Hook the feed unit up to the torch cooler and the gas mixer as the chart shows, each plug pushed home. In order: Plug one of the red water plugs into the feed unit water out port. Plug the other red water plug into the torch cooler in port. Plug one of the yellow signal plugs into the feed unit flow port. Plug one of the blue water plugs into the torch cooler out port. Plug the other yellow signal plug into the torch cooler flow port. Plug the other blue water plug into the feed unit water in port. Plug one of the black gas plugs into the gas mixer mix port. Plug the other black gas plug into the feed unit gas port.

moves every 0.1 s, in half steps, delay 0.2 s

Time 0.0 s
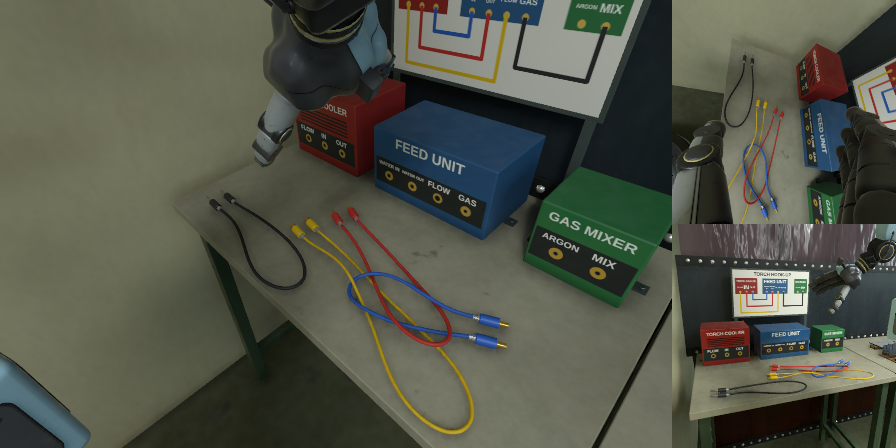C539 R487547370486568572571457555152t500408676i530590678m500590678r470590678e461394289

hold
Ri500503499r500503499
Ri500513494r500513494
Ri500520490r500520490
Ri500528482r500528482
Ri500522485r500522485
Ri500515489r500515489
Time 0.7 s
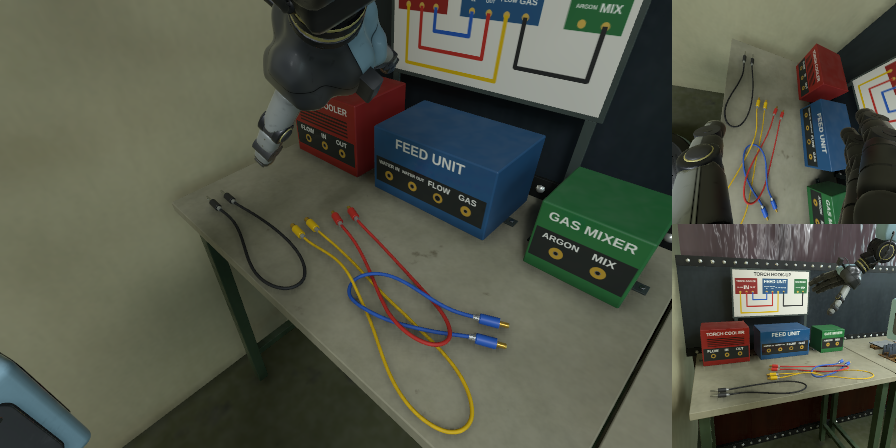C539 R487547370486568572571457555152t500408676i530605671m500590678r470605671e461394289

Ri500507494r500507494
hold
Ri500501499r500501499
R500502502497498497500t500504500m500497500
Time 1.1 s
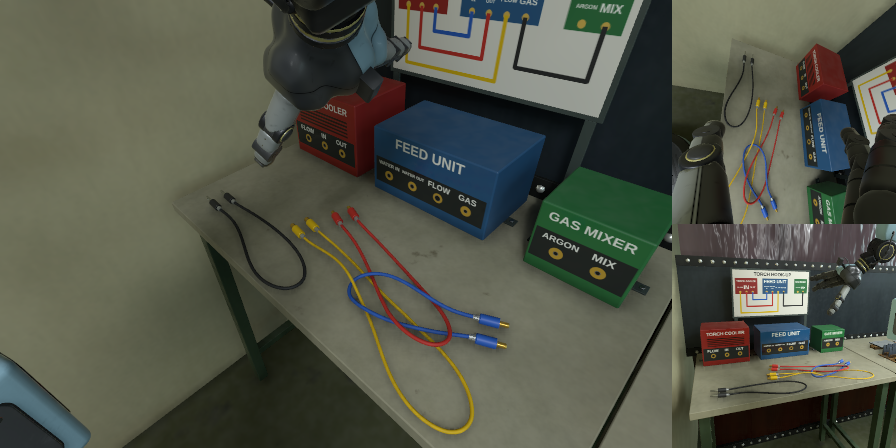C539 R487547370486568572571456555152t500407676i530623659m500590678r470623659e461394289

R500506508493494494500t500507500m500493500
R502512519484488488500t500510500m500490500
R504518528476480480500t500511500m500490500
R504522534472476471500t500510499m500490499
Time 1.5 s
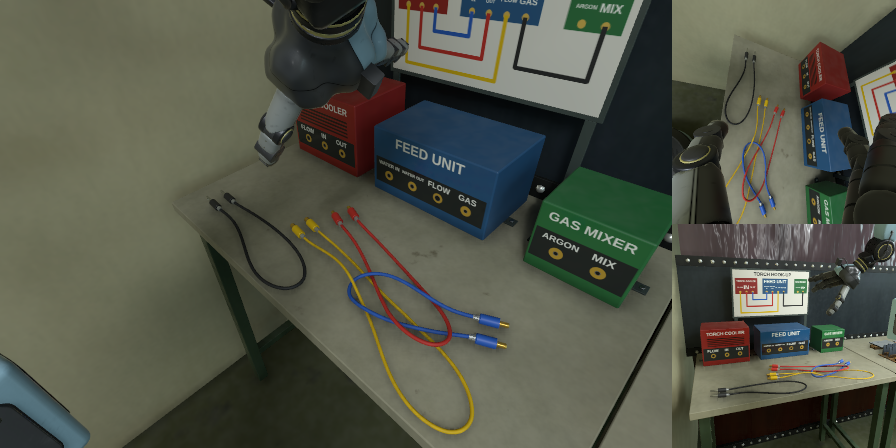C539 R487548371486571569568456559149t500413676i530622659m500585679r470622659e461394290

R503526540470472464500t500508499m500489499
R502528542471470458500t500506499m500489499
R504530542474470455500t500506500m500490500
R502532542481470452500t500507500m500490500e494512542
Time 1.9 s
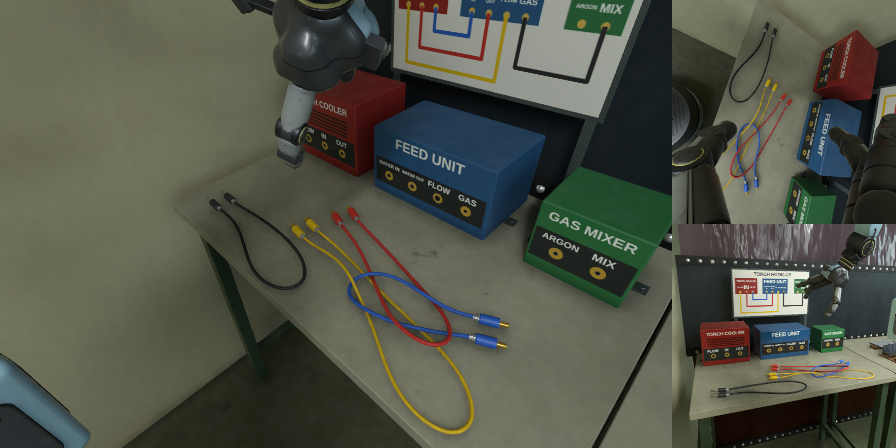C539 R488553378492585551546457578124t500424676i530623659m500571678r470623659e458394295

R502532542485470451500t500508500m500489500e508516537
R505534538489468454500t500508500m500488500e522522536
R503538540490464458500t500509500m500488500e533528541
R503542540490460467500t500509500m500488498e533532549
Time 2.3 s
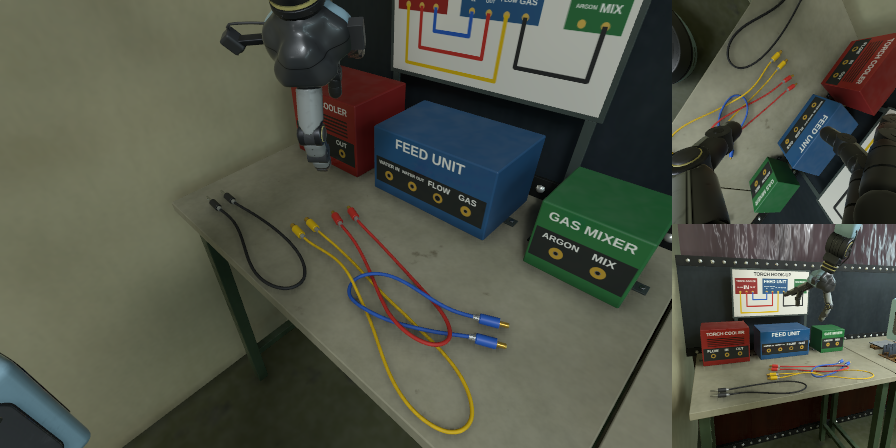C539 R489560387512591540512459590104t500431676i530623659m500559678r470623659e456397304

R503546538488454472500t500509500m500488493
R505550538487452478500t500509500m500488488
R505552538486450480500t500509500m500489485
R505552540487450478500t500509500m500490489
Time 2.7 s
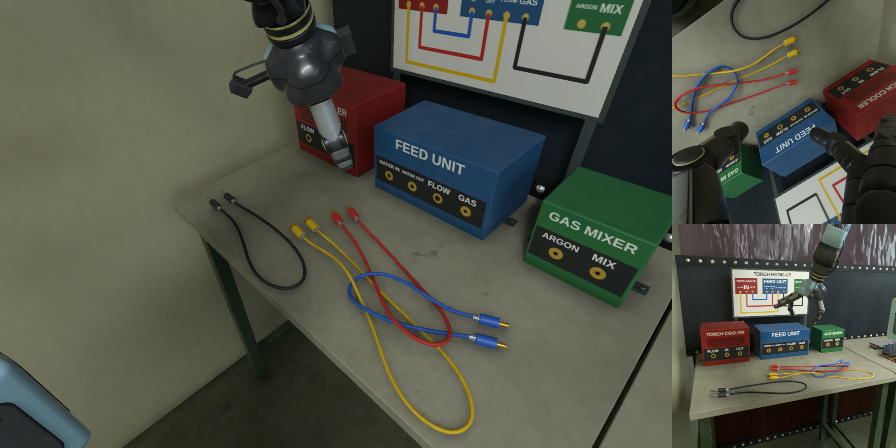C539 R490569395520590538474467591079t500440676i530623659m500543673r470623659e462403315

R507552539489450477500t500509497m500490494
R506554536491448477500t500510492m500490498
R508554537493448478500t500511487m500490500
R508556537496446481500t500511484m500495499e566554526
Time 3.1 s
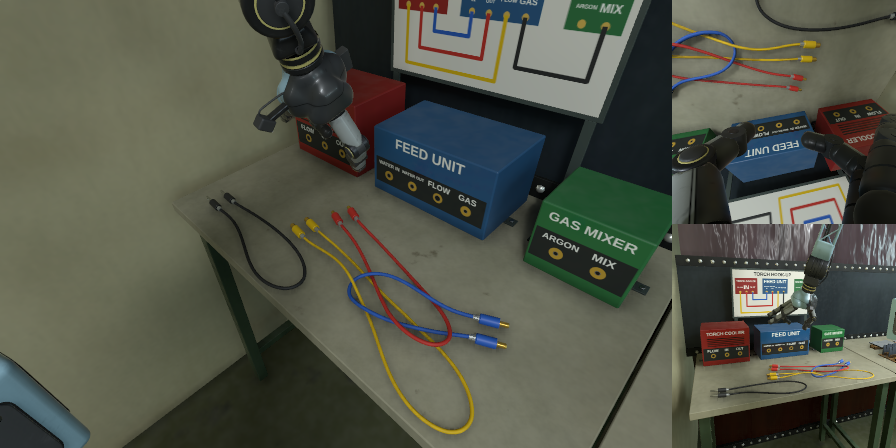C539 R492580404521591537439482577056t500451675i530623659m500530661r470623659e464412328

R505560538497446487500t500511489m500495500e581560515
R509564537497446495500t500509494m500496500e588568511
R511570540493444502500t500507498m500496500
R511572540490444506500t500506500
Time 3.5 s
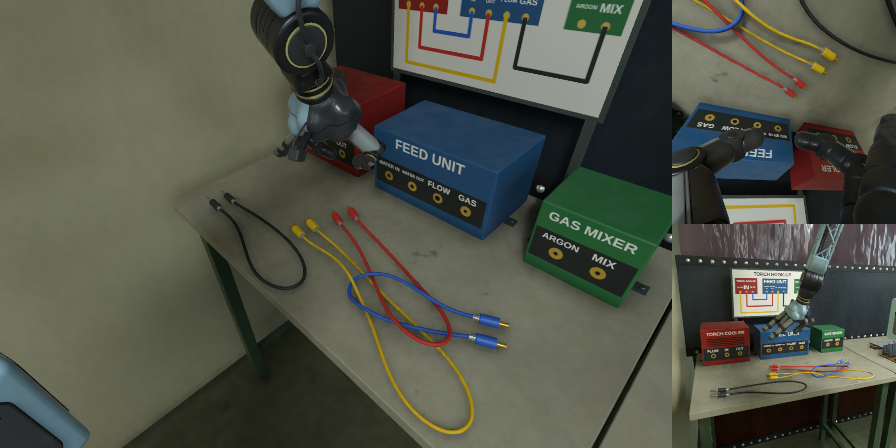C539 R493592412516590541412494547034t500465659i530623659m500522660r470623659e475423336

R511574540490444508500t500505501
R511572540488444507500t500506501
R513572540488442505500t500505500
R509570541489446503500t500505500e530588538
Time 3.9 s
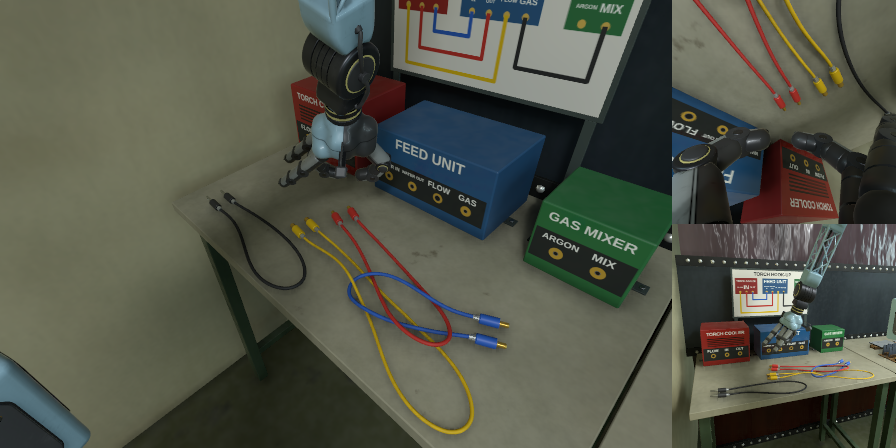C539 R494608420497593536401493508024t500472658i530623659m500519660r470623659e489439341

R508566537489452503500t500501499m500499499e514584543
R503550530489462502500t500502498i500500499m500495498r500500499e506566534
R504534517494474499500t500501500i500502498m500500501r500502498e505546522
R504516509498486500500t500501500m500499500
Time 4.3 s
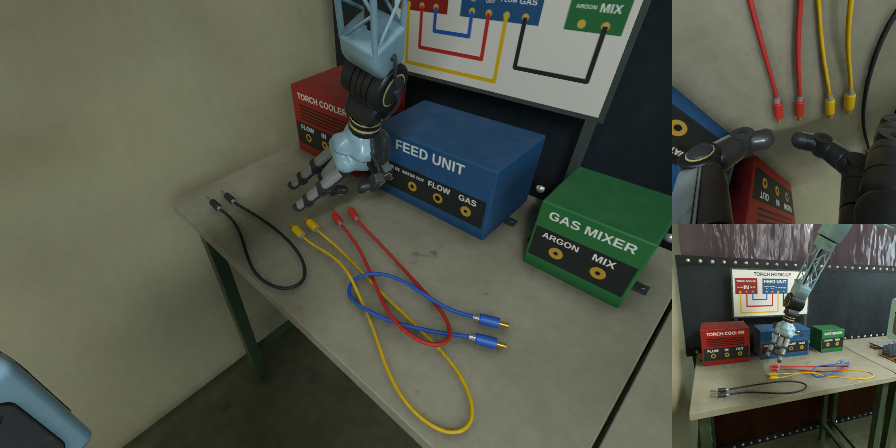C539 R496622428482596524405490471019t500476658i530623659m500519660r470623659e495457348

Rt500502501m500502501
Rt500502500i500505496r500505496
R498500500
Ri500503497m500501500r500503497
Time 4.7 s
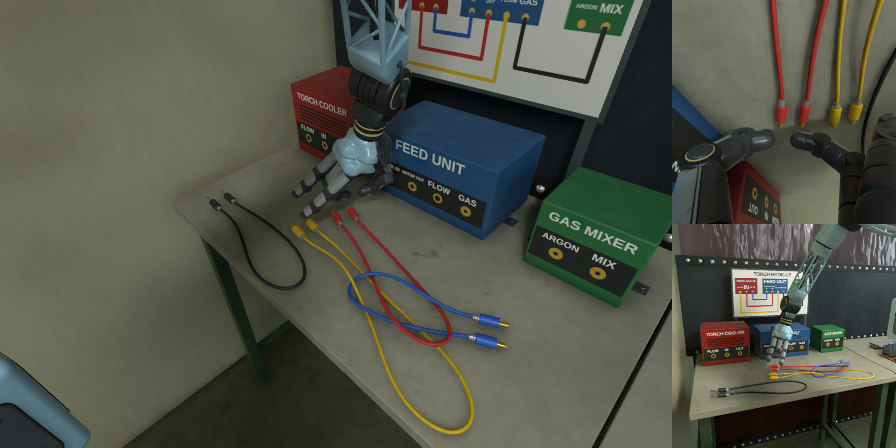C539 R496625430480596520408489462017t500478658i530622660m500518660r470622660e497464351

Ri500501499r500501499
R500502498499500498500
R501512494493500496500
R502524490483500494500
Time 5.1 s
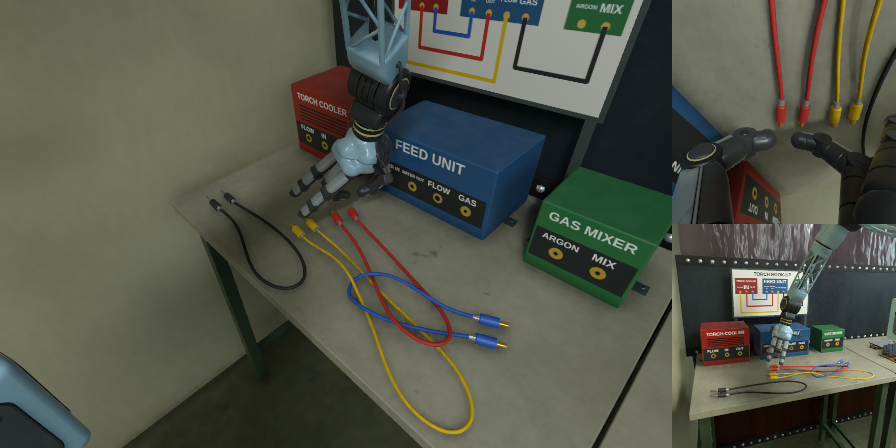C539 R496626430481596520408489463017t500479658i530625657m500519660r470625657e496464351

R504540484476498490500
R504548484472498487500
R503550486478500489500
R504544493487500493500
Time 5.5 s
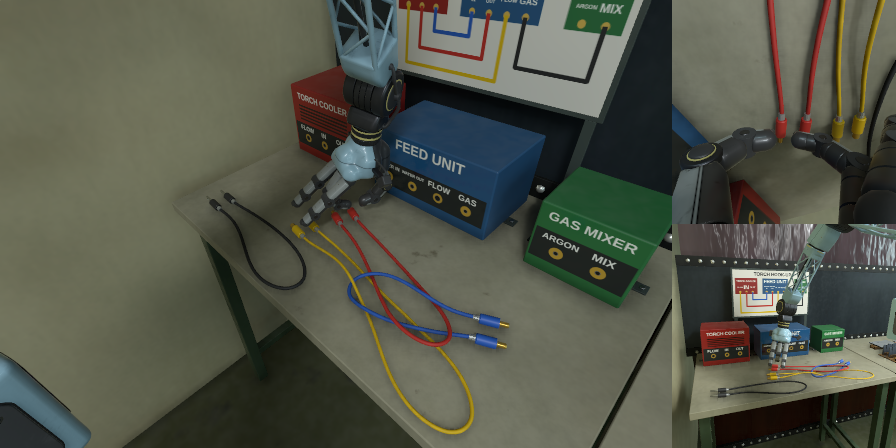C539 R497632427485599508408489463017t500479658i530625657m500519660r470625657e489467358

R503536495
R502528499
R500520500
R496520499
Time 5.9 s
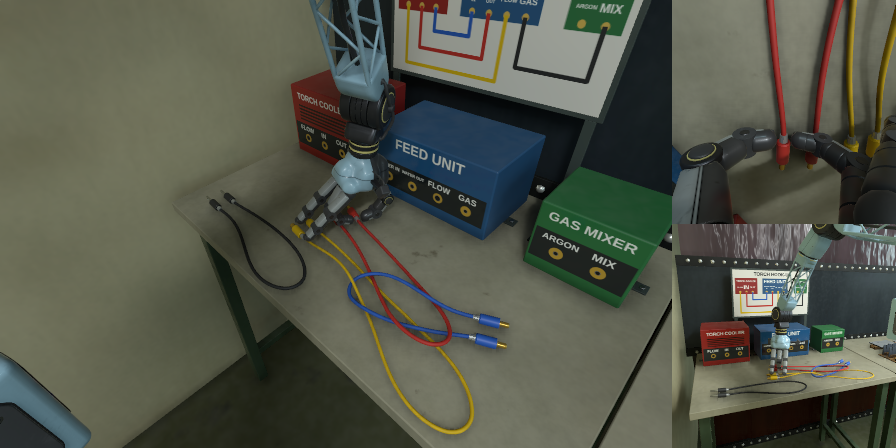C539 R498640426489599500407490464016t500479657i530625657m500519660r470625657e483475366

Rt500499502
Rt500498503m500500501
Rt500497504
hold
Rt500497505
R494512499t500496505m500500501
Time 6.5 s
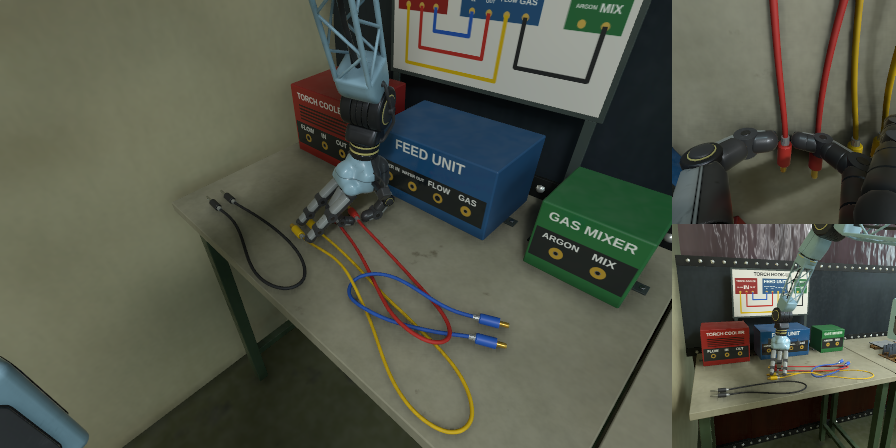C539 R498641426490599500407490463016t500480655i530625657m500519660r470625657e483476366

R494508499t500498504m500499501
Rt500503502m500495500
hold
Rm500495500
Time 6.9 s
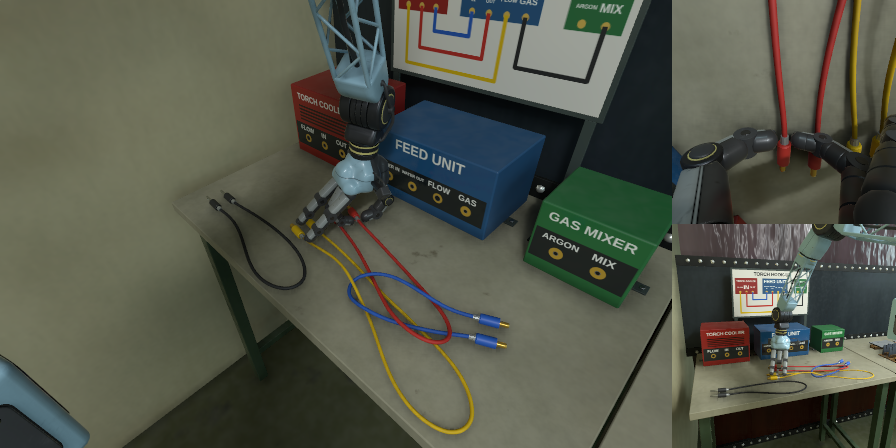C539 R498641426490599500407491464015t500480657i530625657m500519660r470625657e483475366

Rt500503501m500495500
Rt500498501m500499500
Rt500503498i500496503m500491495r500496503
Rt500508495i500493506m500483489r500493506
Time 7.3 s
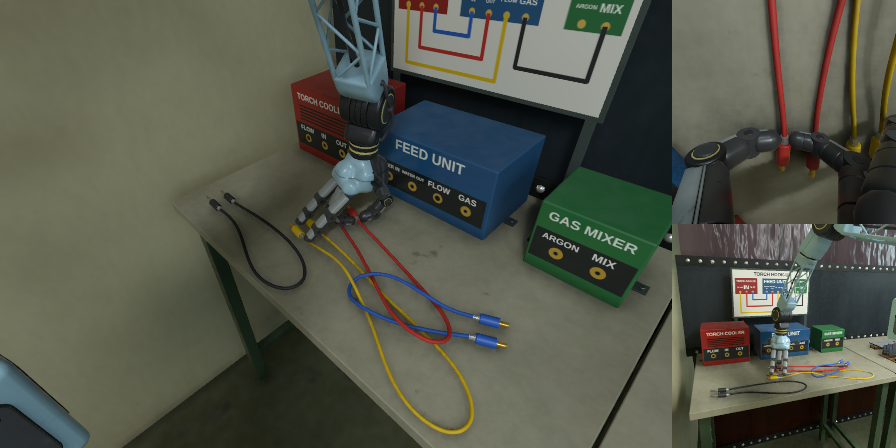C539 R498641426489599500407490463009t500483657i530625657m500515661r470625657e483475366

R498508500t500512493i500493506m500478486r500493506
R498500500t500512494i500492506r500492506
R500492500i500492506m500481489r500492506
R500480500i500492506r500492506
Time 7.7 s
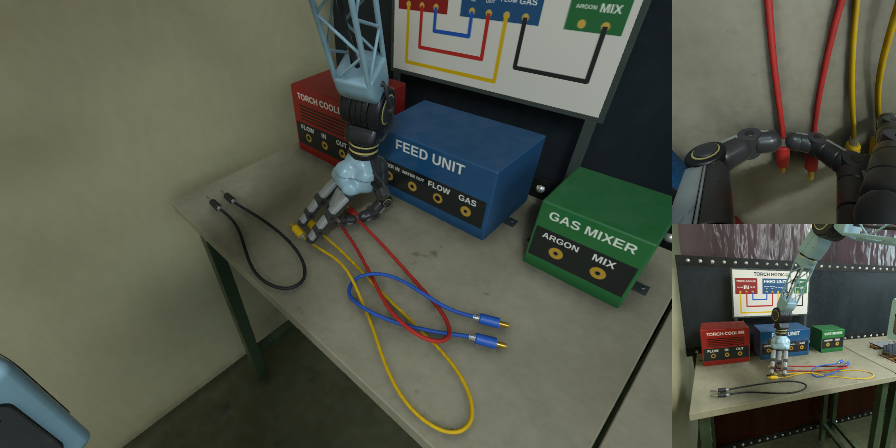C539 R498641426489599500408490463004t500485655i530619662m500511657r470619662e483476366

R502466499t500512494i500492505m500480489r500492505
R509452498i500492505m500480488r500492505e492462492
R515446497t500513494i500492505m500479488r500492505
R513456497t500513493i500492505m500479487r500492505
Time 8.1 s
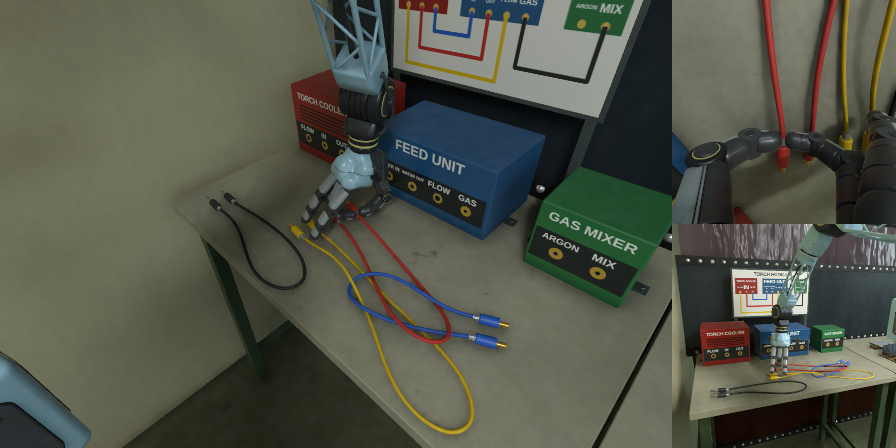C539 R498636425489599500407490464003t500485656i530609669m500511659r470609669e483472365

R509468498i500492504r500492504
R504484499
hold
R500500500498500500500t500514492i500496502m500478486r500496501
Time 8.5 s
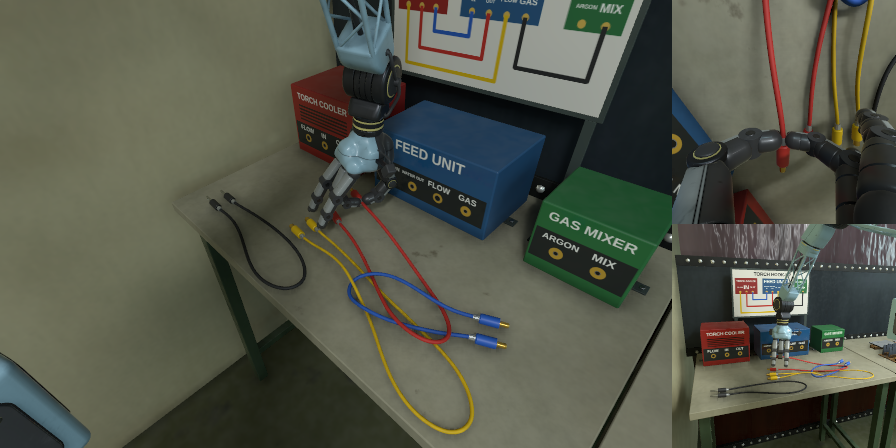C539 R500627425490599500407490464003t500485657i530599674m500511659r470599675e482465362

hold
hold
hold
R502498499504506499500
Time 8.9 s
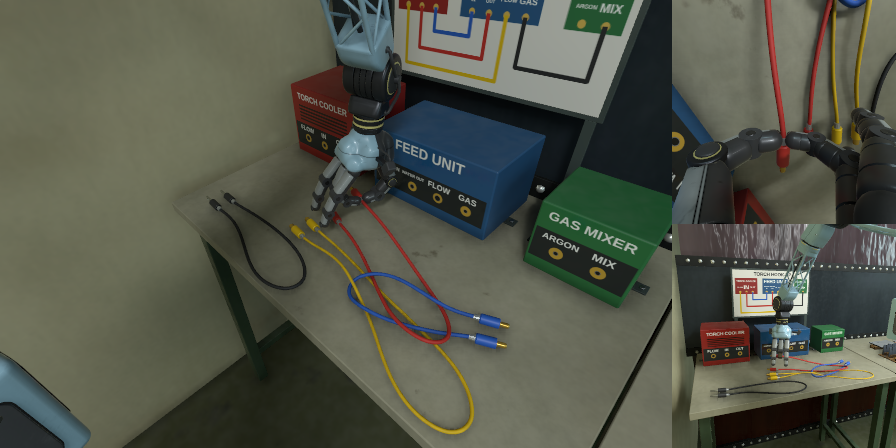C539 R500627425490599499407490464003t500486657i530595676m500511659r470594676e482465362

R503494497507514498500
R506488493513524497500
R507482489518532494500
R509478488523540491500
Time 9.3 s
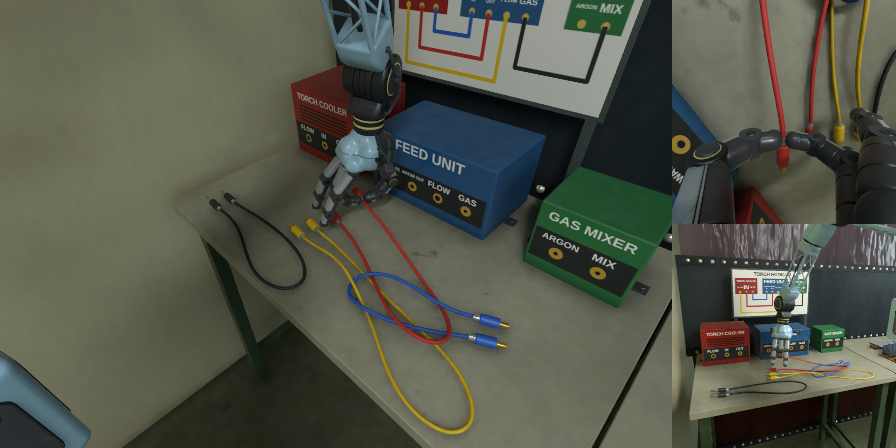C539 R501626425491600503405492470003t500486657i530594677m500511659r470594676e482463362

R509476488525546490500
R509476488522548487500
R512478486518548486500
R509486490511548490500
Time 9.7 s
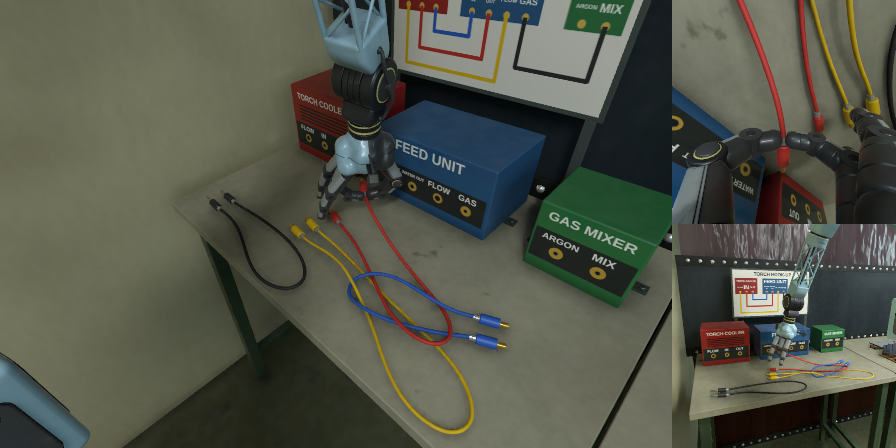C539 R503622423501598521400501499003t500486657i530594677m500511659r470594676e482454357

R513494491501548494500
R514504491493550502500
R512508493487550509500e427522546
R514510493487550513500e440530543
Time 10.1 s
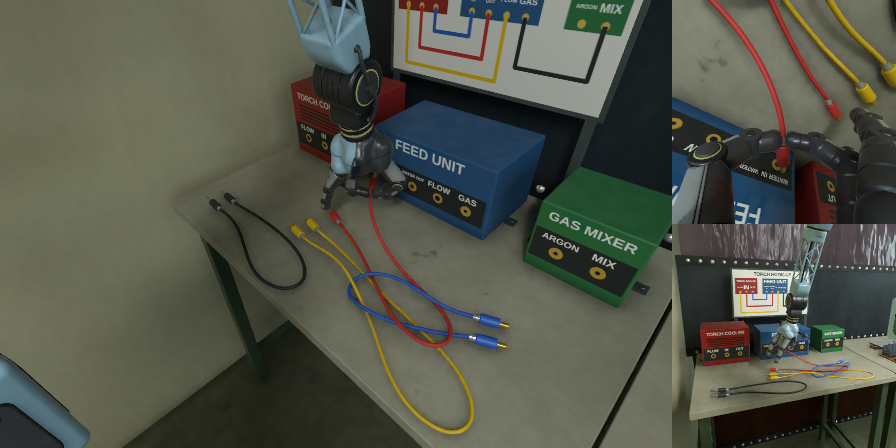C539 R506619421514596523406506534003t500486657i530594677m500511659r470594676e471449361

R515512497486548515500
R520520503486540515500
R521528507488530516500
R524534512488516514500
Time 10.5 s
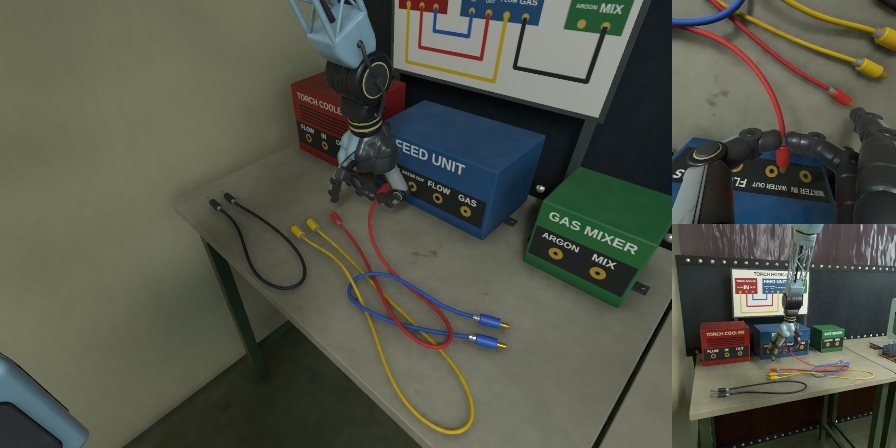C539 R509622419510599510424501565003t500486657i530594677m500512659r470594676e460454368

R523532516491506512500
R517526514494502509500
R512516509
R505508503498500501500
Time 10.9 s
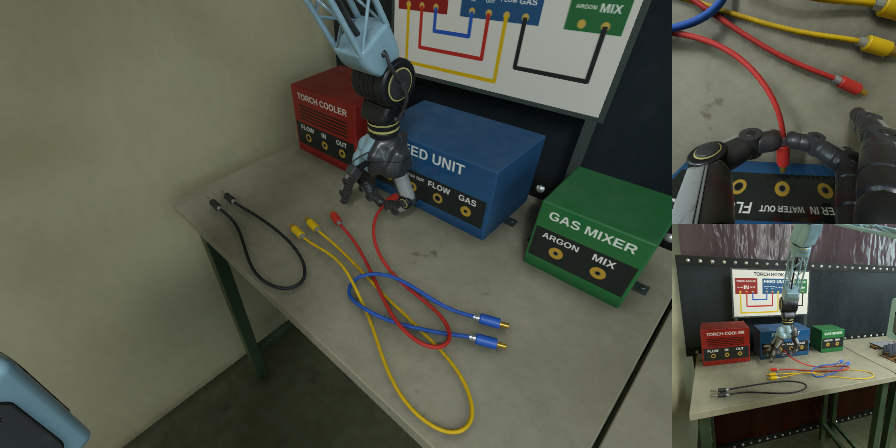C539 R513629422501600501431500573003t500486657i530594677m500512659r470594676e462466373

hold
hold
hold
R506494508502502500500
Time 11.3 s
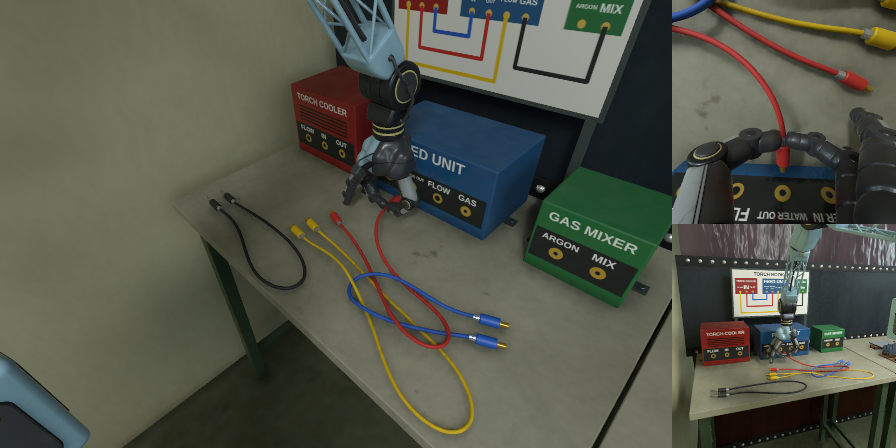C539 R514630423500600500431500573003t500486657i530594677m500512659r470594676e463470374

R515488516
R523486524500504500500
R524488527500504500500
R519496523
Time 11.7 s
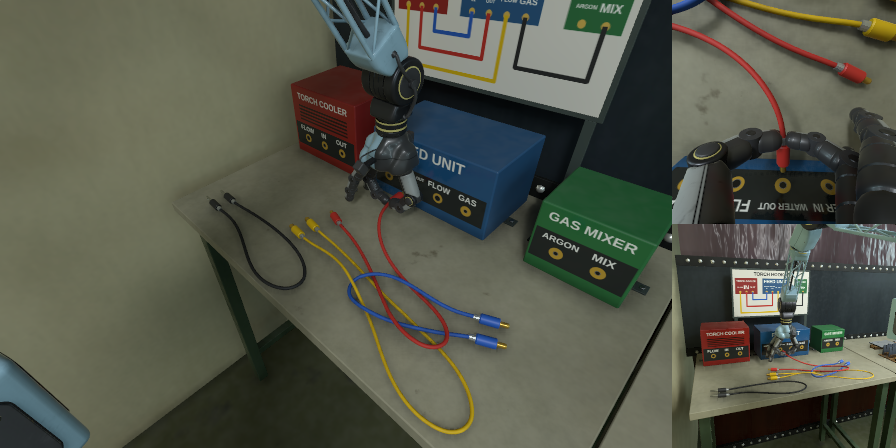C539 R516629425499600500432499574003t500486657i530594677m500512659r470594676e464470374

R515504516500502498500
R510510509
R508508508
R509506506502500499500
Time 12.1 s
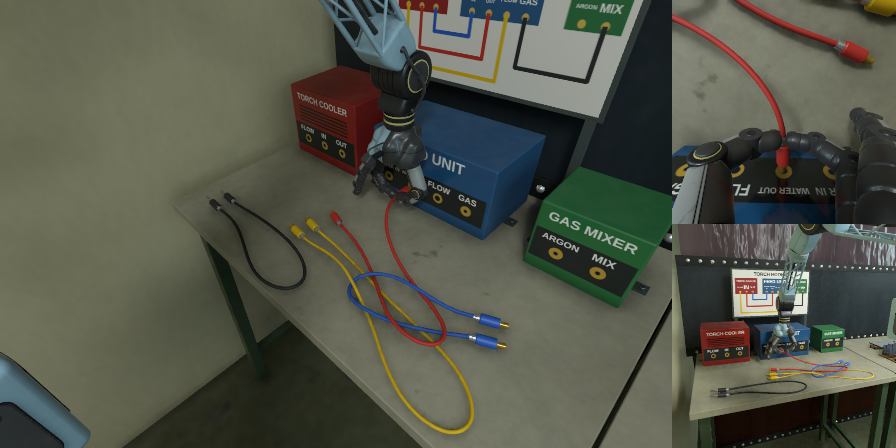C539 R520629429500600500434500575003t500486657i530594677m500512659r470594676e465473374

R508500508505498495500
R508496510508496492500
R509492513511496488500e485484501
R512490511511496488500e490484500
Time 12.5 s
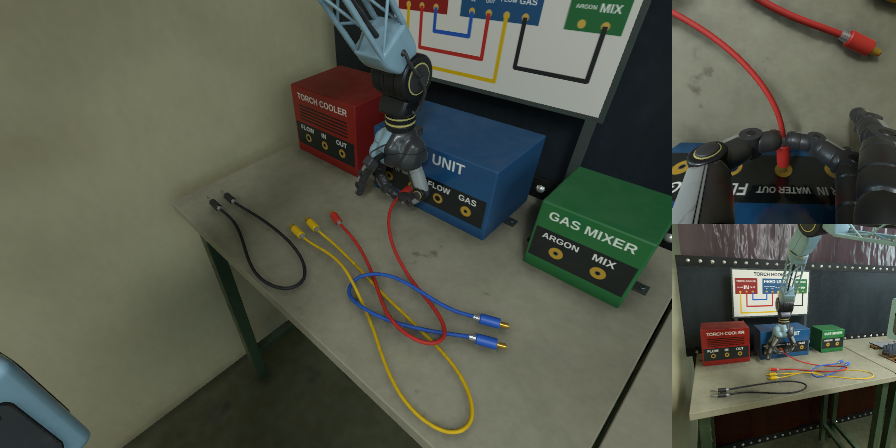C539 R522630431502600502433500574003t500486657i530594677m500512659r470594676e466475375

R515488516511496488500
R520488519
R520490521
R518494519
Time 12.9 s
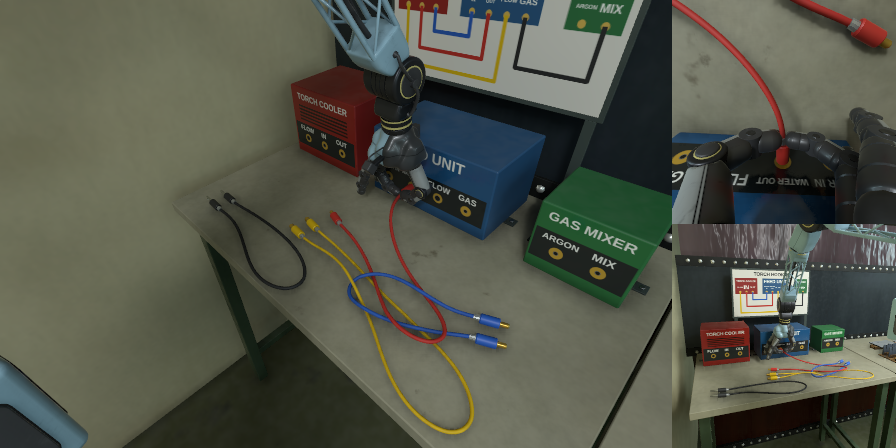C539 R523629432509599509431500573002t500486657i530594677m500511660r470594676e464472374

R518496519
hold
hold
R515496516
R510496511
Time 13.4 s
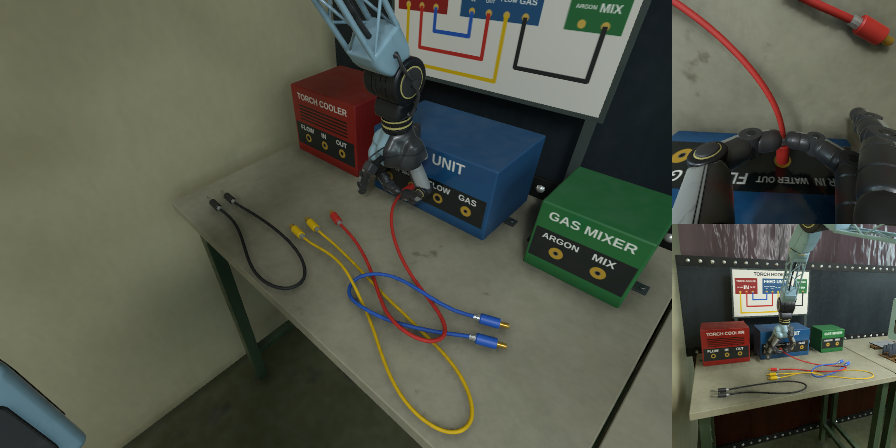C539 R523629432509599509431500573002t500486657i530594677m500511660r470594676e464472374

R506496508
R503498503500500500500
R500498500
R497500495
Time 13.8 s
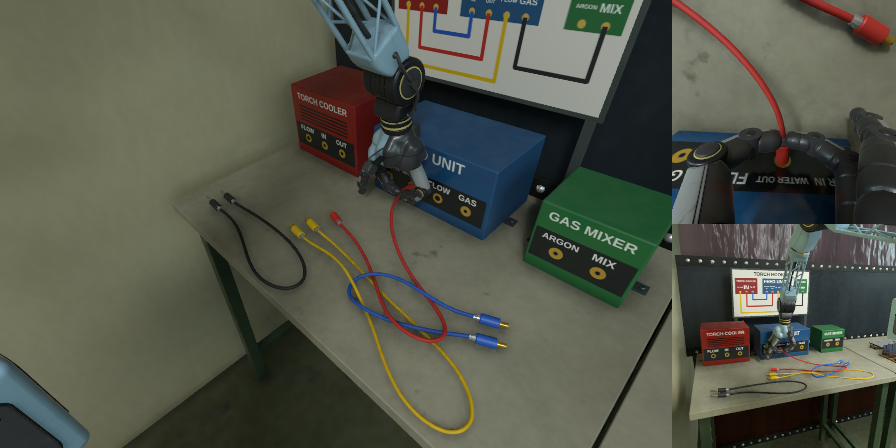C539 R523629432509599510431500573002t500486657i530594677m500511660r470594676e464472374

hold
R497500495500502500500
hold
hold
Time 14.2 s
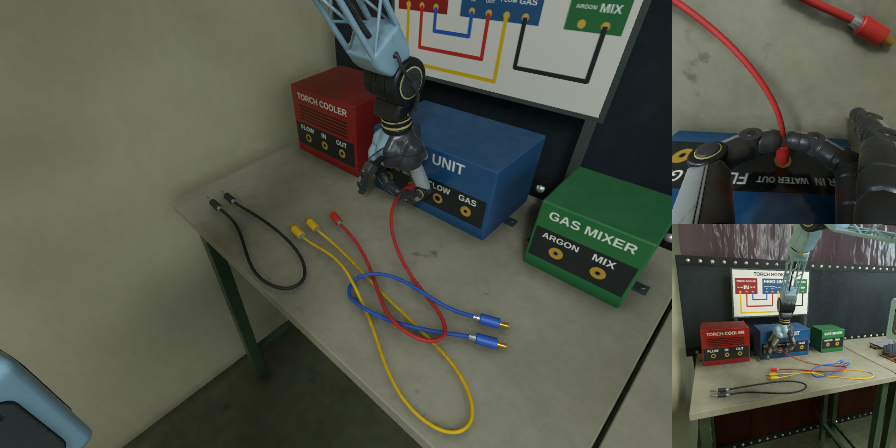C539 R523629432509599509431500573002t500486657i530594677m500511660r470594676e464471374

hold
Rt500509495i500508496m500484490r500508497
Rt500500499i500520488m500498497r500515493
Rt500493501i500521487m500507500r500526484
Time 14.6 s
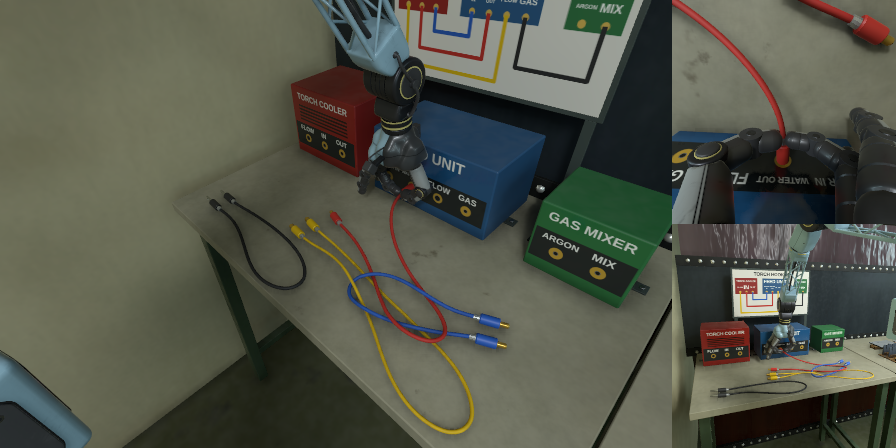C539 R523629432509599509431500573002t500486657i530595677m500511660r470594676e464471374

Rt500492501i500516490m500508500r500517489
R497500497500500500500t500492501i500513490m500509500r500517487
Rt500496501i500510492m500505501
Rt500499500m500501500r500506495
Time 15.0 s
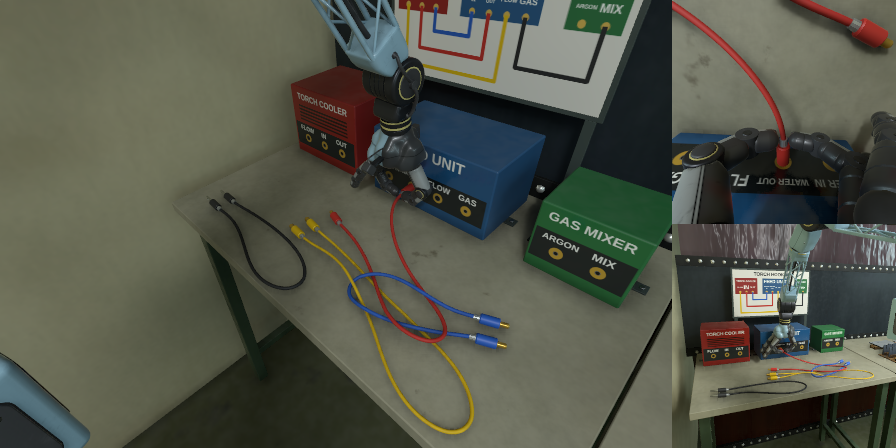C539 R523629431509599509432500573014t500480658i530616664m500517660r470617663e464471374

hold
Rm500499500
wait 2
R500494500
R500486500
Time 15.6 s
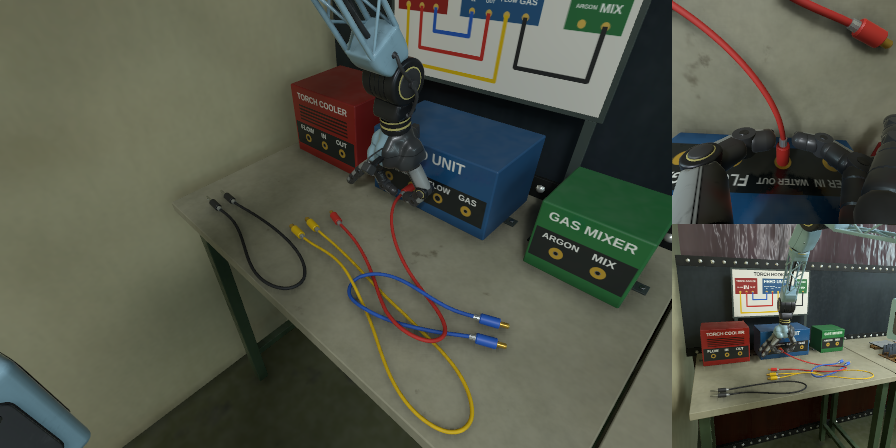C539 R523629432509599509432500573019t500478658i530624657m500520660r470624657e464471374

R495470495
R490458491
R481448487503494497500
R471452485503484495500
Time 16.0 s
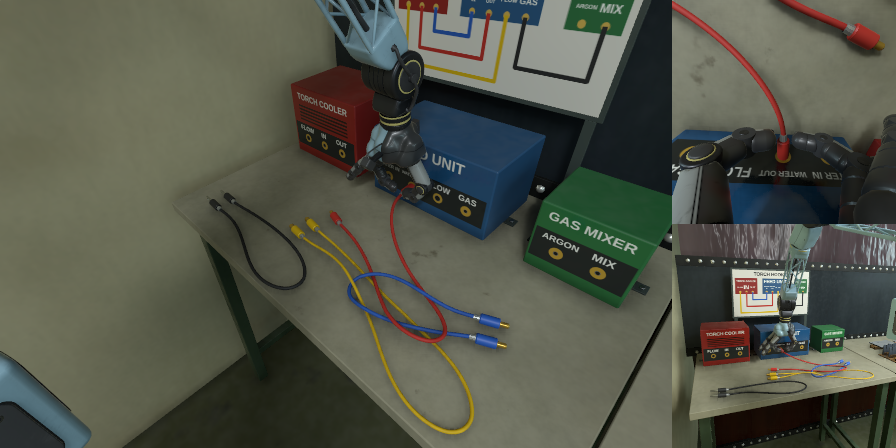C539 R522625431509599509431500573019t500478658i530624657m500520660r470624657e464468373

R460460486504470491500
R453474491505460487500
R450484494508452483500m500499500
R448490495510448484500
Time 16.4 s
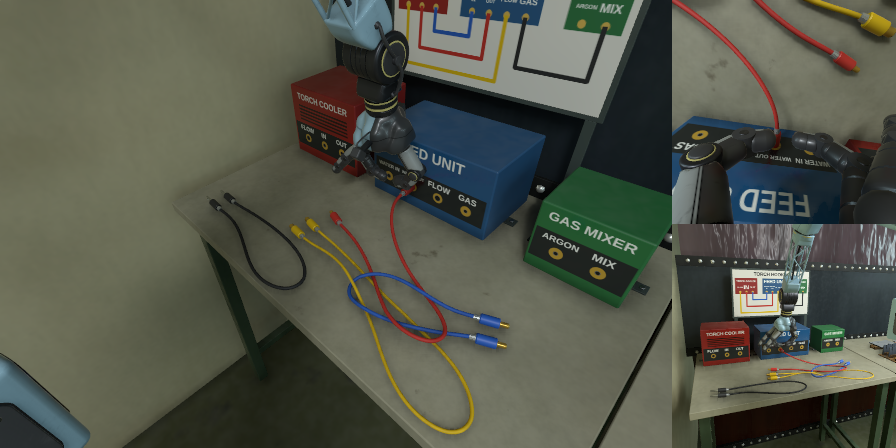C539 R516616428513598514421501561019t500478658i530624657m500520660r470625657e461456369

R450494494511446488500
R452502494510446494500
R453512499507446504500
R451522498503444511500
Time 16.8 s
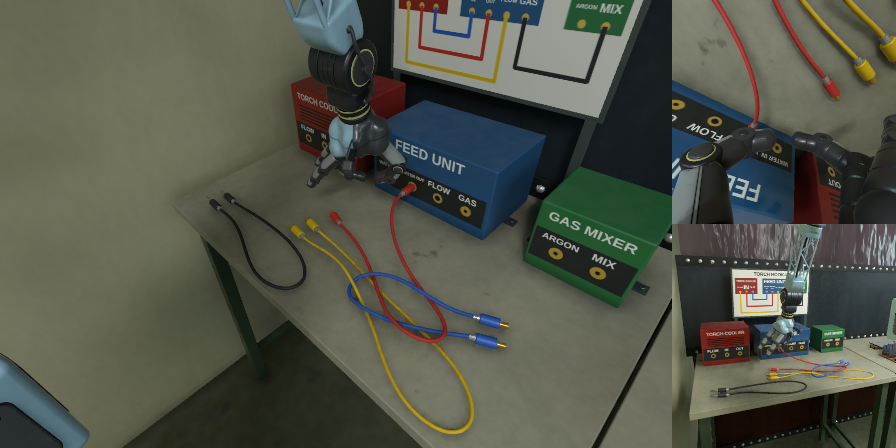C539 R505614427515595527404508528018t500478658i530624657m500519660r470625657e464447362

R453530499498444516500
R455532499493446519500e590548466
R456534502491450518500
R462530503490456516500
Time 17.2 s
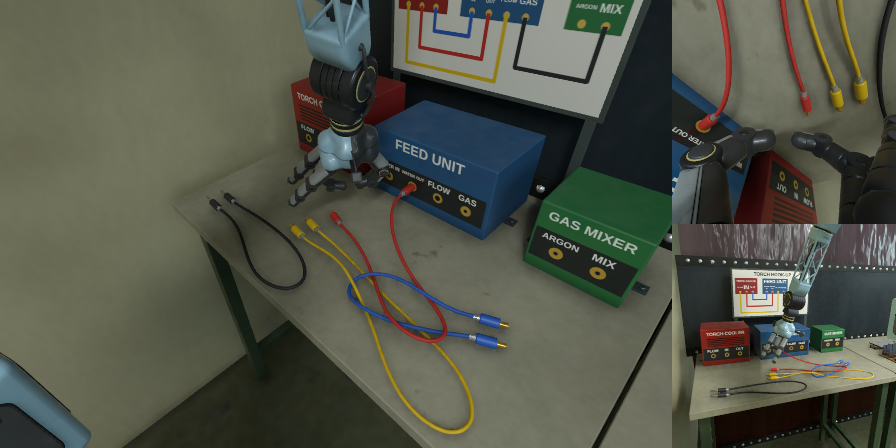C539 R494618427498595530401501488018t500478658i530624657m500519660r470625657e483449353

R473524500493468511500
R484516500496478507500
R490508498497490505500
R498502500
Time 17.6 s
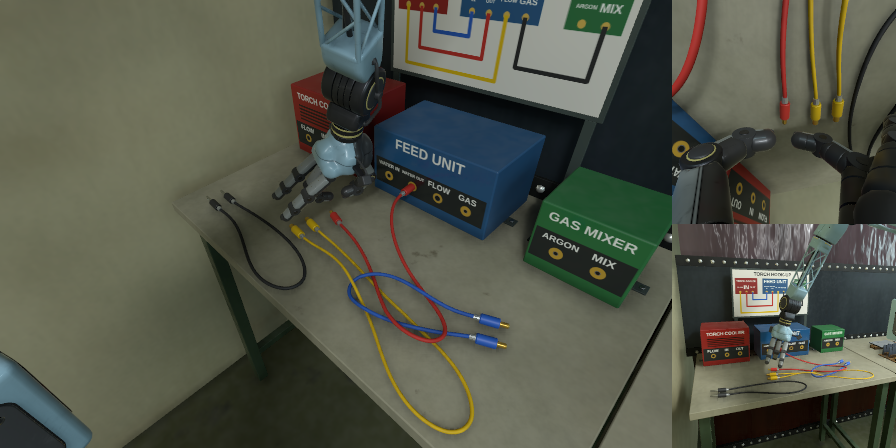C539 R487624427482596521408492461018t500478658i530624657m500519660r470625657e493459352

hold
hold
R501510496495500497500
R502522490487498495500
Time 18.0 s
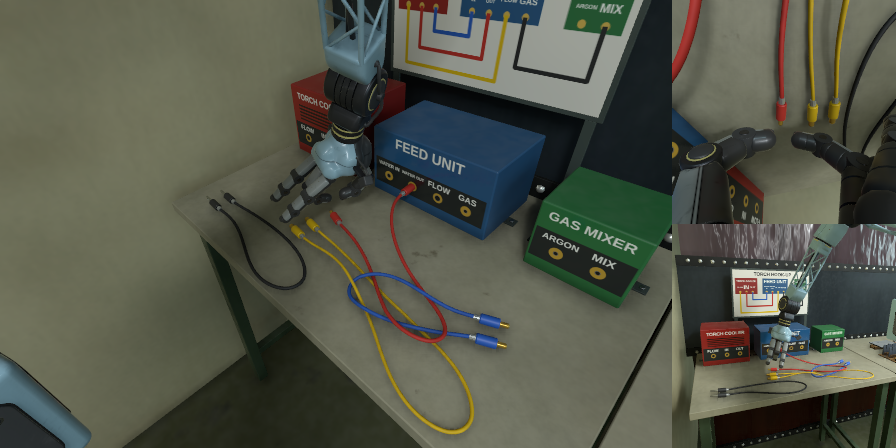C539 R486625427480596519410490458018t500478658i530624657m500519660r470625657e494461351

R503536486478498490500
R506546485474498488500
R505548487478498489500
R505546489484498490500
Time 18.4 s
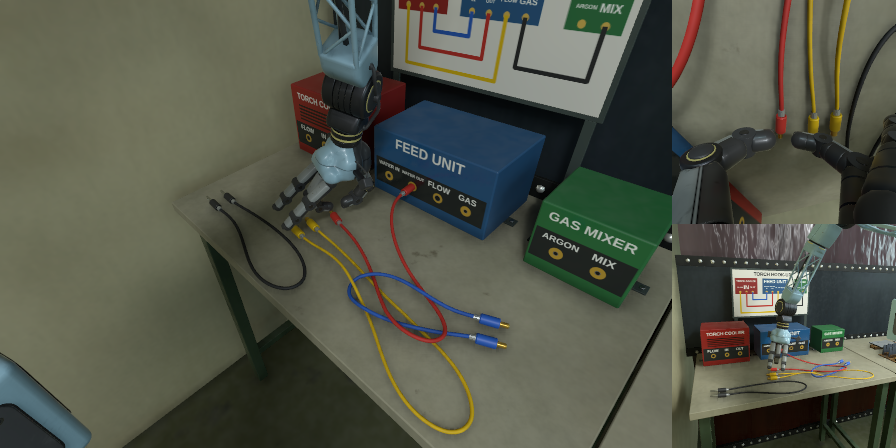C539 R487630425484598509410489458018t500478658i530624657m500519660r470625657e488463357

R503538495
R500532498
R498522500
R498514500
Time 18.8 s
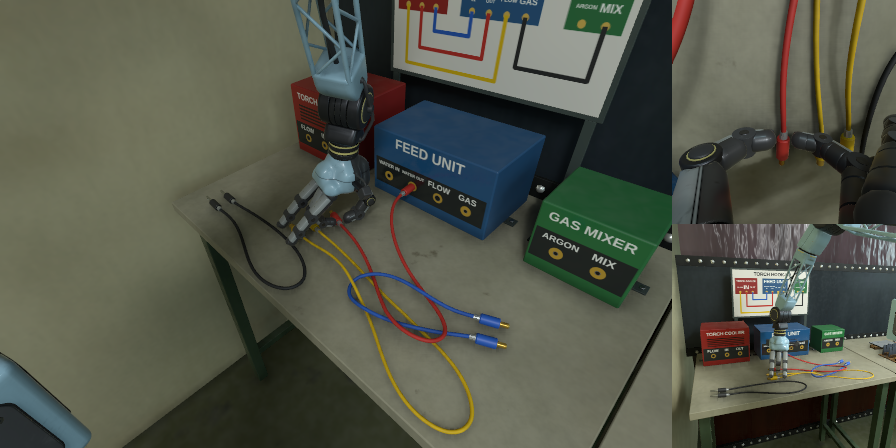C539 R488639423489599499410490459018t500478658i530624657m500519660r470625657e480470366

hold
Rt500499502
Rt500499503
hold
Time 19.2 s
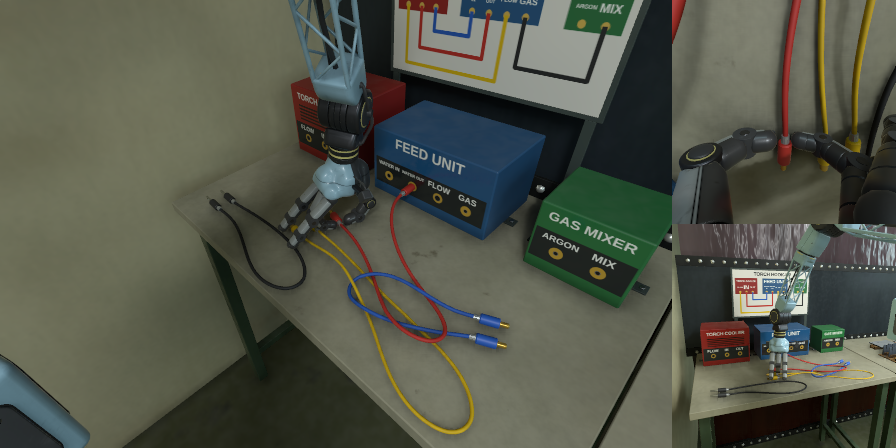C539 R488641423490599500409491459016t500479656i530624657m500519660r470625657e480472367

Rm500499500
Rt500503502m500495500
hold
Rm500495500
R497510497t500498502m500499500
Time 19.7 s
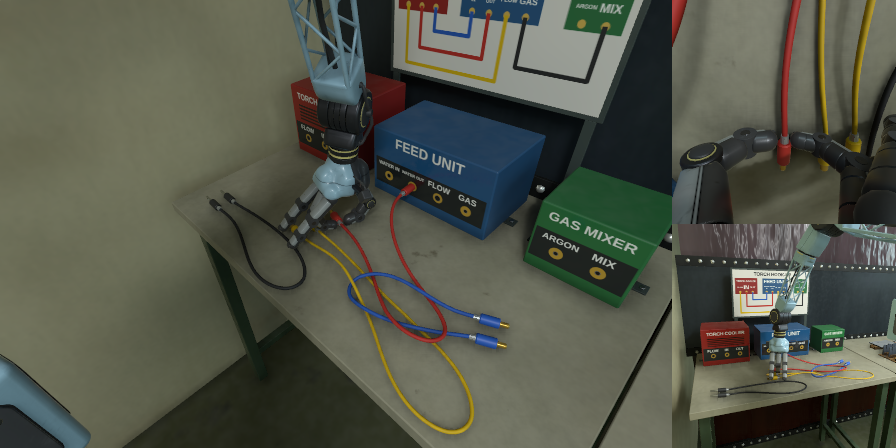C539 R488641423490600500409491459013t500481656i530624657m500517660r470625657e480472367

Rt500502499i500497503m500492495r500497503
Rt500507496i500493506m500484490r500493506
Rt500512494m500478486
R497506497i500492506m500481489r500492506
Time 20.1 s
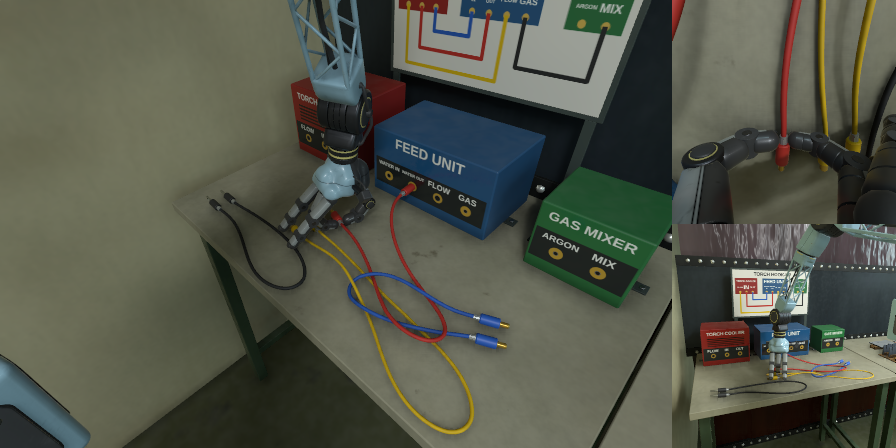C539 R488641423490600500409491458008t500482655i530624658m500513659r470624658e480472367

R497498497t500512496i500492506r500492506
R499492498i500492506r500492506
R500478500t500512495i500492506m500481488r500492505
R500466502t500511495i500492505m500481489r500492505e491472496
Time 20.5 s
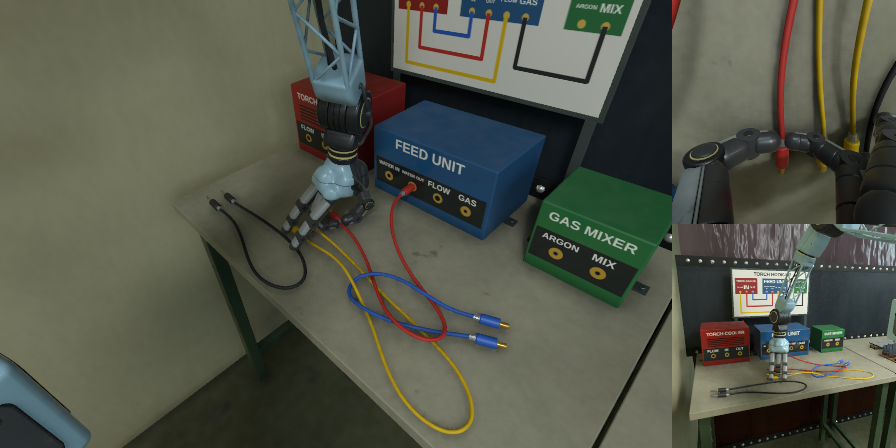C539 R487641423490599499410490459003t500484655i530616664m500511658r470614666e480472367

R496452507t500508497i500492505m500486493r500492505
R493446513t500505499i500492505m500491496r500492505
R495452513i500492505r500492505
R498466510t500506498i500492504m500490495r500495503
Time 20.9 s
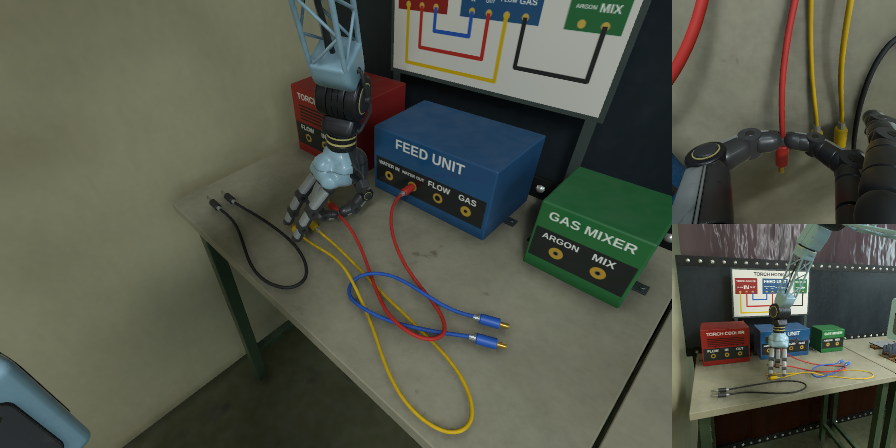C539 R487633424490599500410490458002t500485656i530607670m500510659r470605672e478467365

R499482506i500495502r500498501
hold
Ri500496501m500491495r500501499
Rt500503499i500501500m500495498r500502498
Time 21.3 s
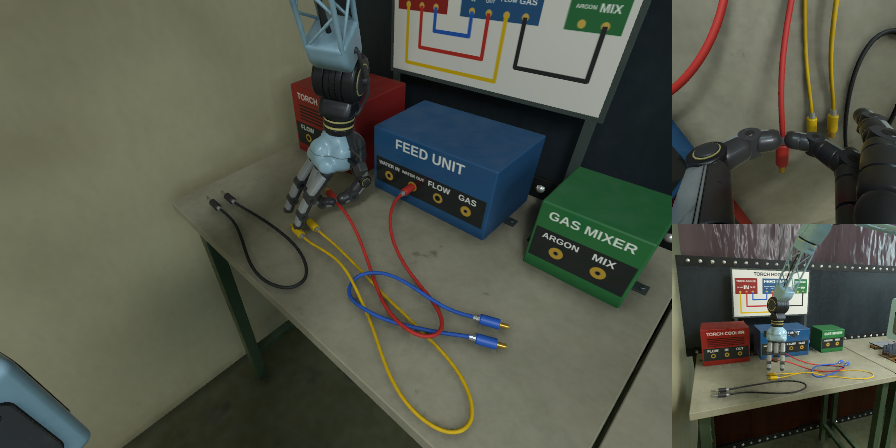C539 R486627426489599499410490458003t500484657i530598675m500510660r470599675e477462364

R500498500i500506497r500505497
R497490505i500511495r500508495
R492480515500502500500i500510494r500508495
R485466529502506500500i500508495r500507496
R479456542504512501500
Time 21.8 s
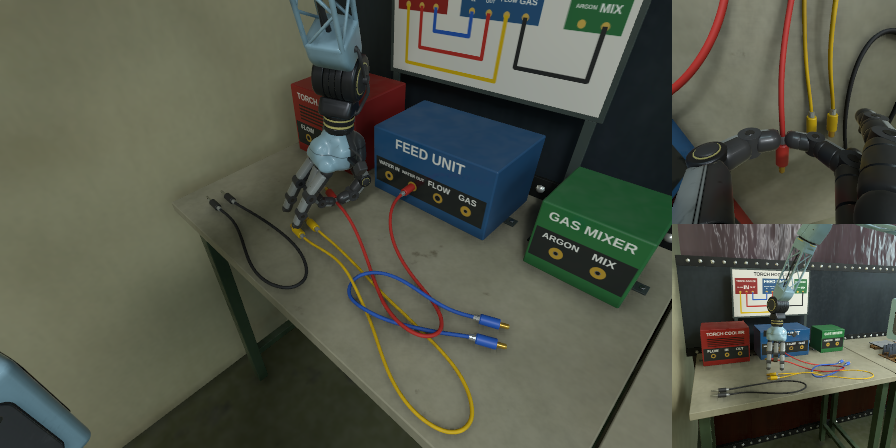C539 R486626426489599499410490458003t500484658i530602673m500511660r470603672e477461364

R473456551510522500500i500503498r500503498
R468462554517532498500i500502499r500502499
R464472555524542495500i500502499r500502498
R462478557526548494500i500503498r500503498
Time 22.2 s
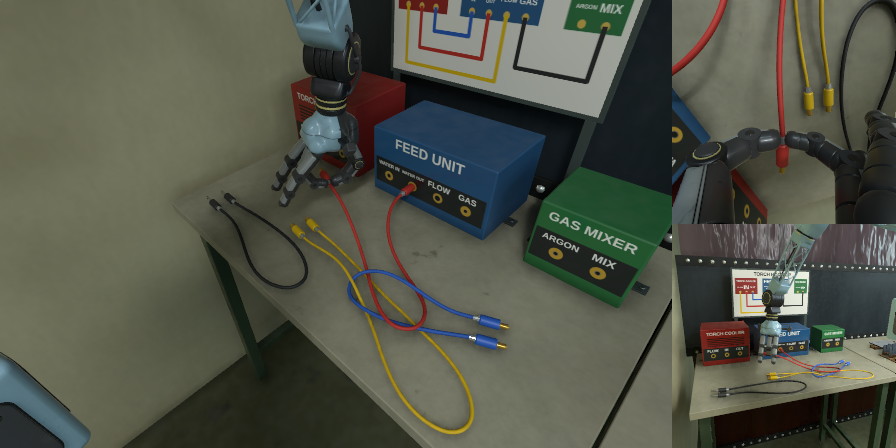C539 R482618434489599504406491467003t500484658i530610668m500511660r470610668e473457364

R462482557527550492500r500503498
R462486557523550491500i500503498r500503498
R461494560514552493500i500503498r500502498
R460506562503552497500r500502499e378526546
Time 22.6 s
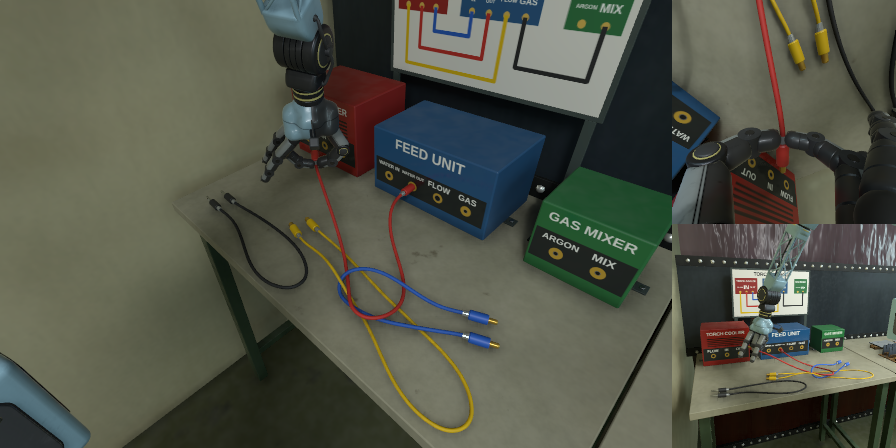C539 R474613446497597523400498498003t500484658i530613666m500511660r470613666e461451366

R459520566493552502500r500502499e394552548
R463528567488552507500i500501499e410572548
R465534568487552513500e429586545
R466536566488550516500e453592540
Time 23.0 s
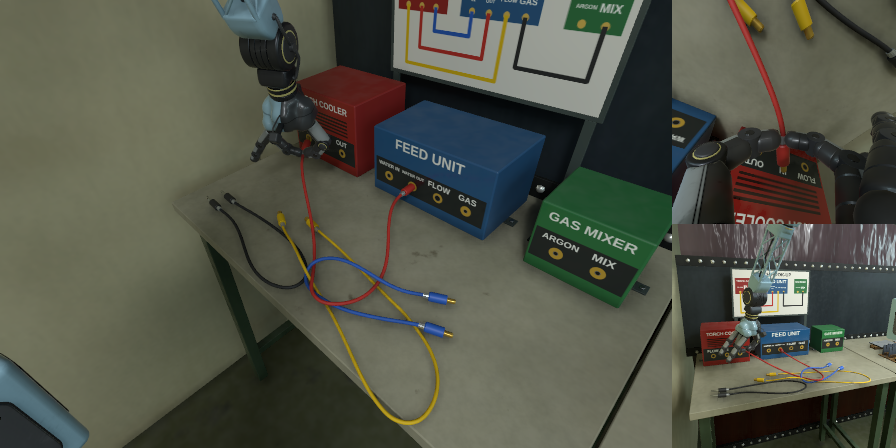C539 R466614459508596525407498536003t500484658i530615665m500511660r470616664e439456375

R475540560488542516500
R488540551488530516500t500504498i500499501m500493496
R507540539490518514500
R515538530493508513500t500505497i500497502m500492495r500499501
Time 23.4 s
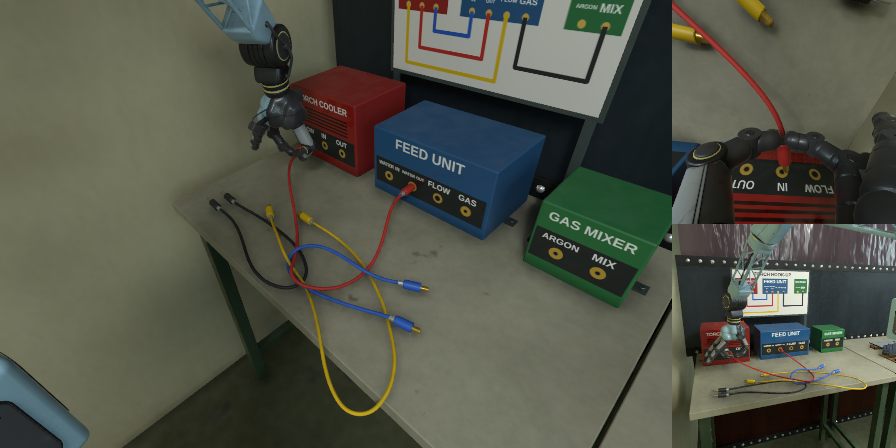C539 R459622473504599513425495566003t500484658i530616664m500510660r470616664e429475383

R516530518494502509500t500506497i500496503m500491495r500497502
R512518511496500507500i500495503
R505508505t500507497i500494504m500490494
Rt500507496m500489493r500497502
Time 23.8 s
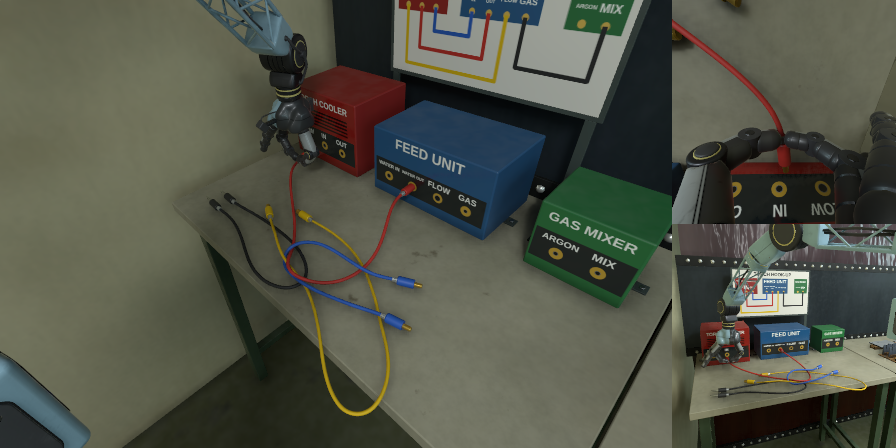C539 R461630479497600505432494573003t500484658i530613666m500510660r470615665e435492386

Rt500508496i500496502m500488493r500495503
Rm500487493
R502498500500502500500i500498501m500486492r500496502
R509492506500506500500t500509495r500497502
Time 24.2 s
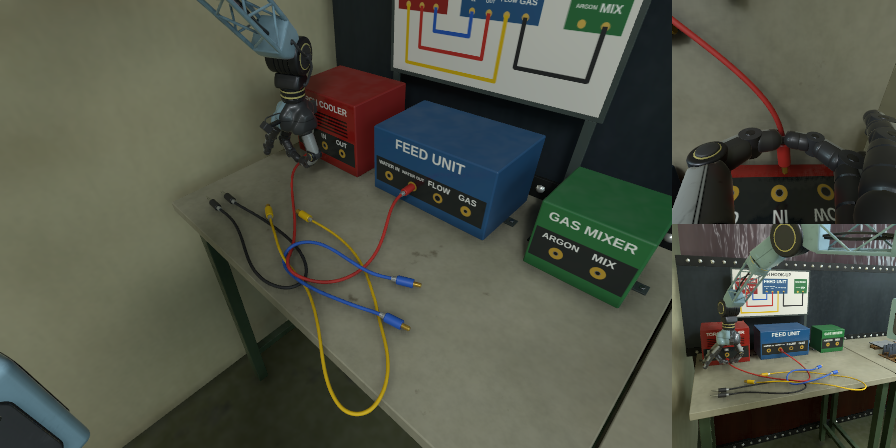C539 R461631480495600505432493573002t500485658i530608670m500510660r470611668e437495386

R518486512500510500500t500510495m500485491
R525484516500512500500t500510494i500499501m500484490r500498501
R526486519500512500500
R521496515500508500500t500511494i500498501m500482489r500497501
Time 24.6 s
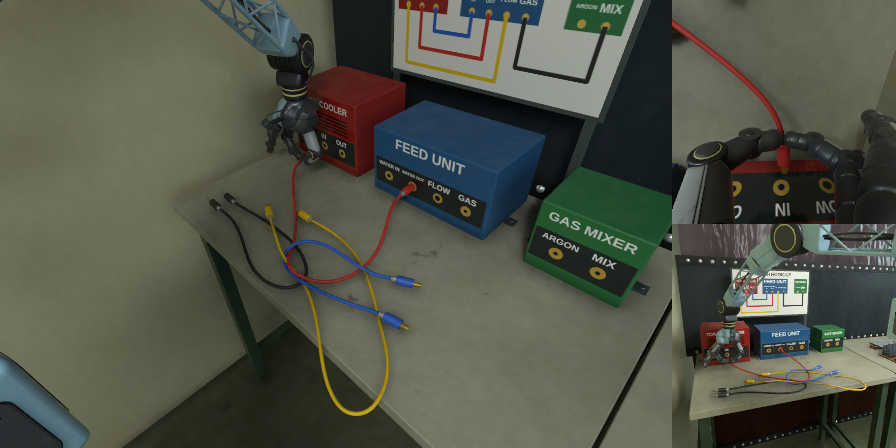C539 R463629481495600505435493575002t500485658i530606670m500510661r470607670e438495386

R513506513
R510512511t500512493i500497501m500481488r500497502
R508510510502500499500
R509504506503500497500t500513492i500497502m500480486r500497502
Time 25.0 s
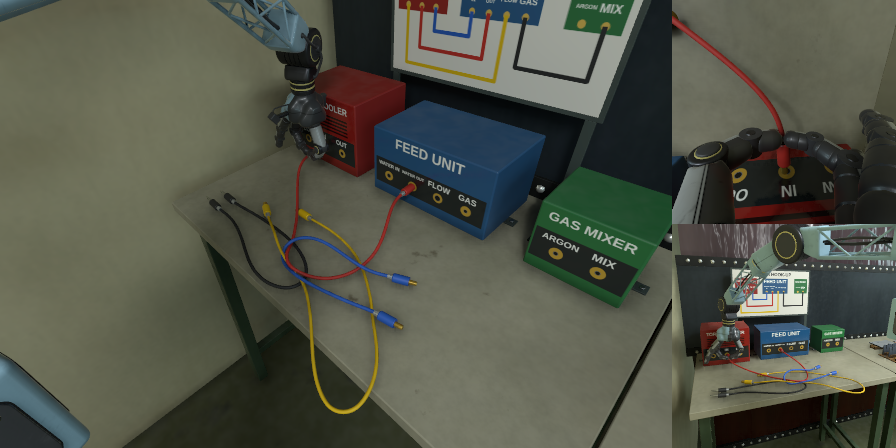C539 R468629484495600505439493579001t500485658i530604672m500510661r470604671e440500386

R508496508506500493500
R508490510508498492500t500514491i500497502m500478485r500497501
R512486511509498488500
R515486514509498488500t500515491i500497501m500477484r500497501
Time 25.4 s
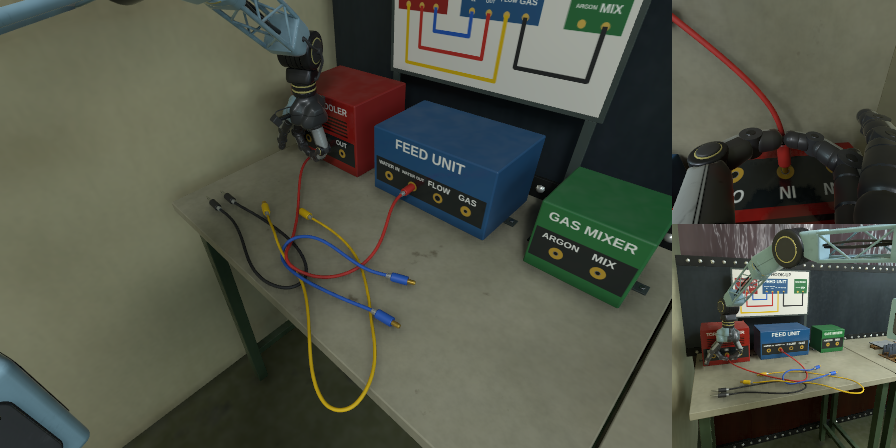C539 R469630486498600507439493579001t500485658i530601673m500510661r470601673e440502386

R517488516509498488500i500497501m500476483r500497502
R522488520i500497501
R524490520
R526492519t500516490i500498501m500475483r500498501
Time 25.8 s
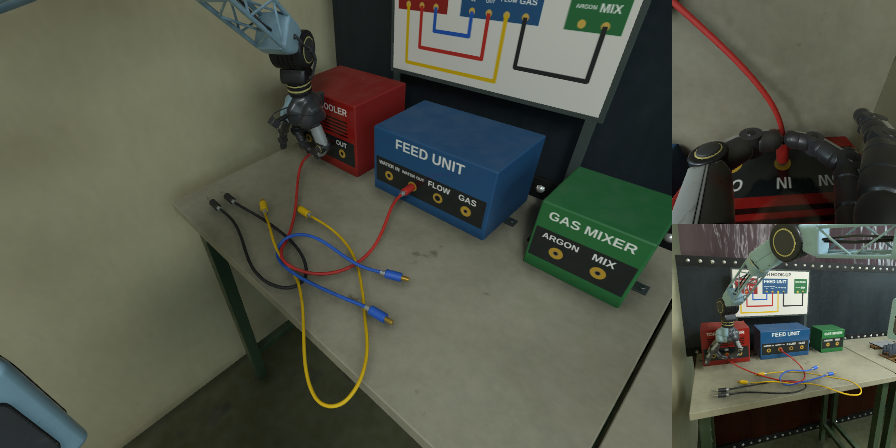C539 R469629487505599512436494577001t500486658i530598675m500510661r470597675e436498387

R526494519
hold
R523496516504508499500
hold
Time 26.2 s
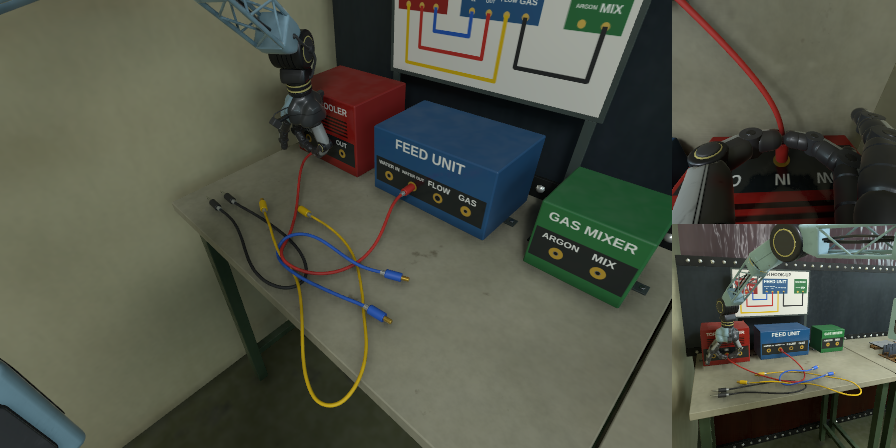C539 R470628488505599513434494575001t500485659i530595676m500510661r470596676e437498387

R521494515
R519494515502510499500
R514496512502508499500
R509496506502506500500
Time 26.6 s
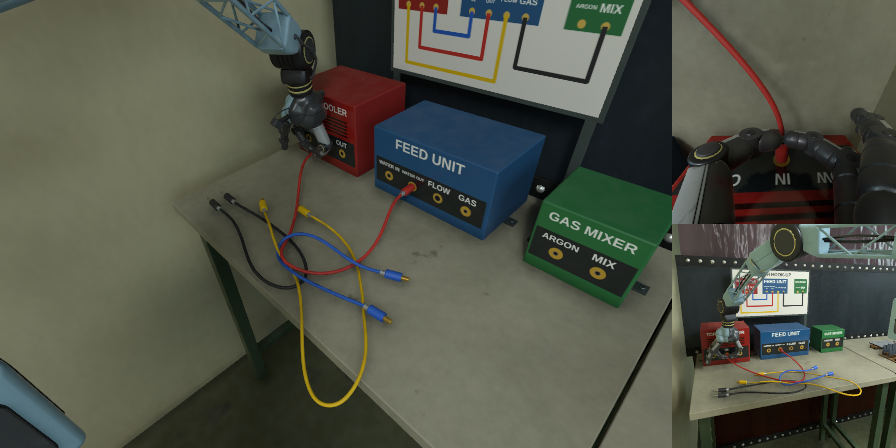C539 R470628488505599513433493574001t500485659i530595676m500510662r470596676e437498387

R504498501500504500500
R501498496500504500500
R499500496
R497500497500504500500
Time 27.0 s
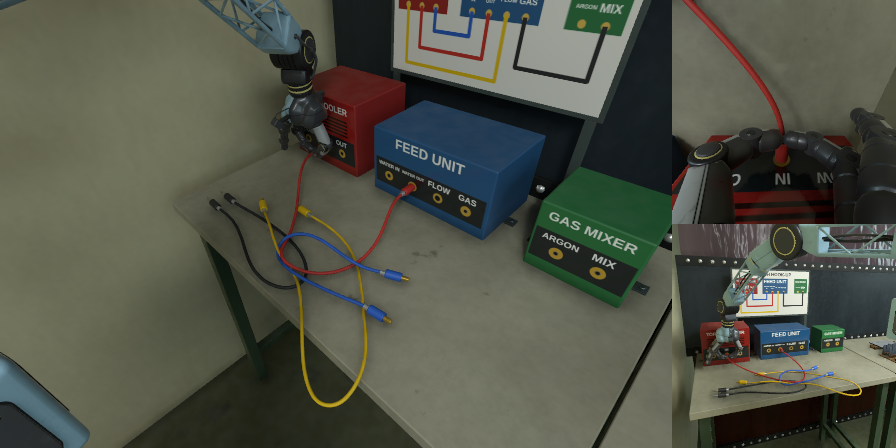C539 R470628488505599513432494573001t500485659i530595676m500510662r470596676e437497387

hold
hold
Rt500515491i500503499m500478484r500501499
Rt500506495i500513493m500490491r500506497
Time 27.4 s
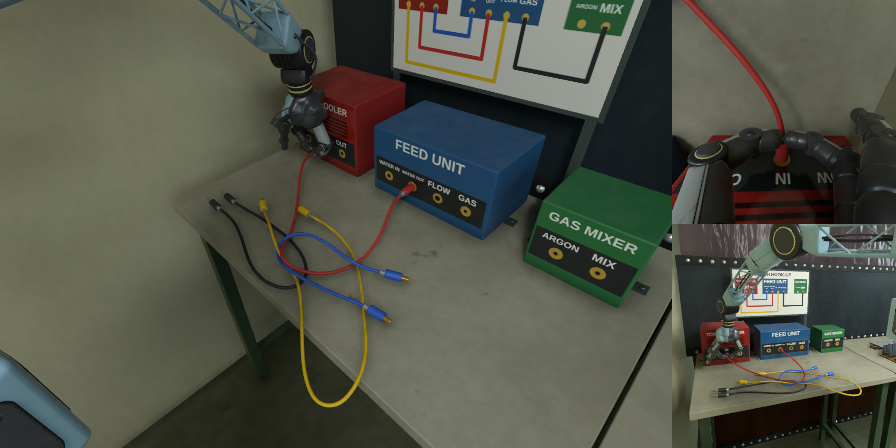C539 R470628488505599513433494574001t500486659i530595676m500510662r470596676e437497387

Rt500496498i500521488m500504497r500517491
Rt500493499i500526483m500510498r500526484
R499500498t500492500m500511500r500525483
Rt500492501i500510492m500508501r500516487
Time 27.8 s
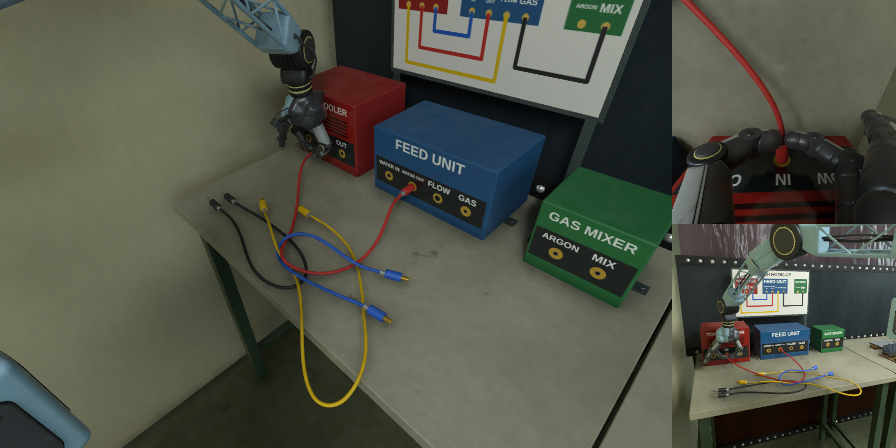C539 R470628488505599513433494574004t500484657i530610668m500511659r470606671e437497387

Rt500497500r500506494
Rm500500501r500502498
Rt500501500m500499500
hold
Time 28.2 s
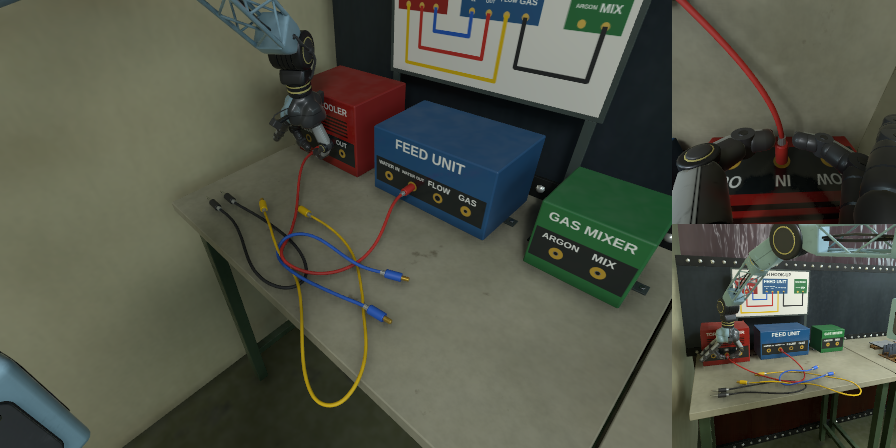C539 R470629487505599513433494574020t500477658i530624657m500520660r470625657e436496387

hold
R500494500
R500484498
R497470495500498500500
R492458492
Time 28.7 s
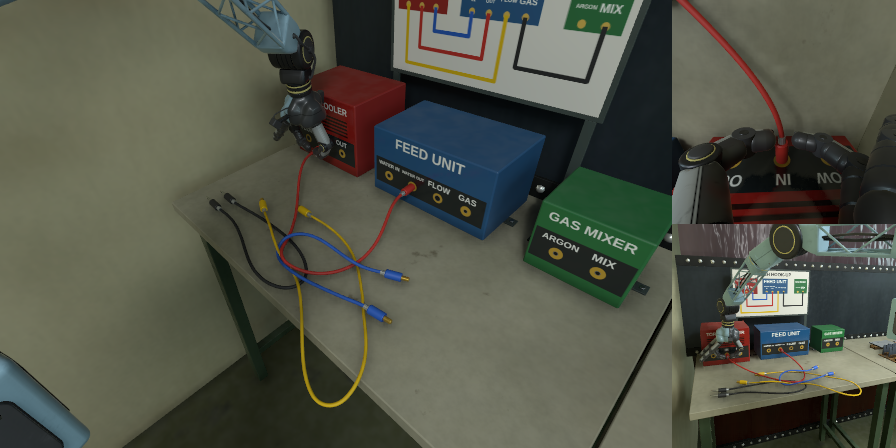C539 R470628487505599513434494574018t500478658i530625657m500520660r470625656e436496387

R488452481500492498500
R486448472501486494500e472422487
R487454460502476490500
R489464450506466485500
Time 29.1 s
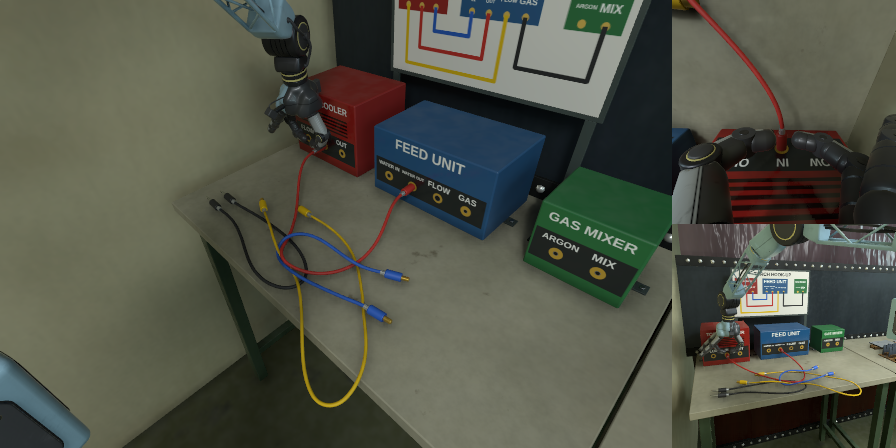C539 R468619485506599514430494571018t500478658i530625657m500520660r470625656e435487385

R495474445508456483500
R498478442511450482500
R500480440512450482500
R500482442514450485500
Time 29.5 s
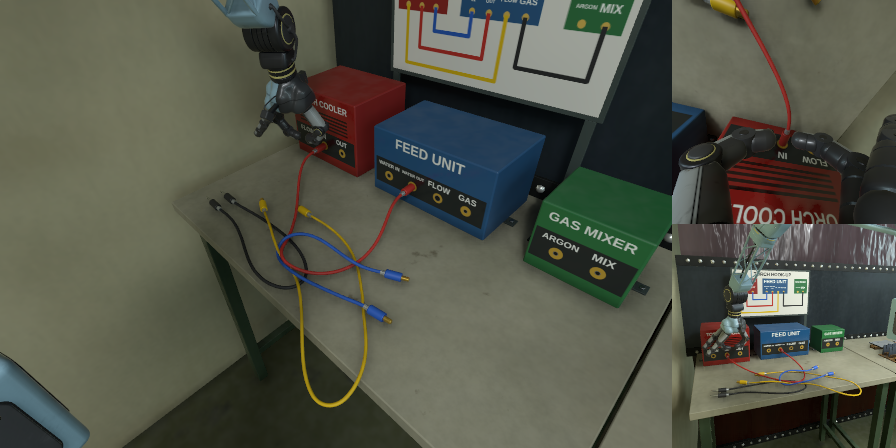C539 R467612475511597522413499550018t500478658i530625657m500520660r470625656e431468381

R502486441513448489500
R502494441512448493500
R503504447506452499500
R503514455501458504500
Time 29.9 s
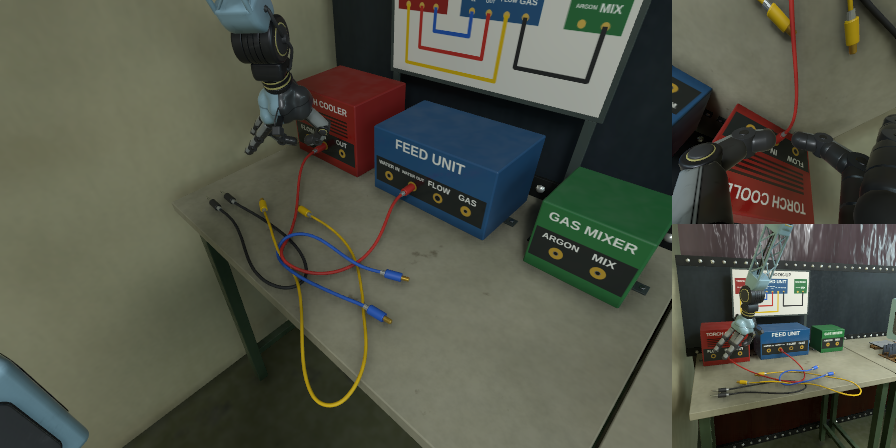C539 R467609462511593536401506515018t500478658i530625657m500520660r470625656e439452373

R504522460496460507500
R504528458492460508500
R505532454489458510500e618538463
R506536452485454511500e614548464
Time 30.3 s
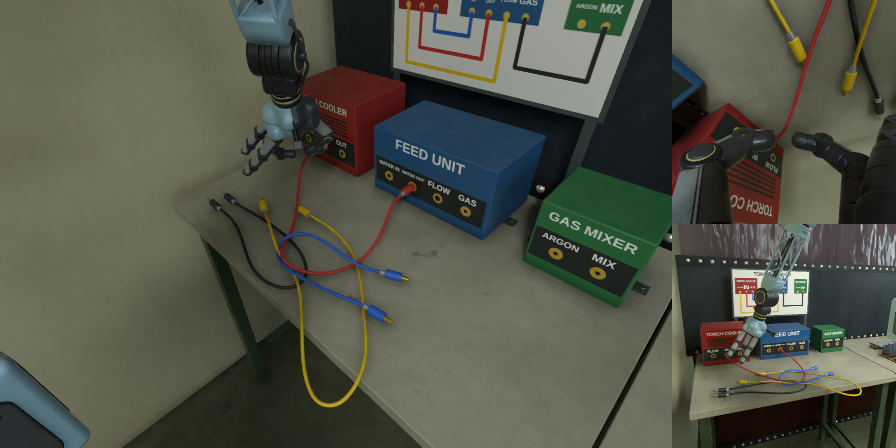C539 R467612453498592538402505483018t500478658i530625657m500519660r470625656e462450365

R504540450483450510500e607558466
R506540450484452508500e587558472
R505538454484456508500e564554481
R502526466486466505500e542542490
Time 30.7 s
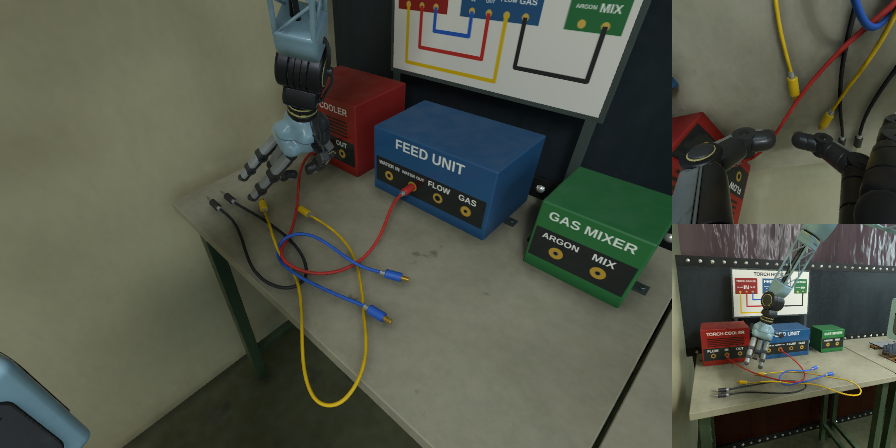C539 R467619442482595525413497451018t500478658i530625657m500519660r470625656e483458358

R501518478491478504500e524528495
R501510488496490501500
hold
hold
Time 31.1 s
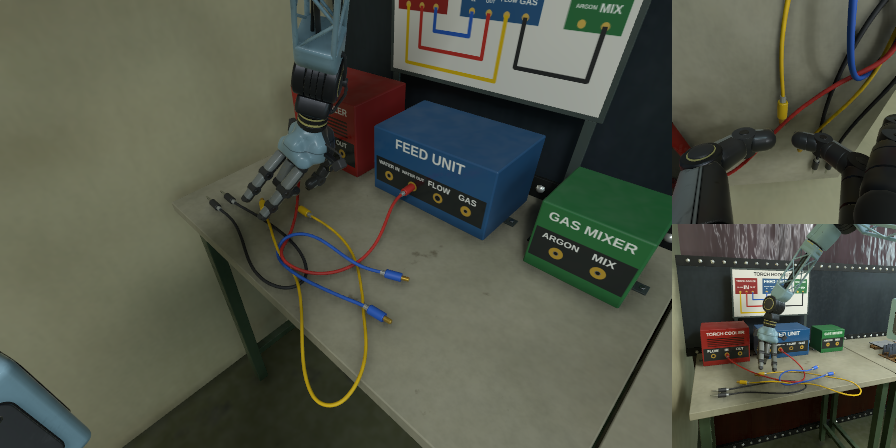C539 R467624436475596513426490433018t500478658i530625657m500519660r470625656e493466356

hold
R503510497495498497500
R506522491488498491500
R507538489481498485500
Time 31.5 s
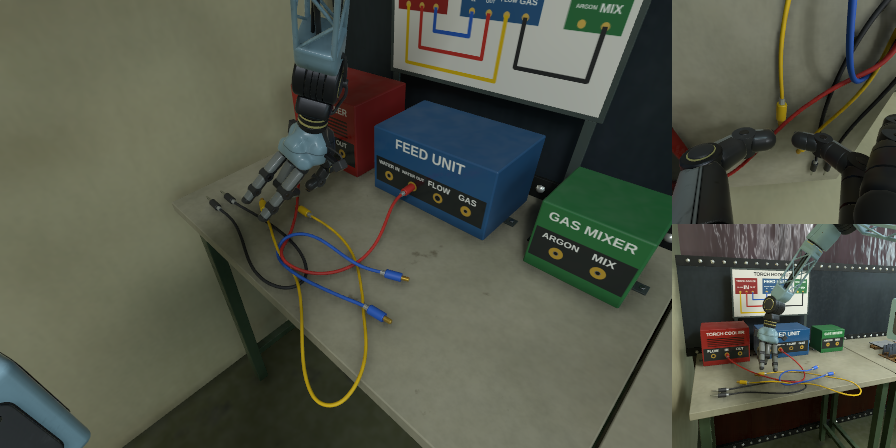C539 R467624435476596512426490433018t500478658i530625657m500519660r470625656e492466356

R512546486478498480500
R509548488481498483500
R506544491489498487500
R503540495
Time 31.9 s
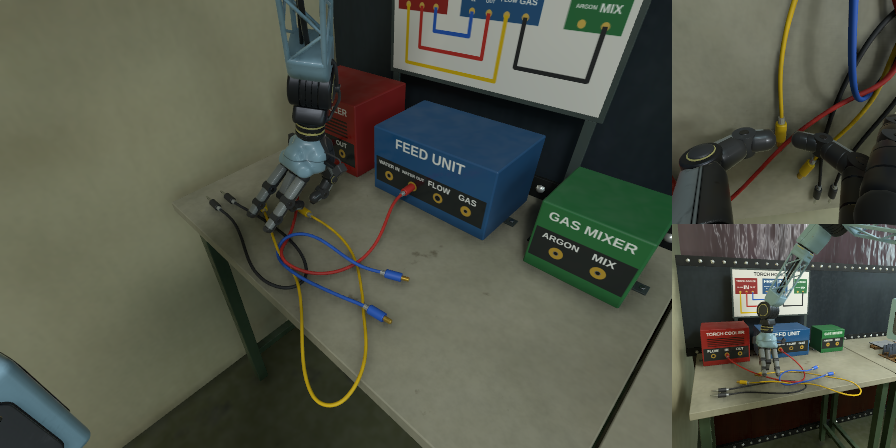C539 R469633432485599499427489433018t500478658i530625657m500519660r470625656e483470364

R502532499499500498500
R500522500
R500514500
hold
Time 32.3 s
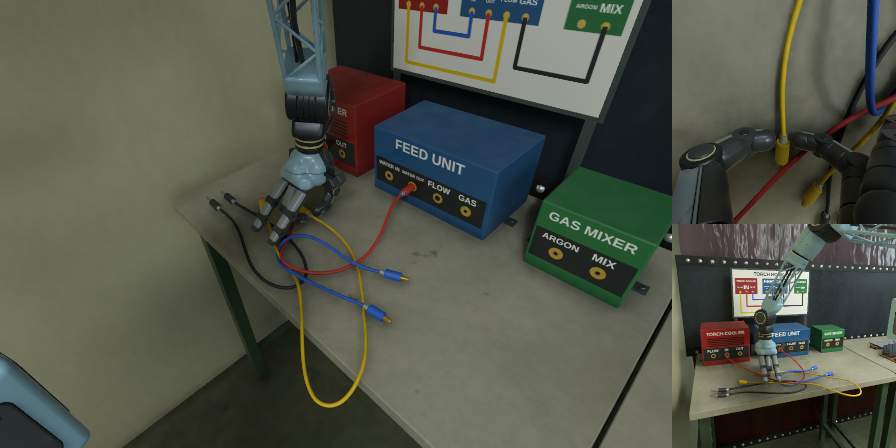C539 R470640432489599495427489433017t500479657i530625657m500519660r470625656e479476369

Rt500499503
hold
hold
Rt500500503m500496500
Rt500503502m500495500
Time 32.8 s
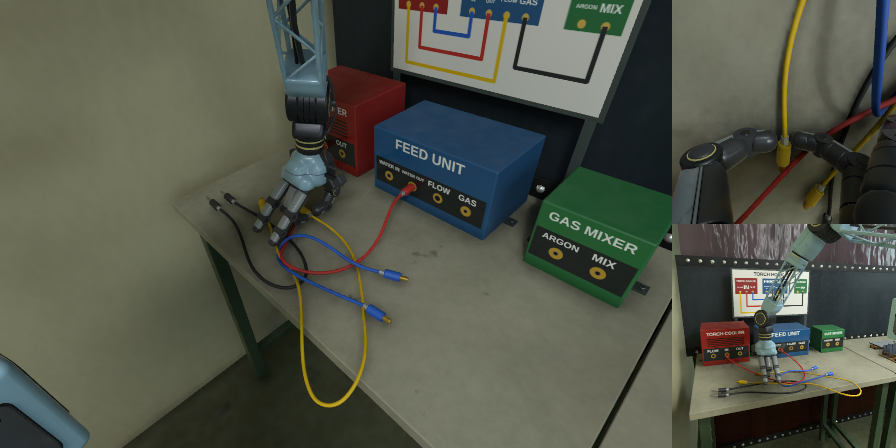C539 R470641432490599496427490433016t500480656i530625657m500520660r470625656e478477369

Rm500495500
Rm500495500
Rt500502502m500495500
Rt500500501i500499501m500495498r500499501
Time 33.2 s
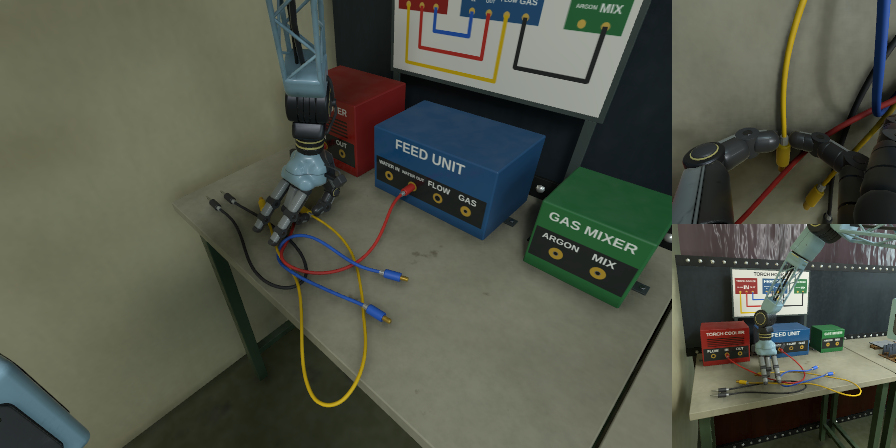C539 R470641432490599496427490433010t500483656i530625657m500516660r470625656e478477369

Rt500506498i500496504m500486492r500493506
Rt500511494i500492507m500478486
R497506495t500512494i500491508m500478486r500493506
R499500496i500491507r500492506
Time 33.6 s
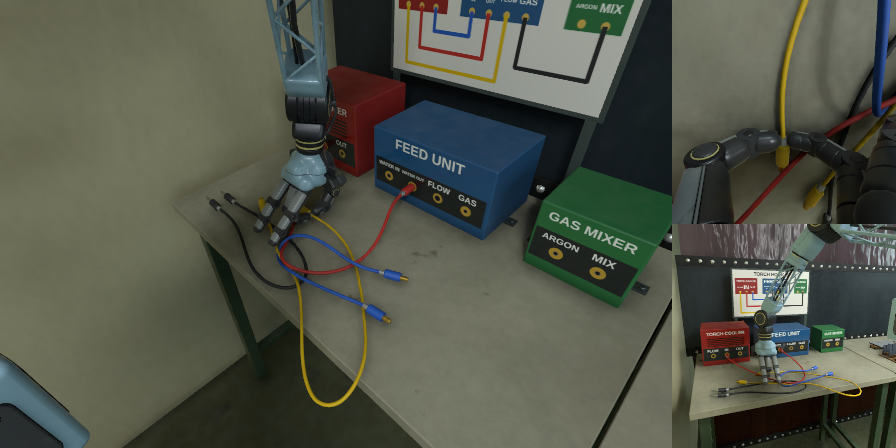C539 R470641432490599496427489433005t500484655i530624657m500512659r470622659e478477369

R504496491t500512494i500490508r500492506
R514490485t500513494i500489508m500479487r500492506
R522482479r500492505
R525476475i500494505r500492505
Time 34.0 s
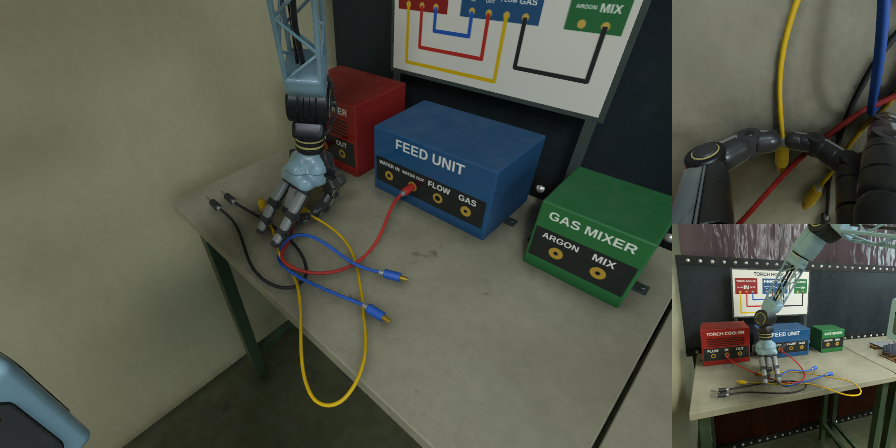C539 R470640431489599495426488433003t500484656i530616664m500511659r470613666e479476369

R522466477t500513493m500478486r500493504
R516452483r500492504
R509450490t500512494i500499501m500480488
R506460493t500513494i500496502m500479487r500494503
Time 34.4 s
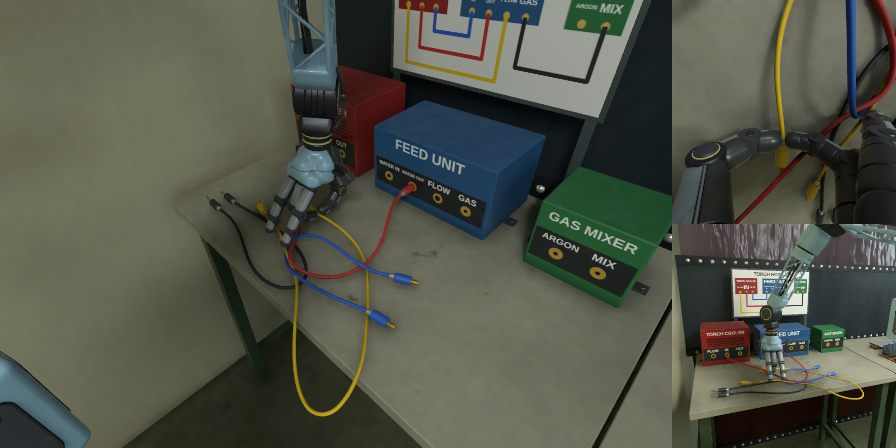C539 R475634426489599495426489433003t500485656i530608670m500511659r470604672e482471365

R503478495t500510495m500483490r500494503
R502490499t500507497i500496502m500488493r500493503
Rt500506497i500496502m500489494r500495502
Ri500495502r500498501
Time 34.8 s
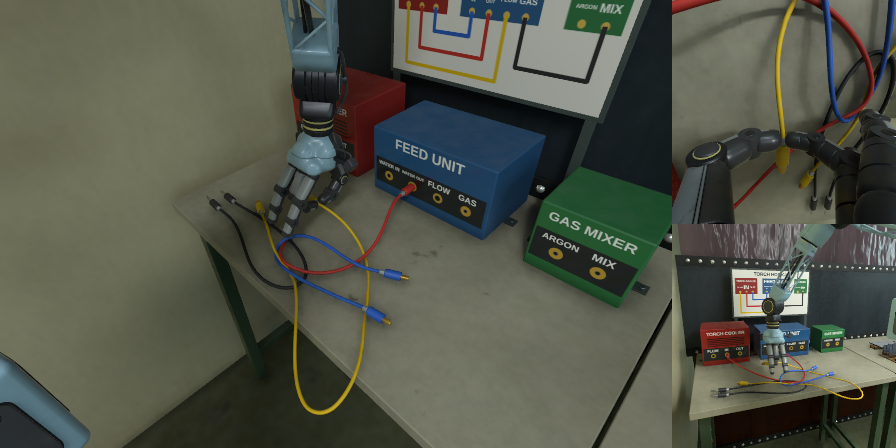C539 R476627425489599496427489433003t500485657i530604672m500511660r470596676e483464361

hold
R504494499i500496502r500501500
R511484497i500496502
R522470493500502500500
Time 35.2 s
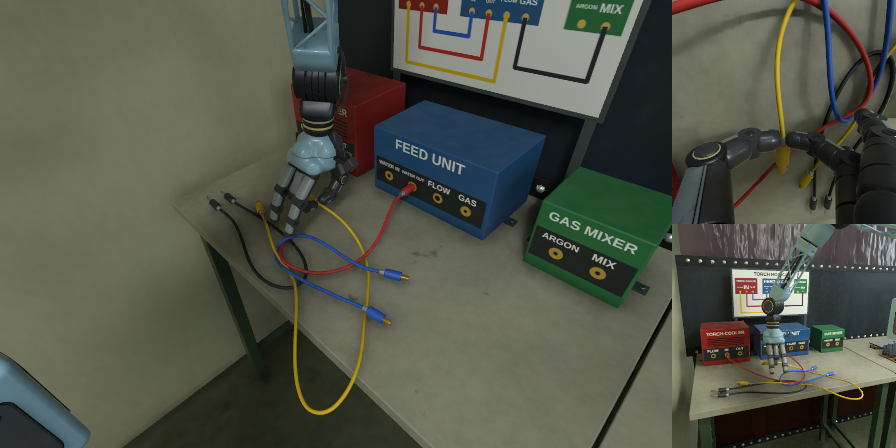C539 R476627425489599495427489433004t500485657i530599675m500511660r470593677e483463361

R533456490502508499500
R541452485508516500500
R544456480516526500500e517446457
R544466480523536497500t500507497i500499500m500487493r500500499e510444457
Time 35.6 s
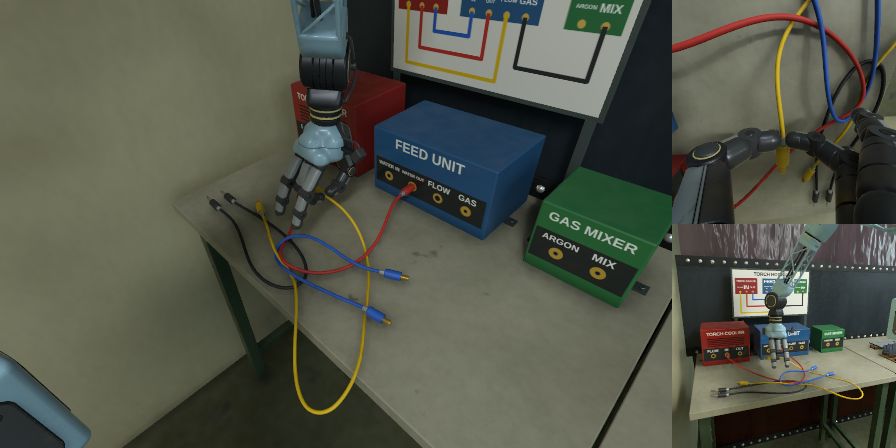C539 R482620423490599497424491436004t500485657i530595676m500511660r470594677e485459358

R542476479526546494500e501446463
R538482478529548493500t500509495m500485491e488452474
R539484476529548491500t500510495m500483490
R538486478526548488500t500512494m500481488
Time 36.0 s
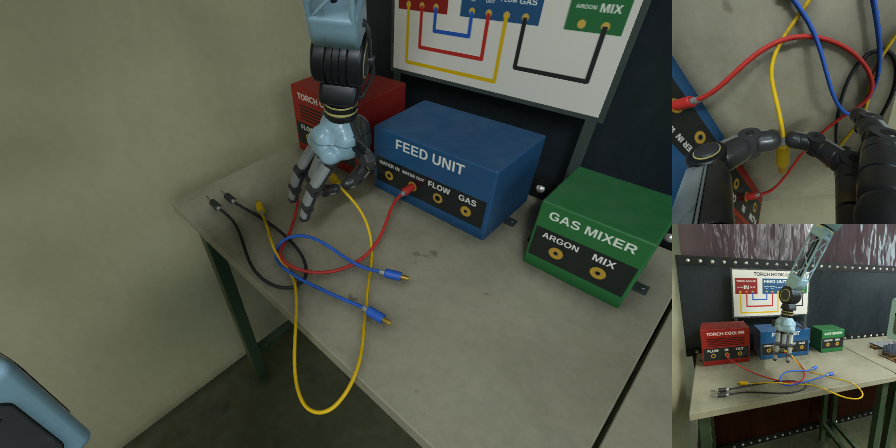C539 R491614420494598516409501459004t500484657i530594676m500511660r470594676e487448349

R538488480524548485500t500513493m500479486
R537492482517548488500t500514492m500477485
R540500481507548496500
R542510481497550505500
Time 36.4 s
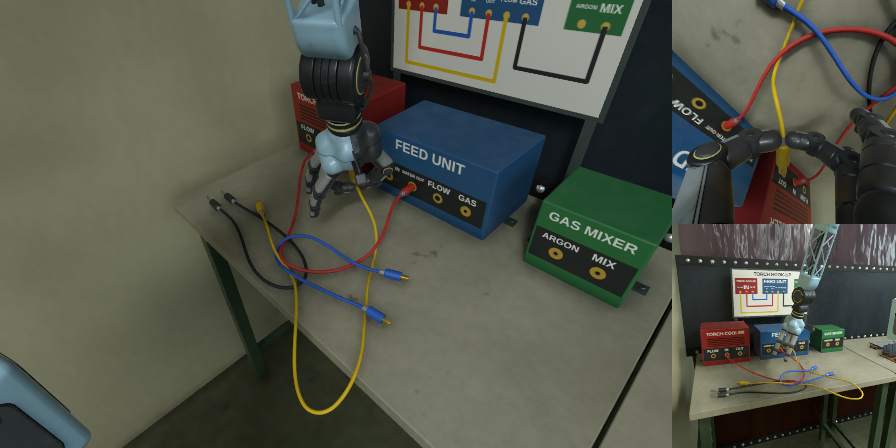C539 R499611416511594534401514494003t500485657i530594676m500511660r470594676e478440350

R543520484490550514500
R541526485489550522500
R543528484490550524500
R545528484491550527500
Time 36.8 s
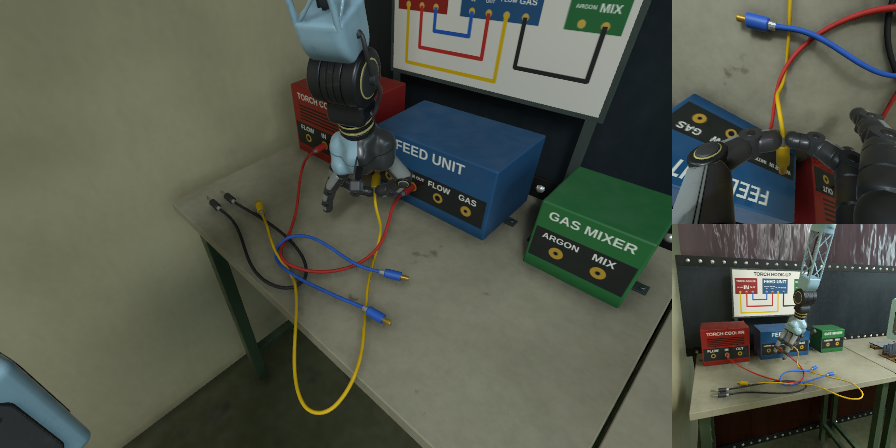C539 R508613412516595526405508529003t500485657i530594676m500511660r470594676e473441354

R543530484493548527500e556538489
R542530488496542526500e556542489
R540534495496534524500
R536538505495522521500
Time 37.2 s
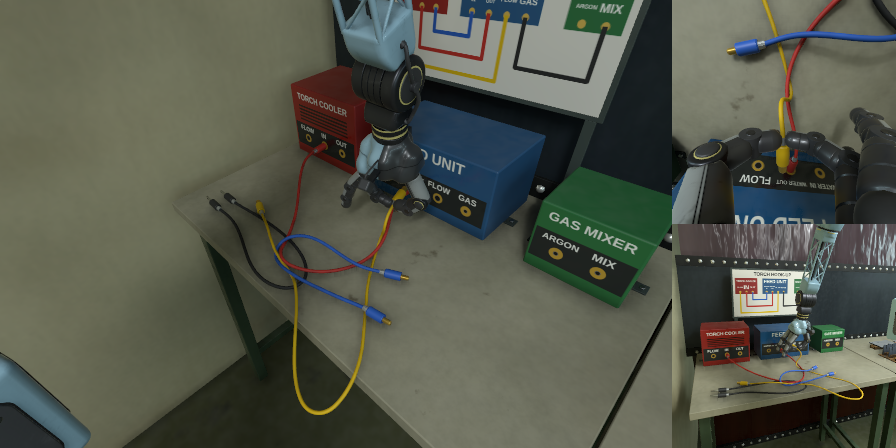C539 R517619409505599517421494561003t500485657i530594676m500511660r470594676e482448353

R532540514492510517500
R523534514493504511500
R516524512494500507500t500511494i500499501m500481488r500499501
R509514506497500503500t500507496i500497501m500486492r500497502
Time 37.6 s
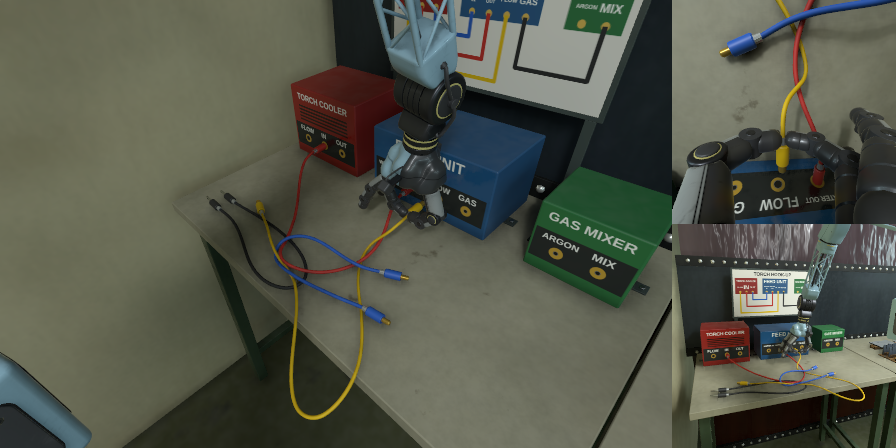C539 R524627410493599512432487572002t500485657i530594676m500511660r470594676e492459352

Rt500506497i500498501m500488494r500498501
Ri500499500r500499500
R500498500i500501499r500501499
hold
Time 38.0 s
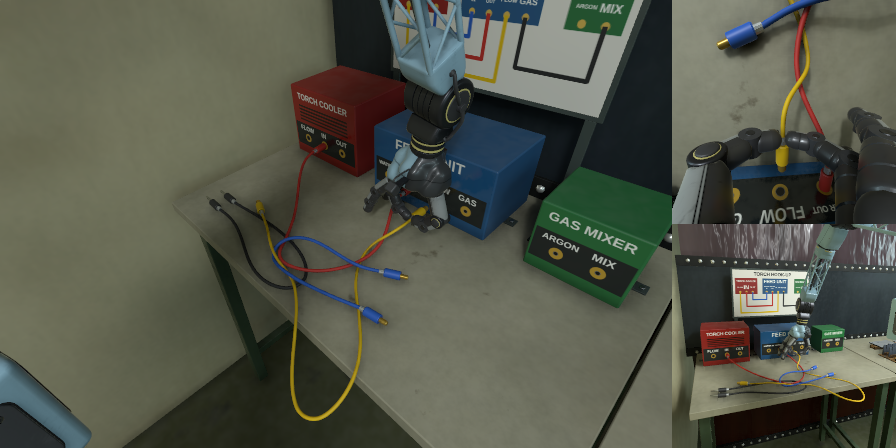C539 R526630411491599510433487573003t500485658i530592677m500511661r470592677e494465354

R502498500
R507494506
R516488512502504499500
R522484518502506499500
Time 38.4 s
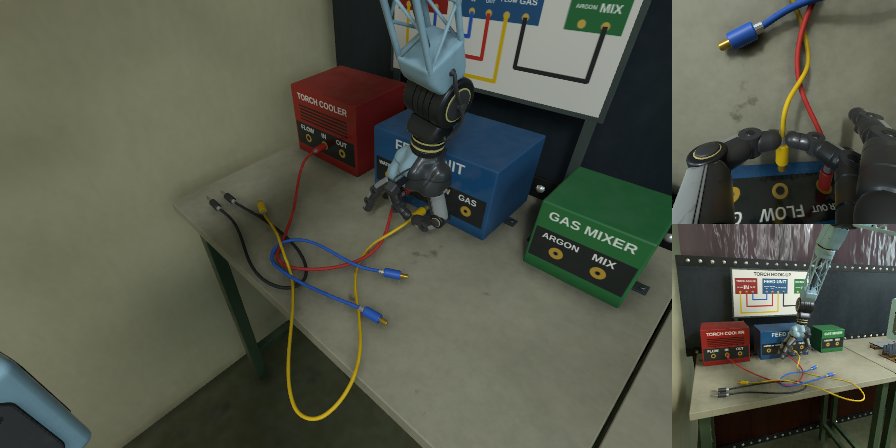C539 R526630412491599510432487573003t500485658i530593676m500511661r470593676e494464354

R524484520502506499500
R520494517i500501500r500501500
R515504514
R510510511
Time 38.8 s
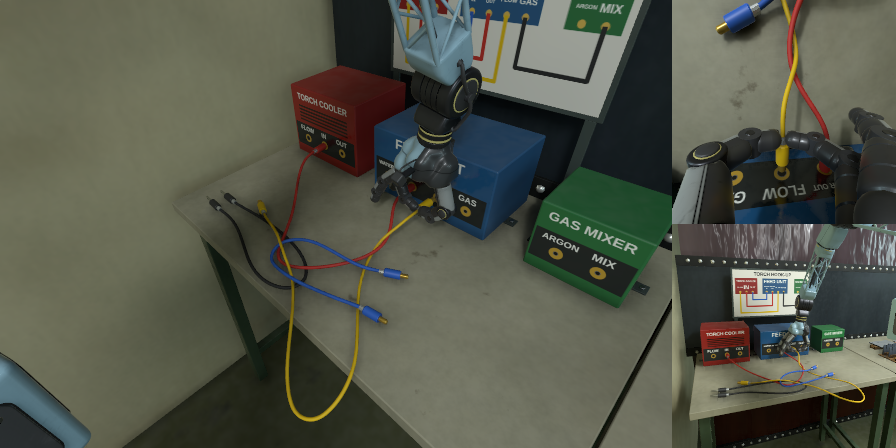C539 R530627415492599512435486575003t500485658i530593676m500511661r470593676e494464354

R508508510500500498500
R508504508503500497500
R508500508505498495500
R508496508508498492500
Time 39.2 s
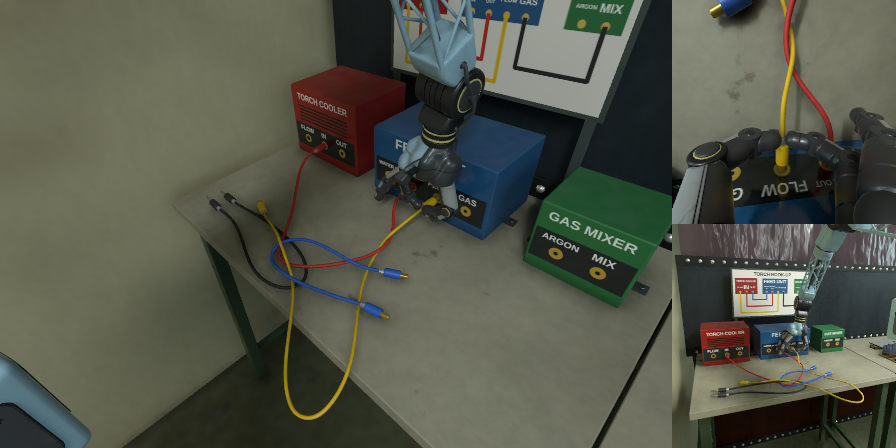C539 R532628418493599512435486575003t500485658i530594676m500511661r470594676e494467355

R510492511509498490500t500508496m500486492
R513490513509498490500t500509495m500484491
R515490516508498492500t500511493m500482489
R519490517506498493500t500513492m500480487
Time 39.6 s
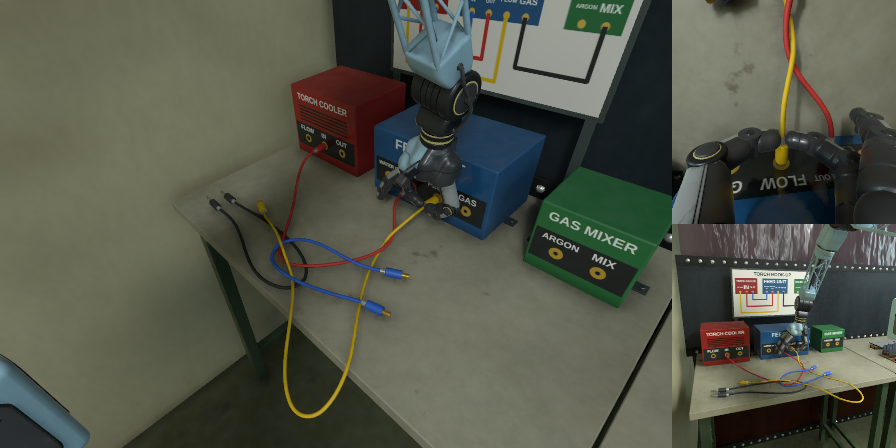C539 R534628419498599517433486573004t500484659i530594676m500511661r470594676e494466354

R520490519t500515491m500478486
R520494519t500516490m500476484
R517496516m500476484
hold
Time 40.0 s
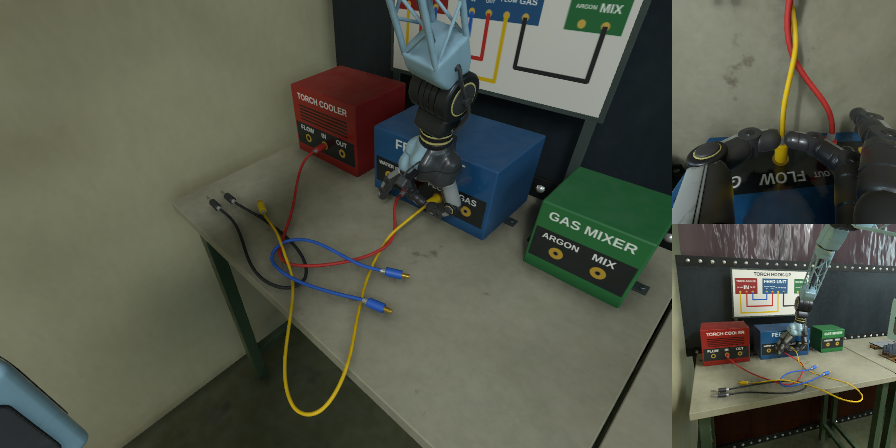C539 R535628420500598519432486572003t500484659i530594676m500510660r470594676e494466354

hold
hold
R510494511
R505496505500500498500
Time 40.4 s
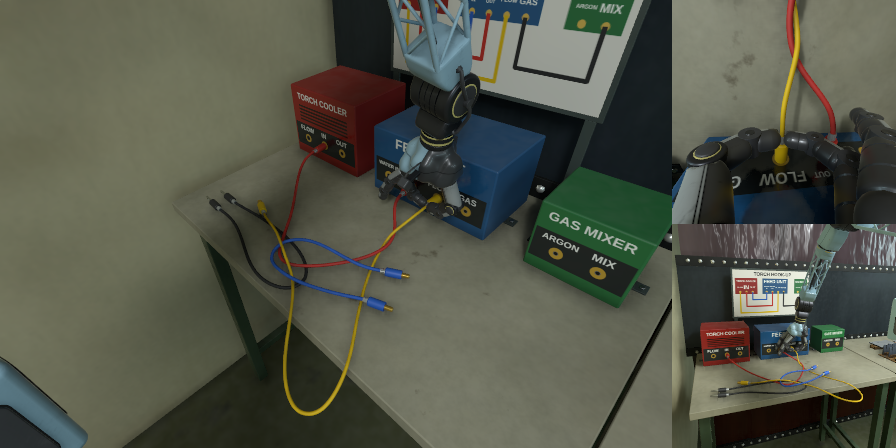C539 R535628420500598519432486572003t500484659i530594676m500510660r470595676e495466353

R501496502500500500500
R496498499
R497498497
hold
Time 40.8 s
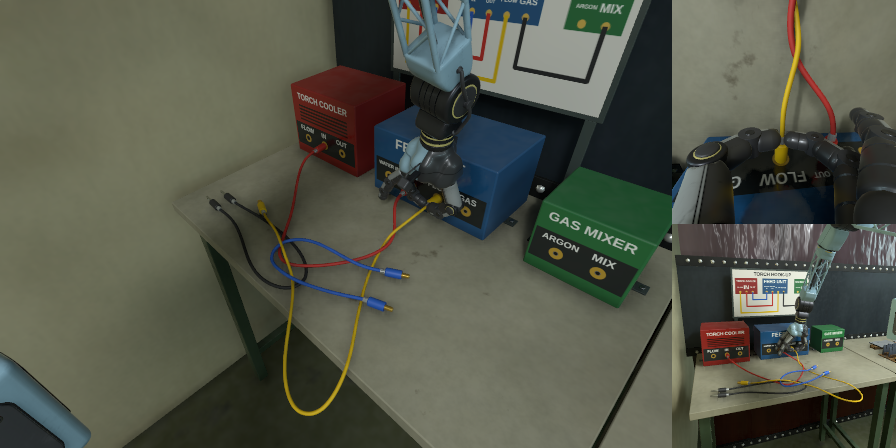C539 R535628420500598520431486571003t500484659i530594676m500510660r470595676e496466353

hold
Rt500515491i500503499m500479486r500503499
Rt500507495i500514493m500491493r500513493
Rt500497499i500521488m500504498r500523487
R496498499500500500500t500494500i500516490m500509500r500525484
Rt500493500i500516489m500510500r500518487
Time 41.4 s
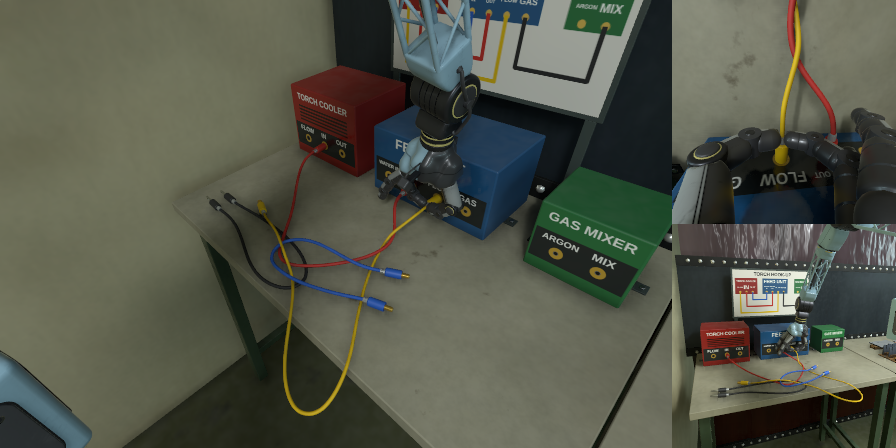C539 R535628420500598519432486572003t500484659i530598675m500510660r470598675e496466353

Rt500494499i500513490
Rt500498499m500503500r500504496
hold
R500500500i500502498m500499500
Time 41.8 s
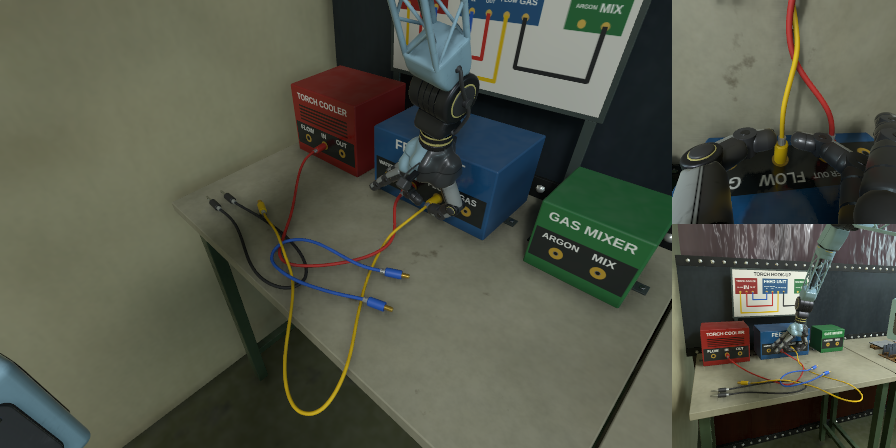C539 R535628420500598519432486571018t500478658i530621661m500520660r470623659e495465353

Rr500504496
Rr500503497
hold
hold
R500494500r500503497
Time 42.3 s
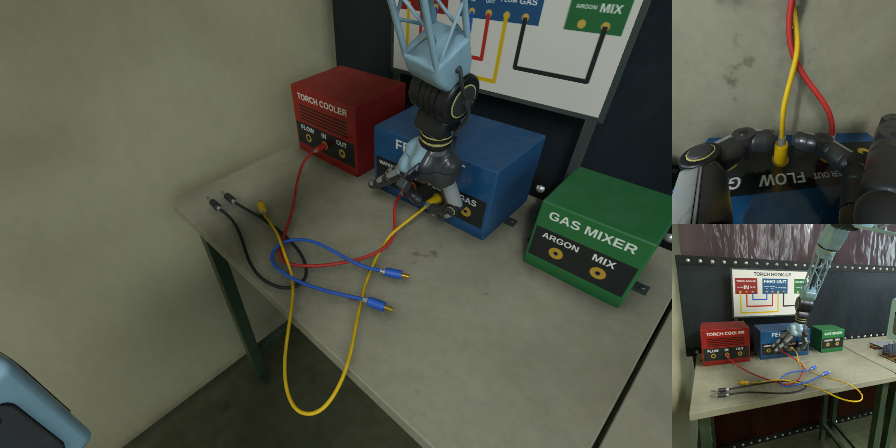C539 R535628420500598519432486572019t500478658i530623659m500520660r470620661e495465353

R499486498
R495470495r500503497
R490458489r500503497
R481450477502508499500r500506495
R474450465504518499500
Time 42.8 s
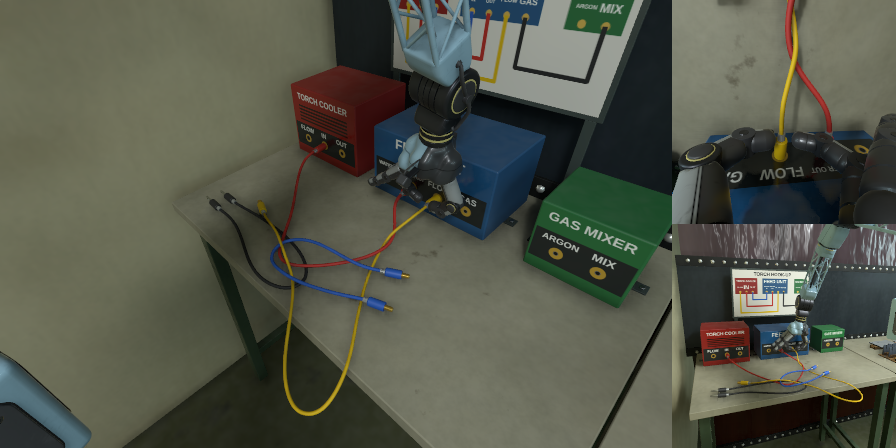C539 R534625419500598520432486572019t500478658i530623659m500520660r470619662e495463352

R467460451507530498500
R465472442507542498500i500502498
R462482437507550496500t500501500i500503497
R464488438508554494500
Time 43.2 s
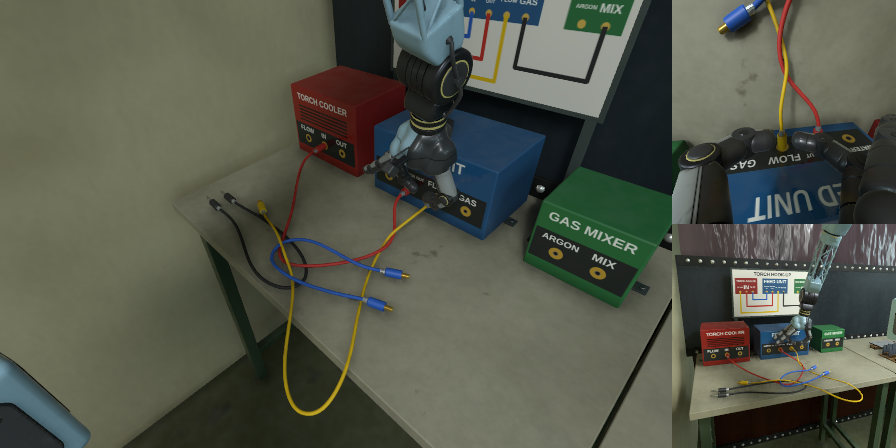C539 R529615413504597523441484579019t500478658i530623659m500520660r470623658e491450347

R466500436504556493500
R470514439499556494500
R472526448495554495500
R476534453491552496500
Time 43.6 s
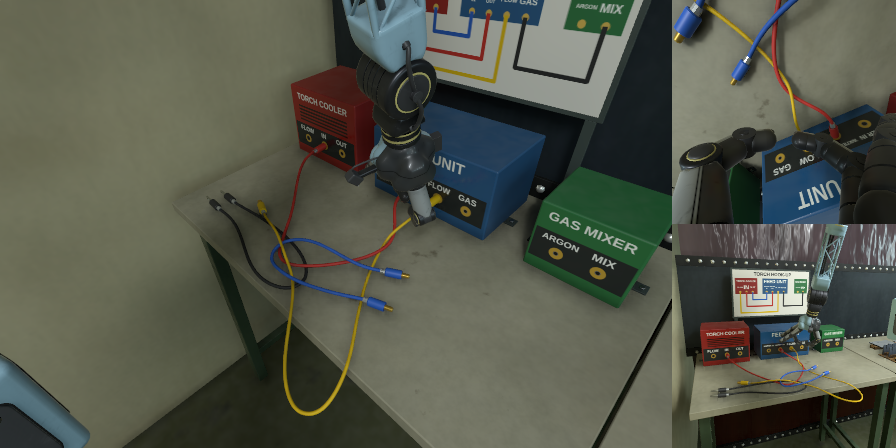C539 R522613399517596524474481595018t500479658i530622659m500520660r470624657e484440346

R480538456488548497500
R483538461490546498500
R487532470492538498500
R493522480492526500500
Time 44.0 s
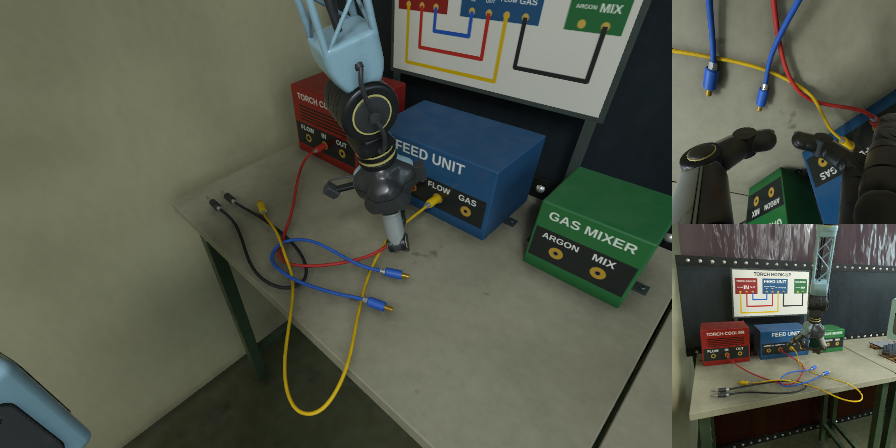C539 R518619388526596511512485598018t500479658i530622659m500520660r470624657e468444358

R496510491494512501500
R497504497498504500500
hold
hold
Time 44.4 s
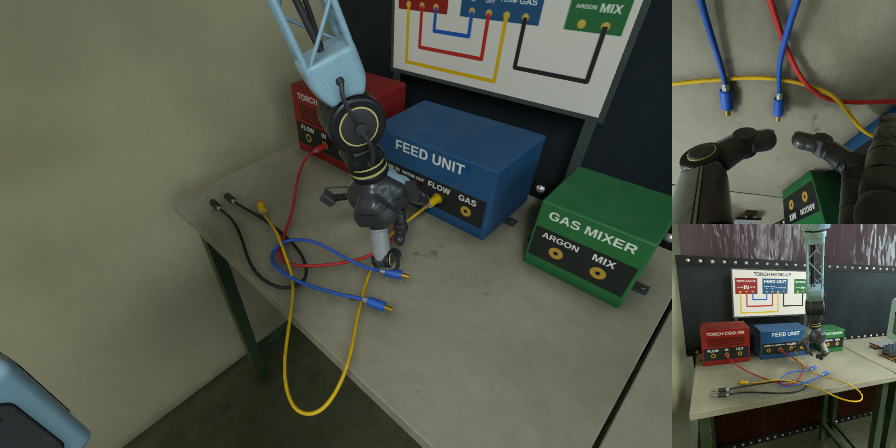C539 R516624383527596502532489594018t500479658i530622659m500520660r470624657e455451368

R493512502501498506500
R486524505503500513500e546506487
R482536506507500522500e578512474
R477544509510500527500e599518466
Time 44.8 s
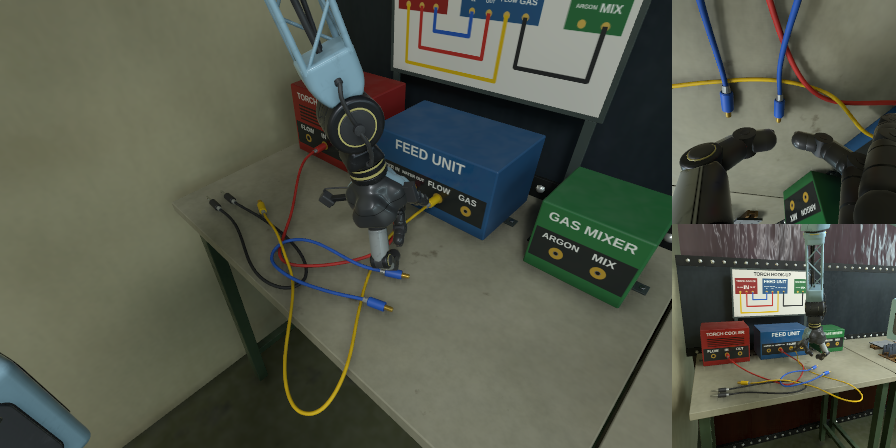C539 R515625383526596502532489594018t500479658i530622659m500520660r470624657e457451368

R480548507509500523500e596526468
R486546505506500516500e580530474
R491540502504500509500e560530482
R496534499e537528492
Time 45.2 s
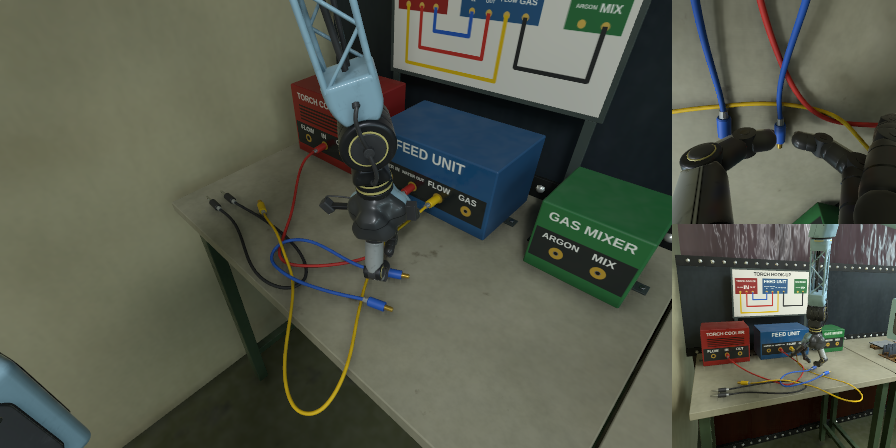C539 R510634384511599506534490594018t500479658i530622659m500520660r470625656e472455363

R498526500e518524500
R498520500r500494505e505518505
Rr500492507e491514512
R497512497497498503500r500490508
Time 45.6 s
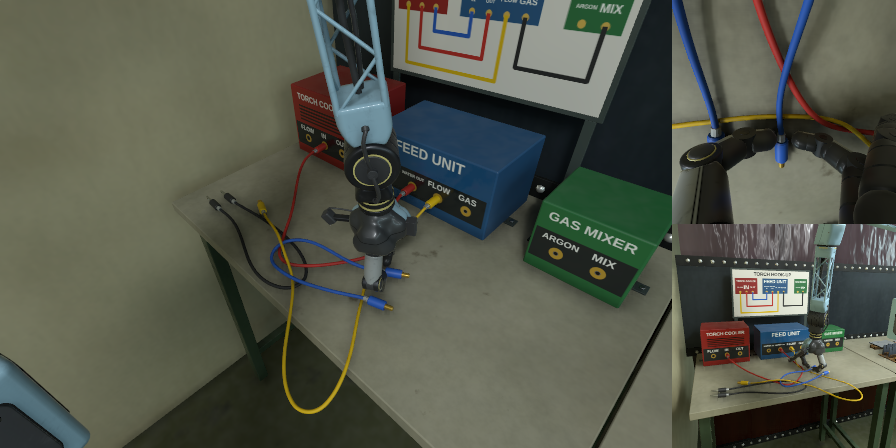C539 R510640385509599509535488593018t500479658i530622659m500520660r470630652e483460360

Rt500499502r500488510
Rr500489510
Ri500502498m500499500r500493506
Rt500503501m500495500r500497504
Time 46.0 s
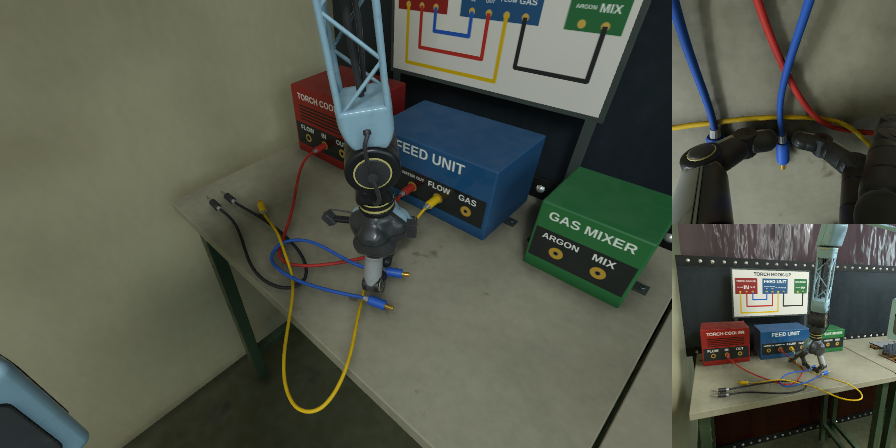C539 R510641385508599510535488593017t500480656i530622659m500520660r470627654e485460358

Rr500497503
Ri500503497m500495500r500497503
Rt500499502m500499500
Rt500502500i500502498m500492496r500494506
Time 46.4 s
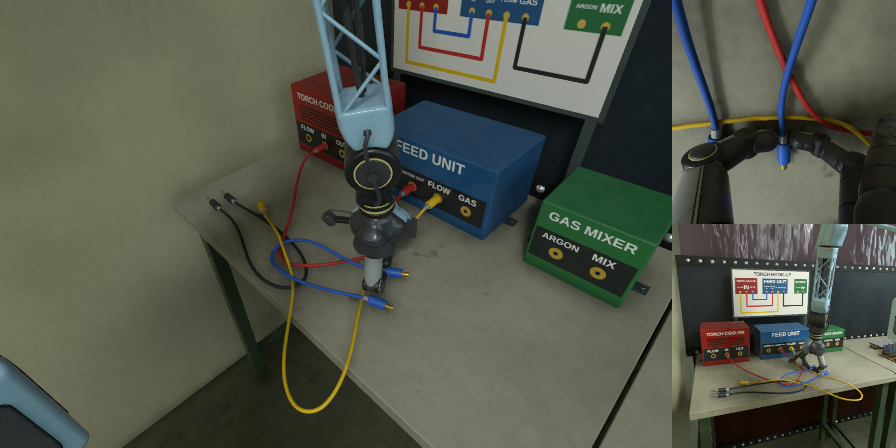C539 R510641385508599510535488593012t500482656i530621660m500516660r470628653e485460358

Rt500508497i500499501m500484491r500493507
Rt500512494i500495504m500477486
R500508500t500512494i500492506r500491508
R498502500t500512494i500492506m500480488r500490509
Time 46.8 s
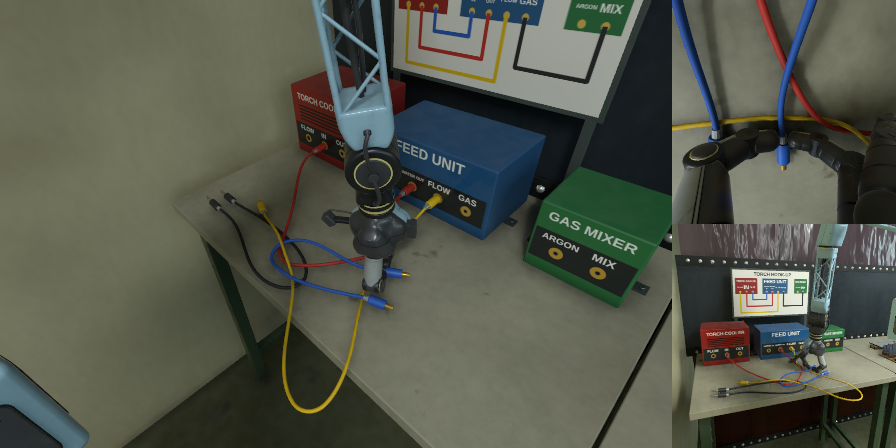C539 R510641385508599510534488593006t500483656i530620661m500512658r470628653e485460358

R498494500t500512494i500492506
R498484500t500513494i500492505m500480488r500492507
R496472499i500494504m500479487r500492507
R495458505i500498501r500492506e429472528
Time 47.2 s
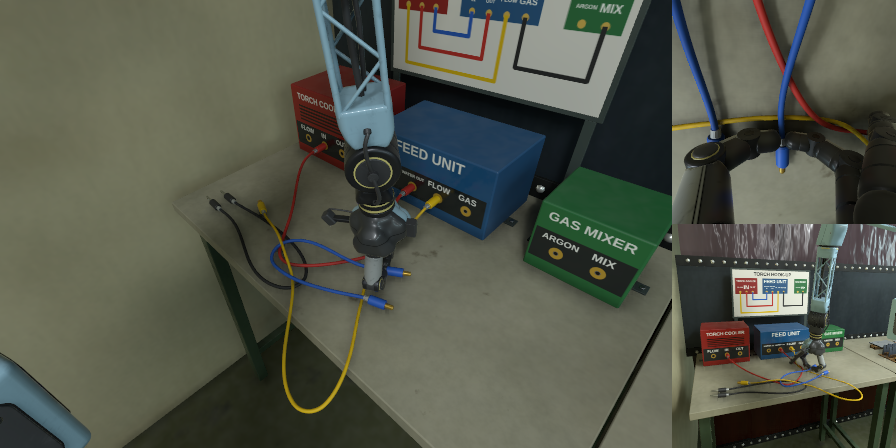C539 R510640385508599510535488593003t500484656i530612667m500511658r470626656e485459358

R493448511t500513493i500496502r500492506
R493452513i500497502r500492506
R496464509t500513493i500496502m500478486r500492505
R499482504t500512494i500496502m500479488r500492505
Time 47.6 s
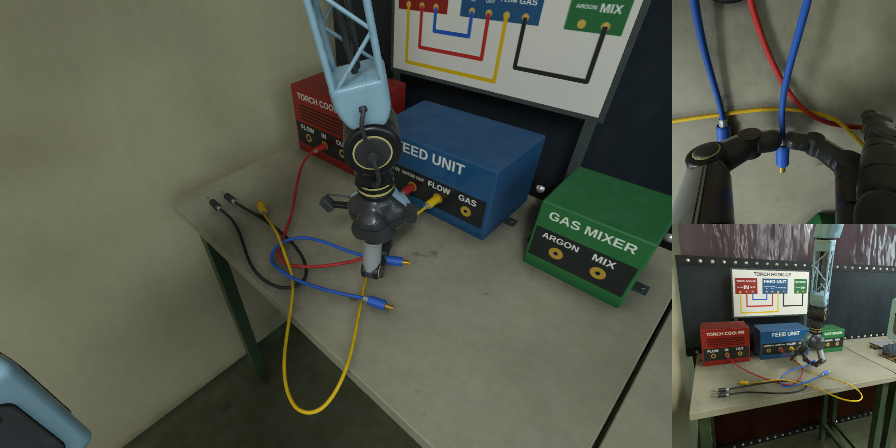C539 R509632386507599509534489593003t500485656i530606671m500511659r470617664e475453360

Rt500509496m500484492r500492505
R498500500t500506498i500496502m500489495r500492505
Ri500496502r500492505
R502498500t500507497i500497501r500492504
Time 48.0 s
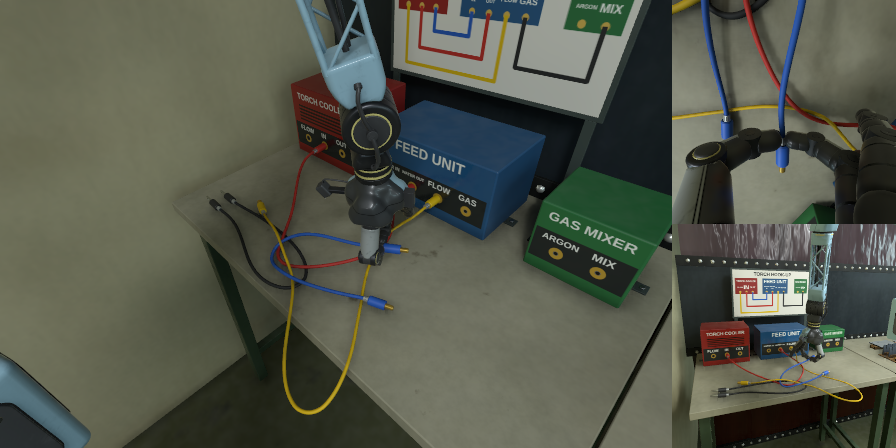C539 R508627388507599508534490593003t500485657i530601674m500511660r470608669e469450362

R499492506r500493503
R495482513
R488466526500498498500i500498501m500488493r500496502
R480454540503492497500
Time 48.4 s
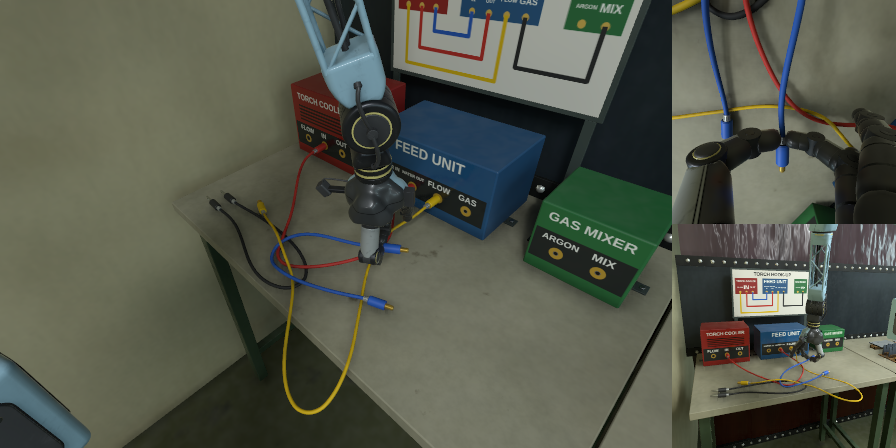C539 R508626388507599508534490593004t500484658i530597676m500511661r470598675e468449362

R469452558506486491500
R462458571510478486500
R453468583514468483500t500508496m500487493
R450478587519464480500
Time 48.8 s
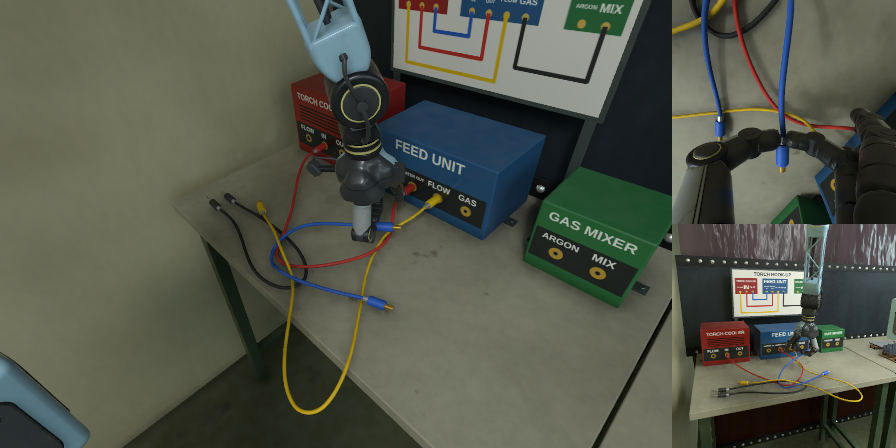C539 R504618396509599511529487595004t500484658i530595676m500511661r470594676e458444363

R452482587521462480500t500510495m500485491r500501500
R452482589523460483500t500511494m500483489
R451488593519460490500t500512493m500480487
R453496592512460495500t500513492m500478486
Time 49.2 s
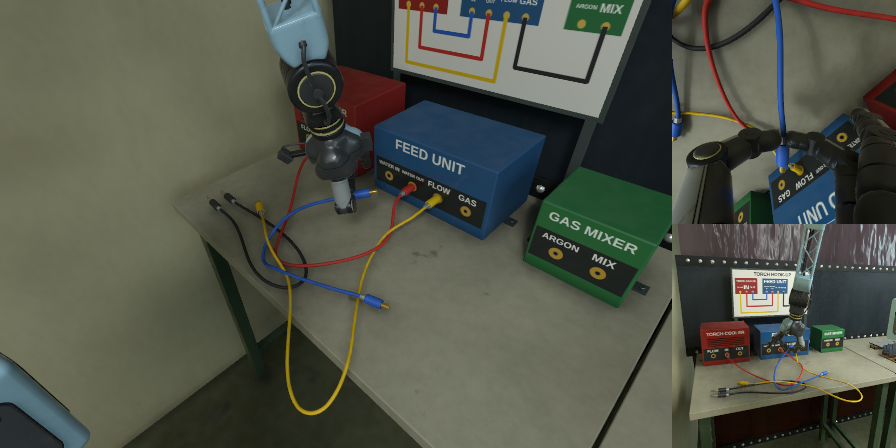C539 R494613414518595526502473596003t500485658i530595677m500511661r470594677e462439358

R454510590502460500500t500515491m500476484
R456520588491458504500
R459528583485460504500
R460528581483462502500e426554558
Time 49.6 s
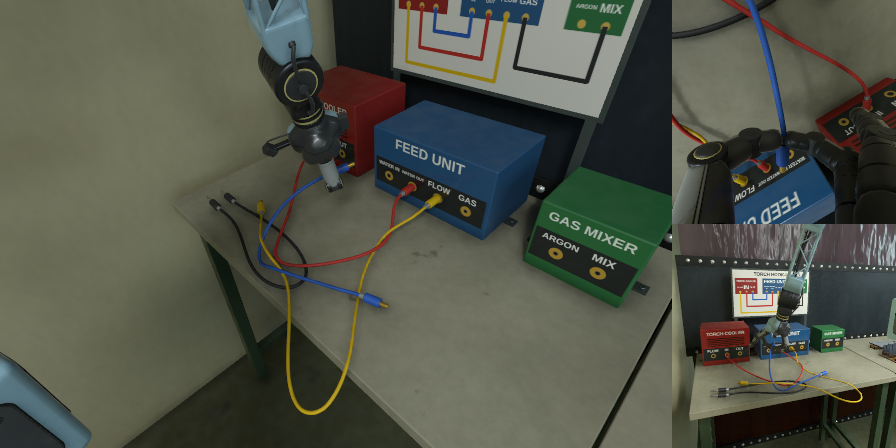C539 R484612433513592538473467590002t500485658i530595677m500511660r470595677e466443359

R463528577481462502500e435564554
R467530578480462499500e438574553
R472534573481468502500e456582547
R482538564483474504500
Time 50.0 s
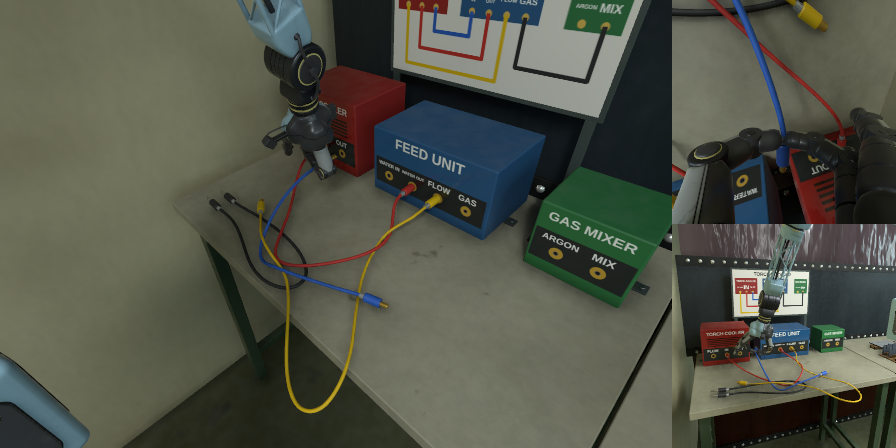C539 R475618450501596528448477583002t500486658i530595677m500511660r470595677e450455372

R501538548486484505500
R512536536490492508500
R515530522494496509500
R513520513497498505500t500514492i500499500m500478485
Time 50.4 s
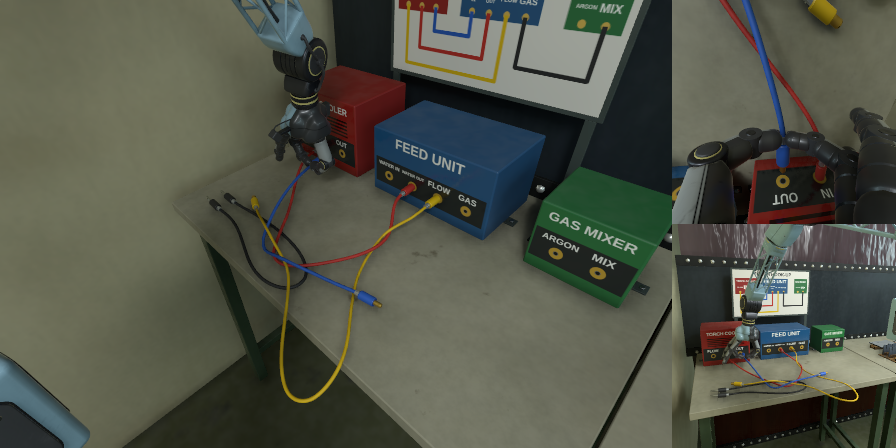C539 R471626463495599514433486573002t500486658i530595677m500511660r470595677e444473380

R507510506499500504500t500514491m500476484
Rt500513493m500479487r500499500
Rt500509495i500498501m500484491r500498500
Rt500507496m500488493
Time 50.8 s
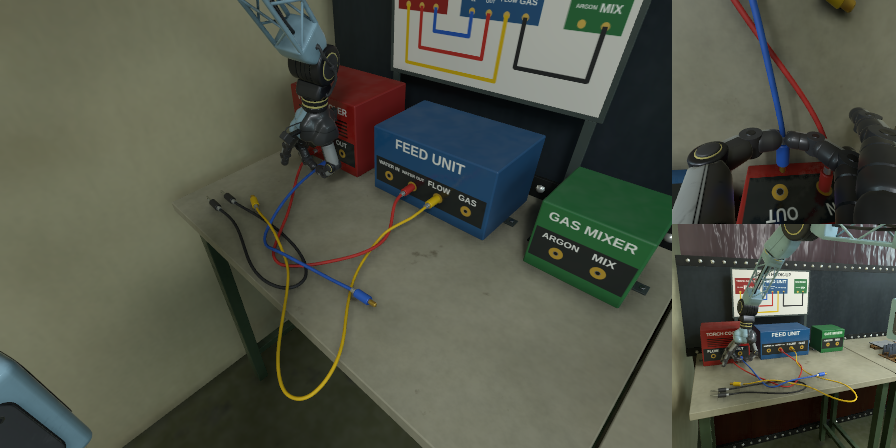C539 R473630467491599510432486572002t500486658i530594677m500511660r470595677e448482382

Ri500499500r500499500
R504498501i500501499
R513492507500502500500r500501500
R519486513500504500500
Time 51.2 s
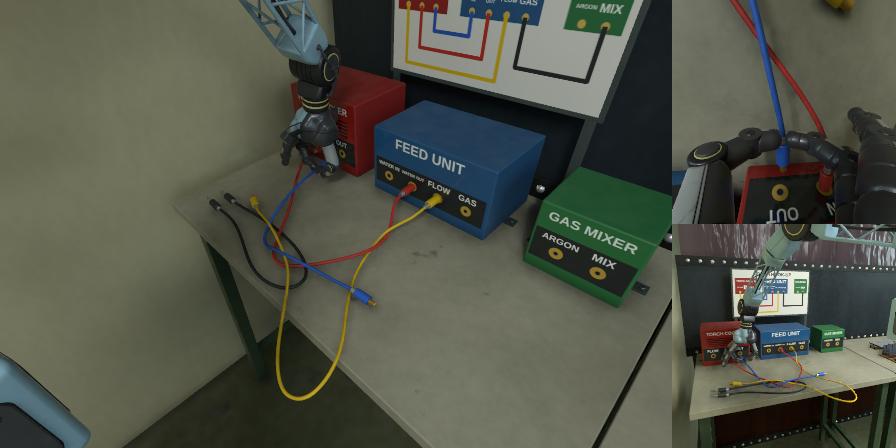C539 R473630467490599510432486572003t500485658i530592677m500511661r470593677e449482382

R524484520500504500500
R526490521500504498500
R520500517
R513508513
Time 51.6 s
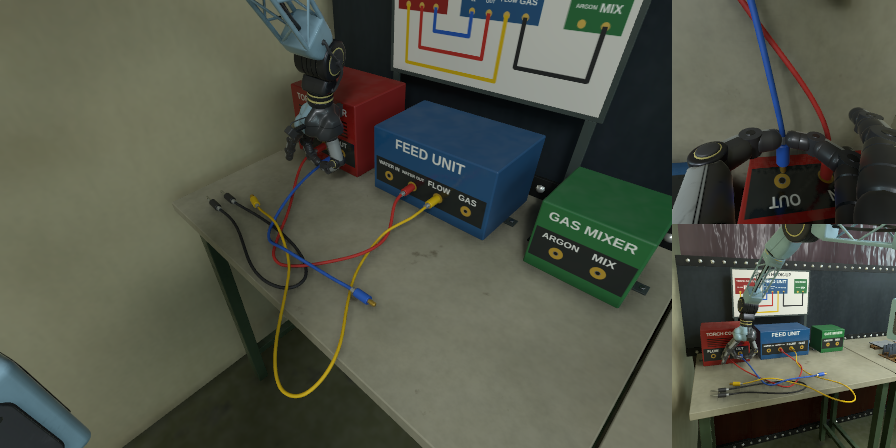C539 R477628469490599510434486574003t500485658i530593676m500511661r470594677e450483382

R510510511
R508508508
R509502506503500497500
R508496508506500493500
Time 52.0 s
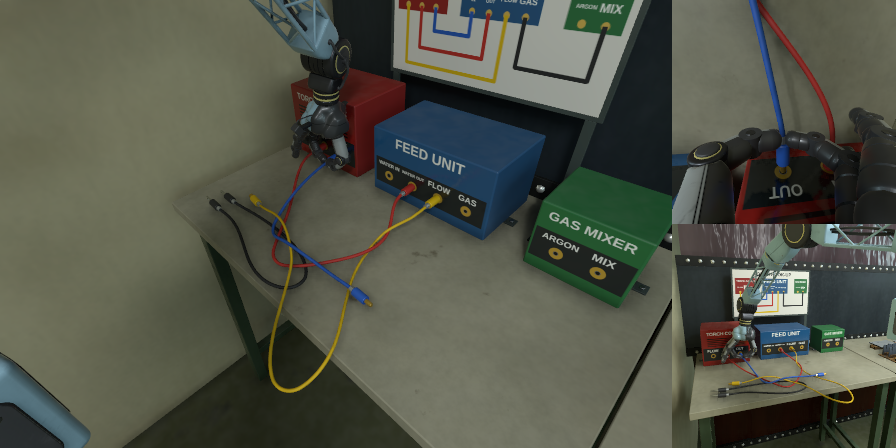C539 R480629473491599510434486574003t500485658i530593676m500511661r470594677e451488382

R508490508509498490500t500508496i500501500m500486492
R510488511511498488500t500510495m500484491r500501500
R513488513511498488500t500511494m500482489
R517488516509498490500t500513492m500480487
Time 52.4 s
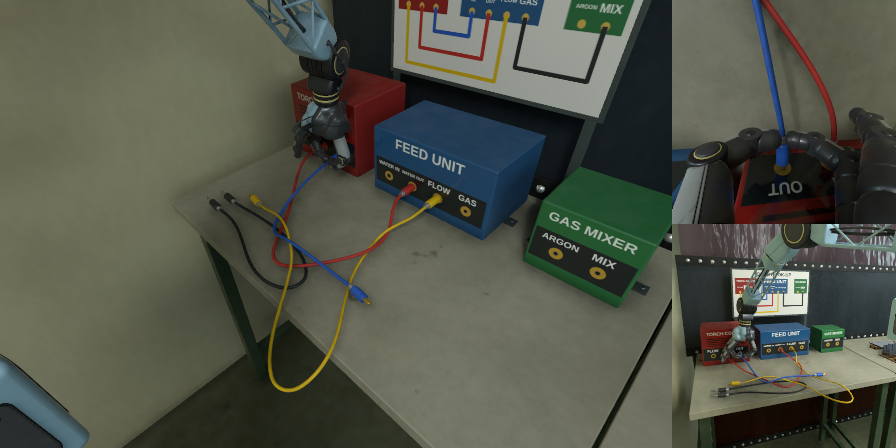C539 R481629474495599514433487573003t500485658i530594676m500511661r470594677e450487383

R520488519t500515491m500478485
R520490521t500516490m500476483
R517496516r500500499
hold
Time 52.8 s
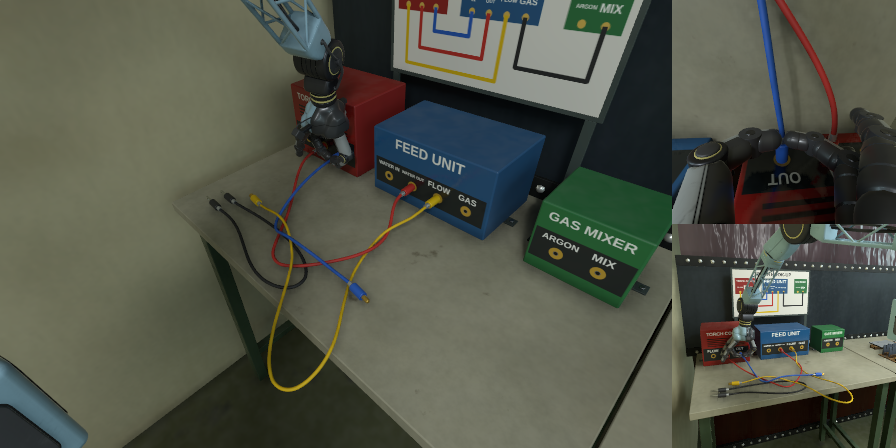C539 R483628475500598518432487572002t500485658i530595676m500510661r470595677e448485383

R517496516
hold
R517496516504500499500
hold
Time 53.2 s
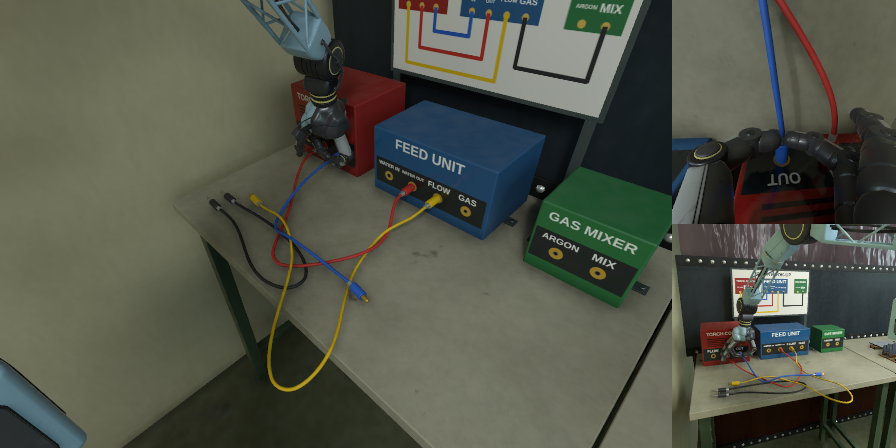C539 R483629475500598518432487572002t500485658i530595676m500510661r470595676e448485383

hold
R512496511
R507496506500500498500
R501498502500500500500
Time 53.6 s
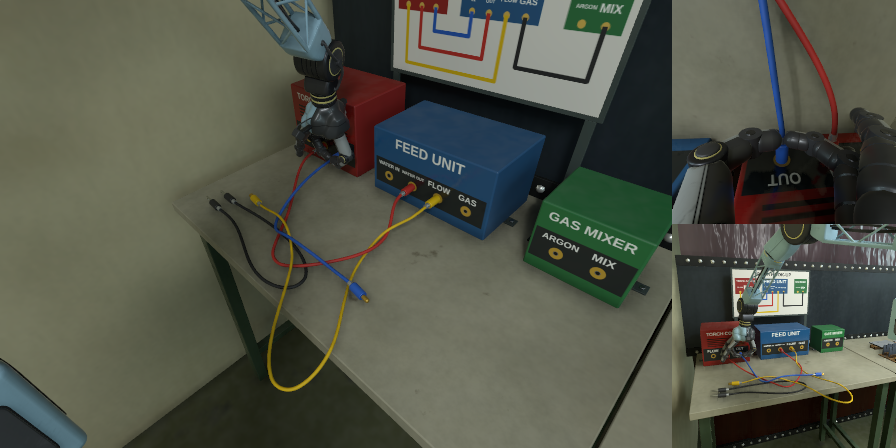C539 R483629475500598519432487572002t500485658i530595676m500510661r470595676e448485383

R499498498
R499500496
R499500498
R496500499
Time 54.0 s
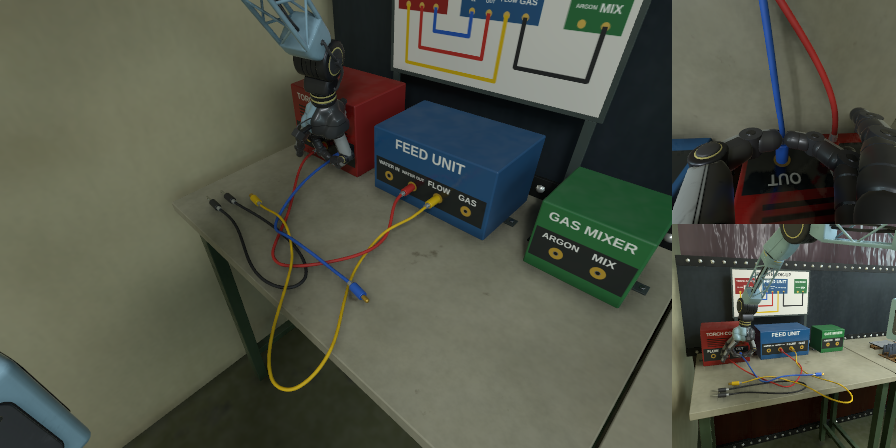C539 R483629475501598519432487572001t500486658i530595676m500510661r470595676e448484382

Re489502503
Rt500512493i500501499m500480487r500501500
Rt500510494i500504498m500484490r500503499
R499500498t500509495i500506497m500486491r500504498
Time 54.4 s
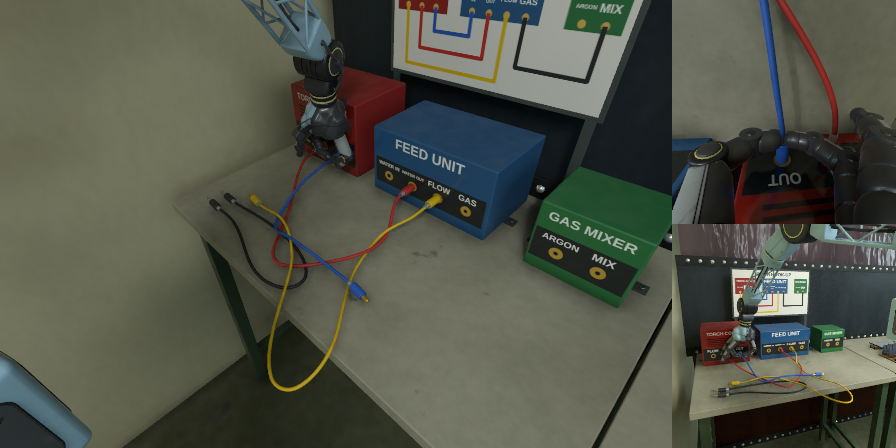C539 R483629475501598519432487572001t500486658i530595676m500510661r470595676e448484383

Rt500505496i500511495m500491493r500506497
Rt500498499i500520488m500501497r500519489
R497500497t500493500i500520487m500508499r500523485
Rt500493500i500516489m500509500r500519487
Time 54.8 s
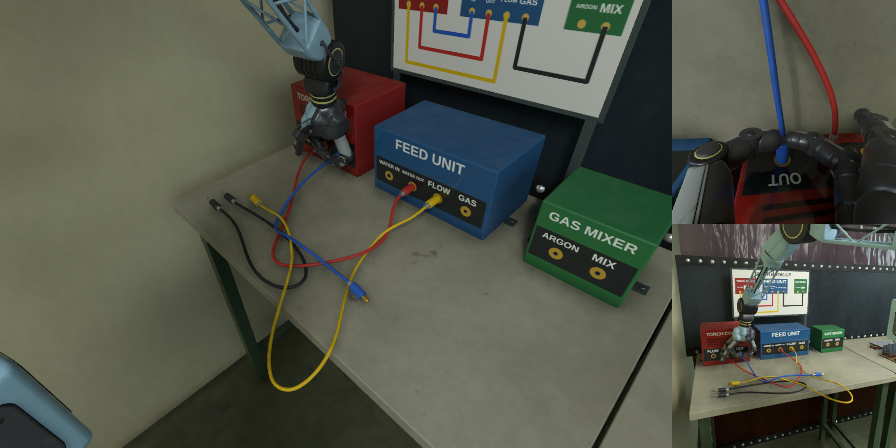C539 R483629475501598519432487572002t500486658i530601673m500511661r470598674e447484383

Rt500493501i500511491m500508501r500513490
Rt500497500m500504500
Rm500501500
hold
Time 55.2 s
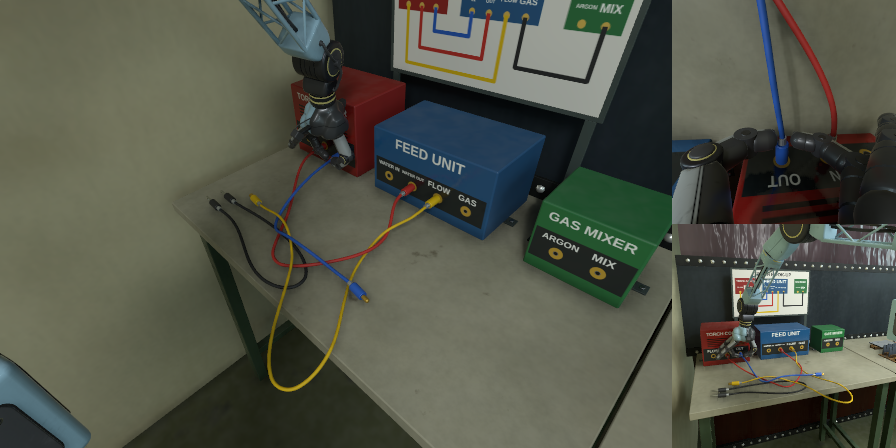C539 R482629475501598519432487572017t500479658i530621660m500519660r470622659e447484383

Rm500499500
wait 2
R500492500
R500484498
R495470495
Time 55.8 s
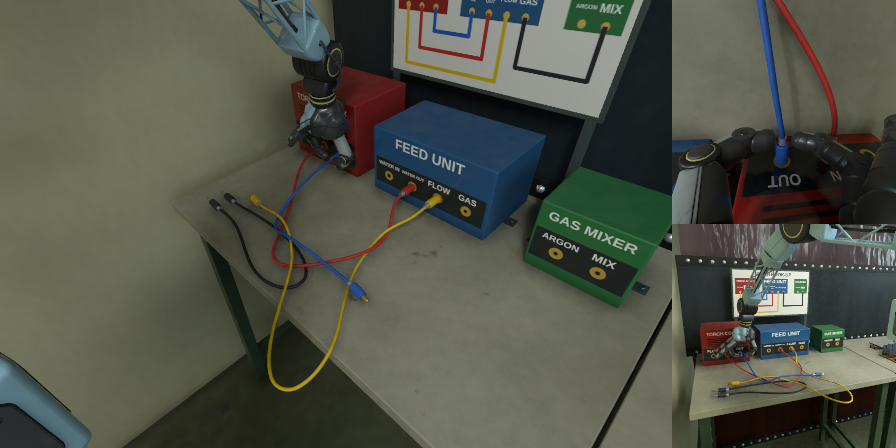C539 R482629475501598519432487572019t500478658i530625657m500519660r470625657e447484383

R490460489500498500500
R479450485501492496500
R468450478500486492500
R457456475503474488500
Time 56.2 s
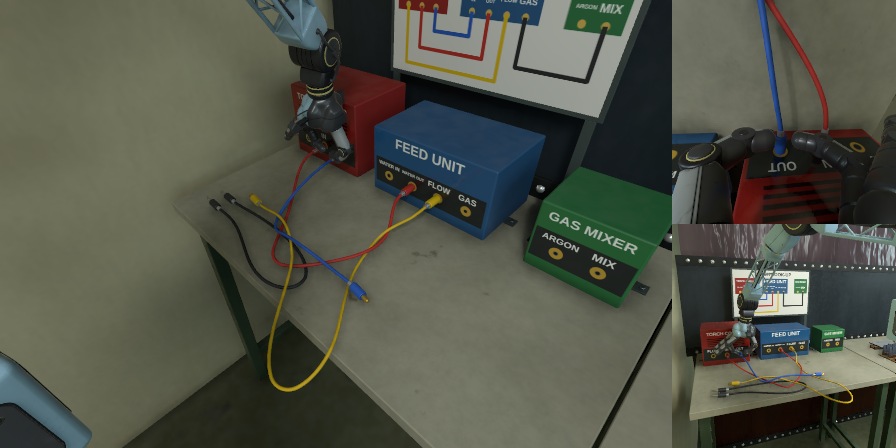C539 R481622473501598519431487571018t500478658i530625657m500519660r470625657e446478381

R449468471504464484500
R445478470507456481500
R443482472509450480500
R444484470513448481500t500501500
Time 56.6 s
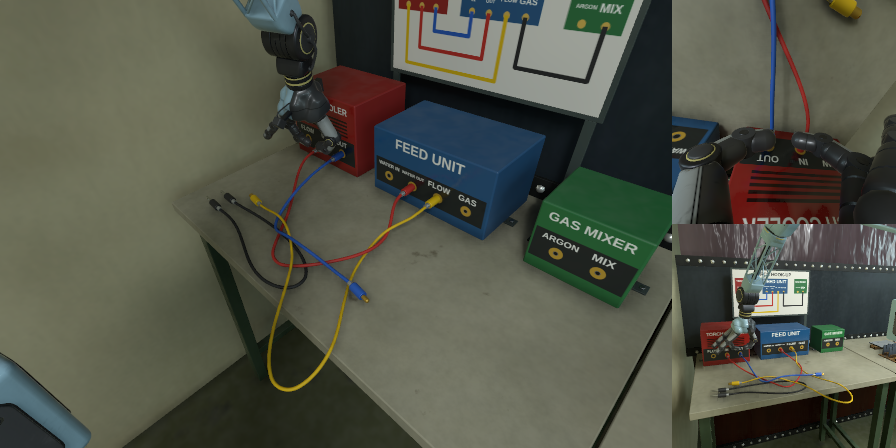C539 R472614468506597523417492555018t500478658i530625657m500519660r470625657e440464378

R444488470512448484500
R446498468511448490500
R445510470505446497500
R445522472499446504500
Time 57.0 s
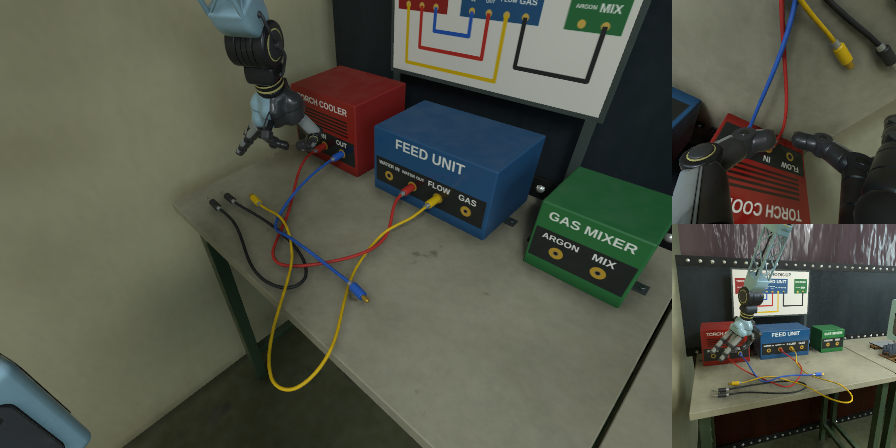C539 R460611462508594534402501519018t500478658i530625657m500519660r470625657e438453373

R446530475494444509500
R447536473489444512500
R446538475485446511500e579550499
R450538478486450509500e554552505
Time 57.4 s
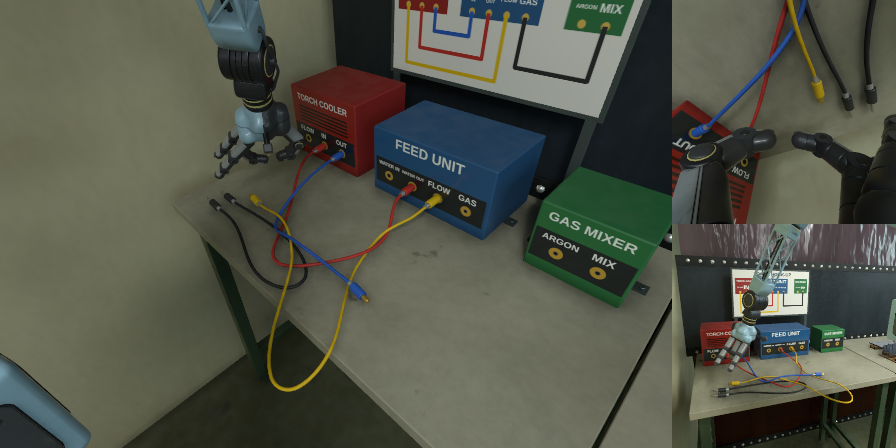C539 R448616456492594533402499479018t500479658i530625657m500519660r470625657e453453370

R453534480486456507500
R469524484490468506500
R482516489493478504500
R491508494
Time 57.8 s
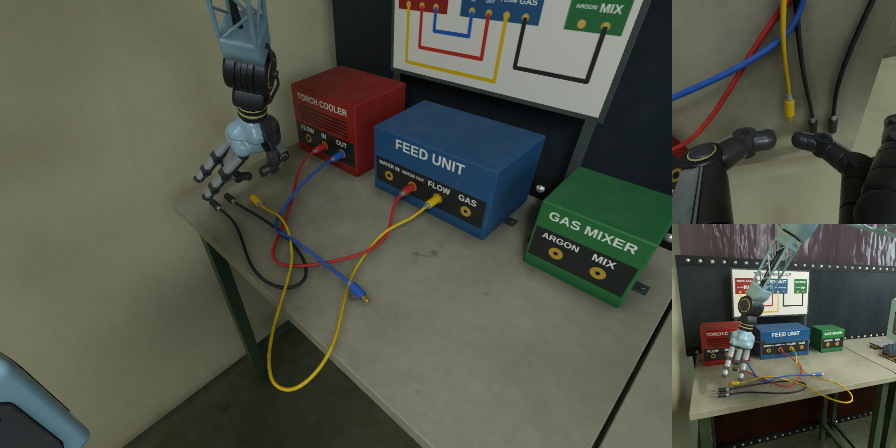C539 R437623451479596518415492447018t500479658i530625657m500519660r470625657e464462370

hold
R500498500500500500500
hold
hold
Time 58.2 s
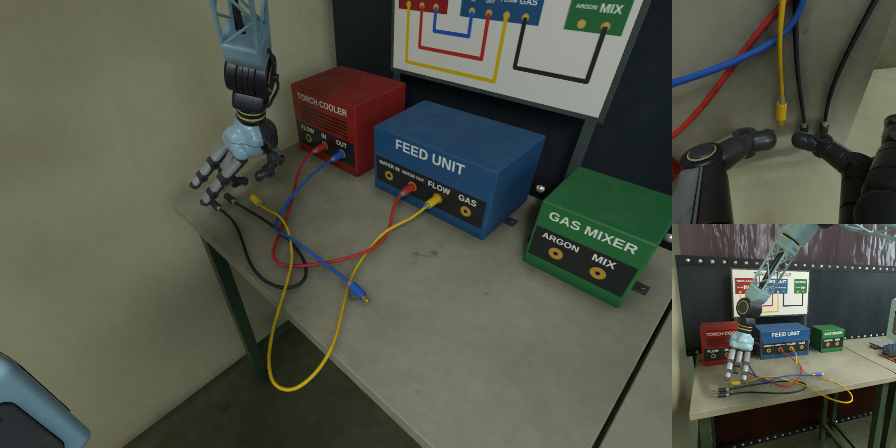C539 R435624450477596515419489442018t500479658i530625657m500519660r470625657e466465371

hold
R503510497495500497500
R506522491488500491500
R508538485481498485500
R509546482478498482500
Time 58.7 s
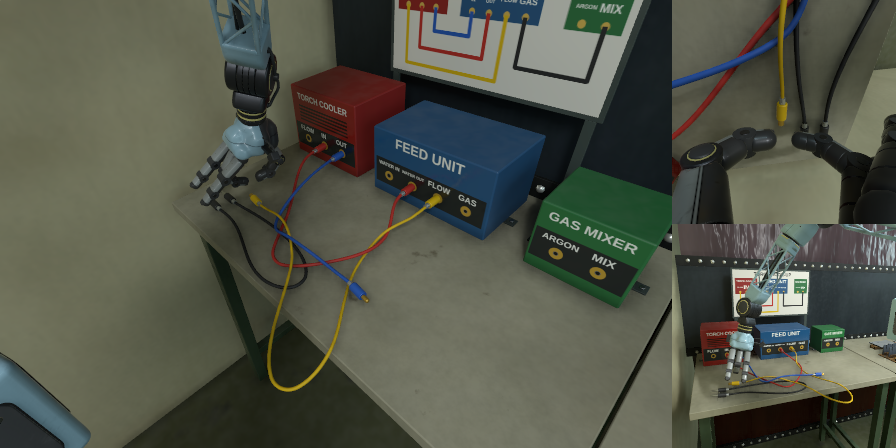C539 R436625449478597514419489442018t500479658i530625657m500519660r470625657e465466371

R508550485481500485500
R506546491486500490500
R504540493
R500530498
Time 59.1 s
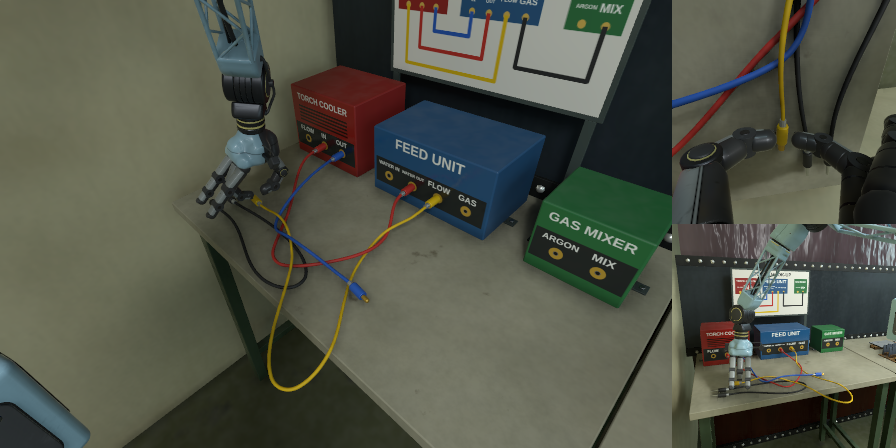C539 R438634446487599500419490443018t500479658i530625657m500519660r470625657e454472378

R500522500500500498500
R500514500
hold
hold
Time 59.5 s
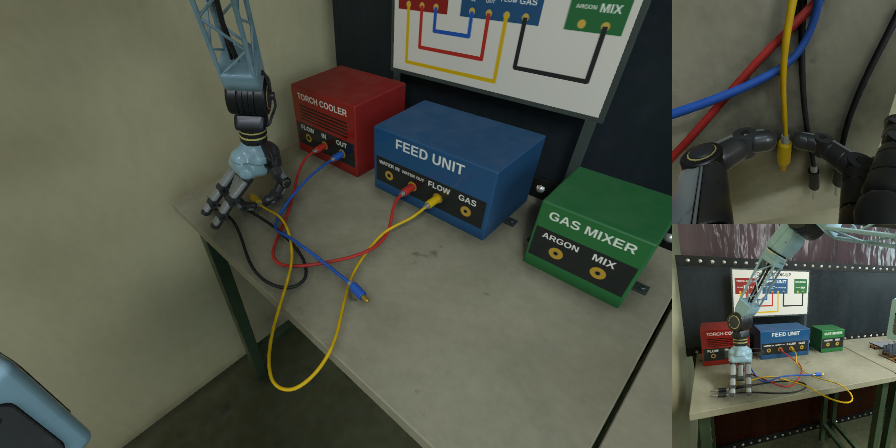C539 R438640445489599497419490443017t500480657i530625657m500519660r470625657e452478380

Rt500498502
Rt500498503
hold
Rt500501502m500497500
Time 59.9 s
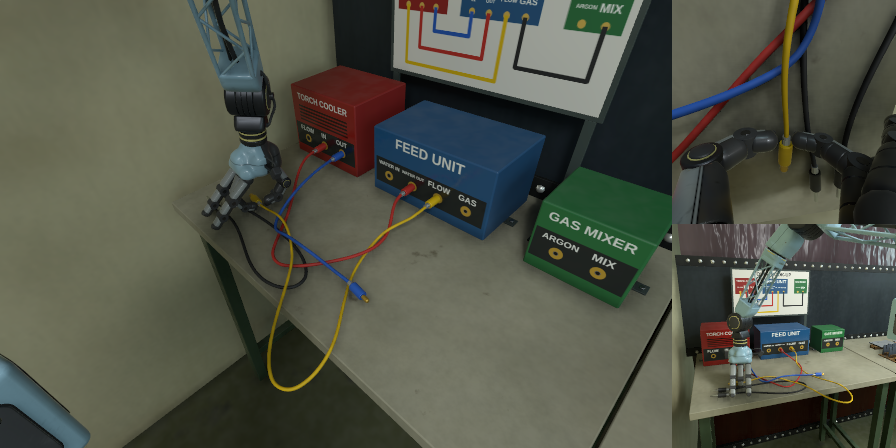C539 R438641446490599497419490443016t500480656i530625657m500520660r470625657e452478380

Rt500503502m500495500
hold
Rt500503502m500495500
Rm500495500
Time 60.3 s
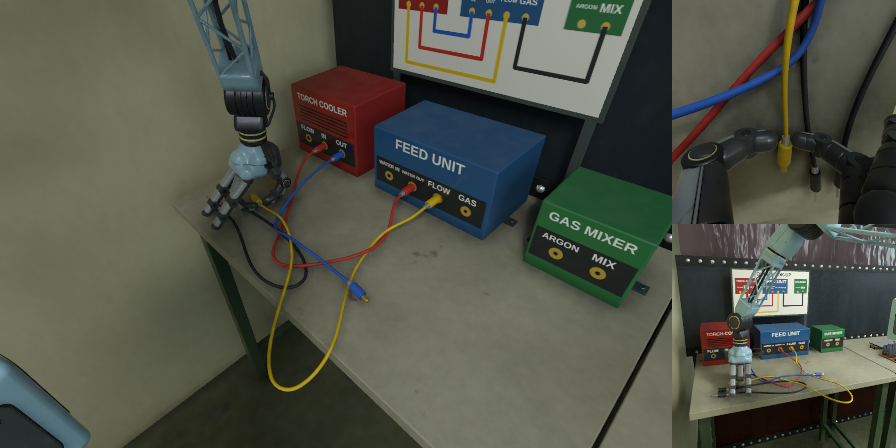C539 R439641446490599498419491443013t500481656i530625657m500518660r470625657e452478380

Rt500501500i500499501m500495497r500499501
Rt500506497i500493506m500486492r500496504
Rt500512494m500479486r500492507
R497504495t500512494i500492506m500478486r500491508
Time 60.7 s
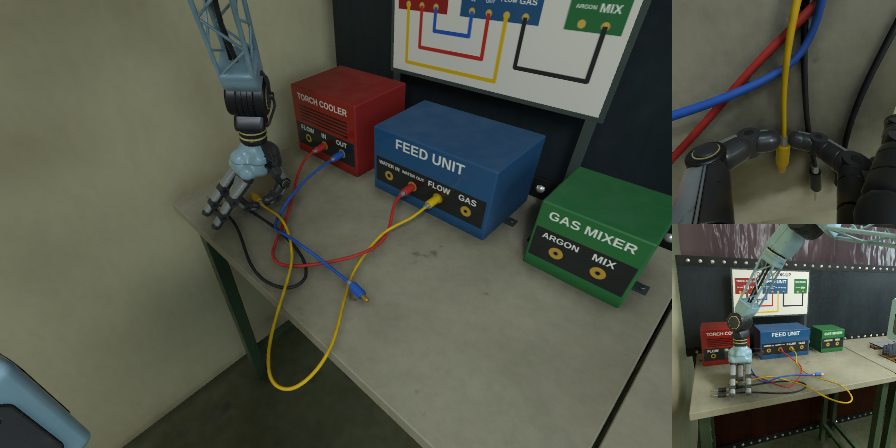C539 R439641446490599498419491443007t500484657i530625657m500514661r470625657e452478380

R497498497i500492506m500479487r500492507
R499486498t500512494i500492506r500491507
R500472500t500511495i500492505m500481489r500493505
R503458505t500508497i500492505m500486493r500494504
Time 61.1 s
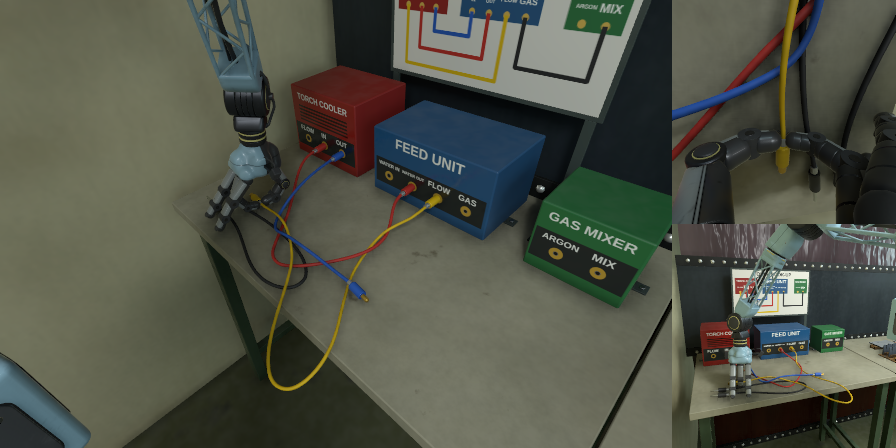C539 R438641445490599497419490443003t500485656i530616664m500511659r470616665e452478380

R503448511t500505498i500492505m500490495r500495503e494464490
R503450513i500492505
R501458513i500492505r500496502
R502474507t500506497i500492504m500489494r500496502
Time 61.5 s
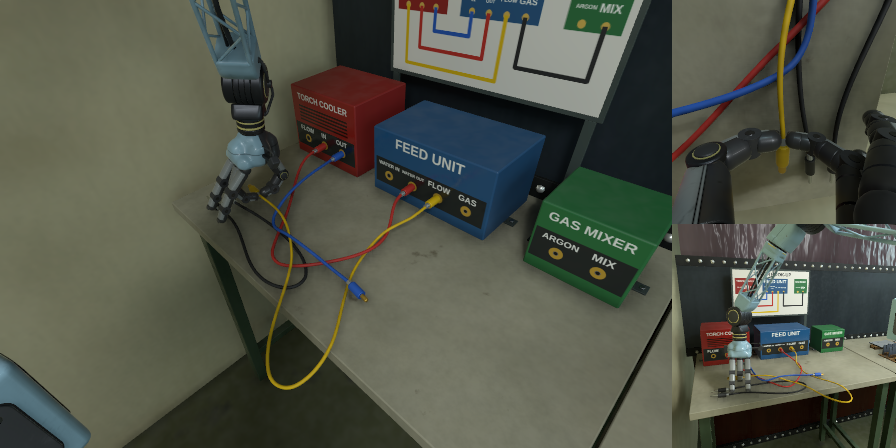C539 R438633446490599497419490443004t500485657i530606670m500512660r470608670e452472378

R503488505r500496502
Rr500496502
Ri500497501r500496502
hold
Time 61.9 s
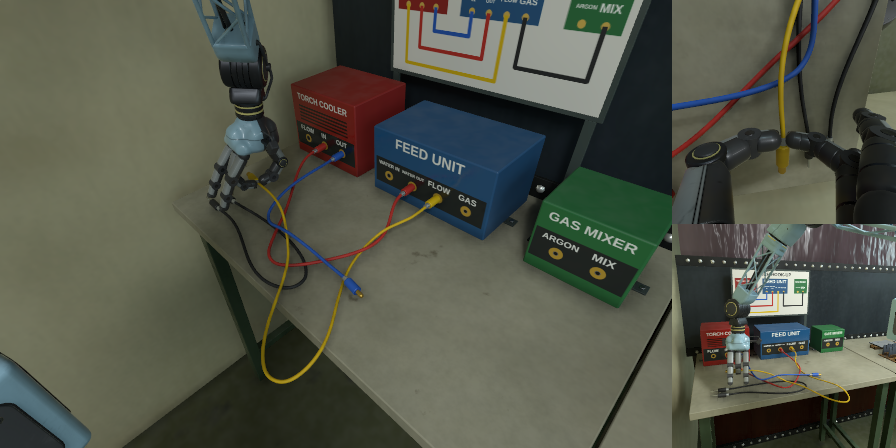C539 R439627448490599497419490443004t500484657i530597675m500512660r470603673e451468377

Rr500496502
hold
R501494502
R502484509
R505470522502504500500
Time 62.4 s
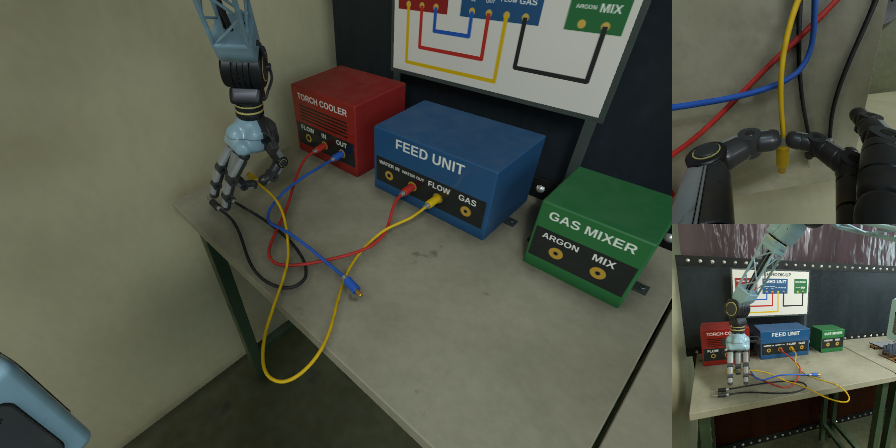C539 R439627448490599497419490443004t500484657i530594676m500512660r470598675e451468377

R507460532504508501500
R509458539508516502500
R509462541514528503500
R509470539520540503500t500507497m500488494r500499500
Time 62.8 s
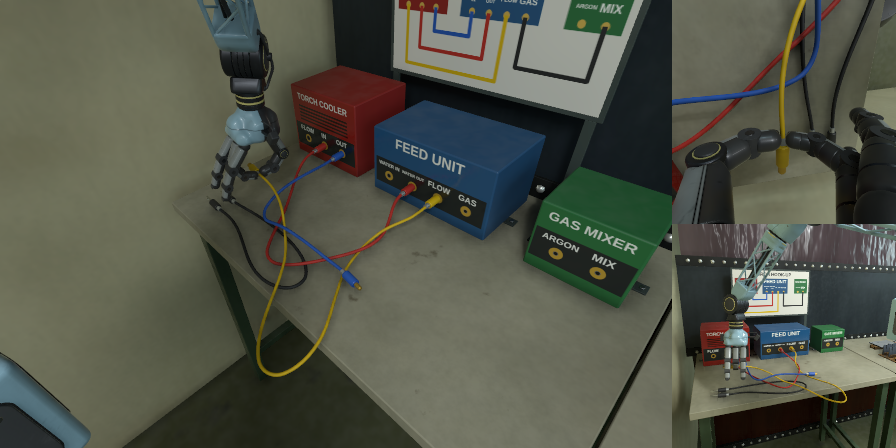C539 R440622452489599499417490445004t500484657i530594676m500512660r470597676e452466376

R506480536526546502500t500508496m500486492
R504486536529550501500t500510495m500483490r500499500
R503488538529550499500t500511494m500481488r500499500
R503490538525550498500t500513493m500479487
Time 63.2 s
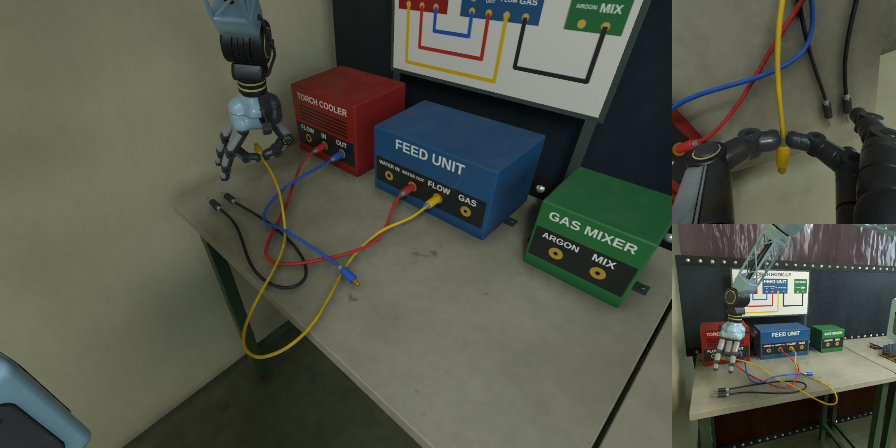C539 R441615461489598514406494467004t500485657i530594676m500512660r470596676e451461374

R503494538519550496500t500514492m500477485
R505502538508552500500
R504512542499552506500
R506518545491552510500e438550528
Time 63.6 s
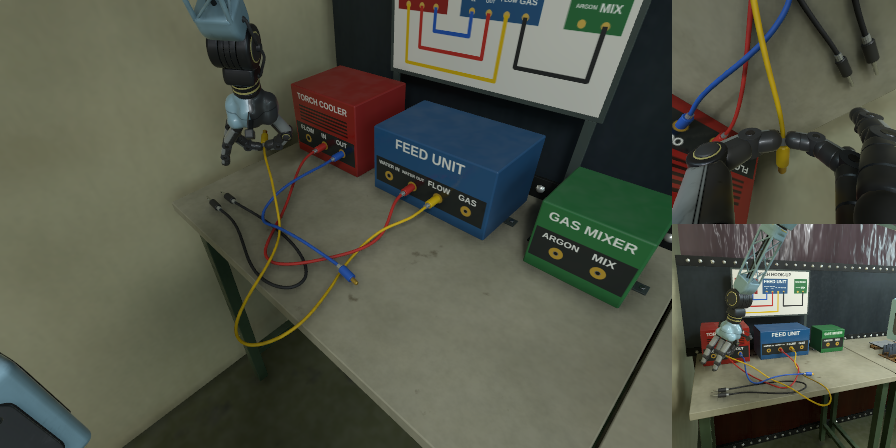C539 R442613470498594533400497503003t500485657i530594676m500511660r470595676e439457375

R506522545488552516500e457560526
R504524544489550522500e486568525
R508528543490548524500e511574523
R512530542490542522500
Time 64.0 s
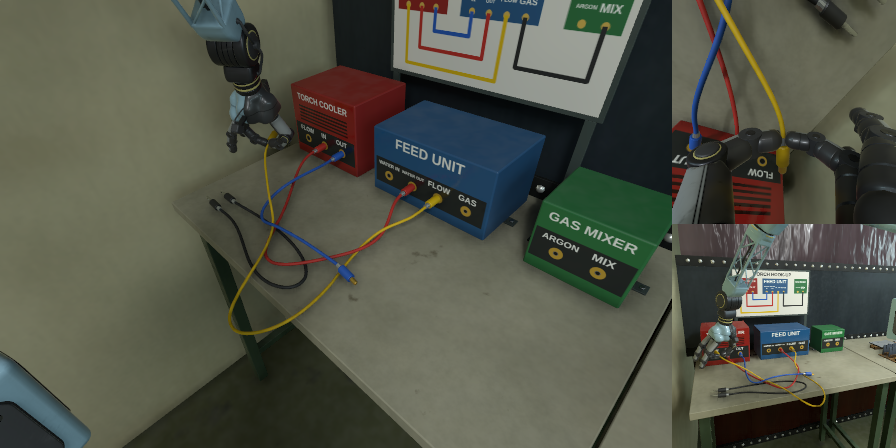C539 R443617479503596528409491541003t500485657i530594676m500511660r470595676e427466381

R518532537491534520500
R521536534491522518500
R523538530492510517500
R521534522495502511500t500512493m500479487r500499501
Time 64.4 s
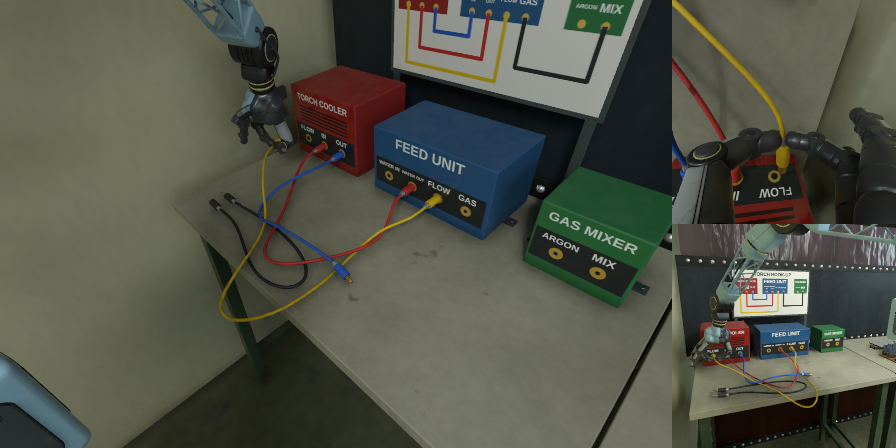C539 R445623487495598520428482567003t500485657i530594676m500511660r470595676e430483385

R515524514496500507500t500511494i500499500m500481489
R508512508t500508496i500497501m500486492r500496502
R503504503500498502500t500506497i500498501m500489494r500497501
Ri500501500r500499500
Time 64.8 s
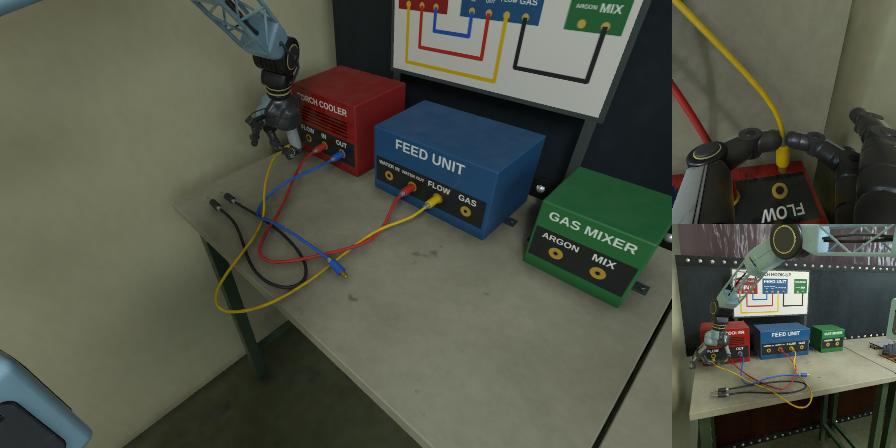C539 R449630492487598515433480572003t500485657i530594676m500511660r470595676e438499387

Rr500501499
hold
R503496503500502500500
R513490507
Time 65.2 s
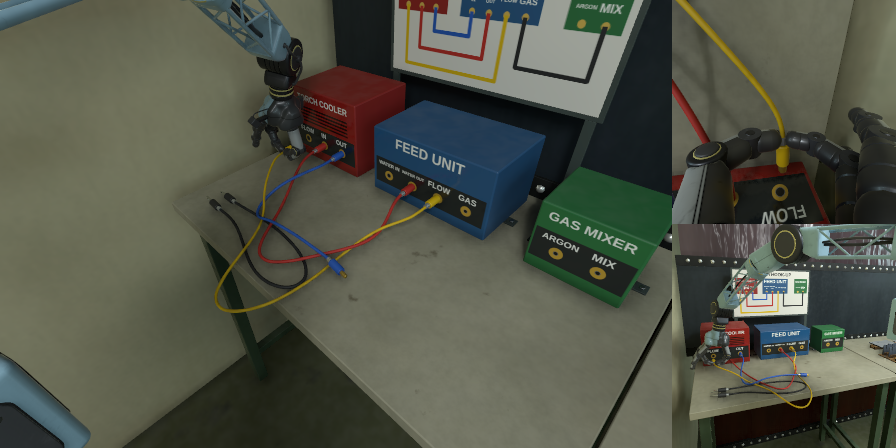C539 R449630492486598515433480571004t500485657i530593677m500512660r470592677e439501387

R520484511502504500500
R525480514
R523486516500502502500
R517500514
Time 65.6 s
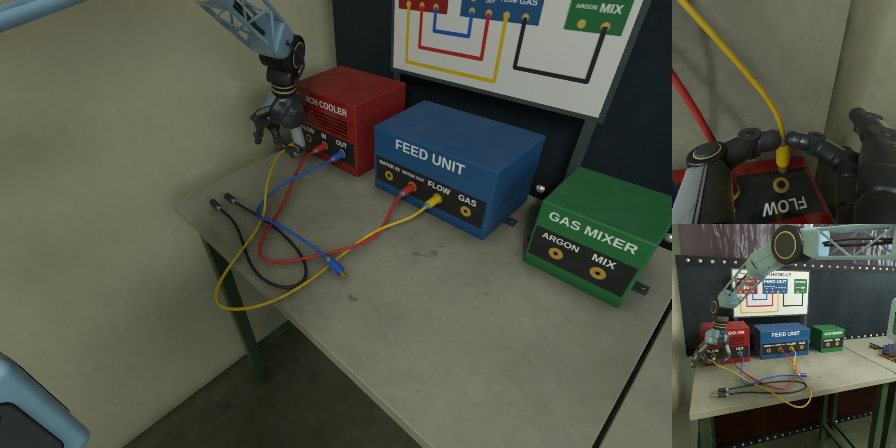C539 R452629494486598516434479572004t500485657i530594677m500512660r470593677e440501386

R511512513500502500500
R507510512
R506506508502500499500
R508502508505500497500
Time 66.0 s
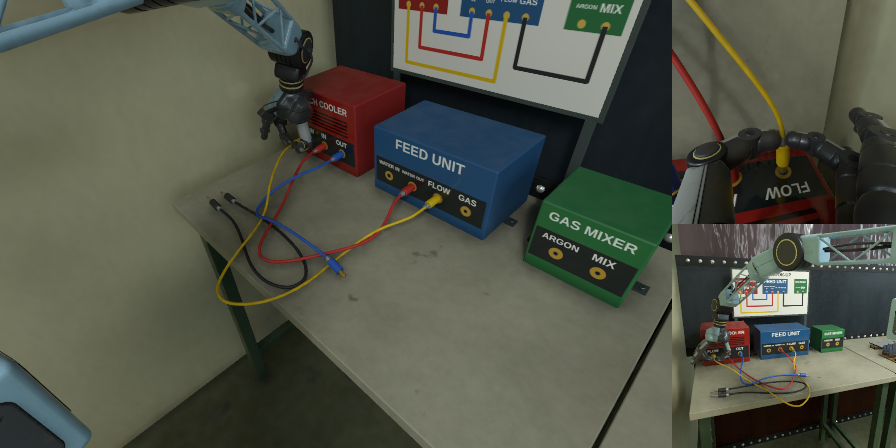C539 R455628497486598516435479573004t500485657i530594677m500512660r470593677e442507386

R508498508506500493500
R506494508509500490500
R510490511511500488500t500507496i500501500m500487493r500501500
R515488514511500488500t500509495m500485491
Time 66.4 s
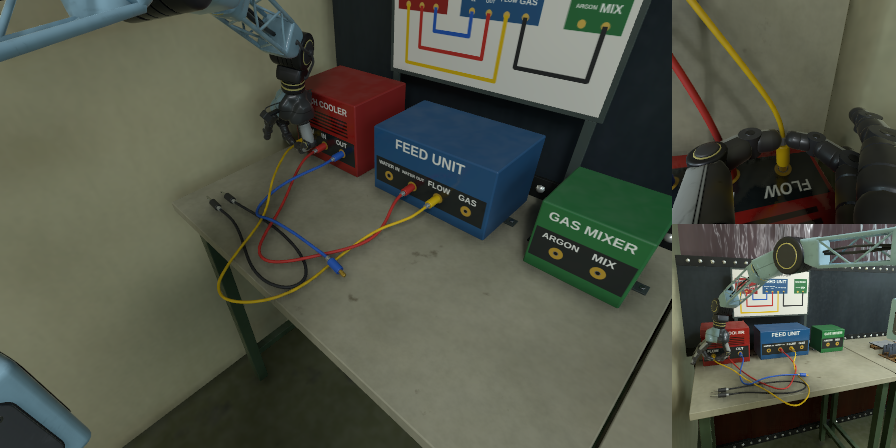C539 R457629499488598518435479572004t500485657i530594677m500512660r470593677e442508386

R517490514508498492500t500511494m500483490r500501500
R519490517t500512493m500481488
R519492515t500514491m500479486
R519496515t500516490m500477484
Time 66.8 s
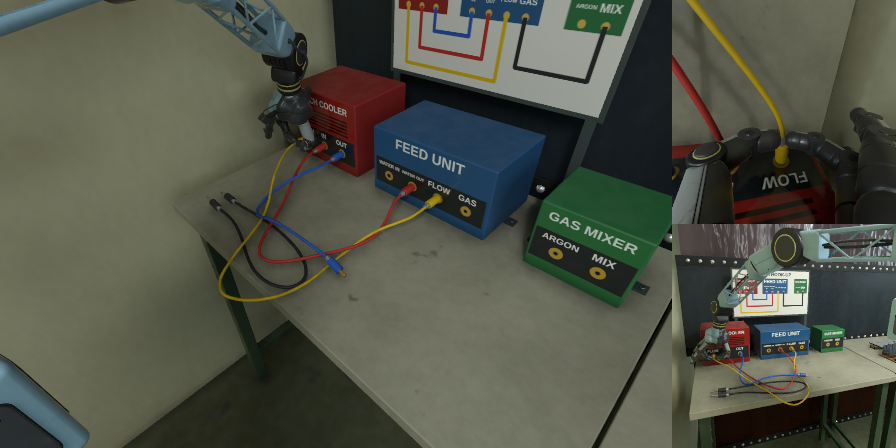C539 R458628500494597524433479571004t500484658i530595677m500511660r470594676e439503387

R518496512
hold
hold
R509494506
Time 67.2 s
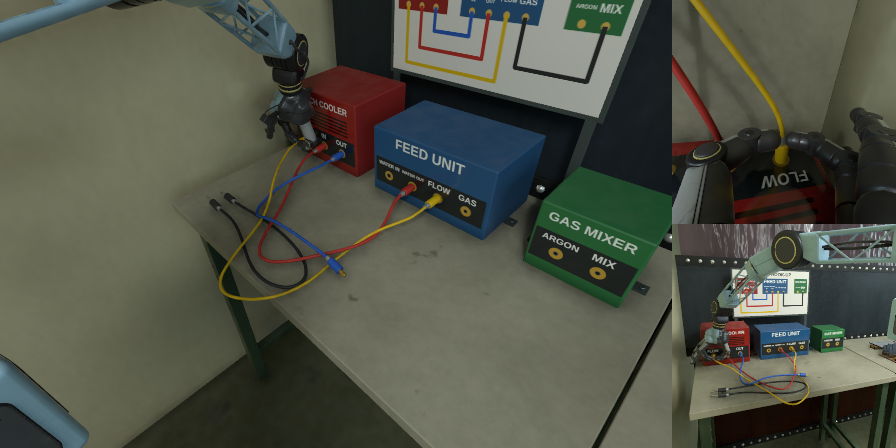C539 R459629501495597524432479571004t500484658i530595677m500511660r470595676e440504387

R503496503
R500498500500502500500
R499498498
R499498498
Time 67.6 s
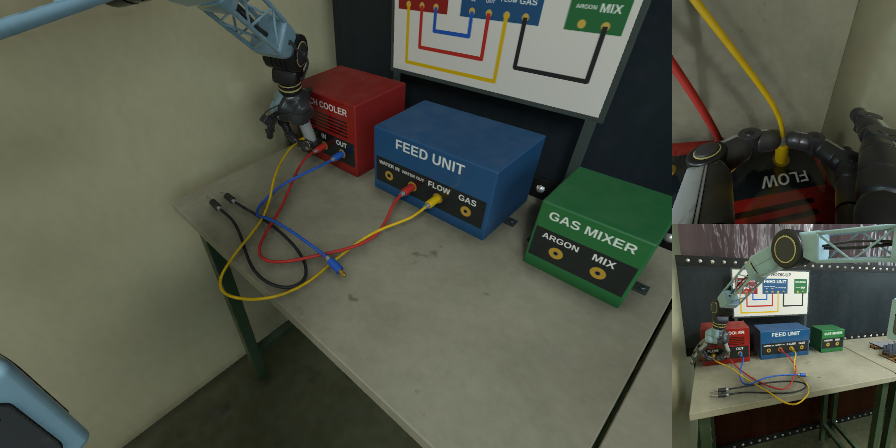C539 R459629501495597525432479571004t500485658i530595677m500511660r470595676e439504387

hold
R496498499
hold
Rm500477485
Rt500510494i500508496m500484490r500508496
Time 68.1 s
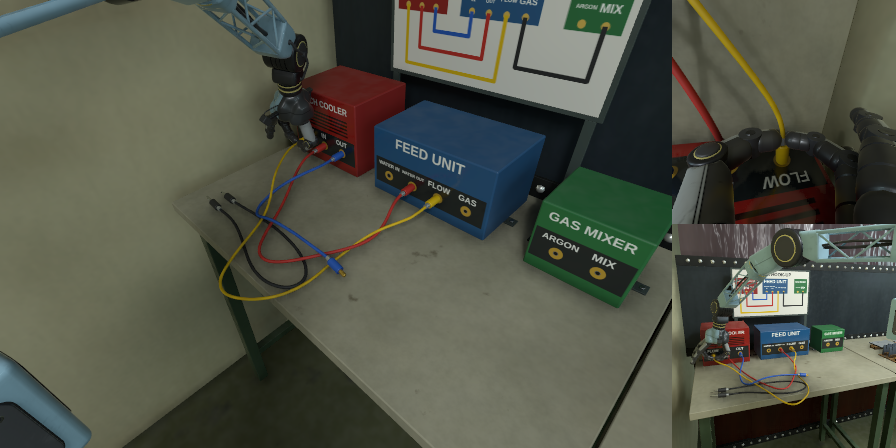C539 R459629501495597525433479571003t500485658i530595677m500511660r470595676e439503387

Rt500500498i500521488m500497497r500517491
Rt500494500i500521487m500507500r500523486
R499500498t500493500i500516489m500509500r500520486
Rt500494500m500510500r500515489
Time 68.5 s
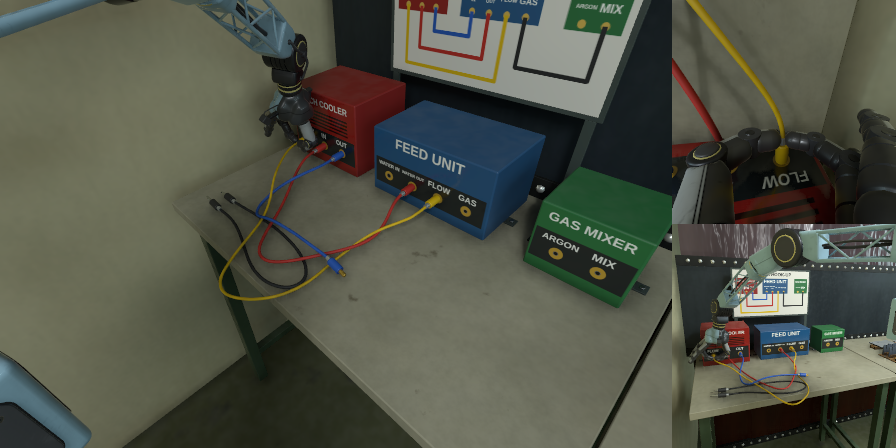C539 R459629501495597525433479571005t500484658i530608670m500512660r470605671e439503387

Ri500507494m500505500r500509493
Rt500499500m500501500
Ri500505496
Ri500506495
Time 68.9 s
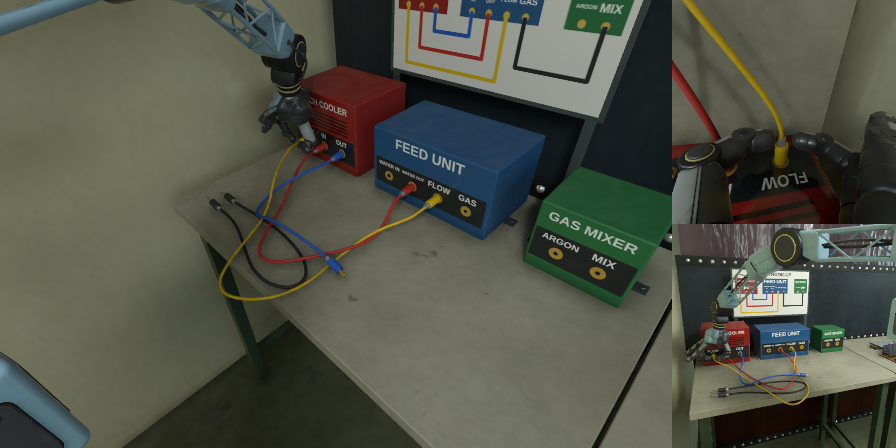C539 R458629501495597525433479571020t500478658i530615665m500521660r470624657e439503387

hold
hold
R500492498i500505496
R500484498
R497470495i500505496
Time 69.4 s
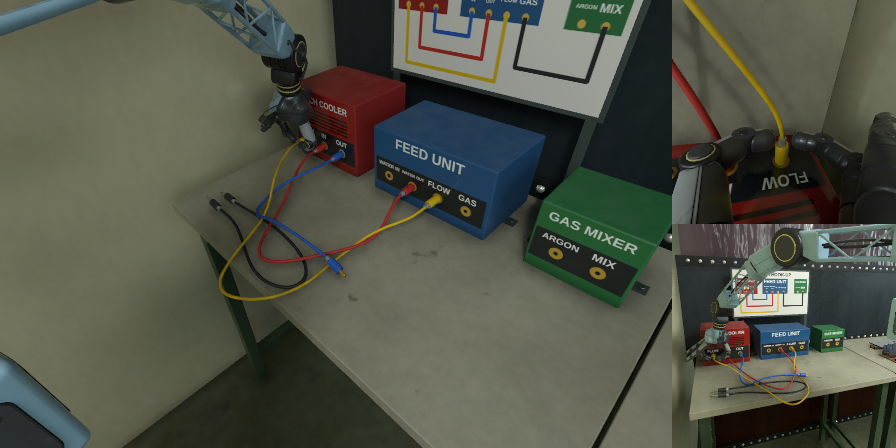C539 R458629501495597525433479571019t500478658i530618663m500520660r470625657e439503387

R493460486500502500500i500505496
R491446471504508501500
R491446451505516503500e482386481
R500454434507522504500
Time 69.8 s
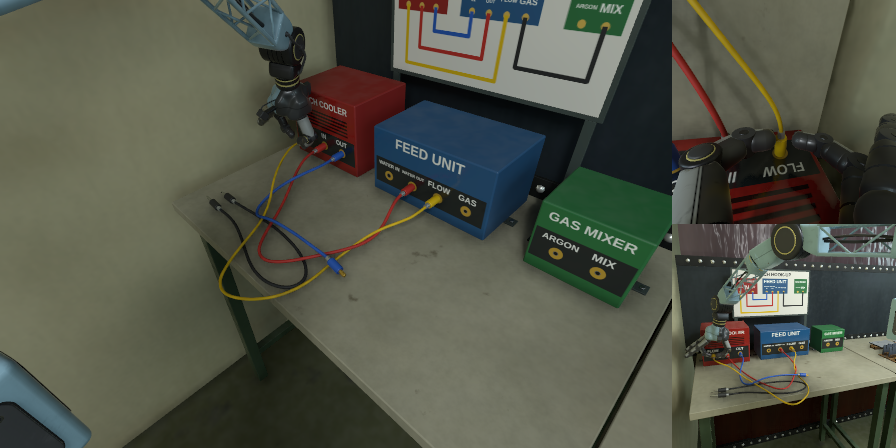C539 R458623500495597525433478571019t500478658i530623659m500520660r470625657e438496386

R508468426509526504500i500502498
R513474423512530503500
R517476414514534503500t500501500m500499500
R514476407514536503500
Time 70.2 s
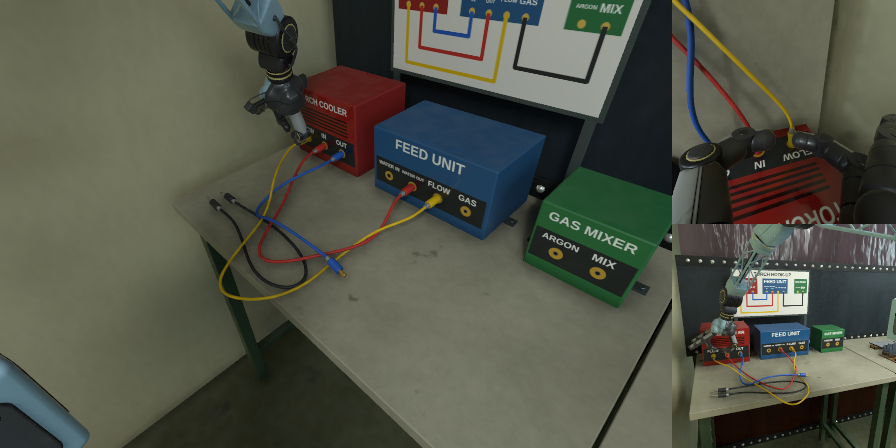C539 R457614487497595532445472579019t500478658i530623659m500520660r470625657e437472381

R521480398514540503500
R525482389513544505500i500503497
R533486380511546507500
R538490379507546512500
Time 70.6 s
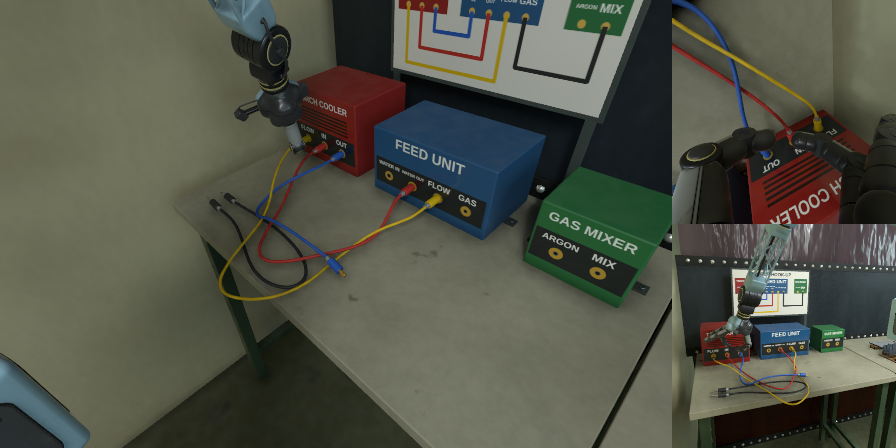C539 R461609468505591542468462587018t500478658i530623659m500519660r470625657e442453373

R539498382505544514500
R542502385503542515500
R540508388499542514500e575482452
R537514392494544509500e536486472
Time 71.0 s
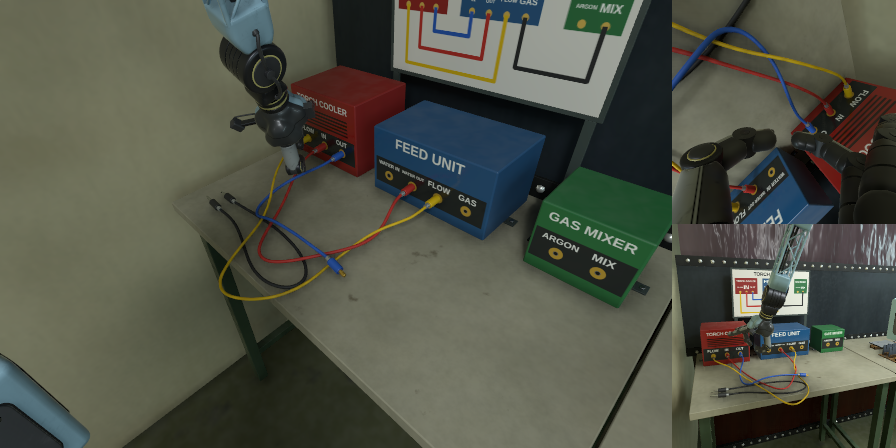C539 R469607443514588545502454589017t500478658i530622659m500519660r470625657e458441361

R530524402488542505500e485490501
R520528425483534502500e447494522
R518526443480528499500e428500534
R516524450480526497500e419506538
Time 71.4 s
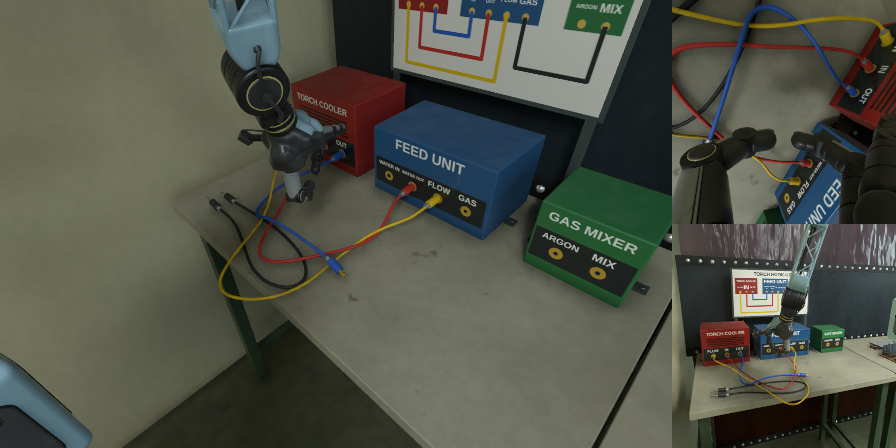C539 R477609420520590538532458585017t500478658i530622659m500519660r470625657e468438355

R513520462484522498500e426508535
R507516473488514499500e433510531
R507514479490510500500e429510530
R507512481490510500500e425512531
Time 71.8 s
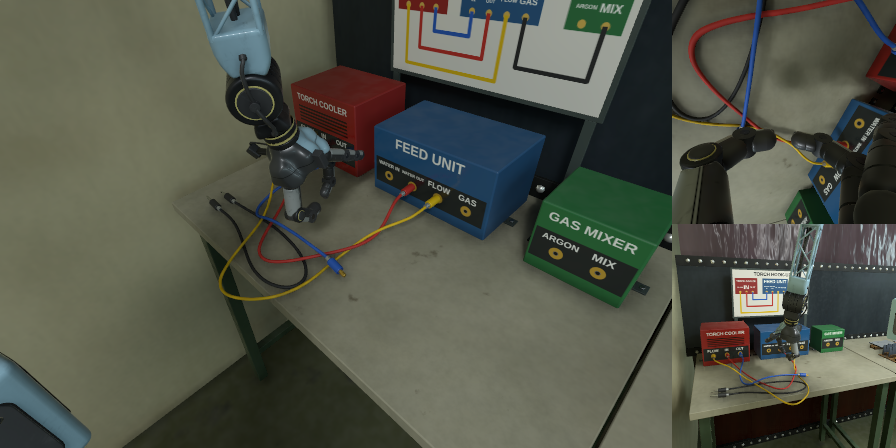C539 R481615409526594522548468581017t500478658i530622659m500519660r470625657e457439360

R506510483490512500500e449512523
R505510481492512500500e485510511
R508512477492512500500e520510501
R510514474490512500500e547510493
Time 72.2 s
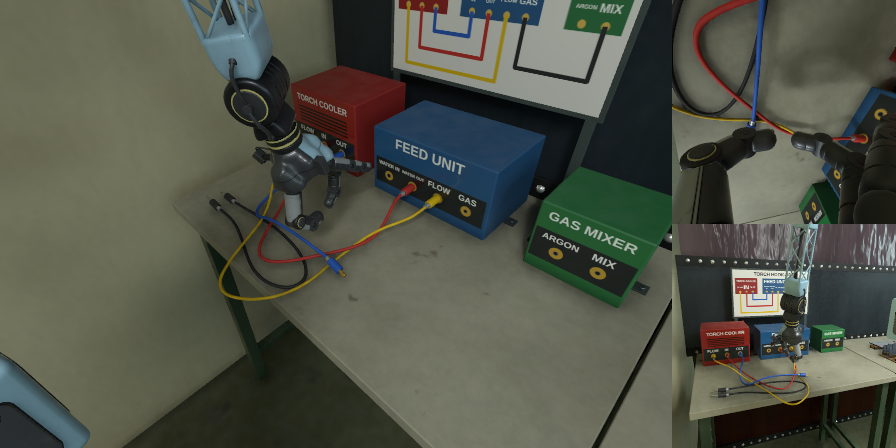C539 R482617404527595513555473579017t500478658i530622659m500519660r470625657e445441365

R514522460483518502500e570518490
R518532443479526503500
R517528447481526504500
R511518464486518505500
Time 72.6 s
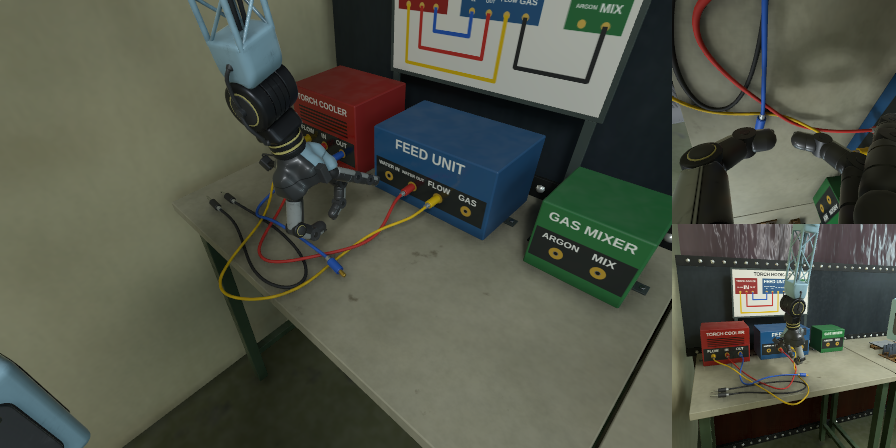C539 R484620398528596502563480575017t500478658i530622659m500519660r470625657e452443365

R504508483
R501504494496502501500
R500500500498500500500
hold
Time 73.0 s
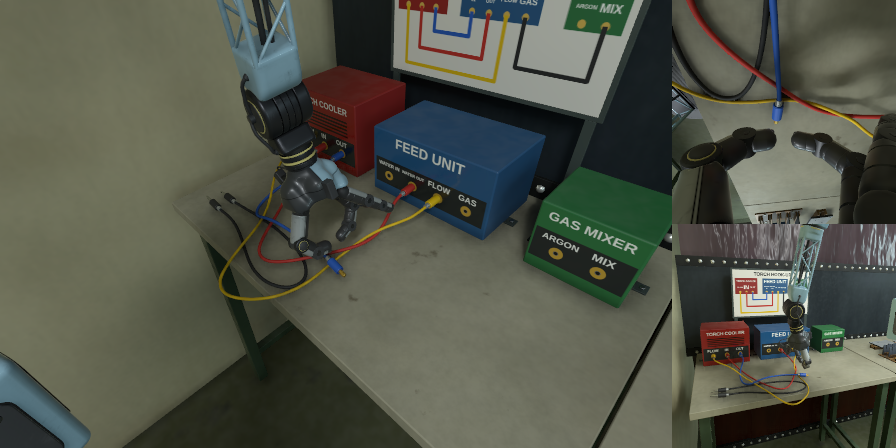C539 R487625389525596489573489568017t500478658i530622659m500519660r470625657e465448363

R500500500
R497506503505502505500
R494512507512502509500
R494522509519504515500
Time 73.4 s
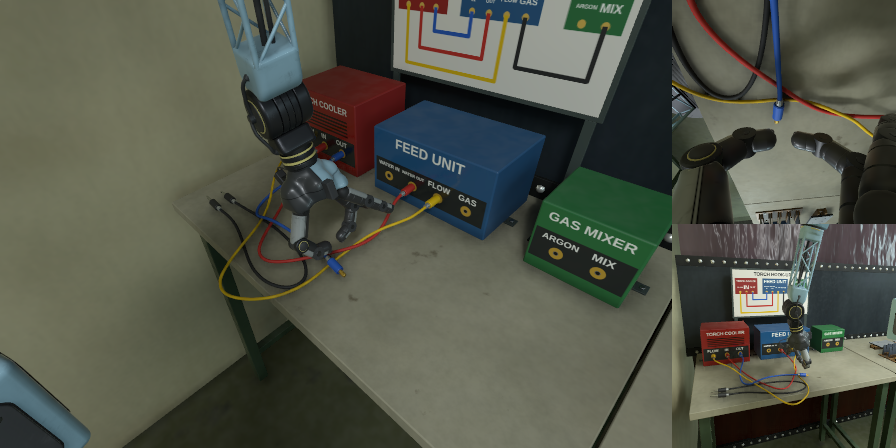C539 R486625389525596488573490568017t500478658i530622659m500519660r470625657e465448363

R487530511524506520500
R487536511525506523500
R489538510522506520500
R492536506516502512500
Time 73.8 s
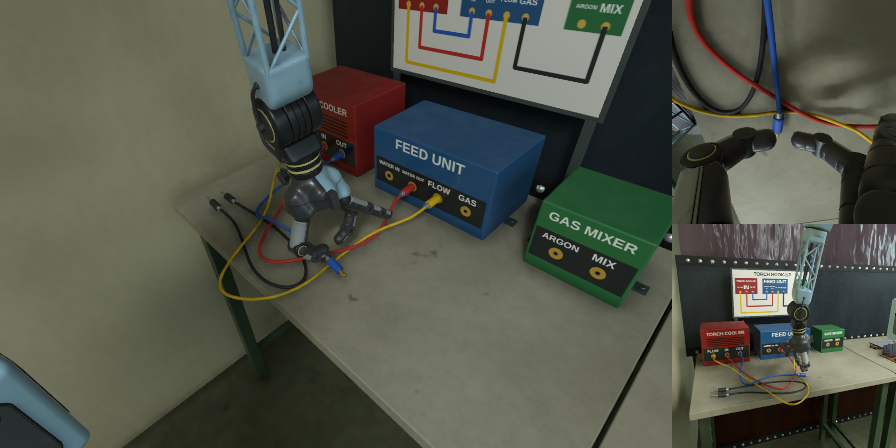C539 R484629391515599499576489564017t500478658i530622659m500519660r470625657e469449362

R495534505
R498528501
R500518500
R500508498
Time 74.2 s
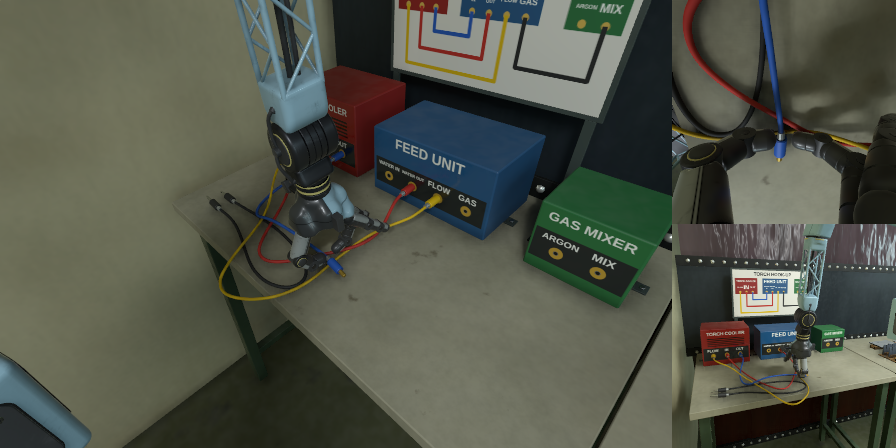C539 R482637393506599509578489561017t500478658i530622659m500519660r470625657e468455365

hold
hold
Rt500501500i500502498m500499501
Rt500504500m500496500
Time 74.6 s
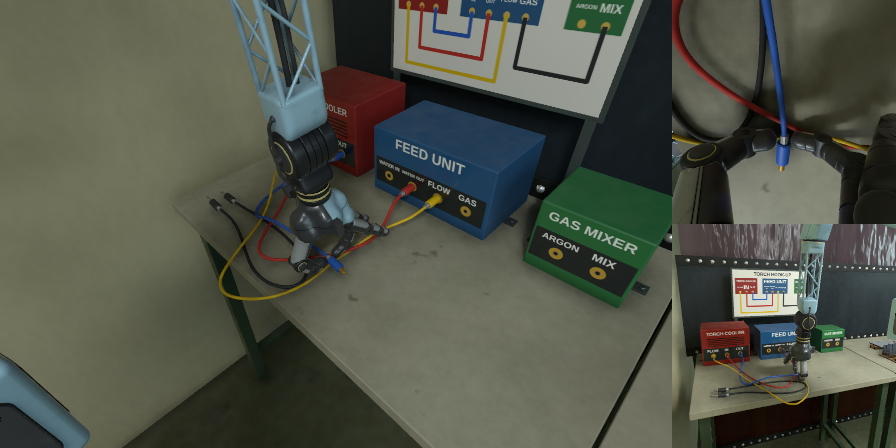C539 R483639393506599510578489561017t500479658i530622659m500519660r470625657e466457367

Rt500505500m500495500
Ri500503497m500495500
Rt500504500m500495500
Rt500501500m500499500
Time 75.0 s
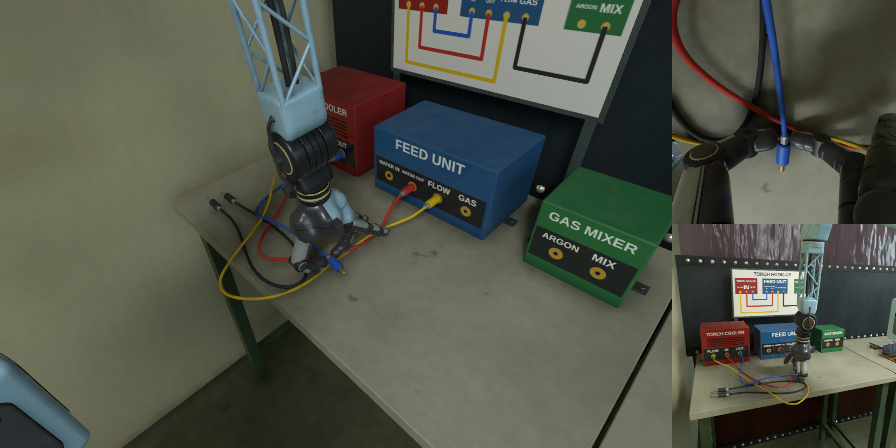C539 R483639393506599510578489561012t500482658i530621660m500517660r470625657e465457368

Rt500504497i500502498m500492495r500498501
Rt500509494i500499501m500483490r500495504
Rt500514491i500495504m500476485r500492506
R500496498t500511494i500493506m500481490r500492506
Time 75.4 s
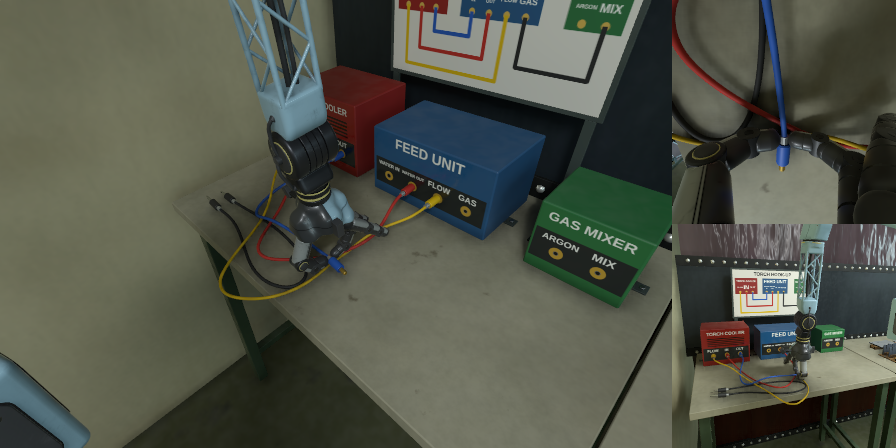C539 R483639393506599510578489561007t500484657i530620661m500514659r470623658e465457368

R500488500t500508496i500491507m500487493r500492506
R500476500t500505498i500492506m500492497r500492505
R501466502t500506498i500494504m500491496r500492505
R504454507r500492505
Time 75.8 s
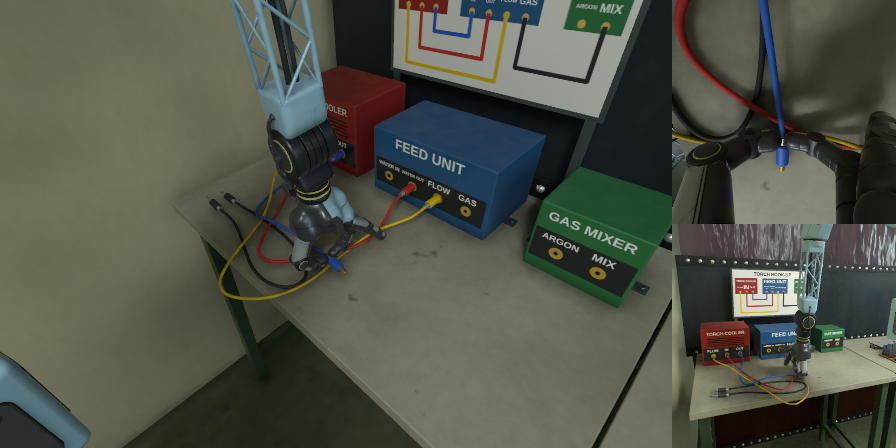C539 R482638393506599510578489561003t500485657i530612667m500511658r470614665e466456367

R507446512r500492505e552458449
R507452512t500507497i500498501m500490495r500492505
R504464509i500497502r500492504
R501482504t500507496i500497502m500489494r500492504
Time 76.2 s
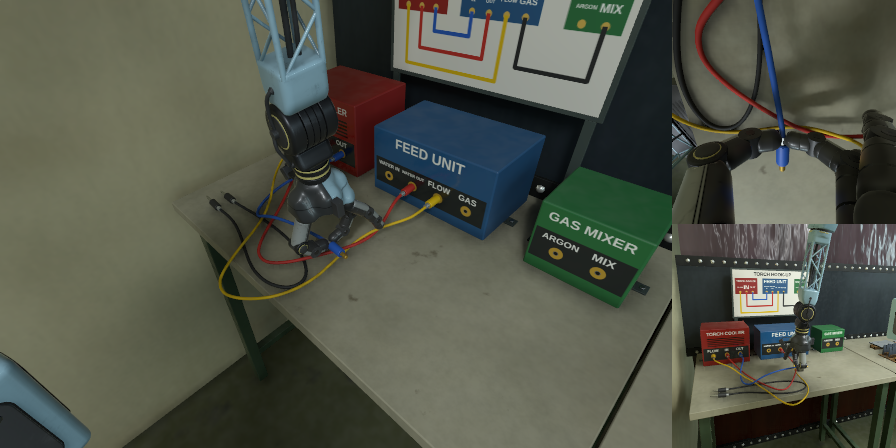C539 R484628395506599510578489561003t500485658i530608670m500511659r470605671e473449359

Ri500497502m500488494r500493503
R500500500t500507496i500499500
hold
hold
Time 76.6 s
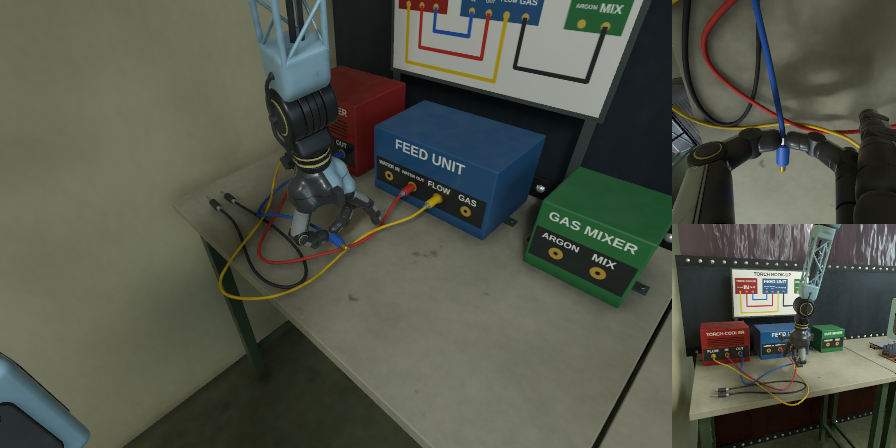C539 R484625396506599510578489561003t500485658i530604673m500511660r470596675e477445355

Rt500508496i500497502
R501496502i500495503
R504486509
R510474519500498500500i500499500
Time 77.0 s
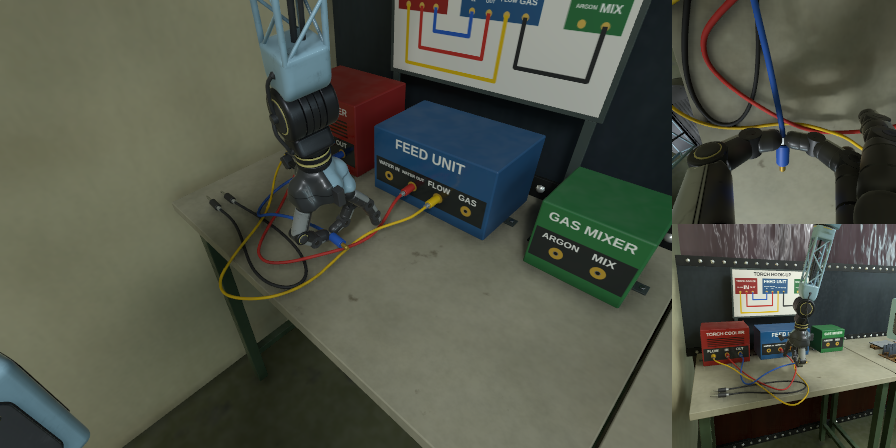C539 R484625396506599510578489561003t500485658i530603673m500511660r470594676e478445354

R513464530501492496500
R514462536502482492500i500499500
R511466540503470486500i500497501e461476507
R510474533506466483500t500508495m500487493e441478521
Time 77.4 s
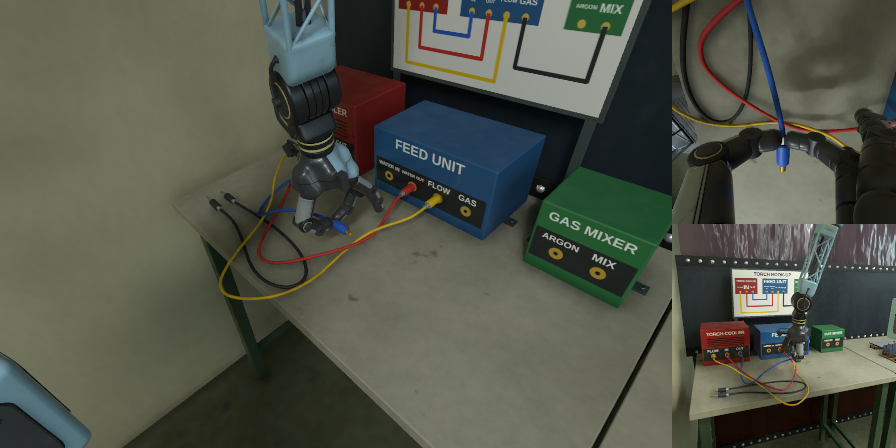C539 R486619401508599510575487564003t500485658i530600674m500511660r470594676e482443350

R506482526506470485500t500510494i500496501m500485491e439482524
R506488516505474487500t500511493i500497501m500482489e440488525
R507492514505476489500t500513492m500480488e429490530
R502494511504478491500e450494521
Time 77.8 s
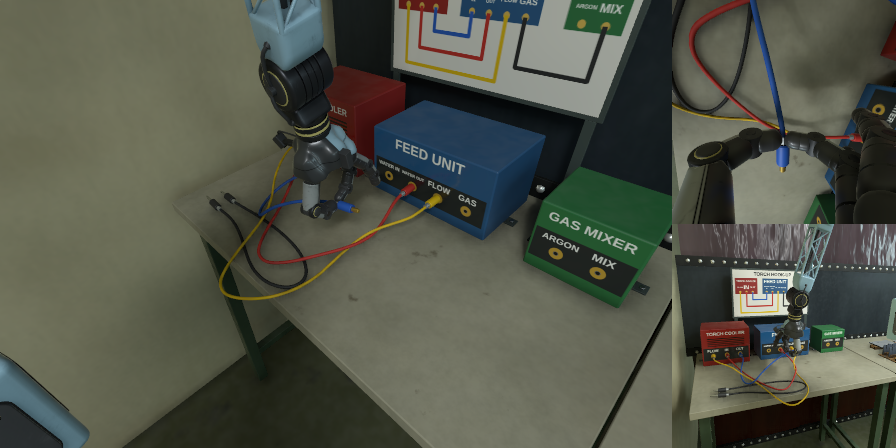C539 R488614407515598516557478579002t500486658i530596676m500511660r470594676e473439352

R500496508504482493500t500513492m500480487e512500493
R506494508504484493500t500511494i500502499m500483490r500502499e563504470
R510492511506484493500t500509495i500505498m500486492r500505498
R505492514506484493500t500507497i500508496m500490495r500508496
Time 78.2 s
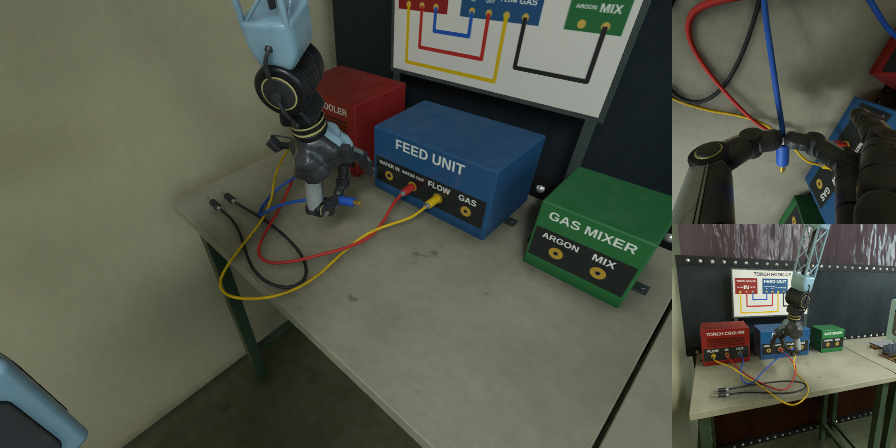C539 R489613410518596522543472586002t500486658i530595676m500511660r470594676e467438355

R499494512506484493500t500504498i500510495m500493497r500510495
R501494513506484493500i500511494m500495497r500512494
R511494515508472492500i500511494r500511494
R512494526511458490500i500509494m500494497r500509495
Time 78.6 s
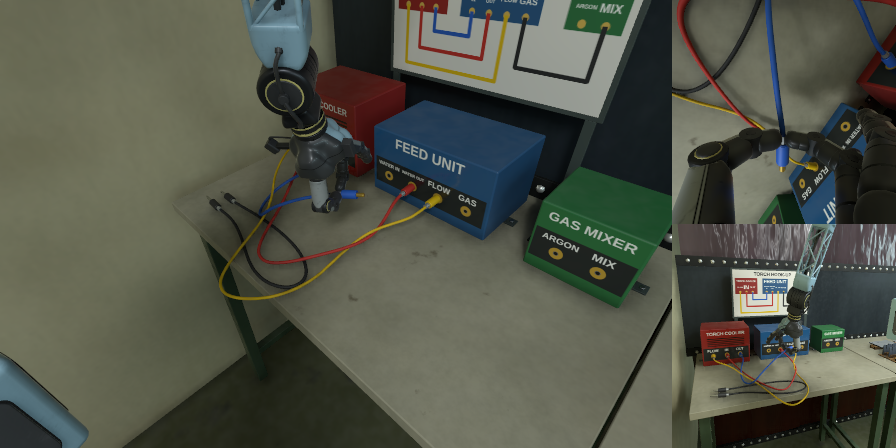C539 R490611412520594528531467589003t500485659i530603672m500511661r470603672e477439350

R513500532508450494500i500506496r500505496
R515506532500448498500t500505497m500492496
R515516532492448500500i500501499m500493496r500501499
R514522534485448501500
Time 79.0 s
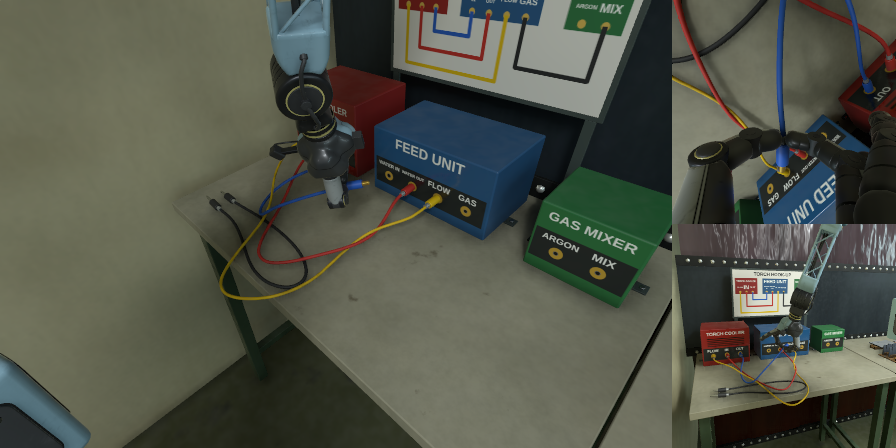C539 R492611418515591538502462592003t500485659i530614666m500512661r470614666e487442345

R512526536482446500500t500504498i500501499m500494497r500501499
R514524536480446497500
R514524534481450495500
R514526534483452496500
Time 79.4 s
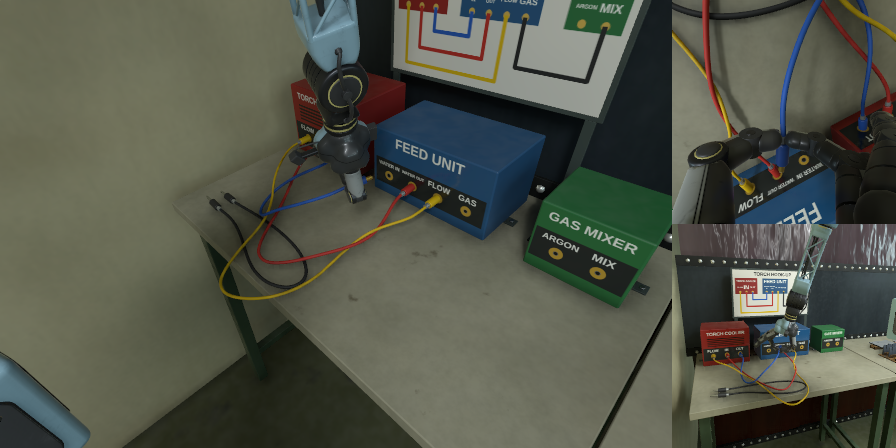C539 R494616425502595531465472589003t500485659i530614665m500512661r470615665e478445354

R519530533484460498500
R523534532485470501500
R522536528487482503500i500501499r500501499
R521536522490490506500
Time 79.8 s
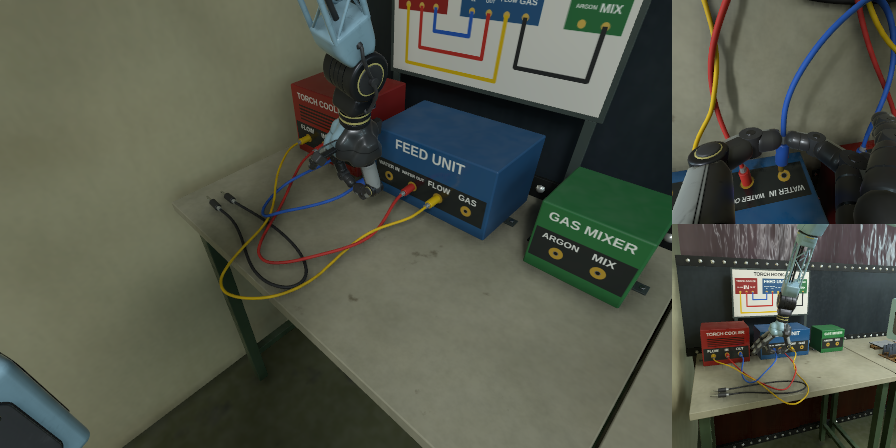C539 R498622432495598518437483576003t500485659i530615664m500512661r470615664e469455365

R517528516495496505500
R512518509497498503500
R505506505498500501500
hold
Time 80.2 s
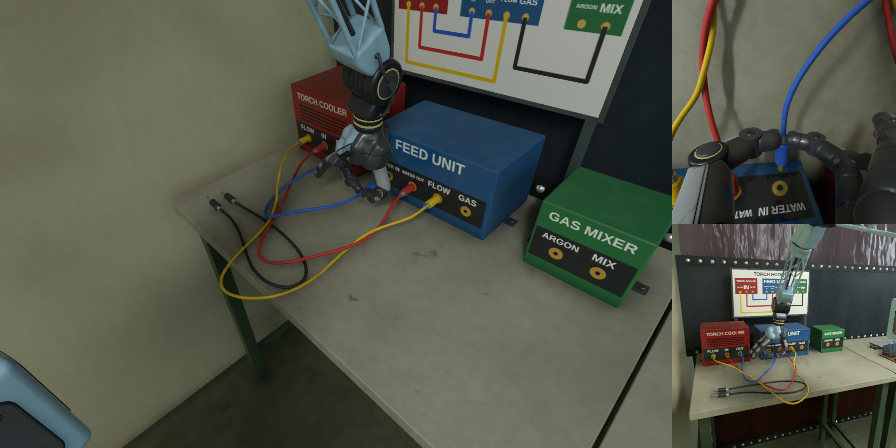C539 R502629437491599511433486572003t500485659i530616664m500512661r470616664e470467370

hold
hold
R507494506502500499500
R516490512505498497500
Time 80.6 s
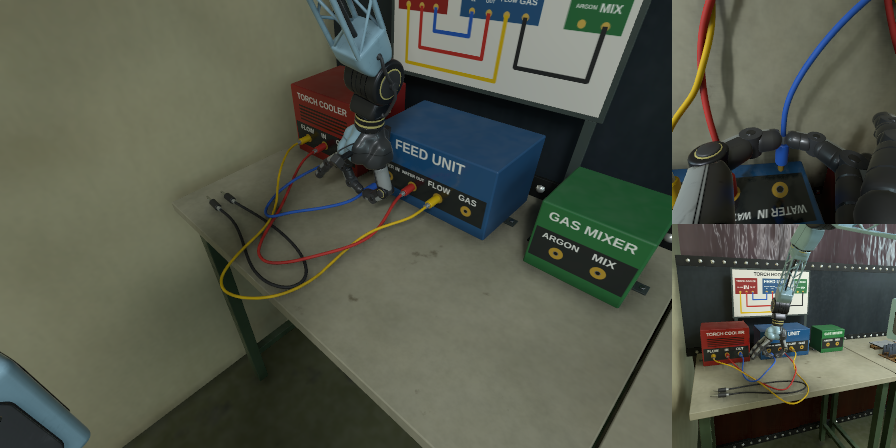C539 R502629437491599510433486573003t500485659i530616664m500512661r470616663e470469371

R525486516505498497500
R527488517503498495500
R520496517503500497500
R513504515
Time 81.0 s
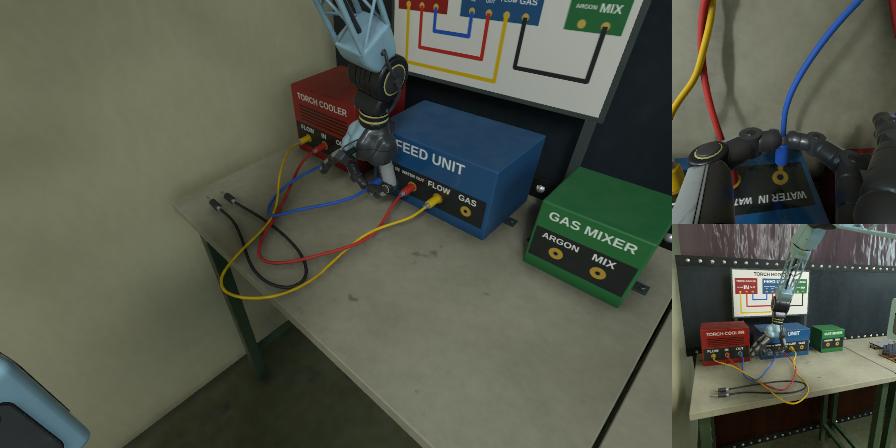C539 R505627440492599513432485572003t500485659i530616663m500512661r470616663e471469370

R510510511
R508510508
R506506508503498497500
R507500506503498495500
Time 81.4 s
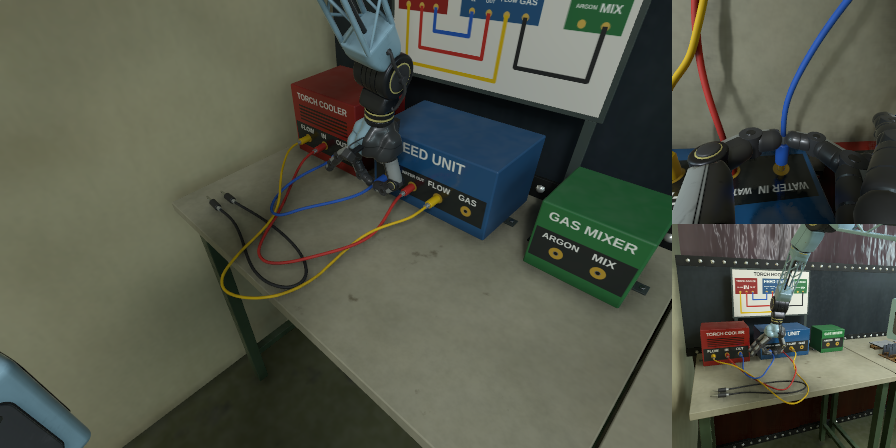C539 R508628443493599514432485572003t500485659i530616663m500512661r470616663e472471371

R509494506506498493500
R512492509508498494500
R515490514508498494500e496492499
R517490514506498493500
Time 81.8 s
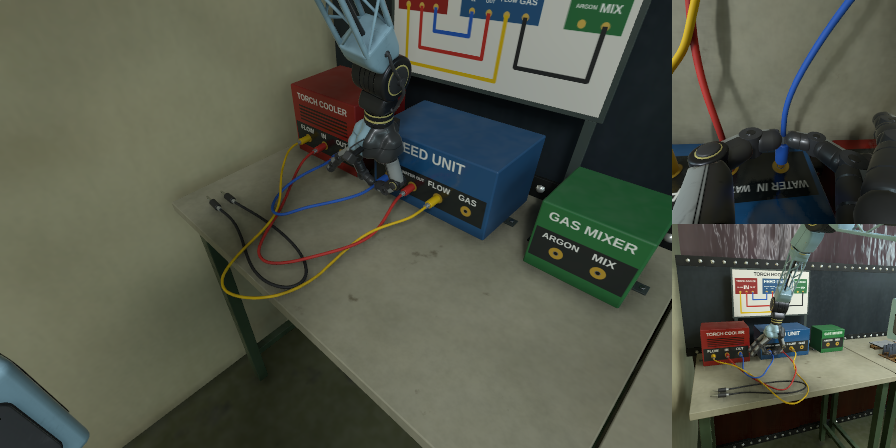C539 R509629444497599516430486570003t500485659i530616663m500512661r470616663e472472371

R518492519505498495500
R519496517
R517498514
R517500516t500505497i500499501m500493496r500499501
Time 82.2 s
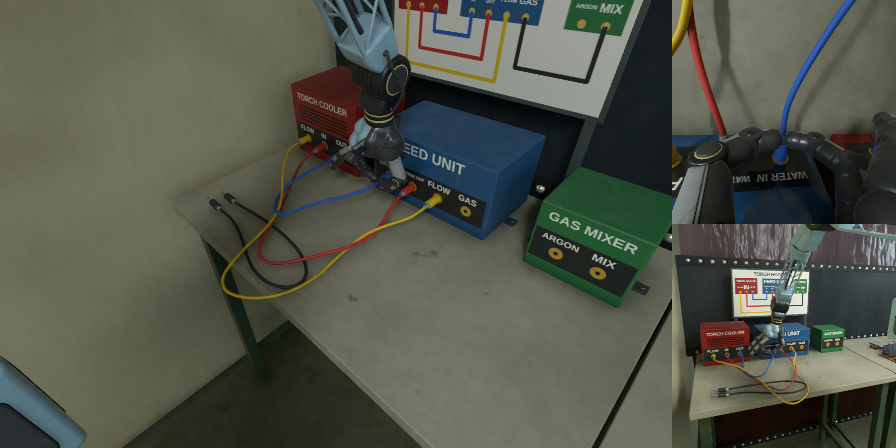C539 R511628445499598519429486569003t500485659i530616663m500511660r470616663e471471371

R517500516i500498502m500492496r500499502
hold
Rt500506497i500497502m500491495r500496503
Rt500507497i500497502m500490495r500498501
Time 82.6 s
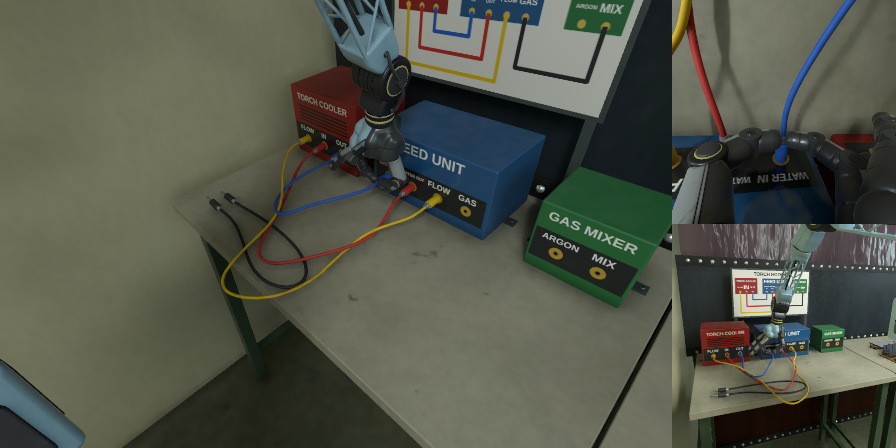C539 R511628445499598519429485569003t500485658i530615664m500511660r470616664e472471371

Ri500497502m500489494
R512498511t500508496i500497502m500488494r500497502
R507498506
R502500500t500509495i500497502m500487492r500495503
R497500495500500500500
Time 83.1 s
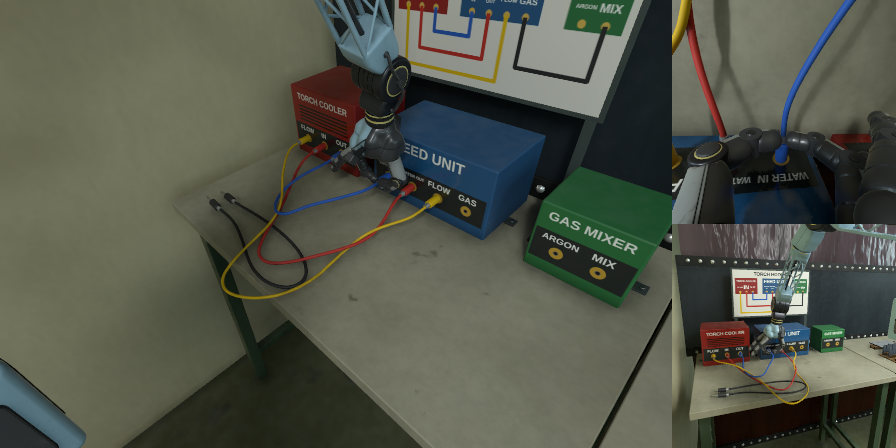C539 R511628445499598520429486569002t500486658i530612667m500511660r470613666e471471371

R497500495500500502500t500509495i500497502m500485492r500497502
hold
Rt500510494i500496502m500484490r500497502
hold
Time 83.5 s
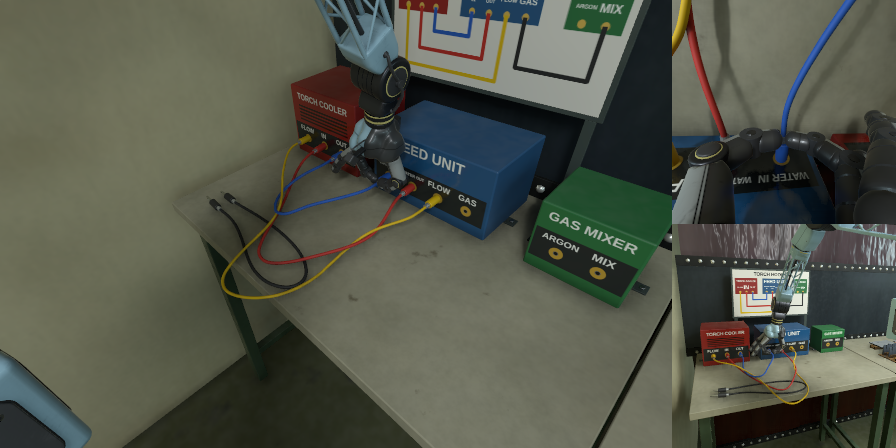C539 R511628445499598520430485570002t500486658i530609669m500511660r470608669e472470370

Rt500511493i500497502m500483489r500497501
Rt500507495i500504498m500489492r500503498
Rt500498498i500512492m500500497r500513491
Rt500493499i500518487m500507499r500519487
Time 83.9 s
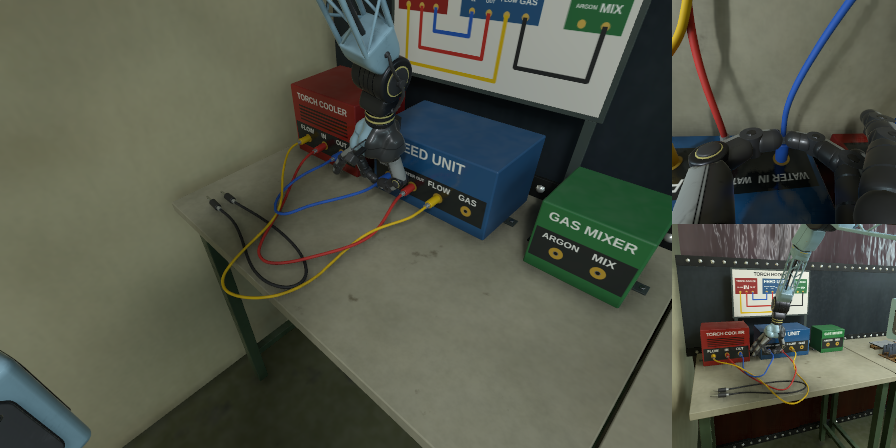C539 R511628445499598520430485569002t500486658i530605671m500511661r470605671e472470370

Rt500492500m500509500r500516488
Rt500493501i500510492m500509501
Rm500504501
Rt500499500r500502498
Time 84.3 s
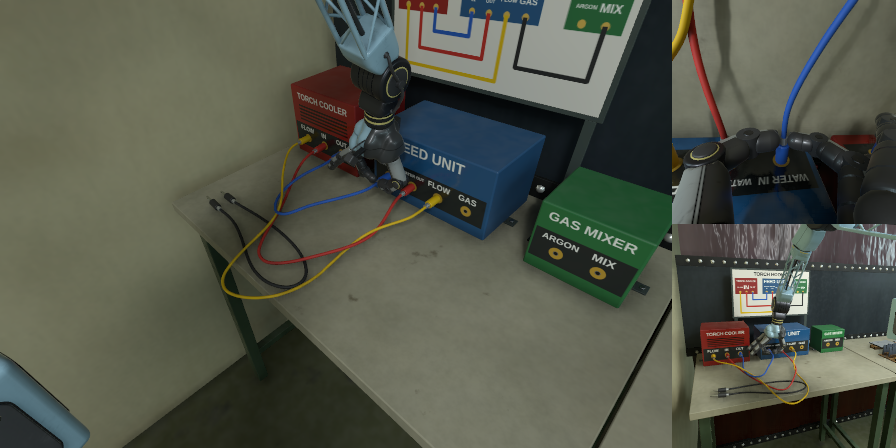C539 R511628444499598520429485569011t500482657i530621660m500516659r470622659e472470370

Rr500503497
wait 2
R500494500
R500486500
R497474495
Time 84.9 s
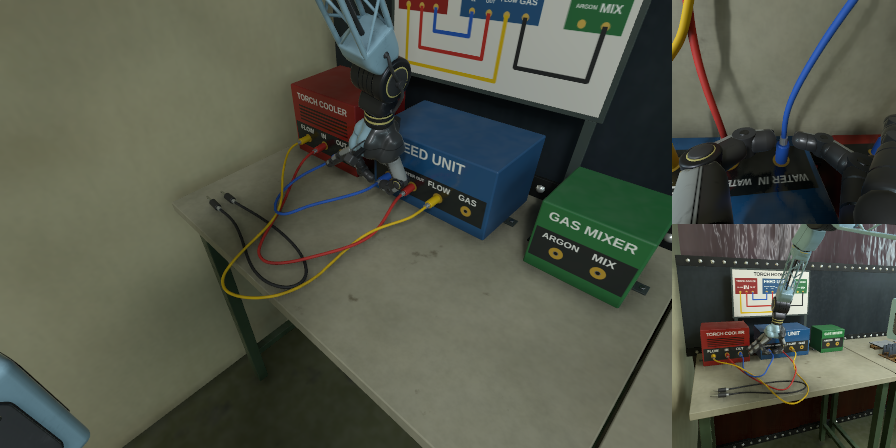C539 R511628444499598520430485569019t500478658i530625657m500520660r470622659e472470370

R492462492
R478452489503496497500
R464448489504490493500
R444450495505482487500
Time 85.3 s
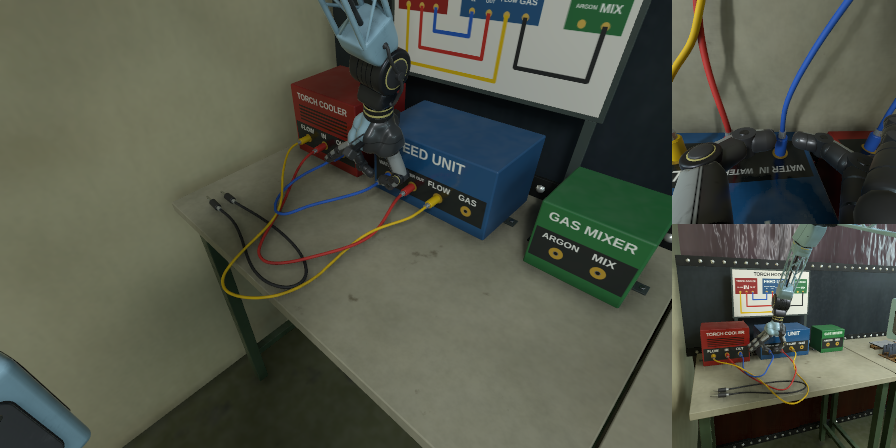C539 R510623444499598520429485569019t500478658i530625657m500520660r470622659e471465369

R428456501509474482500
R414464508512466476500
R409470511517462473500m500499499r500502498
R404474514519458474500m500499500r500504497
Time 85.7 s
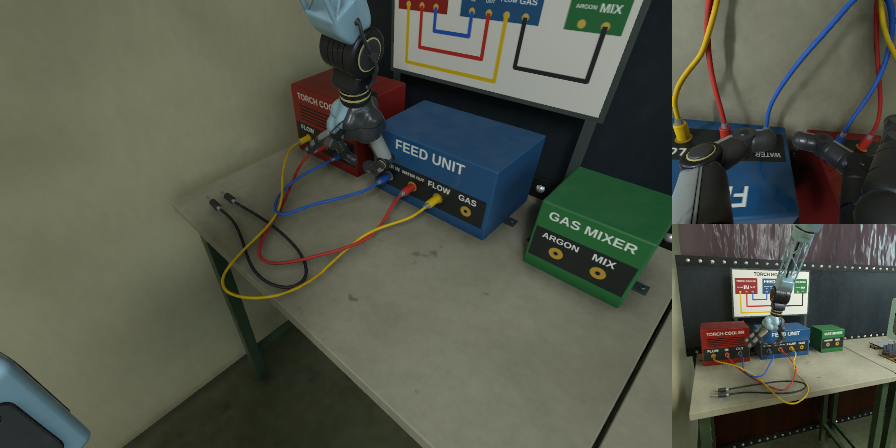C539 R499613443505597525420488559019t500478658i530625657m500520660r470622659e464452366

R404478514516454475500
R402484515511452480500r500503497
R399490519506450483500r500501499
R394496520502450484500
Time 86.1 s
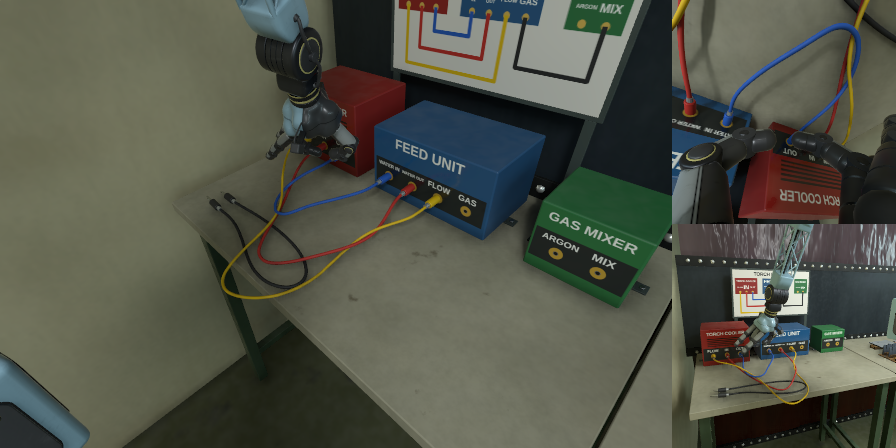C539 R480607445513591540405500531018t500478658i530625657m500519660r470624658e454443364

R392500519499448485500
R394506520497450489500
R401516517493452494500
R407530519489454503500
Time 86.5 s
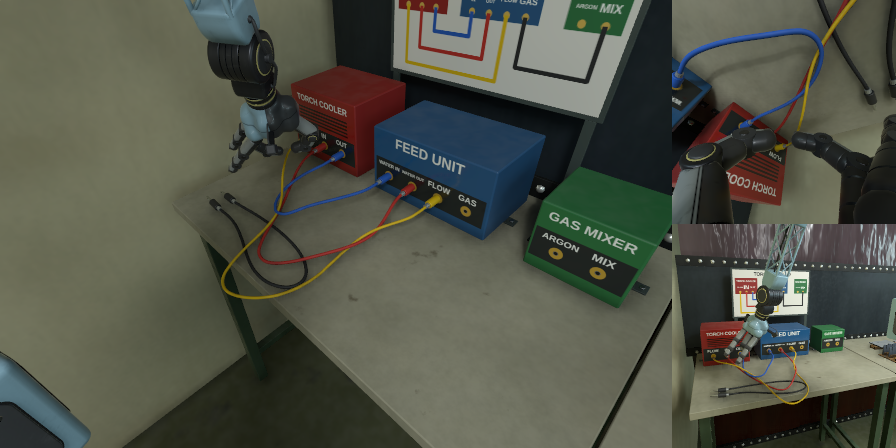C539 R457606449508589546401511495018t500478658i530625657m500519660r470625657e445441365

R411540520483456510500
R417548519478458513500e558566522
R417552519476458515500
R422550518476462515500
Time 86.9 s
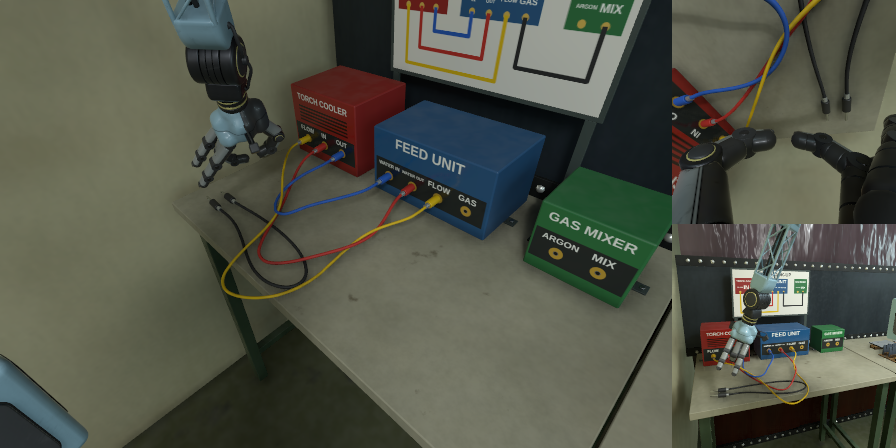C539 R437611453493592539408510461018t500478658i530625657m500519660r470625657e447447369

R436544517479466511500
R454530511484476506500
R468520507489484503500
R483508504495492503500
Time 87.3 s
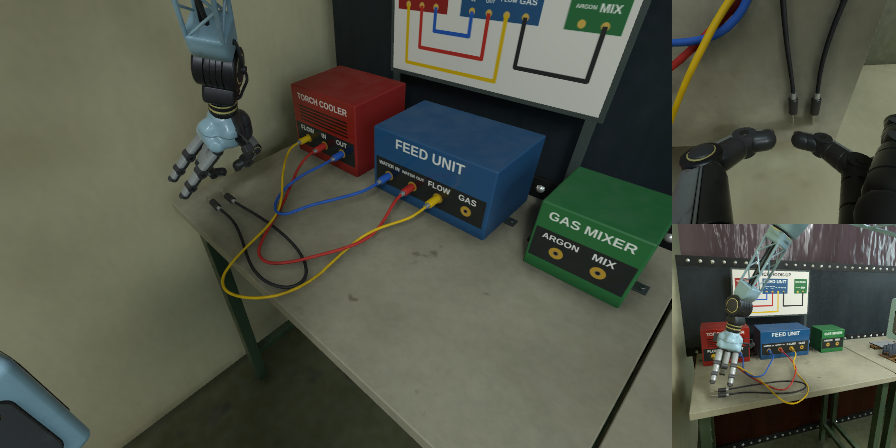C539 R420622456478596519423494437018t500478658i530625657m500519660r470625657e454463375

hold
hold
hold
R504510493495500495500
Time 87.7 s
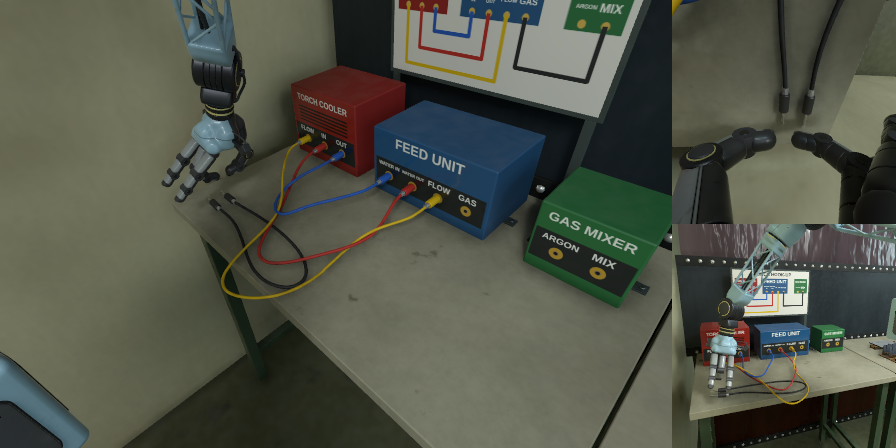C539 R416624457475596512428490431018t500478658i530625657m500519660r470625657e454469377

R512522484490500491500
R516534475483500486500
R522544470478500480500
R517548473482500481500
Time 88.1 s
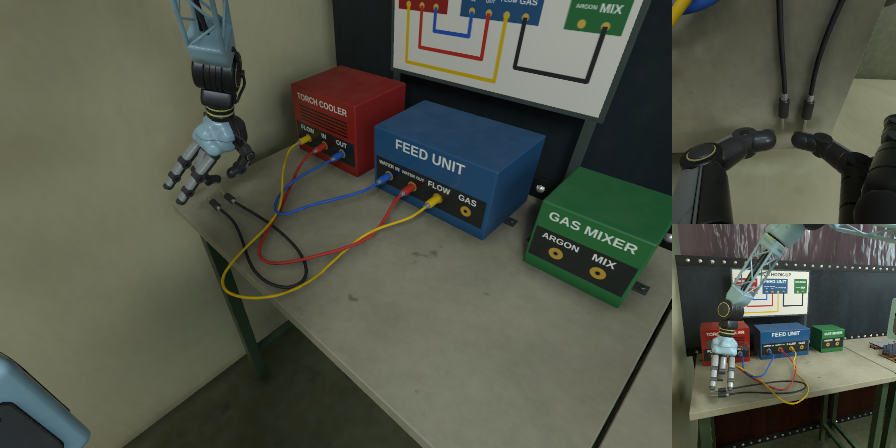C539 R417626455477597509428489432018t500478658i530625657m500519660r470625657e451470378

R512548482487500487500
R509540490
R503534497
R500522500500500498500e486518507
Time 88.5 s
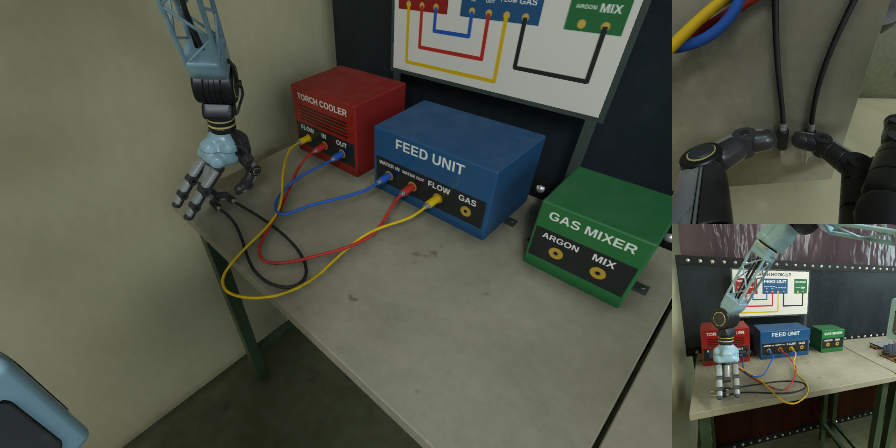C539 R421636450489599497427489433018t500478658i530625657m500519660r470625657e442476382

R498514500
R499510498
Rt500500502
Rt500499502
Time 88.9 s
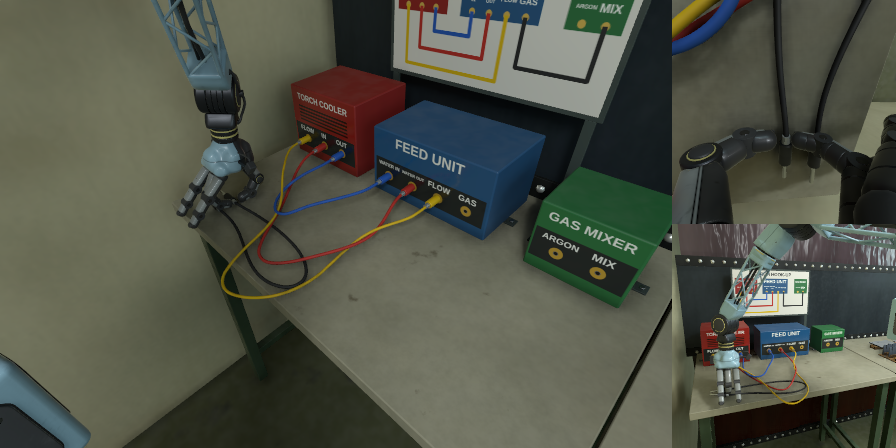C539 R421641450490599496426490433017t500479657i530625657m500519660r470625657e440480383

hold
hold
Rt500502502m500496500
Rt500503502m500495500
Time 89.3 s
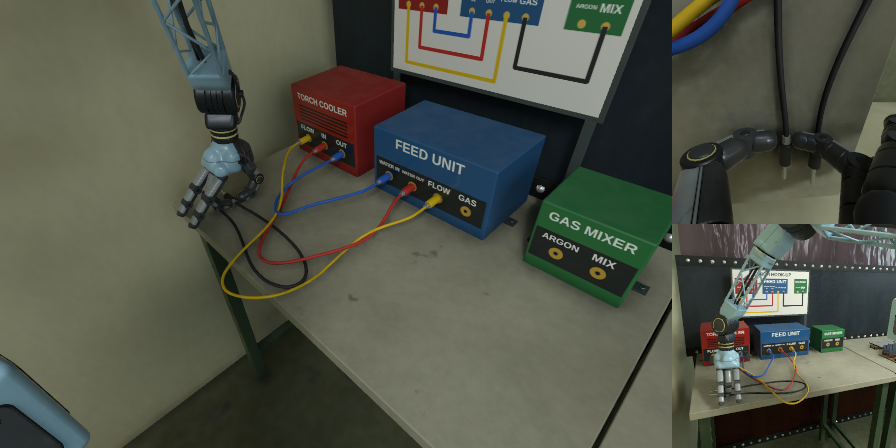C539 R421641450490599496426490433017t500480656i530625657m500519660r470625657e440480383

Rt500503501
Rt500503501m500495500
Rt500503501m500495500
Rm500499500
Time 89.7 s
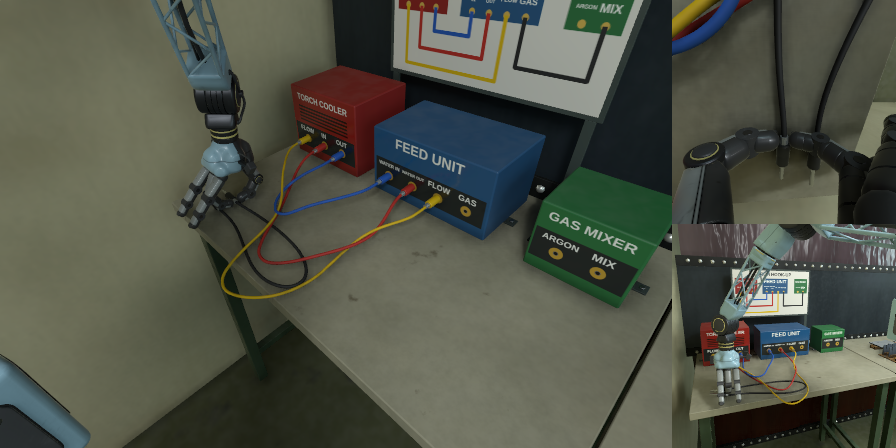C539 R421641450490599496426490433010t500482657i530625657m500516660r470625657e439480383

Rt500500499i500498501m500495497r500498502
Rt500505497i500493506m500487492r500493506
Rt500510494i500493506m500479487
Rt500512494i500492506m500479487r500493506
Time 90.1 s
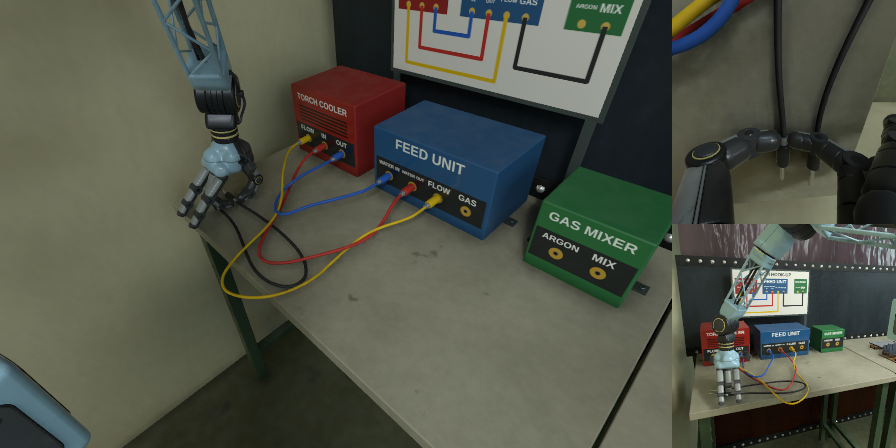C539 R421641450490599496427490433007t500484656i530623658m500514660r470624657e440480383

R498502500i500492506r500492506
R499496498i500492506m500480488r500492506
R499484498t500512494i500492505r500492506
R500470498i500492505m500479487r500492505
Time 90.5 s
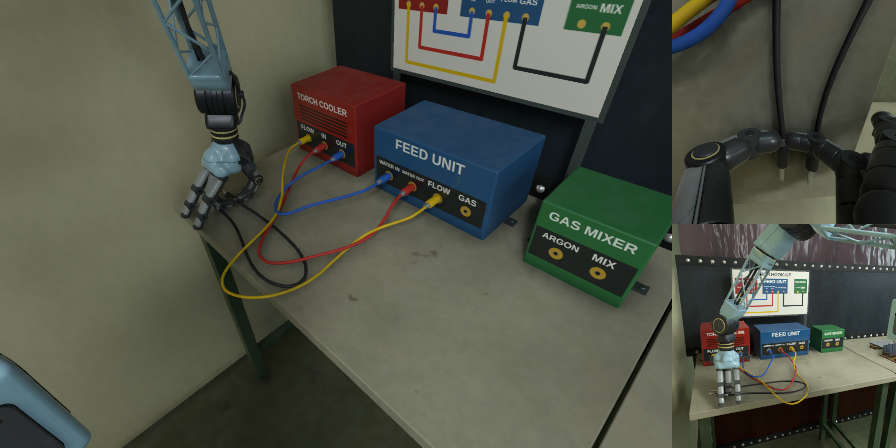C539 R421641450490599496427489433003t500485656i530614665m500511658r470615665e440480383

R505456497t500513494i500492505r500492505
R512448495i500492505r500495503
R514450493i500492504r500495503
R510460492t500513493i500493503m500478486r500496502
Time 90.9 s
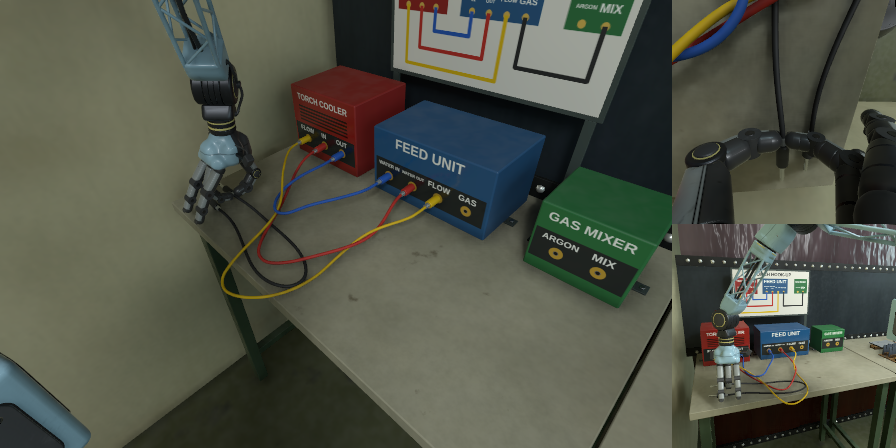C539 R422634449490599496426490433003t500485656i530605671m500511659r470605671e440475382

R505476495
R502488499i500496502r500498501
Rr500497501
hold
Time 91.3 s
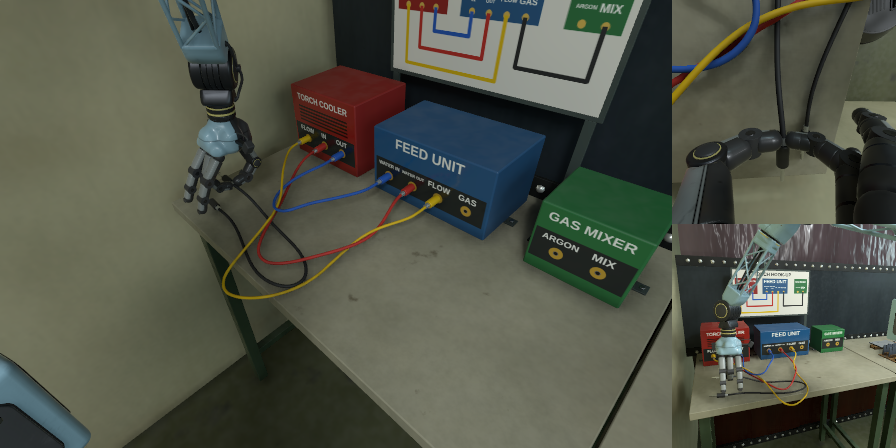C539 R424627448490599496426490433003t500485656i530597675m500511659r470601674e442468379

R500500500
Rr500496501
R500492500502500500500
R500478498506502499500
R502450499515504497500
R504424499524506494500
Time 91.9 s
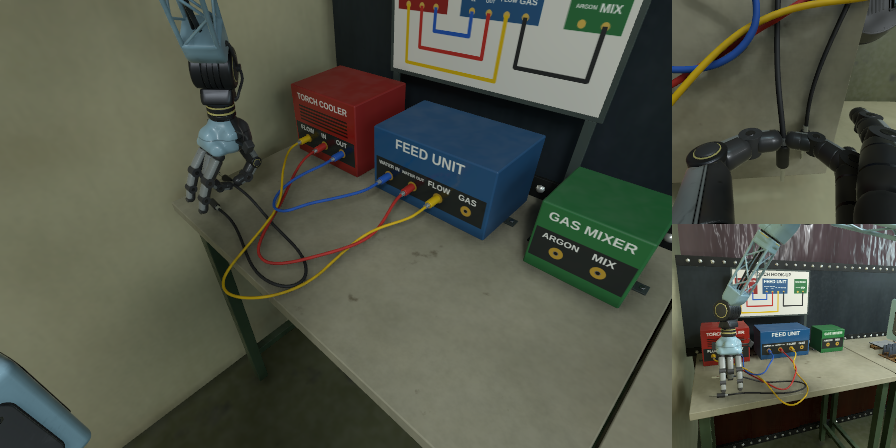C539 R424626448490599496426490433003t500485656i530594677m500511660r470595676e442467379

R505402497531508493500
R503390495535508492500e478384439
R508386492533508492500e471386433
R516390485529512493500
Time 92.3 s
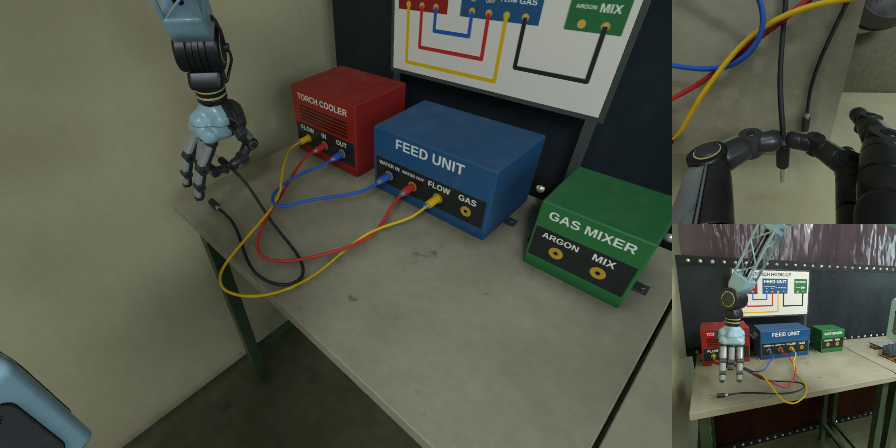C539 R424612448493599512423503436003t500486656i530594677m500511660r470594676e439450372

R527402474521518497500
R540414460514526501500
R560422449507534504500
R568426442502538507500
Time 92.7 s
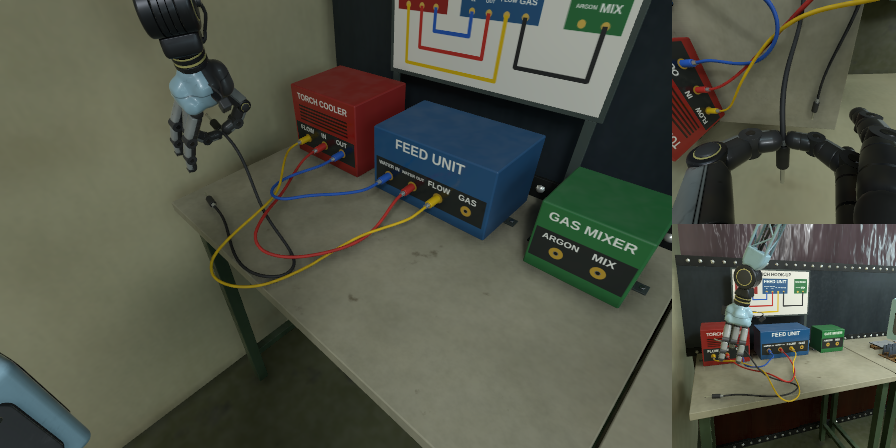C539 R427589445499594533418519445003t500486656i530594677m500511660r470594676e432428358

R567430436500540510500
R571432435499542512500
R573436435500542510500
R571444435500540508500
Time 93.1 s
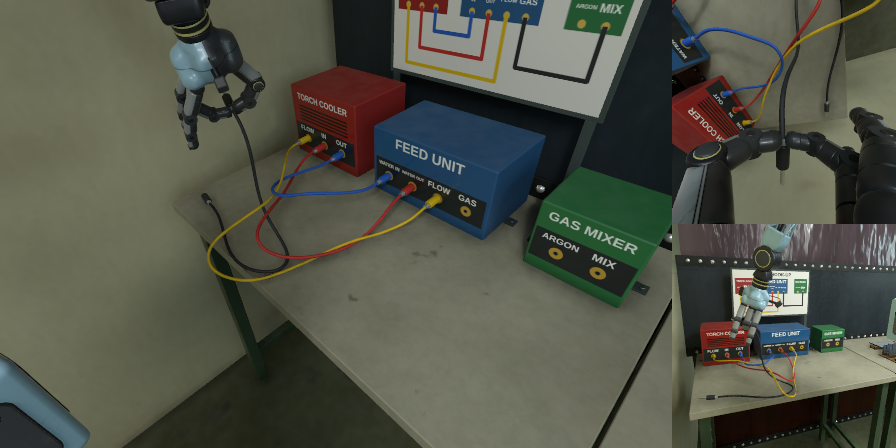C539 R441574434504593537406516470003t500486656i530594677m500511660r470594676e434414343

R573460435500540508500
R582480433501538506500
R588502433501536506500
R588516433501534504500
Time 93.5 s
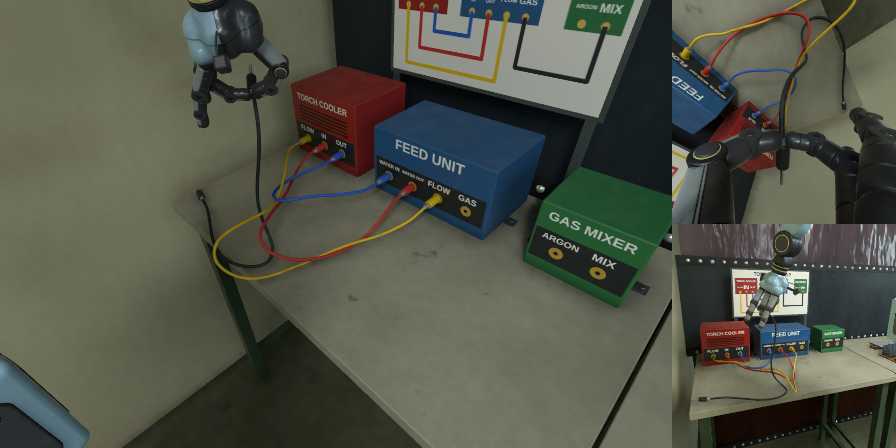C539 R456562420508593536400509499003t500486656i530594677m500511660r470594676e438404329

R590522433501534504500
R591524431499532504500
R593526432500532502500
R593526432501534502500
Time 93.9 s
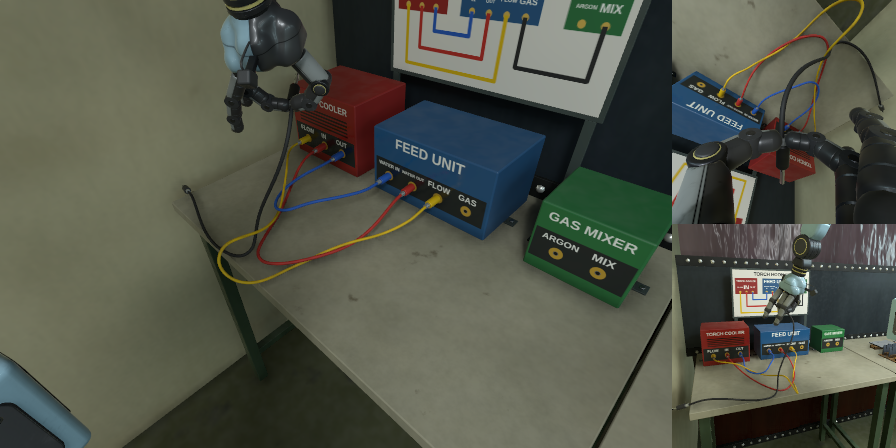C539 R475564406513593535403505525003t500486656i530594677m500511660r470594676e445402324

R590524433501534502500
R591524430501534502500
R593524432502530500500
R592526436504526499500
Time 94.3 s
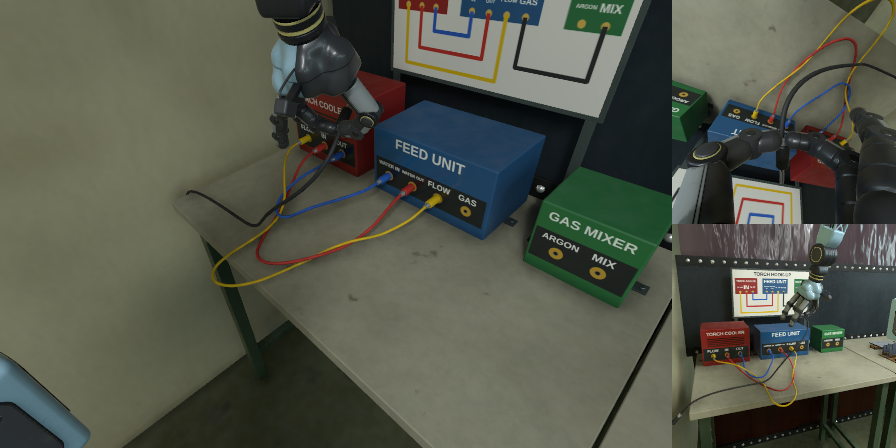C539 R495570392519593532412502548003t500486656i530594677m500511660r470594676e454404322

R591526440505520495500
R592528442504514491500e563520486
R592530444503508488500e567526487
R594536445503506488500e568532492
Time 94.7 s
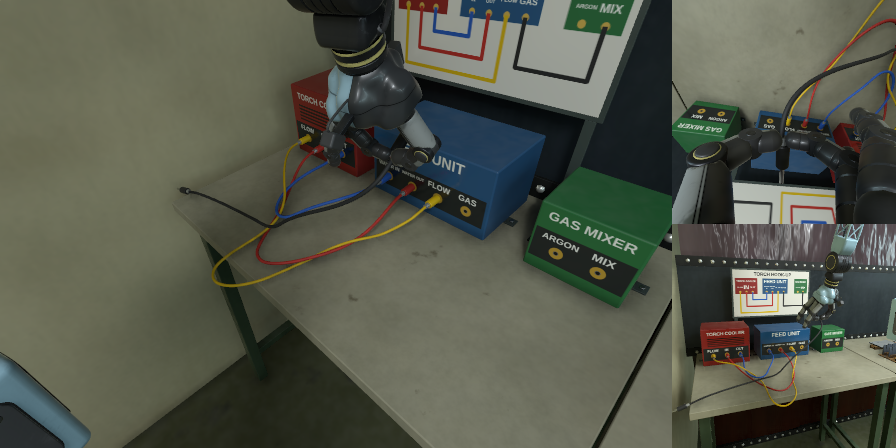C539 R514575379525592530423500564003t500486656i530594677m500511660r470594676e465407319

R591544448502504490500e566538498
R586550453500504492500
R583556456498504493500
R581562456495504497500
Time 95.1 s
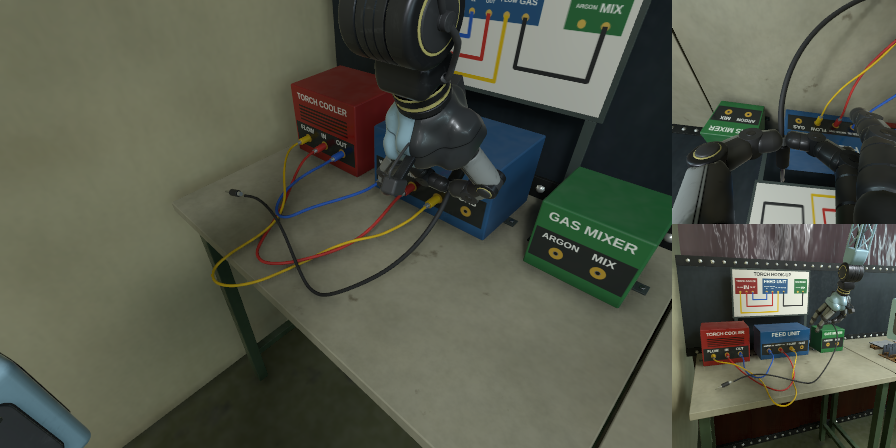C539 R534583367533589531427504568002t500486656i530594677m500512660r470594676e480413317

R578566459491504502500
R573568462490504508500
R568568465488504514500
R566570465487506521500
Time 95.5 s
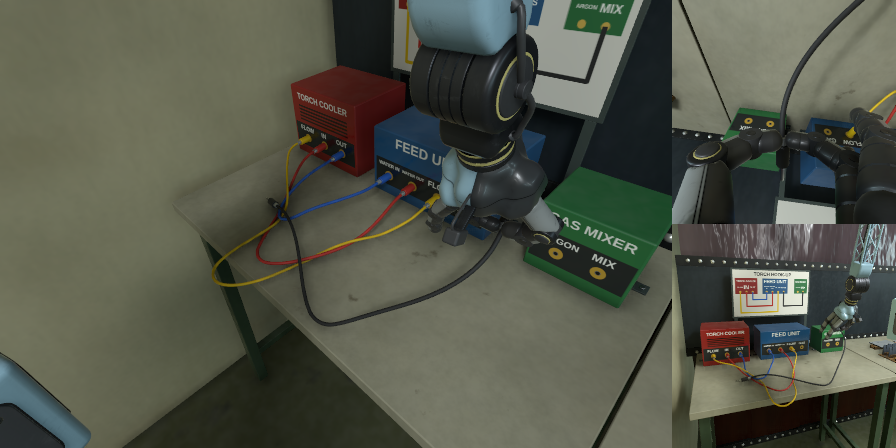C539 R551596358535590526429508570002t500486656i530594677m500512660r470594676e494425318

R564572466483506527500
R563574470483504527500
R559570477484504525500e571586478
R555566487486504523500e558586491
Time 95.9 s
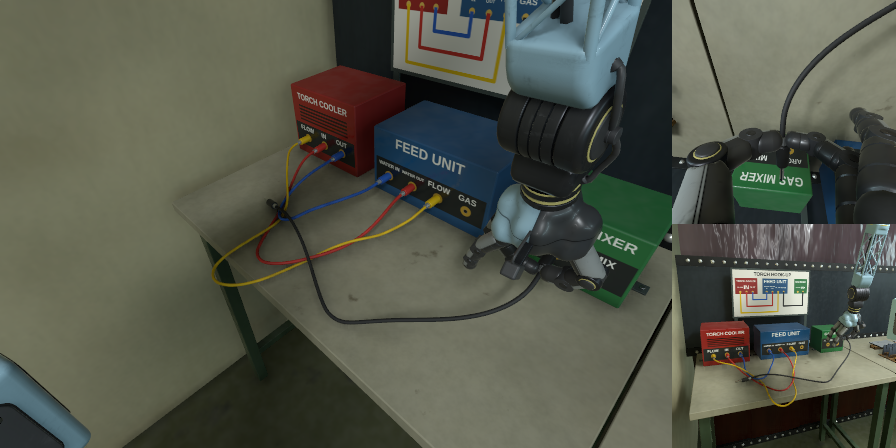C539 R565611351523596516431505572002t500486656i530594677m500512660r470594676e511439313

R545558501487502519500e541582508
R534550512488500516500e528574519
R523536516491500510500e517558523
R516522512495500505500
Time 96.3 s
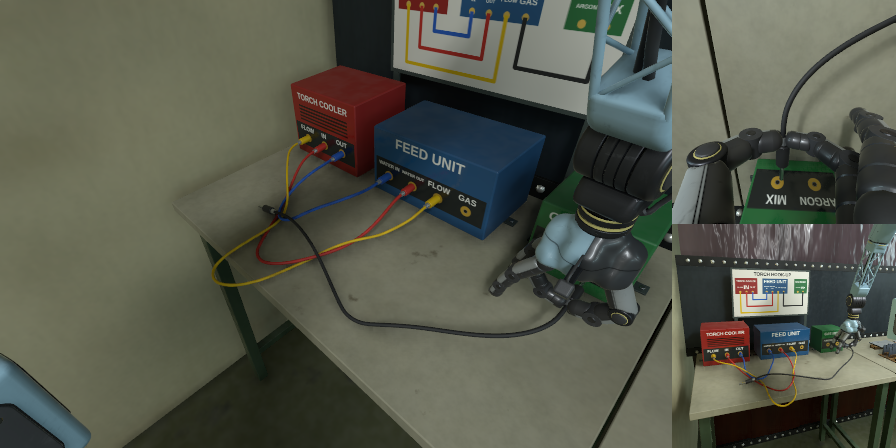C539 R576625348506600505432501573002t500486656i530594677m500512660r470594676e523457311

R509512506498500501500
hold
hold
hold
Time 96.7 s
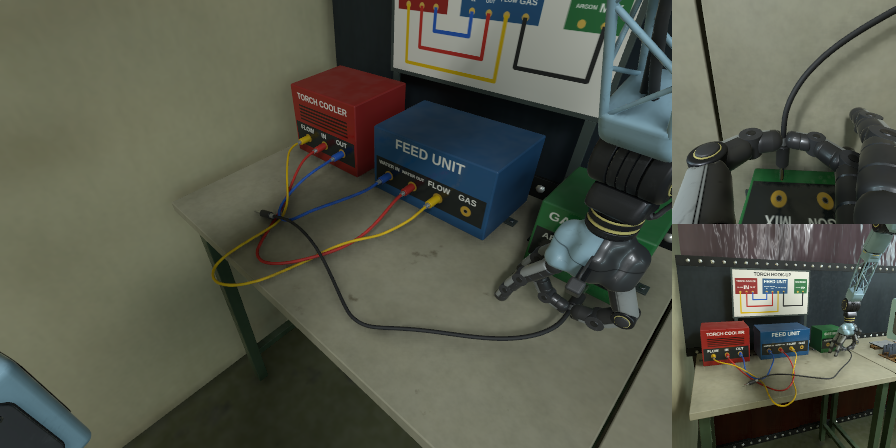C539 R580631350500600500432500573002t500486656i530594677m500512660r470594676e526466315

R507492506
R516484512
R523482516502500499500
R524486518
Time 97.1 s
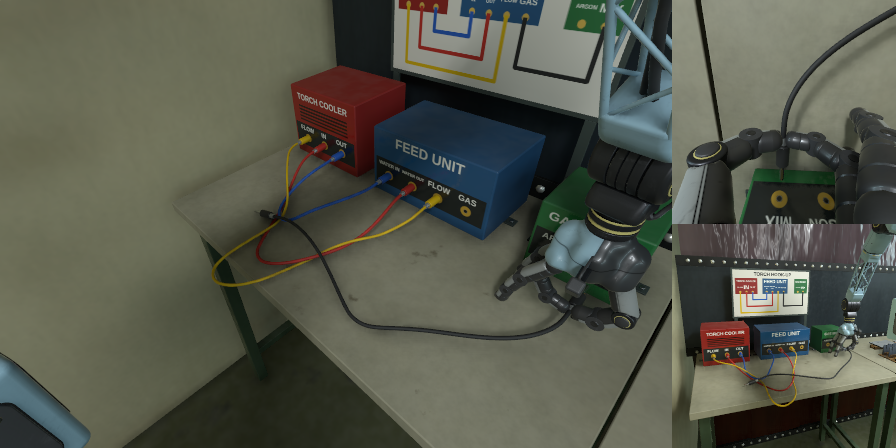C539 R580631351501600500432500573002t500486656i530594677m500512660r470594676e526466315

R519498515
R511506513
R508510510
R508508508502498499500
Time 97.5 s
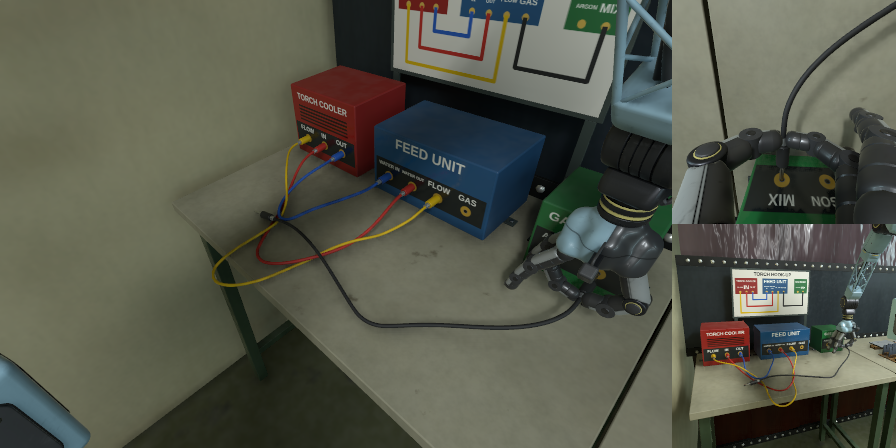C539 R585628354501600501432500573002t500486656i530594677m500512660r470594676e526467315

R510504509
R510498509503498497500
R508494508
R505494505
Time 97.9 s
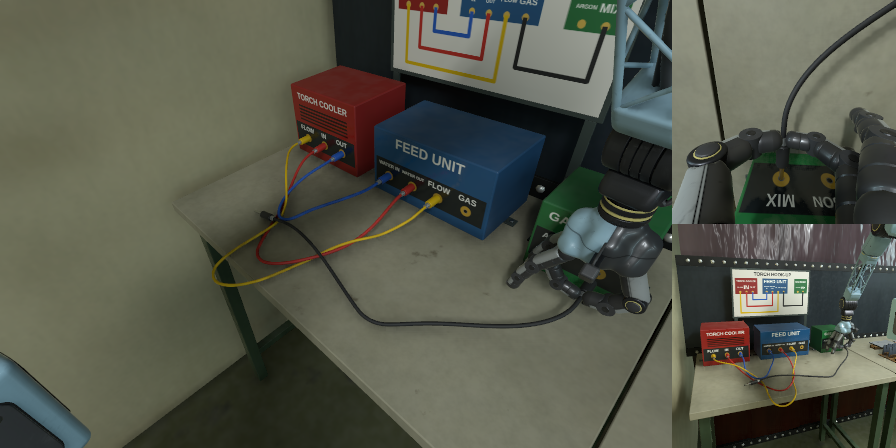C539 R587630356501600502431500573002t500486656i530594677m500512660r470594676e527469315

R503496503502500499500
R503498503
hold
hold
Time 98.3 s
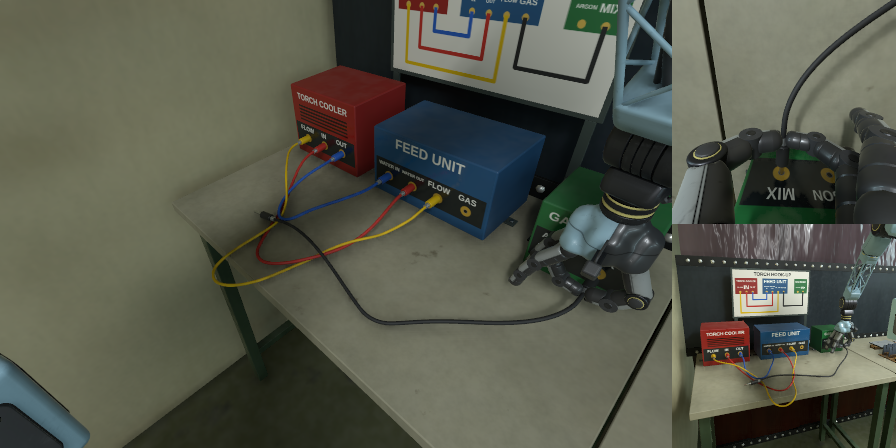C539 R588629357503600503431500572002t500486656i530594677m500512660r470594676e527469315

R505498505500498498500
R508498508503498495500
R513496513506498493500
R515494516508496492500
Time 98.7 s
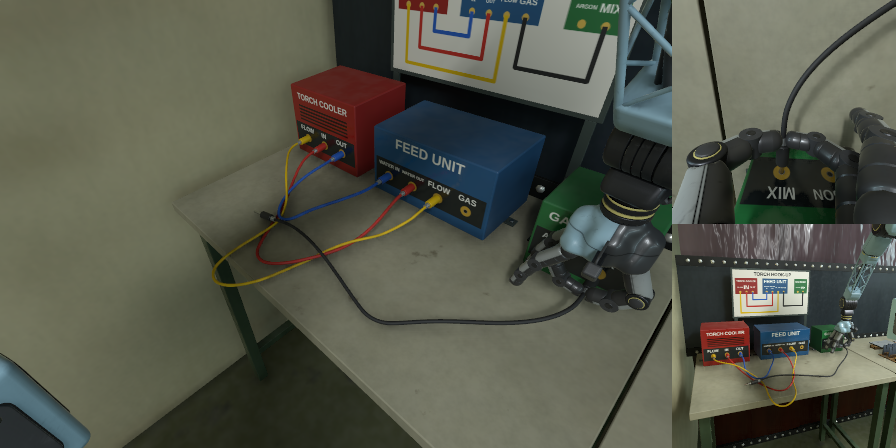C539 R588629358504600504430500572002t500486656i530594677m500512660r470594676e527469315

R516492518508496492500
R523492522508496494500
R524492527505498495500
R521494522
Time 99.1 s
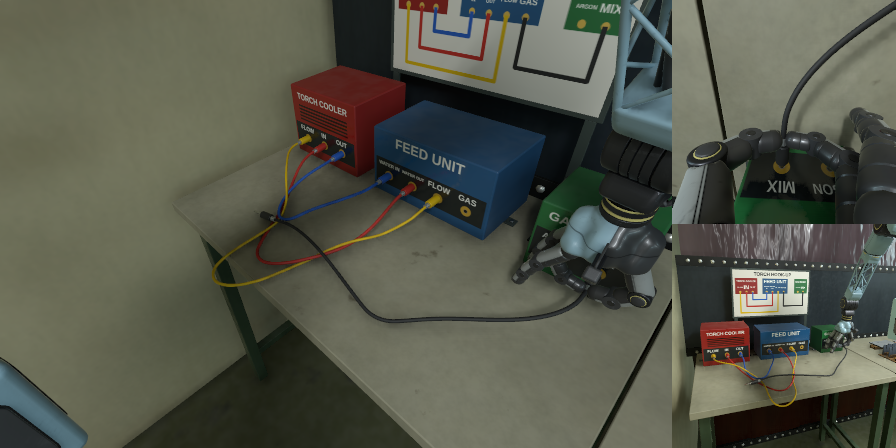C539 R590629359508599508429500571002t500486656i530594677m500512660r470594676e527468313

R517494516
R516496518
hold
R517496516
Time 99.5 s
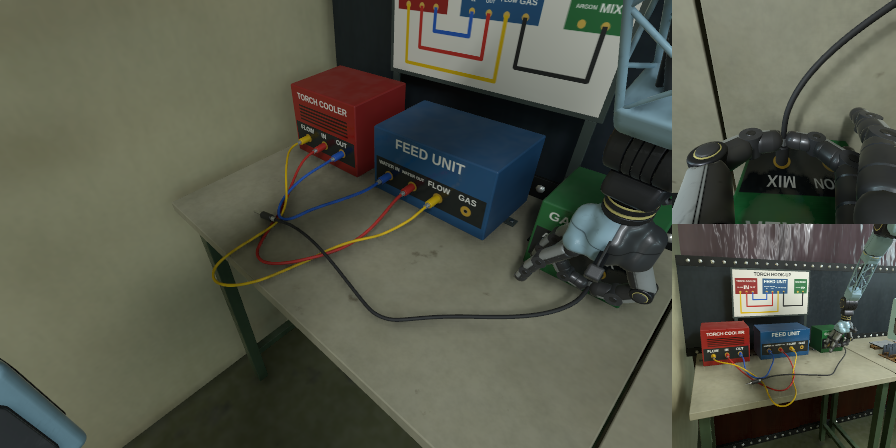C539 R591629360509599509429500571003t500486656i530594677m500512660r470594676e528470313

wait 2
R511496513
R506498508500498500500
R501498502
R497500497500500500500
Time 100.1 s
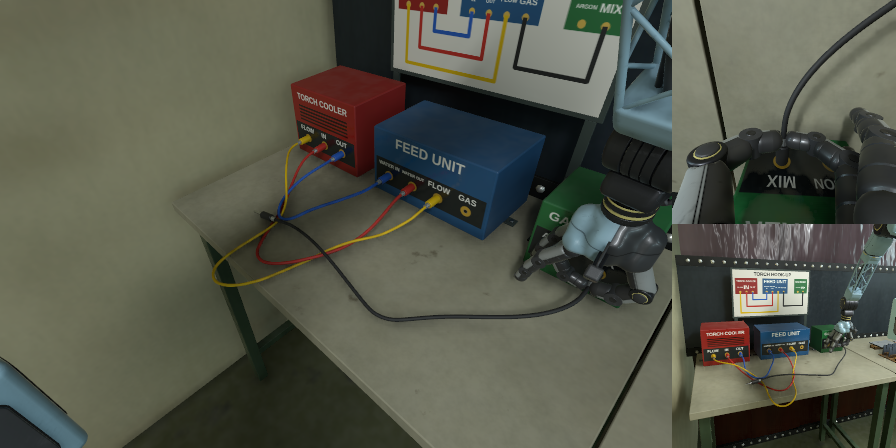C539 R591629360509599509429500571003t500486656i530594677m500512660r470594676e528469313

R495500497
hold
hold
Ri500501500m500477485
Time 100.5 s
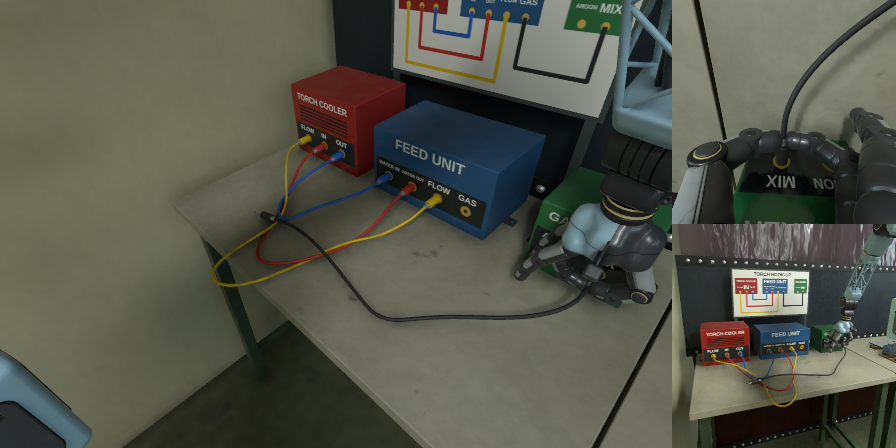C539 R591629361509599509430500571002t500486656i530594677m500512660r470594676e528469313

Rt500508496i500508496m500484490r500508497
Rt500499499i500519490m500497496r500516491
Rt500493502i500528482m500507500r500522487
Rt500492502m500508500
Rt500492502i500512490m500508501r500513491
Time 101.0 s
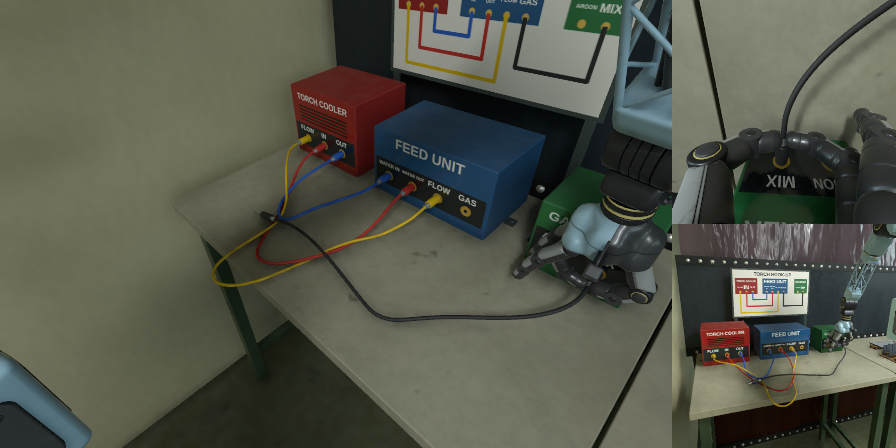C539 R591629361509599509430500571003t500486656i530602673m500512660r470601673e528469313

Rt500496501r500510492
Rt500499500i500504496m500501500
Ri500504496
hold
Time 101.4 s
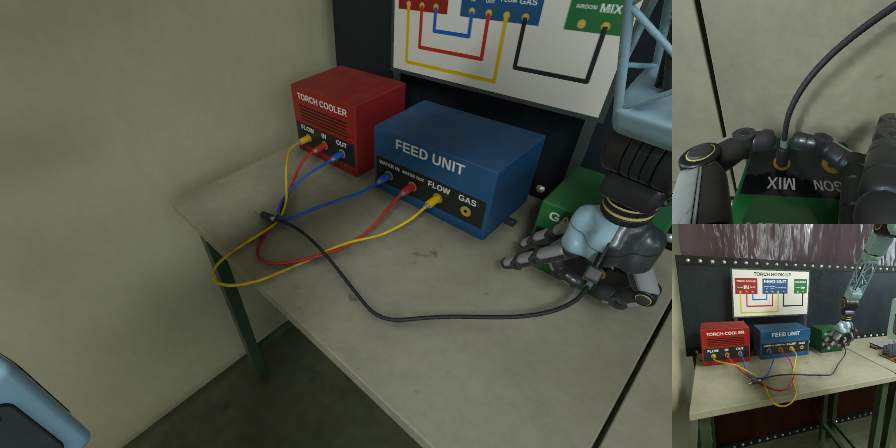C539 R591629360509599509429500571019t500478658i530621660m500520660r470620661e528468313

Ri500505496
Ri500503497
Ri500503497
R500498500i500501499
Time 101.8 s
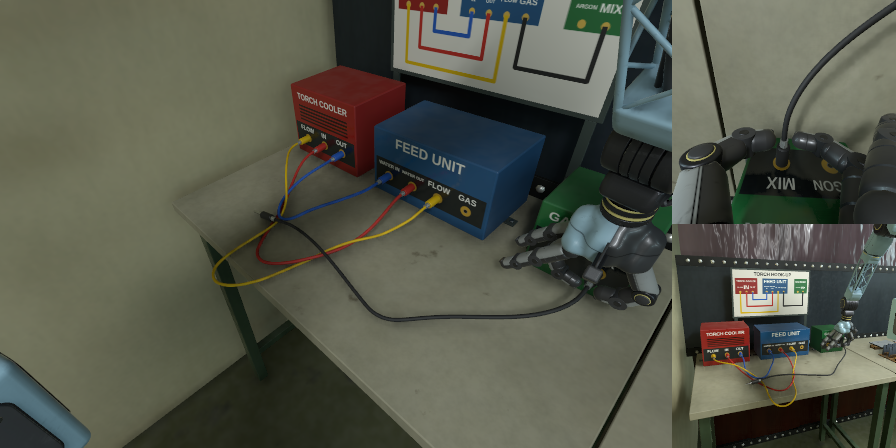C539 R591629360509599509429500571019t500478658i530623658m500520660r470624657e528468313

R500494500
R500486500
R495472497
R489460495
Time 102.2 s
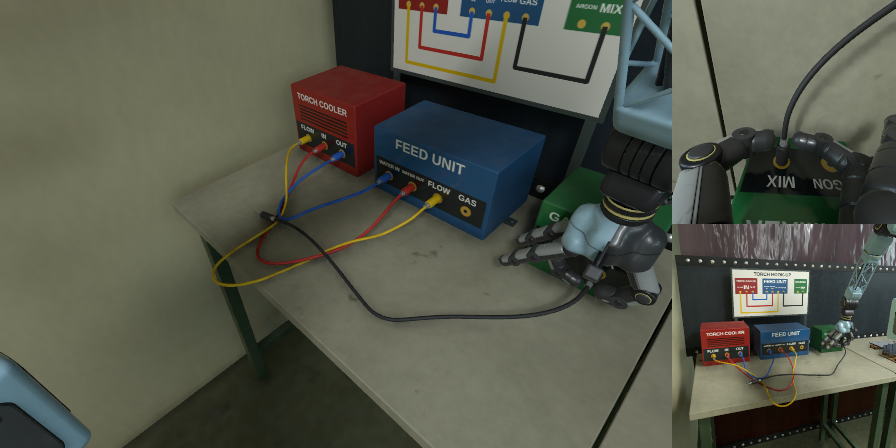C539 R591628360509599509429500571019t500478658i530625657m500520660r470624657e527468313

R474450496500496498500
R456448502499490494500
R430452518501482488500
R410462534502474482500
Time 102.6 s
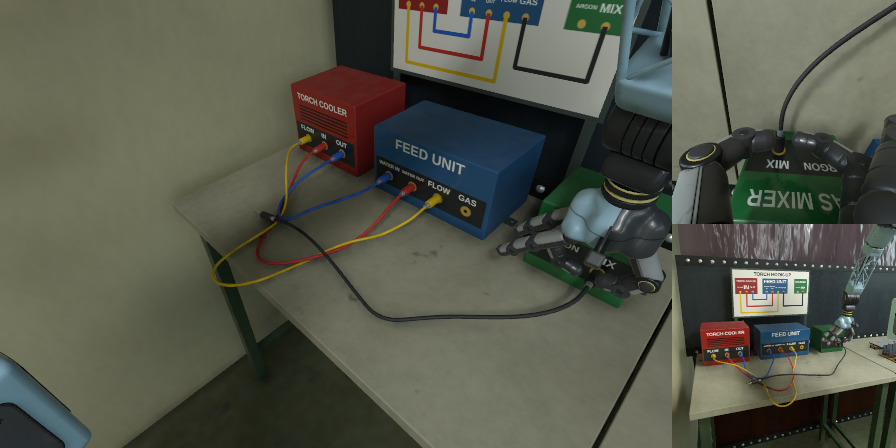C539 R587620359510599510428500569019t500478658i530625657m500520660r470624657e525460311

R396470547503466478500
R390476554504462476500m500499500
R387478557508460477500
R387480557510460478500
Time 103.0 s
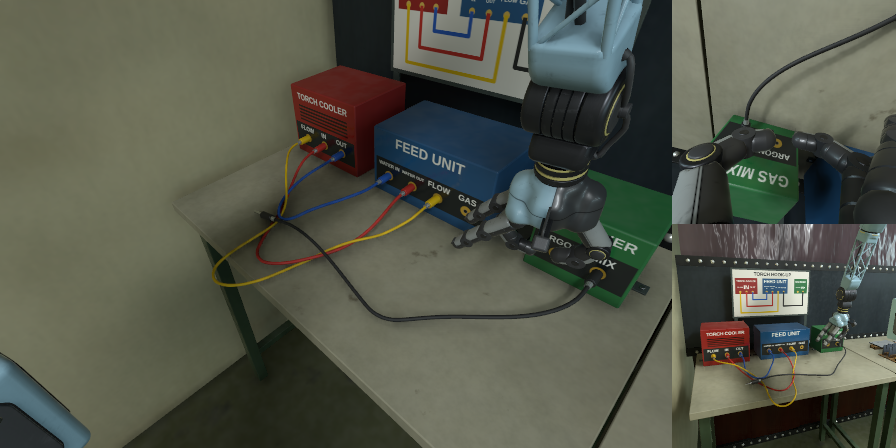C539 R568612367521597515416510553019t500478658i530625657m500520660r470624657e513446319

R390480556509460480500e411470571
R389484557507460481500e414478566
R389488557503462486500e420484557
R390494556502462490500e426490552
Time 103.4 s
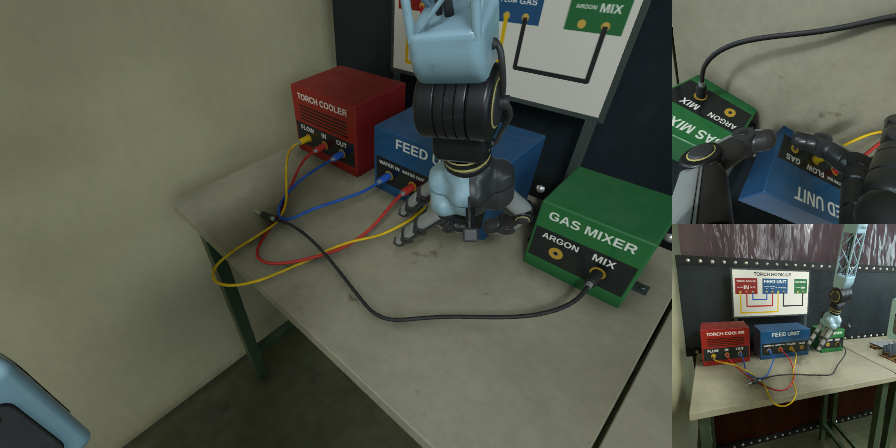C539 R545608379530591529406522528018t500478658i530625657m500519660r470624657e494437334

R391496558500462492500e429492548
R391498560498464493500e429494545
R389500559495464495500
R389500559495464495500
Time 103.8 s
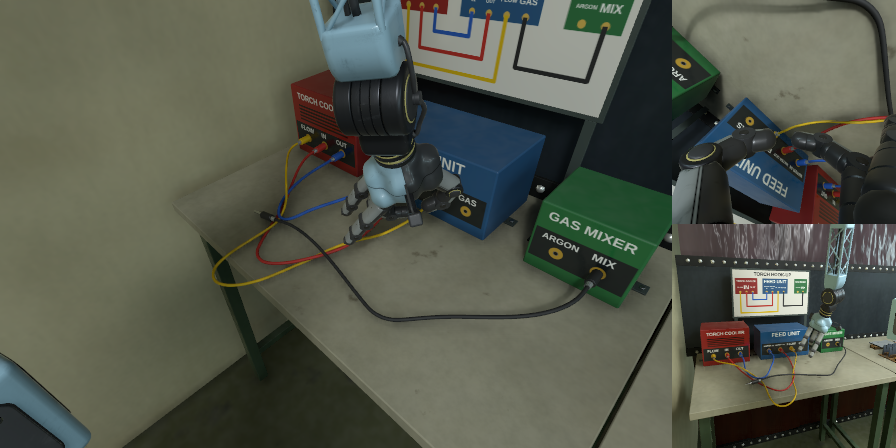C539 R521606391527589538404529502018t500478658i530625657m500519660r470624657e478434345

R391502558495464495500
R394504556496464499500
R398512555495466505500
R403518553491468510500e516508500
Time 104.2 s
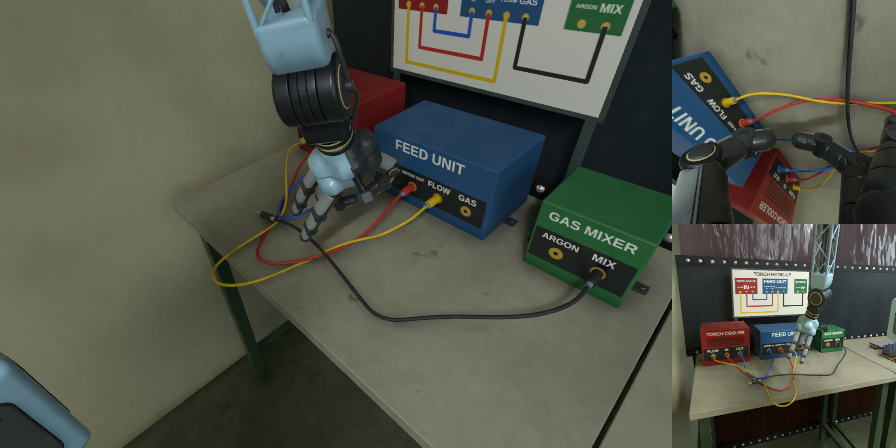C539 R498607403521589541409532476018t500478658i530625657m500519660r470624657e461433354

R405524551488468516500
R409526552487468519500
R413530553485468521500
R413530553482470522500
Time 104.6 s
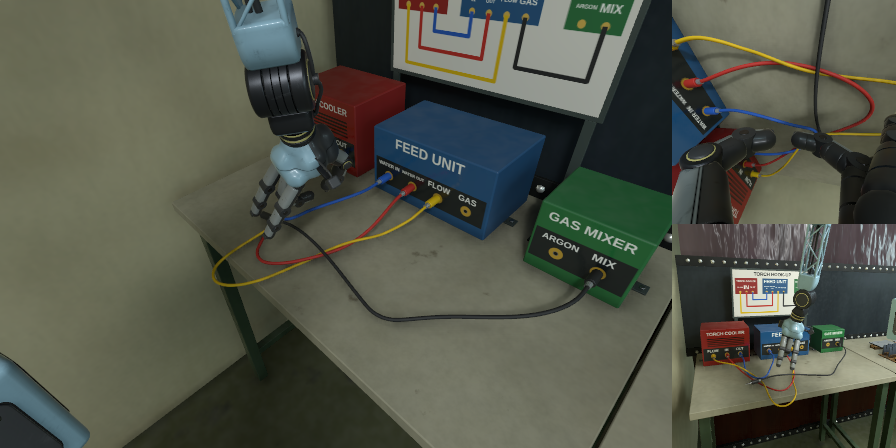C539 R476611414504593537415523453018t500478658i530625657m500519660r470624657e461435355

R415528555480470522500
R415528553481470520500
R420526549482470516500e567596510
R428524542484474515500e538588520
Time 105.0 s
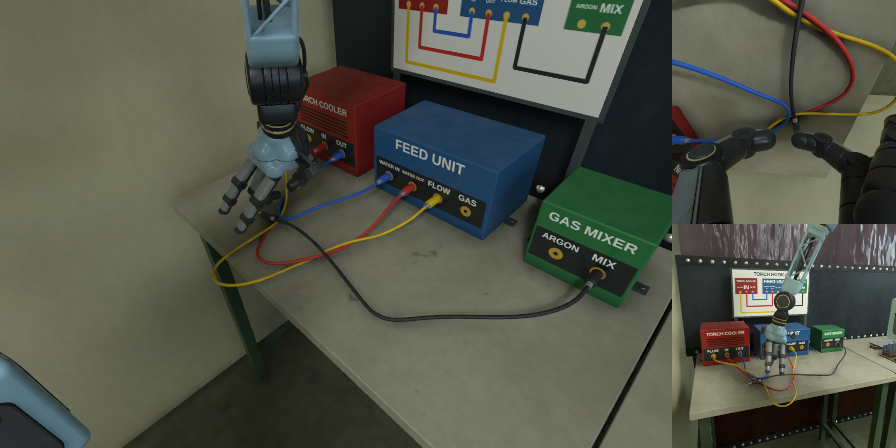C539 R457617425485596523426504433018t500478658i530625657m500519660r470624657e481448353

R447518532489482512500
R466512521492490508500
R486504509497494503500
hold
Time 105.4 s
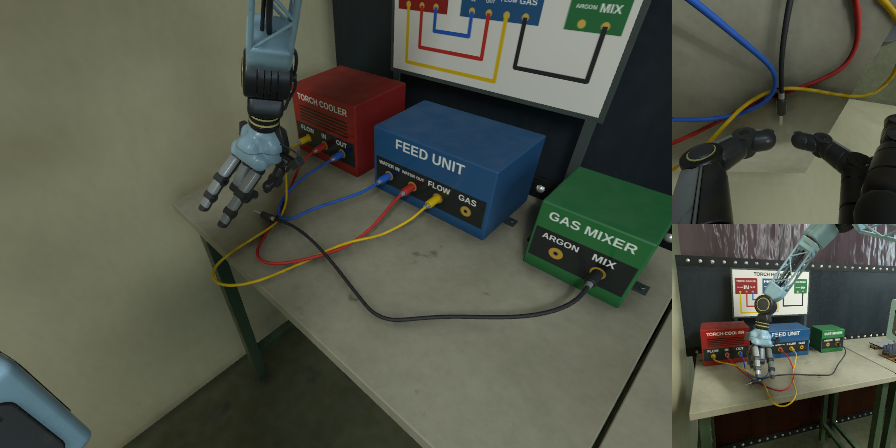C539 R443622432474596509438491422018t500478658i530625657m500519660r470624657e490465357

hold
hold
R502510499495500495500t500499500m500501500
R503522497491498486500m500502500
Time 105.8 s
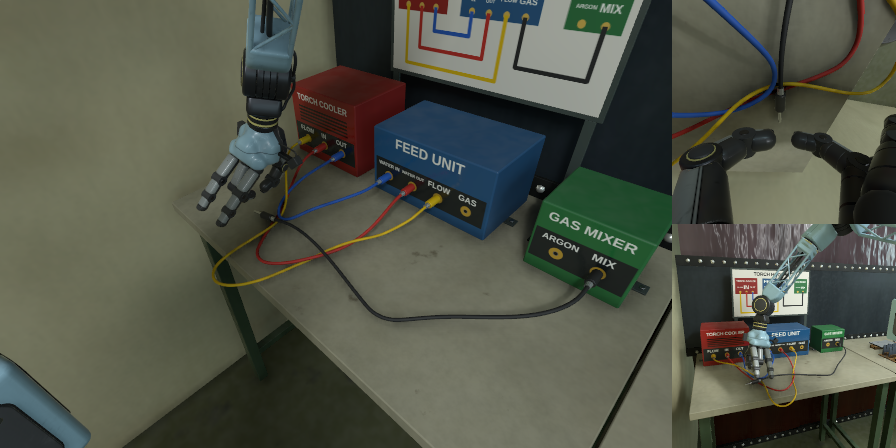C539 R442622433473596508440489421018t500478658i530625657m500519660r470624657e490468358

R503536497485496478500t500497500m500504500
R505544495482496473500t500499500m500502500
R507548496485496476500t500497500m500503500
R505544495492496484500
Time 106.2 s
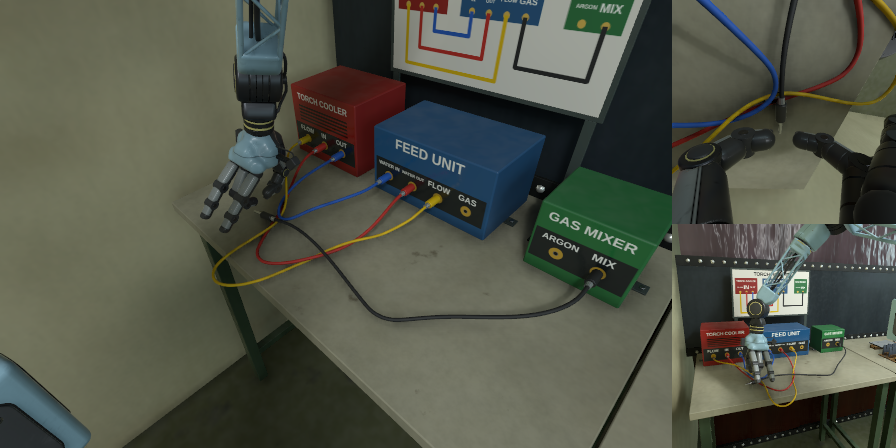C539 R443628432483599500440490421022t500477658i530625657m500522660r470624657e482468363

R503540495
R505536495
R510524494
R513514489
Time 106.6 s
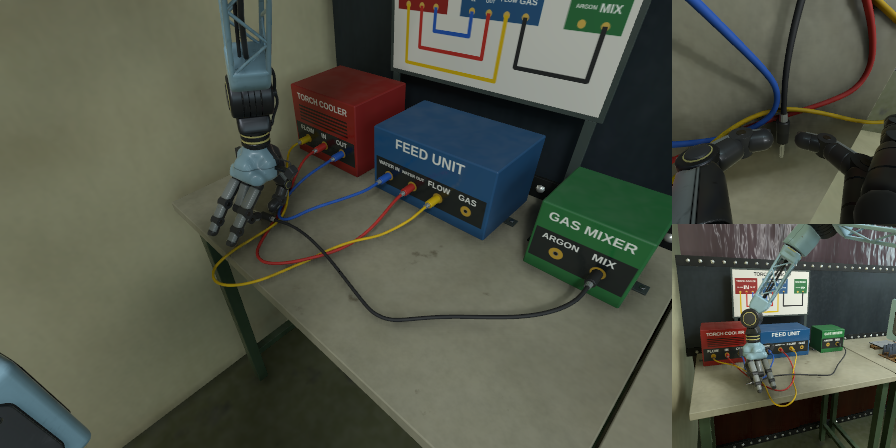C539 R444637431493600494441491420026t500475658i530625657m500524660r470624657e472473371

R516510483
R518506484
R516504483
R512504486
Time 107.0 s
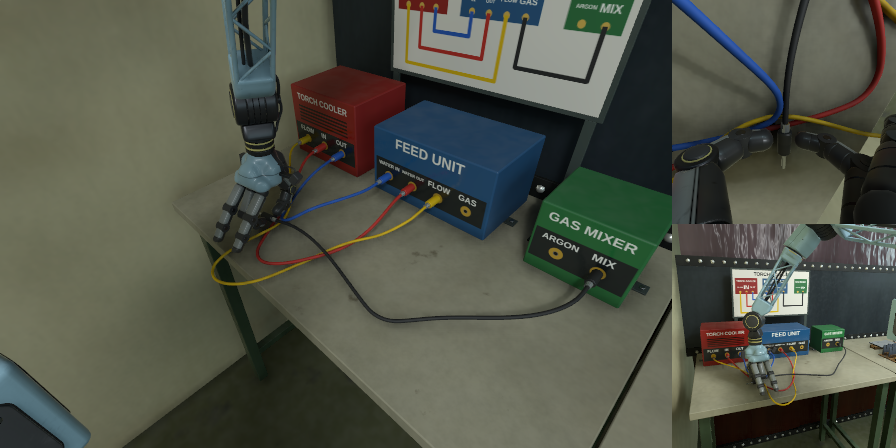C539 R447639429493600495441492420026t500474657i530625657m500524660r470624657e472474371

Rt500500501
R504506493
hold
Rt500501501
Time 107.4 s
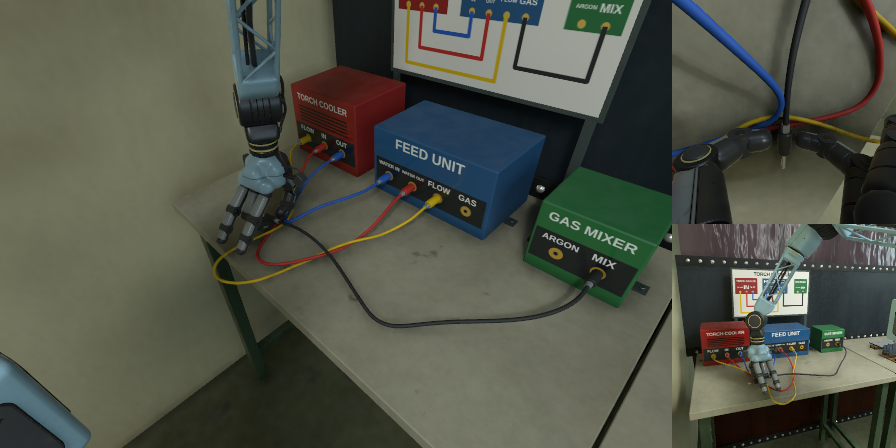C539 R449639428493600495441492419027t500473657i530625657m500524660r470624657e474474370

Rt500502501m500498500
Rt500505501m500495500
Rt500500501m500495500
Rm500495500
R502506492t500499500m500495500
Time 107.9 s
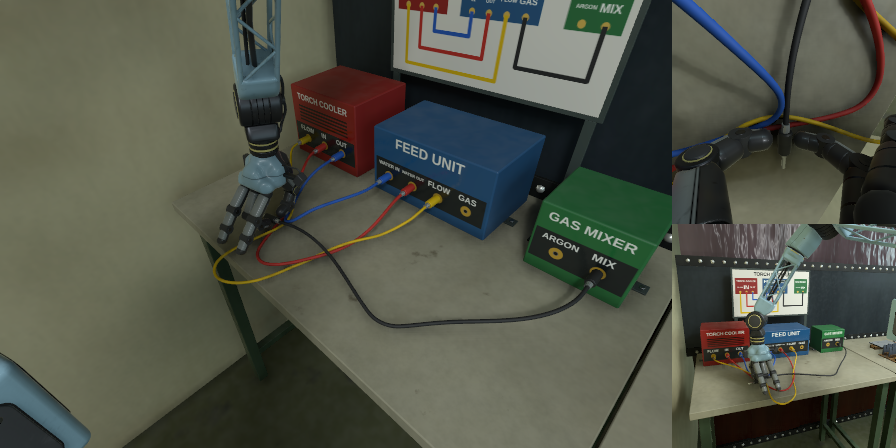C539 R449639428493600495441492419023t500474658i530625657m500521660r470624657e474474370

Rm500495500
Rm500495500
Rm500495500
Rm500495500
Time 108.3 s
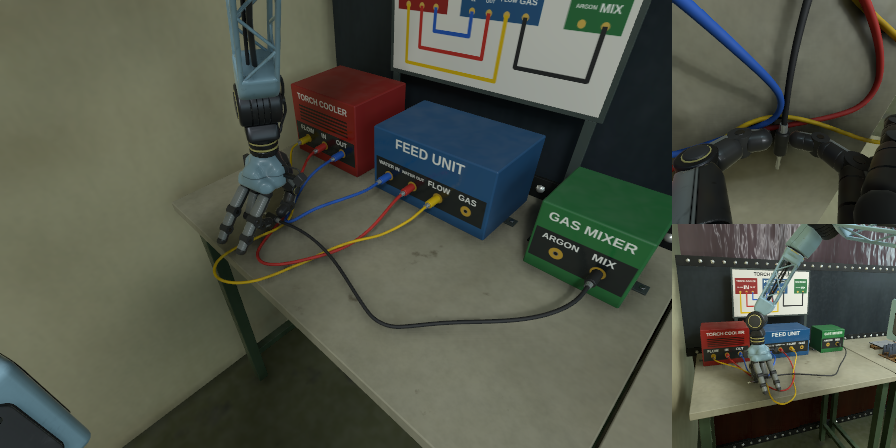C539 R449639428493600495441492419019t500473657i530625657m500516660r470624657e474474370

Rm500495500
Rt500507498i500497503m500492495r500498502
Rt500513495i500493506m500484489r500494505
R501504494t500518492i500493506m500478484r500493506
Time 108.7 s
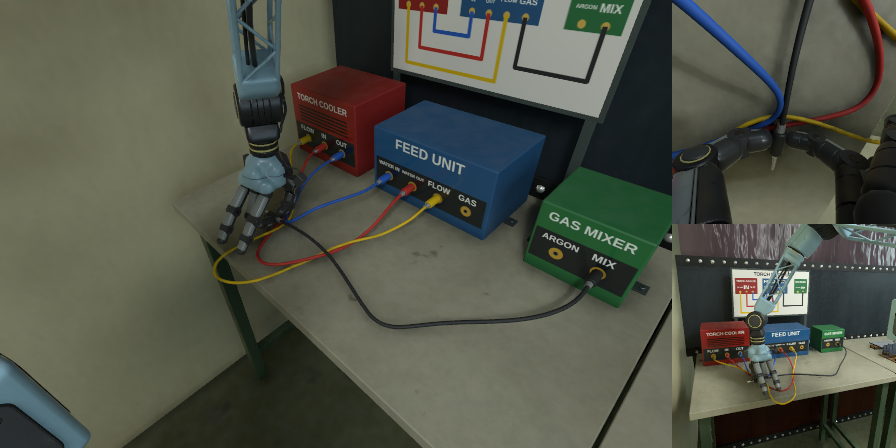C539 R449639428493600495441492419015t500473657i530625657m500511661r470624657e474474370

R501498494t500517493i500492506m500479486r500492506
R499490496t500517493i500492506r500492506
R498476500i500492506m500479487r500492506
R500464502i500492505r500492505
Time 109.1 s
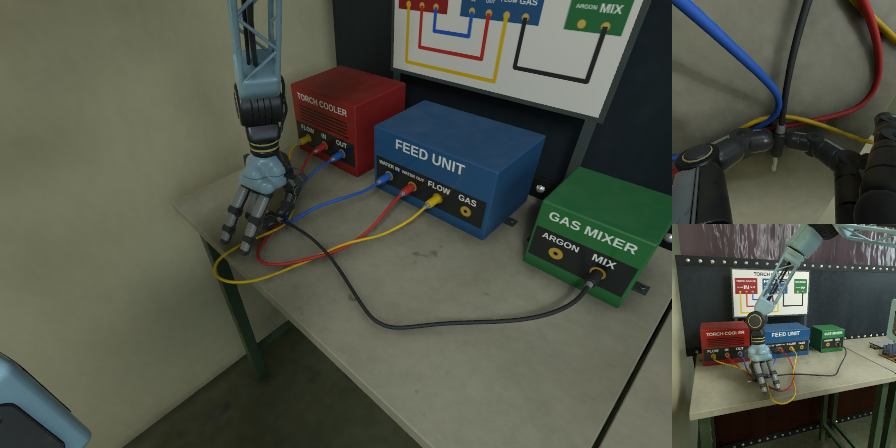C539 R449639428493600495441492420011t500476657i530617664m500510659r470617663e474474370

R505452497t500517492i500492505m500477486r500492505
R510446492i500492505r500492505
R513450491i500492505r500492505
R512464493i500493504m500476485r500492505
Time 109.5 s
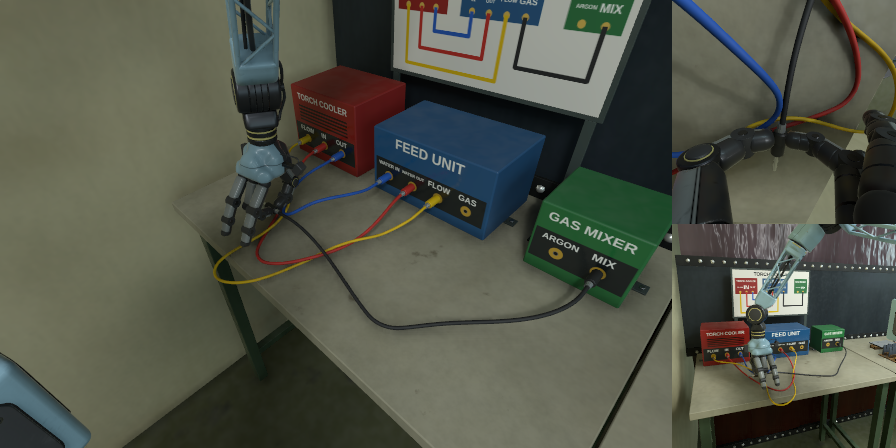C539 R449631427493600494441491420011t500477658i530607670m500511660r470607670e475468368

R507480496r500493504
hold
R500500500i500498501
hold
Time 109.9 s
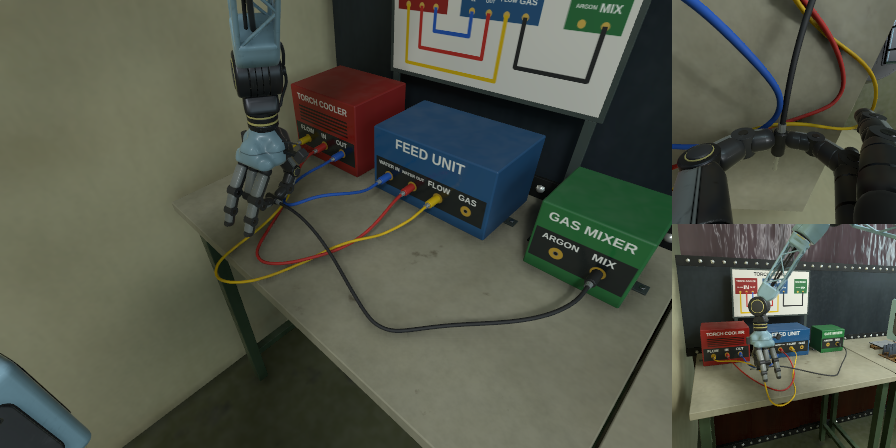C539 R451624426493600494441491420011t500477658i530600675m500511660r470598675e477462364

R500500502
R495498505
R489496512
R483494520
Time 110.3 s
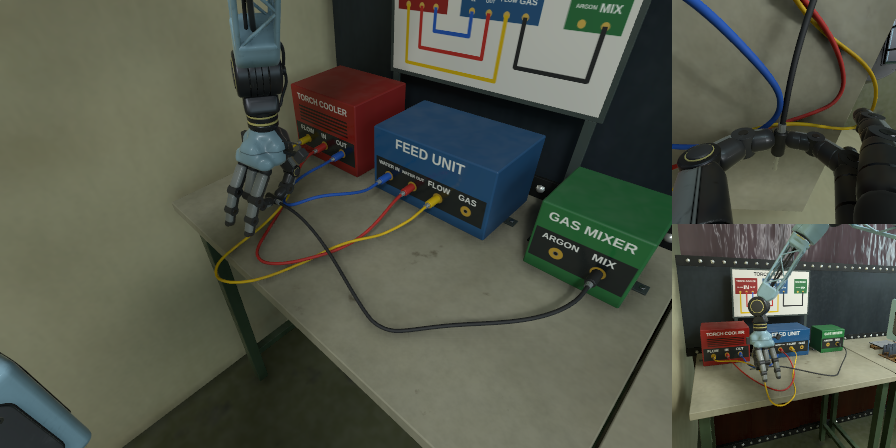C539 R451624426493600494441491420011t500477658i530598675m500511660r470597676e477462364

R477492527
R475486527
R473478524
R479478520
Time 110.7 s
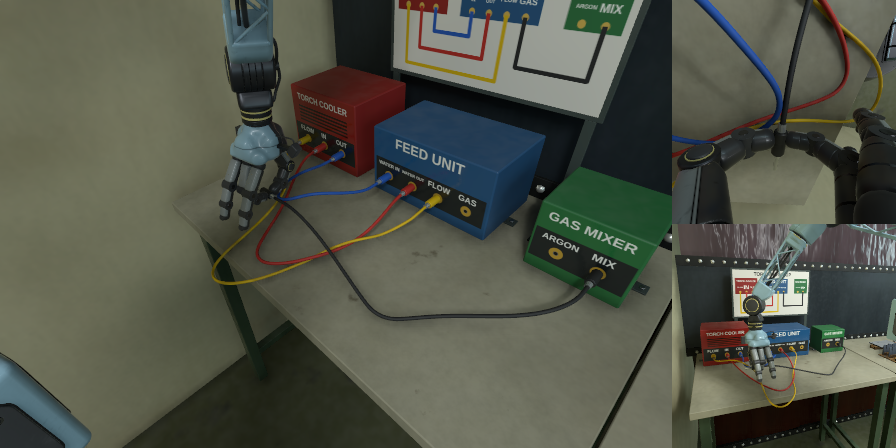C539 R447623431493600494441491420010t500477658i530598675m500511660r470597676e475463366

R485482513
R490492506
hold
hold
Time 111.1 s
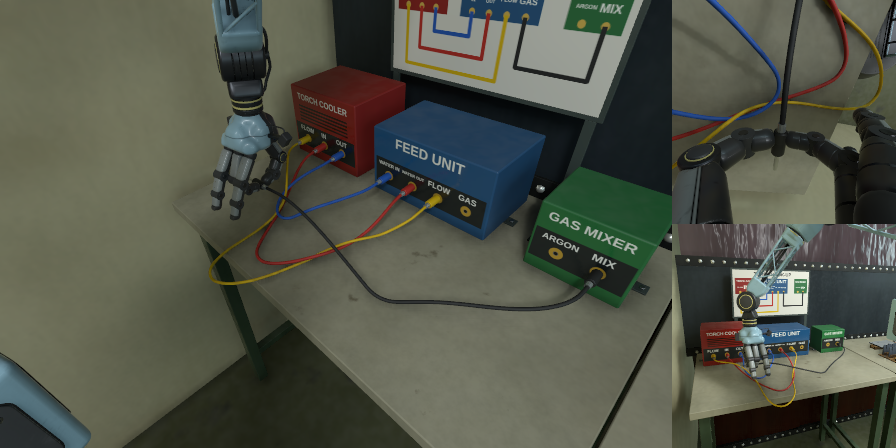C539 R443619434493600494441491420010t500477658i530598675m500511660r470597676e472462367

hold
R510496492504504499500
R523492483511510498500
R541486469521516497500
R553484459530522495500
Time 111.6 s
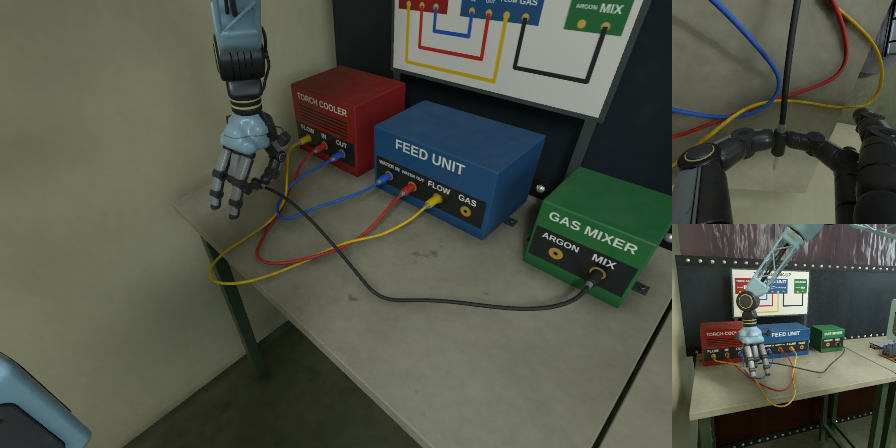C539 R443619434493600495440492420010t500477658i530598675m500511660r470597676e471461366

R553482459530522495500
R544484463526518494500
R541488465522516493500
R539488466520516493500
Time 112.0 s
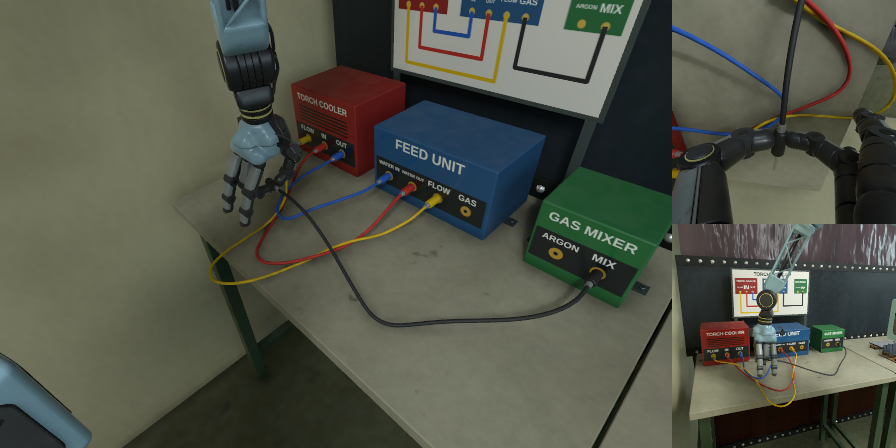C539 R453616427496599514429508430010t500477658i530598675m500511660r470597676e468447360

R541486467520516493500
R543486467520516493500e406480516
R545488468518516492500e424490515
R559488461519520490500e446498512
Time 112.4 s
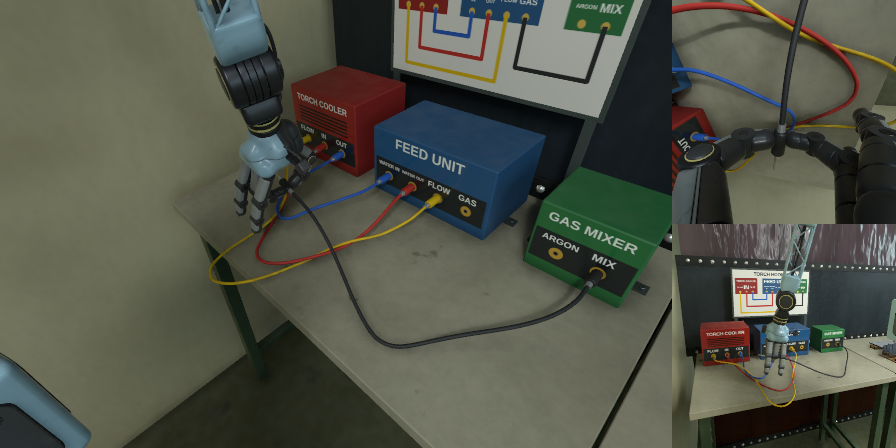C539 R462613420503595530422521441010t500477658i530598675m500511660r470597676e451438362

R572490450516526492500e471502507
R583492440514530495500e509502498
R587496439508532502500
R589502439503534505500
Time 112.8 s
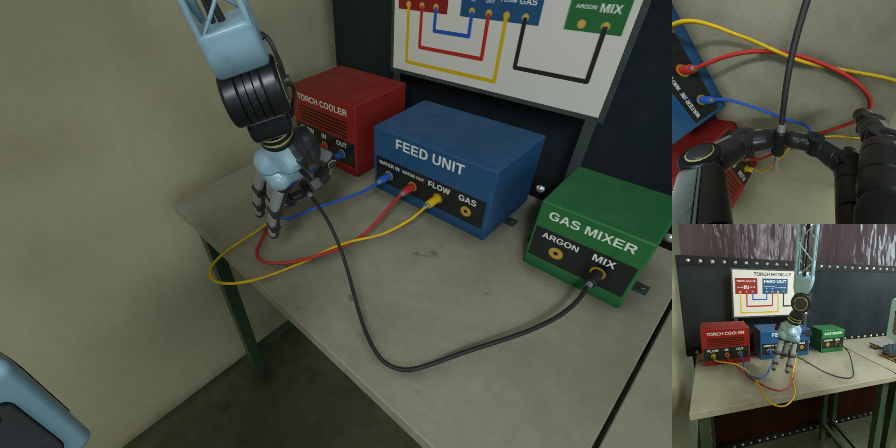C539 R474611412513590541416532456010t500477658i530598675m500511660r470597676e441437363

R589504439501536506500
R584510442498536510500
R581516446493536513500
R575524452488532516500
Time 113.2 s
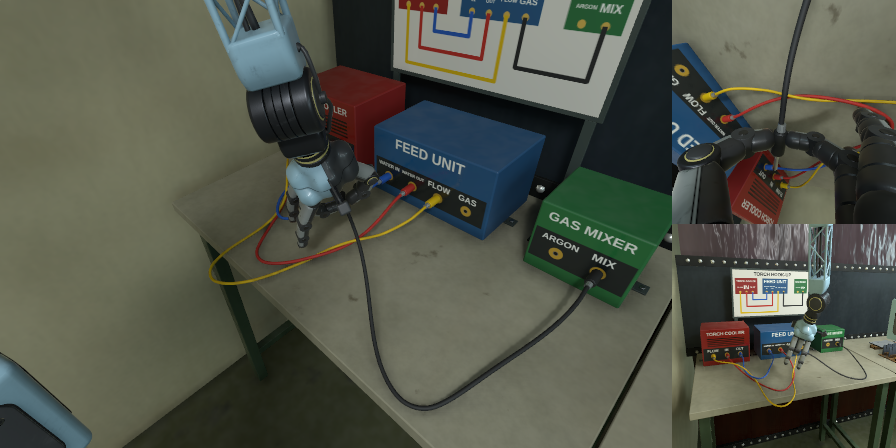C539 R493610400521589541407531480010t500477658i530598675m500511660r470597676e452437360

R559528461483526519500
R551528467483524519500
R548528471485522519500
R546528472487520519500
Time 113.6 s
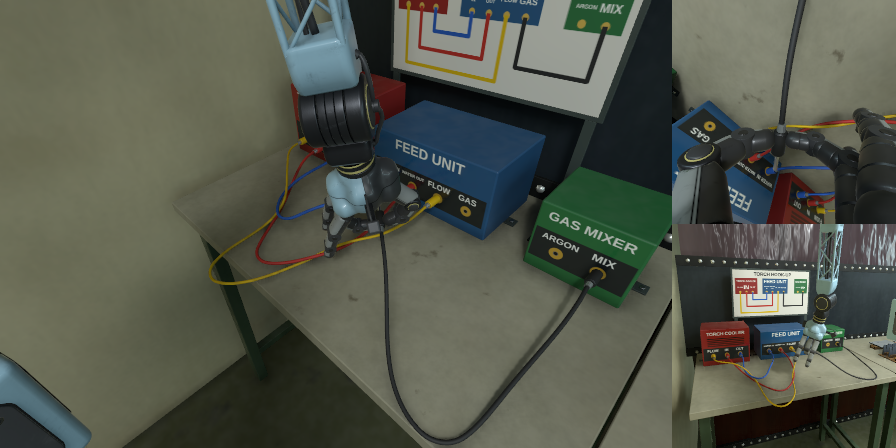C539 R508615390519594529402520500010t500477658i530598675m500511660r470597676e471438353

R543526474487518519500
R544526472487518519500e598534437
R549534469489520522500e600548436
R553540468488522526500e601560432
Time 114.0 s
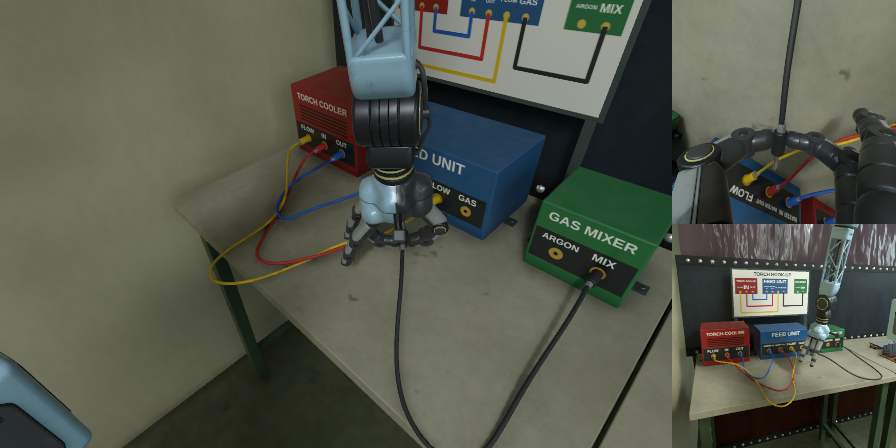C539 R518621383510598517401507514010t500477658i530598675m500511660r470597676e493443341

R548542471490518522500e584562442
R534540477494512517500e561556461
R515536489498506510500
R505534497
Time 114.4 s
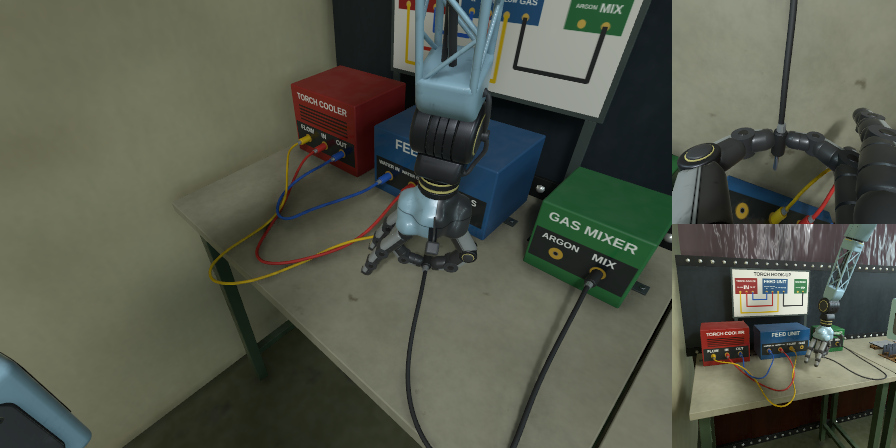C539 R528629377495600507404494528010t500477658i530598675m500511660r470597676e512454329

R500530500
R500526500
R500518500
R500512500t500513494i500499500m500481489
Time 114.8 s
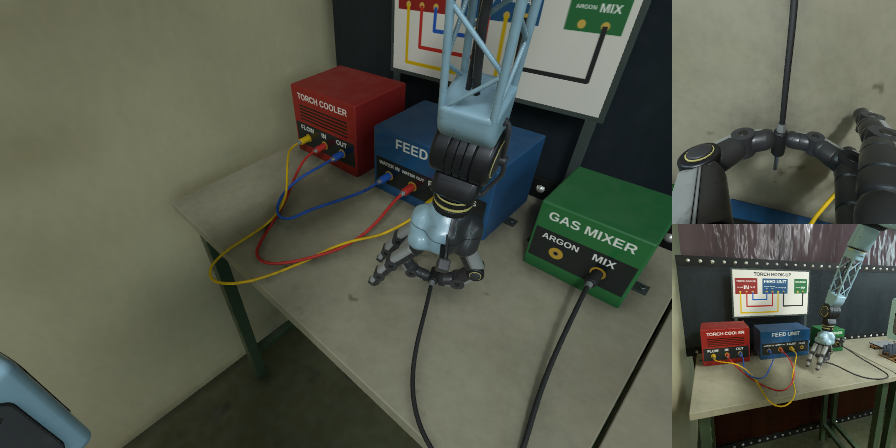C539 R530637375491599506405490530010t500477658i530598675m500511660r470597676e517462327

R500506500t500504498m500493497
Rt500499500i500501500m500499500
Rm500500499
Rt500499499m500500499
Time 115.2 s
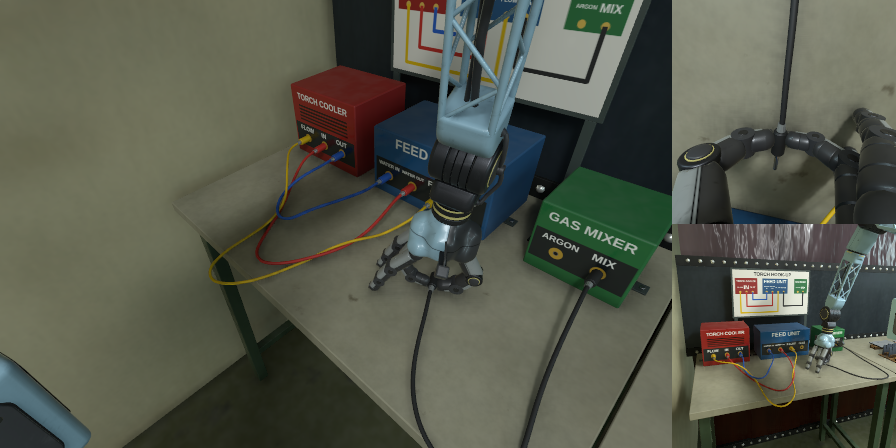C539 R530639375491599506405490530011t500477659i530598675m500511660r470597676e518465328

Ri500499500m500500499
Rt500498499i500499500m500502499
Rt500494499i500504497m500509499r500509495
Ri500518489m500512499r500516490
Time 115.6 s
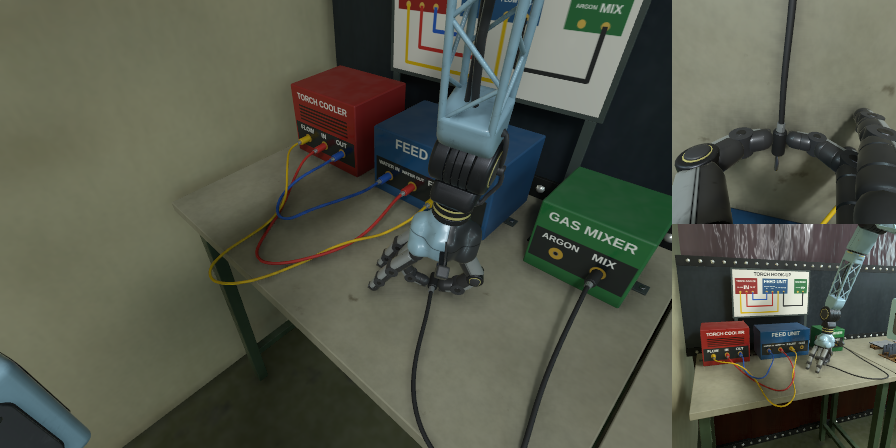C539 R530639375491599507405490530015t500475658i530599675m500513661r470597676e518465328

Rt500497500i500522485m500509500r500516490
Rt500501500i500517488r500516489
Rt500503500i500510491m500501500r500513490
Rt500504500i500506495r500510492
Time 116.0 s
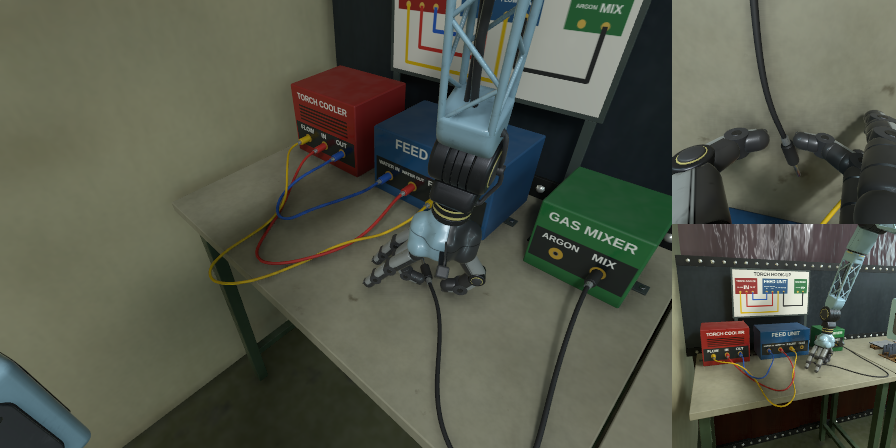C539 R530639375491599507405490530030t500470658i530613666m500523660r470610668e518465328

Rt500504500r500506495
Rr500504497
hold
hold
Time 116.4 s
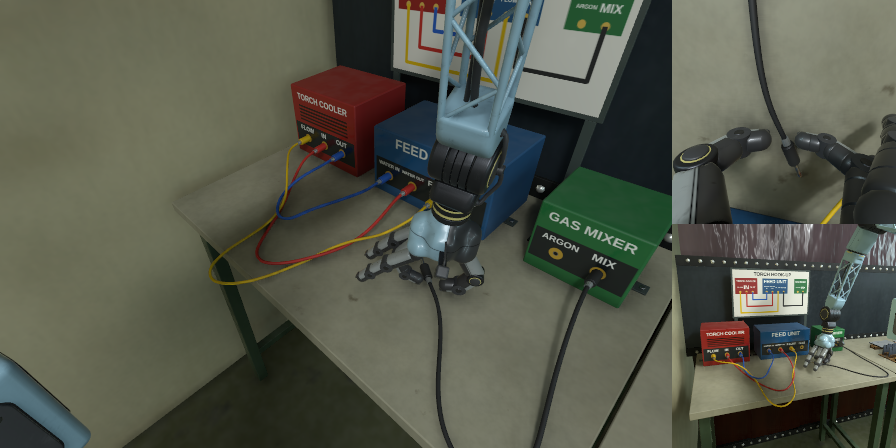C539 R530639375491599507405490530027t500473657i530624657m500523660r470623658e518465328

R500500502500492500500t500499500
R499500504500484500500t500501500i500498502m500496499r500498502
R499500506500474500500i500501499m500499500r500499500
R498500510500466500500i500500499m500498500
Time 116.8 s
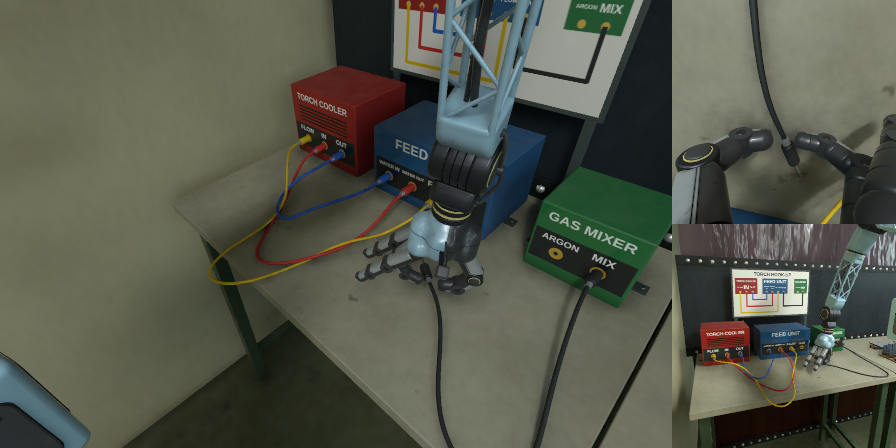C539 R530639376491599506405490528026t500475657i530624657m500523660r470625657e518465328

R498504508500468502500t500506498i500498502m500492497r500498502
R499508506500476502500t500502500i500501499m500499500r500503497
R499510504500486500500t500503499i500499501m500496499r500503497
R500508502t500500501i500501499m500503502r500505496
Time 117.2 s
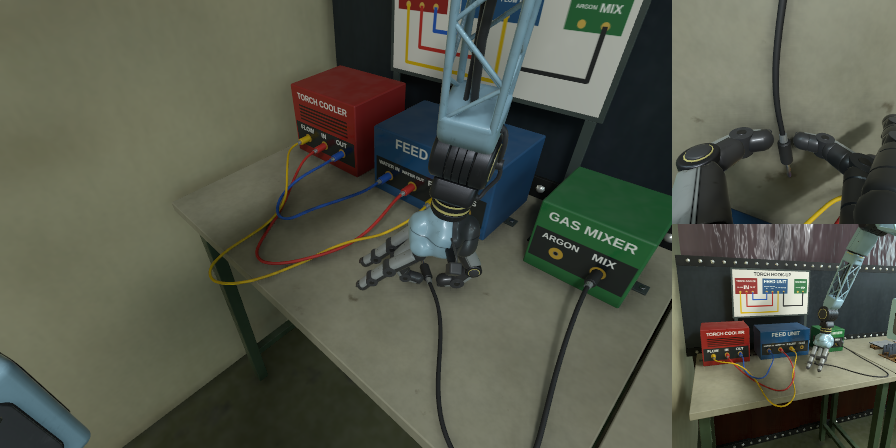C539 R530640377490599504401490507021t500476657i530624658m500520659r470620661e519467327

Rt500499502i500504497r500503497
R500506500t500498503i500505496
Ri500502498r500505496
Rt500497503
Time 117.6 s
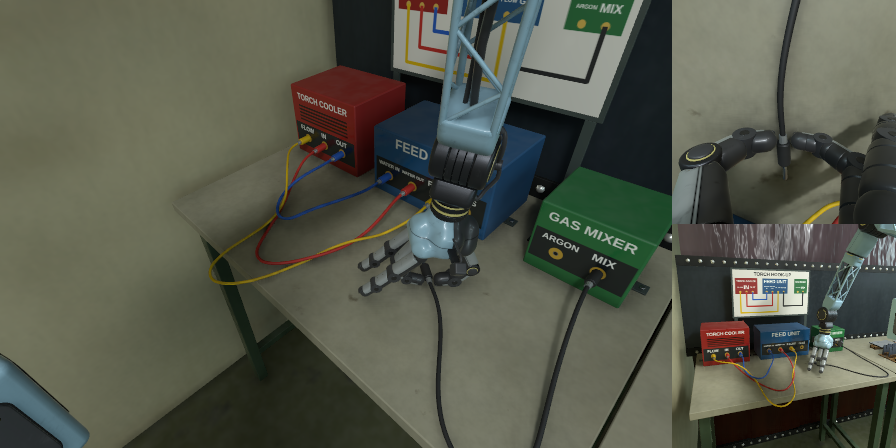C539 R530641378490599504401490501017t500479656i530622659m500519659r470621661e520468327

Rt500499502m500499500r500505495
Rt500503502m500495500r500503497
hold
Ri500503497m500495500
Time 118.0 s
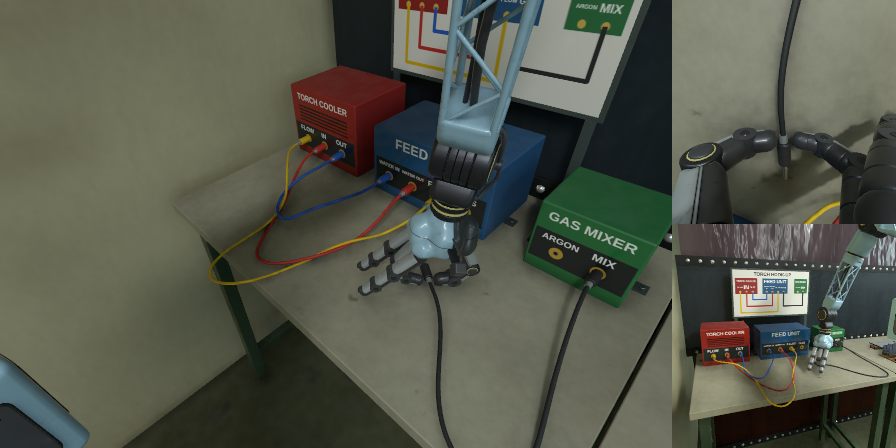C539 R530641378490599504400490501017t500480656i530622659m500520660r470622659e520468327

Rt500502501m500495500
Rt500499500i500502498m500496498r500503497
Rt500505497i500499500m500488492r500500499
Rt500510494i500496503m500481487r500496503
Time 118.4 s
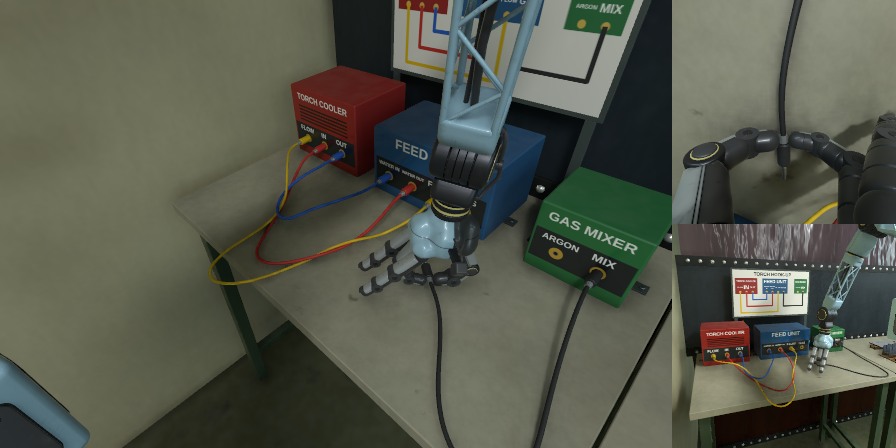C539 R530641378490599504400490501010t500482657i530621660m500515660r470621660e520468327

Rt500512494i500493505m500481488r500494505
R498498500t500512495i500494504m500482490r500495504
R498490500i500497502r500496503
R500476500t500510496i500499500m500483491r500496503
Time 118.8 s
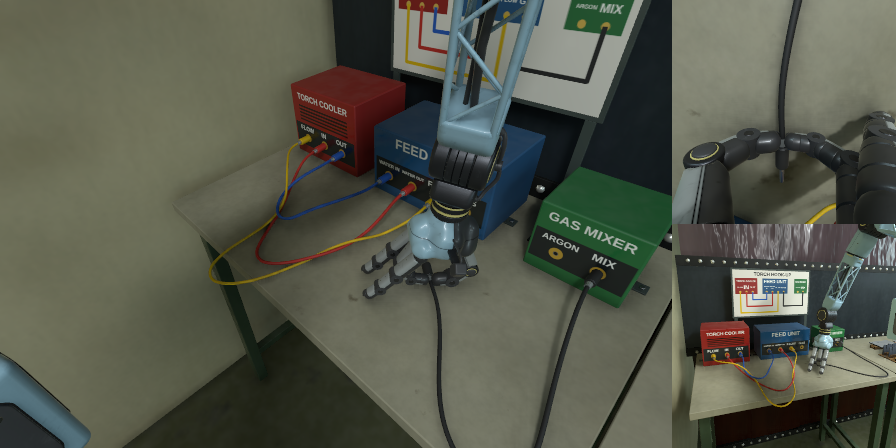C539 R530641378490599504401490501003t500484655i530611668m500510657r470613667e520468327

R501464502t500508497i500501500m500487494r500495503
R502454509t500505499i500501499m500491497
R503448513m500491496
R503454513t500506498r500497502
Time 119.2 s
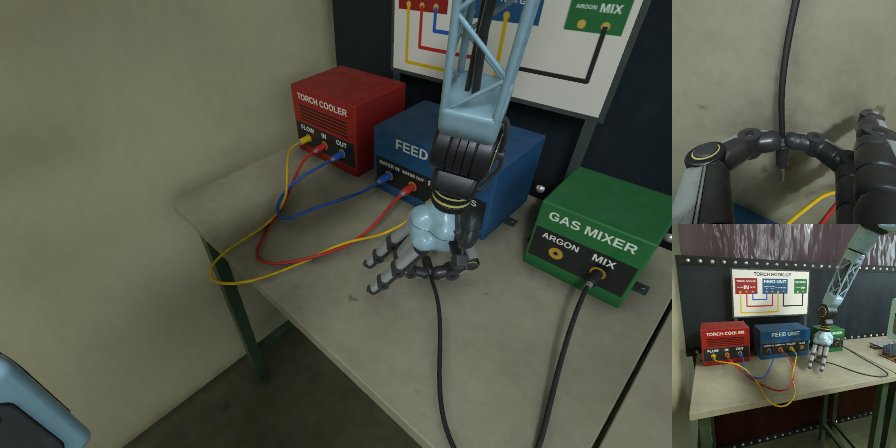C539 R530636378490599504401490501003t500485656i530605672m500511659r470608670e519465326

R504466509t500507497i500497502m500490495r500495503
R501484504i500495503r500496502
hold
Ri500499501r500499500
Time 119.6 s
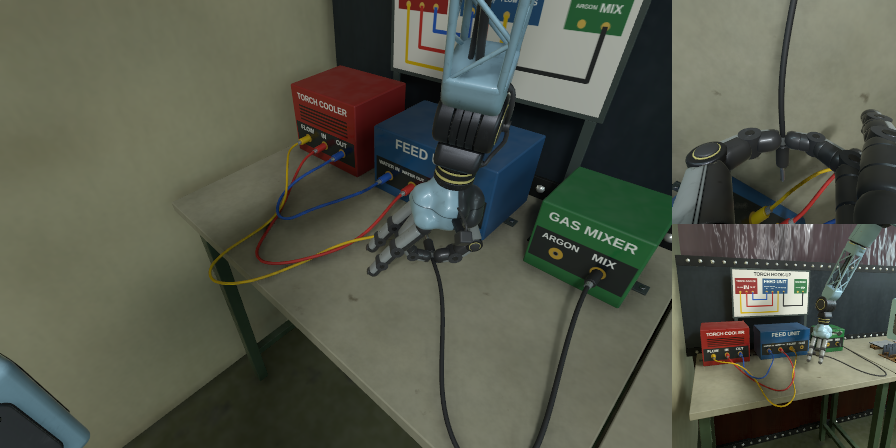C539 R531627380490599504401490501003t500485657i530605672m500511660r470604673e517458324

Ri500499500m500489494r500497501
R500498500i500501499r500496502
R501488502i500502498r500496502
R502476507i500499500r500496502
R502464511502506499500i500496502
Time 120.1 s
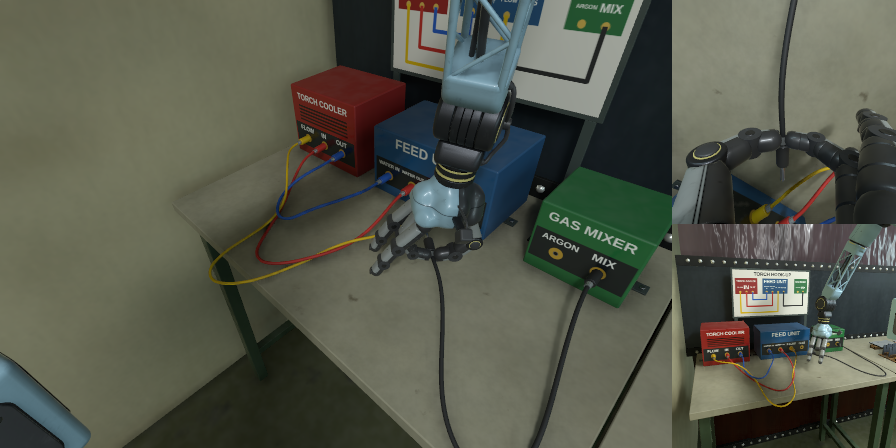C539 R531627380490599504401490501003t500485657i530602673m500511660r470599675e517458323

R503460515505512495500
R502464519509524488500i500495502r500498500
R499474520512532484500t500507496m500488493
R497488520512540482500t500509495m500486492r500499500
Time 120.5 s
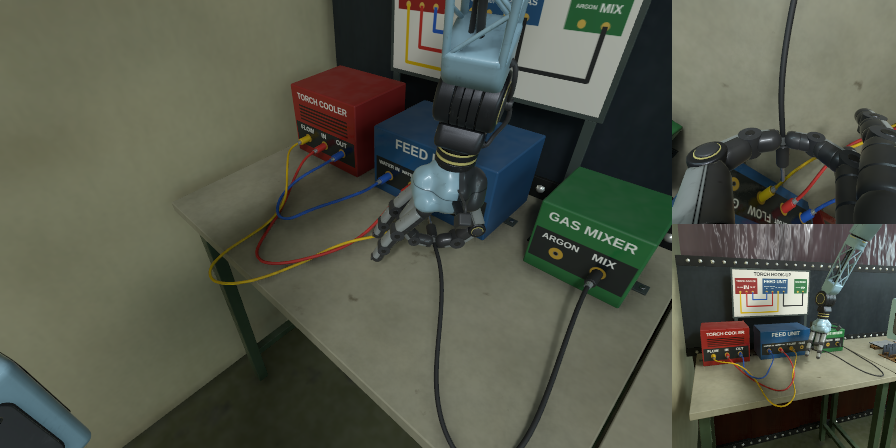C539 R531619383493599507401492507003t500485657i530599675m500511660r470596676e515453322

R498498518511546482500t500510494i500498501m500484490
R499506520507548489500t500512494m500482489
R499512522504548501500t500513493m500480487
R504520519503546513500t500514492m500478486
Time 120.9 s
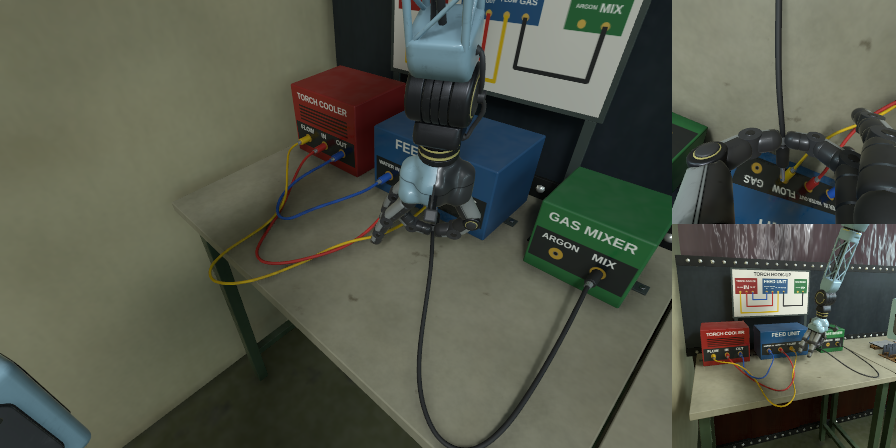C539 R531617387507599515407501537002t500485657i530596676m500511660r470595676e503445332

R507528520501542521500
R511532523501536523500t500511493i500501499m500481488r500501500e544548488
R512536526499526522500t500509495i500503498m500484491r500503499e543556492
R518536521496514517500t500507496i500506497m500488493r500506497e535556498
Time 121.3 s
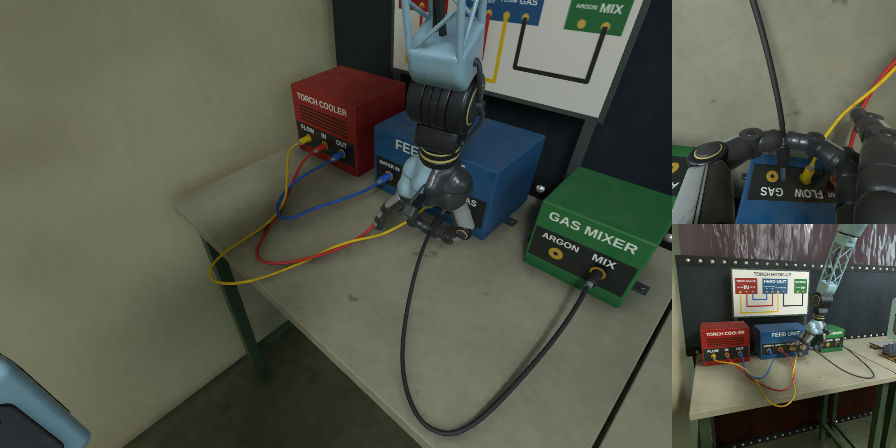C539 R532622392502599514424492565002t500486657i530595676m500511660r470595676e503450336

R520534519495506513500t500505498i500509496m500491496r500508496e528556505
R517526516496500507500t500503499i500509495m500494498r500510495e519544507
R510518511497500505500i500508495m500494497r500509495e511530505
R505508503i500507496r500507496e505514503
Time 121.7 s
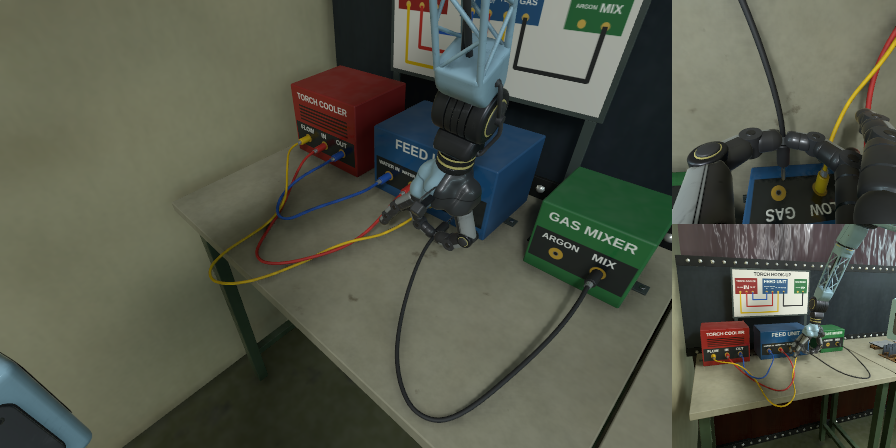C539 R535629397492599511432486572003t500485658i530602673m500511660r470601673e510461336

Rt500504497m500493496e501506502
Rt500505497i500501500m500492495r500501500
Ri500497502m500491495r500497501
R502496500
R507490504500502500500i500496502r500498501
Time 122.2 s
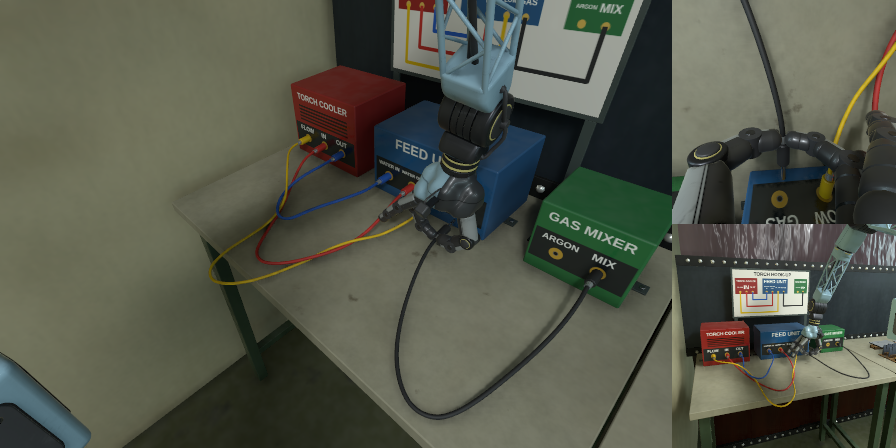C539 R536631397490599510432486572003t500485658i530610668m500511661r470610668e511465337

R515484508500504498500t500504498i500498501m500494497
R520482511500506498500i500501499r500502499
R521484513i500504498r500502499
R517494514500502500500i500503498m500493496
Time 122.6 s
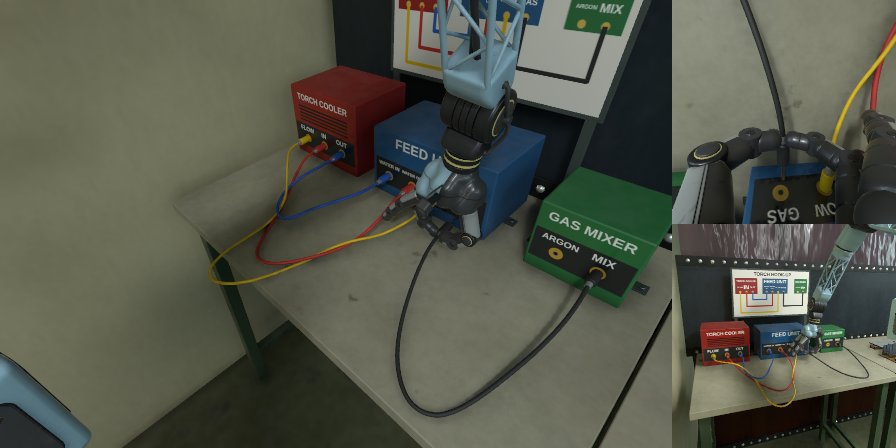C539 R538629398491599510433486573003t500485658i530606671m500511661r470607670e511464337

R512506511t500505497i500500499m500492495r500499500
R508510510t500506497i500497502m500491495r500497502
R508508510i500496502m500490495r500496502
R508502510500500498500t500505497i500496503m500492496r500496502
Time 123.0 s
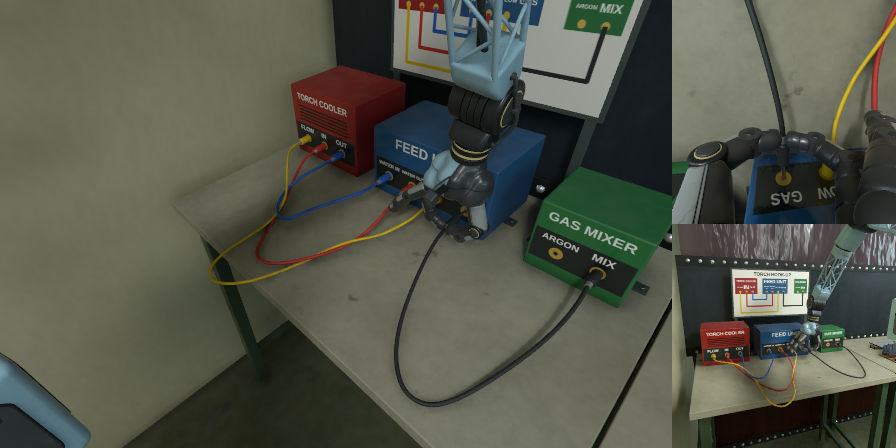C539 R541628401491599511435486574003t500485658i530608669m500511661r470609669e511465337

R508498510503500497500t500504498i500499500m500494497r500499500
R506496508503500495500i500503498r500504498
R505496505503500497500i500505497r500506497
hold
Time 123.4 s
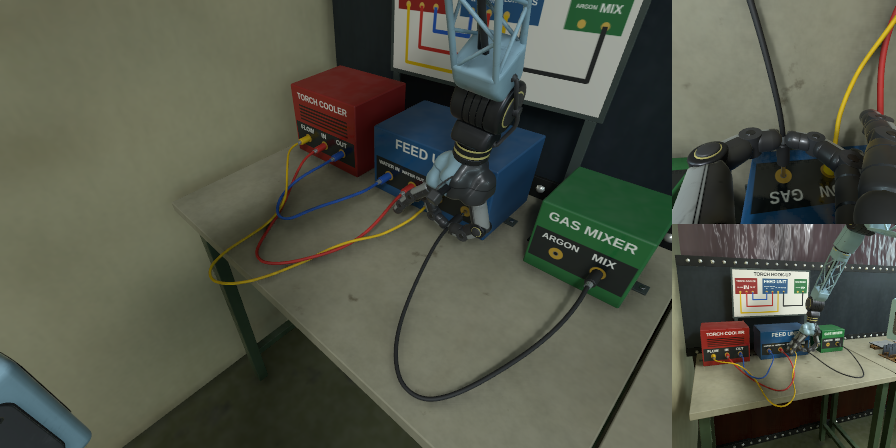C539 R543629403492599511434486574003t500485658i530604671m500511661r470604671e511467338

Ri500504498r500503498
R503498503i500503498r500502498
Ri500503498r500503498
Ri500503498r500503498
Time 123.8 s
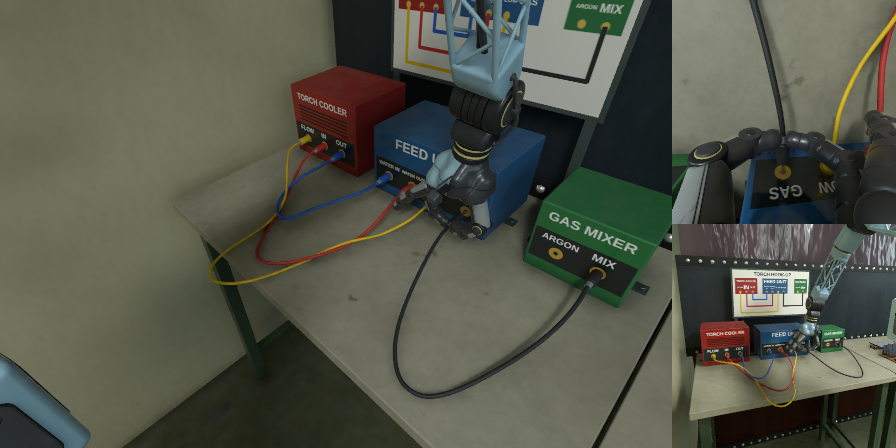C539 R544629404494599512434486574003t500485658i530610668m500511661r470610668e511466338

R505498505503500497500i500503498r500504498
R510498509505500495500i500503498r500503498
R513496513506498493500
R519494517508498492500i500502498r500502498
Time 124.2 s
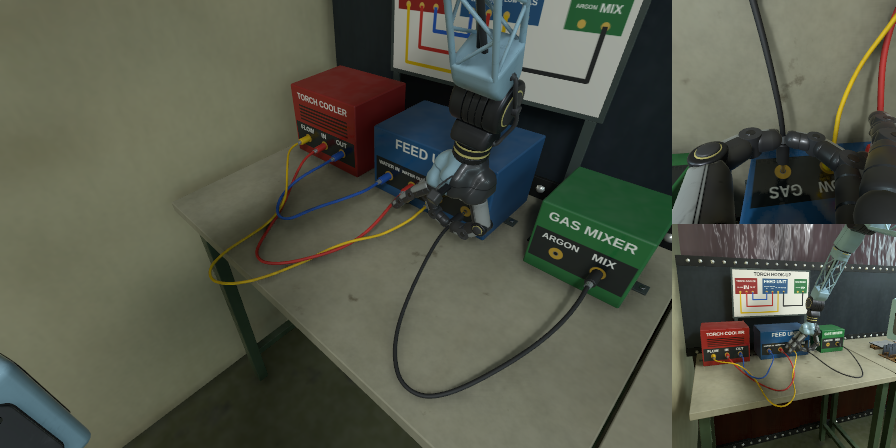C539 R544629404494599513434487574003t500485658i530613666m500511661r470614666e511466338

R519494517508498492500r500501499
R521492522508500492500
R525494525
R520496519
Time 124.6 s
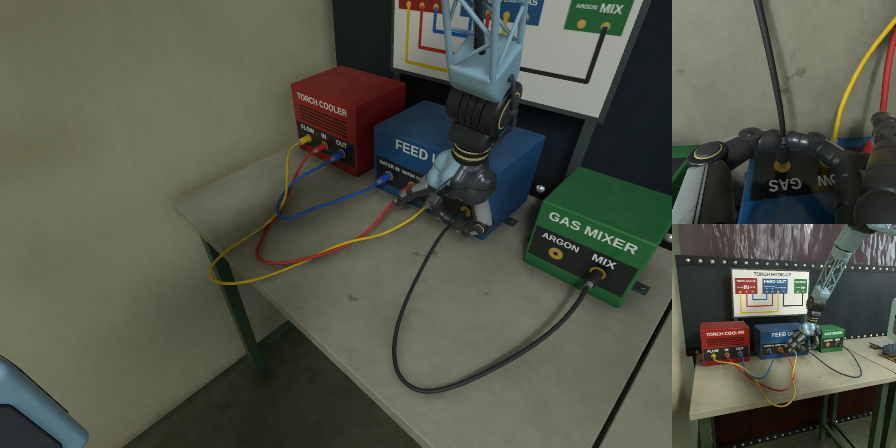C539 R545628405499598517433486573003t500485659i530615664m500512661r470616664e511465338

R517498516
R517500516
R517500516
hold
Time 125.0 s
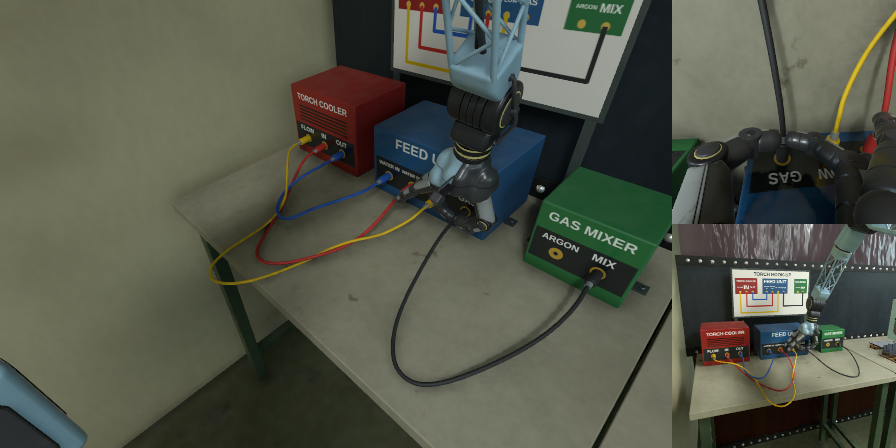C539 R547628407500598519433486573003t500485658i530616664m500512661r470616664e511466338

hold
R512498511
R507498506
R502498500
R499498498498500500500
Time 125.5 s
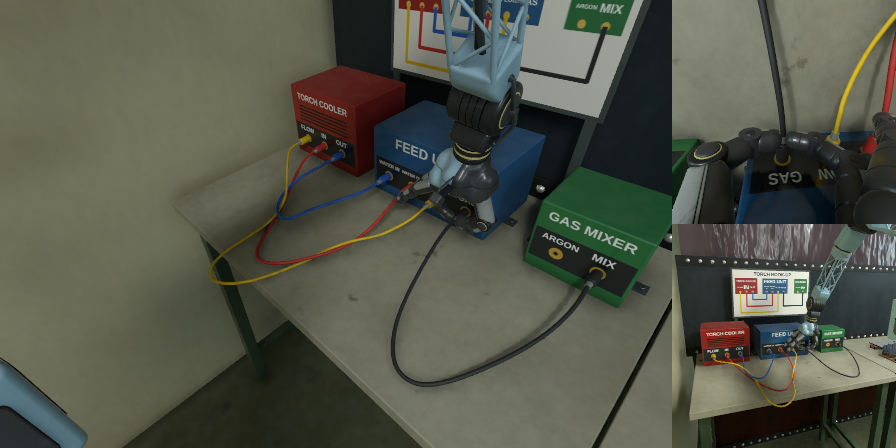C539 R547628407501598519433486573003t500485658i530616664m500512661r470616664e511466338

R497500497
R497500497
Ri500500501
Rr500499501
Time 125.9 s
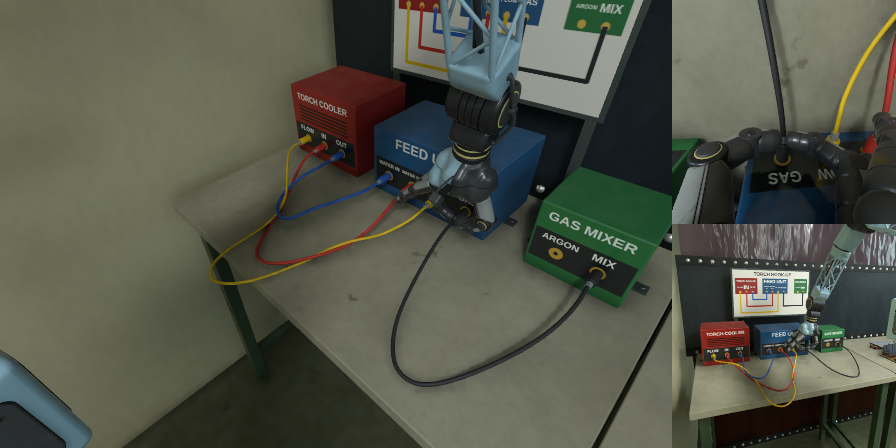C539 R547628407501598519433487573003t500485658i530616664m500512661r470616664e510465338

Rt500503498
Rt500500498i500501499m500497497r500502499
Rt500495500i500505495m500504499r500506495
Rt500492500i500508493m500508499r500508493
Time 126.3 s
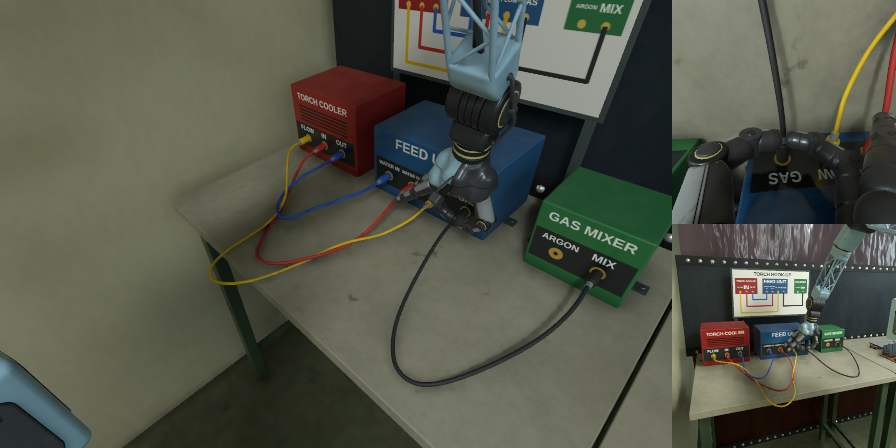C539 R547628407501598519433487573003t500486658i530616664m500512661r470616664e510465338

Rt500492500m500509500
Rt500495500
hold
Ri500501499
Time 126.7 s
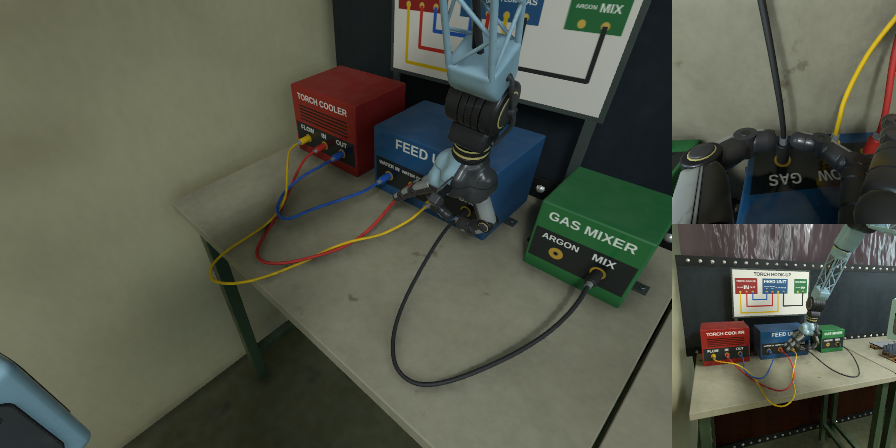C539 R547628406501598518433487573017t500479658i530623658m500519660r470620661e510465338

R500498500
R500494500r500505496
R498486500
R495470497r500505496
R490456491r500502498
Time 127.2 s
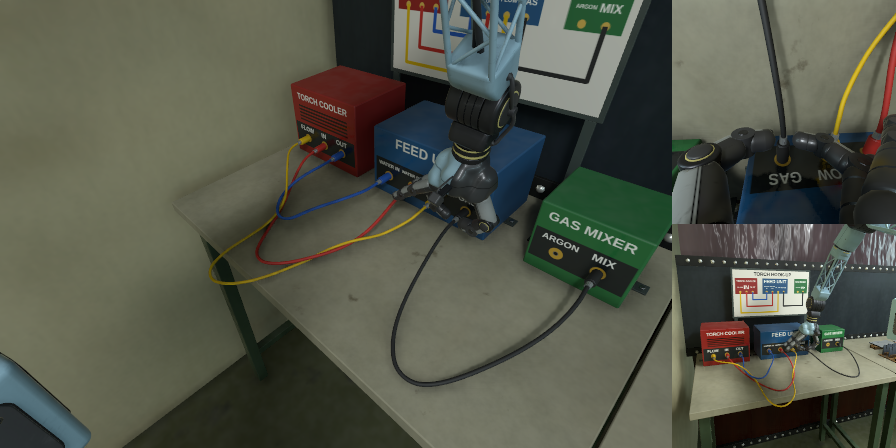C539 R547628406501598518433487573020t500477658i530624657m500521660r470621661e510465338

R479444485500500498500
R468438480501500496500
R450438476503500495500r500502498
R437444472506502491500
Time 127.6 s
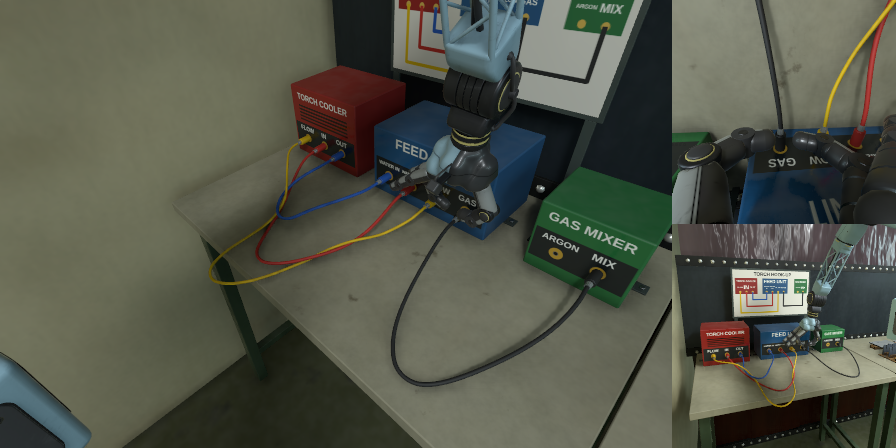C539 R545619405502598519433487573020t500477658i530625657m500521660r470623658e507456336

R429450472509502488500
R422454475510502486500
R419456476510502486500
R419456476508502485500
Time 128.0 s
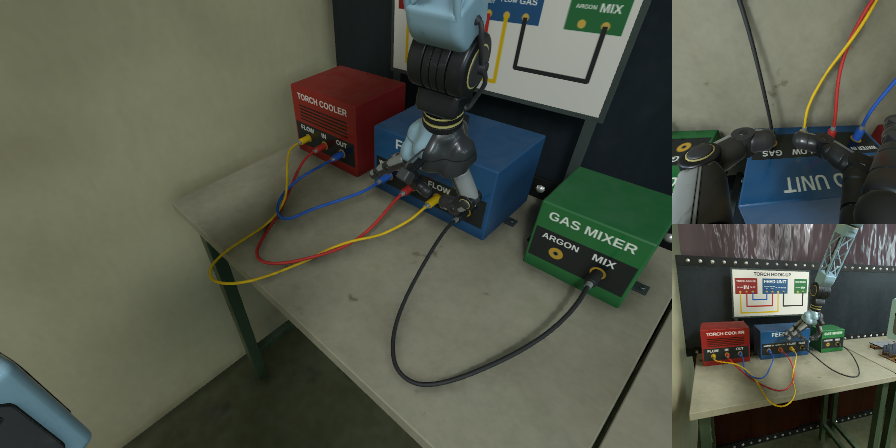C539 R533607399508597524432488573020t500477658i530625657m500521660r470623659e497440333

R426460476508502485500
R435466480508502485500
R454476485507500489500
R471484491503500495500
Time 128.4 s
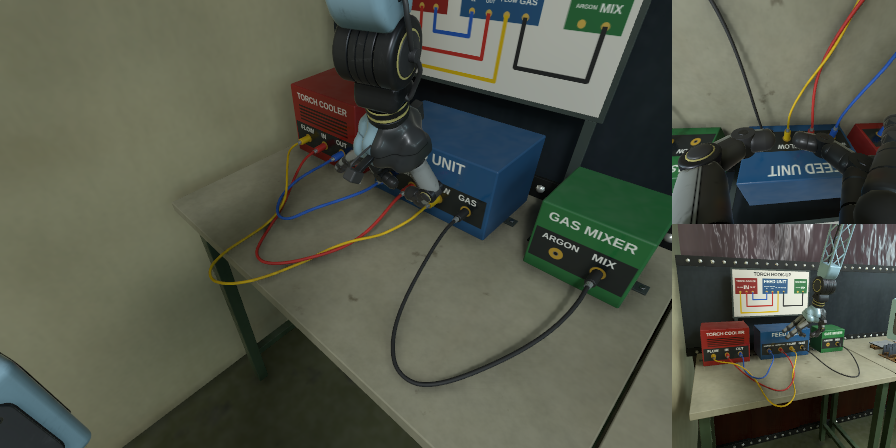C539 R516598394519593530432490573020t500477658i530625657m500521660r470623659e480426336

R487492495
hold
hold
hold
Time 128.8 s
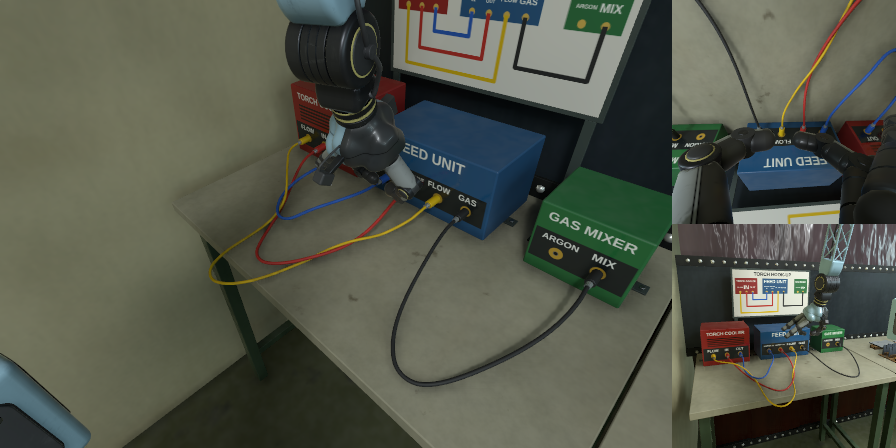C539 R509594392524591533432491573020t500477658i530625657m500521660r470623659e471422337

hold
hold
R500500500
hold
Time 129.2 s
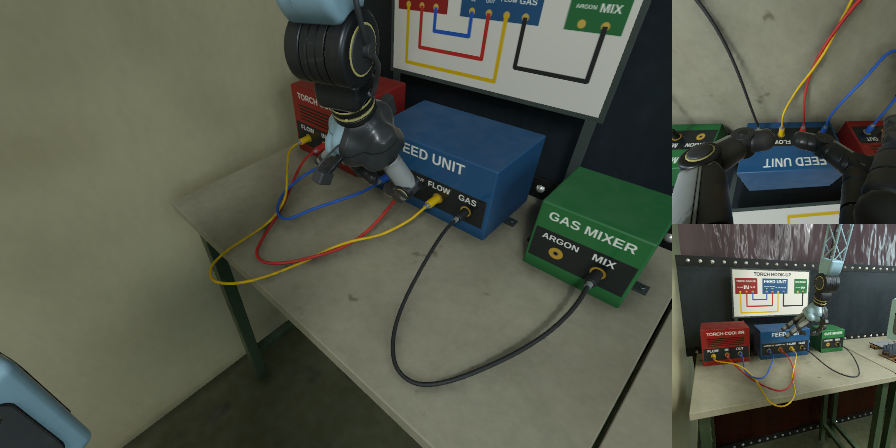C539 R509594392523591533432491573020t500477658i530625657m500521660r470623659e470422337

hold
hold
hold
hold
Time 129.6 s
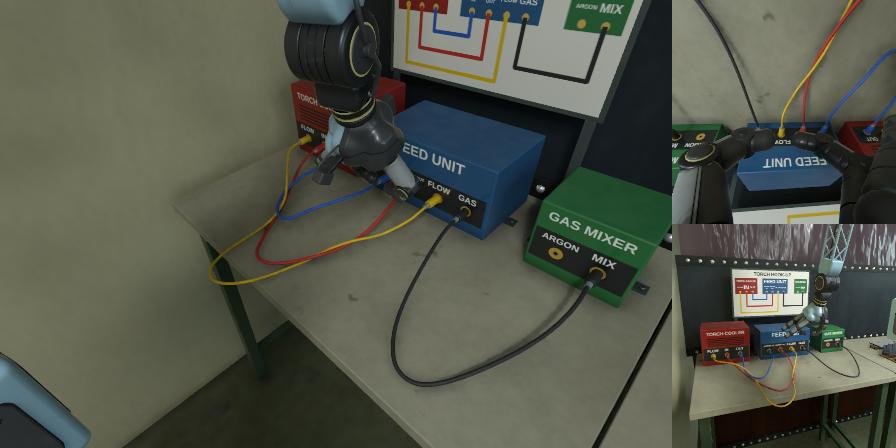C539 R509594392523591533432491573020t500477658i530625657m500521660r470623659e470422337

done
